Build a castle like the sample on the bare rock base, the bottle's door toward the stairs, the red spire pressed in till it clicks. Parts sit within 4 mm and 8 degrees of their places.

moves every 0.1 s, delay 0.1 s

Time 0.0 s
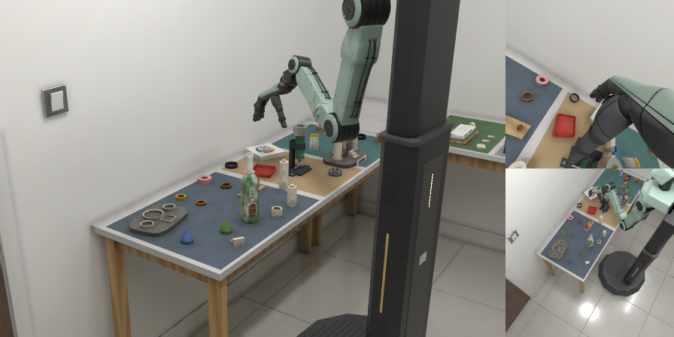C522 R513686824500600500424500565115t519487648i527625649m505626650r484626645e570663737

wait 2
Ri501500500m501500500r500488501
Ri502500500m502500500r500451492
Ri503500500m502500500r502430465
Rm502500500r503442438
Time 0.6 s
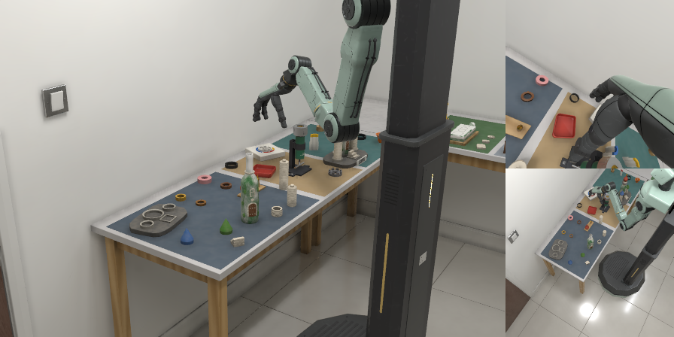C522 R513686824500600500424500565115t519487648i529625649m507626650r483589642e570663737

Rr503475446
Rr501496472
Rr500500492
Rr500500498
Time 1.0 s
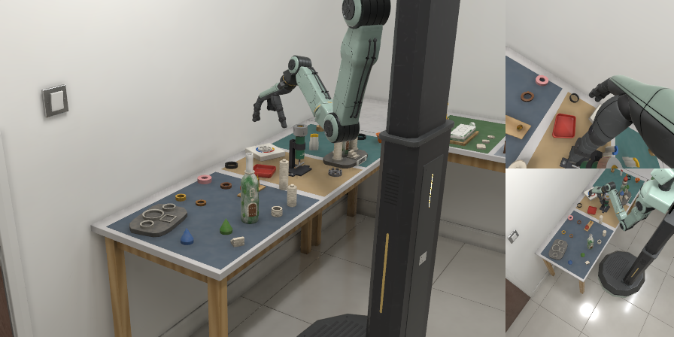C522 R513686824500600500424500565115t519487647i530625649m508626650r487549581e570663737

R500502500
R500507500e500508500
R500515500e500516500
R500521500e500521500
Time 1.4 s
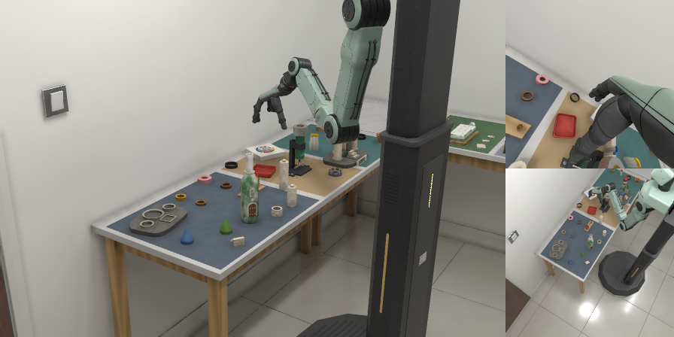C522 R513688824500600500424500565115t519487647i530625649m508626650r486549580e570664736

R500525500e501522498
R500525500e501521498
R500522500e500520499
R500519500e500520500
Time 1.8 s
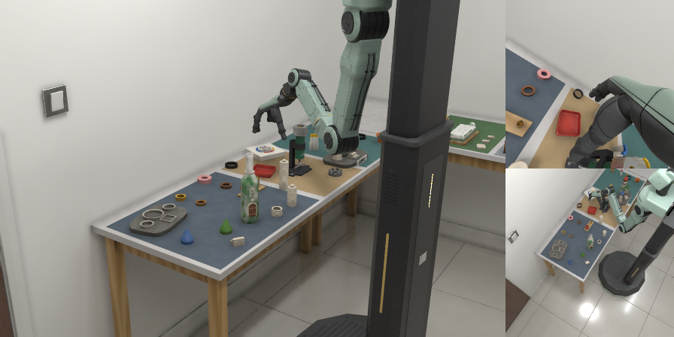C522 R513700824500600500424500565115t519487647i530625649m508626650r486549580e571676736

R500520500e500520500
R500520500e500520500
R500519500e500520500
R500519500e500520500
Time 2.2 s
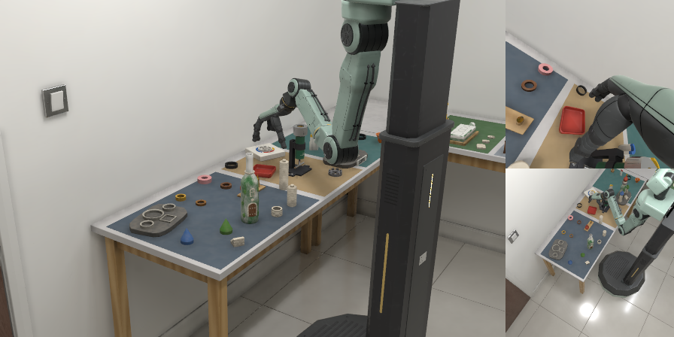C522 R513708824500600500424500565115t519487647i530625649m508626650r486549580e571683736

R500519500e500520500
R500517500e500520501
R500510500e499517502
hold
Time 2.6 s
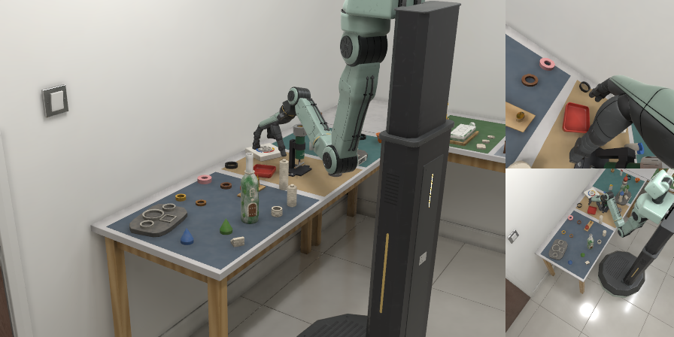C522 R513715824500600500424500565115t519487647i530625649m508626650r486549580e570691736

hold
hold
hold
hold
R496503492500498500500t500503501i500495501m500497500
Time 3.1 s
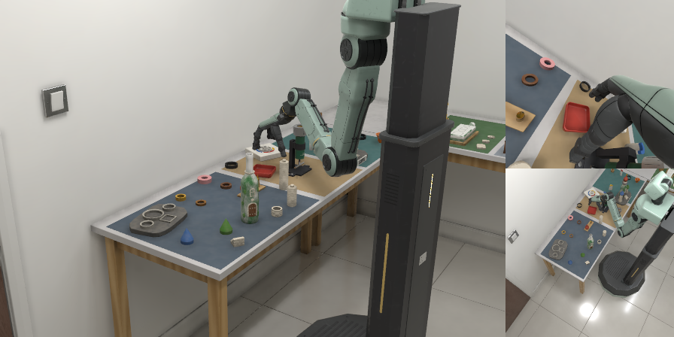C522 R513715824500600500424500565115t519487647i530625649m508626650r486549580e570693737

R492506483500496500500t500506501i500491501m500494500
R486507472500494500500t500509501i500489500m500491500
R480507464500491500500t500510500i500490500m500490500
R476505457500490500500t500510500i500491500m500489500
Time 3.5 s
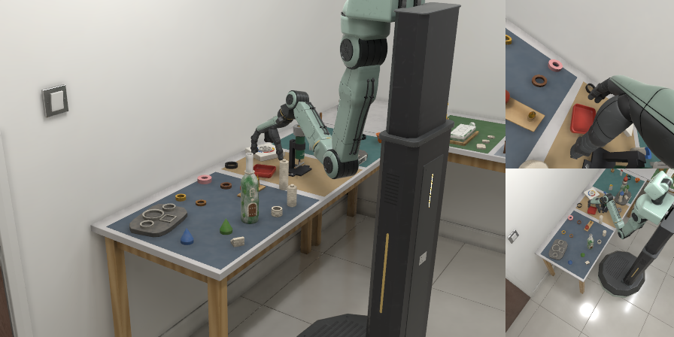C522 R508718815500600500419500559101t520495649i530613650m508618650r486549580e572695730

R473503453500489500500t500510500i500490500m500489500
R471500453500489500500t500510500i500490500m500489500
R471497453499489500500t500511500i500489500m500490500
R471496453499488501500t500511500i500489500m500490500
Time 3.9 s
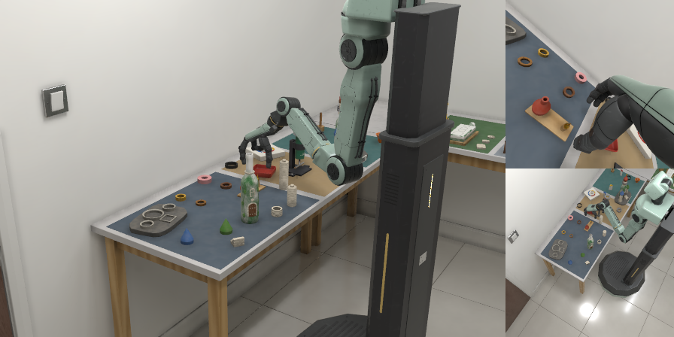C522 R498719798500600501412500547078t520506649i530602650m508605650r486549580e573696723

R471494453499488501500t500510500i500490500m500490500
R472493452499489500500t500510500i500496500m500495500
R472492452499489500500t500502500i500497500m500495500
R473492452499488501500t500502500m500496500
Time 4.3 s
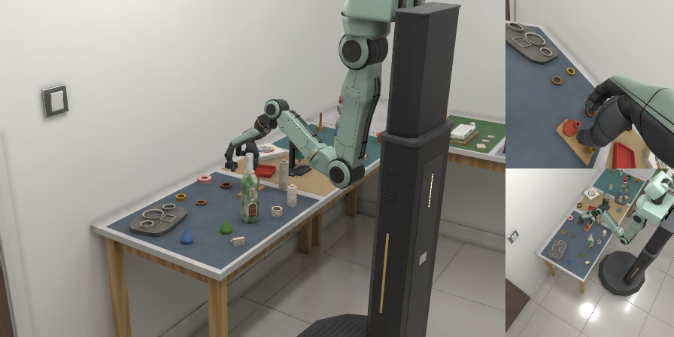C522 R486716777501600501405500531053t520519649i530590650m508593650r486549580e573696720

R474491452499488501500t500502500i500497500m500498500
R475491451499489500500t501514498i500493499m500494499r500500497
R476491450499489500500t500502500i500501500m500499500r500499500
R479492449499488501500r500500501
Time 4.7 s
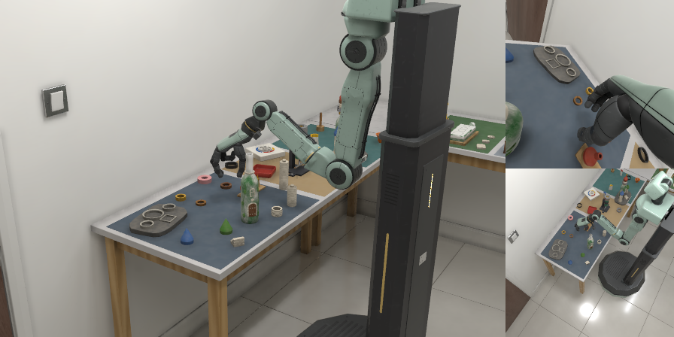C522 R475713755501600501401501514044t520525648i530586650m508589650r486549579e571696718

R482493448499488501500
R486495447499489500500
R489498446498489500500
R494502445498489501500
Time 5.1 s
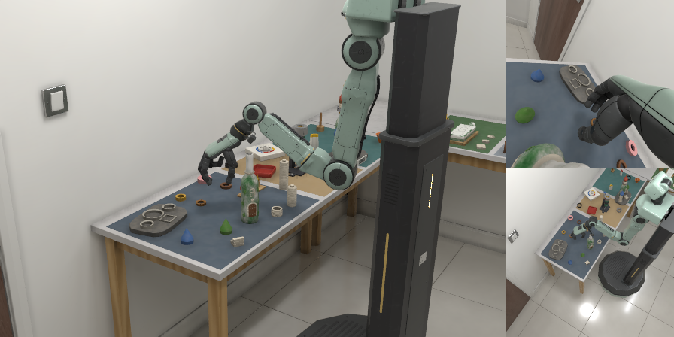C522 R467710732501600501400501496046t520524649i530589650m508589650r486548580e568696717

R500505446499488501500
R508510447499488500500
R514514449499489500500
R520519452499489500500
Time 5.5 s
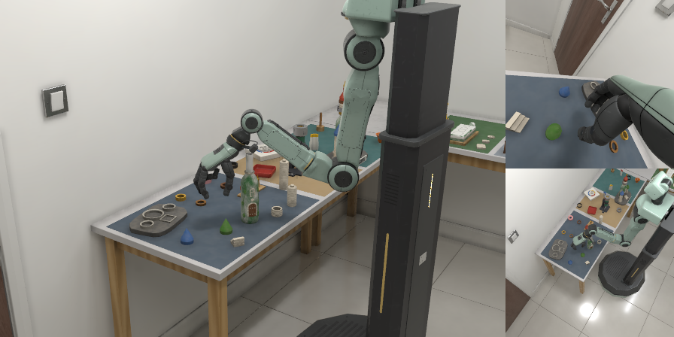C522 R469713705500600501403500477047t520524649i530589650m508589650r486548580e574696714

R525522457499489500500
R527524464499489500500
R526523471499490500500
R521519479499493500500
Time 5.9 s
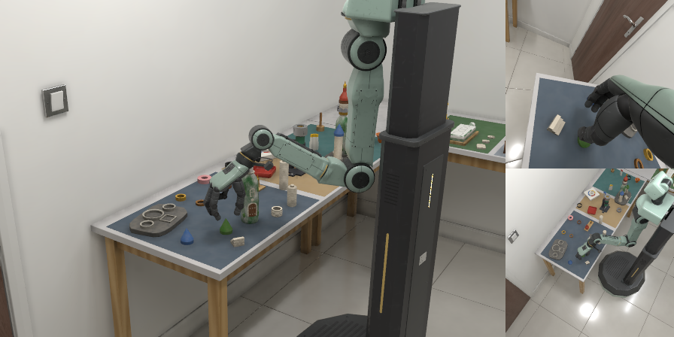C522 R478721689500600501407501463047t520524649i530589650m508589650r486548580e583696714

R515514486499495500500
R508507493
R503502498499499500500
hold
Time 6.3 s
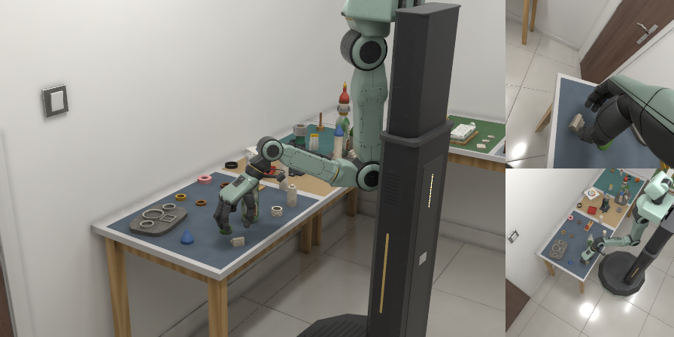C522 R485727683500600501410500456047t520523649i530589650m508589650r486548580e590696715

hold
hold
R500509500500503500500
R499518500500505500500
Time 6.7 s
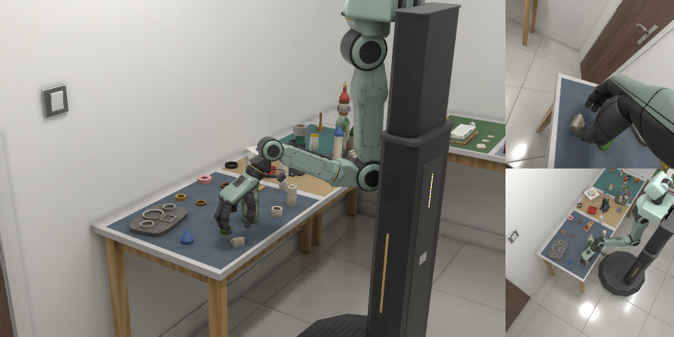C522 R485728683500600500410500456047t520523649i530589650m508589650r486548580e591696716

R500522500500504500500
R500521500500503500500
R500516499
R500510500
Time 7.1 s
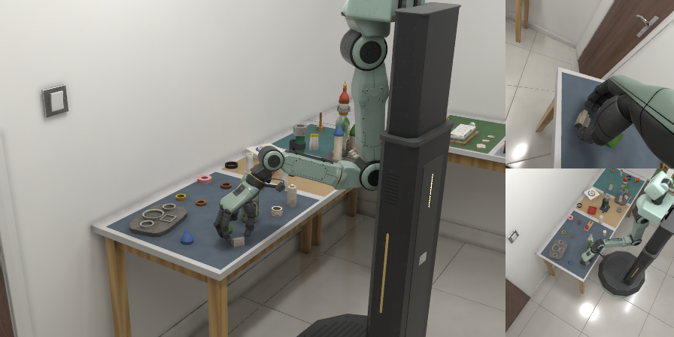C522 R485736683500600500408500461047t520523649i530589650m508589650r486548580e593696716

R500505500
R500502500
hold
hold
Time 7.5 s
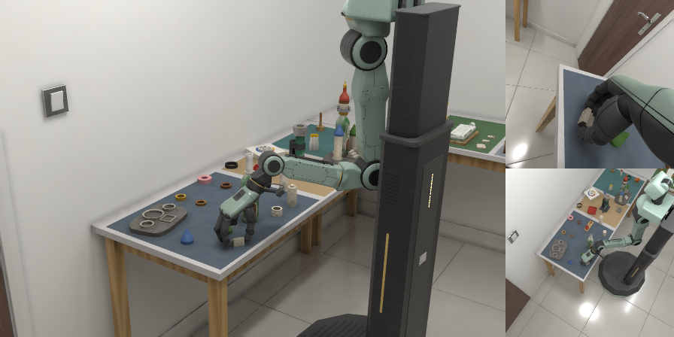C522 R485739683500600500408500461047t520523649i530589650m508589650r486548580e594695716

hold
Rt500504500i500496500m500497500
Rt500505500i500495500m500495500
Rt500505500i500495500m500495500
Rt500505500i500495500m500495500
Rt500504500i500495500m500495500
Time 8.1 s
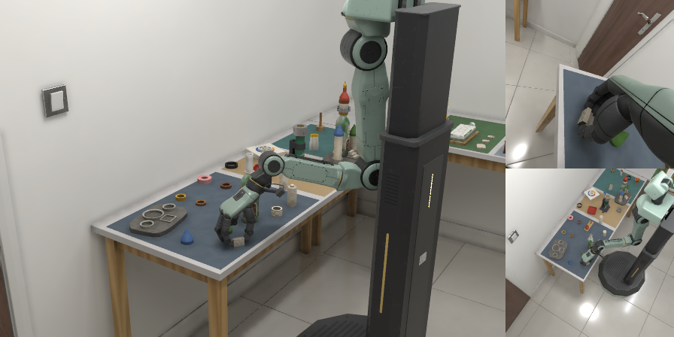C522 R485739683500600500408500461038t520528649i530585650m508585650r486548580e594695716

Rt500504500i500494500m500495500
Rt500502499i500498499m500499499
Rt500508498i500497499m500498499r500500498
Rt501513497i500496498m500496498r500500496
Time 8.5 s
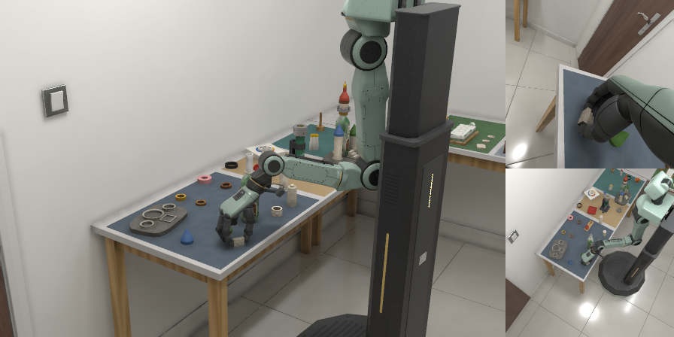C522 R485739683500600500408500461033t519529649i531581650m508581650r486549580e594695716

Rt501514497i499494499m500495498
R500496500500501500500m500494498r500500496
R500489500500503500500r500500497
R500482500500506500500i499493498r500500497
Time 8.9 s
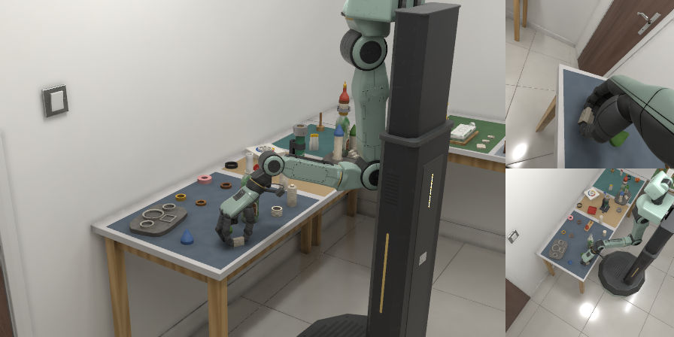C522 R485738683500600500408500462031t519531648i530582650m508581650r486549576e594695716

R499478501500511500500r500501497
R499474502500515500500
R498470503500517500500t502512497r500501497
R496469504500518500500
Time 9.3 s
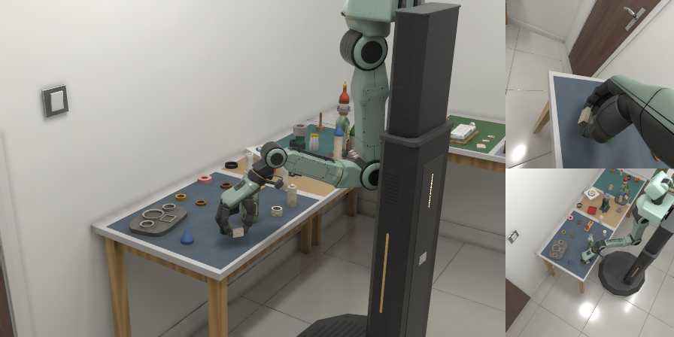C522 R485729683500600500403500477031t519531648i530581650m508581649r486549572e593696717

R494469506500519500500r500501497
R490471508501519500500
R485474509501519499500
R479479509500519499500r500501499
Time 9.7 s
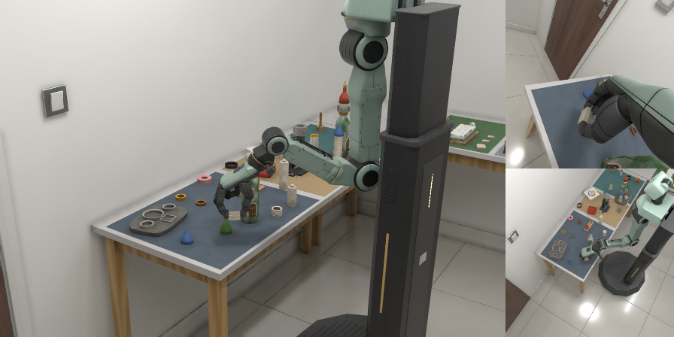C522 R482716686499600500400499505031t520531648i530581650m508581649r486551568e585696715

R474485509500519500500
R471491508501519500500
R469496506501518500500
R468499504501518500500
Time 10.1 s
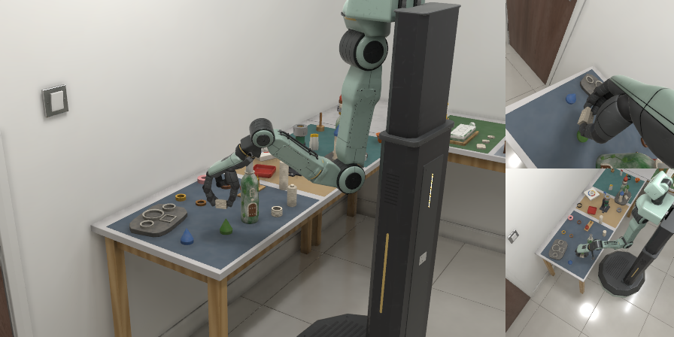C522 R471709689500600499406500534031t520531648i530581650m508581649r486552567e570696710

R468502502500519500500
R468503501500519500500
R468504501501519500500
R468505500501519501500
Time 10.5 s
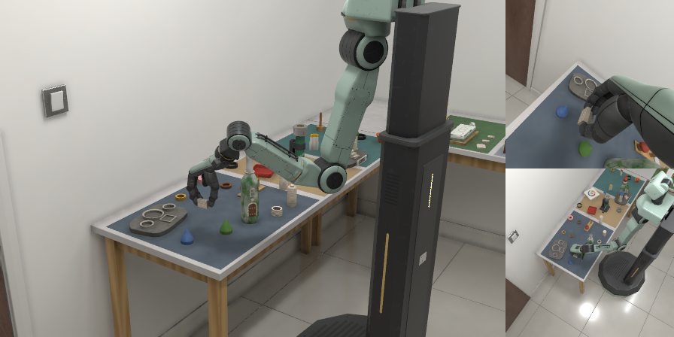C522 R457709691501600499419501559031t520531648i530581650m508581649r486552567e555693704

R468506499500518501500
R469506500500518500500
R469506501500519500500
R469507501500519501500
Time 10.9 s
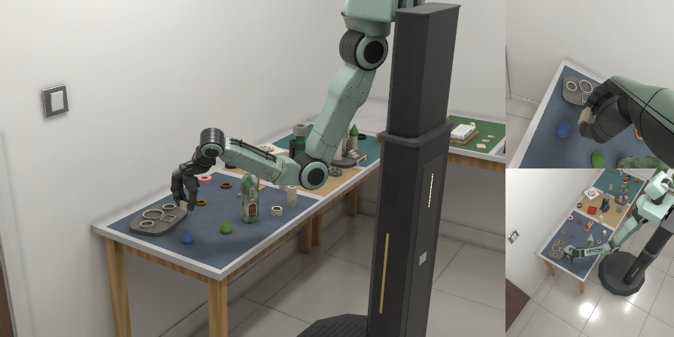C522 R443712690501600500440501580031t520531648i530581650m508581649r486552567e539687698

R469508502501519501500
R470509504500518500500
R472509507500517500500
R475509512500517501500
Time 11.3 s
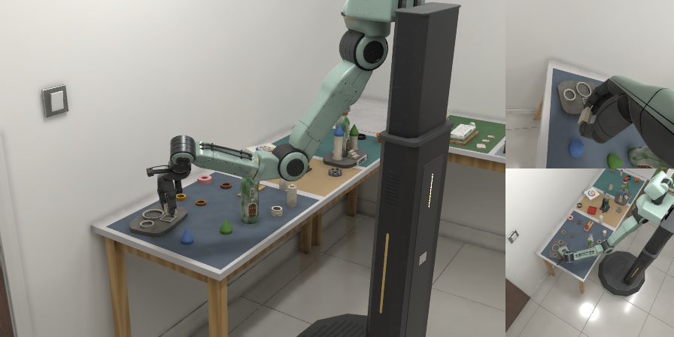C522 R430716691501600500465500594031t520531648i530581650m508581649r486552567e523676693

R479510517500518501500
R484511522500518501500
R492511527500519501500
R499510530500519500500
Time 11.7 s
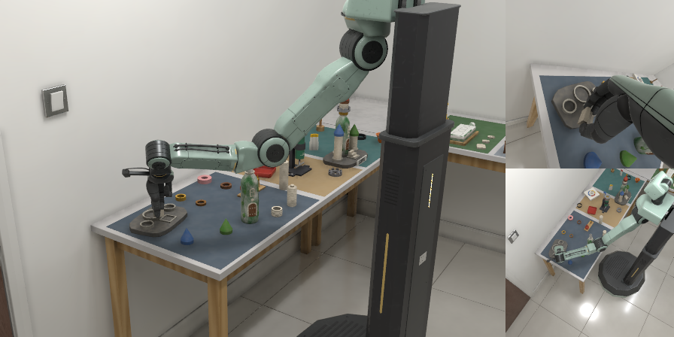C522 R420720698500600500492500600031t520531648i530581650m508581649r486552567e509665692

R504509531500518500500
R507508530500518500500
R509507526500517500500t501510498i500494499
R509505522500514500500t501509498i500495499m500496499
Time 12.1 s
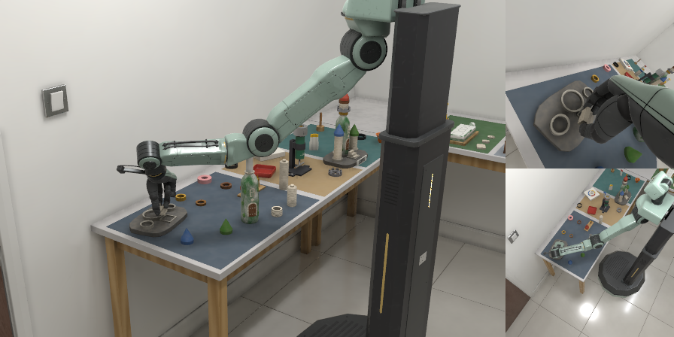C522 R421725711500600500521500598031t520531648i530581650m508581649r486552567e503659698

R507503517500511500500t501508499
R505501511500507500500
R502501505
R501501501
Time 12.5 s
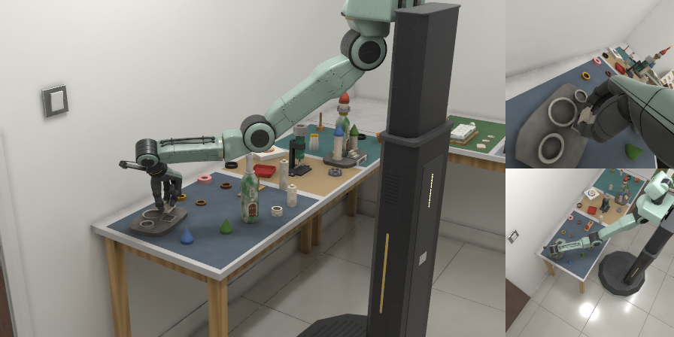C522 R424726719500600500537500593031t520531649i531581650m508581650r486552567e501658702

hold
hold
R500500500500501500500
hold
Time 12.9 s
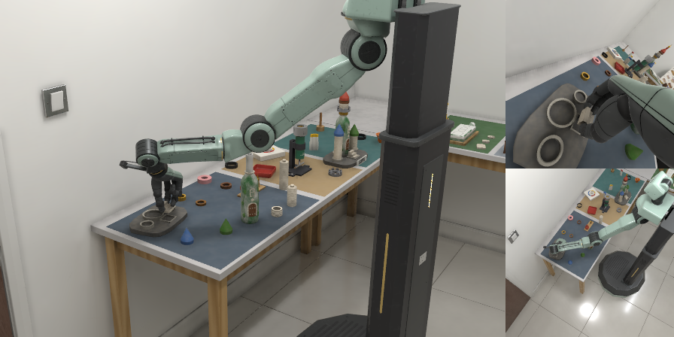C522 R424727719500600500537500593031t520531649i531581650m508581650r486552567e501658702

hold
hold
R502503500498501504500
R504507500497503508500
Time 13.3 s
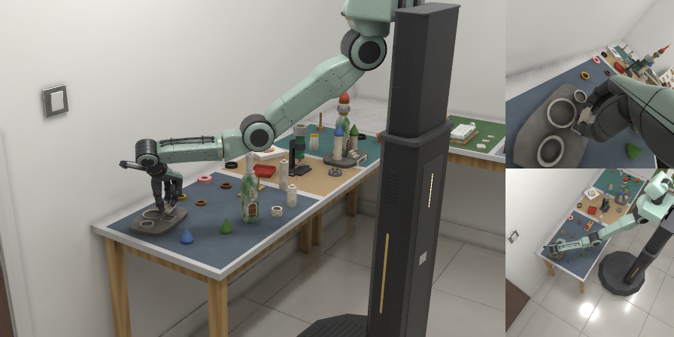C522 R424727719499600499538501592031t520531649i531581650m508581650r486552567e500657702

R505508500496504510500t502510498
R504507500496504510500
R503507500497503508500
R502507500498501505500
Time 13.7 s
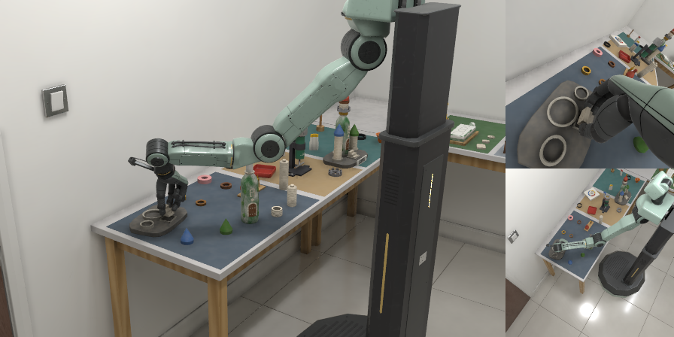C522 R425730719485599494542512590031t520531649i531581650m508581650r486552567e509667704

R501506500t501509498
R501506500
hold
hold
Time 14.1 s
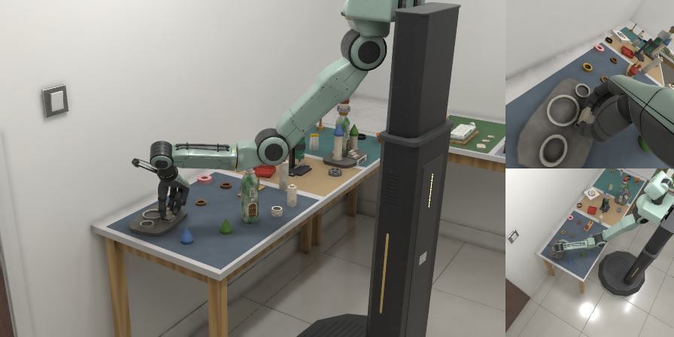C522 R425733719482598493542514589031t520531649i531581650m508581650r486552567e512670705

R502500501500500499500
R503500501501500498500
R501501501502500494500
R498502500503500491500
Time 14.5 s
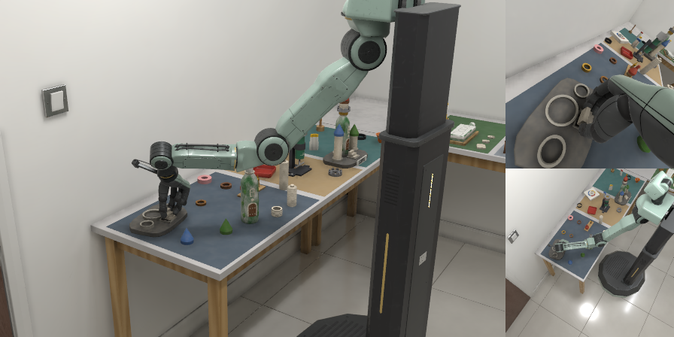C522 R426733719484599494543513590031t521530649i531581650m508580649r486552567e512669705

R497502499504500491500t501511498
R497502499504500492500t501513497
R498502500503500493500t501510498i499497499m500498499
R498502500501500495500i499496499
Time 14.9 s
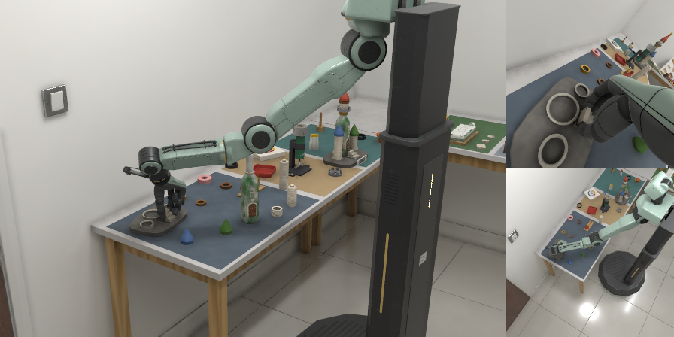C522 R425734719497600499544502590031t520530649i531580650m508580649r486552567e502659702

R499502500t501512497m500497499
R499502500t501510498
hold
Rt501511497i499495499
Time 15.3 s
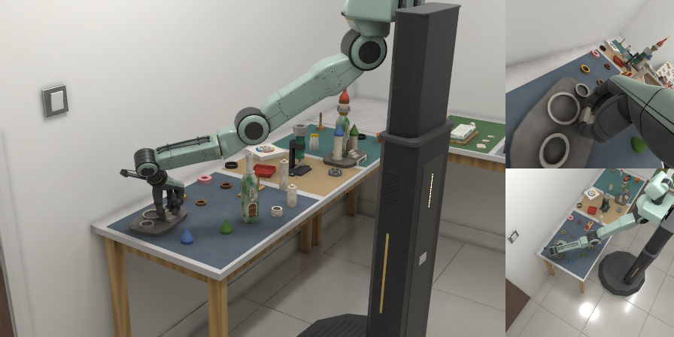C522 R425734719500600500544500590031t520531649i531581650m508581649r486552567e496651701

Rt501513497m500496499
Ri499494499
hold
hold
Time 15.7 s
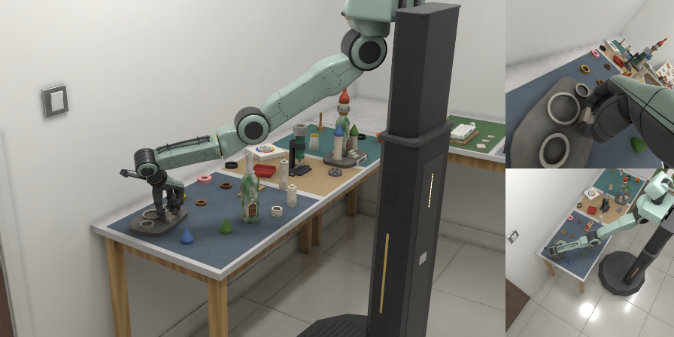C522 R425734719500600500544500590031t520531648i530581650m508581649r486552567e496651701

Rt501507498i500497499m500497499
R499501500t500501500i500499500m500499500
Rt500499500i500501500m500501500
hold
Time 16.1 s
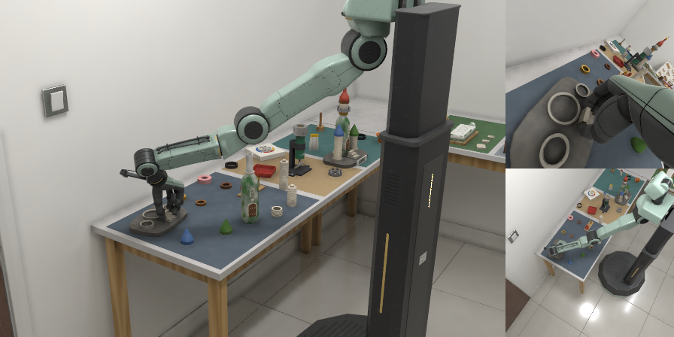C522 R425734719501600500544500590032t520530649i531581650m508581649r486552567e496651701

Rt500499500i500501500m500502500
Ri500502500
R500500500t500496500i500505500m500506501
Rt500495500i500506500m500509501r500498505
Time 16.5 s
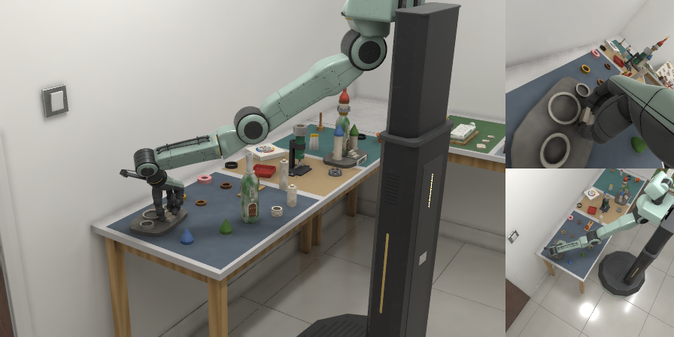C522 R425734719500600500544500590035t520528649i531583650m508582649r486552567e496651701

Ri500505500m501510501r500499506
Rm500503500r500499506
Rr500499506
R500496500m500498500r500499506
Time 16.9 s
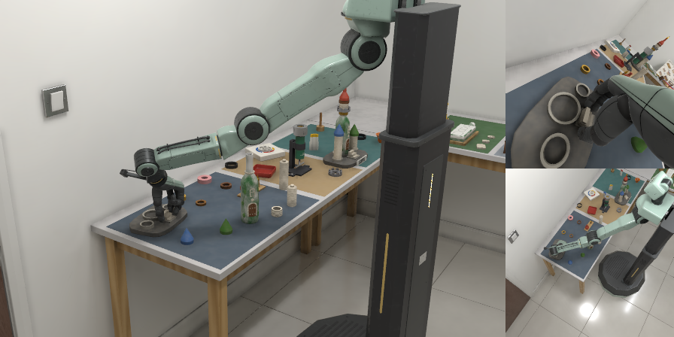C522 R425734719500600499544500590047t520524649i531589650m508590649r486550575e496651701

R500491500r500499504
R500487500
R502484501501499500500
R506485505501497501500r500500501
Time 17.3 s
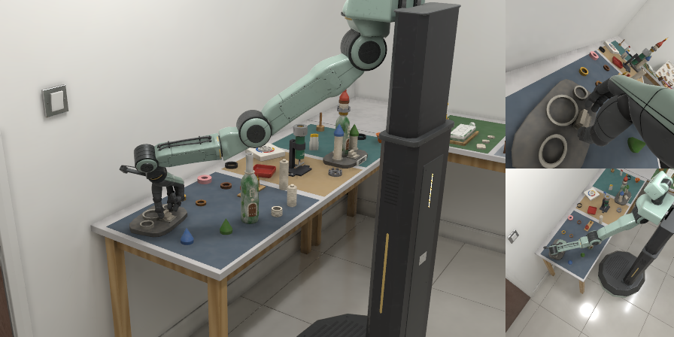C522 R425730719500600500543500590047t520523649i531589650m508589650r486549579e498654701

R510488508500495501500
R512489510500495502500
R513490512501495503500
R516492513501494504500
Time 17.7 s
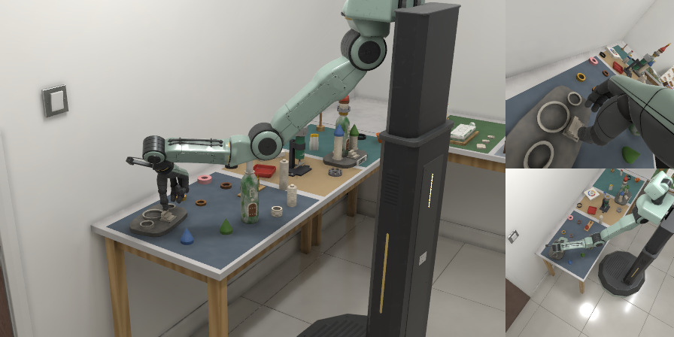C522 R429724722497600500537501593047t520523649i531589650m508589650r486549580e507665703

R518492513502493504500
R518491514502493504500
R521491517502493505500
R525491518503491506500
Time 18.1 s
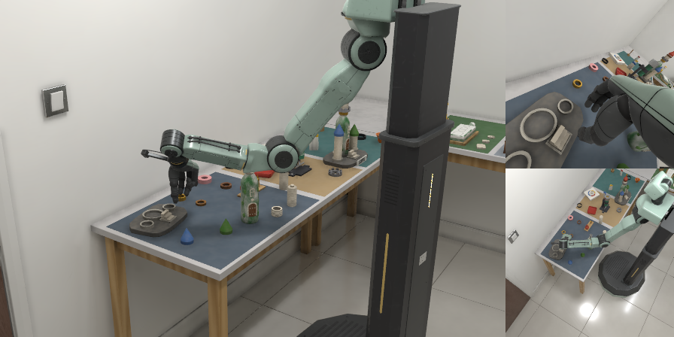C522 R436720728490600501527501596047t520523649i531589650m508589650r486549580e520676706

R528489519504490507500
R532488522505489506500
R535487525505488504500
R538487526505487501500
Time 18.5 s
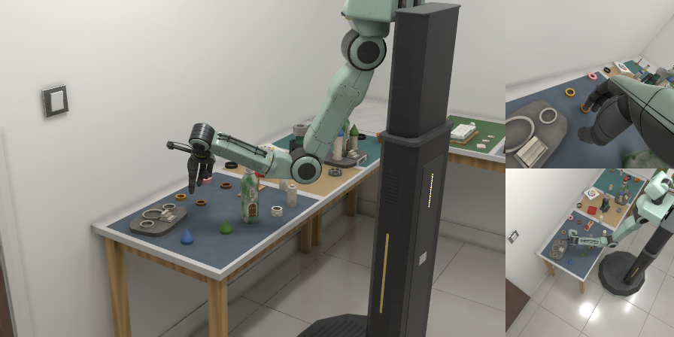C522 R448715737481598504511498599047t520523649i531589650m508589650r486549580e538687710

R540487527505486498500
R541487528504485495500
R541487528503486493500
R542489528501486493500
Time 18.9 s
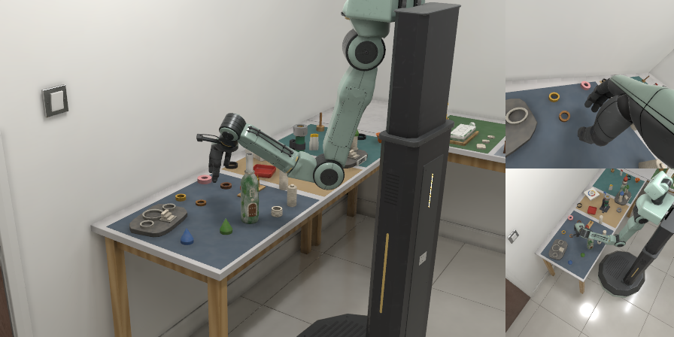C522 R466709750483598506489492599047t520523649i531589650m508589650r486549580e558694714

R541490528500486492500
R542490528500486492500
R542491528500486493500
R540494527499486495500
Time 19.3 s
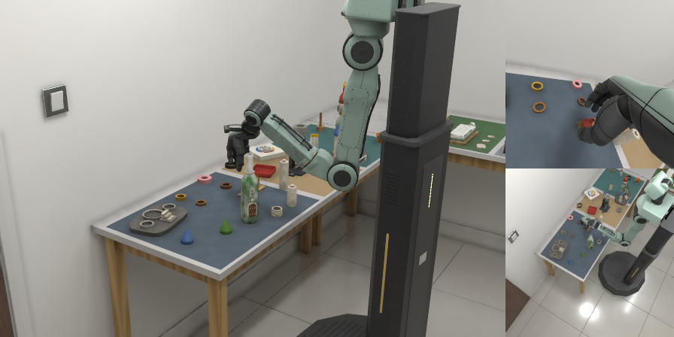C522 R485704762493600503467495594047t520523649i531589650m508589650r486549580e571696716

R538496526499487496500
R535497525500488496500
R533498523500489497500
R531500522500489498500
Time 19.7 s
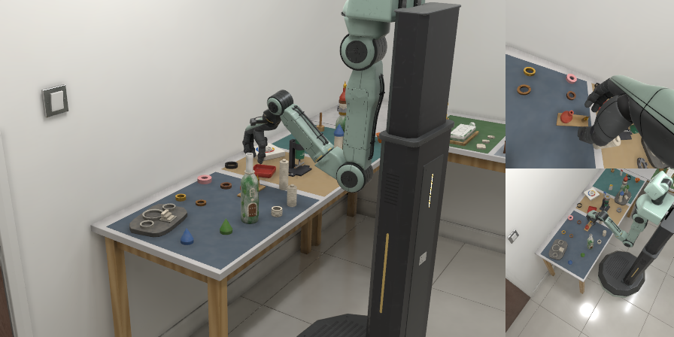C522 R501703773498600501449499586047t520523649i531589650m508589650r486549580e580696714

R530502522500489499500
R529503523500490499500
R528504523500490499500
R528505523500490499500
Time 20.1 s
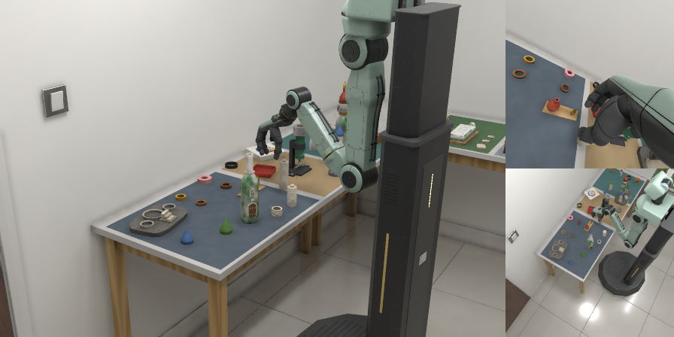C522 R514703783500600500435500576047t520523649i531589650m508589650r486549580e583696711

R527506523500490500500
R523506520501491500500
R517506516501494499500
R509504509500497499500
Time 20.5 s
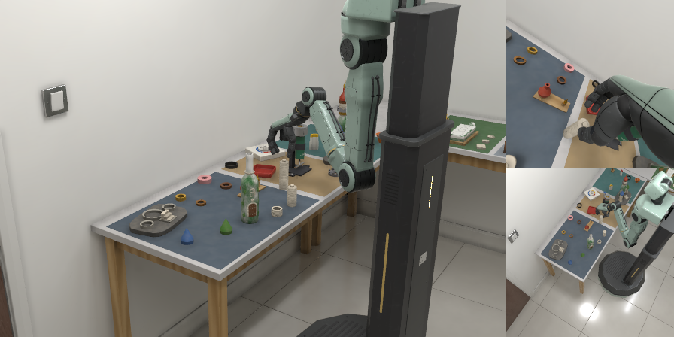C522 R525706793499600500425500566047t520523649i531589650m508589650r486549580e581696711

hold
hold
R500500500
hold
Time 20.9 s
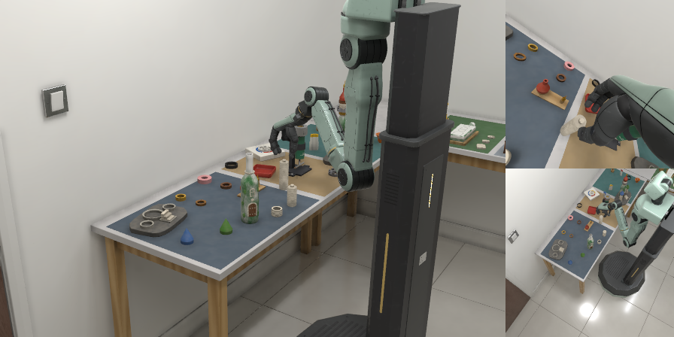C522 R526707794500600500424500565047t520523649i531589650m508589650r486549580e581696713

hold
hold
R499508500t500502500i500498500m500498500
R499517499t500504500m500499500r500500499
R500522499t500501500r500499500
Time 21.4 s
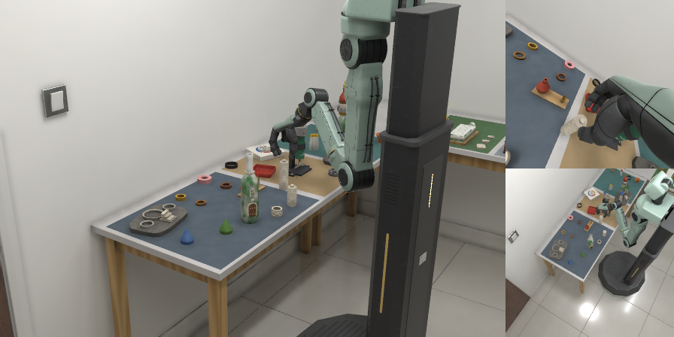C522 R526710794500600500424500565044t520525649i531588650m508588650r486549580e581696711

R500521500t500502500i500498500m500499500r500499500
R500516500t500499500i500499500r500500501
R500511500i500501500r500501500
Ri500501500
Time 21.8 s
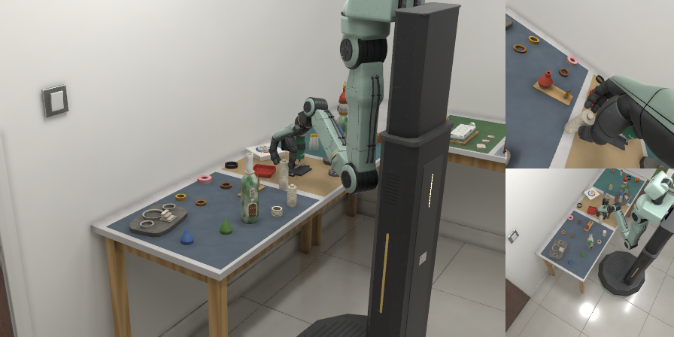C522 R526717794500600500424500565042t520526649i531586650m508587650r486548580e583696708

hold
R500500500
hold
R500500500500499500500
hold
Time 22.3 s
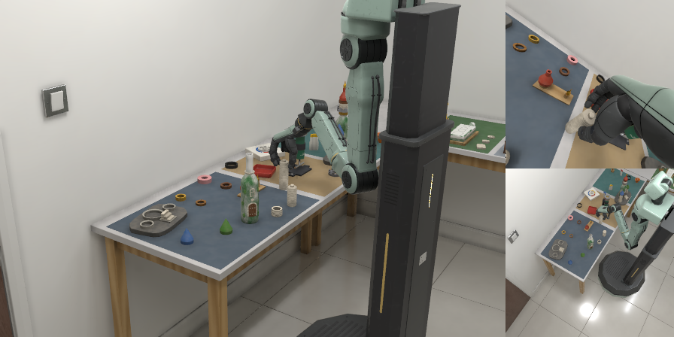C522 R526718794500600500424500565043t520525649i531587650m508587650r486549580e583696707

R500500500
hold
Rt500501500i500498500m500499500
Rt500505500i500495500m500496500
Ri500495500m500496500
Rt500504500i500495500m500496500
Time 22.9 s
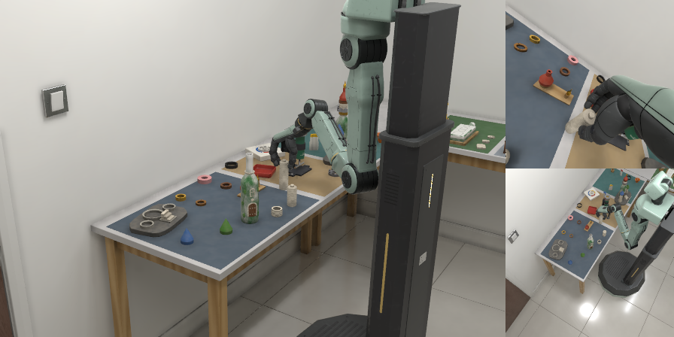C522 R526718794500600500423500564037t520528649i531584650m508585650r486549580e583696707

Rt500504500i500495500m500496500
Ri500495500m500496500
Rt500504500i500495500m500496500
Rt500499500i500499500m500496500
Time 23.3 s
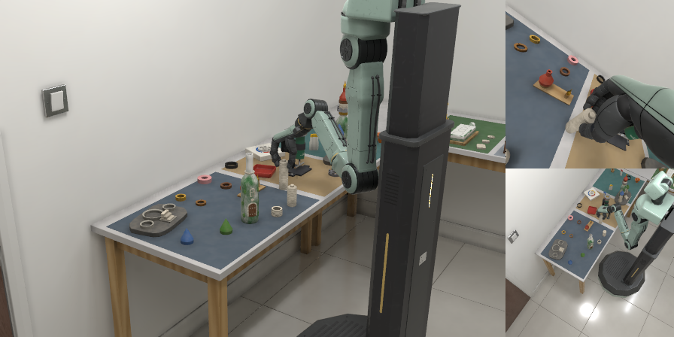C522 R526718794500600500423500564029t520531649i531579650m508580650r486549580e583696707

Rm500495501
Rt500505499i499496499m500499500
Rt501512498i499494499m500498499r500500497
Rt501514497i499494498m500498498r500500496
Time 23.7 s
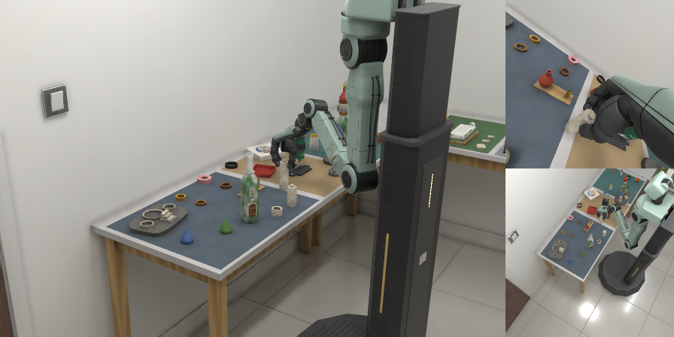C522 R526718794500600500423500564028t520530649i531577650m508577650r486549580e583696707

R500499500i499494498m500497498
R499493499t501512497i499492498m500495498r500500497
R497485496r500500497
R490483489t501512497r500500497
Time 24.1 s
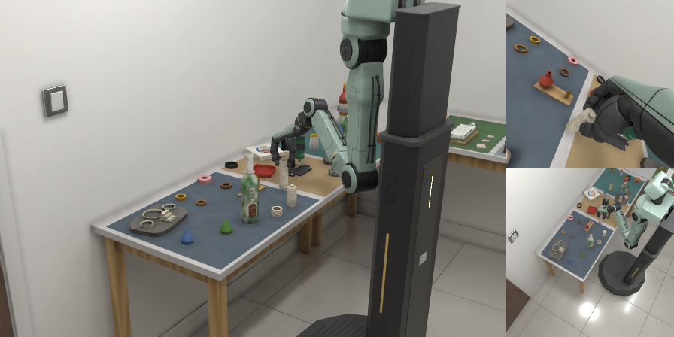C522 R526716794500600500423500564026t520532649i531578650m508578650r486549575e583696707

R483485481t501513497r500501497
R474488473500499500500t501515497i499491498m499494498r500501497
R468491467500498500500t502516496i499490497m499493497r500501497
R465493465r500501497
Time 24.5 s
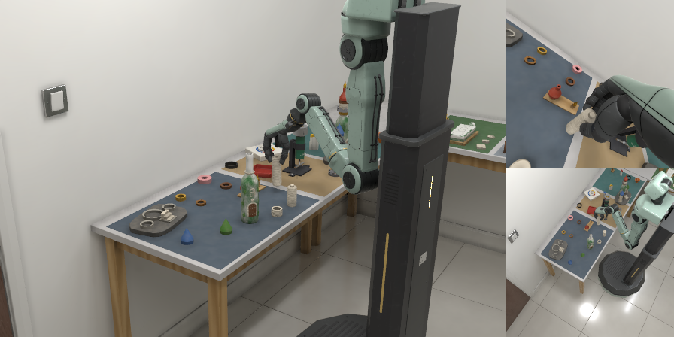C522 R517710784500600500423500564026t519532649i531577650m508578650r486550571e584696707

R465494466r500501497
R465494468500498501500
R464495468
R463495468
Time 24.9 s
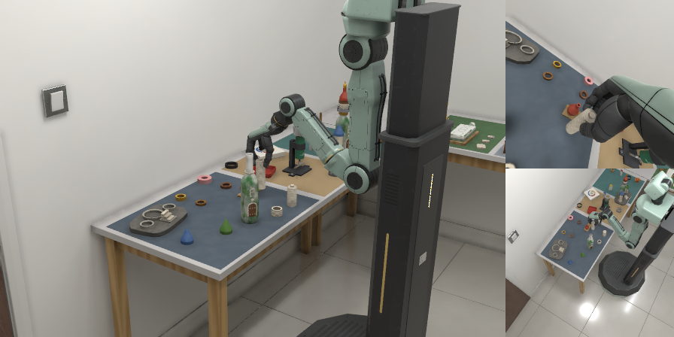C522 R502707769500600501422500562025t519532649i532577650m508577649r486551568e586696709

R461495467499499500500
R460494467499498500500
R459494467499498501500
R458494467499498501500
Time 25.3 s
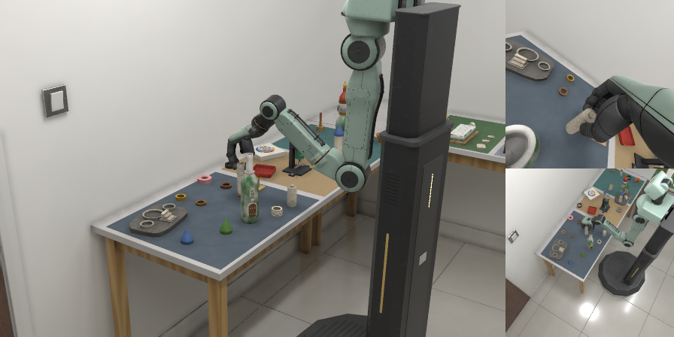C522 R485705754501600501421500561025t519532649i532577650m508577649r486551567e579696714

R458494468
R458494469
R457494470499498501500
R457494470
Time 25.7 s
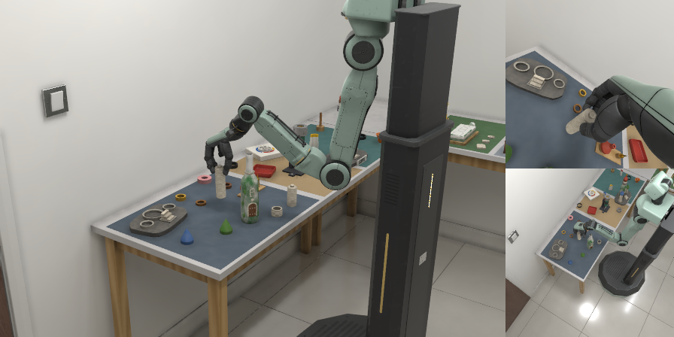C522 R466703740500600500420500559025t519532649i532577650m507577649r486551567e565695716

R457494471500498500500
R456495472
R456496473500499501500
R455497473499498501500
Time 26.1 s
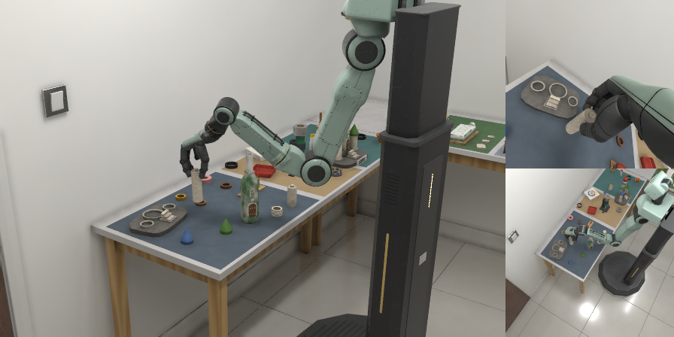C522 R447701727501600500418501558025t519532649i532577650m507577649r486551567e548691714

R455498473
R454500474500499501500
R454503475500498501500
R457505477
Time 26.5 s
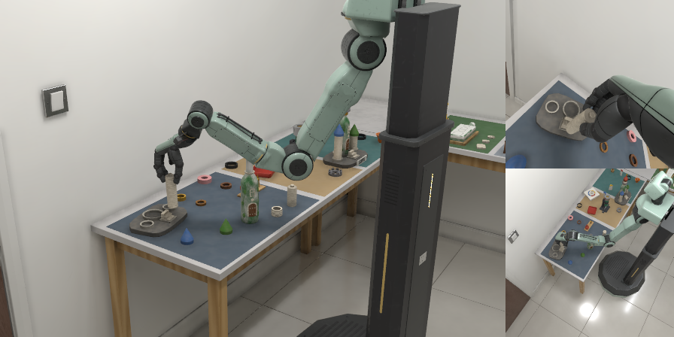C522 R427701715501600500417501556025t519532649i532577650m507577649r486551567e532684709

R461508480
R469508484500499502500
R479507490
R488505495
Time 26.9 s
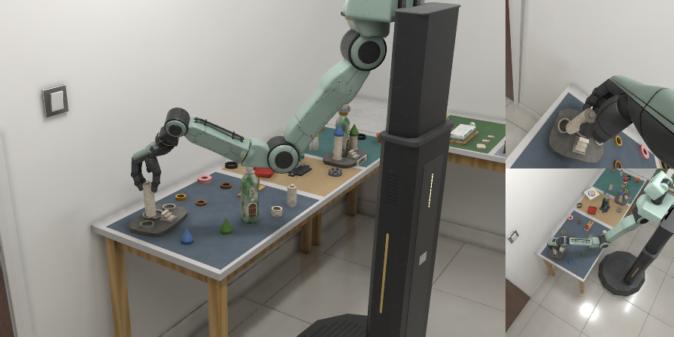C522 R411704706501600500416500554025t519532649i532577650m507577649r486551567e520676705

R495502499
R499501500
hold
hold
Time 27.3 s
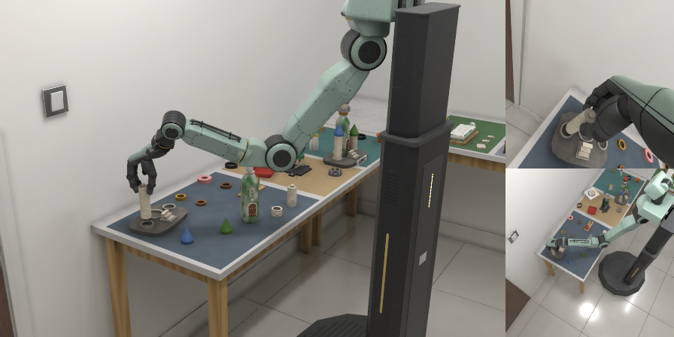C522 R409705705500600500416500554025t519532649i532577650m507577649r486551567e518675704

hold
hold
R501507500t503516496i498490497m500494498r500501500
R501515499
R501515499
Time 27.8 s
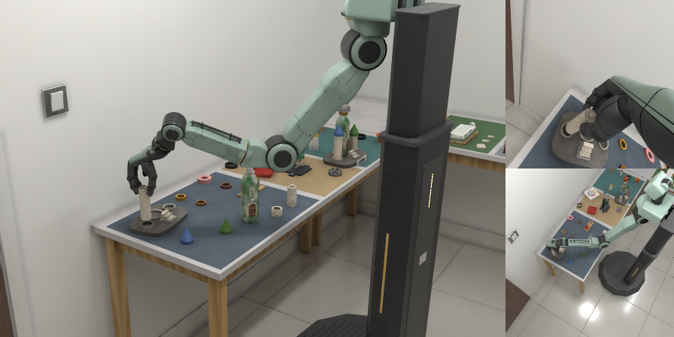C522 R409709705500600500416500554025t520532649i531577650m508577649r486552567e519676704

R500510499
R500508500500499500500
R500508500
hold
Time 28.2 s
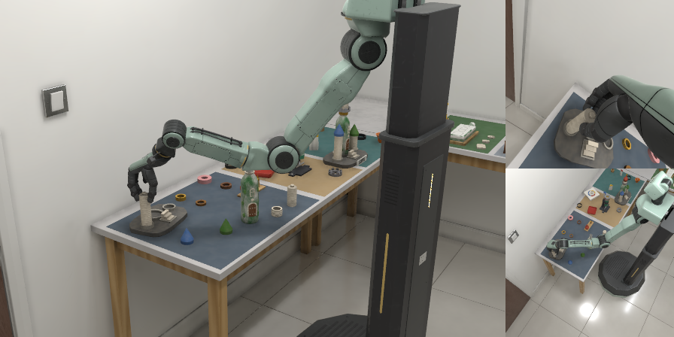C522 R409713705500600500416500554025t520532649i531577650m508577649r486552567e520676704

R500501500
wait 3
Rt501508498i499495498m500497499
R500499500t501500500i500499500m500499500
Rt500499500i500501500m500501500
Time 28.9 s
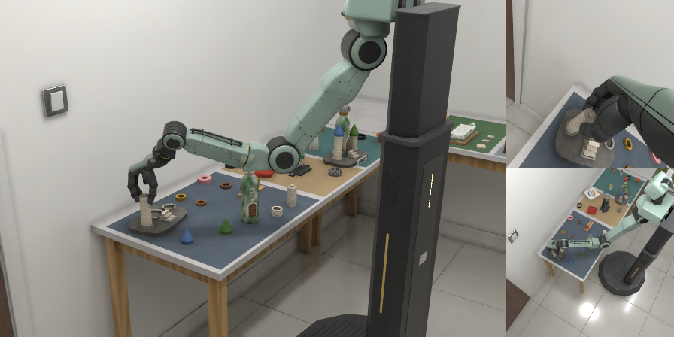C522 R409714705500600500416500554026t520532649i531577650m508577649r486552567e520676705

hold
Rt500500499i500501500m500501500
Rt500499500i500501500m500502500
Rt500496500i500505500m500506500r500500501
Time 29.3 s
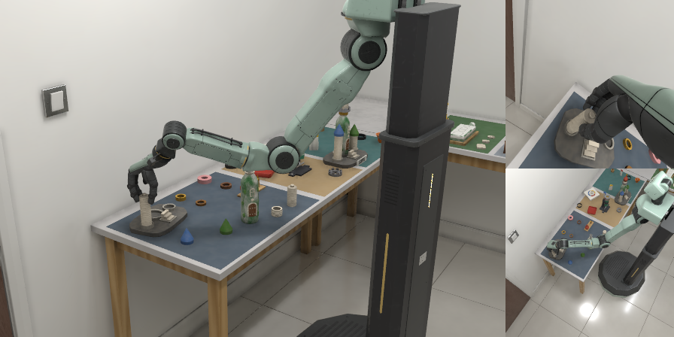C522 R409713705500600500416500554030t520530648i532579650m508579650r486552567e520676705

Rt500493500i499510500m500509500r500498505
Rt500495500r500497508
Ri500504500r500497508
Rr500499506
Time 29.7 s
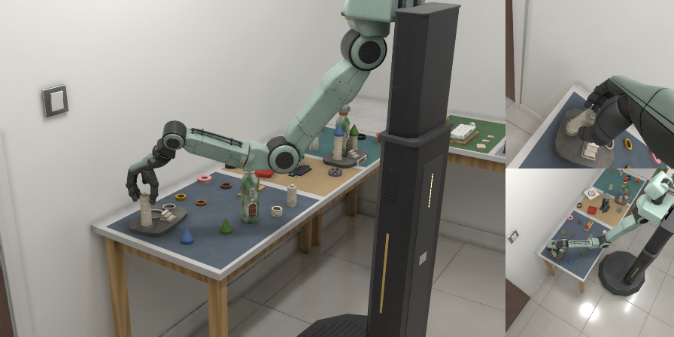C522 R409713705500600500416500554045t520524649i531588650m508587650r486549574e520676705

R500498500r500500504
R500494500
R500490500
R500487500r500500501
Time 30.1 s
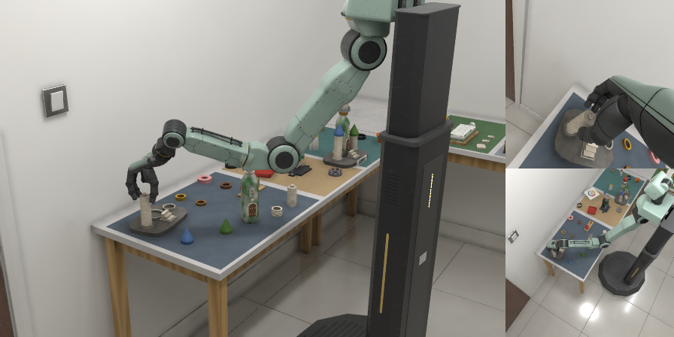C522 R409711705500600500416500554045t520524649i531588650m508588650r486549579e519676704

R501486500
R500487500
R500493500
hold
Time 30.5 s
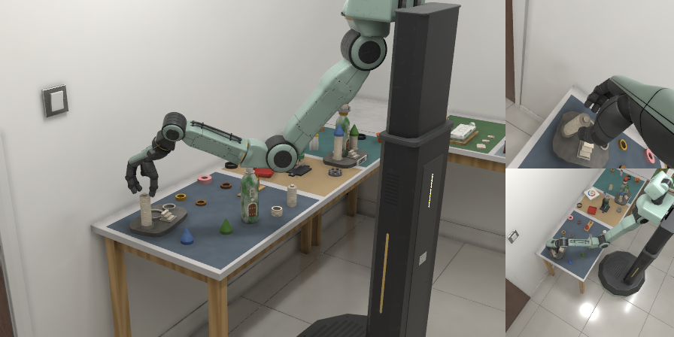C522 R409706705500600500416500554045t520524649i531588650m508588650r486549580e518675704

hold
hold
R500499500
R500496500e500496500
R500489500e500489500
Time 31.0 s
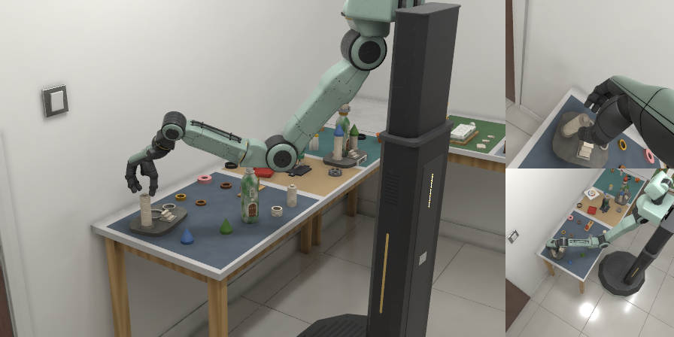C522 R409706705500600500416500554045t520524649i531588650m508588650r486549580e518675704

R501482500e500482500
R501477500e499478500
R500473500e498477500
R500475500e498478500
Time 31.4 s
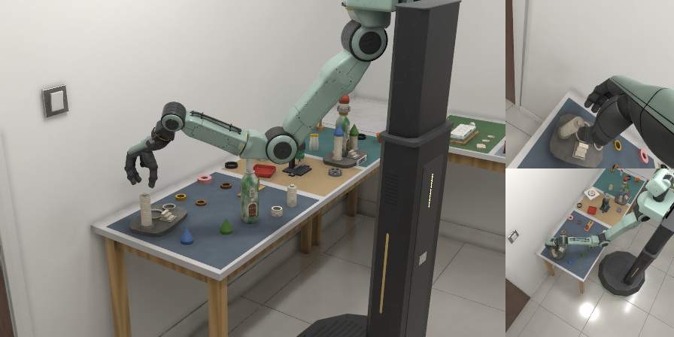C522 R409697705500600500416500554045t520524649i531588650m508588650r486549580e518668704

R500479501e500479500
R500480501e500479500
R500479500e500479500
R500479500e500479500
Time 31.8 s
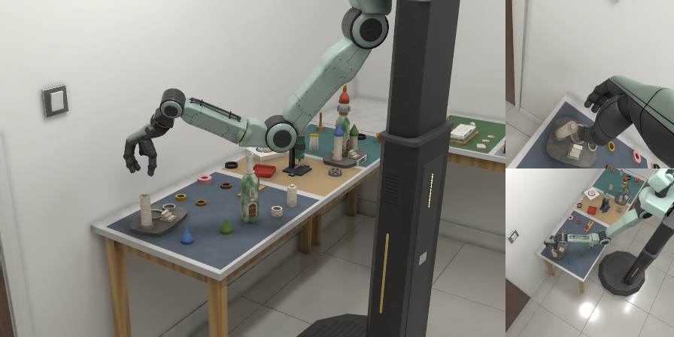C522 R409687705500600500416500554045t520524649i531588650m508588650r486549580e518659704

R500479500e500479500
R500479500e500479500
R500482500e501480500
R501488500e502483500
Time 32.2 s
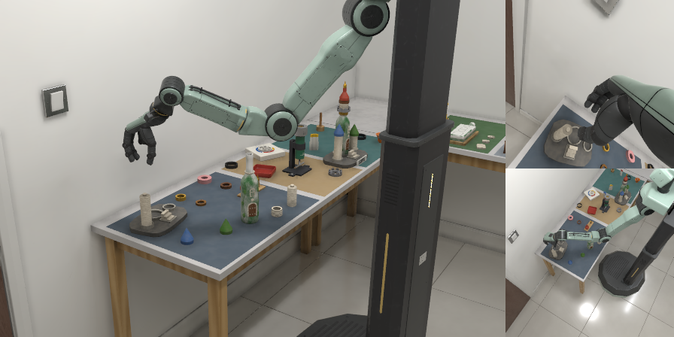C522 R409678705500600500416500554045t520524649i531588650m508588650r486549580e518649704

hold
hold
hold
R499499500
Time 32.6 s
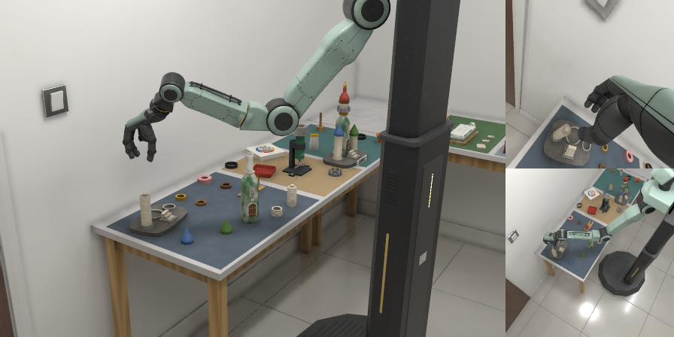C522 R409676705500600500416500554045t520524649i531588650m508588650r486549580e518645704

hold
R502500501
R509502503500498500500
R518506507500495500500
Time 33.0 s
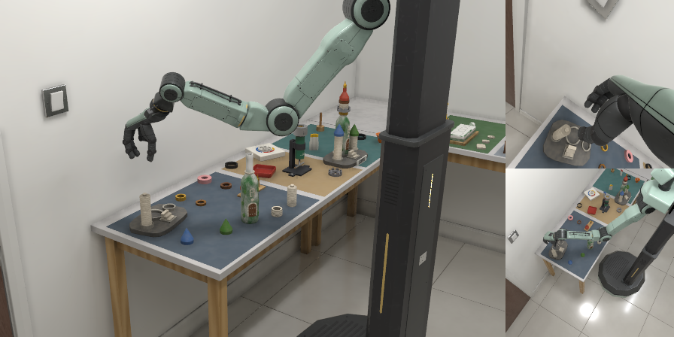C522 R410676705500600500415500553045t520524649i531588650m508588650r486549580e519645704

R528509513500492500500
R537513518500490500500
R544515521500488500500
R547516523500487499500
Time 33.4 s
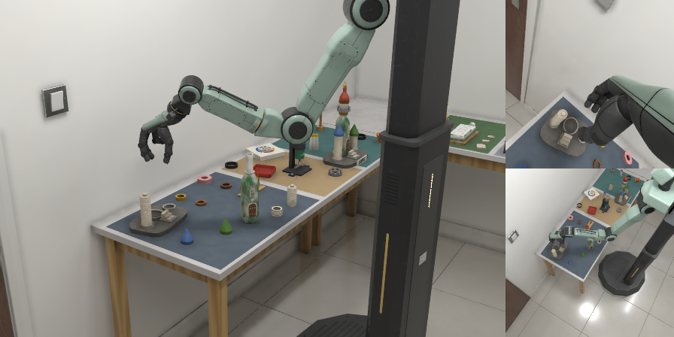C522 R423681711500600500409499542045t520524649i531588650m508588650r486549580e530653709

R547517524499487499500
R547517524499487499500
R547516525500487500500
R547516525500487500500
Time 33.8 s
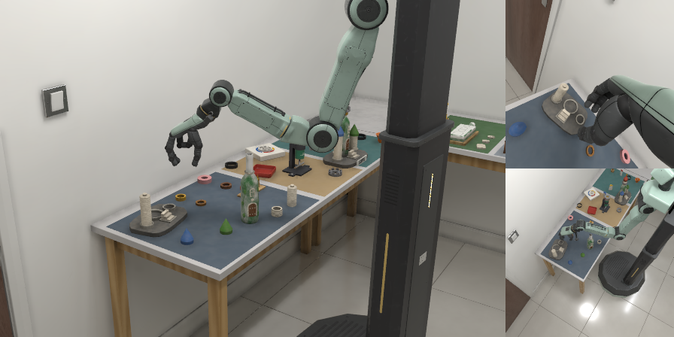C522 R444688722500600500403500522045t520524649i531588650m508588650r486549580e552662715

R547516525500487499500
R547515525500487499500
R547515524500487499500
R548516524500487499500
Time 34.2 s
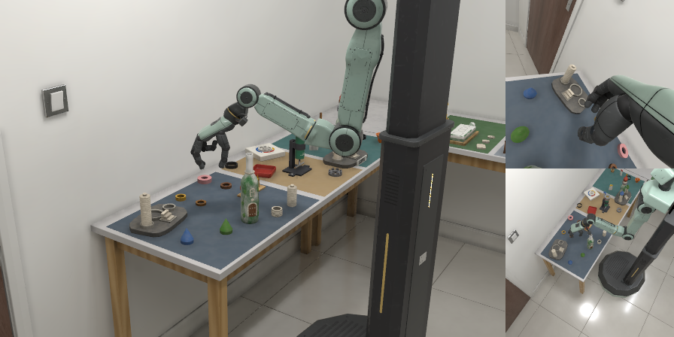C522 R465695733499600500400499502045t520524649i531588650m508588650r486549580e572666716

R548516523500486499500
R548516522500486499500
R549516522501487499500
R549516521501487499500
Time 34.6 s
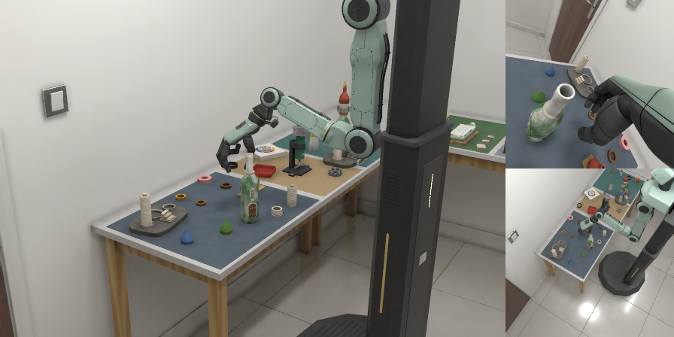C522 R486702743499600499402499482045t520524649i531588650m508588650r486549580e585666711

R550516519500487498500
R550516518500486498500
R551517516500486498500
R551517513500487498500
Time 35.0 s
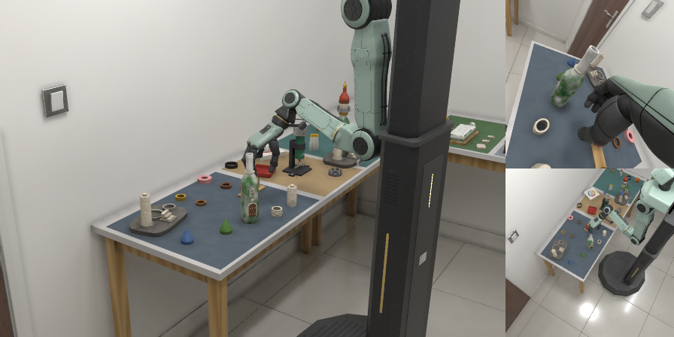C522 R508708752498600500408498462045t520524649i531588650m508588650r486549580e589666704

R548516510501488498500
R543514508501489498500
R533511505500491498500
R522508503500494497500
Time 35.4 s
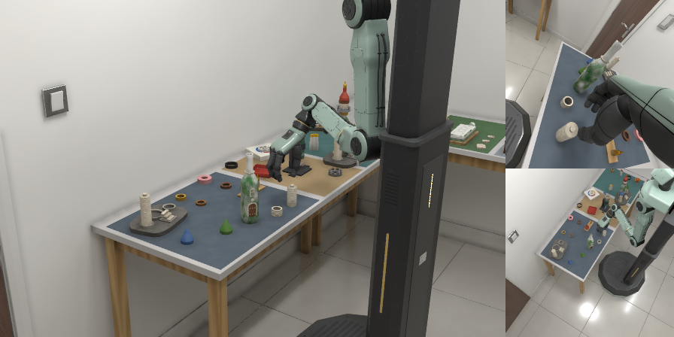C522 R528714756498600500415498447045t520524649i531588650m508588650r486549580e587665699

R511505502500497497500
R504502501
hold
hold
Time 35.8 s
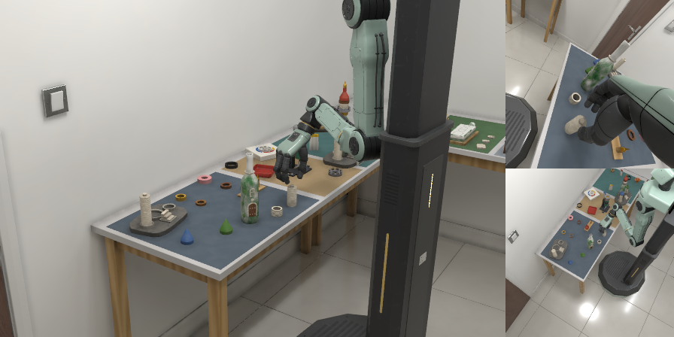C522 R532716757500600500418500443045t520524649i531588650m508588650r486549580e586665699

R500500500
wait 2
R500509500
R500518500
R500522499
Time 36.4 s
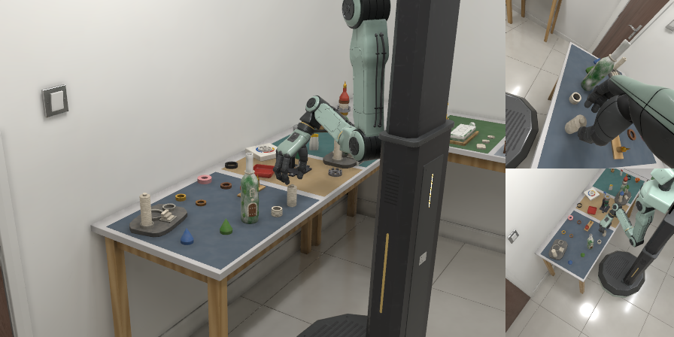C522 R532718757500600500418500443045t520524649i531588650m508588650r486549580e586665699

R500521500
R500516500
R500510500
R500505500
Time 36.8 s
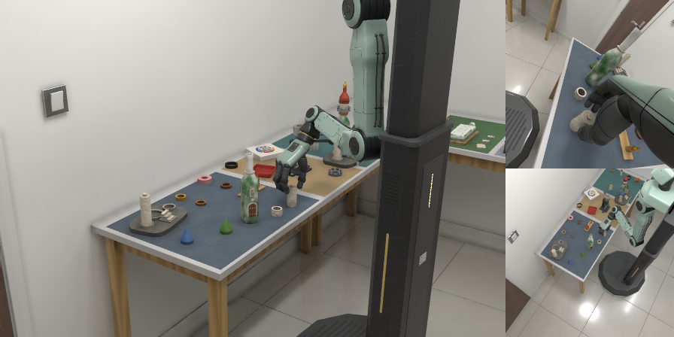C522 R532726757500600500418500443045t520524649i531588650m508588650r486549580e586665699

hold
hold
R500500500
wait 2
Rt500502500i499497500m501499500
Rt500505500i499494500m501496500
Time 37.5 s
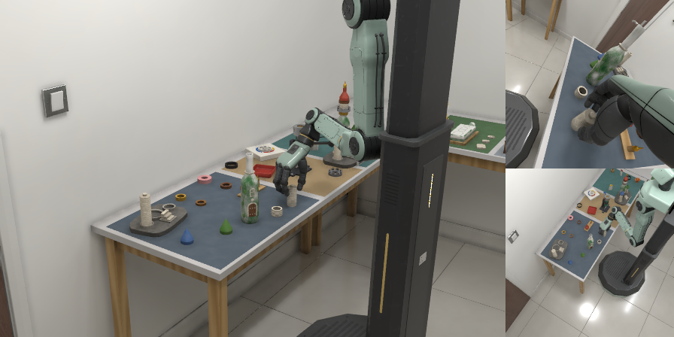C522 R532728757500600500418500443045t520524649i531588650m508588650r486549580e586665699

Rt500505500i500494500m500496500
Rt500504500i500494499m500495500
Rt500504500i500494499m500495500
Rt500504500i500495500m500495500
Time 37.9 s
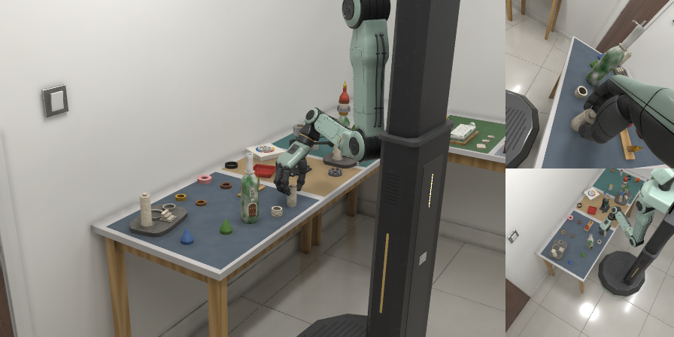C522 R532728757500600500418500443033t520529649i531580650m508583650r486549580e586665699

Rt500504500i500496500m500495500
Rt500499500i500501500m500495500
Rt500502500i500499500m499500500
Rt500508498i499496499m500499499r500500499
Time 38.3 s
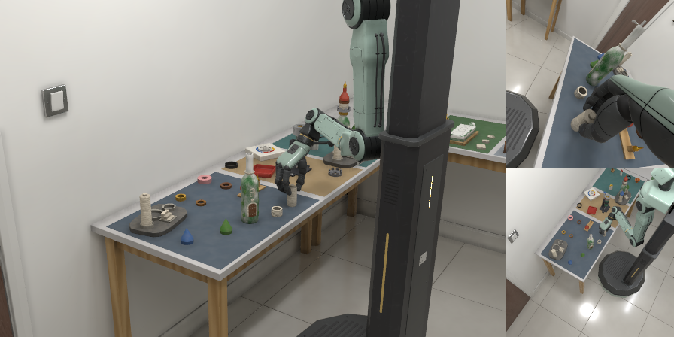C522 R532728757500600500418500443029t520530649i531578650m508578650r486549580e586665699

Rt501514497i499493499m500496498r500500496
Rt501512497i499494498
R500499500m500495498r500500496
R499493500i499494498r500500497
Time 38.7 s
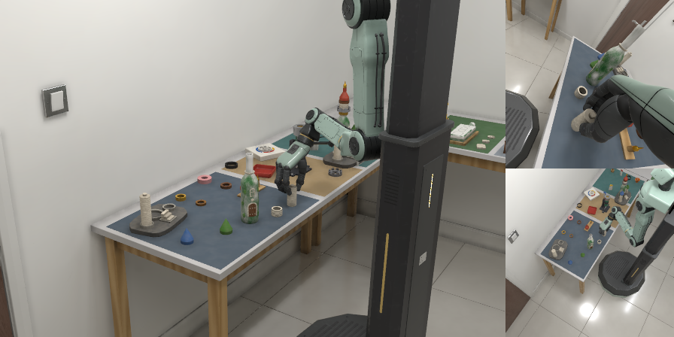C522 R532728757500600500418500443026t520532648i531577650m508578650r486549576e586665699

R495486500500501500500t501511497m500495498r500500497
R486484500500502500500t501512497i499493498r500501497
R475485501500504500500r500501497
R463487501500506500500t501514497i499492498m499494498r500501497
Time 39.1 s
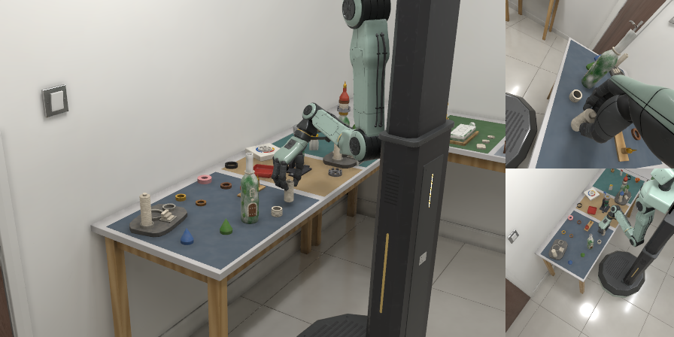C522 R528722756501600500416500445026t520532648i531577650m508578649r486549572e586665699

R455489500500506501500t501515497m499493498r500501497
R451491498500506501500r500501497
R449493497500507501500r500501498
R448495495500507501500r500501499
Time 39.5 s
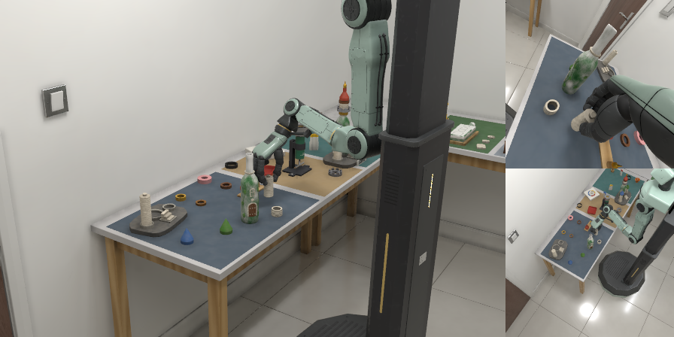C522 R508718756501600500412501453026t520533649i531577650m508578650r486551568e585666706

R448496494500507501500
R448496492500507502500
R449497491500507502500
R449498489500507502500
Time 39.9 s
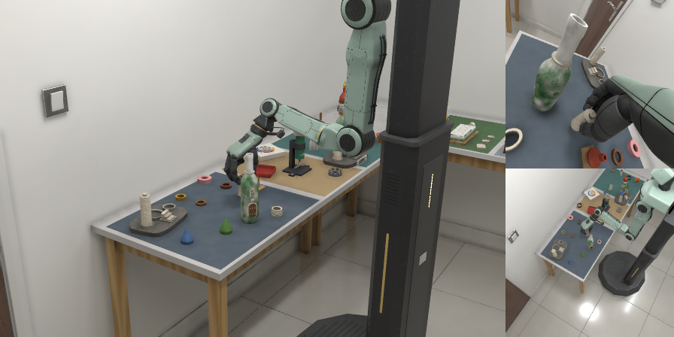C522 R485716752501600500407501463026t520533649i531577650m508578650r486551568e579666714

R449498488500508501500
R450498488500508501500
R449498489500507501500
R449499489500507501500
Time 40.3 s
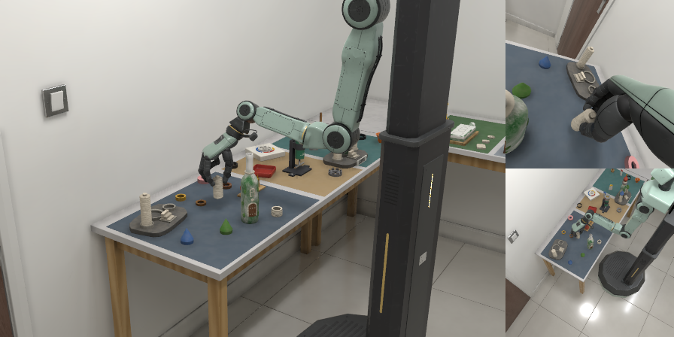C522 R463716747501600500404501474026t520533649i531577650m508578650r486551568e568665720

R449499489500507502500
R449499489500507502500
R450499490500507501500
R453499491501506501500
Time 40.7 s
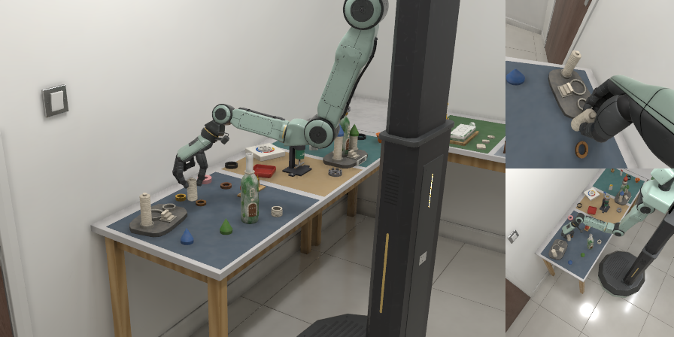C522 R441715742501600499401501484026t520533649i531577650m508578650r486551568e553662723

R459499493501505501500
R469499495500504501500
R479499497500503501500
R490499499500502501500
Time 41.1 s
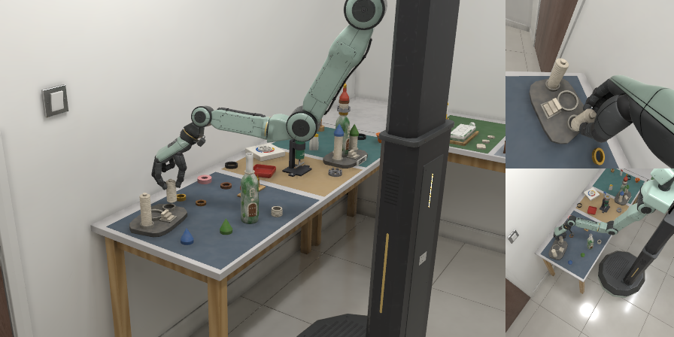C522 R425715738501600499400501491026t520533649i531577650m508578650r486551568e538657725

R497499501
hold
R500500500
hold
hold
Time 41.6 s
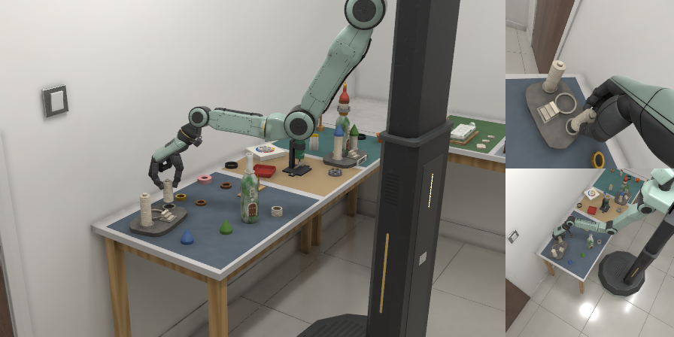C522 R423715738500600500400500492026t520533649i531577650m508578650r486551568e536656725

hold
R500508500
R501515500
R501515500
R500510500
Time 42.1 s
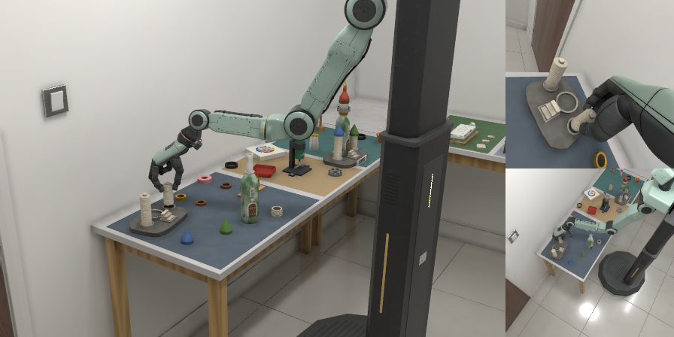C522 R423719738500600500400500492026t520533649i531577650m508578650r486551568e536656725

R500508500
R500507500
R500505500
hold
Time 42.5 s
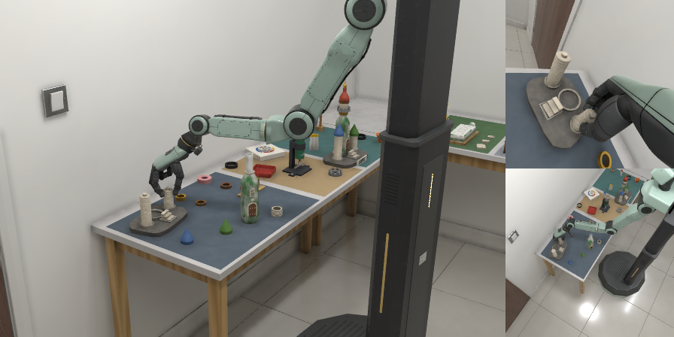C522 R423723738500600500400500492026t520533649i531577650m508578650r486551568e536655725

hold
R501501500
Rt500515496i499491498
hold
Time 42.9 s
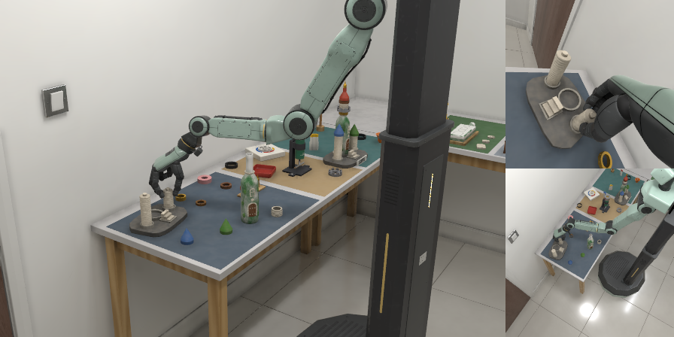C522 R423723738500600500400500492026t520533649i531577650m508578650r486551568e536655725

hold
R500500500t500507499i499496499m500496499
Rt501500500i500501500m500499500
Rt500499500m500501500
Ri500501500
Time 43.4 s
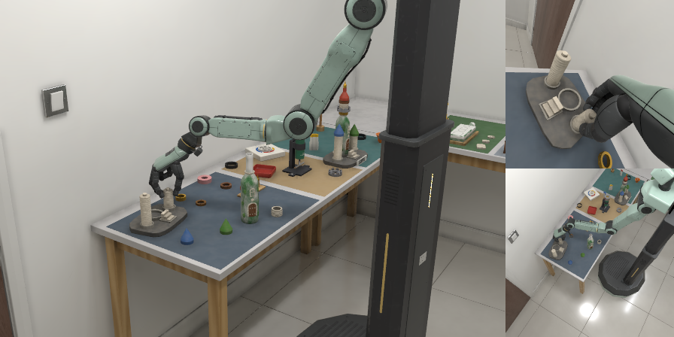C522 R423723738500600500400500492028t520531649i531578650m508578650r486551568e536655725

Rt500500499i500501500m500501500
Rt500499500i500501500m500501500
Rt500495500i500505500m500505500r500500501
Rt500492500i500509500m500509500r500498505
Rt500494500m500507500r500499506
Rt500498500r500499506
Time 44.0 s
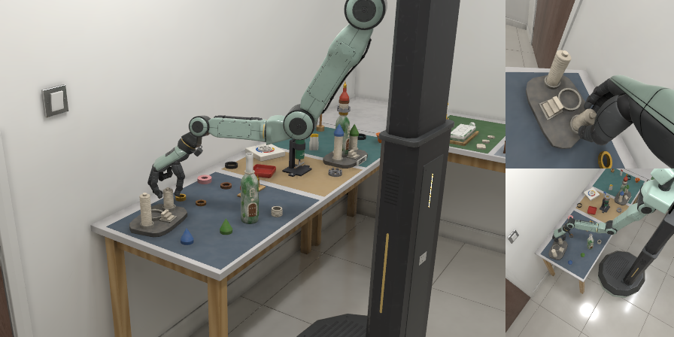C522 R423723738500600500400500492044t519524649i531587650m508587650r486550572e536655725

R500499500t500501500i500501500r500499506
R500495500t500498500i500503500m500503500r500499505
R500491500t500496500i500504500m500504500r500499504
R500485500
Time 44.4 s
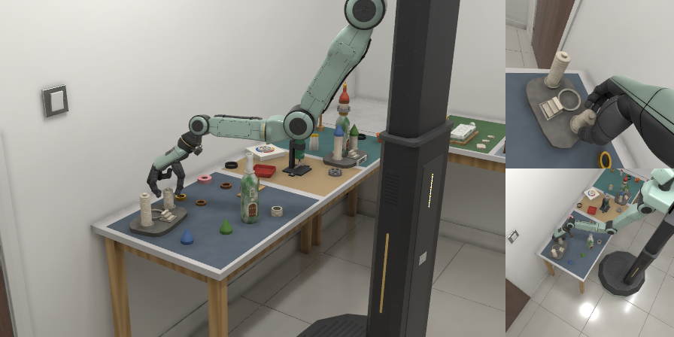C522 R423722738500600500400500492047t519523649i531589650m508590650r486549578e536656725

R501481500
R502480497500501500500
R504483491
R508487480500501500500
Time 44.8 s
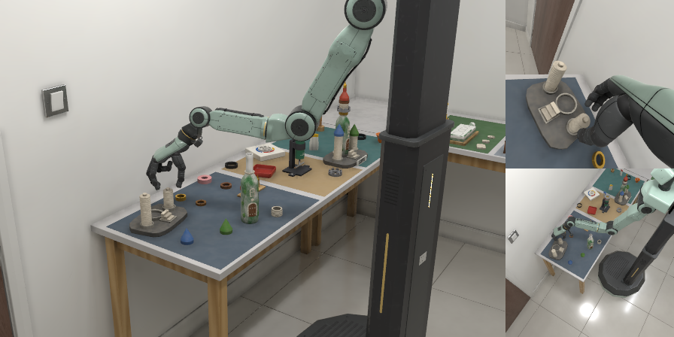C522 R424714737500600500400500493052t519520649i531592650m508592650r487548579e537656724

R513492469500502500500
R518498460500503500500
R520505455500503500500
R520511454500503499500
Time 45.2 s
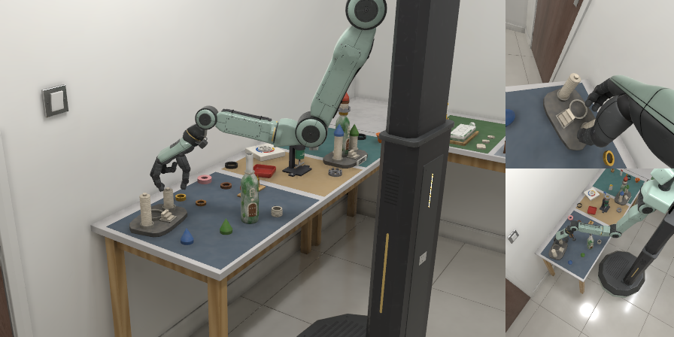C522 R430712723500600500400500496052t519520649i531592650m508592650r487548579e544660719

R519515455500503499500
R518518455500503500500
R517518456499503500500
R515516459499503500500
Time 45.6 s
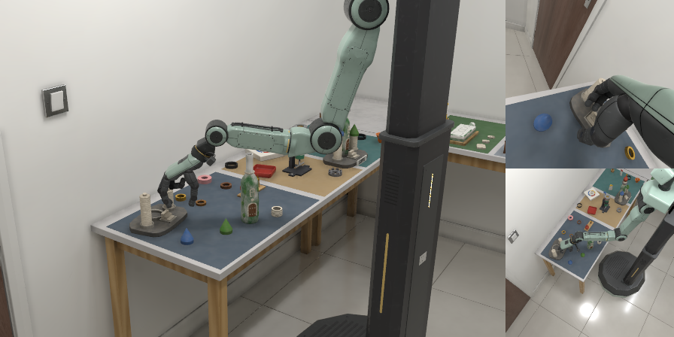C522 R439718703500600500400500501052t519520649i531592650m508592650r487548579e554663713

R513514464500503500500
R509510471
R505506480499501500500
R502502490
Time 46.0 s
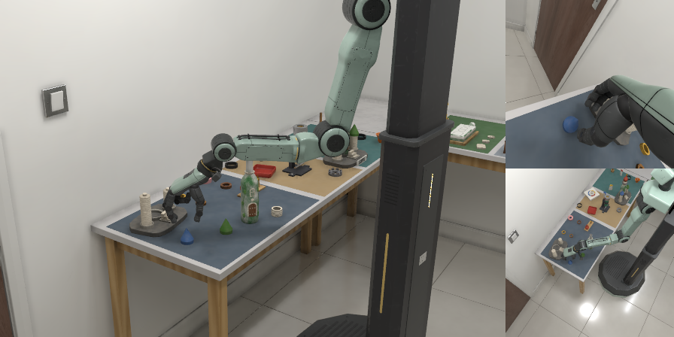C522 R444724688500600500400500505052t519520649i531592650m508592650r487548579e559664709

hold
R500500500
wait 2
R500512500
R501524500
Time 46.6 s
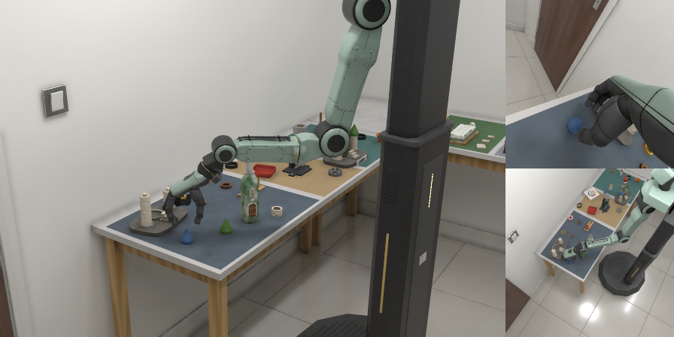C522 R444724687500600500400500505052t519520649i531592650m508592650r487548579e559664709

R501530500
R500530500
R500524500
R500515500
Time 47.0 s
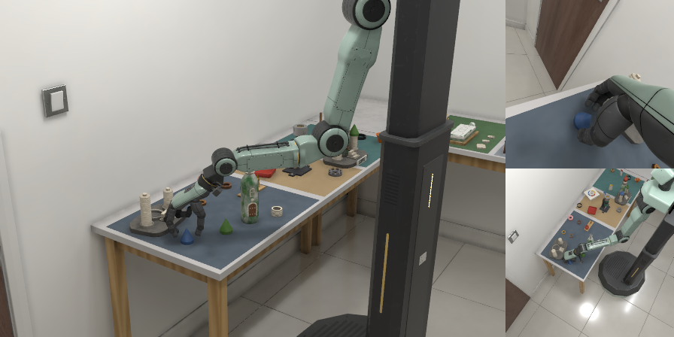C522 R444736687500600500400500505053t519520649i531592650m508592650r487548579e557664708

R500506500
R500502500
Ri500501500
hold
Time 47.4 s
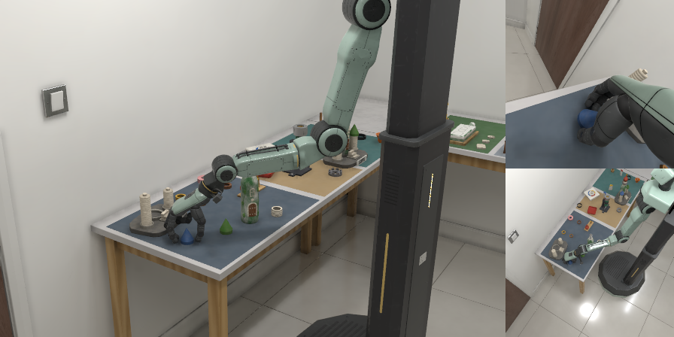C522 R444740687500600499400500505052t519520649i531591650m508592650r487548579e557664708

Rm501500500
Rm501501500
Ri500502500
hold
Rt500502500i500498500m500498500
Rt500505500i500495500m500495500
hold
Rt500505500i500494500m500495500
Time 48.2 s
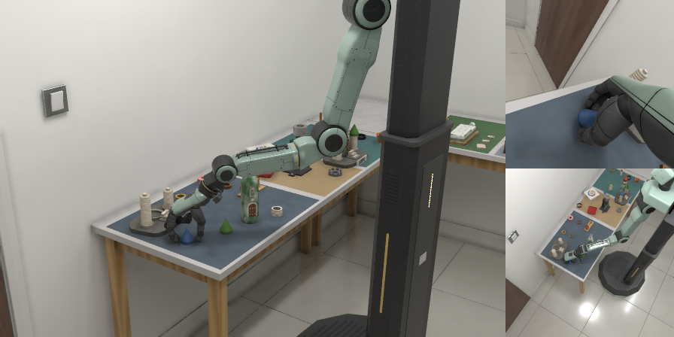C522 R444740687500600499400500505048t519522649i531589650m509589650r487548579e557664708

Rt500505500i500494500m500495500
Ri500494500m500495500
Rt500505500i500494500m500495500
Rt500505500i500494500m500495500
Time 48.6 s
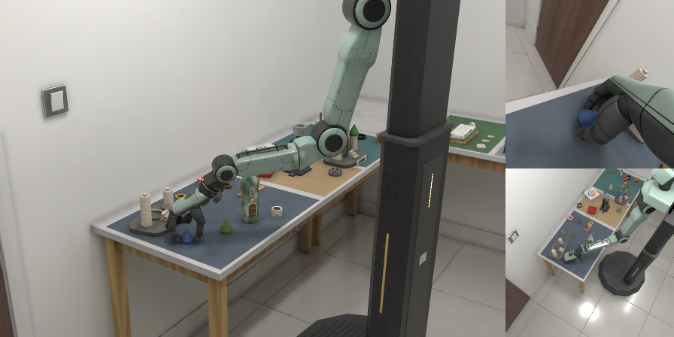C522 R444740687500600499400500505039t519524649i531583650m509583650r487548579e557664708

Rt500506500i500494500m500495500
Rt501503499i500498499m500499499
Rt501508499i499497499m499498499r500500499
Rt501512498i499496499m499497499r500500496
R500500500t501513498i499495499m500496499
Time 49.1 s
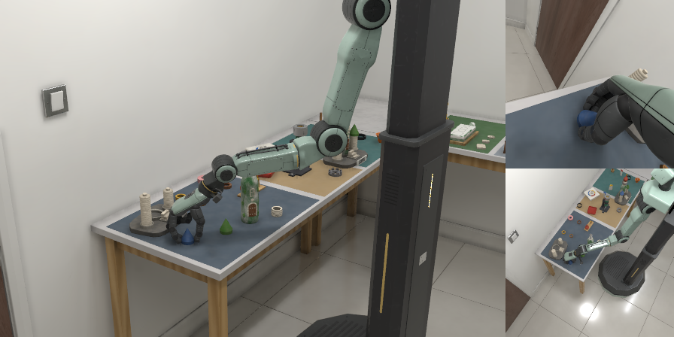C522 R444740687500600499400500505036t519525649i531580650m508581650r487548579e557663708

R499491501501501500500t501513498i499494499m500495499r500500496
R498479501500503500500i499493498m500494498r500500497
R493466503500506500500r500500497
R488459507500508500500r500501497
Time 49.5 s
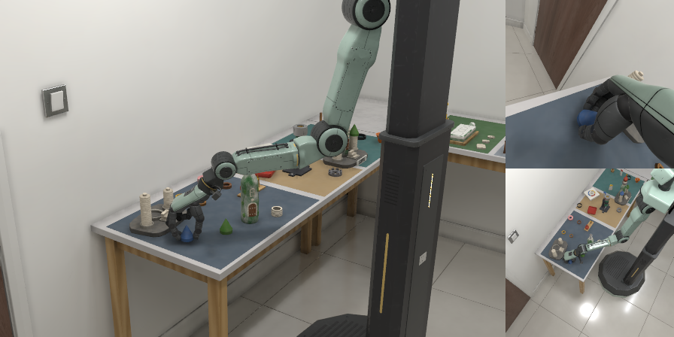C522 R444736687500600500400500507035t519526649i531580650m508580650r487549574e557664708

R481455510500509500500
R476456512500509500500r500501497
R472458514500509500500
R470461515501509499500r500501497
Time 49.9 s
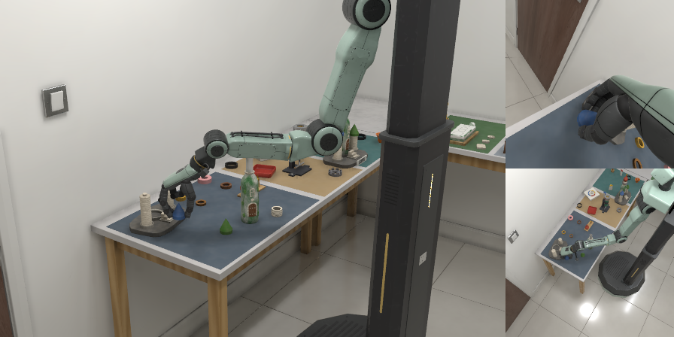C522 R436717691500600499402500520034t519526649i531580650m508580650r487550571e551662707

R467465517501510499500
R464471519500510500500
R464481520500508500500t500512498r500501499
R467490519500507500500
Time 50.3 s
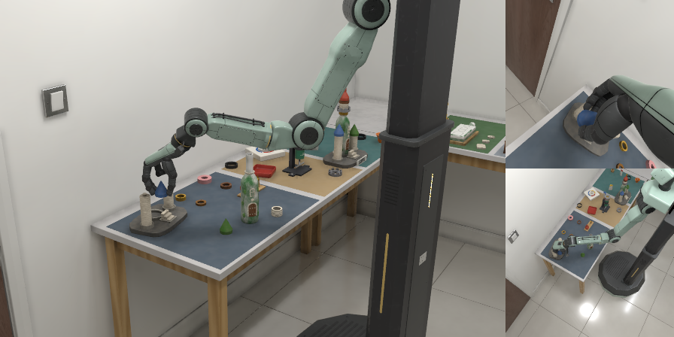C522 R422702698500600499406500534034t519526649i531580650m508580650r486551568e536656706

R474497515501506501500
R483501510501504501500
R492502506
hold
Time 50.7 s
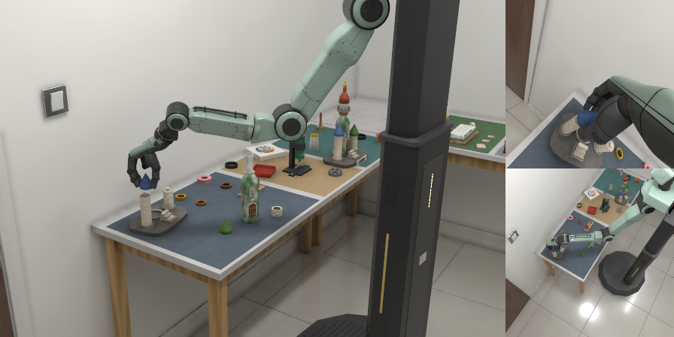C522 R410700705501600500410501543034t519526649i531579650m508580650r486551567e524649707

R500500500
R500500500
hold
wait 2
R499508500
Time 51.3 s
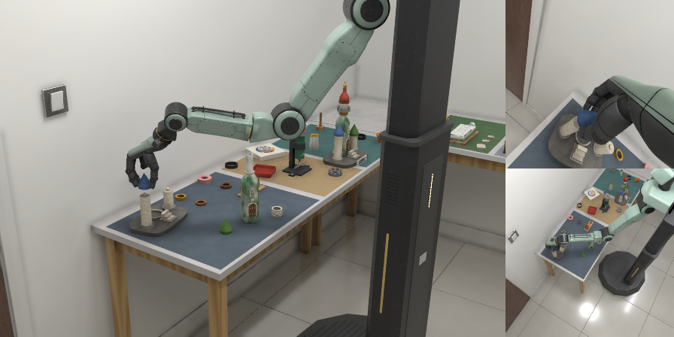C522 R409700705500600500409500542034t519526649i531579650m508580650r486551567e524649707

R497515500
R498514500
R499510500
R500508500
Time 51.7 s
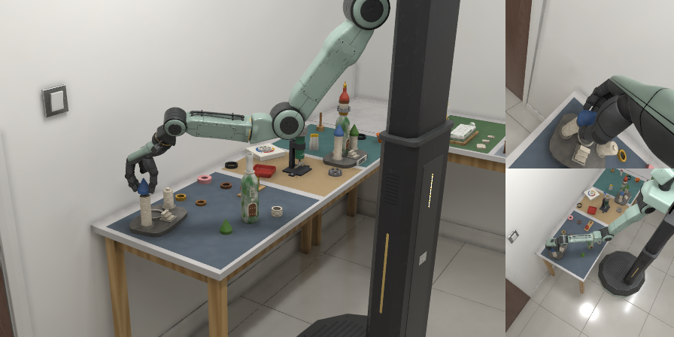C522 R409705705500600500409500543034t519526649i531579650m508580650r486551567e523649707

R501506500
R501504500
hold
hold
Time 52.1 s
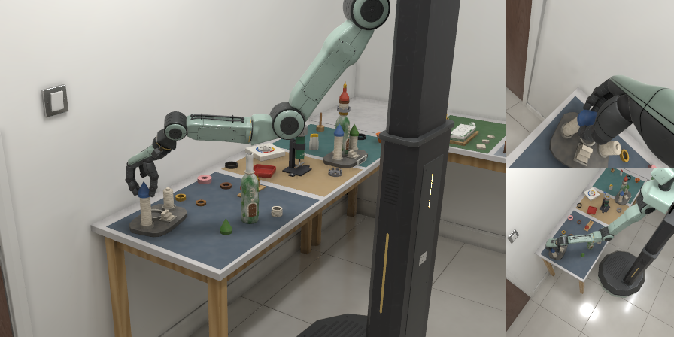C522 R409707705500600500409500542034t519526649i531579650m508580650r486551567e523649707

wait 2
Rt500506499i500497499m500497499
R500500500t501500500i500499500m500499500
Rt500499500i500501500m500501500
hold
Rt500499500i500501500m500501500
Ri500501500m500502500
Rt500495500i500505500m500506500r500500501
Rt500494500i500510500m500509500r500498506
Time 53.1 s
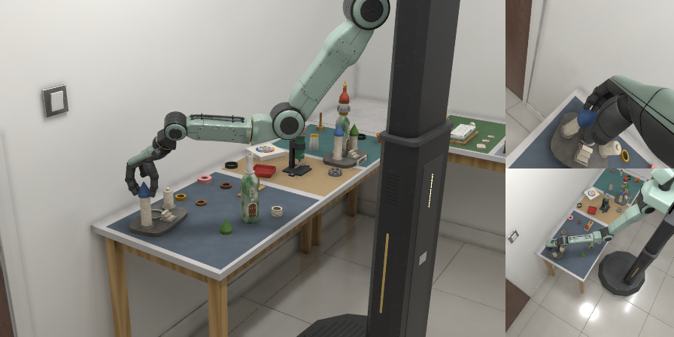C522 R409707705500600500409500542039t519524649i531581650m508582650r486551567e523649707

Ri500510500m500508500r500497508
Rt501499500i500506500m500505500r500497508
Rt501501500r500499506
R500499500r500500504
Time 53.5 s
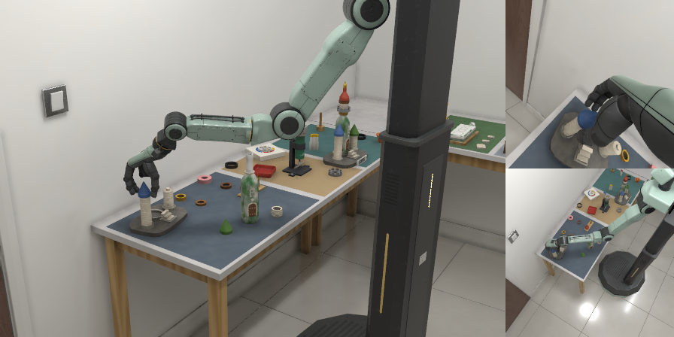C522 R409707705500600500409500542054t519518649i531592650m508592650r487548575e523649707

R500496500
R500491500
R500482500r500500501
R500475501
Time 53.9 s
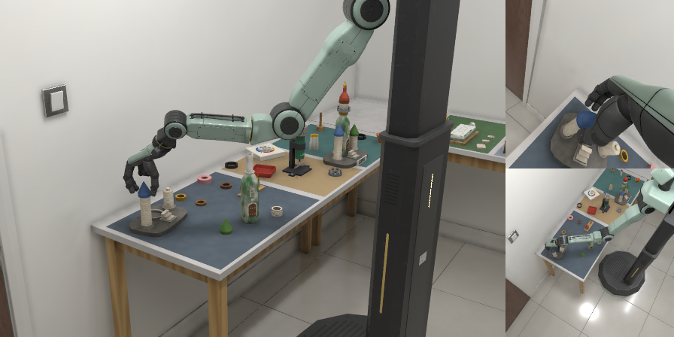C522 R409706705500600500409500542054t520519649i531592650m508592650r487548579e524649707

R501473501
R504474500
R512478500
R522485500
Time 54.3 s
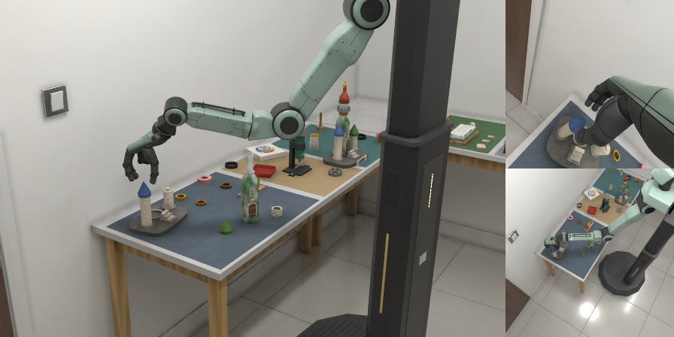C522 R409694705500600500410500543054t520519649i531592650m508592650r487548580e524649707

R534493500
R544501501
R549510501
R550517500
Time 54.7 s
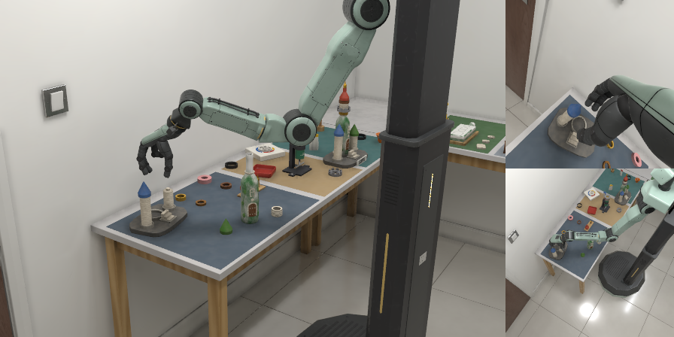C522 R423690706499600500409499542054t520519649i531592650m508592650r487548580e535656708

R548523499
R547527498
R544530497
R542533497
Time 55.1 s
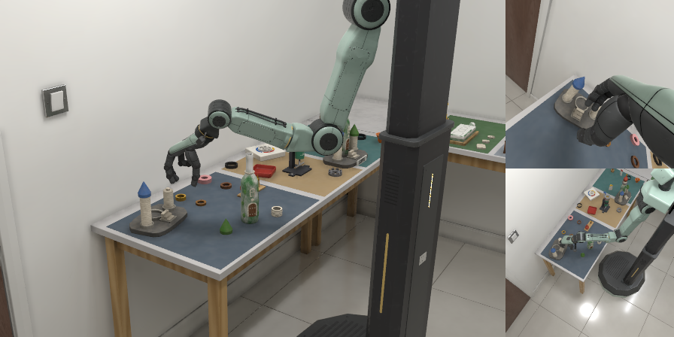C522 R447701705499600500409499542054t520519649i531592650m508592650r487548580e561665710

R541535497
R540535497
R537532498
R533527499
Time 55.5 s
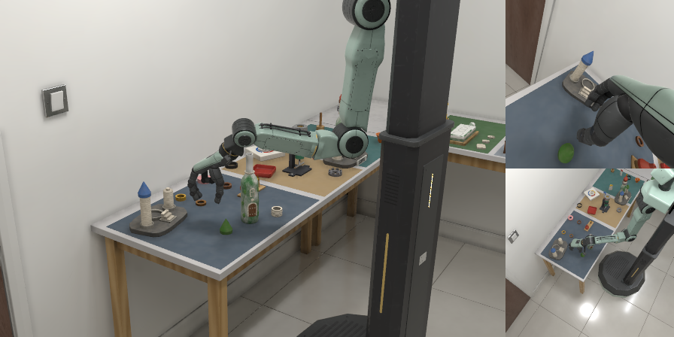C522 R462714704500600500409500542054t520519649i531592650m508592650r487548580e576666713

R526520499
R518514500
R509507500
hold
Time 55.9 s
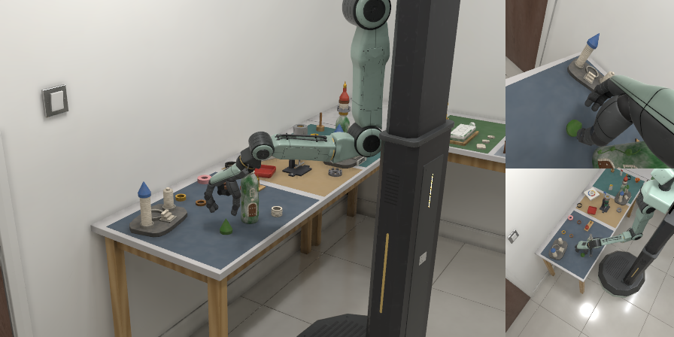C522 R474723704500600500409500543054t520519649i531592650m508592650r487548580e587666715

hold
hold
R500500500
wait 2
R500512500
R500524500
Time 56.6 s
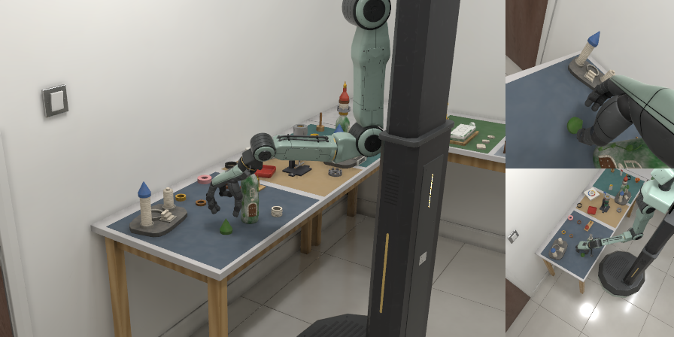C522 R475724704500600500409500542054t520519649i531592650m508592650r487548580e588666715

R500530501
R500530500
R500524500
R500515500
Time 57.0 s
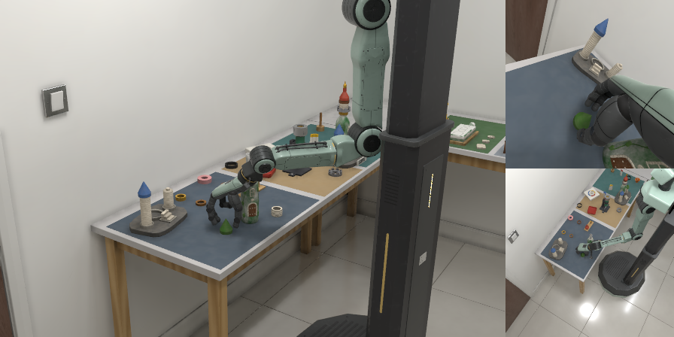C522 R475736704500600500409500543054t520519649i531592650m508592650r487548580e587666715

R500507500
hold
hold
Rt500501500
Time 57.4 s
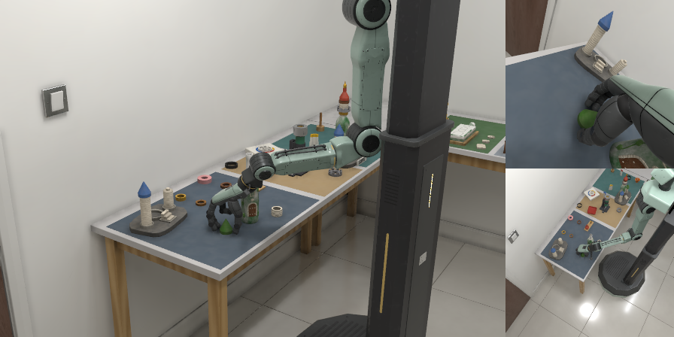C522 R475740704500600500410500543053t519520649i531592650m508592650r487548580e586666715

hold
Rt500501499
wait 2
Rt500503500i500496500m500496500
Rt500504501i500494500m500495500
Rm500495500
Rt500504500i500494500m500495500
Rt500505500i500494500m500495500
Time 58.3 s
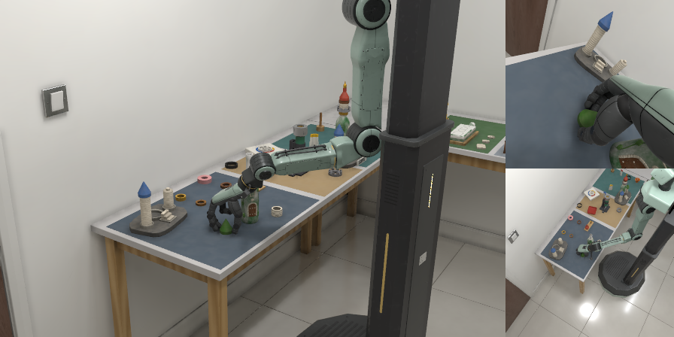C522 R475740704500600500409500543045t519523649i531587650m508587650r487548580e586666715

Rt500505500i500494500m500495500
Rt500506500i500494500m500495500
Rt500502500i500494500m500495500
Rt500504499i499498499m500499499
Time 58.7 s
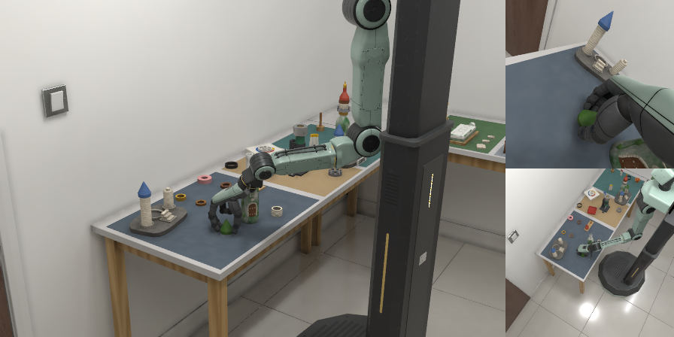C522 R475740704500600500409500542037t519525649i531581650m508582650r487548580e586666715

Rt500509498i499498499m500499499r500500499
Rt501513498i499497499m500497499r500500496
Rt501514498i499495499m500496499
R500496501500501500500i499494499m500495499r500500496
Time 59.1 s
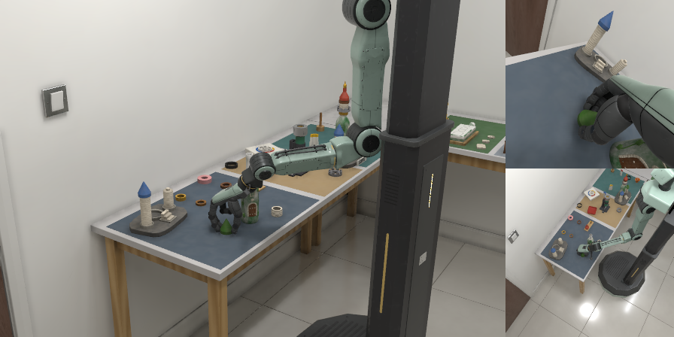C522 R475740704500600500409500543035t519526649i531580650m508581650r487548577e586666715

R498487502t501512498m500495498r500500497
R491477505500502500500m500494498r500500497
R483472511500504500500r500501497
R474471517500505500500
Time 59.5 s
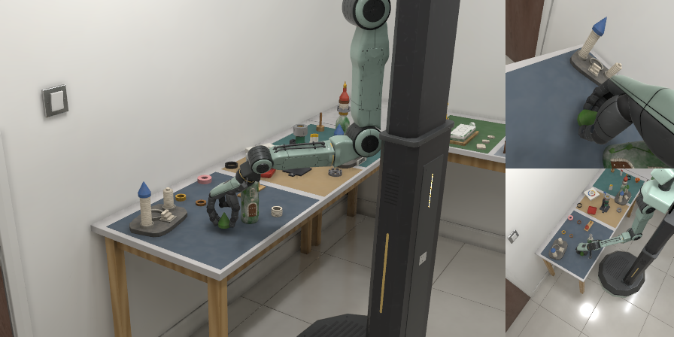C522 R472733706500600500411500545035t519527649i531580650m508581650r487548573e586666715

R467471521500505500500r500501497
R463473523501505500500
R461475525501505500500r500501497
R461477526500506500500
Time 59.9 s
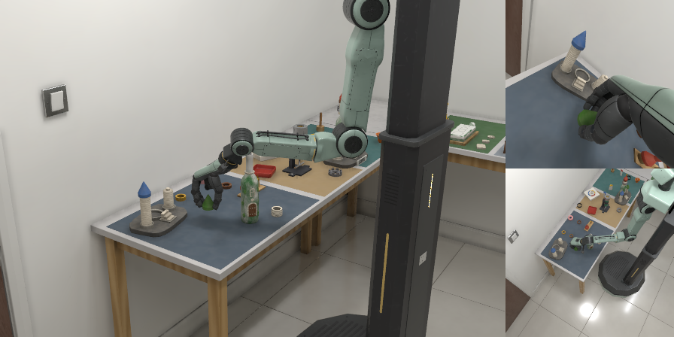C522 R458721715500600500414500552035t519527649i531580650m508581650r486550570e574666713

R461479526500506500500
R460482527501505500500r500502499
R459485528501505500500
R461489528500505501500
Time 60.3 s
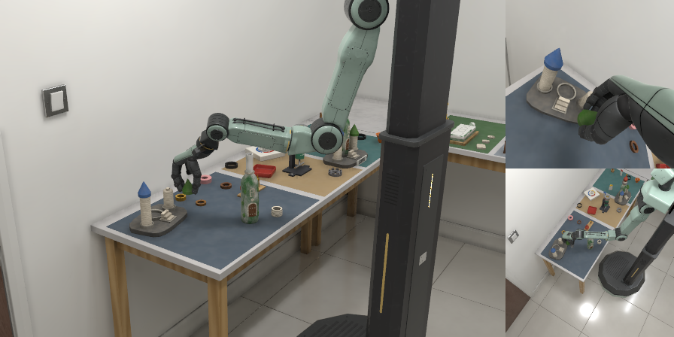C522 R440713727501600500419501559035t519527649i531580650m508581650r486552568e555663713

R465492526500505501500
R472496521501504501500
R480499515501503501500
R488500508
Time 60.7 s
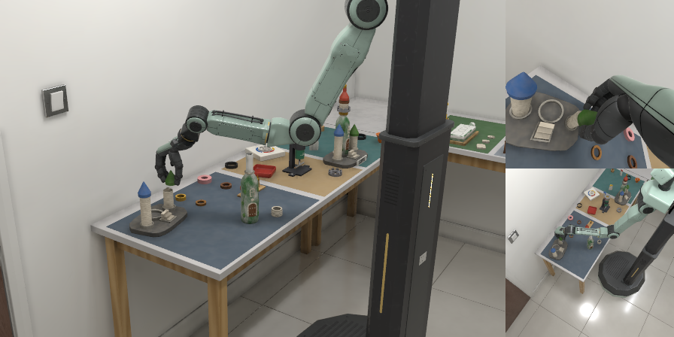C522 R426710737501600500423501564035t519527649i531580650m508581650r486552567e538657716

R495500504
R499500501
hold
hold
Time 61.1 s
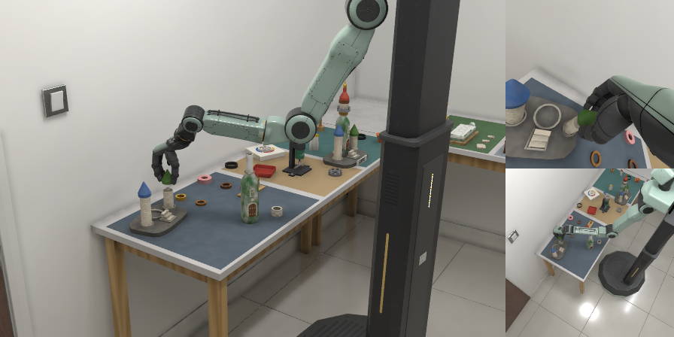C522 R423710739500600500424500564035t519527649i531580650m508581650r486552567e535656717

R500500500
R499500500500501500500
hold
hold
hold
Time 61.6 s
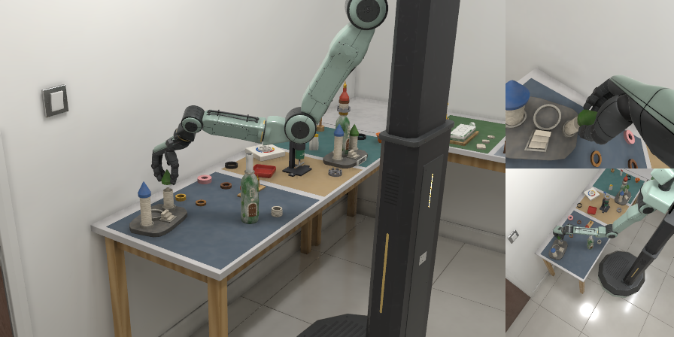C522 R423710738500600500424500565035t519527649i531580650m508581650r486552567e535656717

R500507501
R499514501
R499514501
R500510501
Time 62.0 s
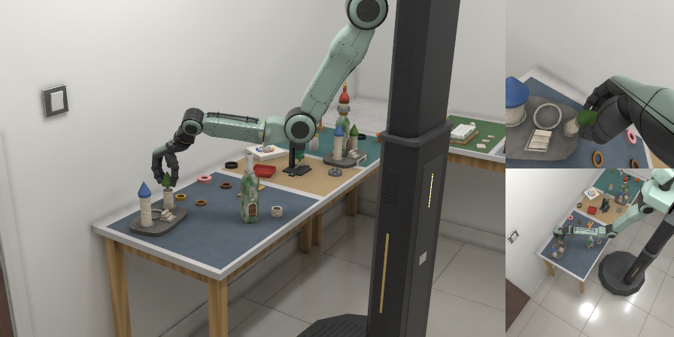C522 R423713739500600500424500565035t519527649i531580650m508581650r486552567e535656717

R500508500
R501507500
R500504500
R500502500
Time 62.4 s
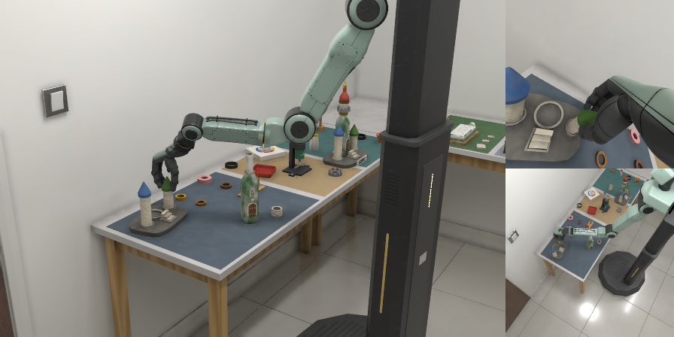C522 R423717739500600500424500565035t519527649i531580650m508581650r486552567e534655717

hold
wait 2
Rt501506499i500497499m500497499
R500500500t499500500i500499500m500499500
Rt500499500i500501500m500501500
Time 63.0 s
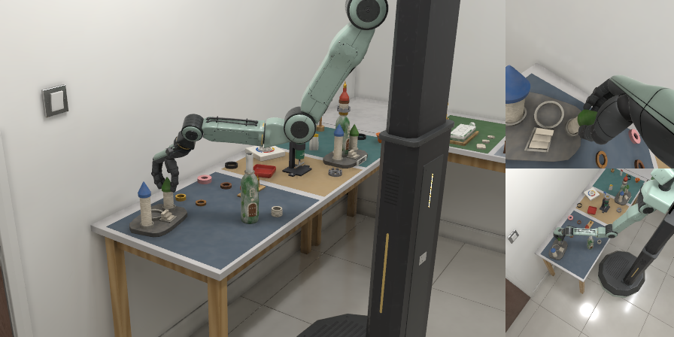C522 R423717739500600500424500565035t519527649i531580650m508581650r486552567e534655717

hold
Rt501500500i500502500m500502500
Rt500499500
Rt500495500i500505500m500505500r500500501
Rt500493500i500510500m500508500r500498505
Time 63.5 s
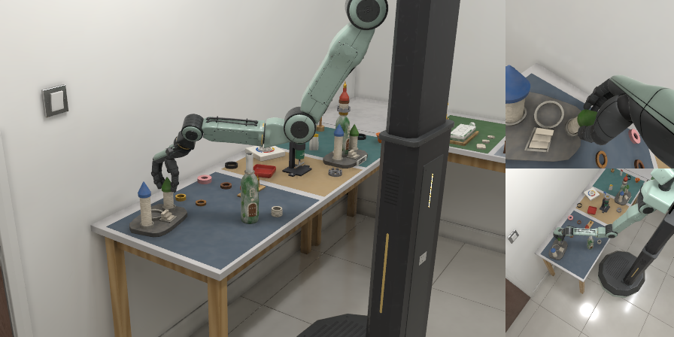C522 R423717739500600500424500565039t519525649i531582650m508583650r486552567e534655717

Rm500508500r500499506
Rt500499500r500499506
Rr500499506
R500499500r500498505
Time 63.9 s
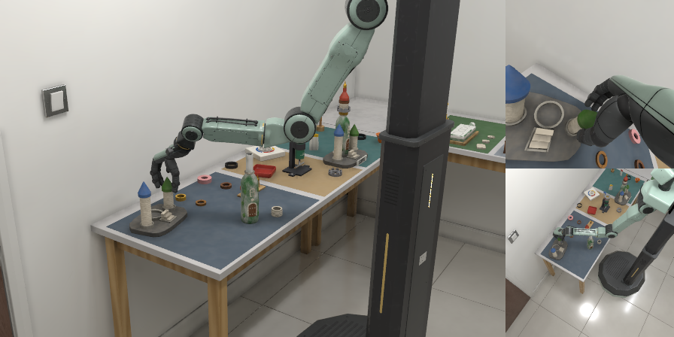C522 R423717739500600500424500565054t519518649i531592651m508592650r486551574e534655717

R500496500r500498504
R500491500
R500483500
R501475500
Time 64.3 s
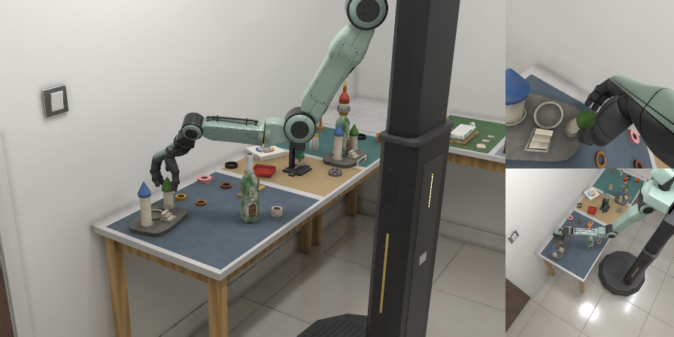C522 R423715739500600500424500565054t519519649i531592651m508592650r487548579e534656717

R502468500
R505465500
R513464498
R524465496
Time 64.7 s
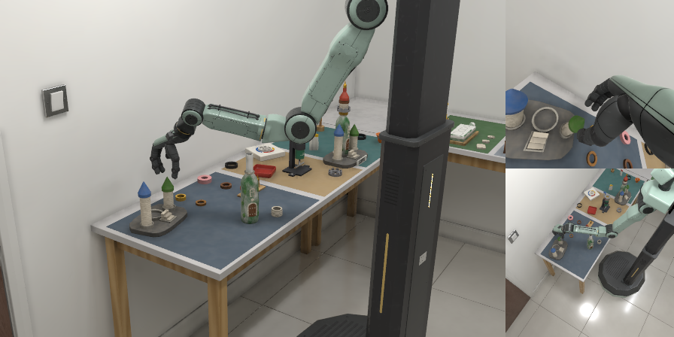C522 R424702739499600500424500565054t519519649i531592651m508592650r487548579e535656717

R534467494
R541471492
R544475491
R546478491
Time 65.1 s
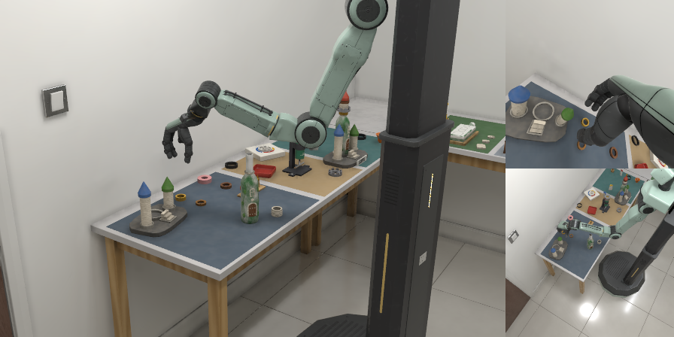C522 R440686736499600500424499565054t519520649i531592651m508592650r487548579e548661715

R547480491
R547482490
R548483489
R549485489
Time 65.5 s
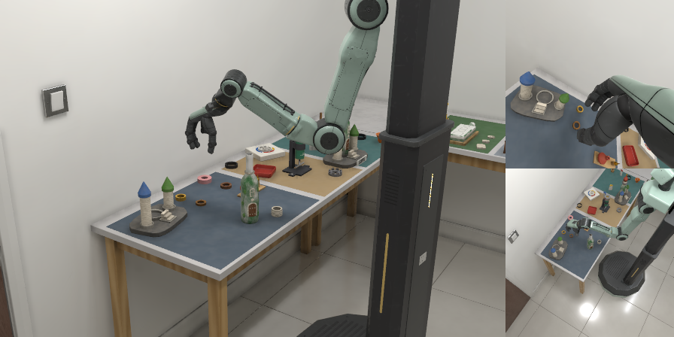C522 R458678733499600500424499565054t519520649i531592651m508592650r487548579e559664714

R550489489
R550493489
R547498491
R541503493
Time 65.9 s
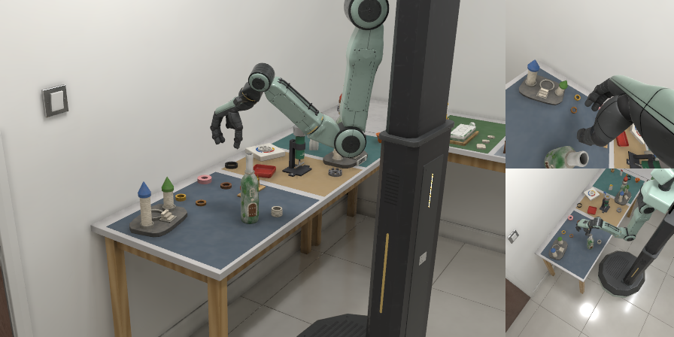C522 R479673728499600500424499565054t519520649i531592650m508592650r487548579e575666713

R531506495
R521506496
R510504498
R503502500
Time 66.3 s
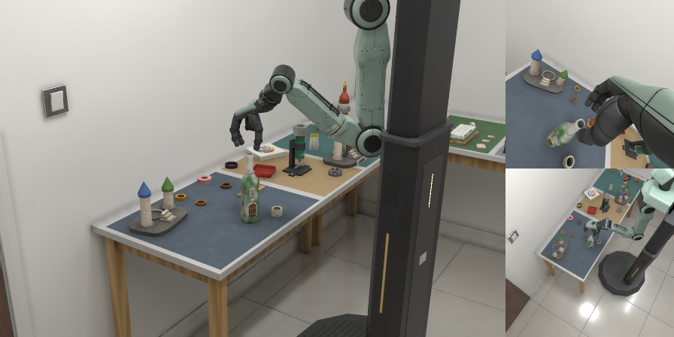C522 R494674726499600500424499565054t519520649i531592651m508592650r487548579e590666714

hold
hold
hold
R500509500t500504500i500495500m500496500
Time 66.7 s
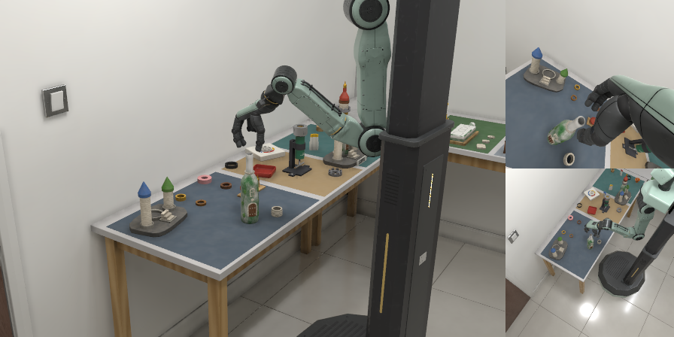C522 R494675726500600500424500565054t519520649i531592650m508592650r487548579e591666714

R499518500t500506500i500493500m500494500
R499522500t500506500i500493500
R500521499t500505500i500495500m500494500
R500516499t500505500
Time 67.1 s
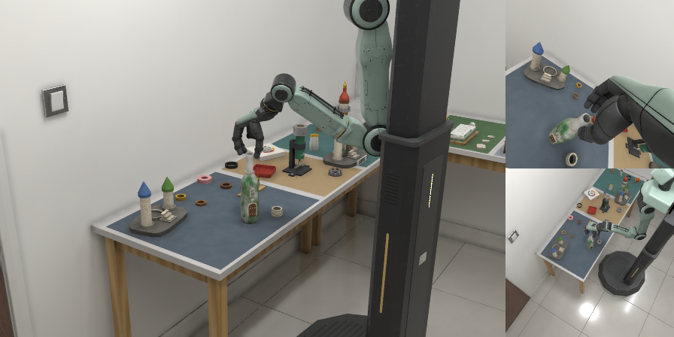C522 R494682726500600500424500565041t519525649i531585651m508587650r487548579e595665714

R500510500t500504499i500497499m500498499
R500506500i500499500m500499500
R500502500t500501500
Ri500501500
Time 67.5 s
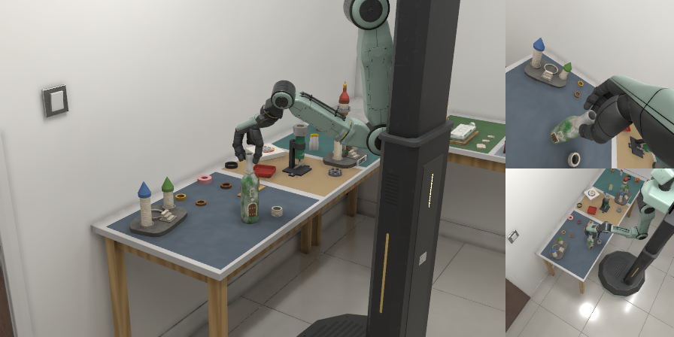C522 R494686725500600500424500565034t520530648i531582650m508583650r487548579e598665715

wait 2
Rt500502500i500497500m500498500
Rt500506500i500495500m500494500
Ri500495500
Rt500505500i500494500m500494500
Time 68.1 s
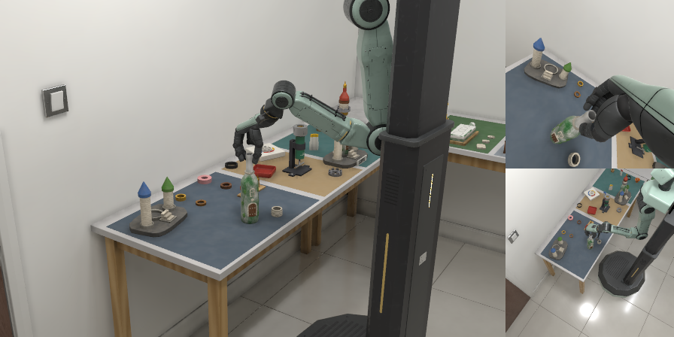C522 R494686726500600500424500565026t520533649i531579650m508579650r487548579e598665715

Rt500500499i500495500m500494500
Rt500499500i500494500m500494500
Ri500494500m500494500
Ri500494500m500500499
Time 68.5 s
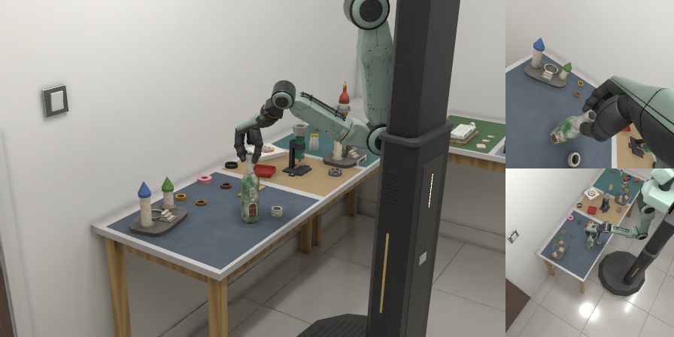C522 R494686725500600500424500565020t520533649i531572650m508572650r487548579e598665715

Ri500494499m500501499
Rt500508498i499497498m500495498
Rt501518495i498494497m499490497r500501497
Rt502518495i498494497r500500496
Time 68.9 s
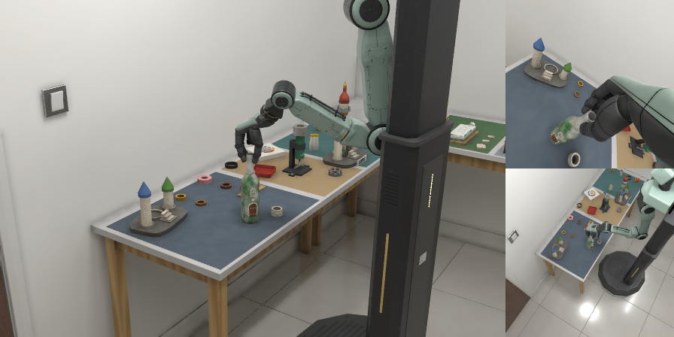C522 R494686726500600500424500565017t519534649i531569650m508571650r487548579e598665715

R500499500t502519495i498492498m499491497
R500493500500499500500t502520494i498491497m500490496r500500497
R498487500500498500500i498490497r500500497
R490484501500496500500t502522494i498489496m500489495r500500497
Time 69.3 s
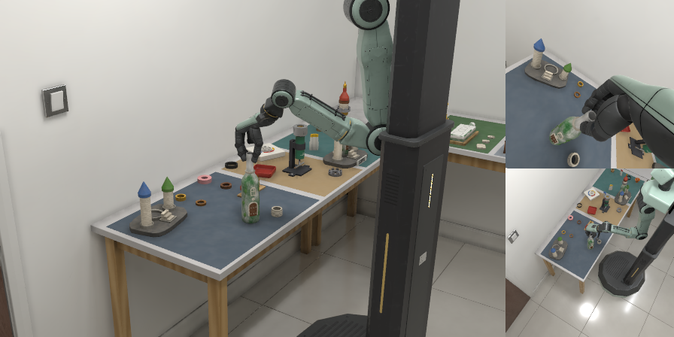C522 R494685725500600500423500564015t519535648i531569650m508570650r487549574e598665715

R480483502500494500500t502524492i498488495m499487494r500501497
R468483502500491500500t503526491i497487495m499486493r500501497
R458485501500488500500t503527491r500501497
R452486499500487500500r500501497
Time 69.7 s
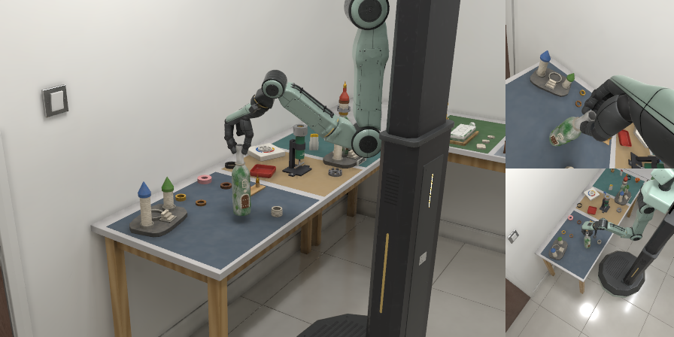C522 R483678726500600500417500555015t519536648i531569650m509570650r487549571e586666714

R451486498500486500500
R451486495500486501500
R451486493500486501500r500502499
R451487491499486501500
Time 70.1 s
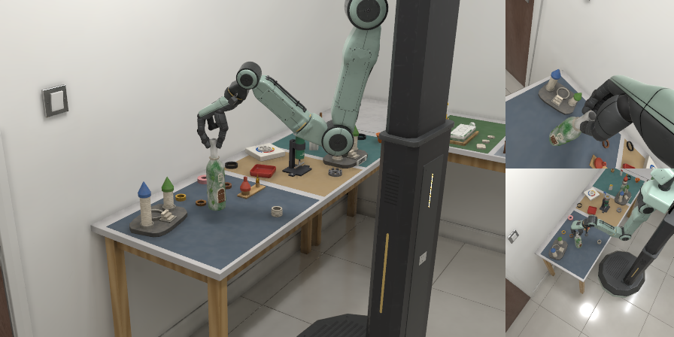C522 R462673724501600500407500536015t519535649i531569650m509570650r486550568e564665714

R451488490499486501500
R450490491500486501500
R449493494500486501500
R449499499500486501500
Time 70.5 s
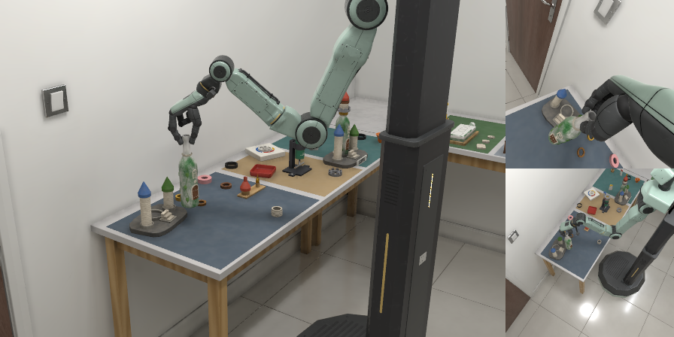C522 R437668720501600500401501513015t519535649i531569650m509570650r486552567e539658716

R450504503499486501500
R455507506499487501500
R462508508500489502500
R472507507500492502500
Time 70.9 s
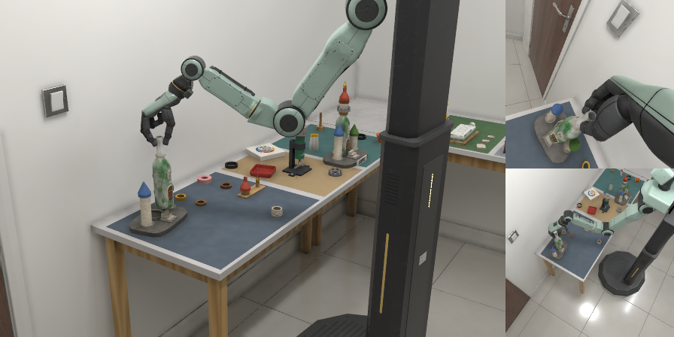C522 R419671722501600500400501495015t519535649i531569650m509570650r486552567e526651719

R482504505500495501500
R491502503500497501500
hold
R500500500
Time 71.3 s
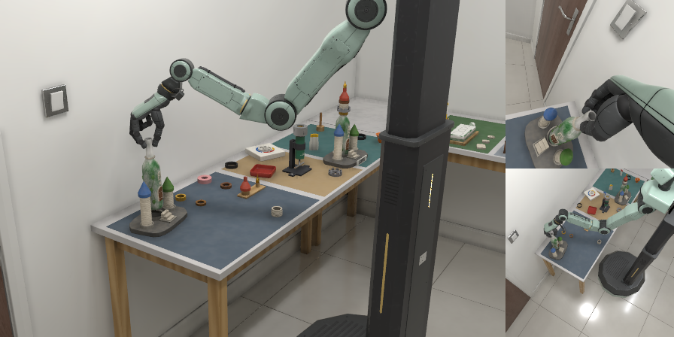C522 R411673724501600500401501487015t519535649i531569650m509570650r486552567e520646722

hold
hold
hold
Ri498488496m498485493
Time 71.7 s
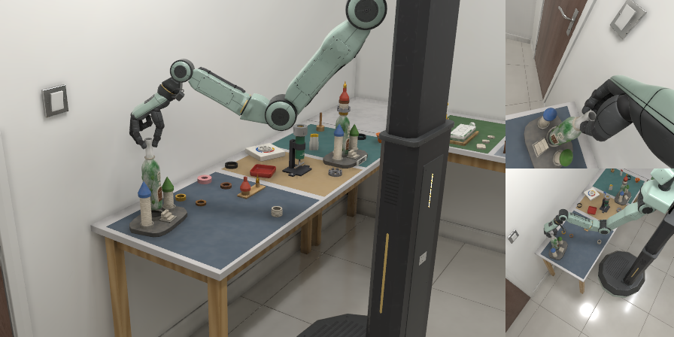C522 R411673724500600500401500488015t519535649i531569650m509570650r486552567e520647722

hold
hold
hold
R499506500
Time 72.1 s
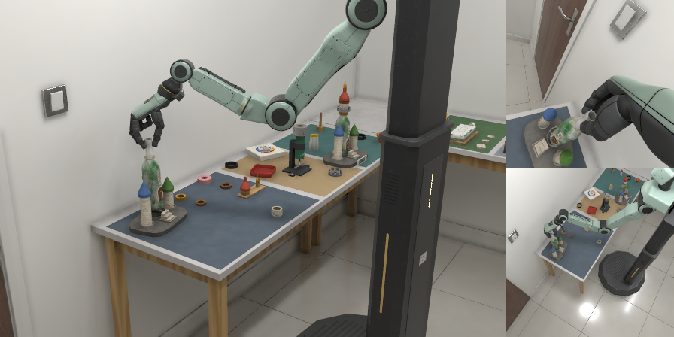C522 R411673724500600500401500488014t520536649i531569650m507570650r486552567e520647722

R498513500
R498513500
R499510500
R500507500
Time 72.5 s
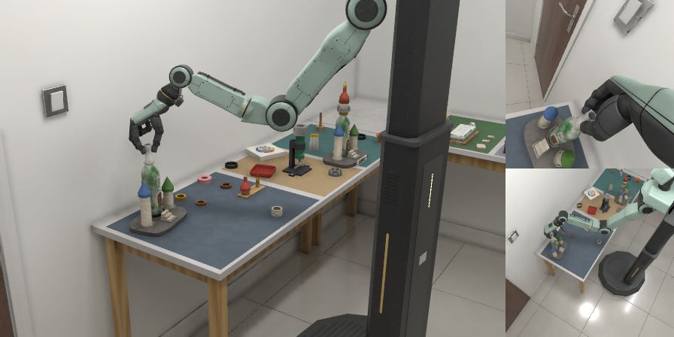C522 R410678724500600500401500488014t520536649i531569650m507570650r486552567e521647721

R501506500t502526491
R501505500
R501505500
R500503500
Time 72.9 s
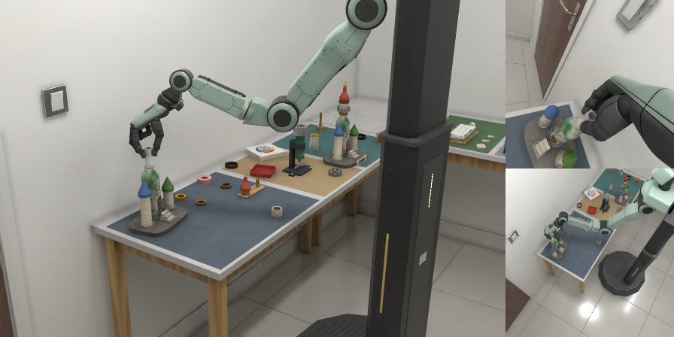C522 R411681724500600500401500488014t519536649i531569650m507570650r486552567e522648721

R500500500
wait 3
Rt500513497i499494498m500493497
Rt499500500i500499500m500499500
Rt500499500i500501500m500501500
hold
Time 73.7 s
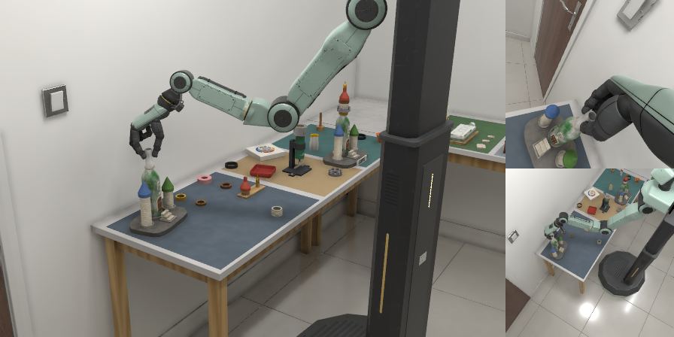C522 R411682724500600500401500488016t519534649i531569650m507570650r486552567e522648721

Rt501501500i500501500m500501500
Rt500500499i500502500m500501500
Rt500497500i500506500m500505500r500500501
Rt500493499i500513499m500512499r500498505
Rt500491500i499512500m501512500r500499506
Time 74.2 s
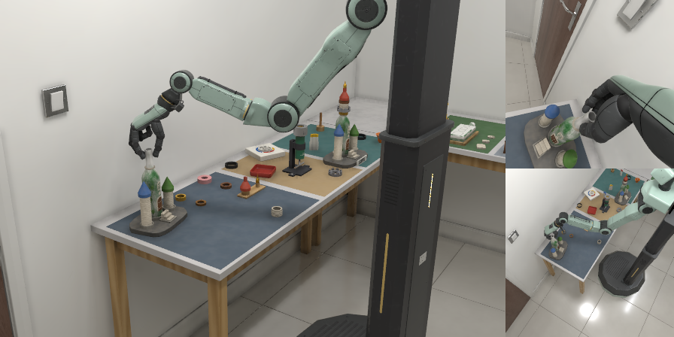C522 R411682724500600500401500488025t519531649i531574650m507574650r486552568e522648721

Rt500493500m501507500r500499506
R500499500t500499500i500502500r500499506
R500495500t500499500i500503500m500503500r500498505
R500490500t500496500i500506500m500507500r500498504
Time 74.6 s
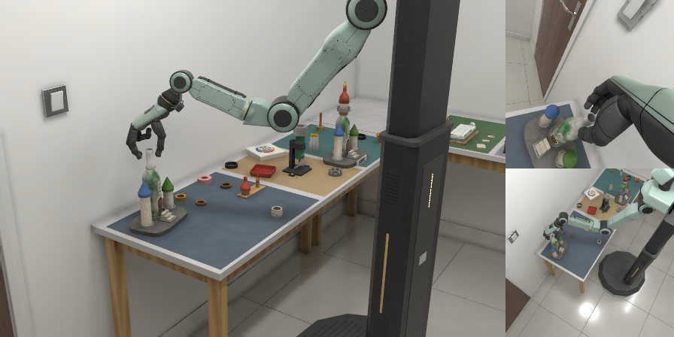C522 R411681724500600500401500488041t519524648i531584650m508584650r487550576e522648721

R500485500i500506500
R500483501t500498500
R501490505500502500500t500501500
R501500510500504500500
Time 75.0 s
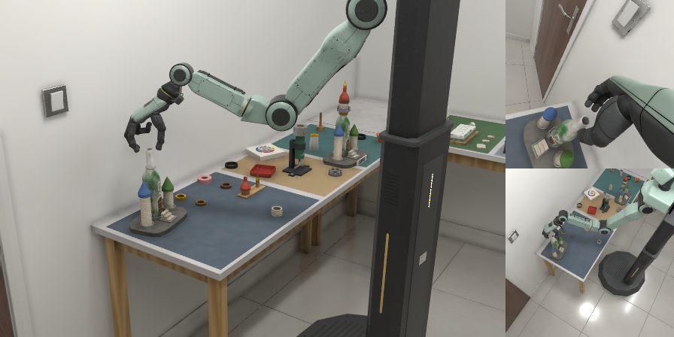C522 R411675724500600500401500488051t519520649i531590650m508591650r487548579e521647722

R503513518500508500500
R505523525500511500500
R508532530500514500500
R510537533500517500500
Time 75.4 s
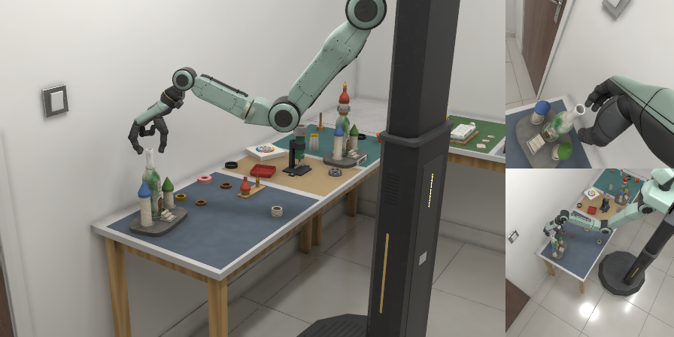C522 R412682733500600500400500502050t519521649i531590650m508591650r487548579e523648723

R513542531500518500500
R515543530500518500500
R517544529501517500500
R518543530501517501500
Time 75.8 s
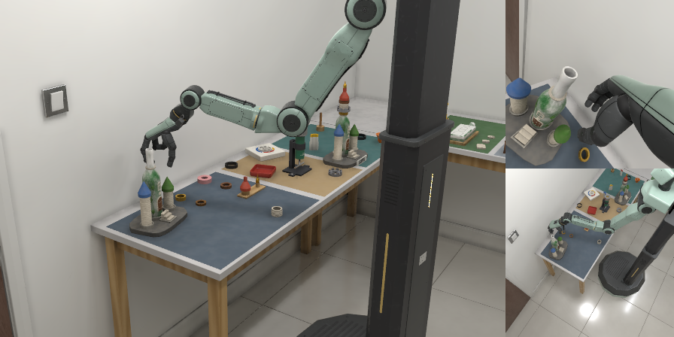C522 R418700746501600499404501528050t519522649i531590650m508591650r487548579e530653724

R519542530501518501500
R519541530501518500500
R516537530501516500500
R514533528501515500500
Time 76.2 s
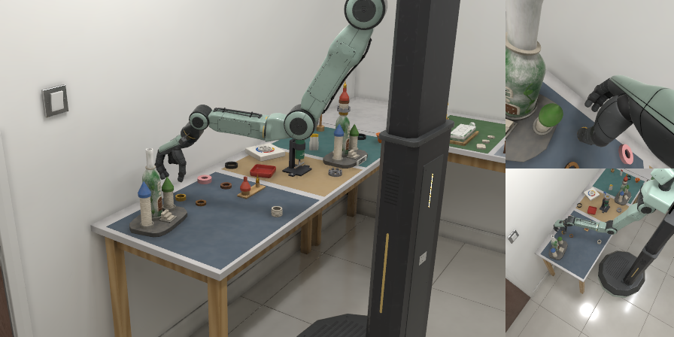C522 R426718760500600499415501552050t519522649i531590650m508591650r487548579e536656725

R511525522501512500500
R507516516501508500500
R503508508
R501502502500501500500
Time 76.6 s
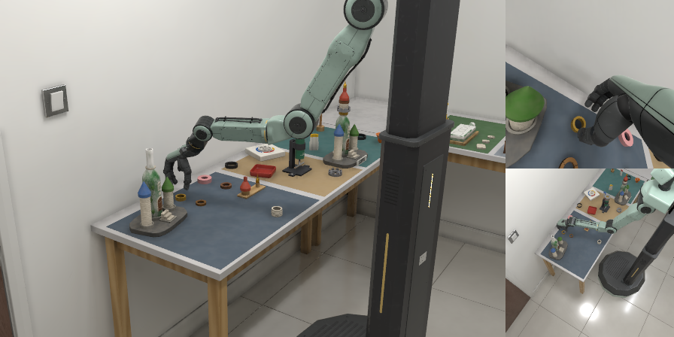C522 R429728769500600500424500565050t519522649i531590650m508591650r487548579e536655727

hold
R500500500
hold
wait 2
R500508500
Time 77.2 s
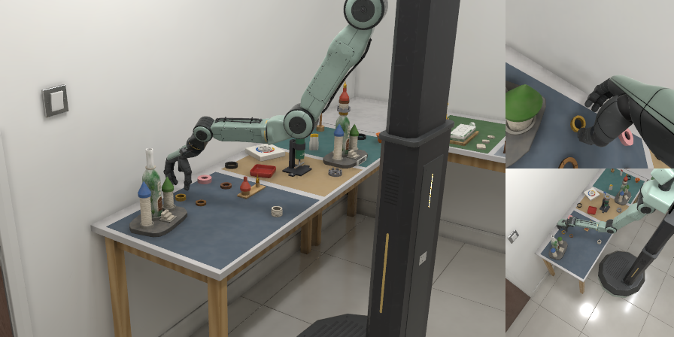C522 R430728769500600500424500565050t519522649i531590650m508591650r487548579e536655727

R501518500
R501522501
R500520501
R499515500
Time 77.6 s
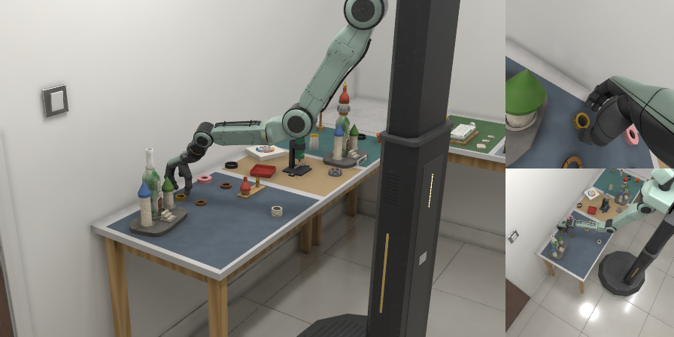C522 R430735769500600500424501565050t519522649i531590650m508591650r487548579e535655728

R500510500
R500505500
R501502500
hold
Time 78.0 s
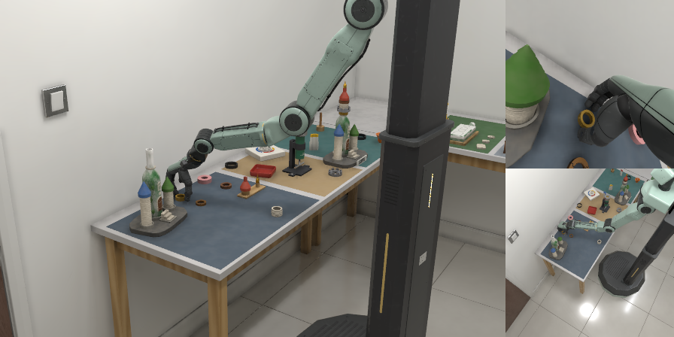C522 R430740769500600500424500565050t519522649i531590650m508591650r487548579e533653729

hold
hold
Rt500504500i500496500m500496500
Rt500505500i500495500m500495500
Rt500505500i500495500m500495500
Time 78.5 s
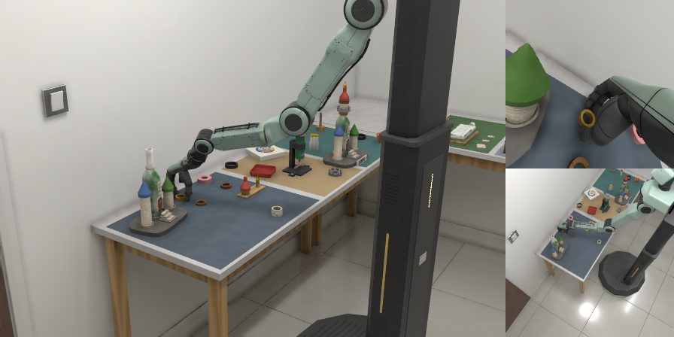C522 R430740769500600500424500565046t519523649i531588650m508589650r487548579e533654728

Rt500504500i500495500m500495500
Rt500504500i500495500m500495500
Rt500504500i500495500m500495500
Rt500504500i500495500m500495500
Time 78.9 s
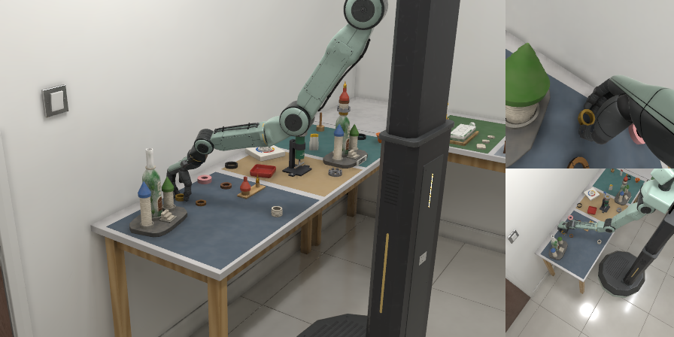C522 R430740769500600500424500565034t519528649i531582650m508582650r487548579e533654728

Rt500499500i500498500m500499500
Rt500504499m500499499
Rt501509498i499498499m500497498r500501497
Rt501512498i499496499m500496499r500500496
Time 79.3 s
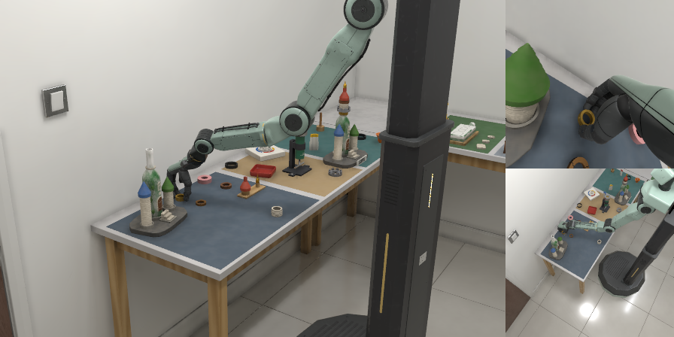C522 R430740769500600500424500565032t519529648i531580650m508581650r487549578e533654728

Rt501510498m500496499
R499494500t501510498i500494498m500495498r500500497
R499483499m500494498r500500497
R498470494r500500497
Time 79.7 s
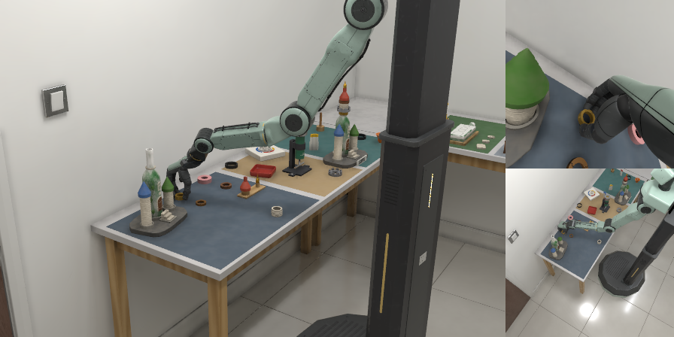C522 R429738769500600500424500565031t519530648i531580650m508581650r487549574e533654728

R495461487i499495499r500501497
R491456480r500501497
R490455474
R490454473r500501497
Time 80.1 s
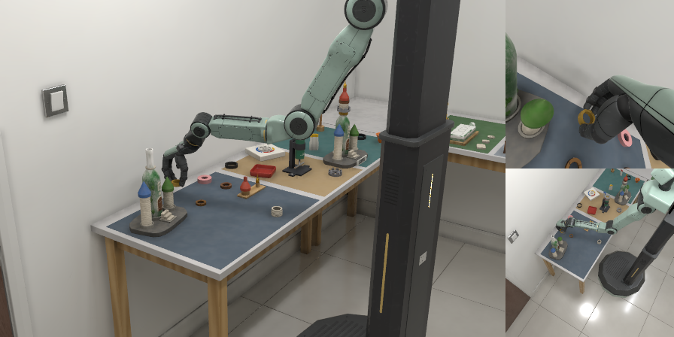C522 R427721762500600500424500565031t519530648i531580650m508580650r487550570e536656725

R490452475
R491450476
R491449477m500495499r500501499
R491451478
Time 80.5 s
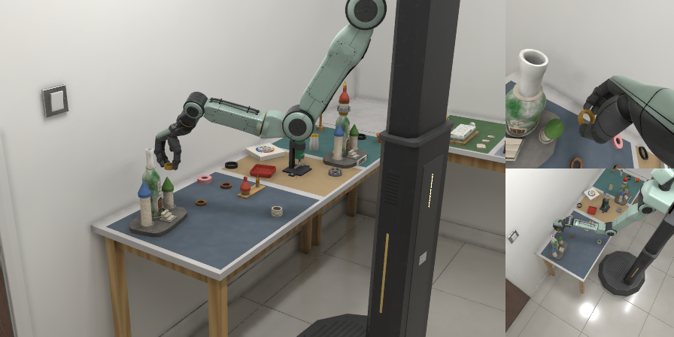C522 R423700751500600500424500565031t519530648i531580650m508580650r487550568e534655722

R490451477
R489452474
R487454471
R485462468
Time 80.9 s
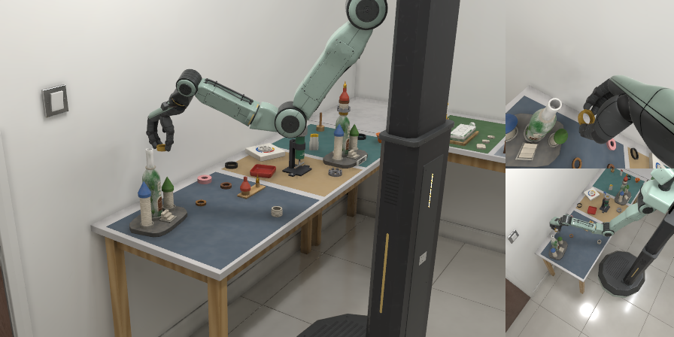C522 R419679741500600500424500565031t519530648i531580650m508580650r486551567e527652718

R483472466
R484482468
R488491476
R493496486
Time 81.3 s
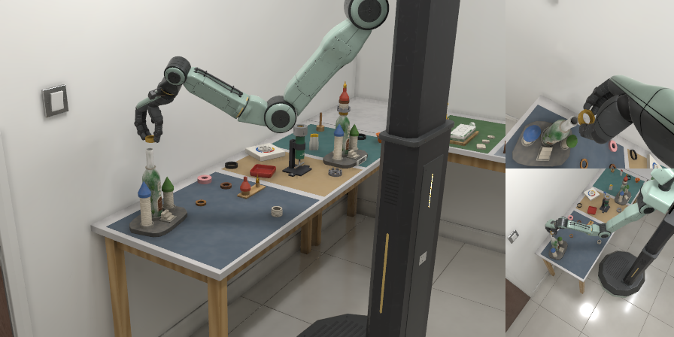C522 R413668727500600500424500565031t519530648i531580650m508580650r486551567e518645713

R497499494
hold
hold
R500500500
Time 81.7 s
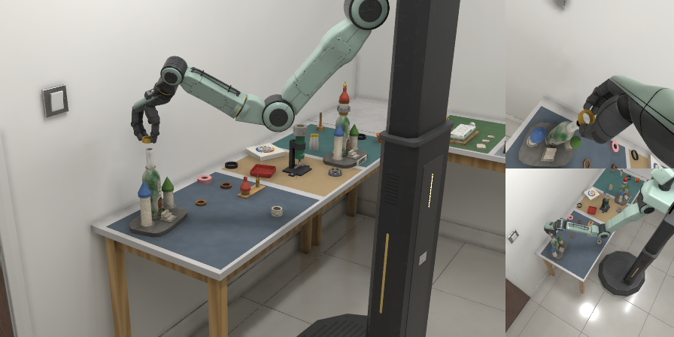C522 R412668724500600500424500565031t519530648i531580650m508580650r486551567e516644711

hold
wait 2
R501508499
R502517499
R502517499
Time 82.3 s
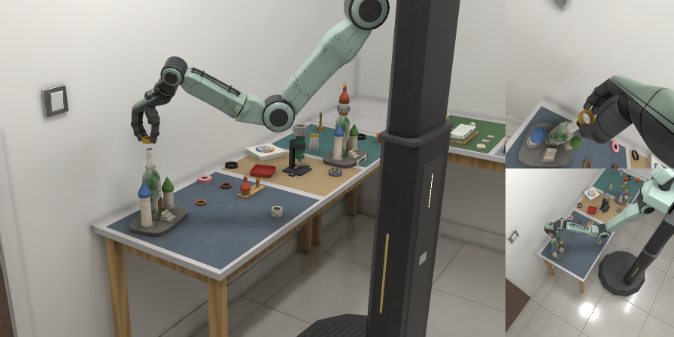C522 R412669724500600500424500565031t519530648i531580650m508580650r486551567e517644711

R501512500
R500510500
R500510500
R500515500
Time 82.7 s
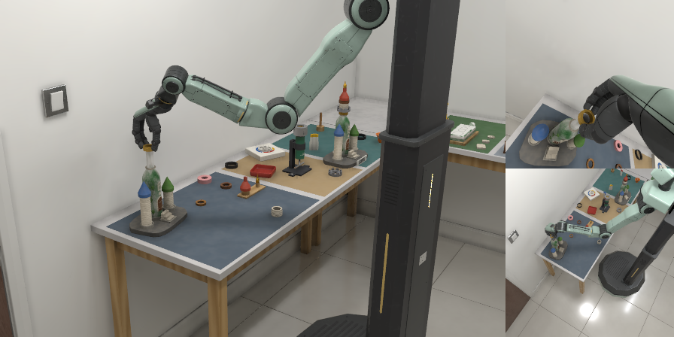C522 R412675724500600500424500565031t519530648i531580650m508580650r486551567e519646711

R500520500
R501524500
R501524500
R500519500
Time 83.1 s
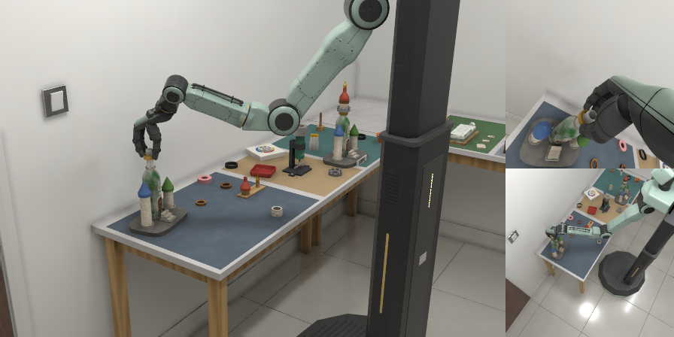C522 R412685724501600500424501565031t519530648i531580650m508580650r486551567e522648711

R500513500
R500506500
hold
R500500500
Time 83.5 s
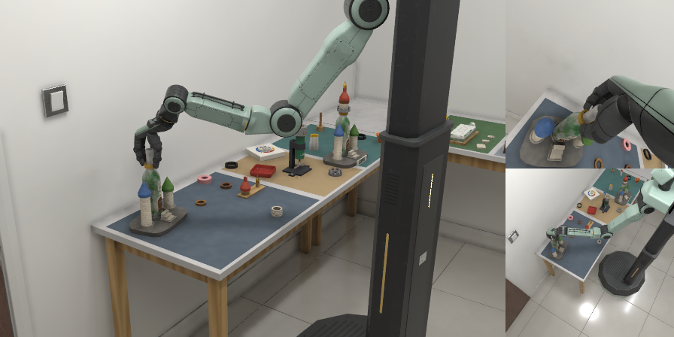C522 R412690724500600500424500565031t519530648i531580650m508580650r486551567e522648711

hold
hold
Rt500505499i500497499m500497499
R500499500t500501500i500500501m500499500
Rt500499500i500501500m500501500
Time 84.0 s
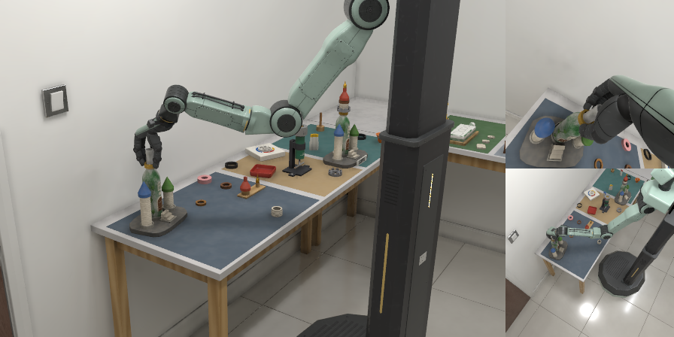C522 R412690724500600500424500565031t519530648i531580650m508580650r486551567e522648711

Rm500501500
Rt500499500i500501500m500501500
Rt500499500i500502500m500501500
Rt500495500i500505500m500506500r500500501
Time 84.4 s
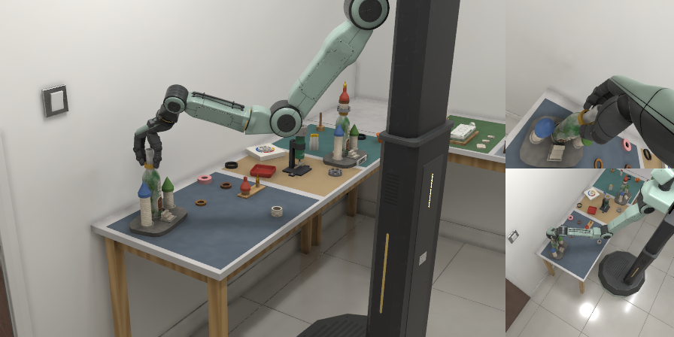C522 R412689724500600500424500565035t519528649i531582650m508582650r486551567e522648711

Rt500493500i500508500m500509500r500498506
Ri500507500r500499506
Rt500497500r500499507
Rr500499506
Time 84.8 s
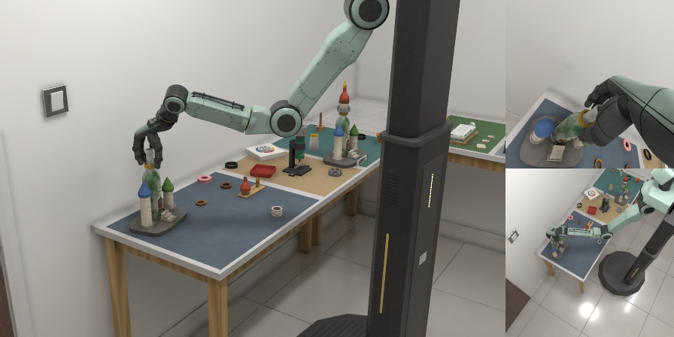C522 R412689724500600500424500565049t519522649i531590650m508591650r487550573e522648711

Rr500499505
R500496500t500497500i500504500m500503499r500499503
R500490500t500493500i500507500m500507499
R500480500t500492500i500508500m500507500r500500501
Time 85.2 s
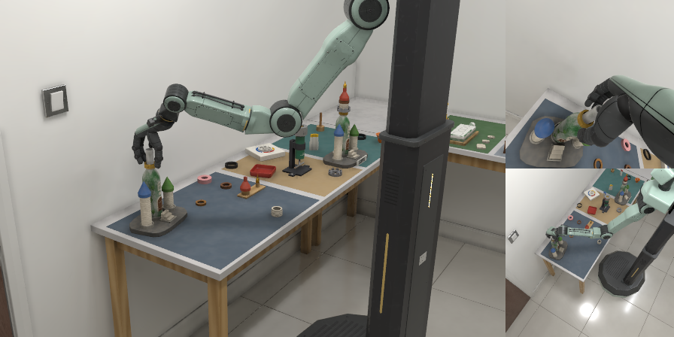C522 R412688724500600500424500565054t519520649i531593650m508593650r487548579e522648711

R501473500
R500470500
R501472501m500501500
R505479505
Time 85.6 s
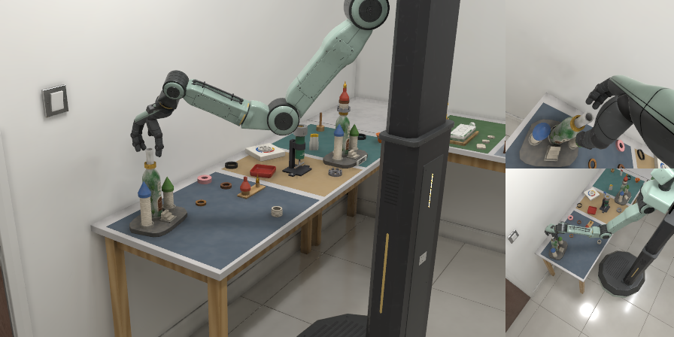C522 R412677724500600500424500565067t519513649i531599650m508599650r487549580e520647711

R511486511500501500500
R522492521
R532495529500502500500
R538498532500502500500
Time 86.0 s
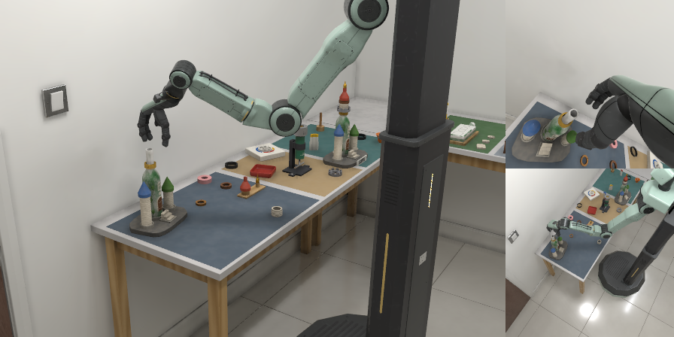C522 R419671730500600500425500566067t519513649i531599650m508599650r487549580e522648713

R542501534500502499500
R543504534500502499500
R544505533500502499500
R545506532500502499500
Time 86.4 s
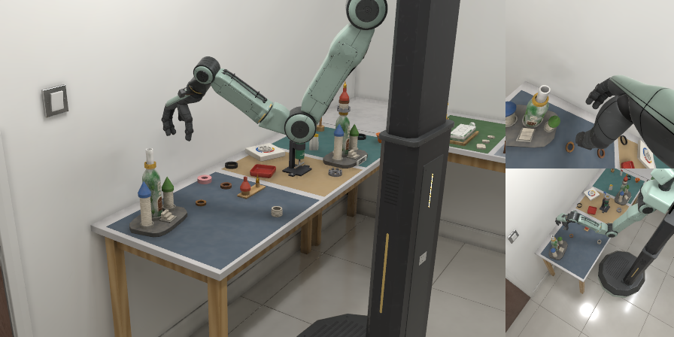C522 R437672745499600500427500568067t519513649i531599650m508599650r487549580e535656718

R546507531500502499500
R547507529500502499500
R547508528500502499500
R548509527501502500500
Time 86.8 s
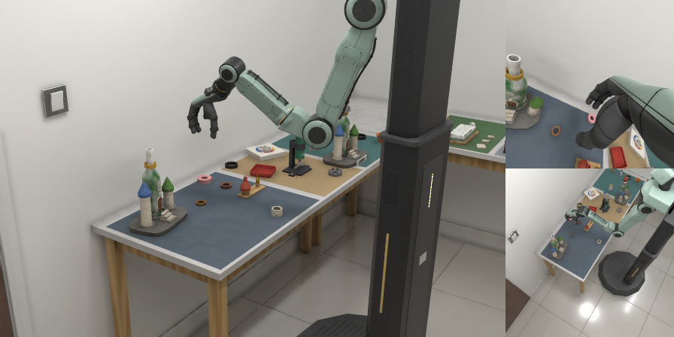C522 R457674759500600499428500570067t519513649i531599650m508599650r487549580e551662721

R548509526501502500500
R549509525500502499500
R549510524500503499500
R549512523
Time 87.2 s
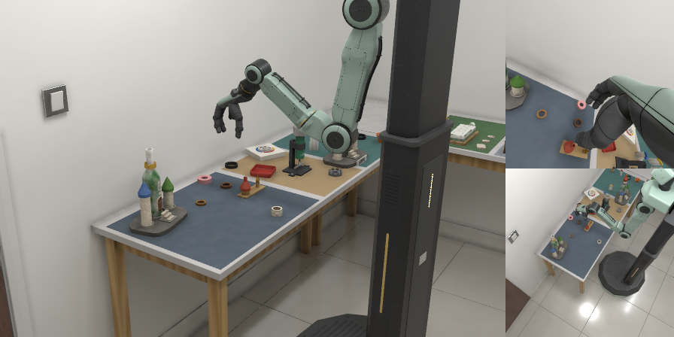C522 R479678770499600499431500572067t519513649i531599650m508599650r487549580e567665720

R549512522500502499500
R549513521500502499500
R549514521501502499500
R549515521501502499500
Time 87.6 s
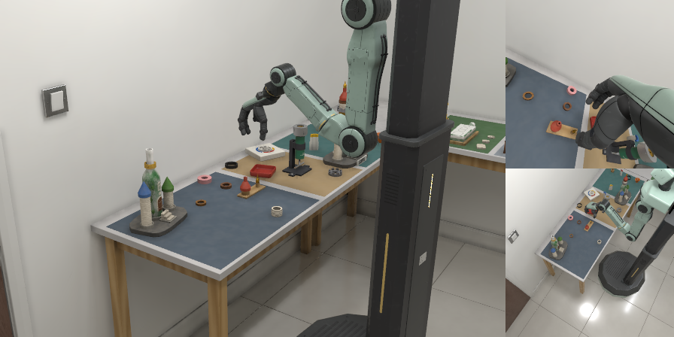C522 R500684780499600499433500574067t519513649i531599650m508599650r487549580e581666713

R548516520500503499500
R547517520
R546517520501502500500
R545519521501502500500
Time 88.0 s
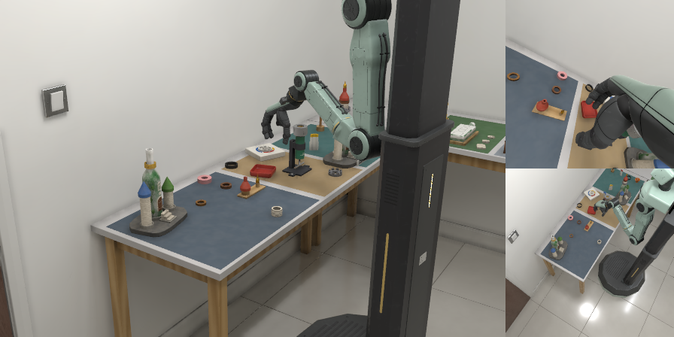C522 R521691790499600499435500576067t519513649i531599650m508599650r487549580e587666704

R544520521501502499500
R543521522500502499500
R543523524500502499500
R543525525500502499500
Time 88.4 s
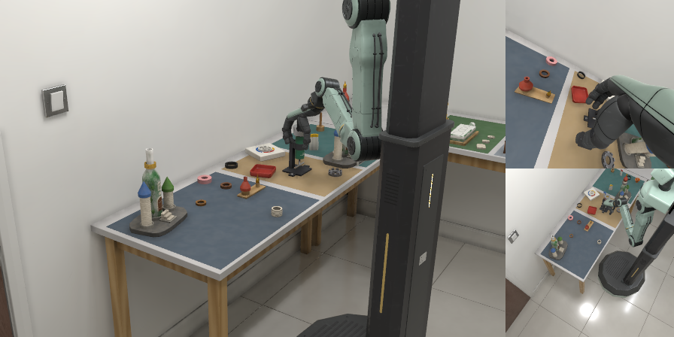C522 R540700799499600499437500578067t519513649i531599650m508599650r487549580e584665699

R542526526501503499500
R540526528
R538527528500502498500
R537527530500502498500
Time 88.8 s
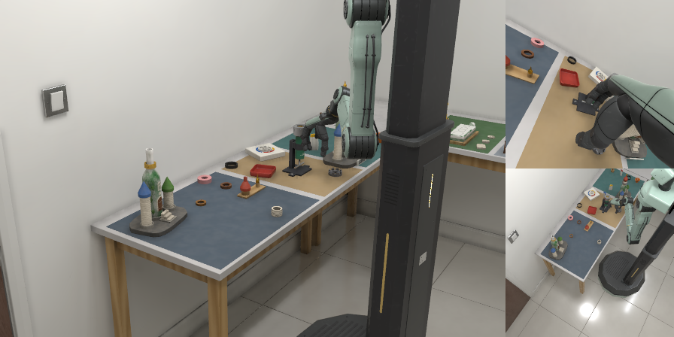C522 R561713813499600499440500580067t519513649i531599650m508599650r487549580e580666707

R536528531500502499500
R533527530501502499500
R529524528501502499500
R522519522
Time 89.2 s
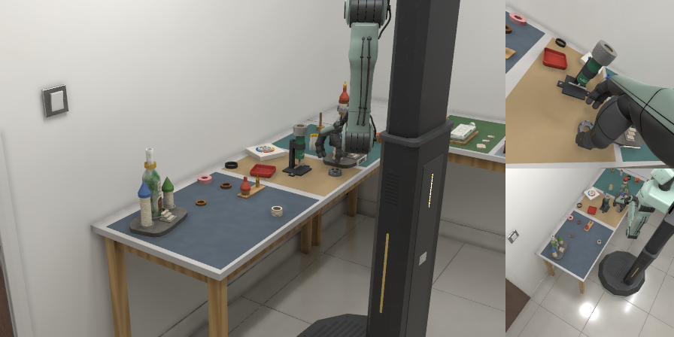C522 R575725826499600499442500582067t519513649i531599650m508599650r487549580e581666720

R515514516500501499500
R508507509
R502502503
R500500500501501500500
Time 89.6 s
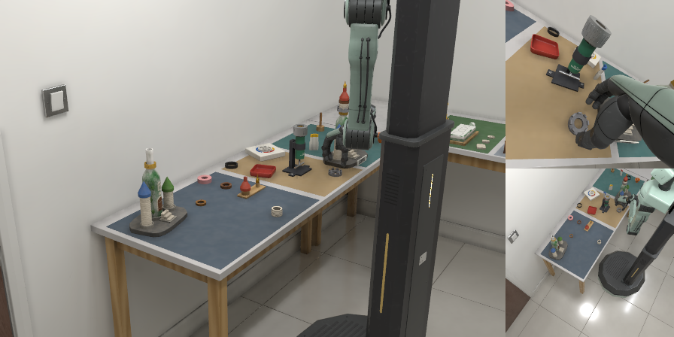C522 R580729831500600499443501582067t519513649i531599650m508599650r487549580e583666725

hold
hold
hold
R500509501
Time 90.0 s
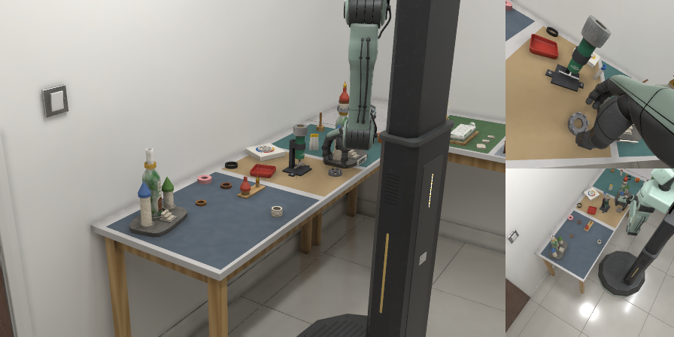C522 R579729830500600500443500583067t519513649i531599650m508599650r487549580e583666725

R500518501
R500521500
R500520500
R500516500
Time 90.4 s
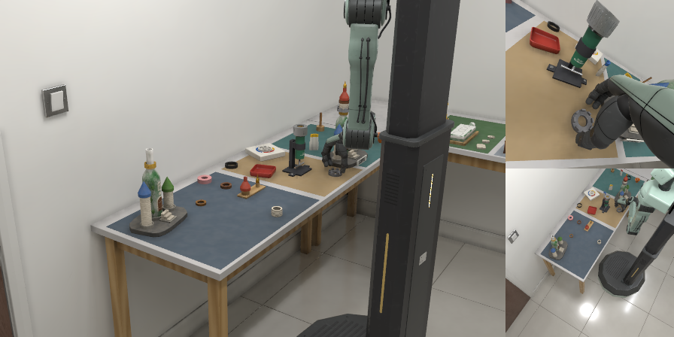C522 R580736831500600500443500582067t519513649i531599650m508599650r487549580e583666726

R500511499
R500505499
hold
R500501500
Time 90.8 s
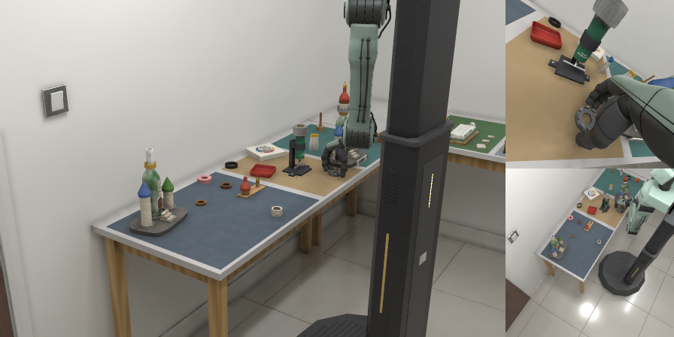C522 R580740831500600500443500582067t519513649i531599650m508599650r487549580e583666726

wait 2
Rt500502500i499498500m500498500
Rt500506500i499495500m500495500
Ri500495500
Ri500495500m500495500
Rt500504500i500495500m500495500
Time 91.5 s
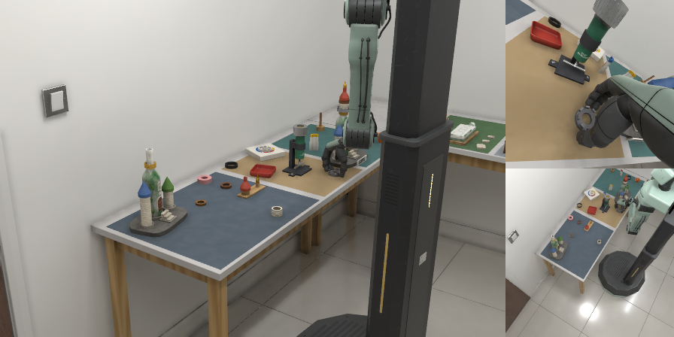C522 R580740831500600500443500583059t519517649i531595650m508595650r487549580e583666726

Rt500504500i500495500m500495500
Rt500504500i500495500m500495500
Rt500504500i500495500m500495500
Rt500499500i500494500m500501500
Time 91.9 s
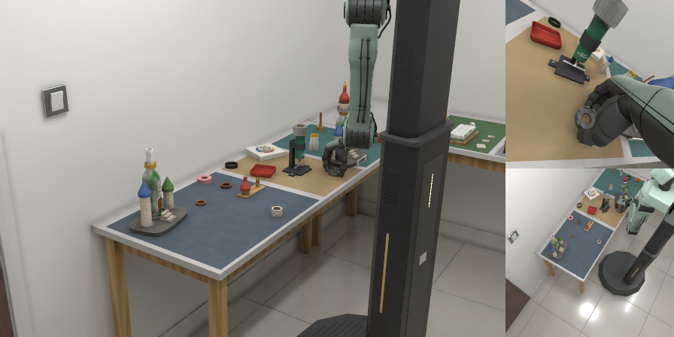C522 R580740831500600500444500583052t519519649i531590650m508590650r487549580e583666726

Ri500494500m500501500
Rt500502500i500499500m500498500
Rt501508499i500498499m500496499r500500499
Rt501512499i499497499m500495499r500500496
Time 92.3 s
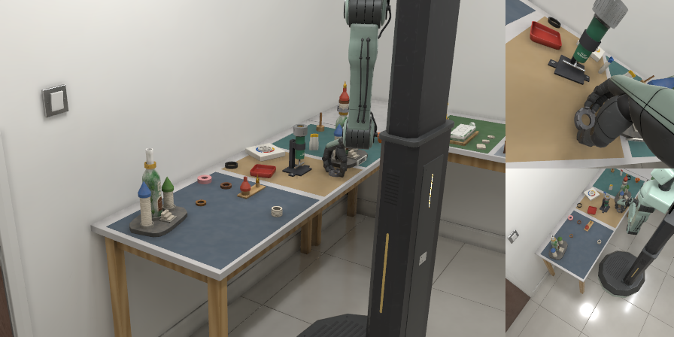C522 R580740831500600500444500583051t519518649i531588650m508589650r487549580e583666726

Rt501512499i499495499m500495499
R499499500i499494499m500494499r500500496
R499489500r500500497
R499476499r500500497
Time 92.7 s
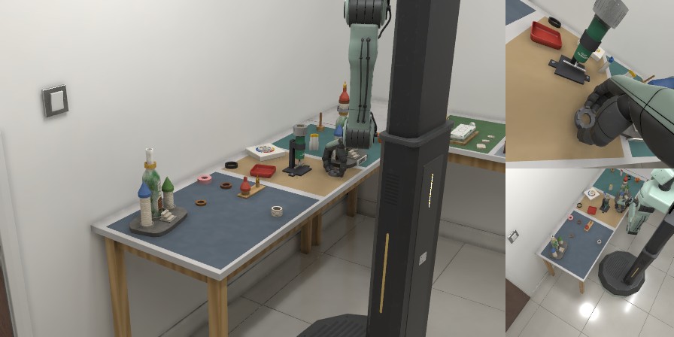C522 R579739831500600500444500583048t520521649i531588650m508588650r487549575e583666726

R495463495500499500500t500511498r500501497
R489455490
R483452485r500501497
R477455480
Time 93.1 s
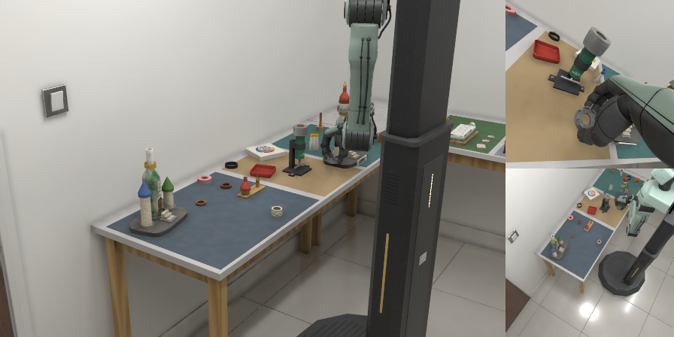C522 R576722828500600500443500582048t519521649i531588650m508588650r487550571e582666722

R472459477499499500500r500501497
R469463474
R466466472
R463470471
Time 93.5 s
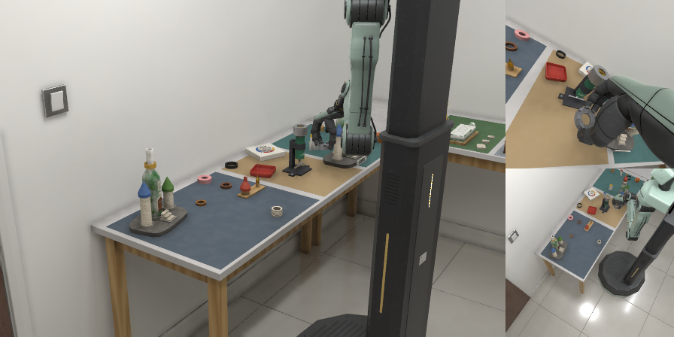C522 R564705817501600500442500582048t519521649i531588650m508588650r487551568e580666713

R461473470500499501500
R460475470
R459478469499499501500
R458480470
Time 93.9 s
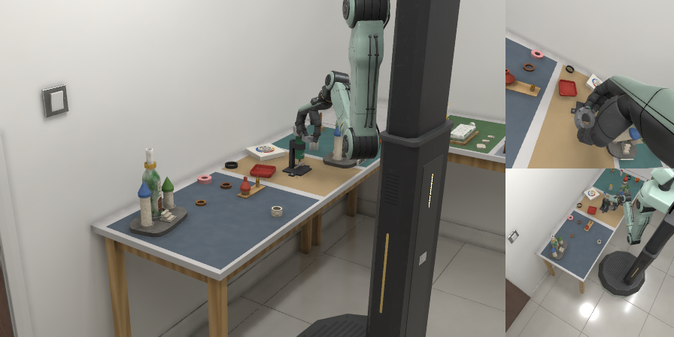C522 R547693804500600501442500581048t519521649i531588650m508588650r487551568e582666703

R460482472499499501500
R461485473
R461486474500499501500
R461487475r500501499
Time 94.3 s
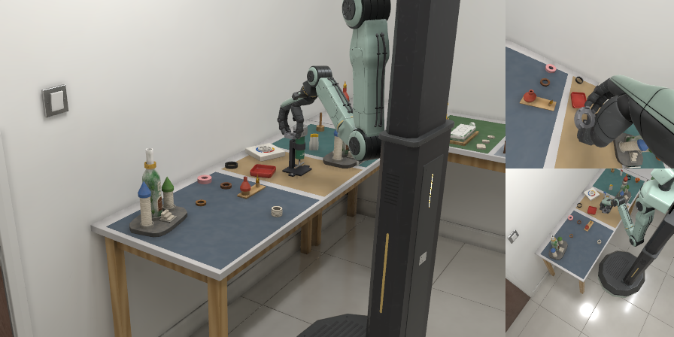C522 R530686791500600500441500581048t519521649i531588650m508588650r487551568e586665700

R461488475
R460488476499499501500
R459489476
R458490476
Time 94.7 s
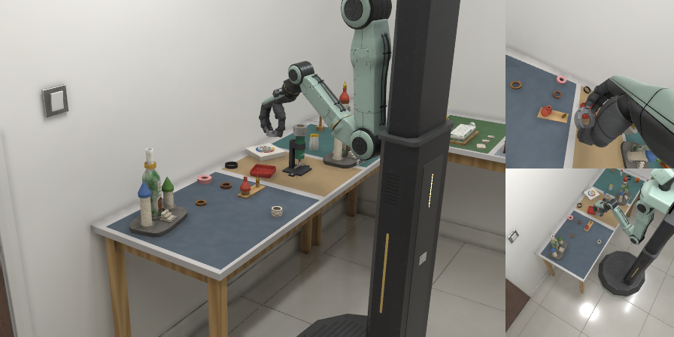C522 R513680780500600500440500580048t519521649i531588650m508588650r486552567e588666705

R457491475500499500500
R455491475
R453491475499499501500
R452491475499499501500
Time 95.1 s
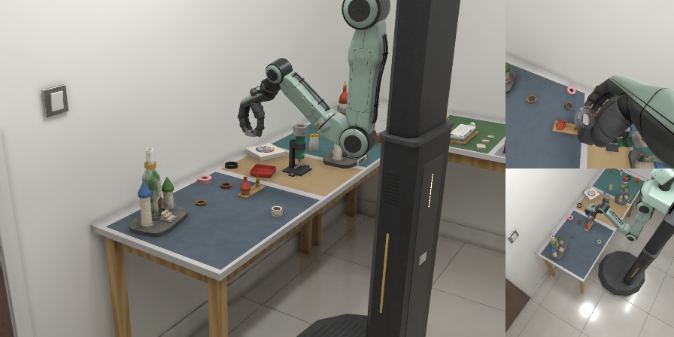C522 R494676768501600501440500580048t519521649i531588650m508588650r486552567e581666713

R451492475
R450493476
R450493476499498500500
R451493477
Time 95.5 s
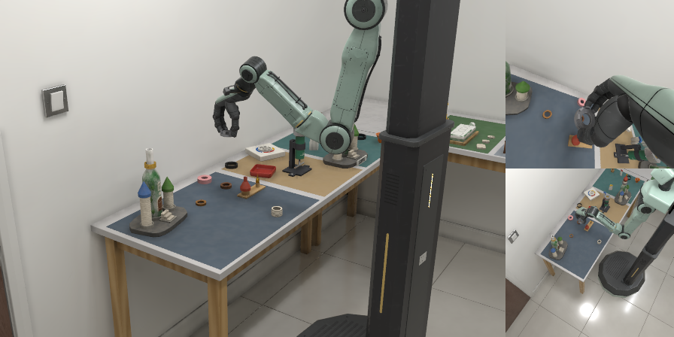C522 R472673757500600500439500579048t519521649i531588650m508588650r486552567e564665718

R451494478
R450495477500499501500
R450495477
R450496477
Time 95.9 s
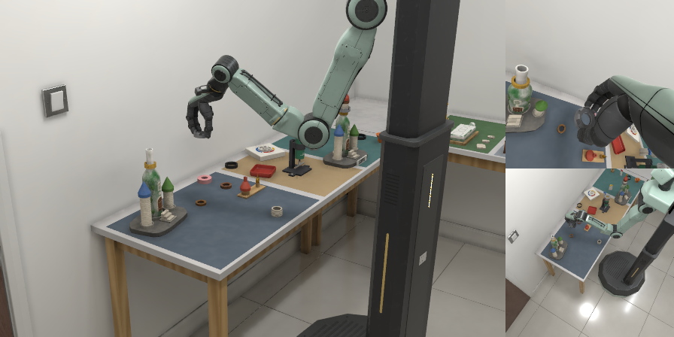C522 R450670747501600500438501578048t519521649i531588650m508588650r486552567e546660718

R450496476
R451496475500499501500
R453496474
R456497474
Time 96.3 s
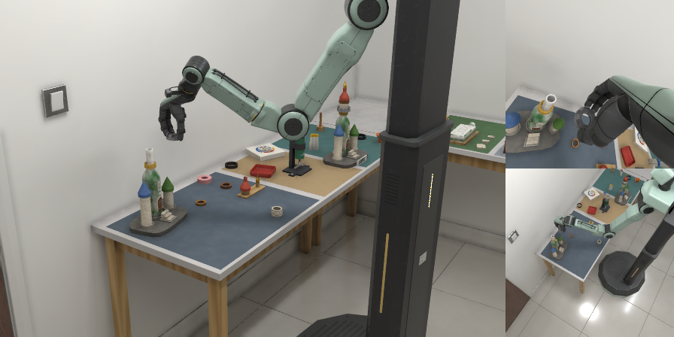C522 R426669734501600500437500578048t519521649i531588650m508588650r486552567e525650713

R461497475499499501500
R471498479
R482498486
R491499493
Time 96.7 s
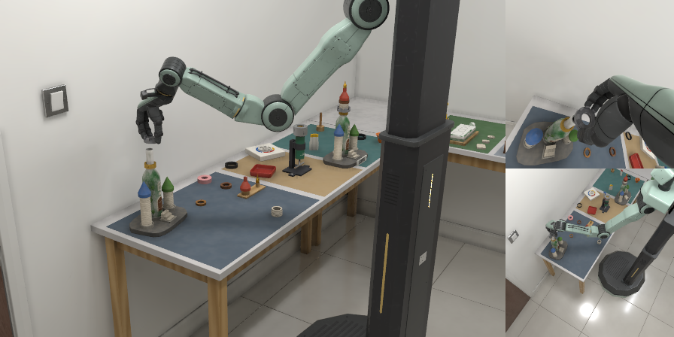C522 R414668725501600500437501577048t519521649i531588650m508588650r486552567e516643710

R497500498
hold
R500499500500500501500
hold
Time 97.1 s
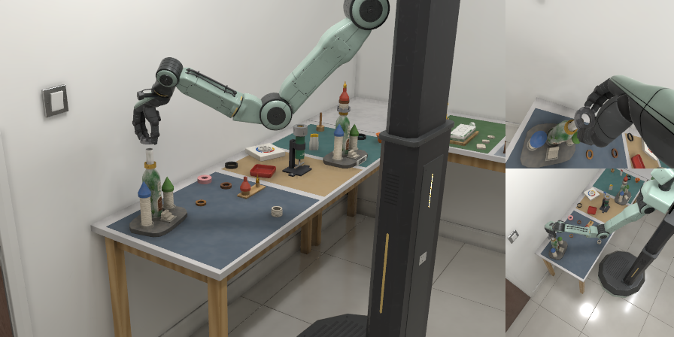C522 R412668724500600500437500577048t519521649i531588650m508588650r486552567e514642709

R500500500
hold
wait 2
R500508501
R500516501
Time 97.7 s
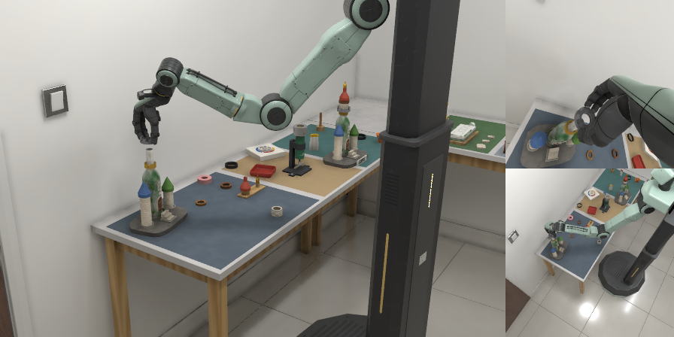C522 R412668724500600500437500577048t519521649i531588650m508588650r486552567e514642709

R500516501
R500512501
R500509500
R501508500t499511499i500495499m500494498
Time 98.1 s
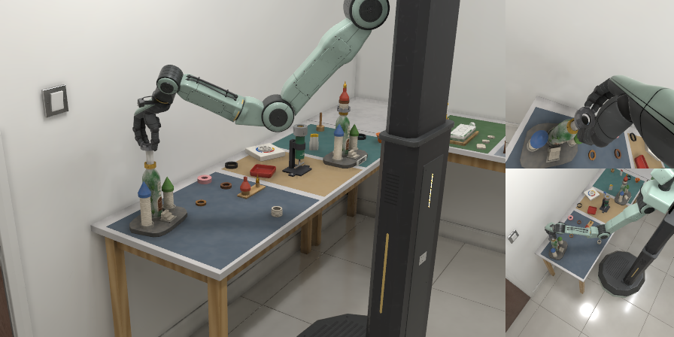C522 R412674724500600500437500577048t519521649i531588650m508588650r486552567e516644709

R501510500
R500514500
R500518500
R500520500
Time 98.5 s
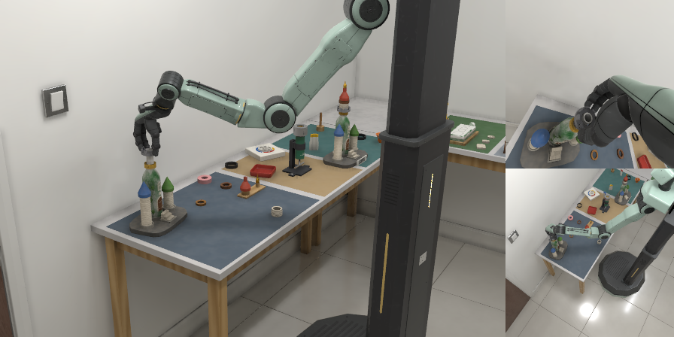C522 R412679724500600500437500577048t518520649i531587650m508588650r486552567e517645709

R500517500
R500511500
R501505500
hold
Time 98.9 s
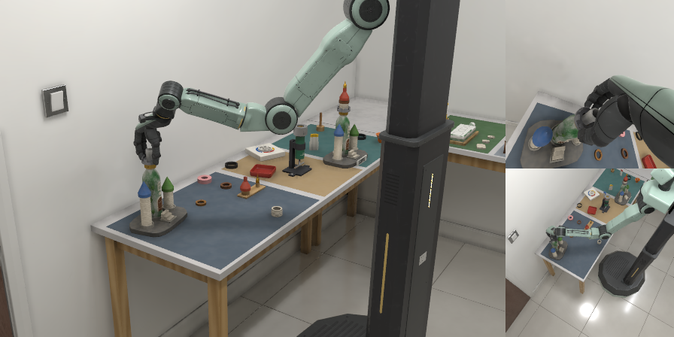C522 R412686724500600500437500577048t518520649i531587650m508588650r486552567e519646709

hold
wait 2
Rt501511499
Rt501506499i500498500m500497499
Rt499500500i500500501m500499500
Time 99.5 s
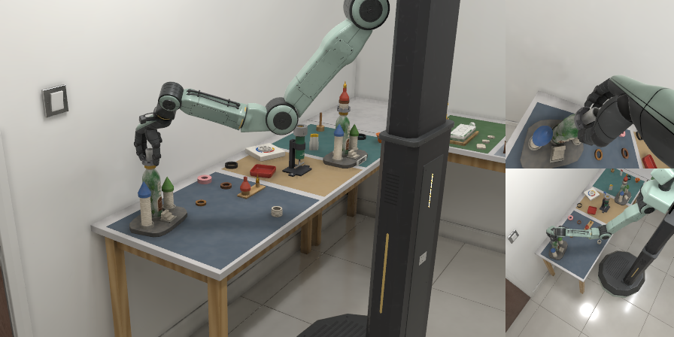C522 R412686724500600500437500577048t518520649i531587650m508588650r486552567e519646709

R500499500t500499500i500501500m500501500
hold
Rt500499500i500501499m500501500
Ri500501500m500501500
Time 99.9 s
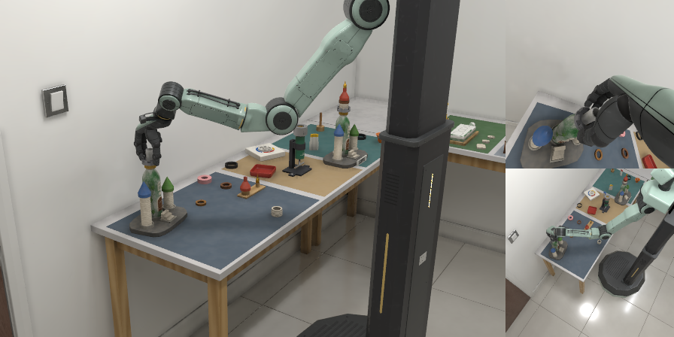C522 R412686724500600500437500577051t518518649i531588650m508589650r486552567e519646709

Rt500495500i500505500m500505500r500500501
Rt501493500i500509500m500509500r500498506
Rt501495500i499509500m500508500r500497508
Rt501499500r500497508
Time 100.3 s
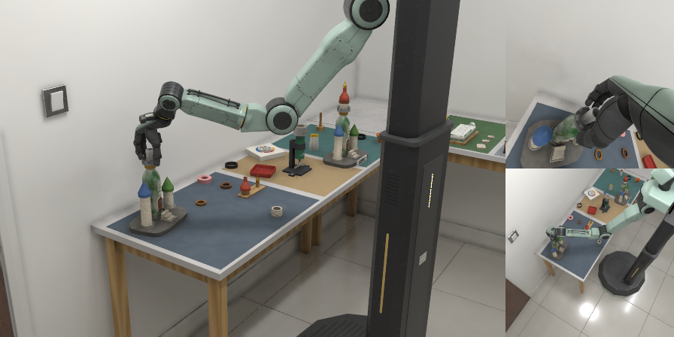C522 R412686724500600500437500577064t519513649i531595650m508596650r487550571e519646709

Rr500499506
R500498500r500500504
R500494500
R500487500
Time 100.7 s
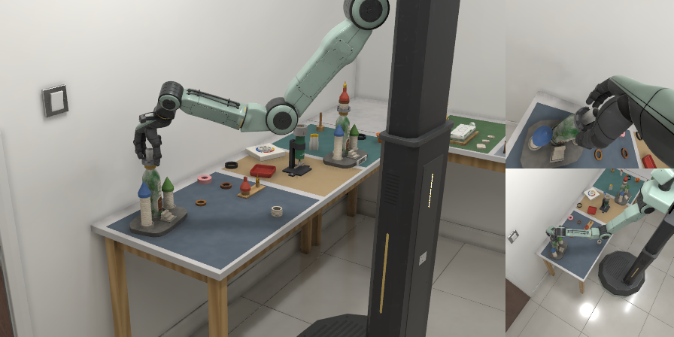C522 R412685724500600500437500577067t519513649i530599650m509599650r487548579e519646709

R500479500r500500501
R500476500
R501478501
R506484502500502499500
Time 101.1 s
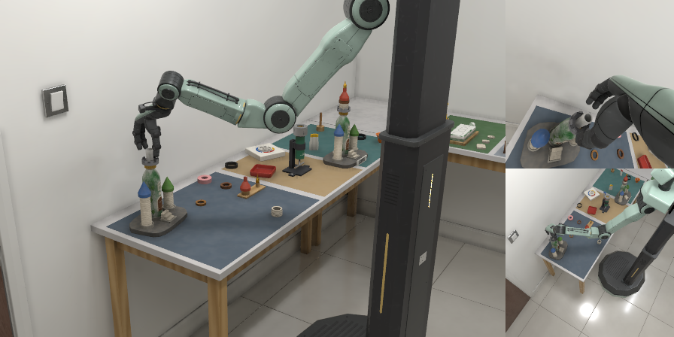C522 R412677724499600500437500577067t519513649i530599650m509599650r487548580e517645709

R513491504500504500500
R523499506500506500500
R534506508500508500500
R541511509500510500500
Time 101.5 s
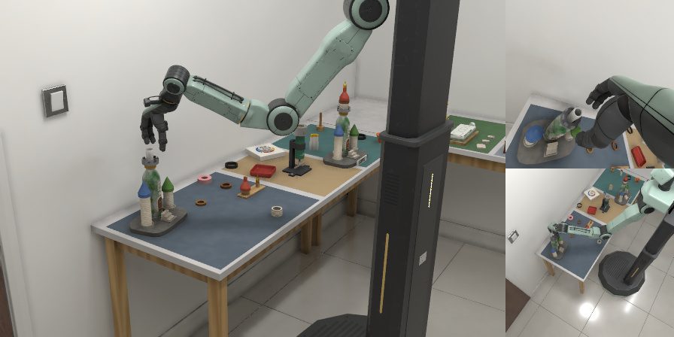C522 R419674726499600500442500582067t519513649i530599650m509599650r487548580e520647709

R546516509500512499500
R548520508500513499500
R548523508500513499500
R547524506500512499500
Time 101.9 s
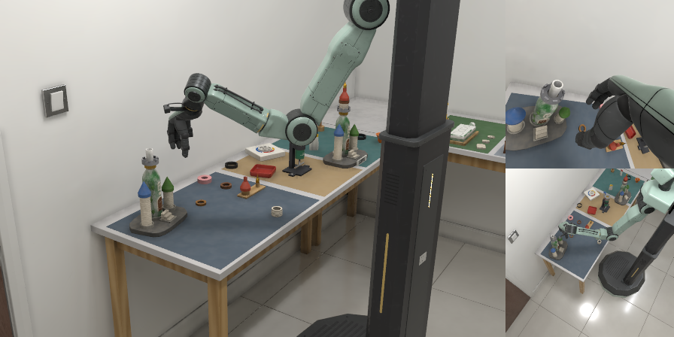C522 R439681730499600499458500591067t519513649i530599650m509599650r487548580e534655710

R547525505501512499500
R547526504500513499500
R546526503500513499500
R545527502500512499500
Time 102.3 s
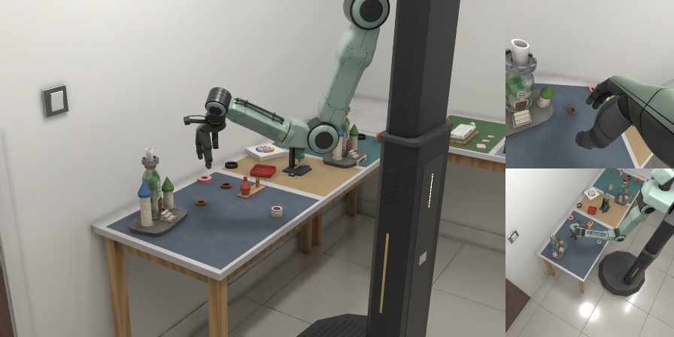C522 R460692733499600500476500597067t519513649i530599650m509599650r487548580e551662711

R545527501500512499500
R545528501500513499500
R545528500500513499500
R545528499500512499500
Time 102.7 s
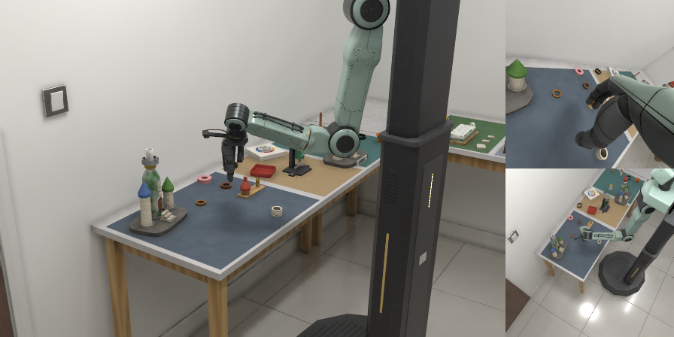C522 R480704733499600500495500600067t519513649i530599650m509599650r487548580e567666712

R545528499500512499500
R544528501500513500500
R544527503500513500500
R543525504500511499500
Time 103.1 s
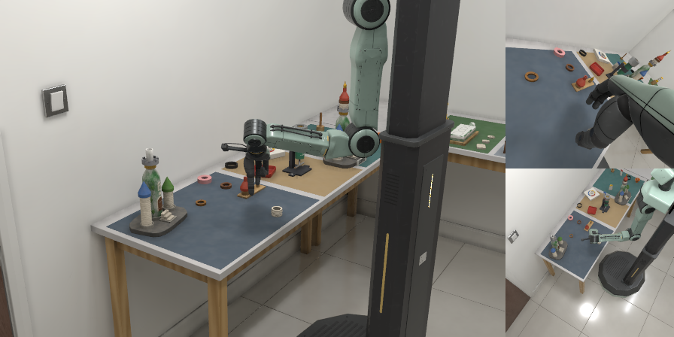C522 R502718734499600500516500599067t519513649i530599650m509599650r487548580e587666714

R540521505500510499500
R533517506500509500500
R524512506500507500500
R514507504500504499500
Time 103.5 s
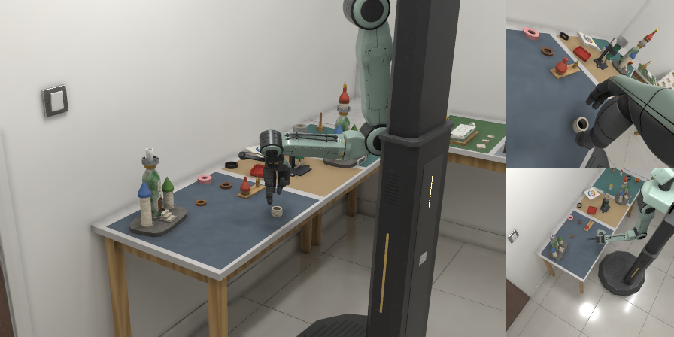C522 R516725736499600500528500596067t519513649i530599650m509599650r487548580e596665715

hold
R501500500
R500500500
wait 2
R500509500t500502500i500498500m500498500
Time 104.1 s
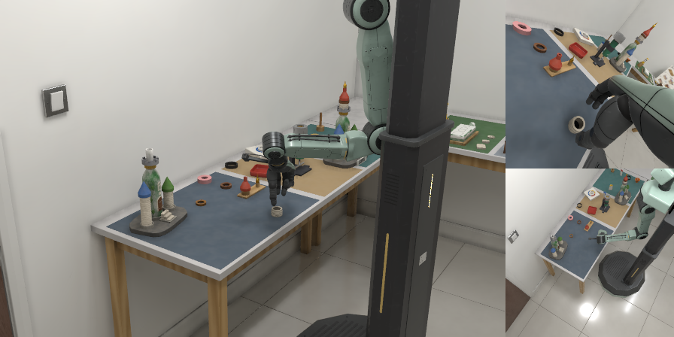C522 R518726737500600500530500595067t519513649i530599650m509599650r487548580e598665715

R500518500t500505500i500495500m500495500
R499521499
R500520499t500504500i500495500m500495500
R500515500t500504500i500495500m500495500
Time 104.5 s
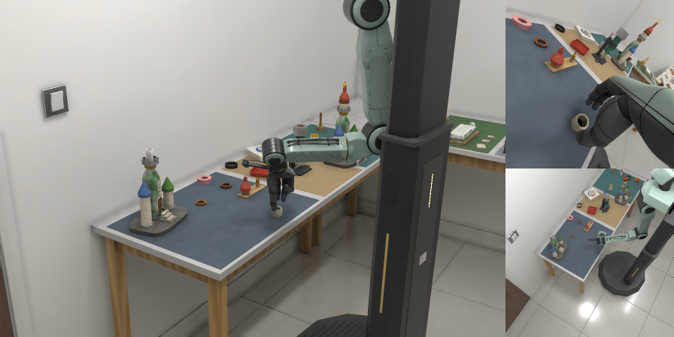C522 R518732737500600500531500595059t520517649i530595650m508595650r487548580e598665715

R500510500t500504500i500495500m500496500
R500505500t500504500
Rm500498500
R500500500t500506499i500497500m500496499r500500497
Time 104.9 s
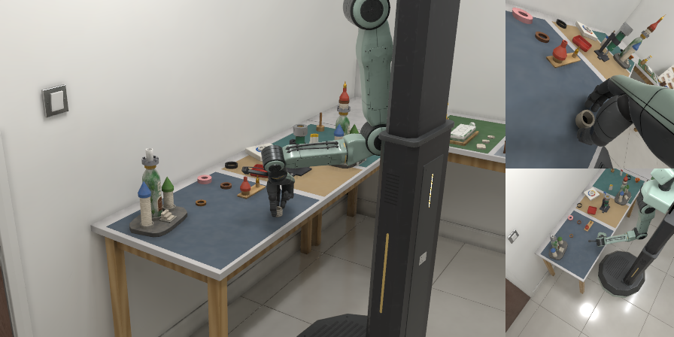C522 R518737737500600500531500595049t520521649i530589650m508590650r487548580e597665715

Rt500501500i501500500m500499500r500499500
Ri500501500m500501500r500500501
hold
hold
Rt500504500i500496500m500496500
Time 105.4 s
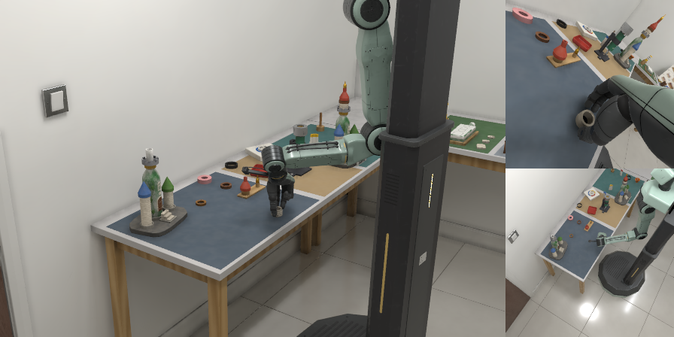C522 R518737737500600500530500595046t520523649i530589650m508589650r487548580e597665715

Rt500505500i500495500m500495500
Rt500505500i500495500m500495500
Rt500505500i500495500m500495500
Rt500504500i500495500m500495500
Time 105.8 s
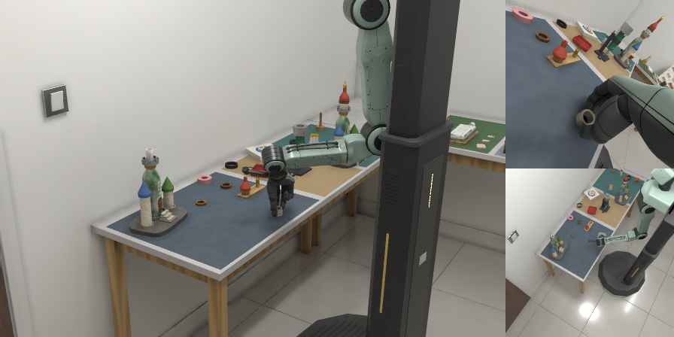C522 R518737737500600500530500595036t520528649i530584650m508584650r487548580e597665715

Rt500505500i500495500m500495500
Rt500501500i500499500m499500500
Rt500505498i500499499m500499499r500500499
Rt500509498i500497499m500497499r500500496
Rt501511498i499495499m500495499
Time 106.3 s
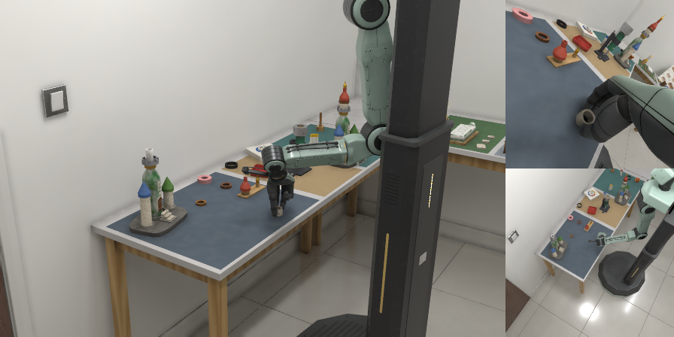C522 R518737737500600500530500595032t520530649i531581650m508581650r487548580e597665715

R499494500m500495498r500500496
R498484500500499500500m500494498r500500497
R491475501500497500500i500494499r500500497
R480469502500495500500i500495499r500501497
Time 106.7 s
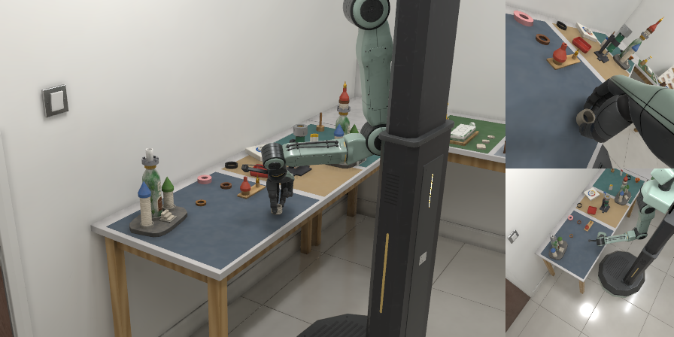C522 R518734737500600500530500595030t520532649i530581650m508581650r487549575e597665715

R470466503500494500500
R464467502500493500500r500501497
R460468501500492500500
R458469500500492500500r500501497
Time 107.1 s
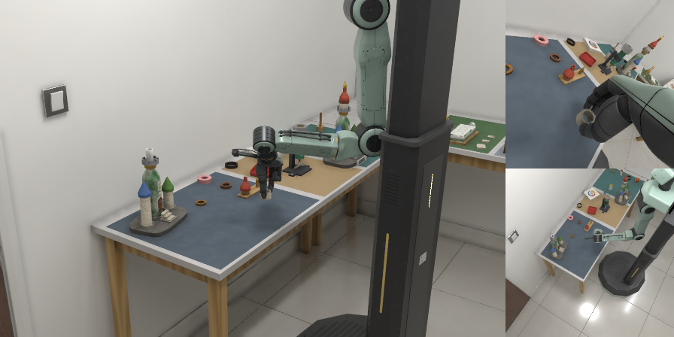C522 R506720738500600500521500598030t520531649i531580650m508580650r487550571e589666714

R458470498500493500500
R457470497500493500500
R456471496500492500500r500501499
R456472496500492500500
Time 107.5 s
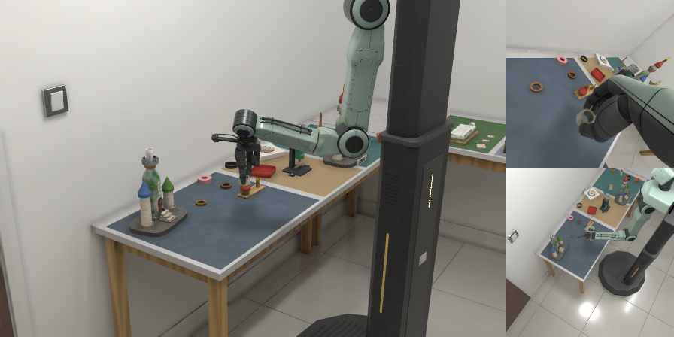C522 R487706737500600500510500600030t520531649i531580650m509580650r486551568e572666713

R457472495500493501500
R457472494500493501500
R457473494500492500500
R456473494500492500500
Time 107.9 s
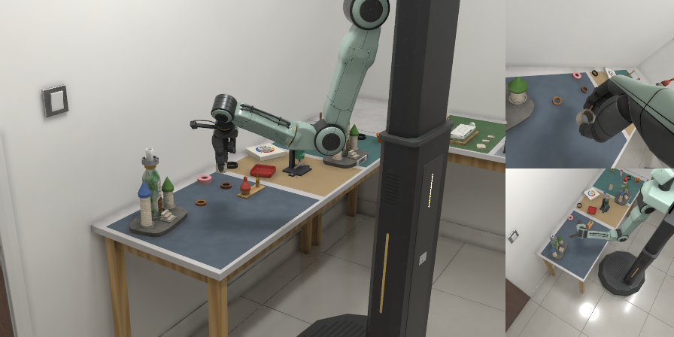C522 R468694734500600500498500600030t520531649i531580650m509580650r486551568e554663711

R456473493500493501500
R456473492500493501500
R456474492500492501500
R456474492500492501500
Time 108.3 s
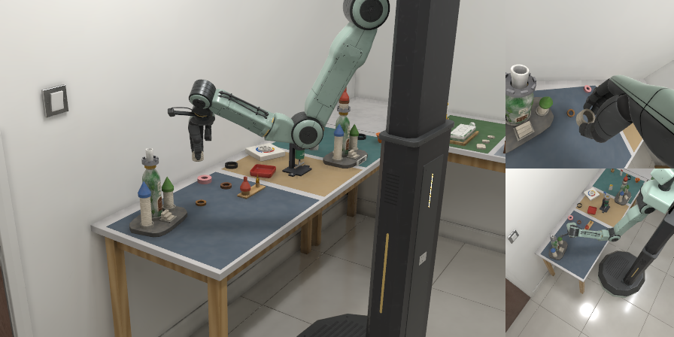C522 R449682731500600500487500599030t520531649i531580650m509580650r486551568e536656709

R456475491500493501500
R455476491500493501500
R456478491500492500500
R459481492500493501500
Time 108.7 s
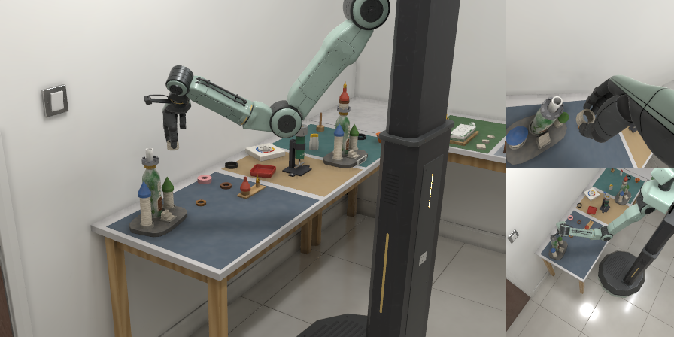C522 R426670726501600500474500597030t520531649i531580650m509580650r486551568e516643706

R467487494500495501500
R476493496499496501500
R486497498499497501500
R494499500
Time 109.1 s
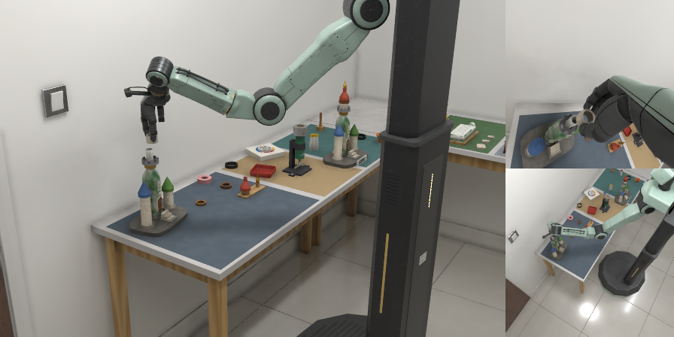C522 R414665724501600500467500595030t520531649i531580650m509580650r486551568e508636706

hold
hold
R500500500
hold
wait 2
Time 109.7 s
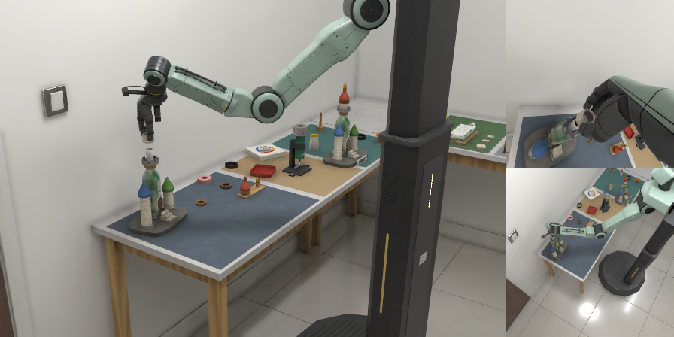C522 R412665724500600500466500594030t520531649i531580650m509580650r486551568e507636706

R500509500
R500518499
R500517499
R500512499
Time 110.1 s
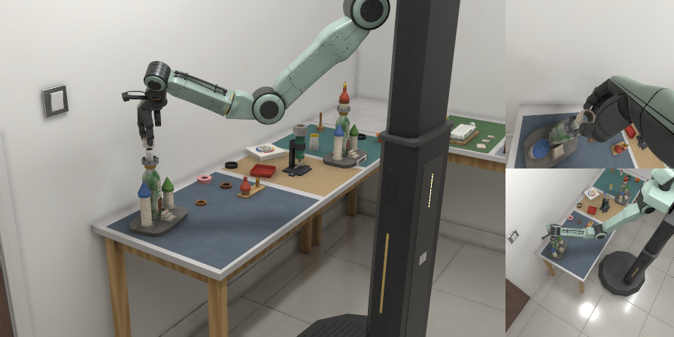C522 R412671724500600500466500594030t520531649i531580650m509580650r486551568e508637706

R501510500
R501510500
R500514500
R500519500
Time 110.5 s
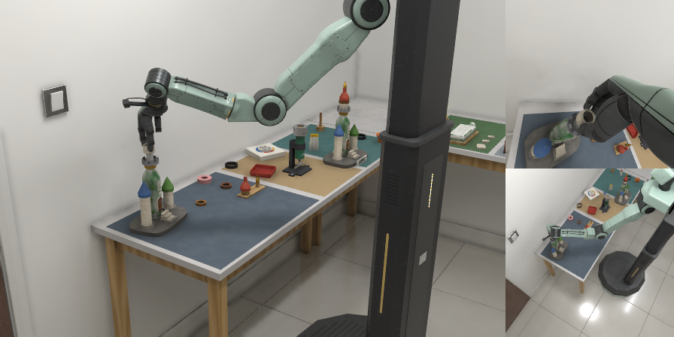C522 R412675724500600500467500594030t520531649i531580650m509580650r486551568e509637706

R500517500
R500512500
R500507500
hold
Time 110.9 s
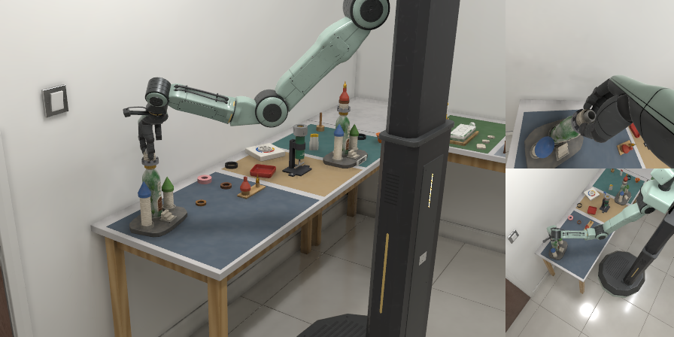C522 R412681724500600500467500594030t520531649i531580650m509580650r486551568e511639706

hold
hold
Rt502510498i499495499m500496499
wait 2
Rt501505499i500497499m500498499
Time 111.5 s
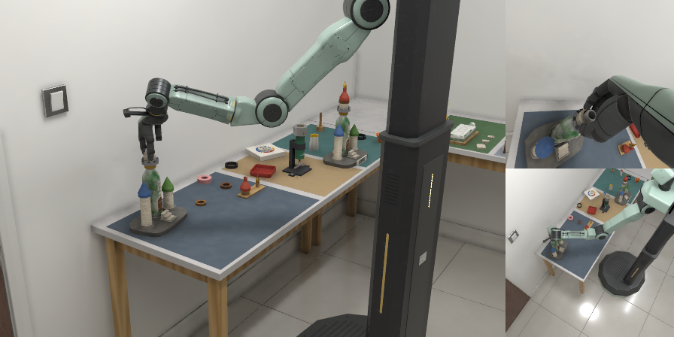C522 R412681724500600500467500594030t520531649i531580650m509580650r486551568e511639706

R500500500t499500500i501500500m500499500
Rt500499500i500501500m500501500
hold
Rt500499500i499501500m500501500
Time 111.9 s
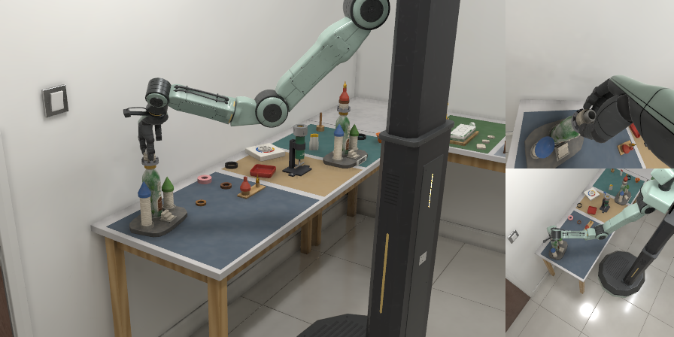C522 R412681724500600500467500594032t520530649i531581650m509581650r486551568e511639706

Ri500502500m500502500
Rt500495500i500505500m500506500r500500501
Rt500493500i500508500m500508500r500498505
Rr500499506
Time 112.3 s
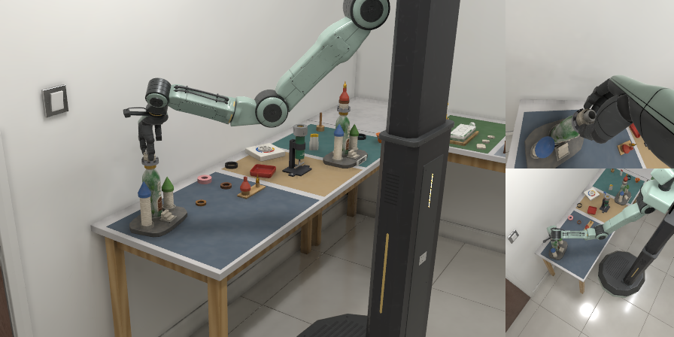C522 R412681724500600500467500594037t520528649i531584650m509584650r486551568e511639706

Rr500499507
Rr500499506
R500499500r500498505
R500495500t500497500i500503500m499503500r500499503
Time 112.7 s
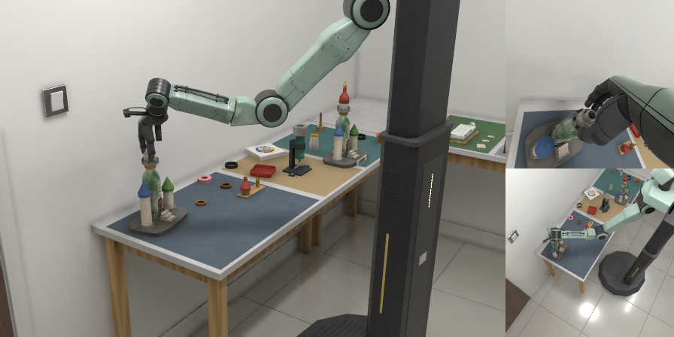C522 R412681724500600500467500594049t520522649i531590650m509590650r487549576e511639706

R500490500
R501484500m500502500r500500501
R502480501
R506482506
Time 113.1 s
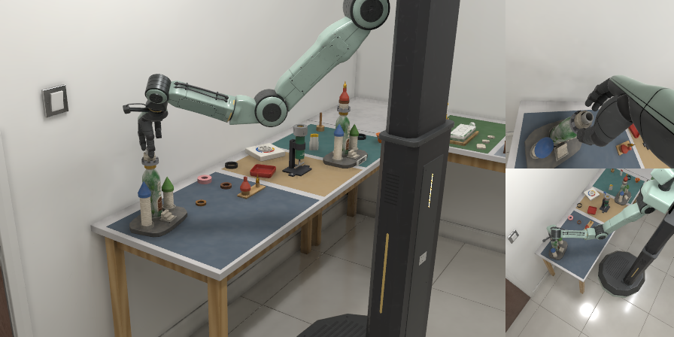C522 R412676724500600500466500594054t520520649i531593650m508593650r487548579e510638706

R512488512
R520497520
R528505528
R533513534
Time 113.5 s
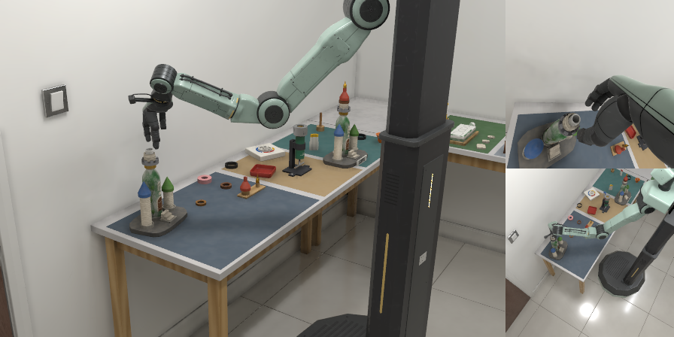C522 R419672730500600500466500594054t520520649i531593650m508593650r487548580e516644710

R534519537
R533523537
R533525536
R531527535
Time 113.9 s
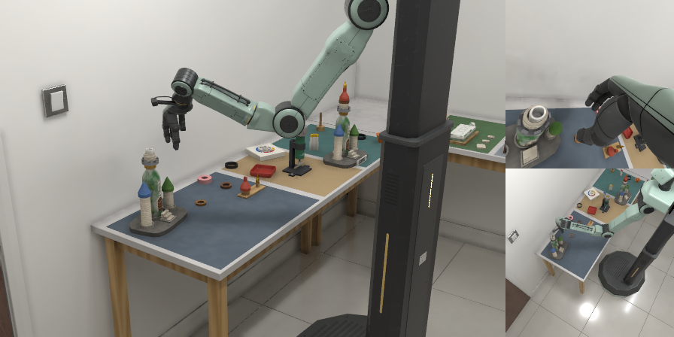C522 R431680744500600499466501594054t520520649i531593650m508593650r487548580e527651715

R530528536
R528530536
R527531535
R526533535
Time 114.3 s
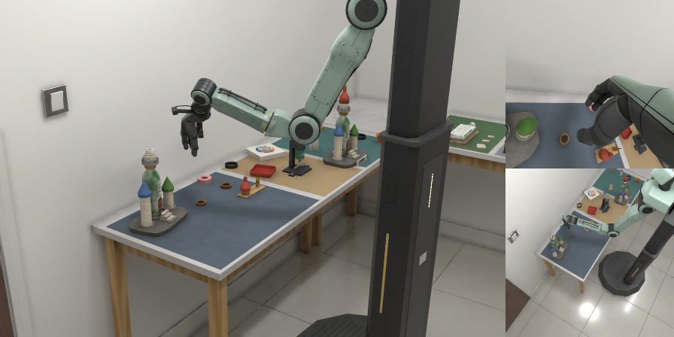C522 R444692760500600499466501594054t520520649i531593650m508593650r487548580e540658720

R525533535
R525534535
R525534534
R524535534
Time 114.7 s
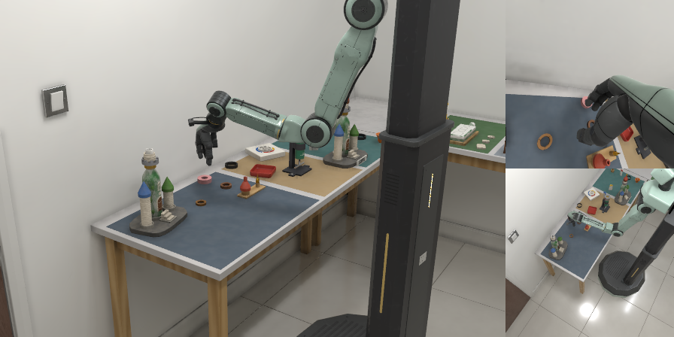C522 R455707776500600499466501594054t520520649i531593650m508593650r487548580e551662723

R523534534
R522533531
R519529528
R515522522
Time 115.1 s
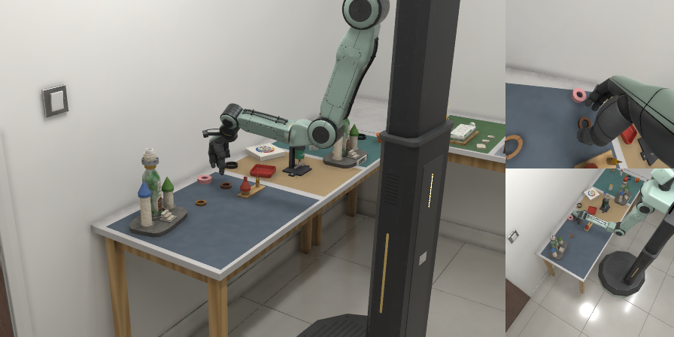C522 R467723792500600499466501594054t520520649i531593650m508593650r487548580e557663726

R510515515
R505507507
R502502502
R500500500
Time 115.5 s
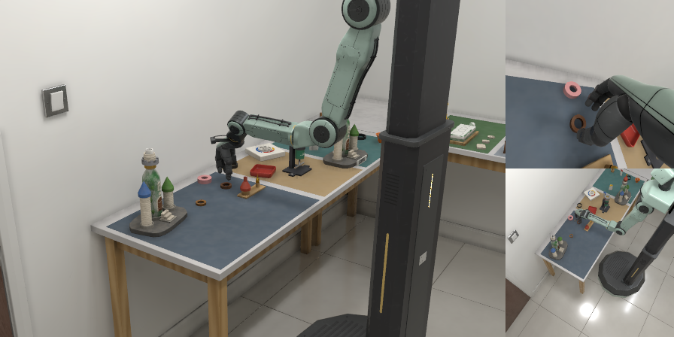C522 R470729798500600499467501594054t520520649i531593650m508593650r487548580e558663727

hold
hold
R500509500
R500518499
R500521499
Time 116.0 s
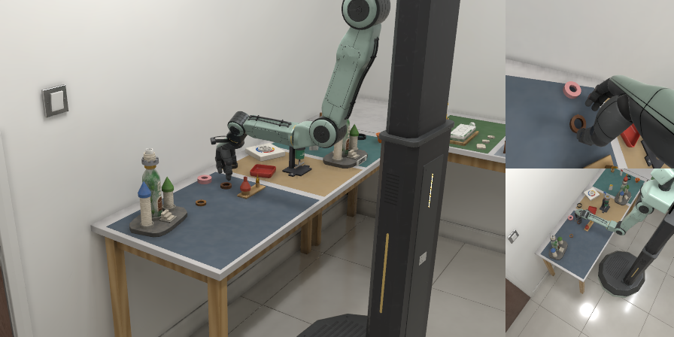C522 R470730798500600500466500594054t520520649i531593650m508593650r487548580e558663727

R499519500
R499515500
R500510500
R500505500
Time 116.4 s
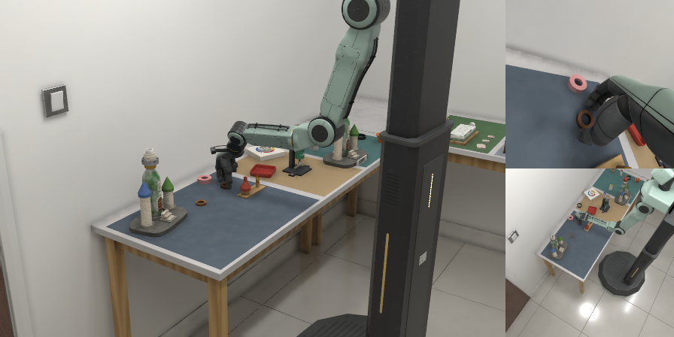C522 R470739797500600499467501594054t520520649i531593650m508593650r487548580e557663728

hold
R500501500
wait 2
Rt500505500i500496500m500496500
Rt500506500i500495500m500495500
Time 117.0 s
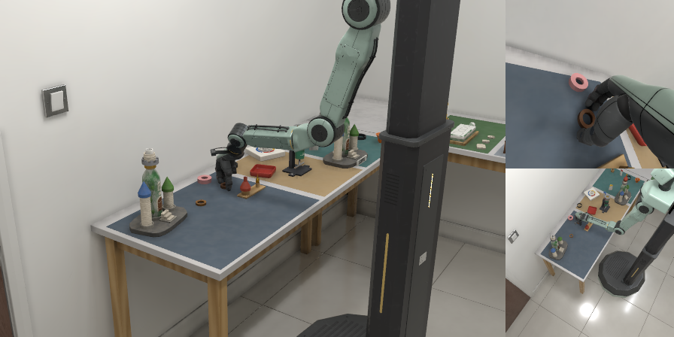C522 R470740797500600500467500594054t520519649i531593650m508593650r487548580e556663728

Rt500506500i500495500m500495500
Rt500506500i500495500m500495500
Rt500506500i500495500m500495500
Ri500495500m500495500
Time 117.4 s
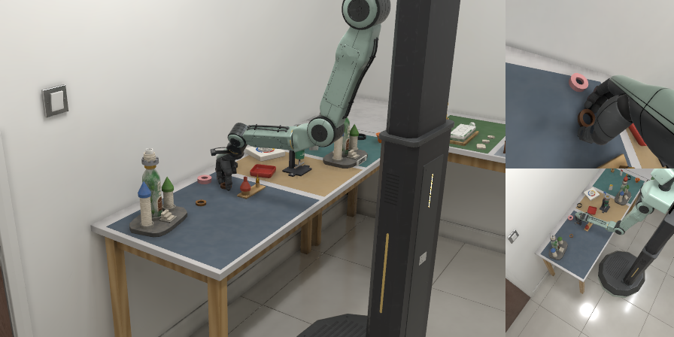C522 R470740797500600499467501594043t519524649i531586650m508586650r487548580e556663728

Rt500506499i500495500m500495500
Rt500502499i500495500m499500500
Rt500503500i500499500m500499500
Rt500507499i500498499m500497499r500500499
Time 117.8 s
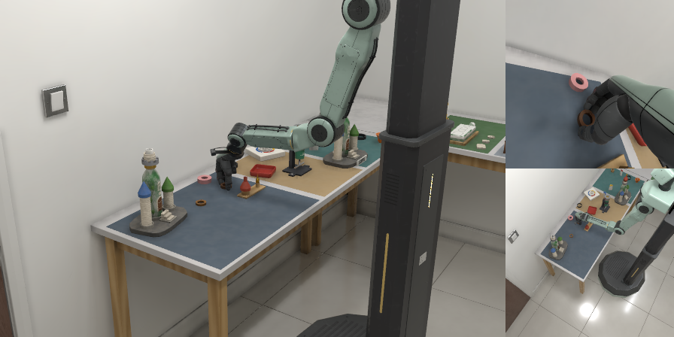C522 R470740798500600499467500594038t519525649i531581650m508583650r487548580e556663728

Rt501511498i499497499m500495498r500500497
Rt501514497i499495499m500494498r500500496
R500495500r500500496
R499485499501498500500t501512498r500500497
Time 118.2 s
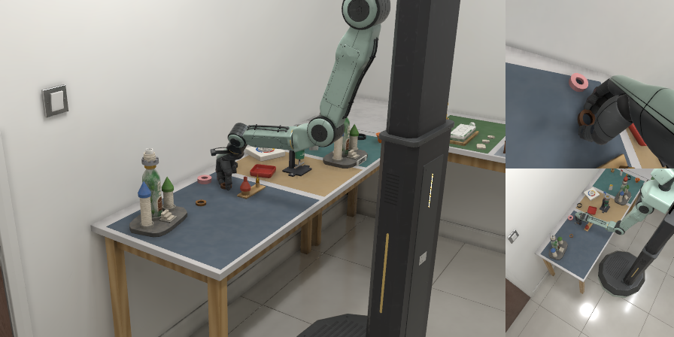C522 R470739797500600499467500594036t520527649i531582650m508583650r487548576e557663728

R494474493500497500500r500500497
R487466485500496500500t500508499i500496499m500496499r500501497
R481464478500494500500t500509499m500495499r500501497
R477465472500493500500t500510498i499495499r500501497
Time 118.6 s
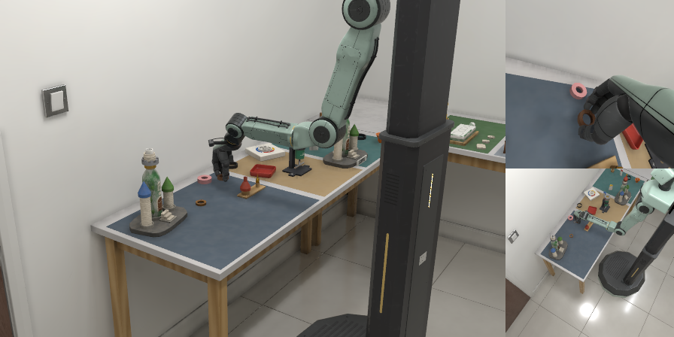C522 R466728793499600500462500592036t519526649i531581650m508583650r487549572e558663726

R475466470500493499500t501512498m500494498r500501497
R474466469500493499500r500501497
R473467469499494500500r500501498
R473467469499494500500r500502499
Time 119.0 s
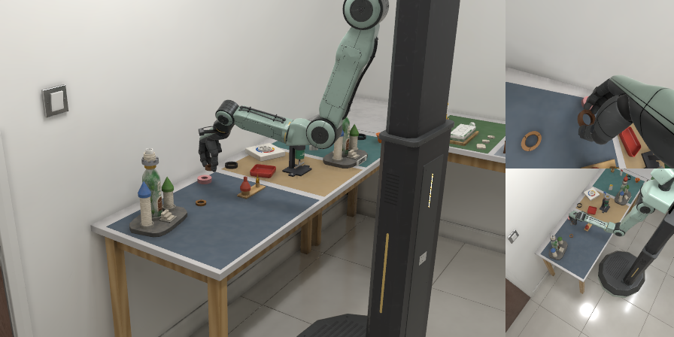C522 R454711778500600501452499587036t519527649i530581650m509583650r486550568e553662724

R474468468499493500500
R473468468499493500500
R474468468499493500500
R474467468500493500500
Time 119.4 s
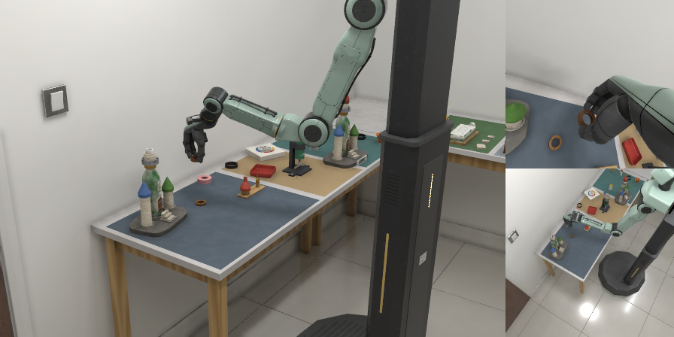C522 R444698765500600500444500583036t519527649i530581650m509583650r486552568e547661722

R474468467500494500500
R473468467499494500500t501511498
R473469467499493500500t501512498m499494498
R474471467500493500500
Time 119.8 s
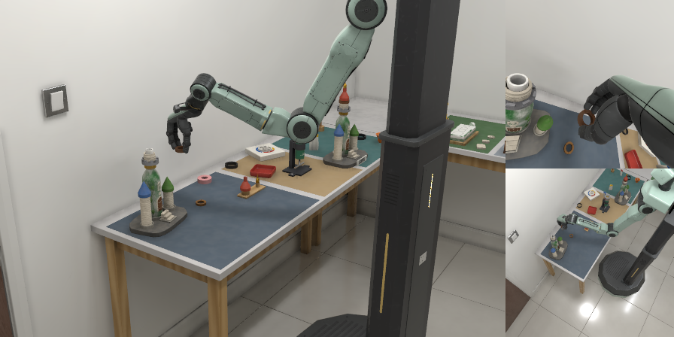C522 R433684751500600500436500577036t519527649i530581650m509583650r486552568e537657720

R473472466500493500500t501508499i500496499m500496499
R472473465499493500500
R472477466499494500500
R474482468500495500500t501509498
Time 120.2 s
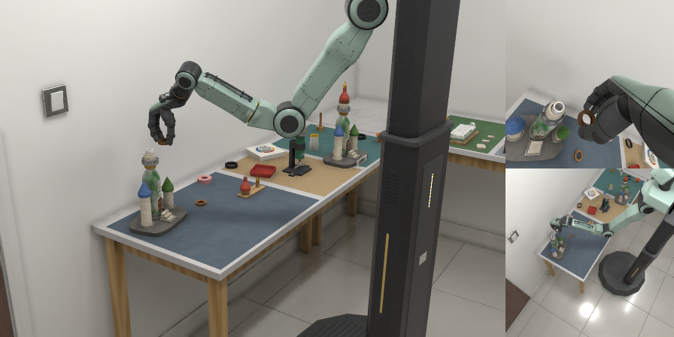C522 R421672735500600500428500570036t519526649i531581650m508583650r486552568e526651716

R478487473500495500500
R484493481
R491497488499498501500
R496499495
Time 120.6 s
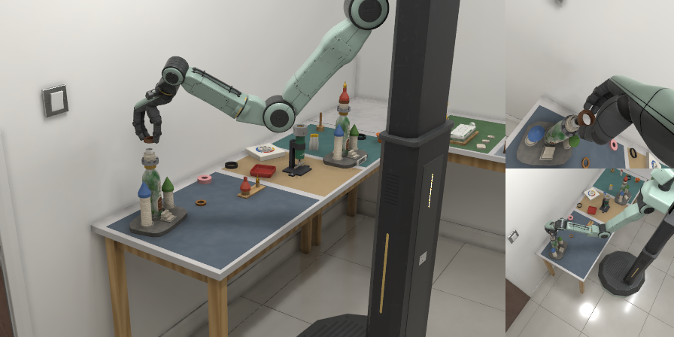C522 R412668724501600500425500566036t519526649i531581650m508583650r486552568e517645711

hold
hold
R500500500
hold
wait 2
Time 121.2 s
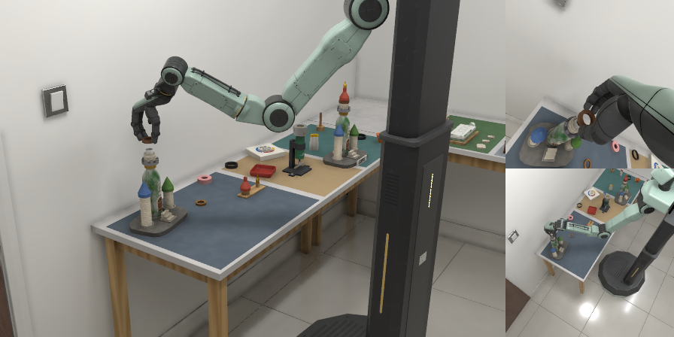C522 R412668724500600500424500565036t519526649i531581650m508583650r486552568e517644711

R500508500
R500516499
R500516499
R500512500
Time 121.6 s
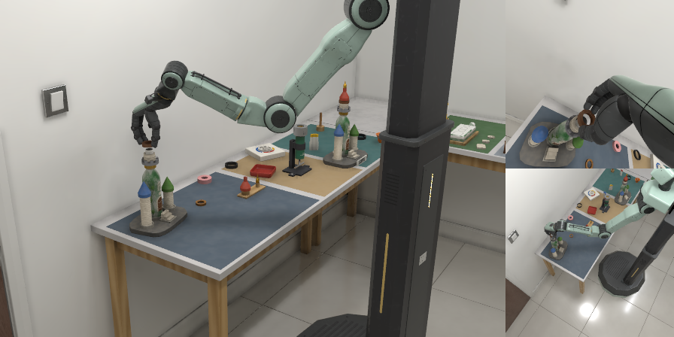C522 R412672723500600500424500565036t519526649i531581650m508583650r486552568e518645711

R500509500
R500507500
R500507500
R500507500
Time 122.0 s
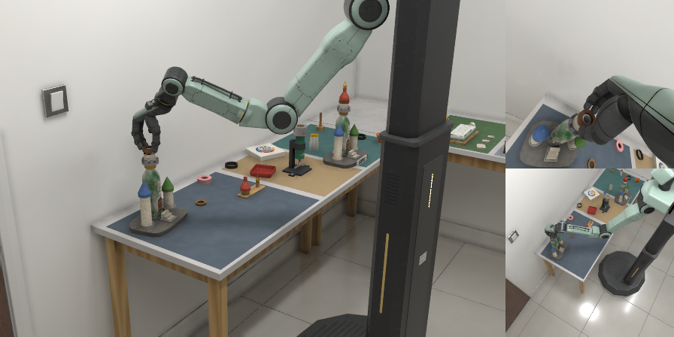C522 R411676723500600500424500565036t519526649i531581650m508583650r486552568e519646711

R500505500
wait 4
Rt501504499i500498499m500498499
R500499500t501500500i500499500m500499500
Rt500499500i500501500m500501500
hold
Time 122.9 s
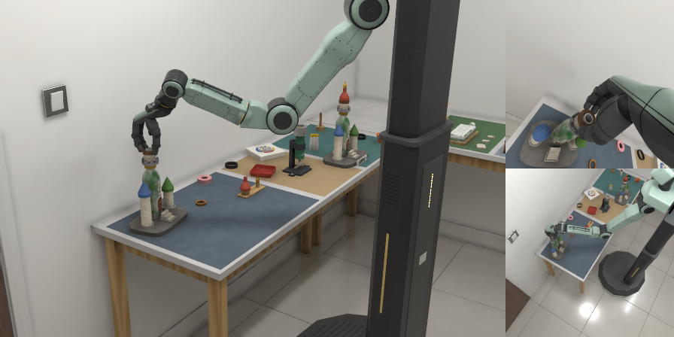C522 R411677723500600500424500565038t520525649i531581650m508583650r486552568e519646711

Rt500499500i500501500m500502500
Ri500502500
Rt500496500i500505500m500505500r500500501
Rt500493500i500510500m500508500r500498505
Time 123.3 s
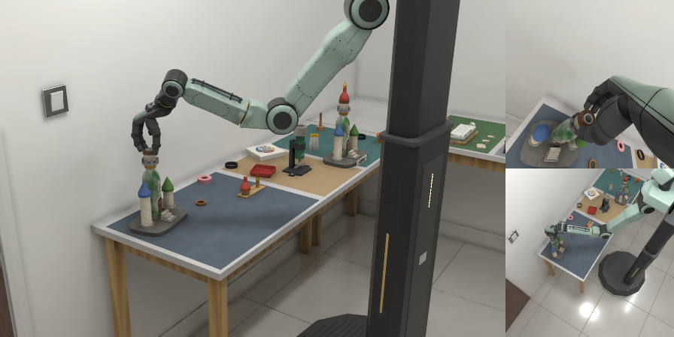C522 R411677723500600500424500565041t520524649i531583650m509585650r486552568e519646711

Rt500495500m500507500r500499506
Rt500498500r500499506
Rr500499506
R500496500r500498505
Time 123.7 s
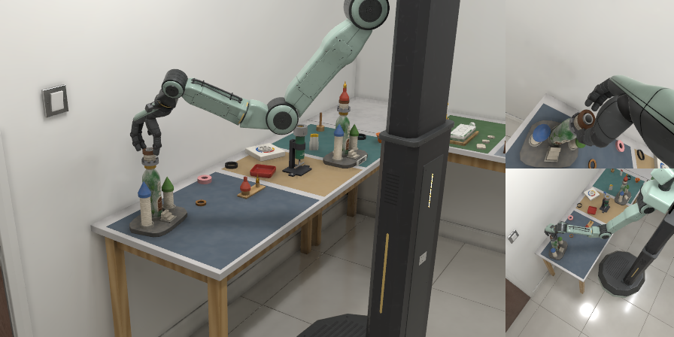C522 R411677723500600500424500565055t519519649i531593650m509593650r486551574e519646711

R501492501r500498504
R503490503r500499502
R507492507
R514497515
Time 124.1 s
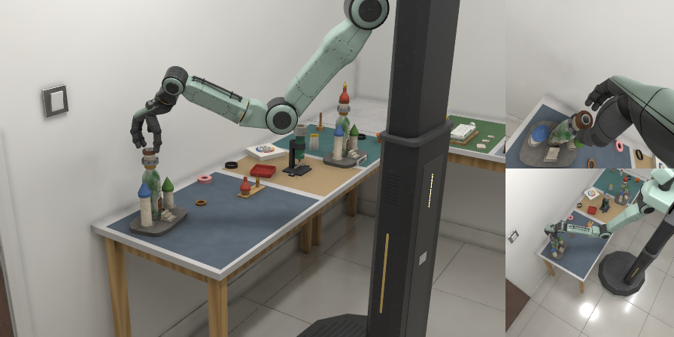C522 R412674724500600500424500565055t519519649i531593650m509593650r487548580e519646711

R522504523
R530511528
R536515530
R539518530
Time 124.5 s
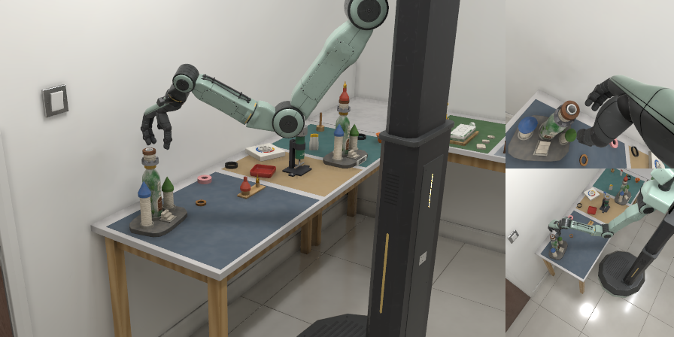C522 R421676733500600500424500565055t520519649i531593650m509593650r487548580e527651715

R540521528
R540523526
R541524524
R541524523
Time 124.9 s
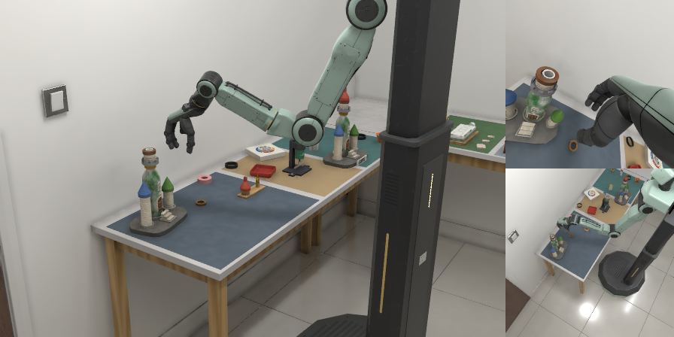C522 R438685746499600499424500565055t520519649i531593650m509593650r487548580e543659719

R542525522
R542525522
R541526522
R541526522
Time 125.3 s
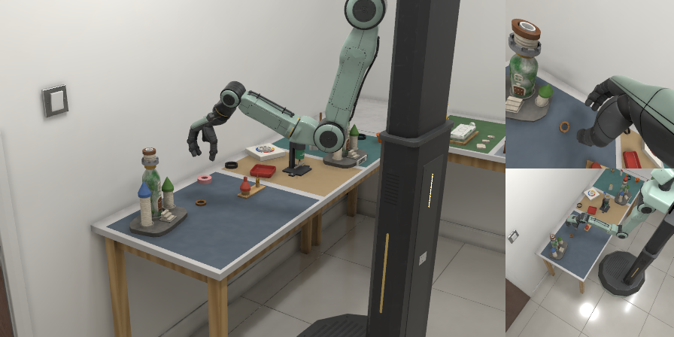C522 R456695756499600499424500565055t520519649i531593650m509593650r487548580e562665719

R541526522
R540526523
R539526524
R536524524
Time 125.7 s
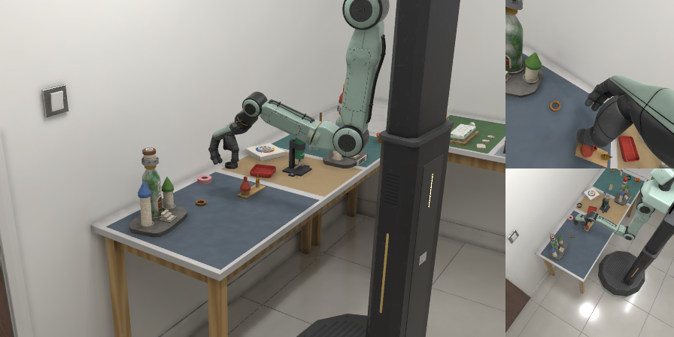C522 R474707766499600499424500565055t520519649i531593650m509593650r487548580e577666715

R531522522
R523516517
R516511512
R508505506
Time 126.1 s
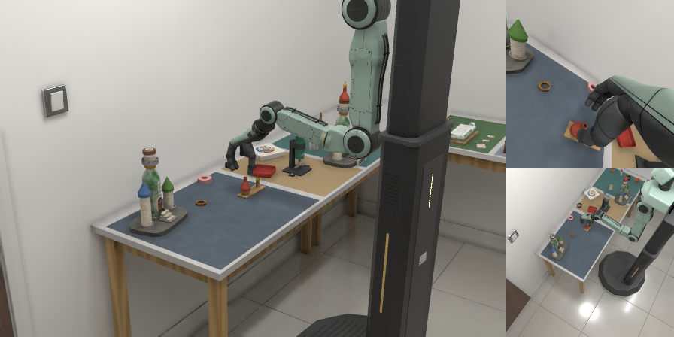C522 R488716776499600499424500565055t520519649i531593650m509593650r487548580e585666710

hold
R500500500
hold
hold
R499512500t500501500i499499500m500499500
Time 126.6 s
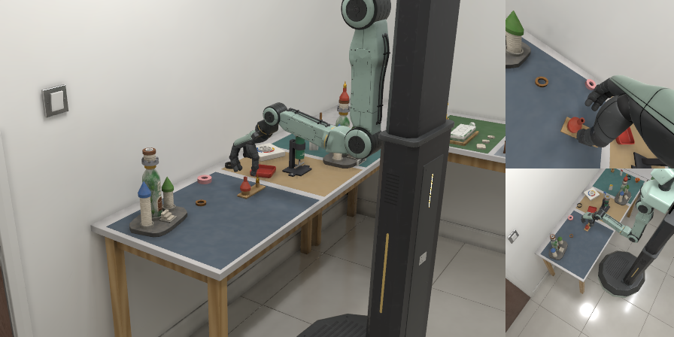C522 R490717777500600500424500565055t520519649i531593650m509593650r487548580e585666710

R499525500t500505500i499497500m500497499r500500499
R500531500t500502500i500499500m500498500r500500501
R500531500t500502500i500499500m500498500r500500501
R500524500m499500500
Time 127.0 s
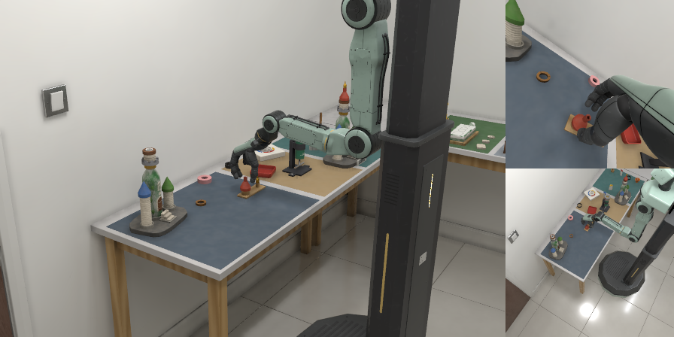C522 R489726777500600499424500565050t520522649i530591650m509591650r487548579e585666710

R500515500
R500507500r500500499
hold
Rm501500500
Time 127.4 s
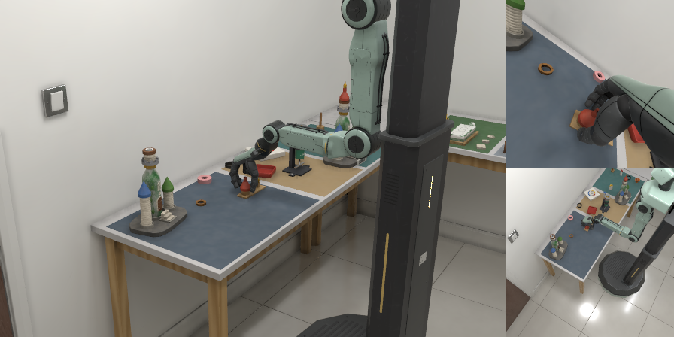C522 R489734777500600499424500565050t520522649i531591650m508591650r487548580e584666710

R500500500
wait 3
Rt500504500i500496500m500497500
Rt500505500i500495500m500495500
Rt500505500i500495500m500495500
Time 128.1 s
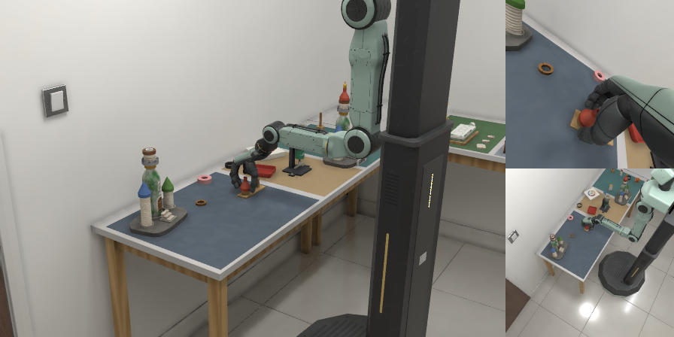C522 R489734777500600500424500565046t520524649i531589650m509589650r487548579e584666710

Rt500504500i500495500m500495500
Rt500504500i500495500m500495500
Rt500504500i500495500m500495500
Rt500501500i500495500m500499500
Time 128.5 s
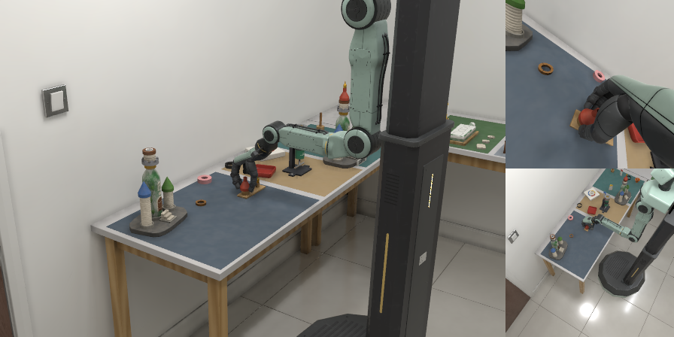C522 R489734777500600500424500565035t520528649i531583650m509583650r487548579e584666710

Rt500503499i500499499m500499499
Rt500507498i500498499m499498499r500500498
Rt501512498i499497499m499496499r500500496
R500494500i499496499
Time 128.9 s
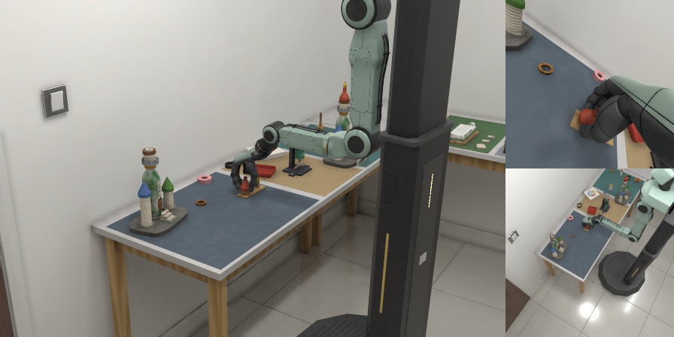C522 R489734777500600500424500565033t520529648i531582650m508582650r487548578e584666710

R500484500i499495499m500495499r500500496
R496474497i500494499r500500497
R490468493r500500497
R482466487r500501497
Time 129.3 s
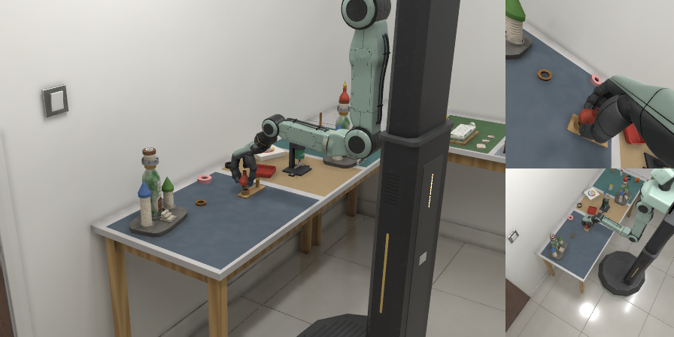C522 R488724776499600500424500565032t520530649i531582650m508582650r487548573e584666710

R473466481
R468467478i499495499r500501497
R466468476
R464469475r500501498
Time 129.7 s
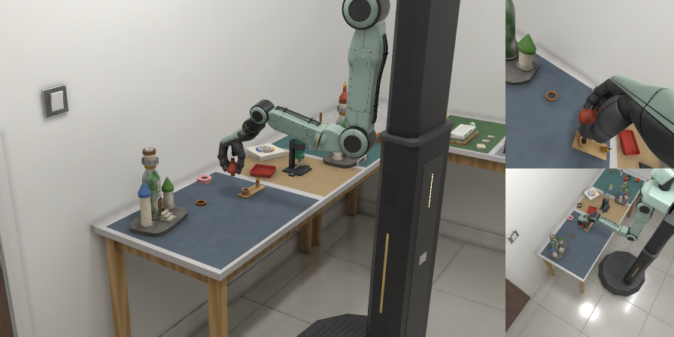C522 R475709766500600500424500565032t520530649i531582650m508582650r487550569e578666715

R464471475
R464471475r500502498
R464471475
R463471475
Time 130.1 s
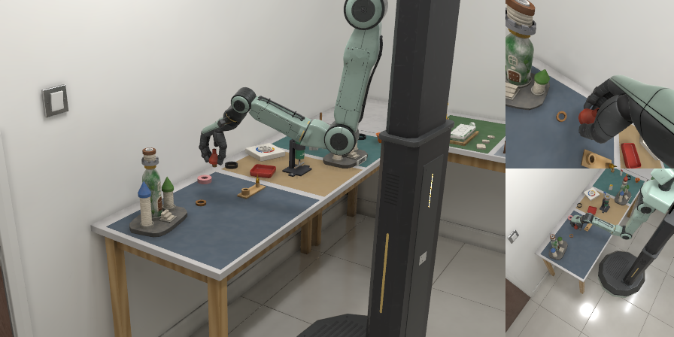C522 R461698756500600500424500565032t520530649i531582650m508582650r487551568e568666717

R463471475
R464471475
R465470475
R464470475
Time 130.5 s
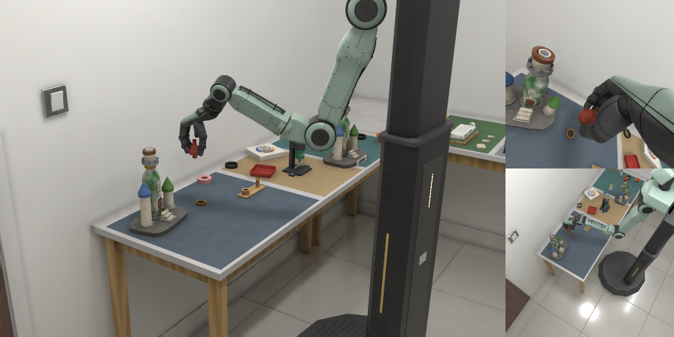C522 R445685745500600500424500565032t520530649i531582650m508582650r487552567e552662718

R464471476
R463471476
R462472475
R462477476
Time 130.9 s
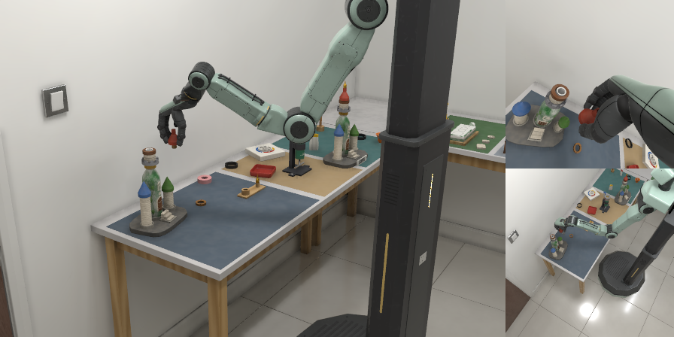C522 R429673734500600500424500565032t520530649i531582650m508582650r487552567e534655716

R464483478
R469489482
R477494488
R487498493
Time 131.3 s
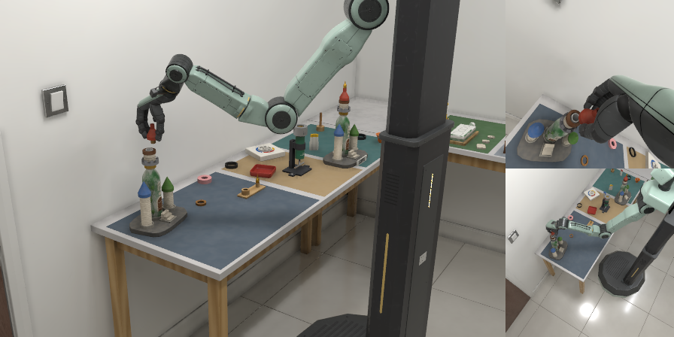C522 R414666725501600500424501565032t520530649i531582650m508582650r487552567e519646712

R495499497
hold
R500500500
hold
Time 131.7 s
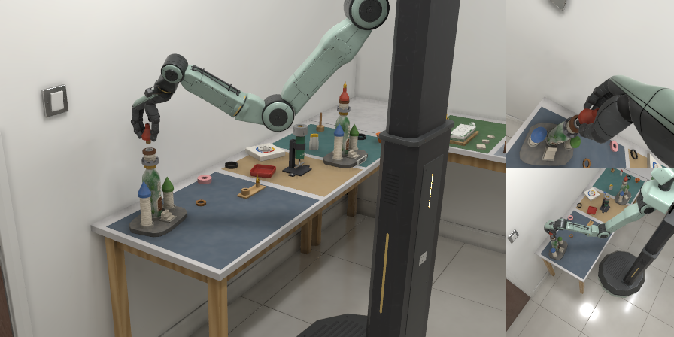C522 R412666723500600500424500565032t520530649i531582650m508582650r487552567e516644711

hold
hold
hold
R500506501
R500512501
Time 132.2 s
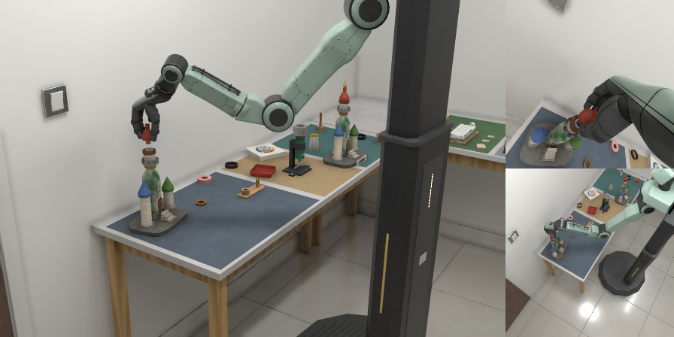C522 R412666723500600500424500565032t520530649i531582650m508582650r487552567e516644711

R501513500
R501509500
R501507500
R500507500
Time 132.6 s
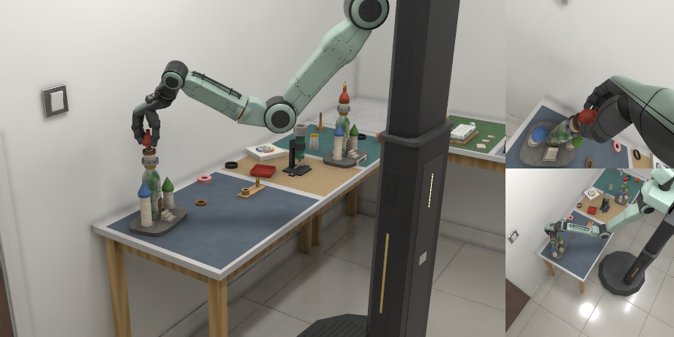C522 R412671724500600500424500565032t520530649i531582650m508582650r487552567e518645711

R500508500
R500508500
R500505500
hold
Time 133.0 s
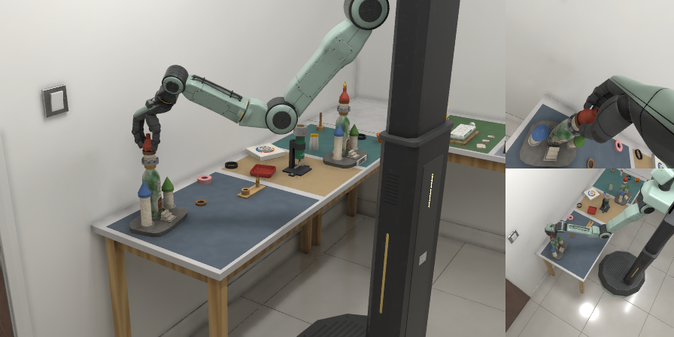C522 R412675724500600500424500565032t520530649i531581650m508582650r487552567e519646711

hold
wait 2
Rt500505499i499497499m500497499
Rt500501500i500500501m500499500
Rt500499500i500501500m500501500
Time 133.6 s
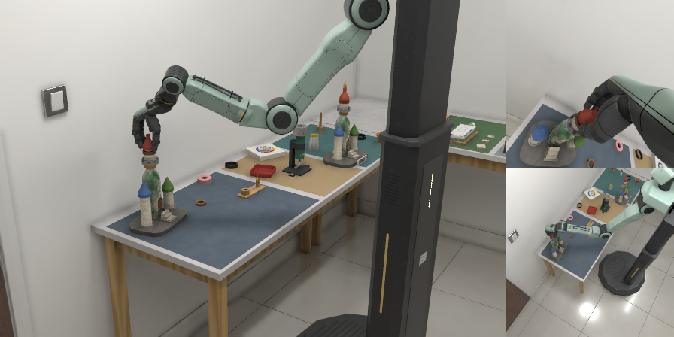C522 R412675724500600500424500565034t520529649i531582650m508582650r487552567e519646711

hold
Rt500499500i500501500m500501500
Ri500502500m500502500
Rt500497500i500503500m500504500
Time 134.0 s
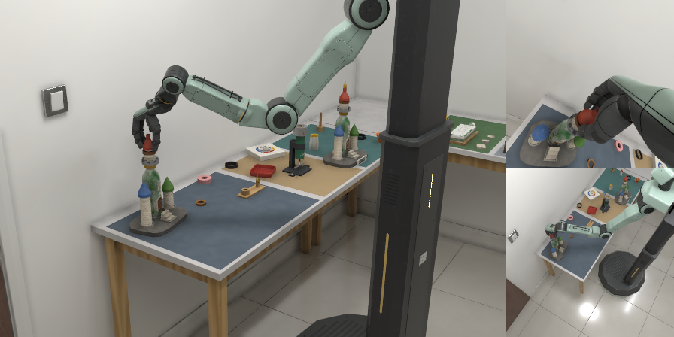C522 R412675724500600500424500565036t519528649i531583650m508583650r487552567e519646711

Rm500503500
Rm500501500r500499503
Rr500498506
R500498500t500501500r500499506
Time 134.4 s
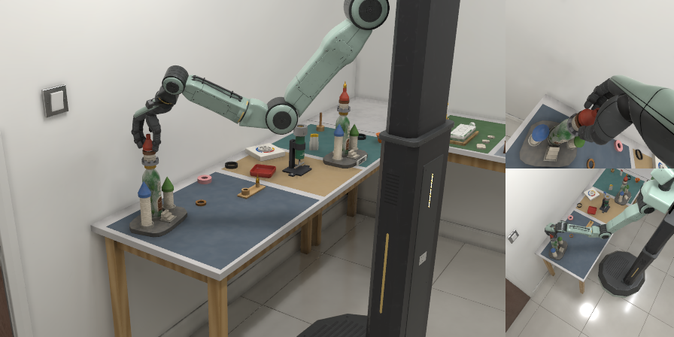C522 R412675724500600500424500565042t519525649i531586650m508587650r487551569e519646711

R500494500r500499507
R500490500r500499506
R500490500r500498505
R500493501
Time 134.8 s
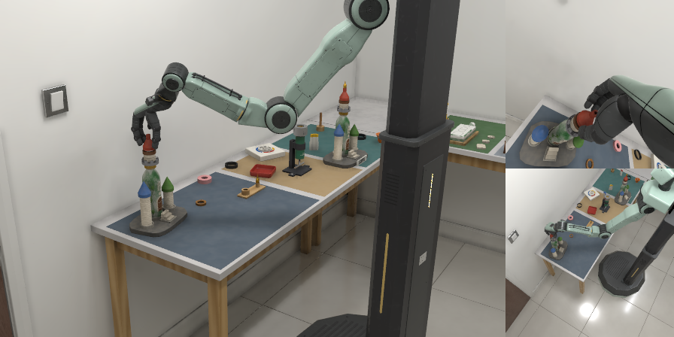C522 R412672724500600500424500565041t519526649i531586650m508586650r487549578e518646711

R500497501
R500499500
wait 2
Rt500505500i500496500m500496500
Rt500506500i500494500m500495500
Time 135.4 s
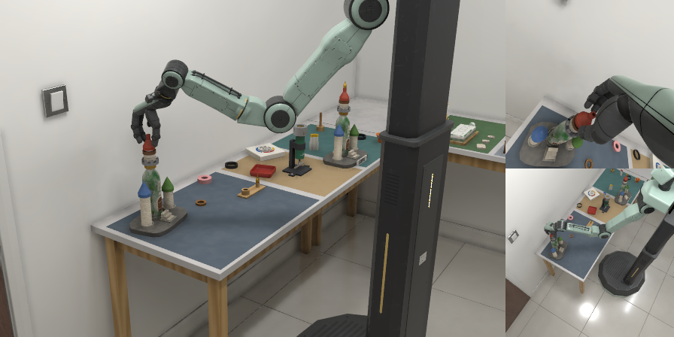C522 R412670724500600500424500565041t519526649i531586650m508586650r487548579e518645711

Rt500506500i500494500m500494500
Rt500505500i500494500m500494500
Rt500505500i500494500m500494500
Rt500505500i500494500m500494500
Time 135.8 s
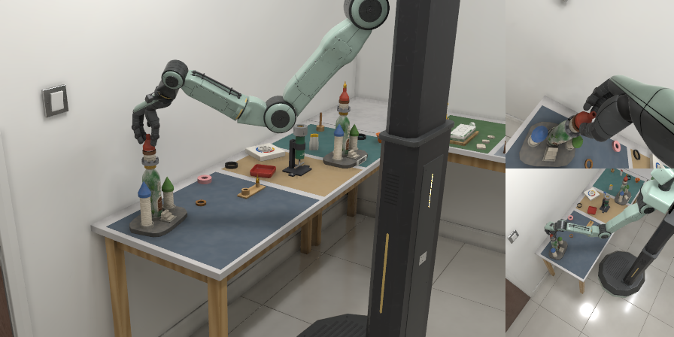C522 R412670724500600500424500565025t520534649i531578650m508578650r487548579e518645711

Rt500502500i500494500m500498500
Rt500500499i500494499m500500499
Rt500508498i499496499m500495498
Rt501510498r500501499
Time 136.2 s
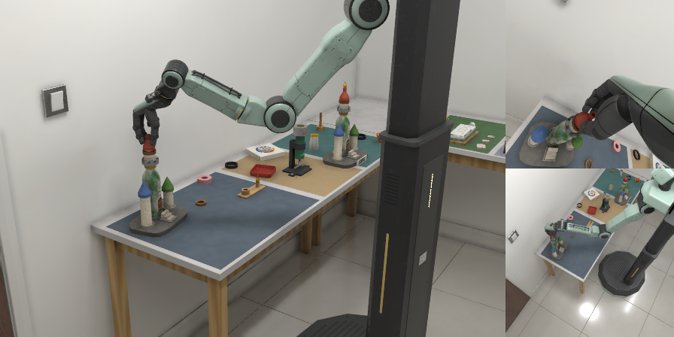C522 R412670724500600500424500565021t520534649i531573651m508576650r487548579e518645711

Rr500501497
hold
R500502500m500495498r500500498
hold
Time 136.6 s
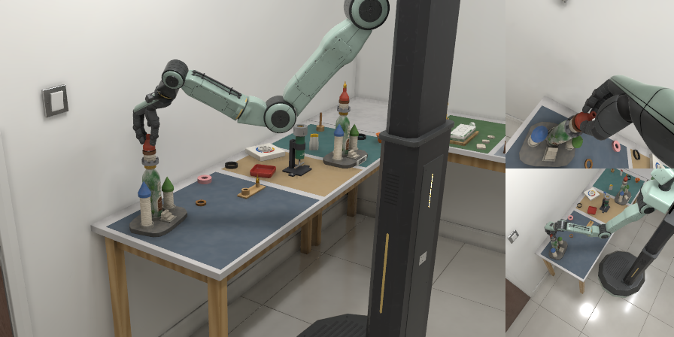C522 R412670724500600500424500565019t520536649i531573650m508576650r487549577e518645711

R500504500
R500507500
R501511500
R501515500
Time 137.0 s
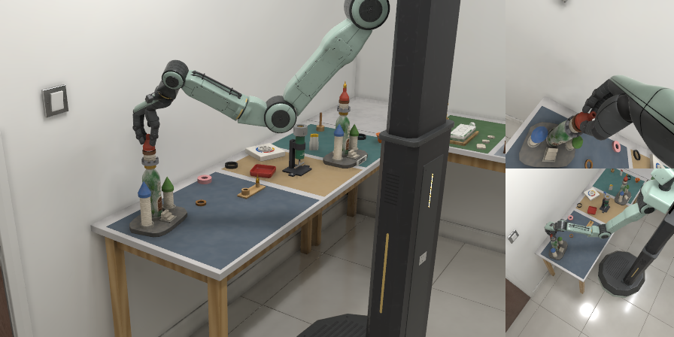C522 R412670724499600500424500565019t520536649i531572650m508576650r487549576e518645711

R500518500
R500521500
R501523500
R501524500
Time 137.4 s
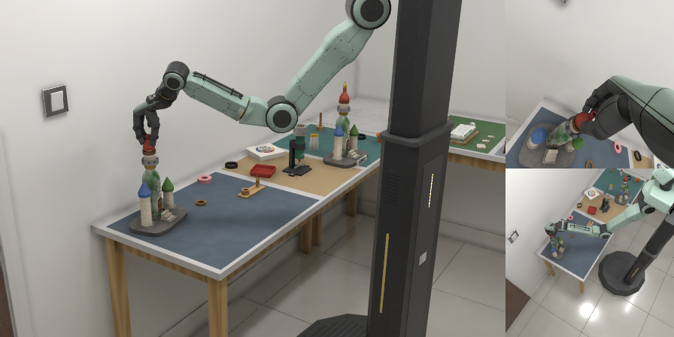C522 R412671724498600500424498565019t519536649i531572650m508576649r487549576e518645711

R501523500
R501523500
hold
hold
R501516500t501505499i500498499m500497499
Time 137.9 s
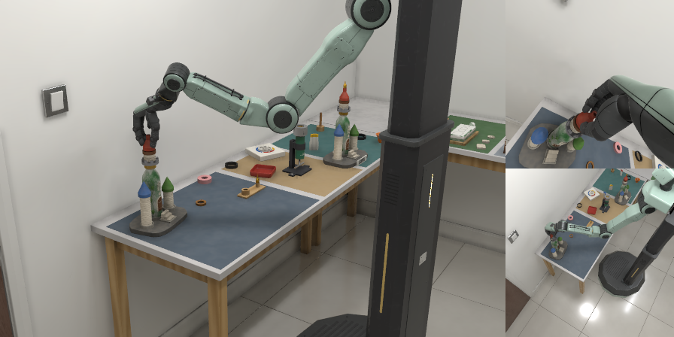C522 R412672724497600500424498565022t519534649i531573650m508578650r487549576e518646711

R501511500t500501500i500499500m500499500
R501508501t500499500i500501500m500501500
R501506501
R501506500t500499500i500501500m500501500
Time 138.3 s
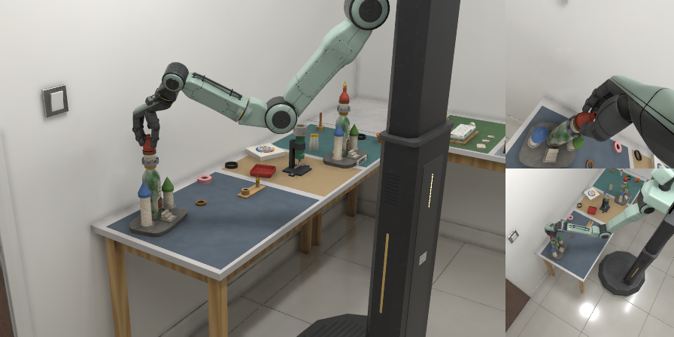C522 R412672724499600500424500565026t518532649i531574650m508579650r487549576e518646711

R501506500i499501500m500501500
R501507500t500497500i499504500m500504500
R500508501m500505500
R500508501t501498499
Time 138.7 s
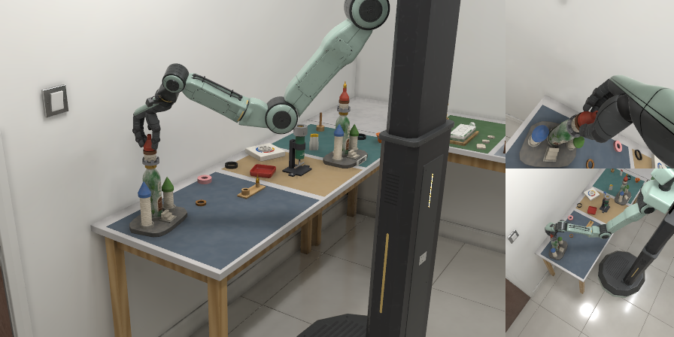C522 R412673724499600500424500565033t518529649i531578650m508582650r487549576e519646711

hold
Rm500499500
Rt501501500i500499499r500500504
R500498500i500498499
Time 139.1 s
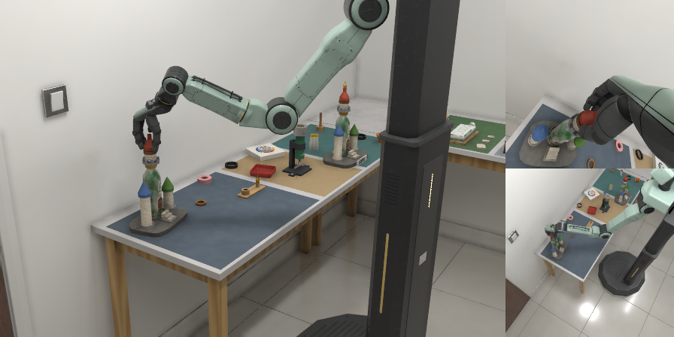C522 R412675724500600500424500565036t519527649i530579650m508584650r487549576e519646711

R500497500t501505499i500496499m500499499r500500501
R500496500r500500497
R500496500
Rt500503500m500499500r500500496
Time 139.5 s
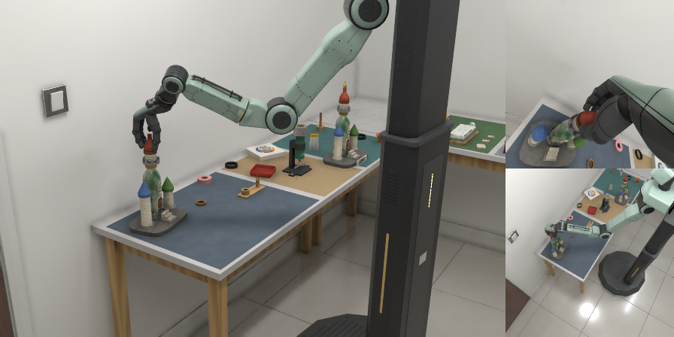C522 R412674724500600500424500565033t520529648i531578650m508584649r487549577e519646711

hold
Rr500501498
Rt500503500m500498500
R500500500t500502500
R500496500t500501500i500499500m500499500
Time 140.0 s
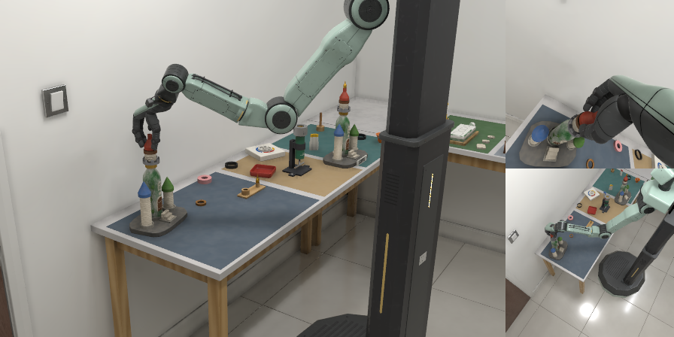C522 R412673724500600500424500565032t520529649i531577650m508583650r487550574e519646711

R501491500t500499500i500501500m500501500r500499500
R501482500m500502500
R500476500t500498500i500502500
R500477501i500505500r500500503
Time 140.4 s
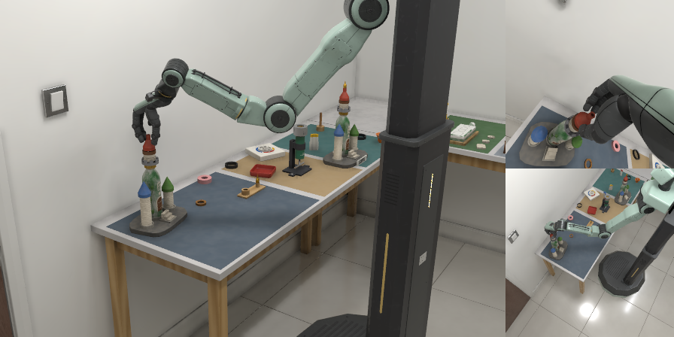C522 R412668724500600500424500565033t520529649i531578650m508584650r487549574e518645711

R502483503i500506500r500500504
R508490510m500499500r500500504
R516497518r500500503
R525506526
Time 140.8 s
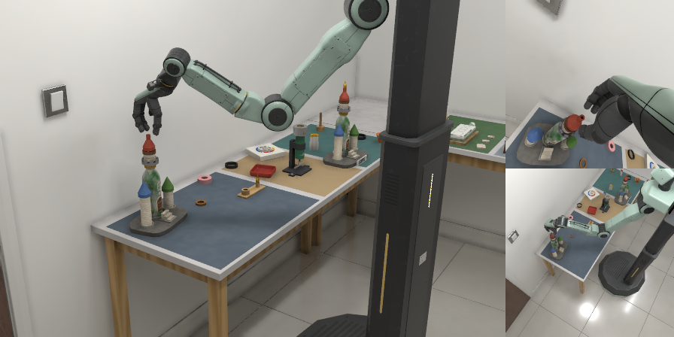C522 R414661727500600500424500565037t520528649i531584650m508584650r487549578e516644712

R532512532
R536517535
R538520534
R539523532
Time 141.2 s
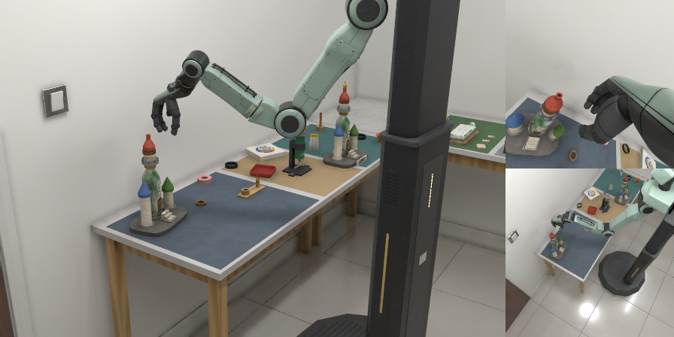C522 R428667741499600499424500565037t520528649i531584650m508584650r487549579e527651717

R539525530
R539527529
R539528528
R539529527
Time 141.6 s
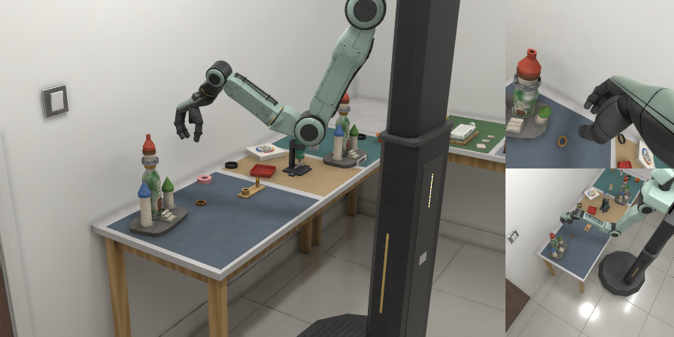C522 R445678754500600499424500565037t520528649i531584650m508584650r487549579e544659721

R539529526
R539530525
R539530525
R539531525
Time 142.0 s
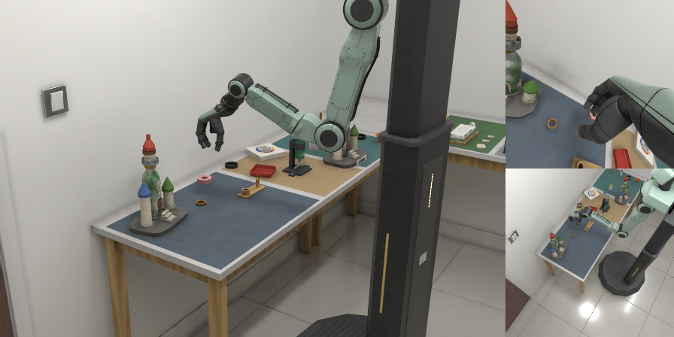C522 R462691766500600499424500565037t520528649i531584650m508584650r487549579e561664721

R539531524
R538531524
R538530525
R538530527
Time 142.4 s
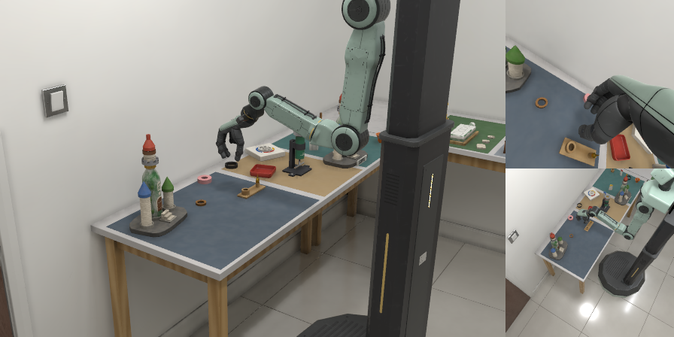C522 R479705777499600499424500565037t520528649i531584650m508584650r487549579e575666717

R538529527
R535527526
R531523524
R524518519501500499500
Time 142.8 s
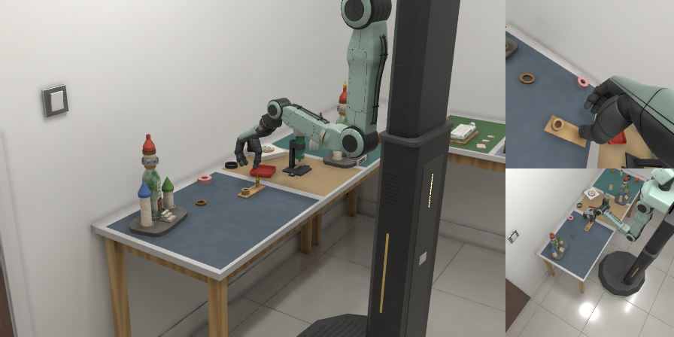C522 R495717789499600499424500565037t520528649i531584650m508584650r487549579e581666712

R516512513
R508506507
hold
hold
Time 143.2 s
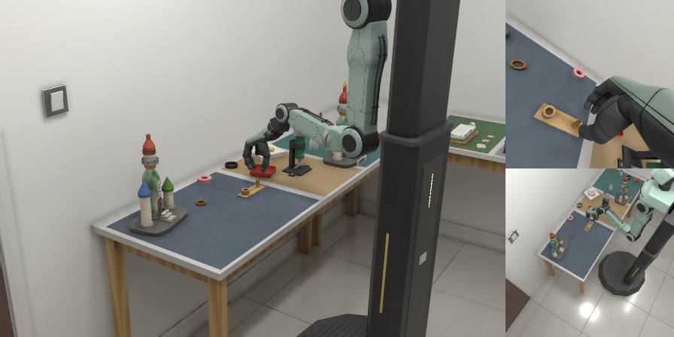C522 R501721794500600500424500565037t520528649i531584650m508584650r487549579e582666712

hold
hold
R500509500t500504500i500497500m500497500
R500519500t500505500i500496500m500495500
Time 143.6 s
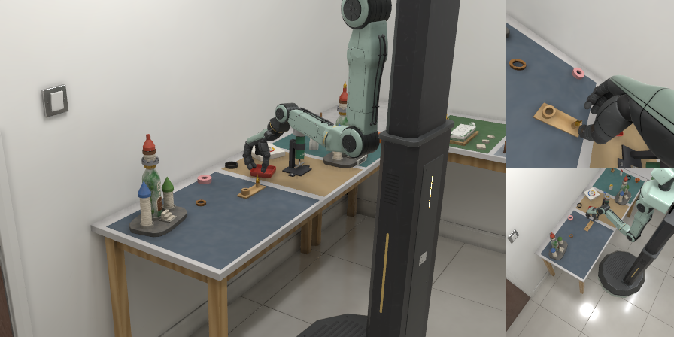C522 R501722794500600500424500565037t520528649i531584650m508584650r487549579e582666712

R500523500t500505500i500496500m500495500
R500522500t500505500i500496500m500496500
R500518500t500501500i500499500m500499500
R500512500t500503499i500499500m500498500r500500498
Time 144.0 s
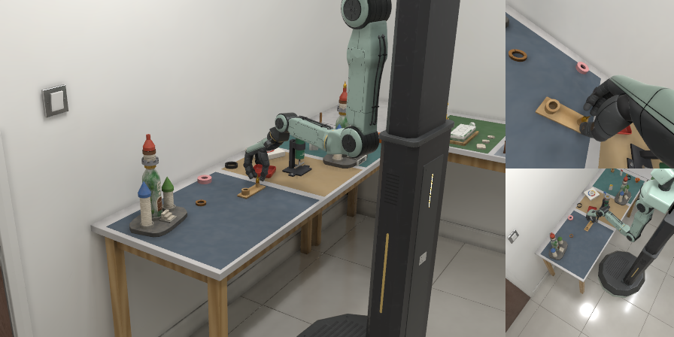C522 R501731794500600500424501565025t520534649i531579650m508578650r487549579e582666712

R500506500t500501500i500498500m500499500r500500501
Rt500502500i500499500r500499500
Rt499499500r500500501
Rt499500500i500499500
hold
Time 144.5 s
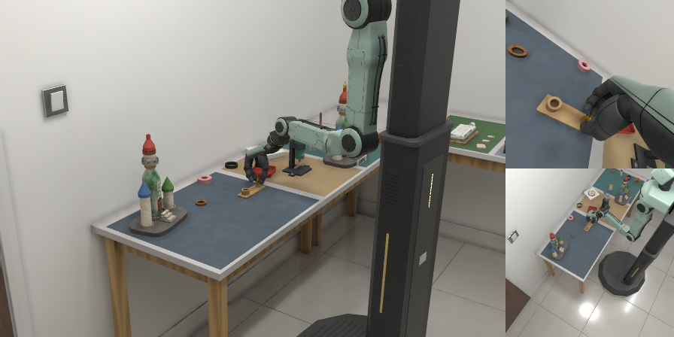C522 R501734794500600500424500565022t520536648i531578650m508577650r487548579e581666712

hold
Rt500502500i500498500m500497500
Rt500504500i500496500m500495500
Rt500504500i500496500m500495500
Rt500504500i500495500m500495500
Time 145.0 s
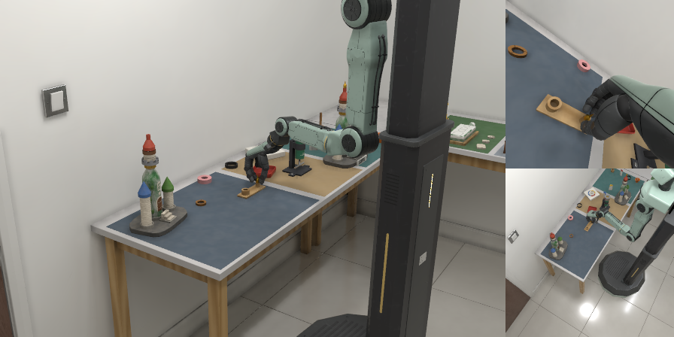C522 R501734794500600500424500565016t519538649i531574650m508573650r487549579e581666712

Rt500504500i500495500m500495500
Rt500504500i500495500m500495500
Rt500504500i500495500m500495500
Rt500499500i500495500m500499500
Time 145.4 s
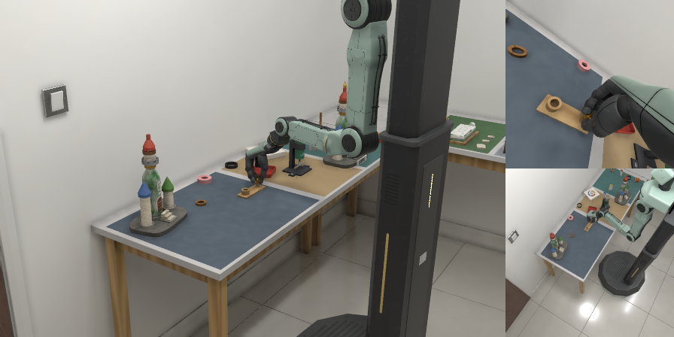C522 R501734794500600500424500565007t519542649i531568650m508568650r487549579e581666712

Ri500494500
Rt500505498i499499499m500497498
Rt501507498m500497499r500500497
hold
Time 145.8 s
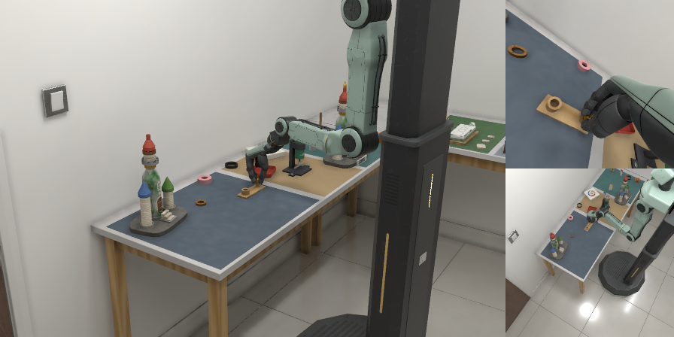C522 R501734794500600500424500565005t519541649i531565650m508567650r487549579e581666712

R500494500r500500496
R500484499i500498500r500500497
R497476497r500501497
R491472494
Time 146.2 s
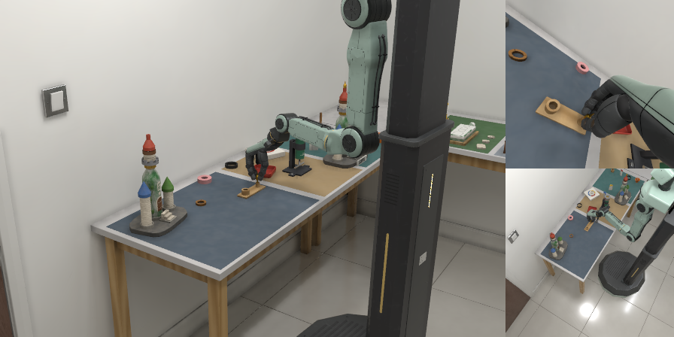C522 R501729793500600500424500565005t520543648i531567650m508567650r487549574e582666712

R483470489
R474469483
R467469478t500505499m500496498r500500499
R464470476t500506499i499497498
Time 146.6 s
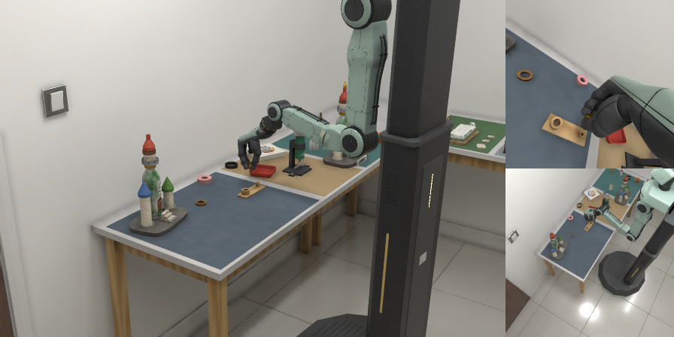C522 R492716787500600500424500565005t520543648i531567650m508567650r487550573e581666712

R464471475i499497499r500500499
R464472474r500500499
R464472473
R464471473
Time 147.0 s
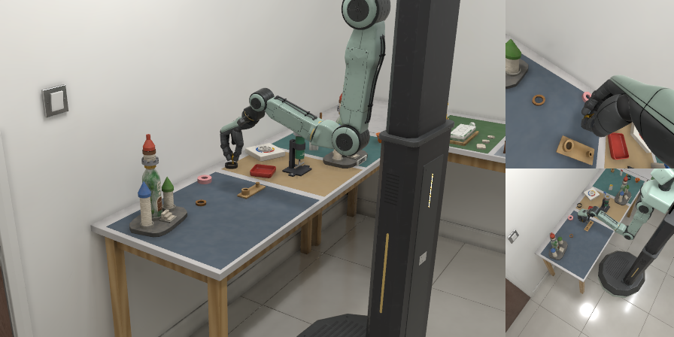C522 R476703776500600500424500565005t520543649i531566650m509567650r487550572e575666717

R464471474
R465471474
R465471473
R465471473
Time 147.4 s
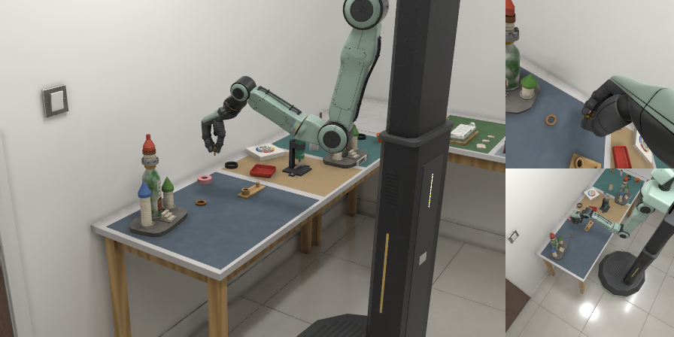C522 R461690764500600500424500565005t520543649i531566650m509567650r487550572e564665720

R466471473
R466471473
R466471473
R466470473
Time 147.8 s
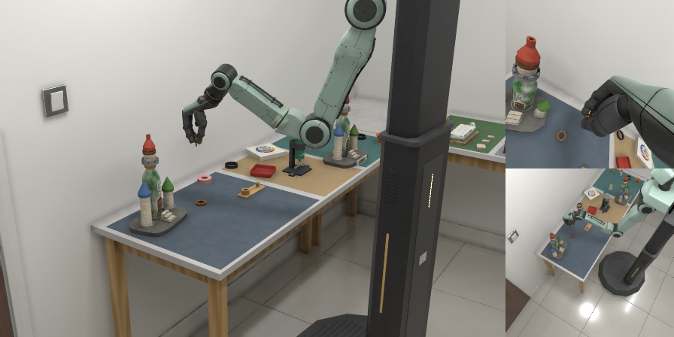C522 R446678752500600500424500565005t520543649i531566650m509567650r487550572e548661721

R466470473
R466471472
R466471472
R466472472
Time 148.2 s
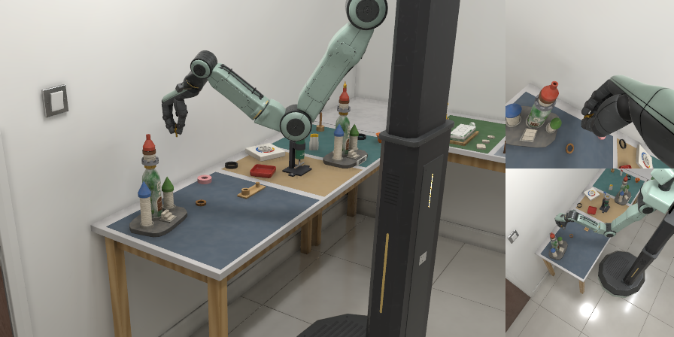C522 R431665739501600500424500565005t520543649i531566650m509567650r487550572e531654718

R466475472
R468480473
R473486478
R480494485
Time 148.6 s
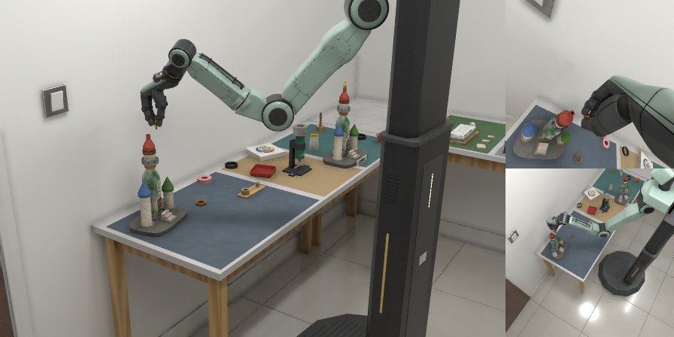C522 R417655727501600500424501565005t520543649i531566650m509567650r487550572e516644713

R488498491t499505499i500498499m499497499
R495500497t499504499
Rr500500501
R500500500
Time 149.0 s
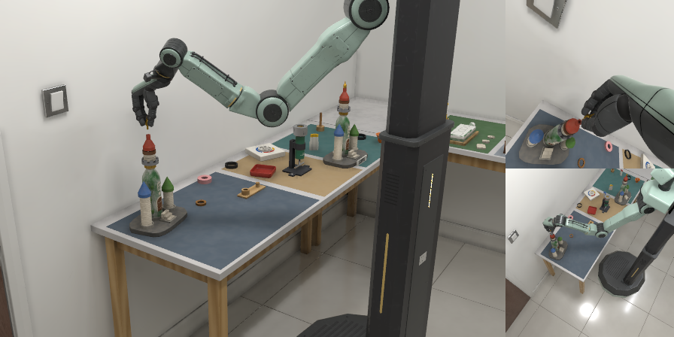C522 R412654724501600500424501565005t519543649i531566650m508567650r487550572e512640711

R500500500500500501500
hold
hold
hold
R501506499
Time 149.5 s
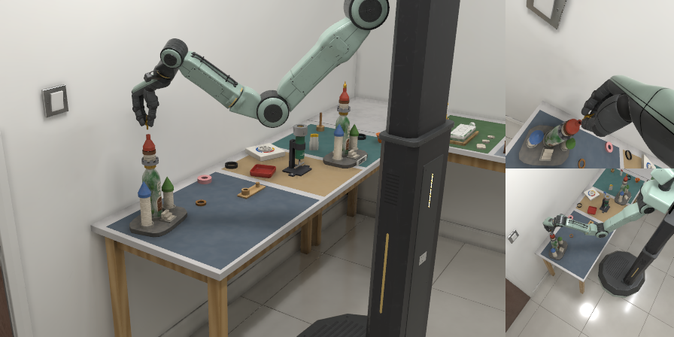C522 R412654724500600500424500565005t519543649i531566650m508567650r487550573e512640711

R501512498
R501512499
R500509500
R500507500
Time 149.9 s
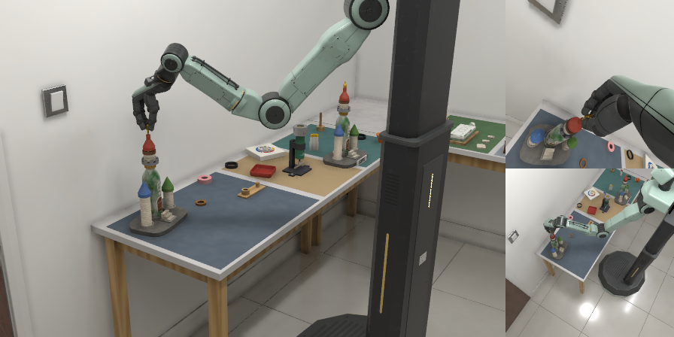C522 R412658723500600500424500565005t519543649i531566650m508567650r487550573e514642710

R500507500
R500509501
R499509501t500505498
R499507501t500506498
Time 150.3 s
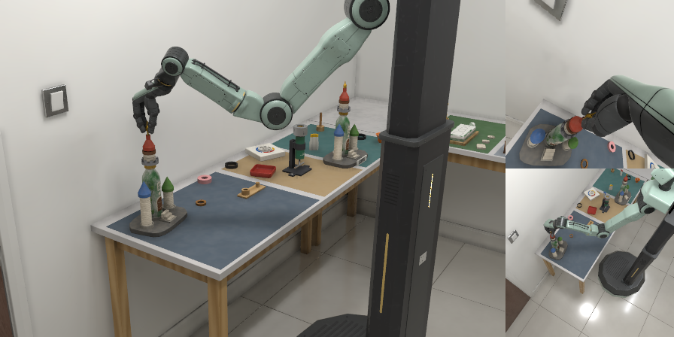C522 R412660723499600500424500565004t519543649i531566650m508566650r487550573e515643711

Rt501504499i499498499m500498499r500500499
Rt501501500i499499500
R501500500
Rr500500501
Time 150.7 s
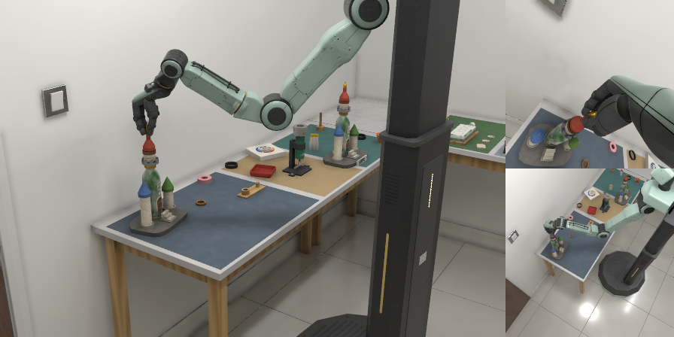C522 R412662724500600500424500565000t519547648i530565650m508563649r487550572e515643711

Rm500501500
hold
hold
R500496500
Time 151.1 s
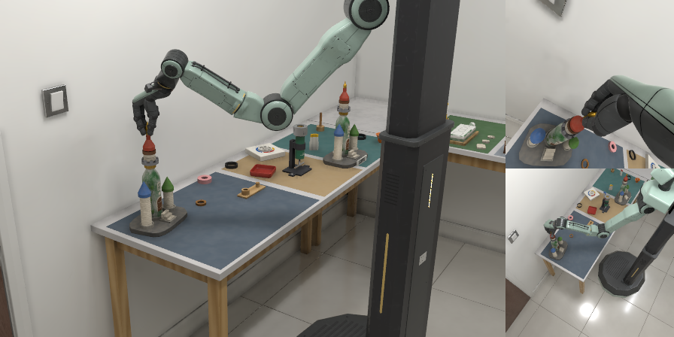C522 R412662724500600500424500565000t519546648i530566650m508564649r487550573e515643711

R500491500
R501487502500499500500t500501500m500499500
R503486505500498500500
R507492511500496500500
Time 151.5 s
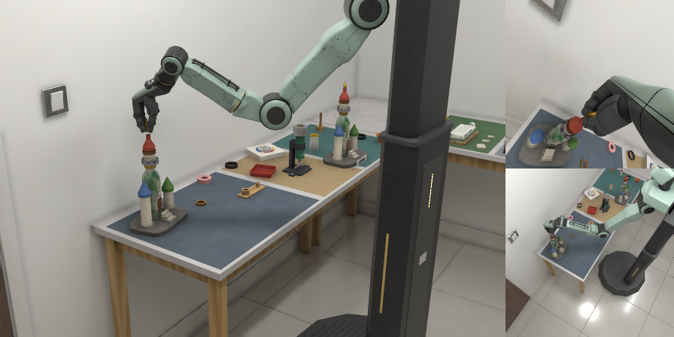C522 R412659724500600500423500564000t519546648i530566650m508564649r487550573e514642711

R512501518500494500500
R520515522500492499500
R526526521500490500500
R530535514499489500500t500502499i500498499
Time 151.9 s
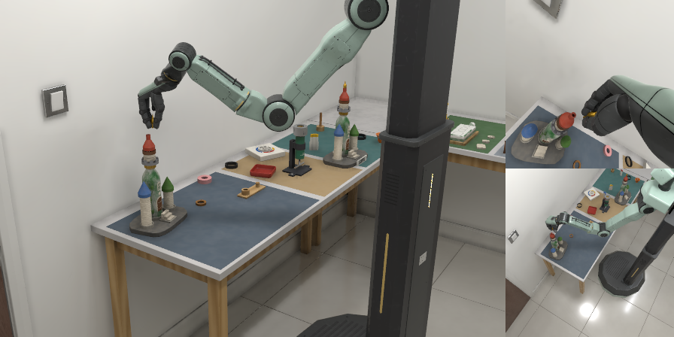C522 R417659731500600500418500557000t519546648i530565650m508563649r487550573e519646715

R532540506500488500500t500503499
R531543498500488500500r500500499
R529545492500488500500
R528545488500487500500
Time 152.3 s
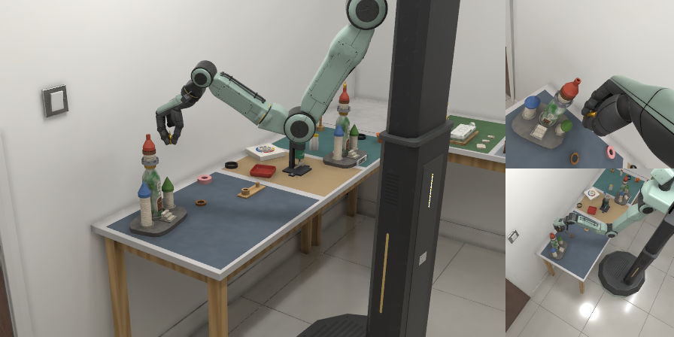C522 R431676734500600500409500542000t519547648i530565650m508563649r487550573e537657718

R527544485500487500500
R525544483500488500500
R524545482500488500500t500501500i500499500
R524546483499488500500r500500501
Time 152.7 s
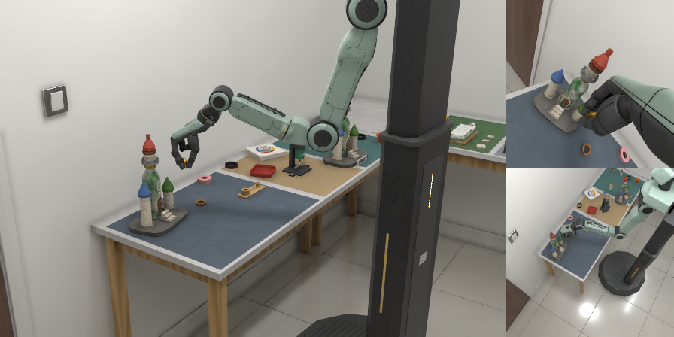C522 R442696728500600500403500524000t519547648i531565650m508564649r487550572e555663716

R523546485499488500500
R522547488500488500500t500502499
R521546492500488500500t500503499
R518541496499490500500i500498499r500500499
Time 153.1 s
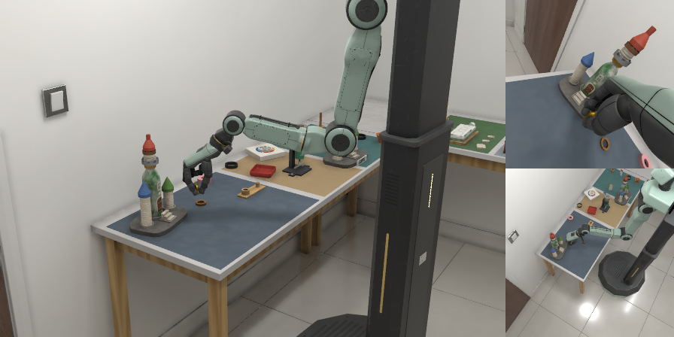C522 R454719721500600500400500503000t519546648i531565650m508564649r487550573e570666715

R513533500499492500500m500499500
R508526501500495500500
R504519501
R502515501500499500500i499499500
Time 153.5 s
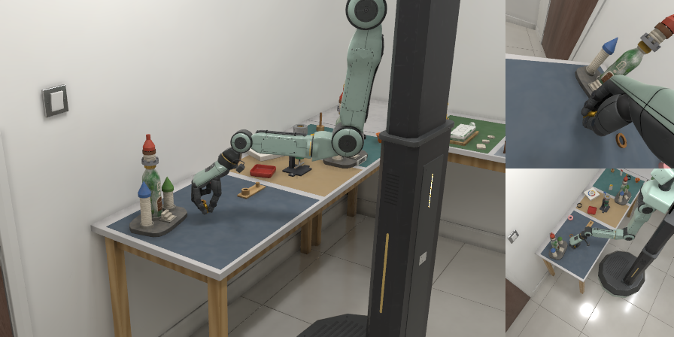C522 R459733721500600500400500493000t518547648i531565649m508563649r487550572e573666715

R501511501t501501500
R500506500r500500501
hold
hold
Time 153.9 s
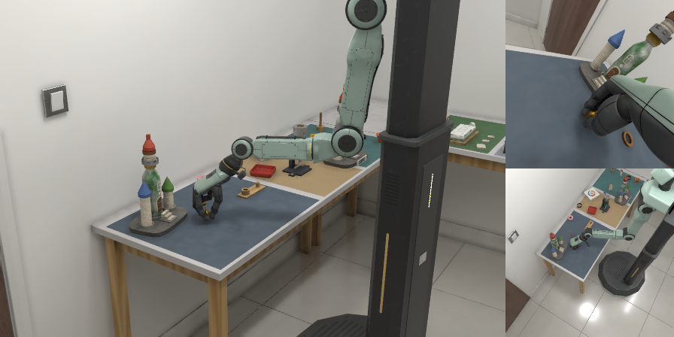C522 R459737721500600500400500492000t519546648i531565650m508563649r487550572e573666715

hold
hold
R501500500504500505500
R502500499508500509500
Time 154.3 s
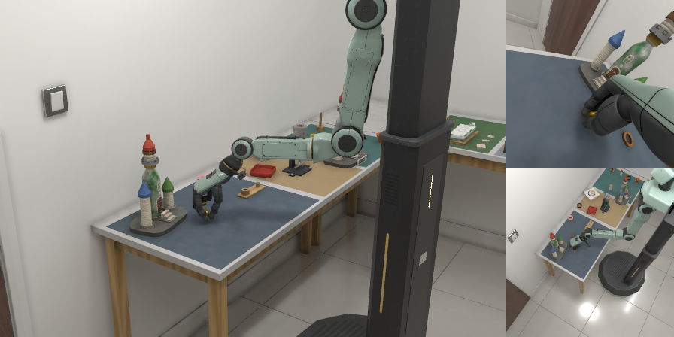C522 R459737721499600500400499492000t519546648i531565650m508563649r487550573e573666715

R503501498509500510500
R503500497508500510500
R502500498505500506500
R500500500502500502500
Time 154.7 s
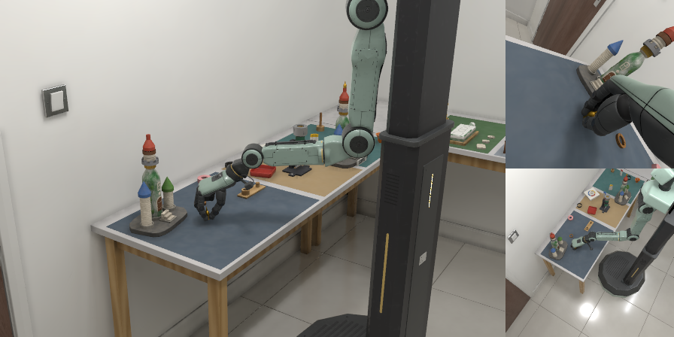C522 R460737721485598512401486491000t519546648i531565650m508563649r487550573e581666713

hold
Rt500502500
Ri500499500
Rt500501500
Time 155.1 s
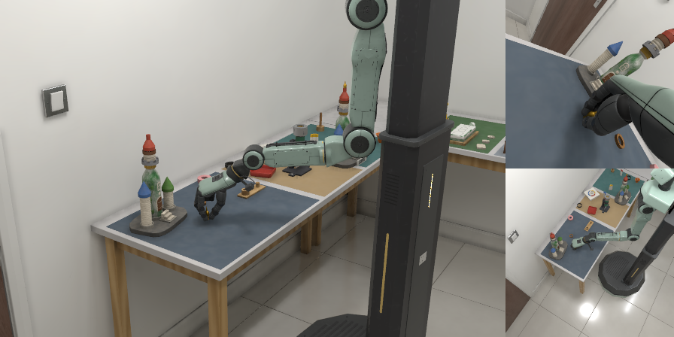C522 R459737721484598513401486491000t518546648i531565650m508563649r487550573e581666713

Rt500499500i500500499m500501500
Ri500501500
Rt500499500m500501500
Rt500498500i500502500m500502500
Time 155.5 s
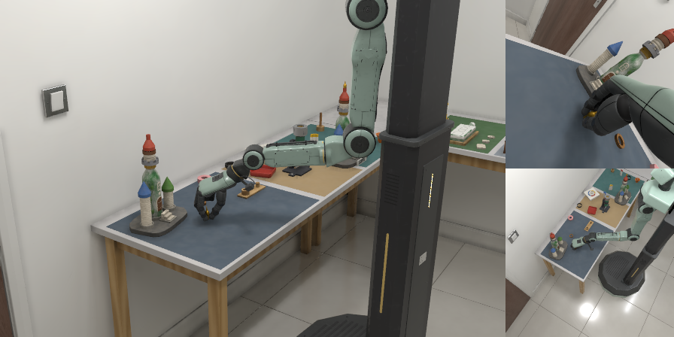C522 R459737721485598513401486491000t518545648i531566650m508564649r487550573e581666713

Rt500499500
hold
Rt500501500
hold
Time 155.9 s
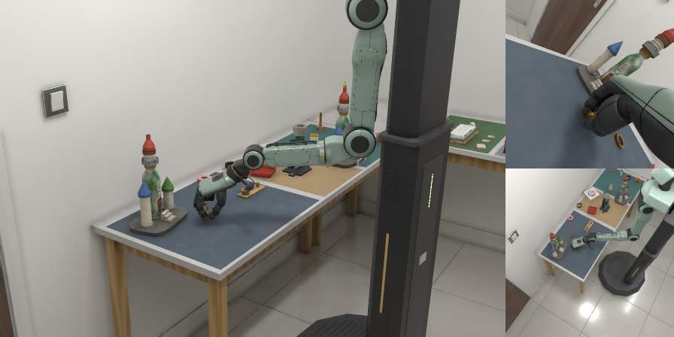C522 R459737721485598513401486491003t518544648i531568650m508566649r487550573e581666713

hold
hold
Rt500498499i500502500m500502500
hold
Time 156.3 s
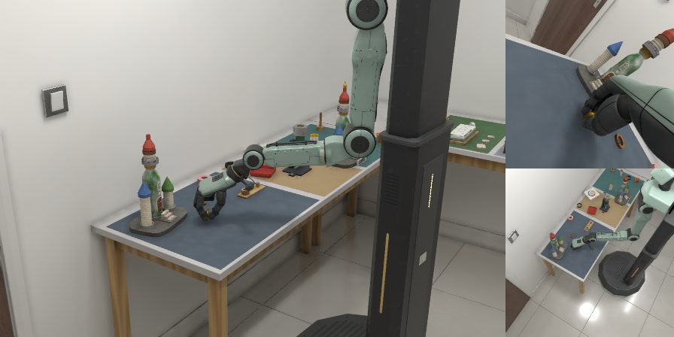C522 R459737721485598513401486491003t518545648i531568650m508566649r487550573e581666713

hold
hold
hold
hold
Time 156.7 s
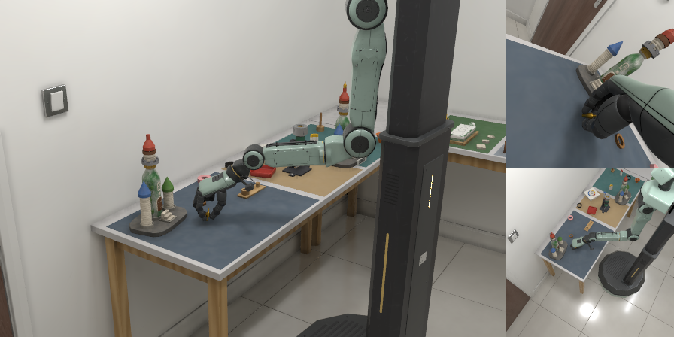C522 R459737721485598513401486491007t518543647i531570650m508568649r487550573e581666713

hold
R499501501496500496500
R498502501492500491500
R497502502491500490500
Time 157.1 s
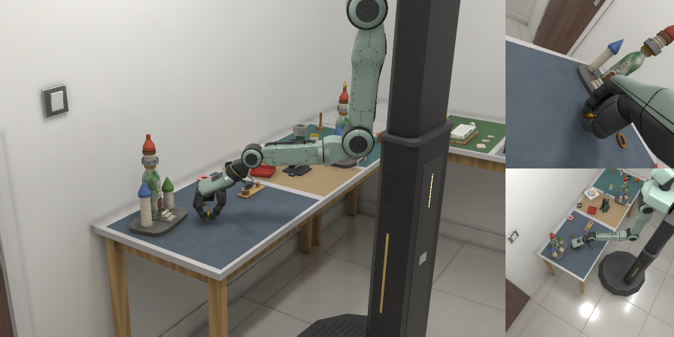C522 R459737721489599509401489492007t518543647i531570650m508568649r487550573e580666713

R498503502492500490500
R499504501495500494500
R500503500498500498500
R501502498
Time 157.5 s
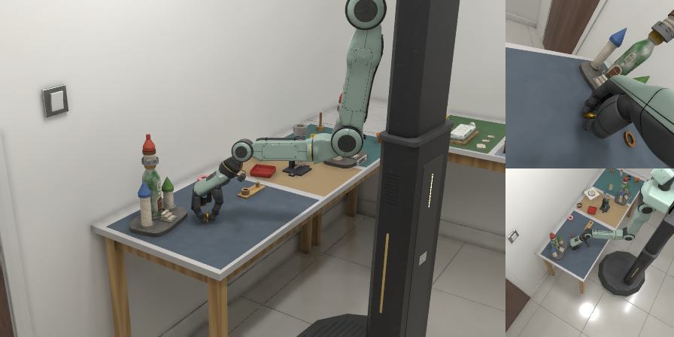C522 R459739721500600500400500492007t518543647i531570650m508568649r487550573e572666715

R499500497
R499500497
R499500497
R499500497
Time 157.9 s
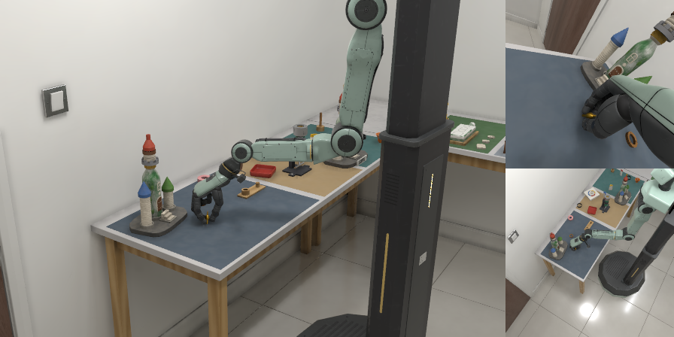C522 R459739720500600500400500492007t518543647i531570650m508568649r487550573e572666715

R499499497
hold
hold
hold
R500500498506500499500
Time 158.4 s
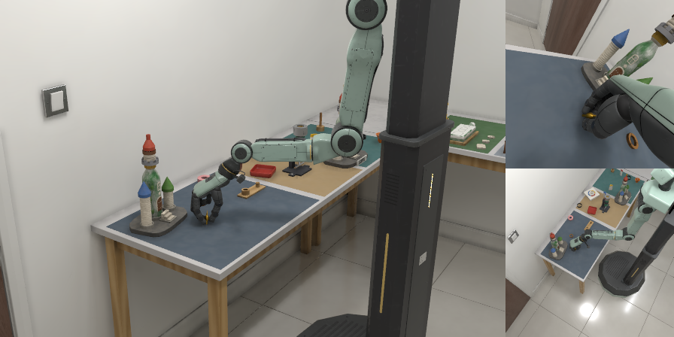C522 R459739719500600500400500492007t518543647i531570650m508568649r487550573e572666715

R500499496512500498500
R499499495514500497500
R499500495514500497500
R499500495513500498500
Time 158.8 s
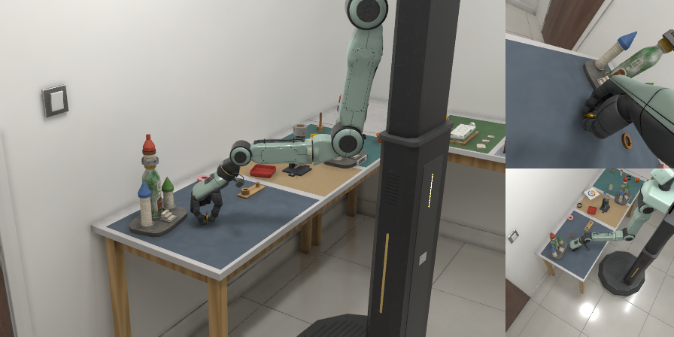C522 R459739718503599514400504492007t518543647i531570650m508568649r487550573e571666714

R499500496510500498500
R499500498506500499500
hold
hold
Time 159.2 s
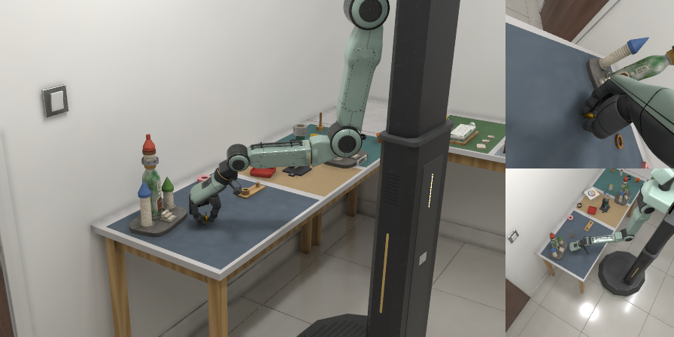C522 R458739717505596529400507493007t518543647i531570650m508568649r487550573e570666713

hold
R501501500
hold
hold
Rt501498501i500503500m500504500r500499502
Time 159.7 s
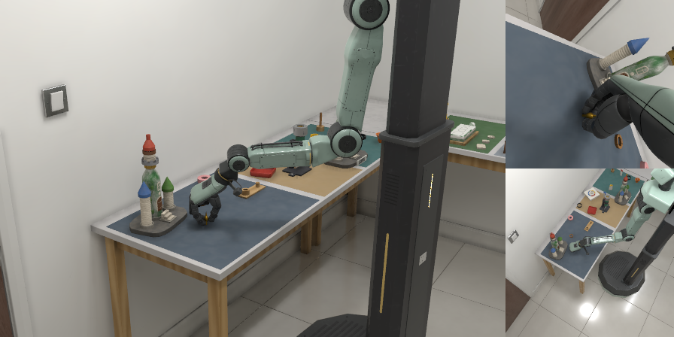C522 R458739717505596529400507493007t518543647i531570650m508568649r487550573e570666713

Rt501497501i500504500m500505500r500499505
Rr500499505
Ri500504501r500500504
hold
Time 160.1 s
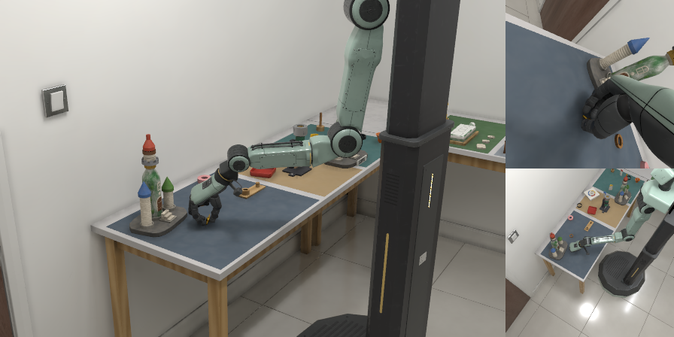C522 R458739717505596529400507493012t519540648i530572649m508572649r487548578e570666713

hold
Ri500503501r500500501
hold
R499500501500500499500i501503501
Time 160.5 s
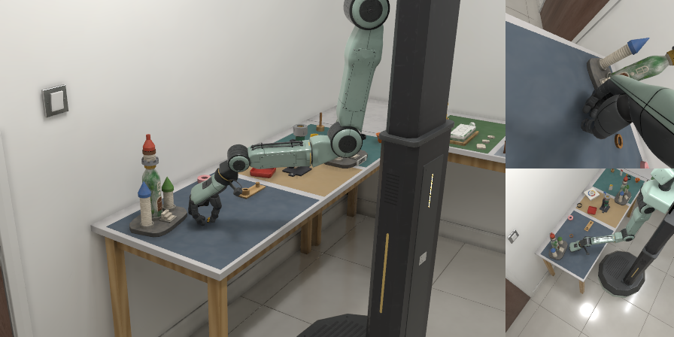C522 R458739717505596529400507493013t519540648i530573650m508572649r487549579e570666713

R499497501i501503501
R500492500i501503501
R500489501499501501500i500499500m501500501
R501489502497503501500
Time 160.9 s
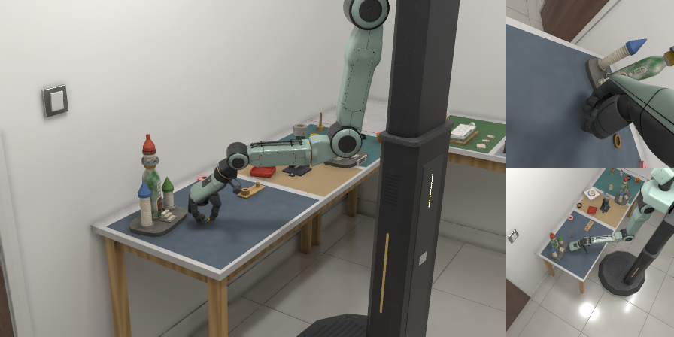C522 R458736717506596528401508494015t519540648i531575651m508573649r487549580e570666713

R501491503495506501500i500498499
R502494505493509502500
R502495506491511503500i500499500
R503495507490512503500
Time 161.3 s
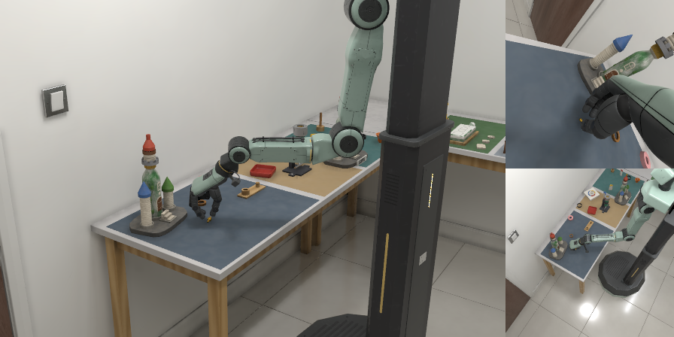C522 R459733719505598517400505506014t519540648i531573650m509573650r487549580e572666713

R503494507490513504500
R503495507491512504500
R502497505493510503500
R501497504495507503500
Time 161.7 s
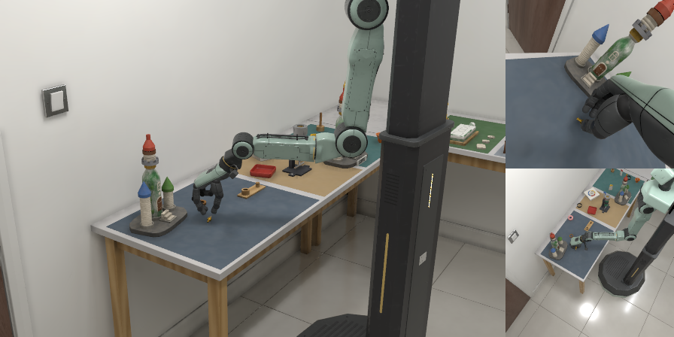C522 R460731721502600504402501521013t519540648i531573650m509573650r487549580e575666714

R501498503497504502500
hold
hold
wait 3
Rt500498501i500503501m500500499
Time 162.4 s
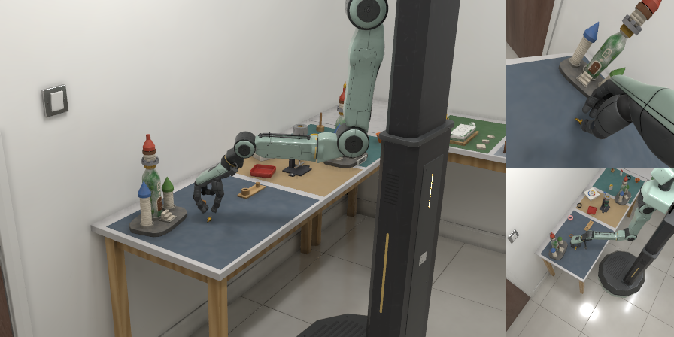C522 R460730722500600500404500526013t519540648i531573650m509573650r487549580e576666714

Rt500487503i499516503m499492493
Rt500469503i497533503m498479471
Rt500457499i493542498m499480453
Rt501461496i494535495m500491454
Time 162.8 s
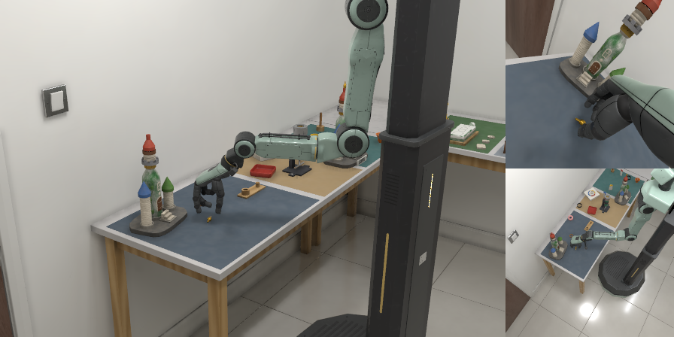C522 R460730722500600500404500526040t519518652i529599654m507555629r487549580e576666714

Ri493519495m501500474
Ri495507498
Rm501501496
hold
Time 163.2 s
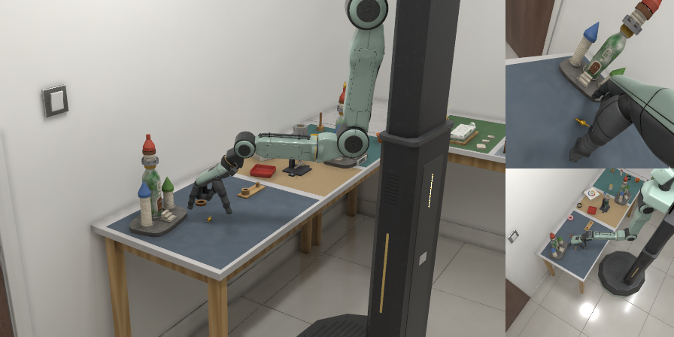C522 R460730722500600500404500526082t520487648i521625648m507552593r487549580e576666714

hold
R500505503500499500500t500503501i500492502m500500499
R500510507500497500500t500507501i500488501
R499512509500496500500t500510501i500487501
R499511508500496500500t499510500i499489500
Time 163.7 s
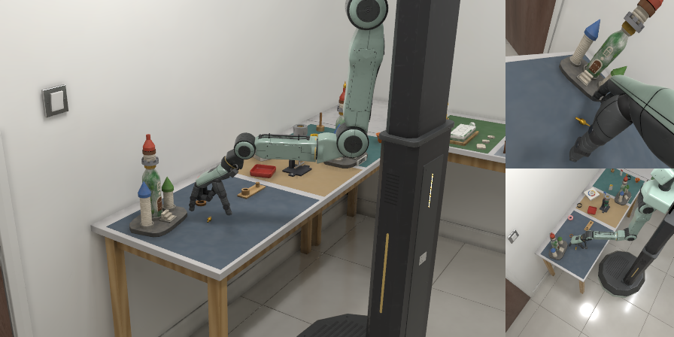C522 R460733723500600500403500524075t520490648i520617650m508552590r487549580e576666714

R500507505t499510500i499490500
Rt500510500i500490496
R500500500t500510500i500490490
Rt500510496i501490486
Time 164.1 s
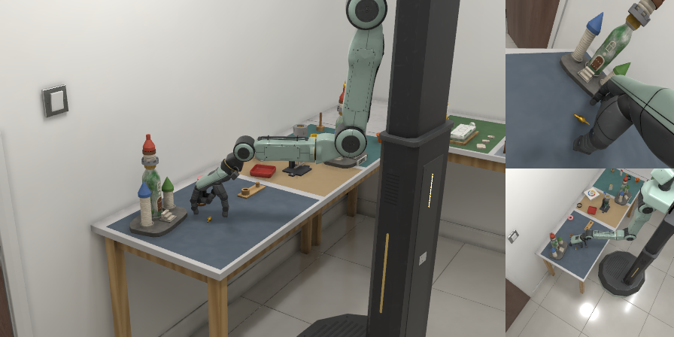C522 R460736725500600500402501521054t519504649i519602649m508552590r487549580e575666714

Rt500510489i502491485
Rt502510484i503491491
Rt502508485i502491496
Rt502509490i501491499
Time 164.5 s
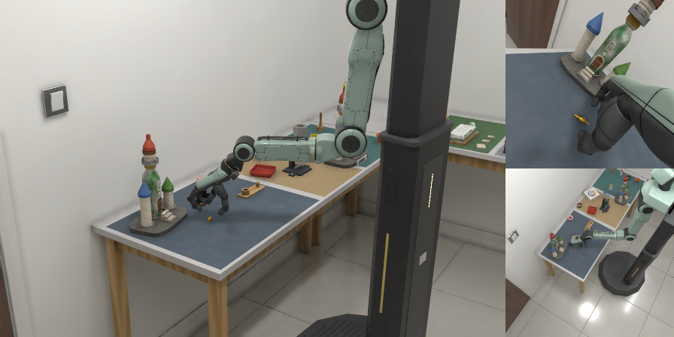C522 R460736725500600500402500521031t521520635i522587631m508552590r487549580e575666714

Rt501509496
Rt500509499i500496500
Rt500507500
Rt500502500i500499500
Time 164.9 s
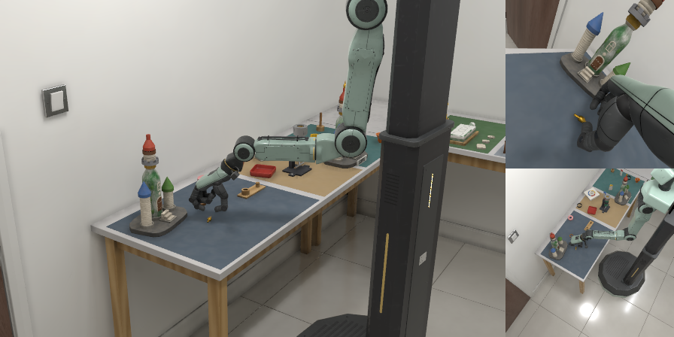C522 R460736725500600500402500521017t522529629i523579631m508552590r487549580e575666714

Rt500501500
Rt500502500
R500502500t500501499i500497499m500500499r500500499
R500510499t500501500i500499500m500501500r500499500
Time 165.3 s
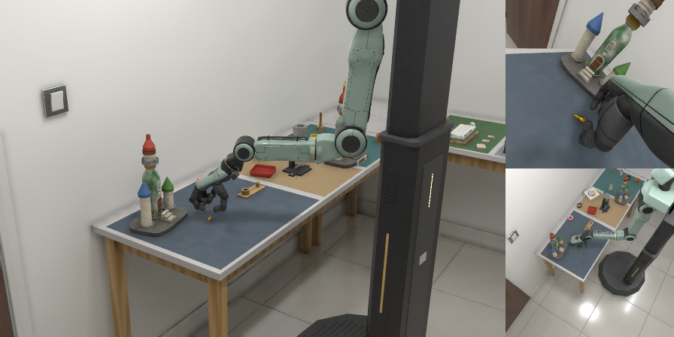C522 R460736725500600500402500521013t522533629i523578631m508552590r487549580e575666714

R499517499t500501500m500500501
R499519499500501501500i500501500m500500501r500500501
R500518500
R501514500500500500500
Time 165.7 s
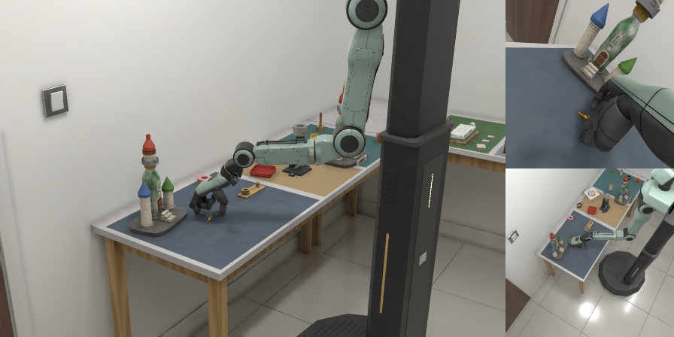C522 R459742725500600500402500521012t522534629i523578631m508552590r487548580e574666714

R500509500
hold
hold
hold
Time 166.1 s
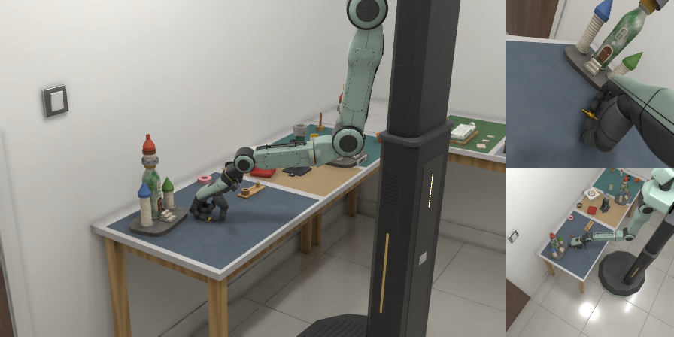C522 R459745725500600500402500521011t522535628i524577629m508552590r487548580e573666714

Ri499501501
Ri499502502
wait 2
Rt500502500i500499501
Rt500505500i500496501
R501504500
Ri500496501
R502504499i500496501
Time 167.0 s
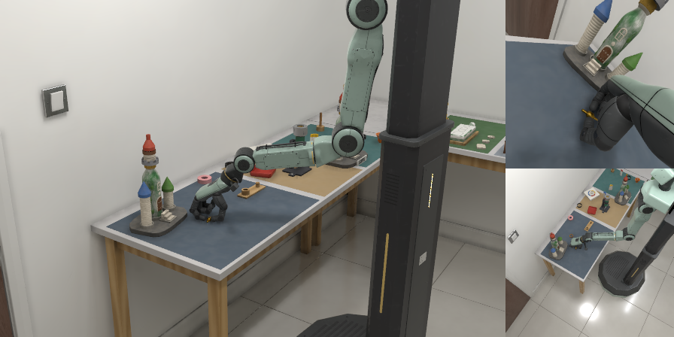C522 R459745725499600500402499522006t522538628i524574630m508552590r487548580e573666714

Rt500501500i500496501
Rt500502500i500496501
Rt500503500i500496501
Rt501500500i500500501
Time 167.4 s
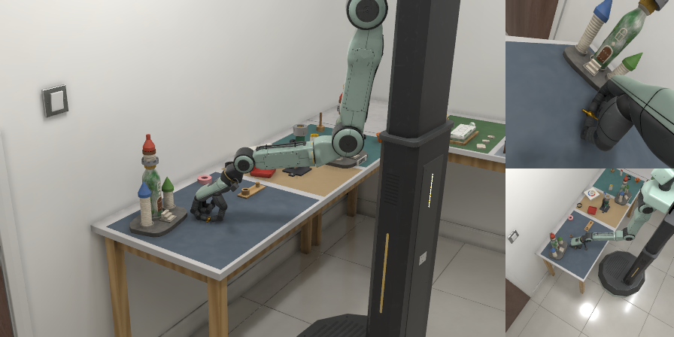C522 R459745725499600500402499522002t522540628i524570630m508552590r487548580e572666714

Rt500502499i500499499m500500497r500500497
Rm500499496r500500496
R502502500t500503499i500497499
R502499500m500500496r500500496
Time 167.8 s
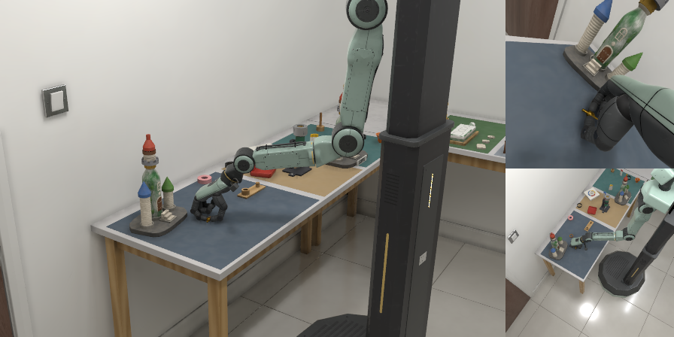C522 R459745725499600500402499522001t522541628i524570629m508552587r487548578e572666714

R502495500m500500496
R501491500t501503499m500500496r500500497
R500490500i501497499m500500496r500501497
R500491500
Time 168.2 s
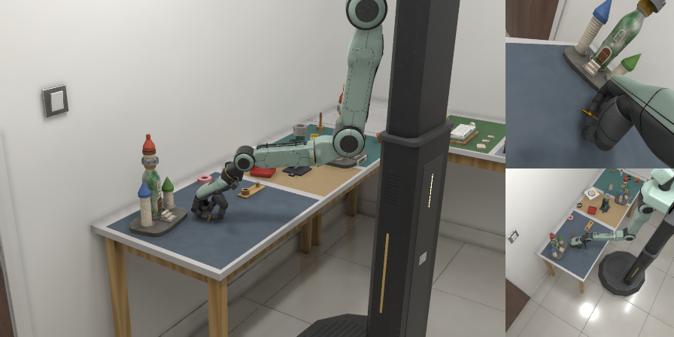C522 R460743725500600500402500521001t522541628i524569630m508552582r487548573e574666714

R499491500m500501497r500501497
R500493500
R500496500
Ri500497499m500501499r500501499
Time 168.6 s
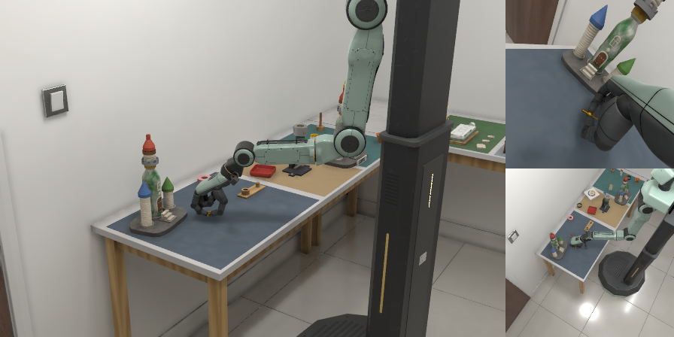C522 R460740725500600500402500521001t522541628i525569630m508553579r487550570e574666714

R500499500
hold
hold
R499493501502497500500
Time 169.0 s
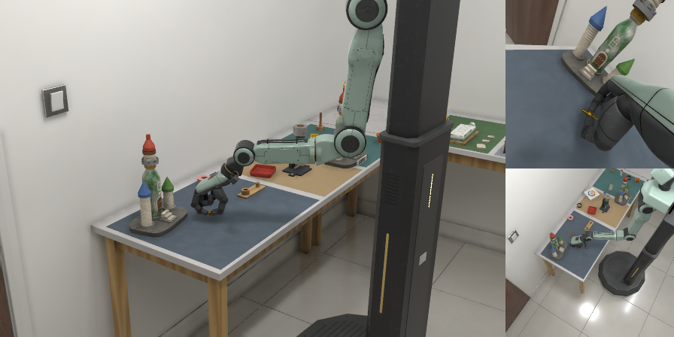C522 R460739725500600500402500521001t522541628i525569630m508554578r487551569e574666714

R497485503505494499500
R495478505507492498500
R493474507509490499500
R491472509510488499500
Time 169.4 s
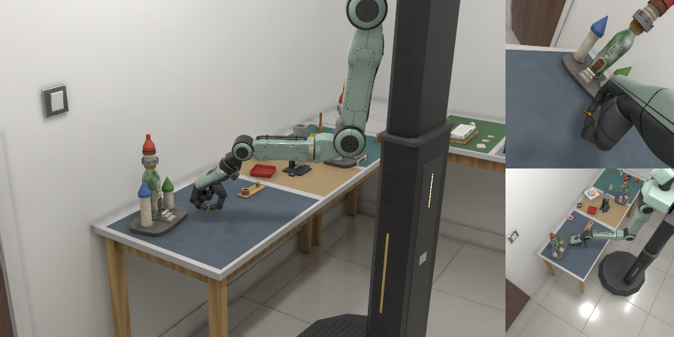C522 R458733727501600507401500514001t522541628i525569630m508554578r487551569e573666714

R490471510511487499500
R490469510511487500500
R490469510511487500500
R490470510511487501500
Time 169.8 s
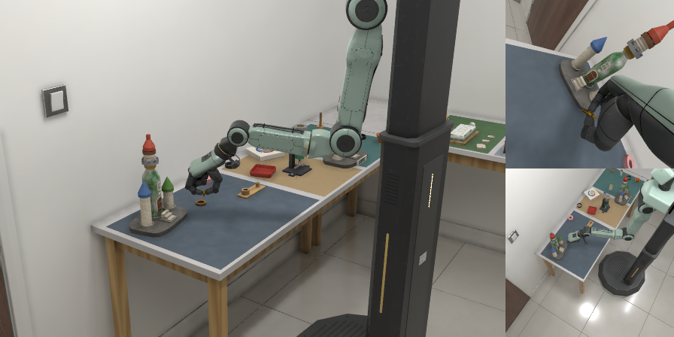C522 R454720731498597523400500495001t522541628i525569630m508554578r487551569e570666715

R490470509511488502500
R490470509511488502500
R490470509511487502500
R490471508510487503500
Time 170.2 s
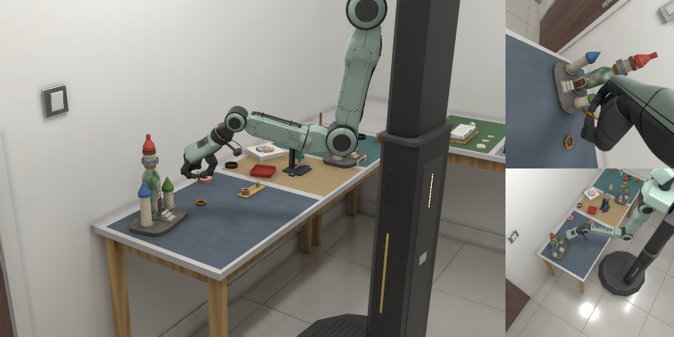C522 R449707736490592538403500475001t522541628i525569630m508554578r487551569e568666715

R490470507510487504500
R490470508510488504500
R490470508510488504500
R490470507510487505500
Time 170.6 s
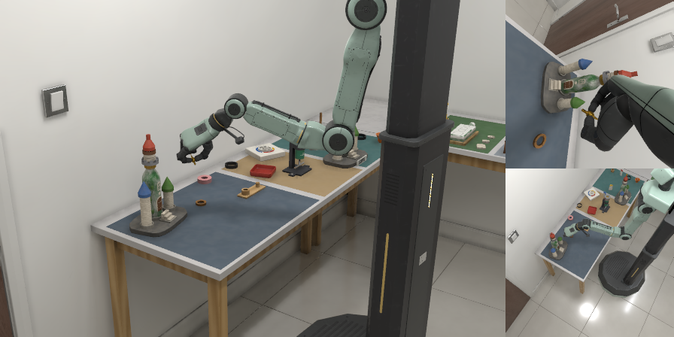C522 R444693740476584548410500457001t522541628i525569630m508554578r487551569e565665716

R491470506509487506500
R490470506509487506500
R490470506509487506500
R490470505508488507500
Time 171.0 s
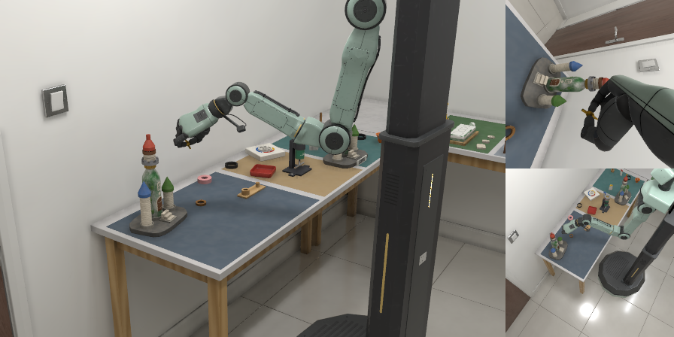C522 R439679743459574554420500440001t522541628i525569630m508554578r487551569e563665717

R489470504508488508500
R489470503508487508500
R489470504507487508500
R489471503506487509500
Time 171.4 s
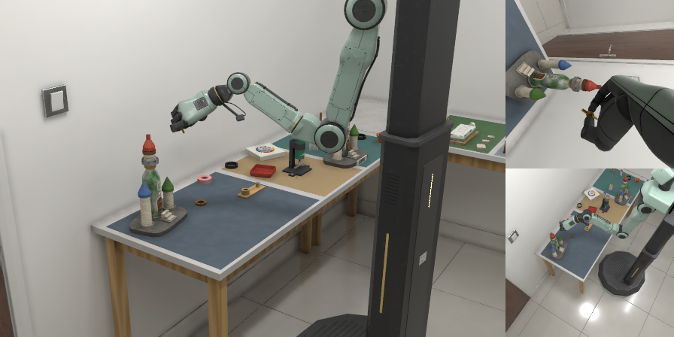C522 R434665745441562552433500425001t522541628i525569630m508554578r487551569e560664719

R489471502506487509500
R488470500506487509500
R487470499506488509500
R487471497505488510500
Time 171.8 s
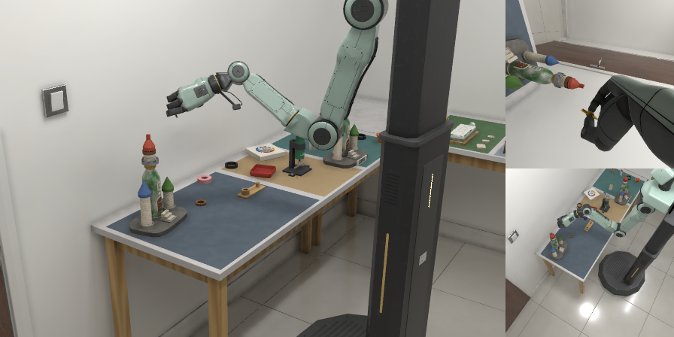C522 R428652745424548544450500414001t522541628i525569630m508554578r487551569e555663722

R487472496504487510500
R486473494504487510500
R486474492504487511500
R485476488503487511500
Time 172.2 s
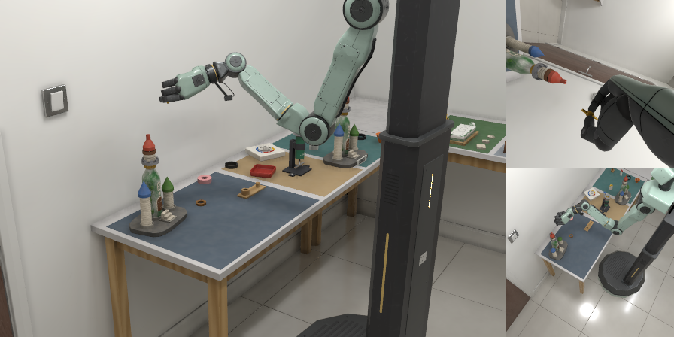C522 R422638742411533531467500406001t522541628i525569630m508554578r487551569e549661727

R485477485502487511500
R485481481502487511500
R486485478502487511500
R487490477501488510500
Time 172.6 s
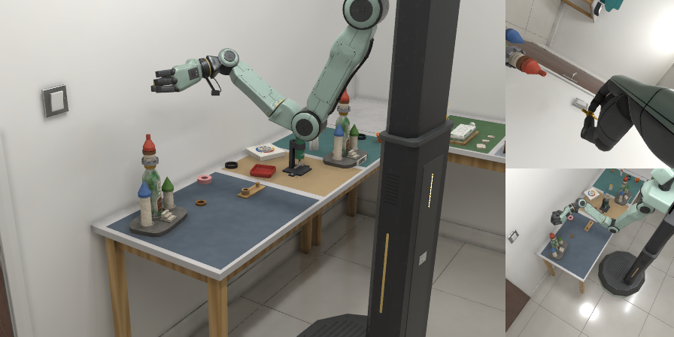C522 R415628735402516514486500401001t522541628i525569630m508554578r487551569e542658729

R489495478500489509500
R492499482500492507500
R495500488500495505500
R498500494500497503500
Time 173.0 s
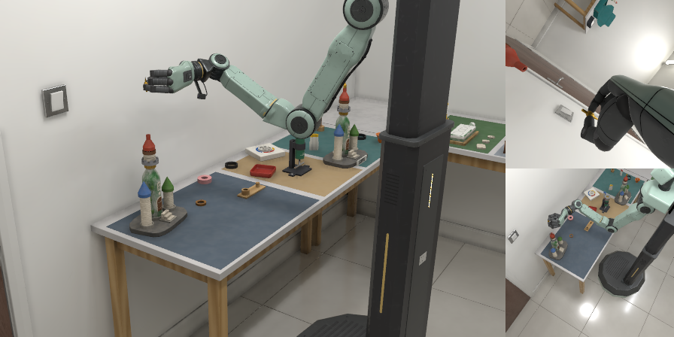C522 R410625725400502498502500400001t522541628i525569630m508554578r487551569e538656729

hold
hold
hold
R500504500e500504500
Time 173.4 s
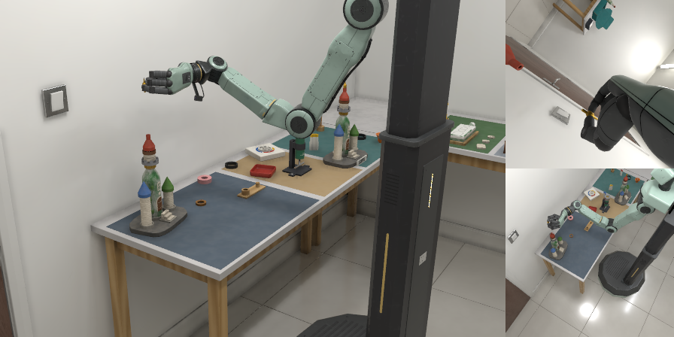C522 R409624723400500495505500400001t522541628i525569630m508554578r487551569e538656729

R500510500e500510500
R500517500e500517500
R500523500e501521500
R500526500e502522499
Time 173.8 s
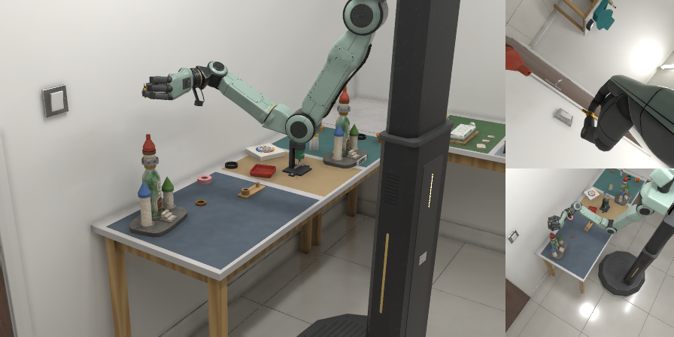C522 R409630723400500495505500400001t522541628i525569630m508554578r487551569e538660729

R500523500e501521500
R500520500e500520500
R500519500e499520500
R500520500e500520500
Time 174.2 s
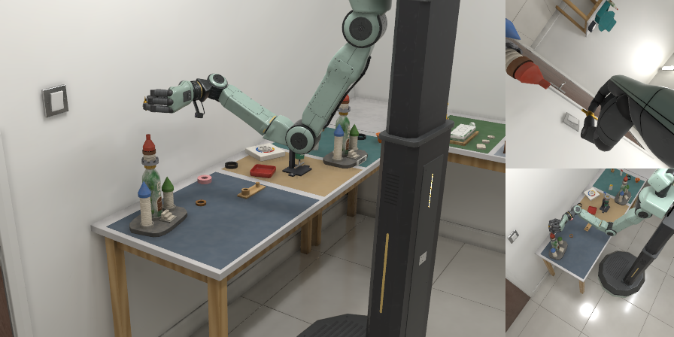C522 R409640723400500496504500400001t522541628i525569630m508554578r487551569e538669729

R500519500e500520500
R500520500e500520500
R500520500e500520500
R501519500e500520500
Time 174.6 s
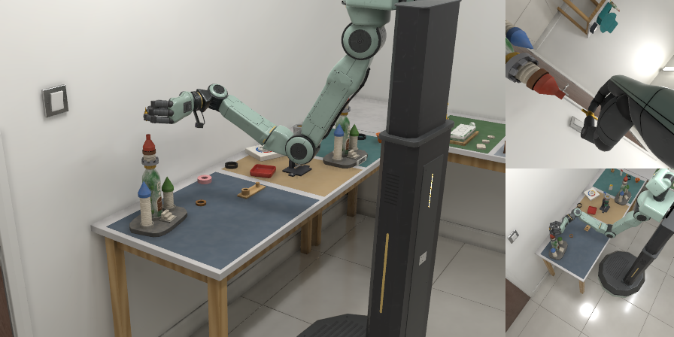C522 R409649723400500496504500400001t522541628i525569630m508554578r487551569e538678729

R501514500e498519501
R500507500e497513501
hold
hold
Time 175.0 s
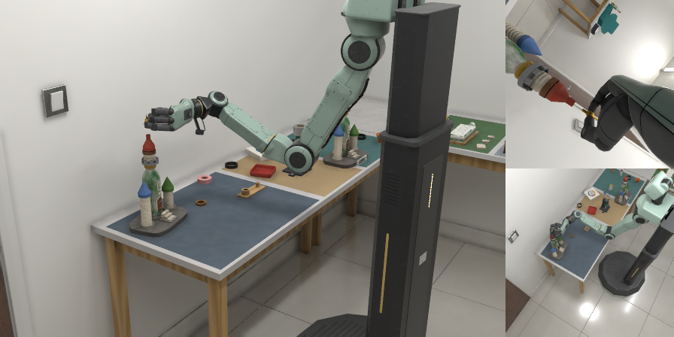C522 R409654723400500495505500400001t522541628i525569630m508554578r487551569e538686729

hold
hold
R500502500
R500506500498500500500
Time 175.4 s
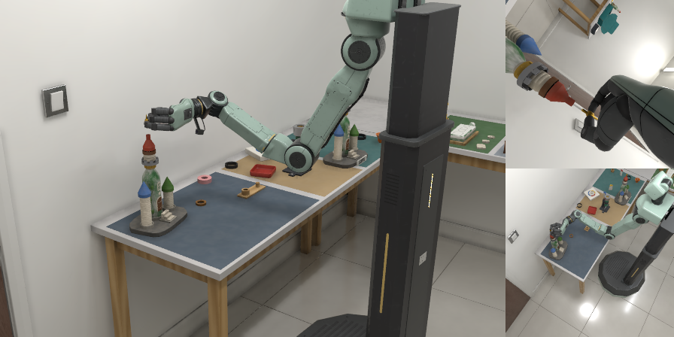C522 R409654723400500495505500400001t522541628i525569630m508554578r487551569e538686729

R501509501497500500500
R501510501497500500500
R501509501498500500500
R501506500
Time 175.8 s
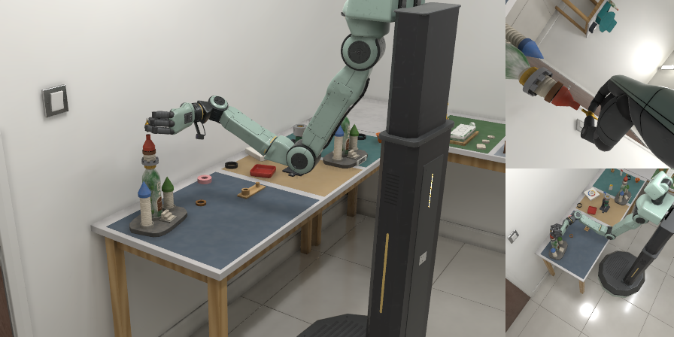C522 R409658724400500495505496400001t522541628i525569630m508554578r487551569e539687729

R501503500499500500500
R500502500
hold
hold
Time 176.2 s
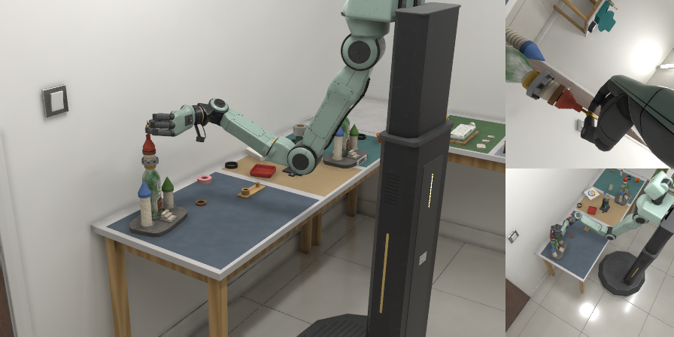C522 R410659724400500495505495400001t522541628i525569630m508554578r487551569e540687729

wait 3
R500500501
Ri501496498
hold
hold
R499500500
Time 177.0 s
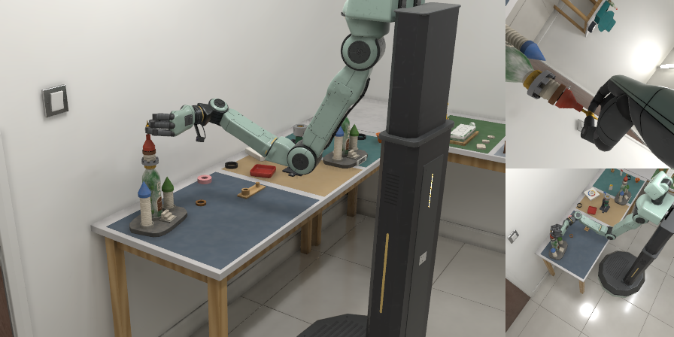C522 R410659724400500495505495400001t522541628i525569630m508554578r487551569e540687729

hold
hold
hold
R500501500
R500502500
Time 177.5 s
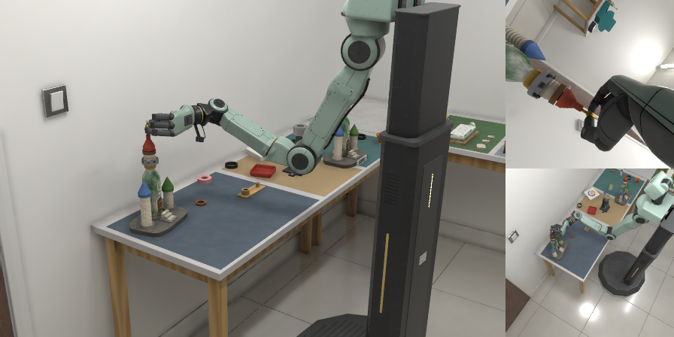C522 R409659724400500495505495400001t522541628i525569630m508554578r487551569e540687729

R500502500
R501502500
hold
R500500500
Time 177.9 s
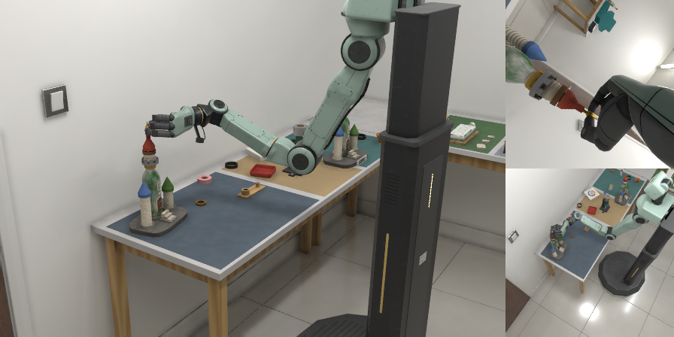C522 R409660724400500495505495400001t522541628i525569630m508554578r487551569e540687729

hold
hold
R500501500
R501502500
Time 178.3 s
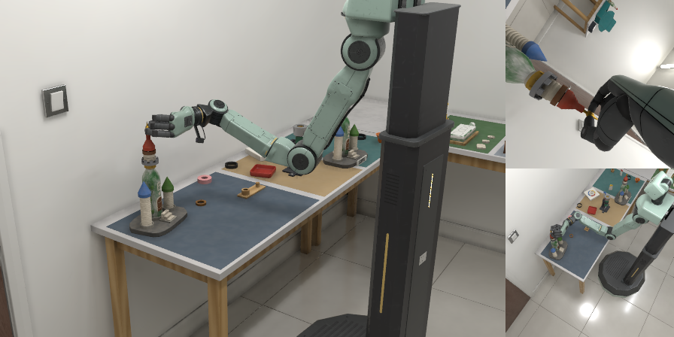C522 R409660724400500495505495400001t522541628i525569630m508554578r487551569e540687729

R501503500
R500504500
R500504500
R500504500
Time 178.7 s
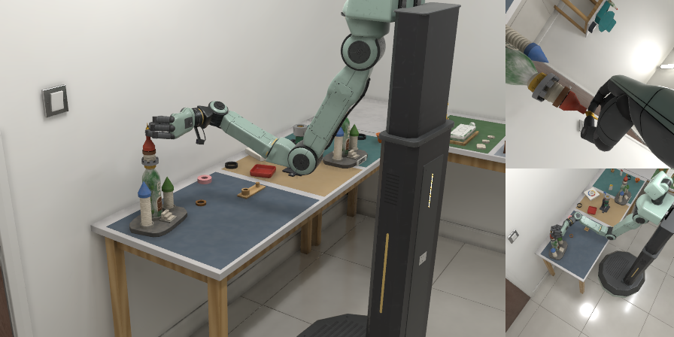C522 R409662724400500495505495400001t522541628i525569630m508554578r487551569e541687729

hold
R500501500
R500501500
hold
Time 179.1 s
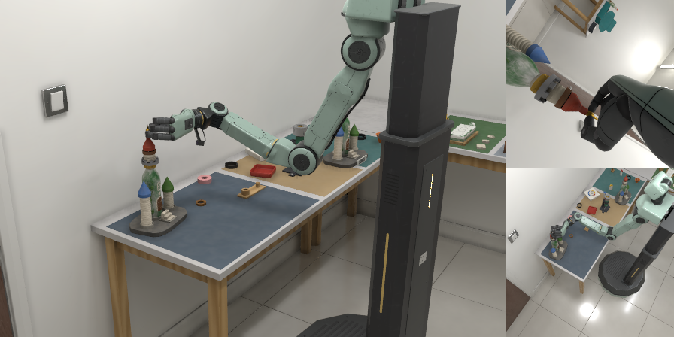C522 R409663724400500495505495400001t522541628i525569630m508554578r487551569e541687729

hold
hold
Rt500502500i500498499
Rt499500500i500499500
Rt500499500i500501500
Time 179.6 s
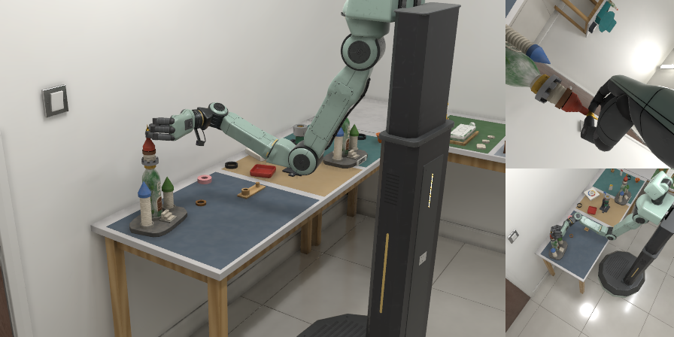C522 R409663724400500495505495400002t522540629i525569630m508554578r487551569e541687728

hold
Rt501499500i500501500
Rt500499500i500502500
Rt500495500i499506500m500500501r500500501
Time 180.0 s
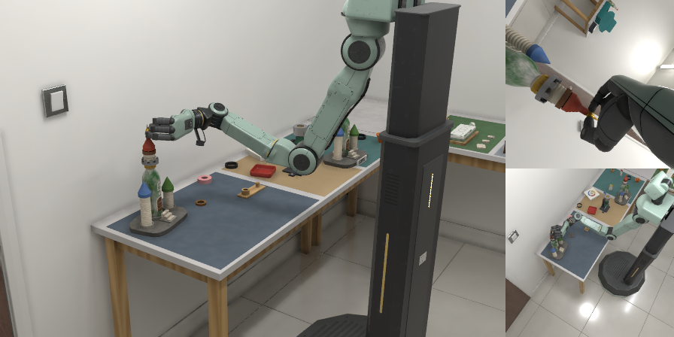C522 R409663724400500495505495400004t522539629i525570630m508554578r487551569e541687728

Rt500492500i499510500m500499506r500499505
Rt500492500i499509500m500499508r500498507
Rt500496500i499506500m500499508r500498507
Rm500500505r500499505
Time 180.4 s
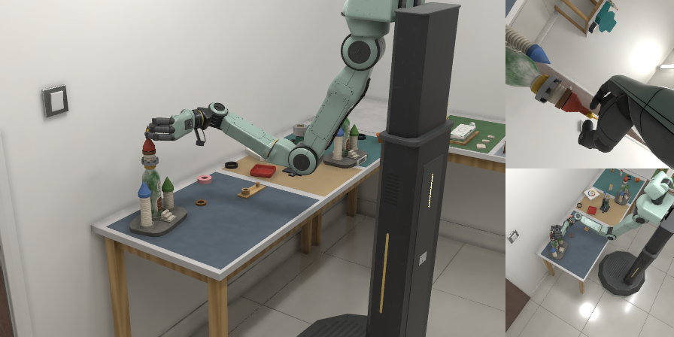C522 R409663724400500495505495400016t522531629i524580630m508553585r487549575e541687728

Rm500500503r500500503
Rm500500502r500500502
hold
hold
R505500500
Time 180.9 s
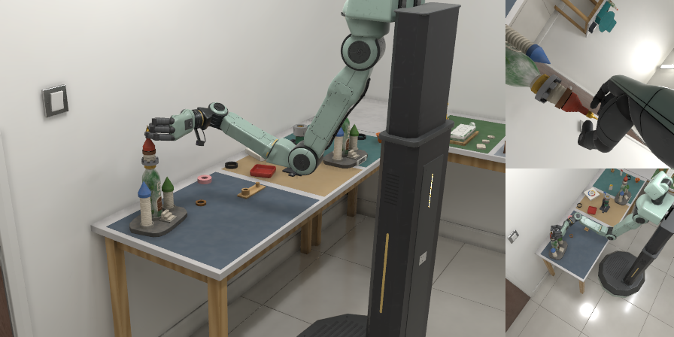C522 R409663724400500495505495400017t522531629i523582630m508552589r487548579e541687728

R511499500
R518498501
R525497501
R533495501
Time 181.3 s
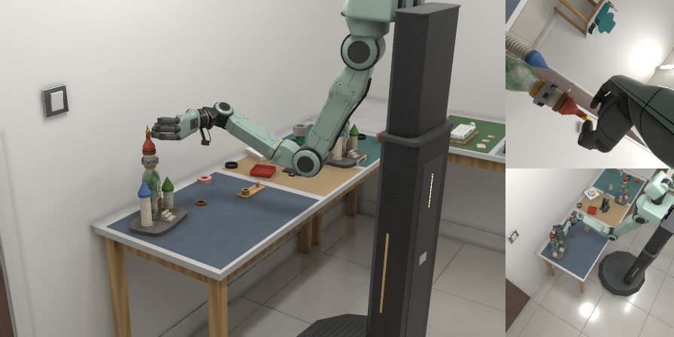C522 R417662724400500496504495400017t522531629i523582630m508552589r487548579e547690727

R539494501
R538492502
R534492501
R526494501
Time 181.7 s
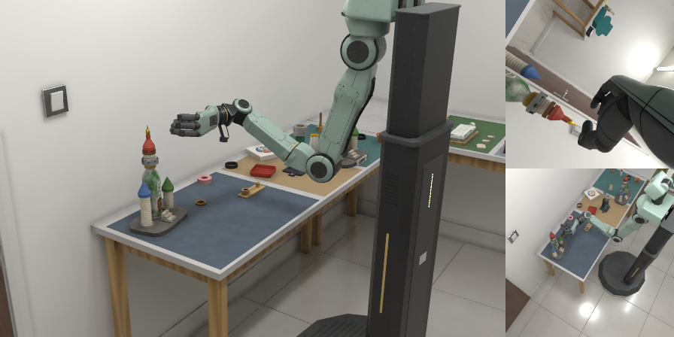C522 R432659725400500496504495400017t522531629i523582630m508552589r487548579e556693725

R517496500
R509497500
hold
hold
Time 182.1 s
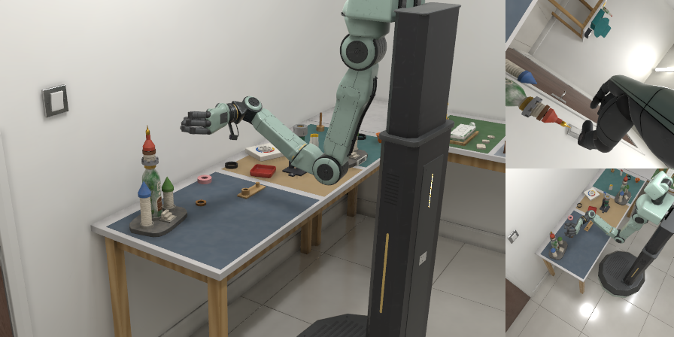C522 R438658725400500496504495400017t522531629i523582630m508552589r487548579e561694723

hold
hold
hold
hold
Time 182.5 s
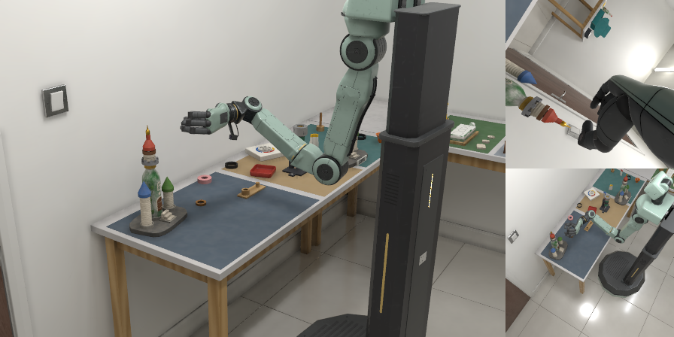C522 R438658725400500495505495400017t522531629i523582630m508552589r487548579e561694723

hold
hold
hold
hold
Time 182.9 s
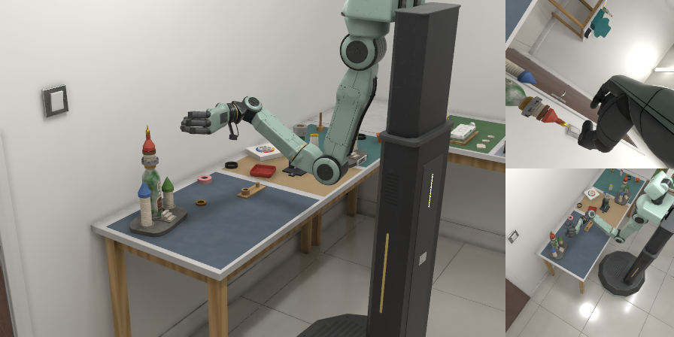C522 R438658725400500495505495400017t522531629i523582630m508552589r487548579e561694723

done
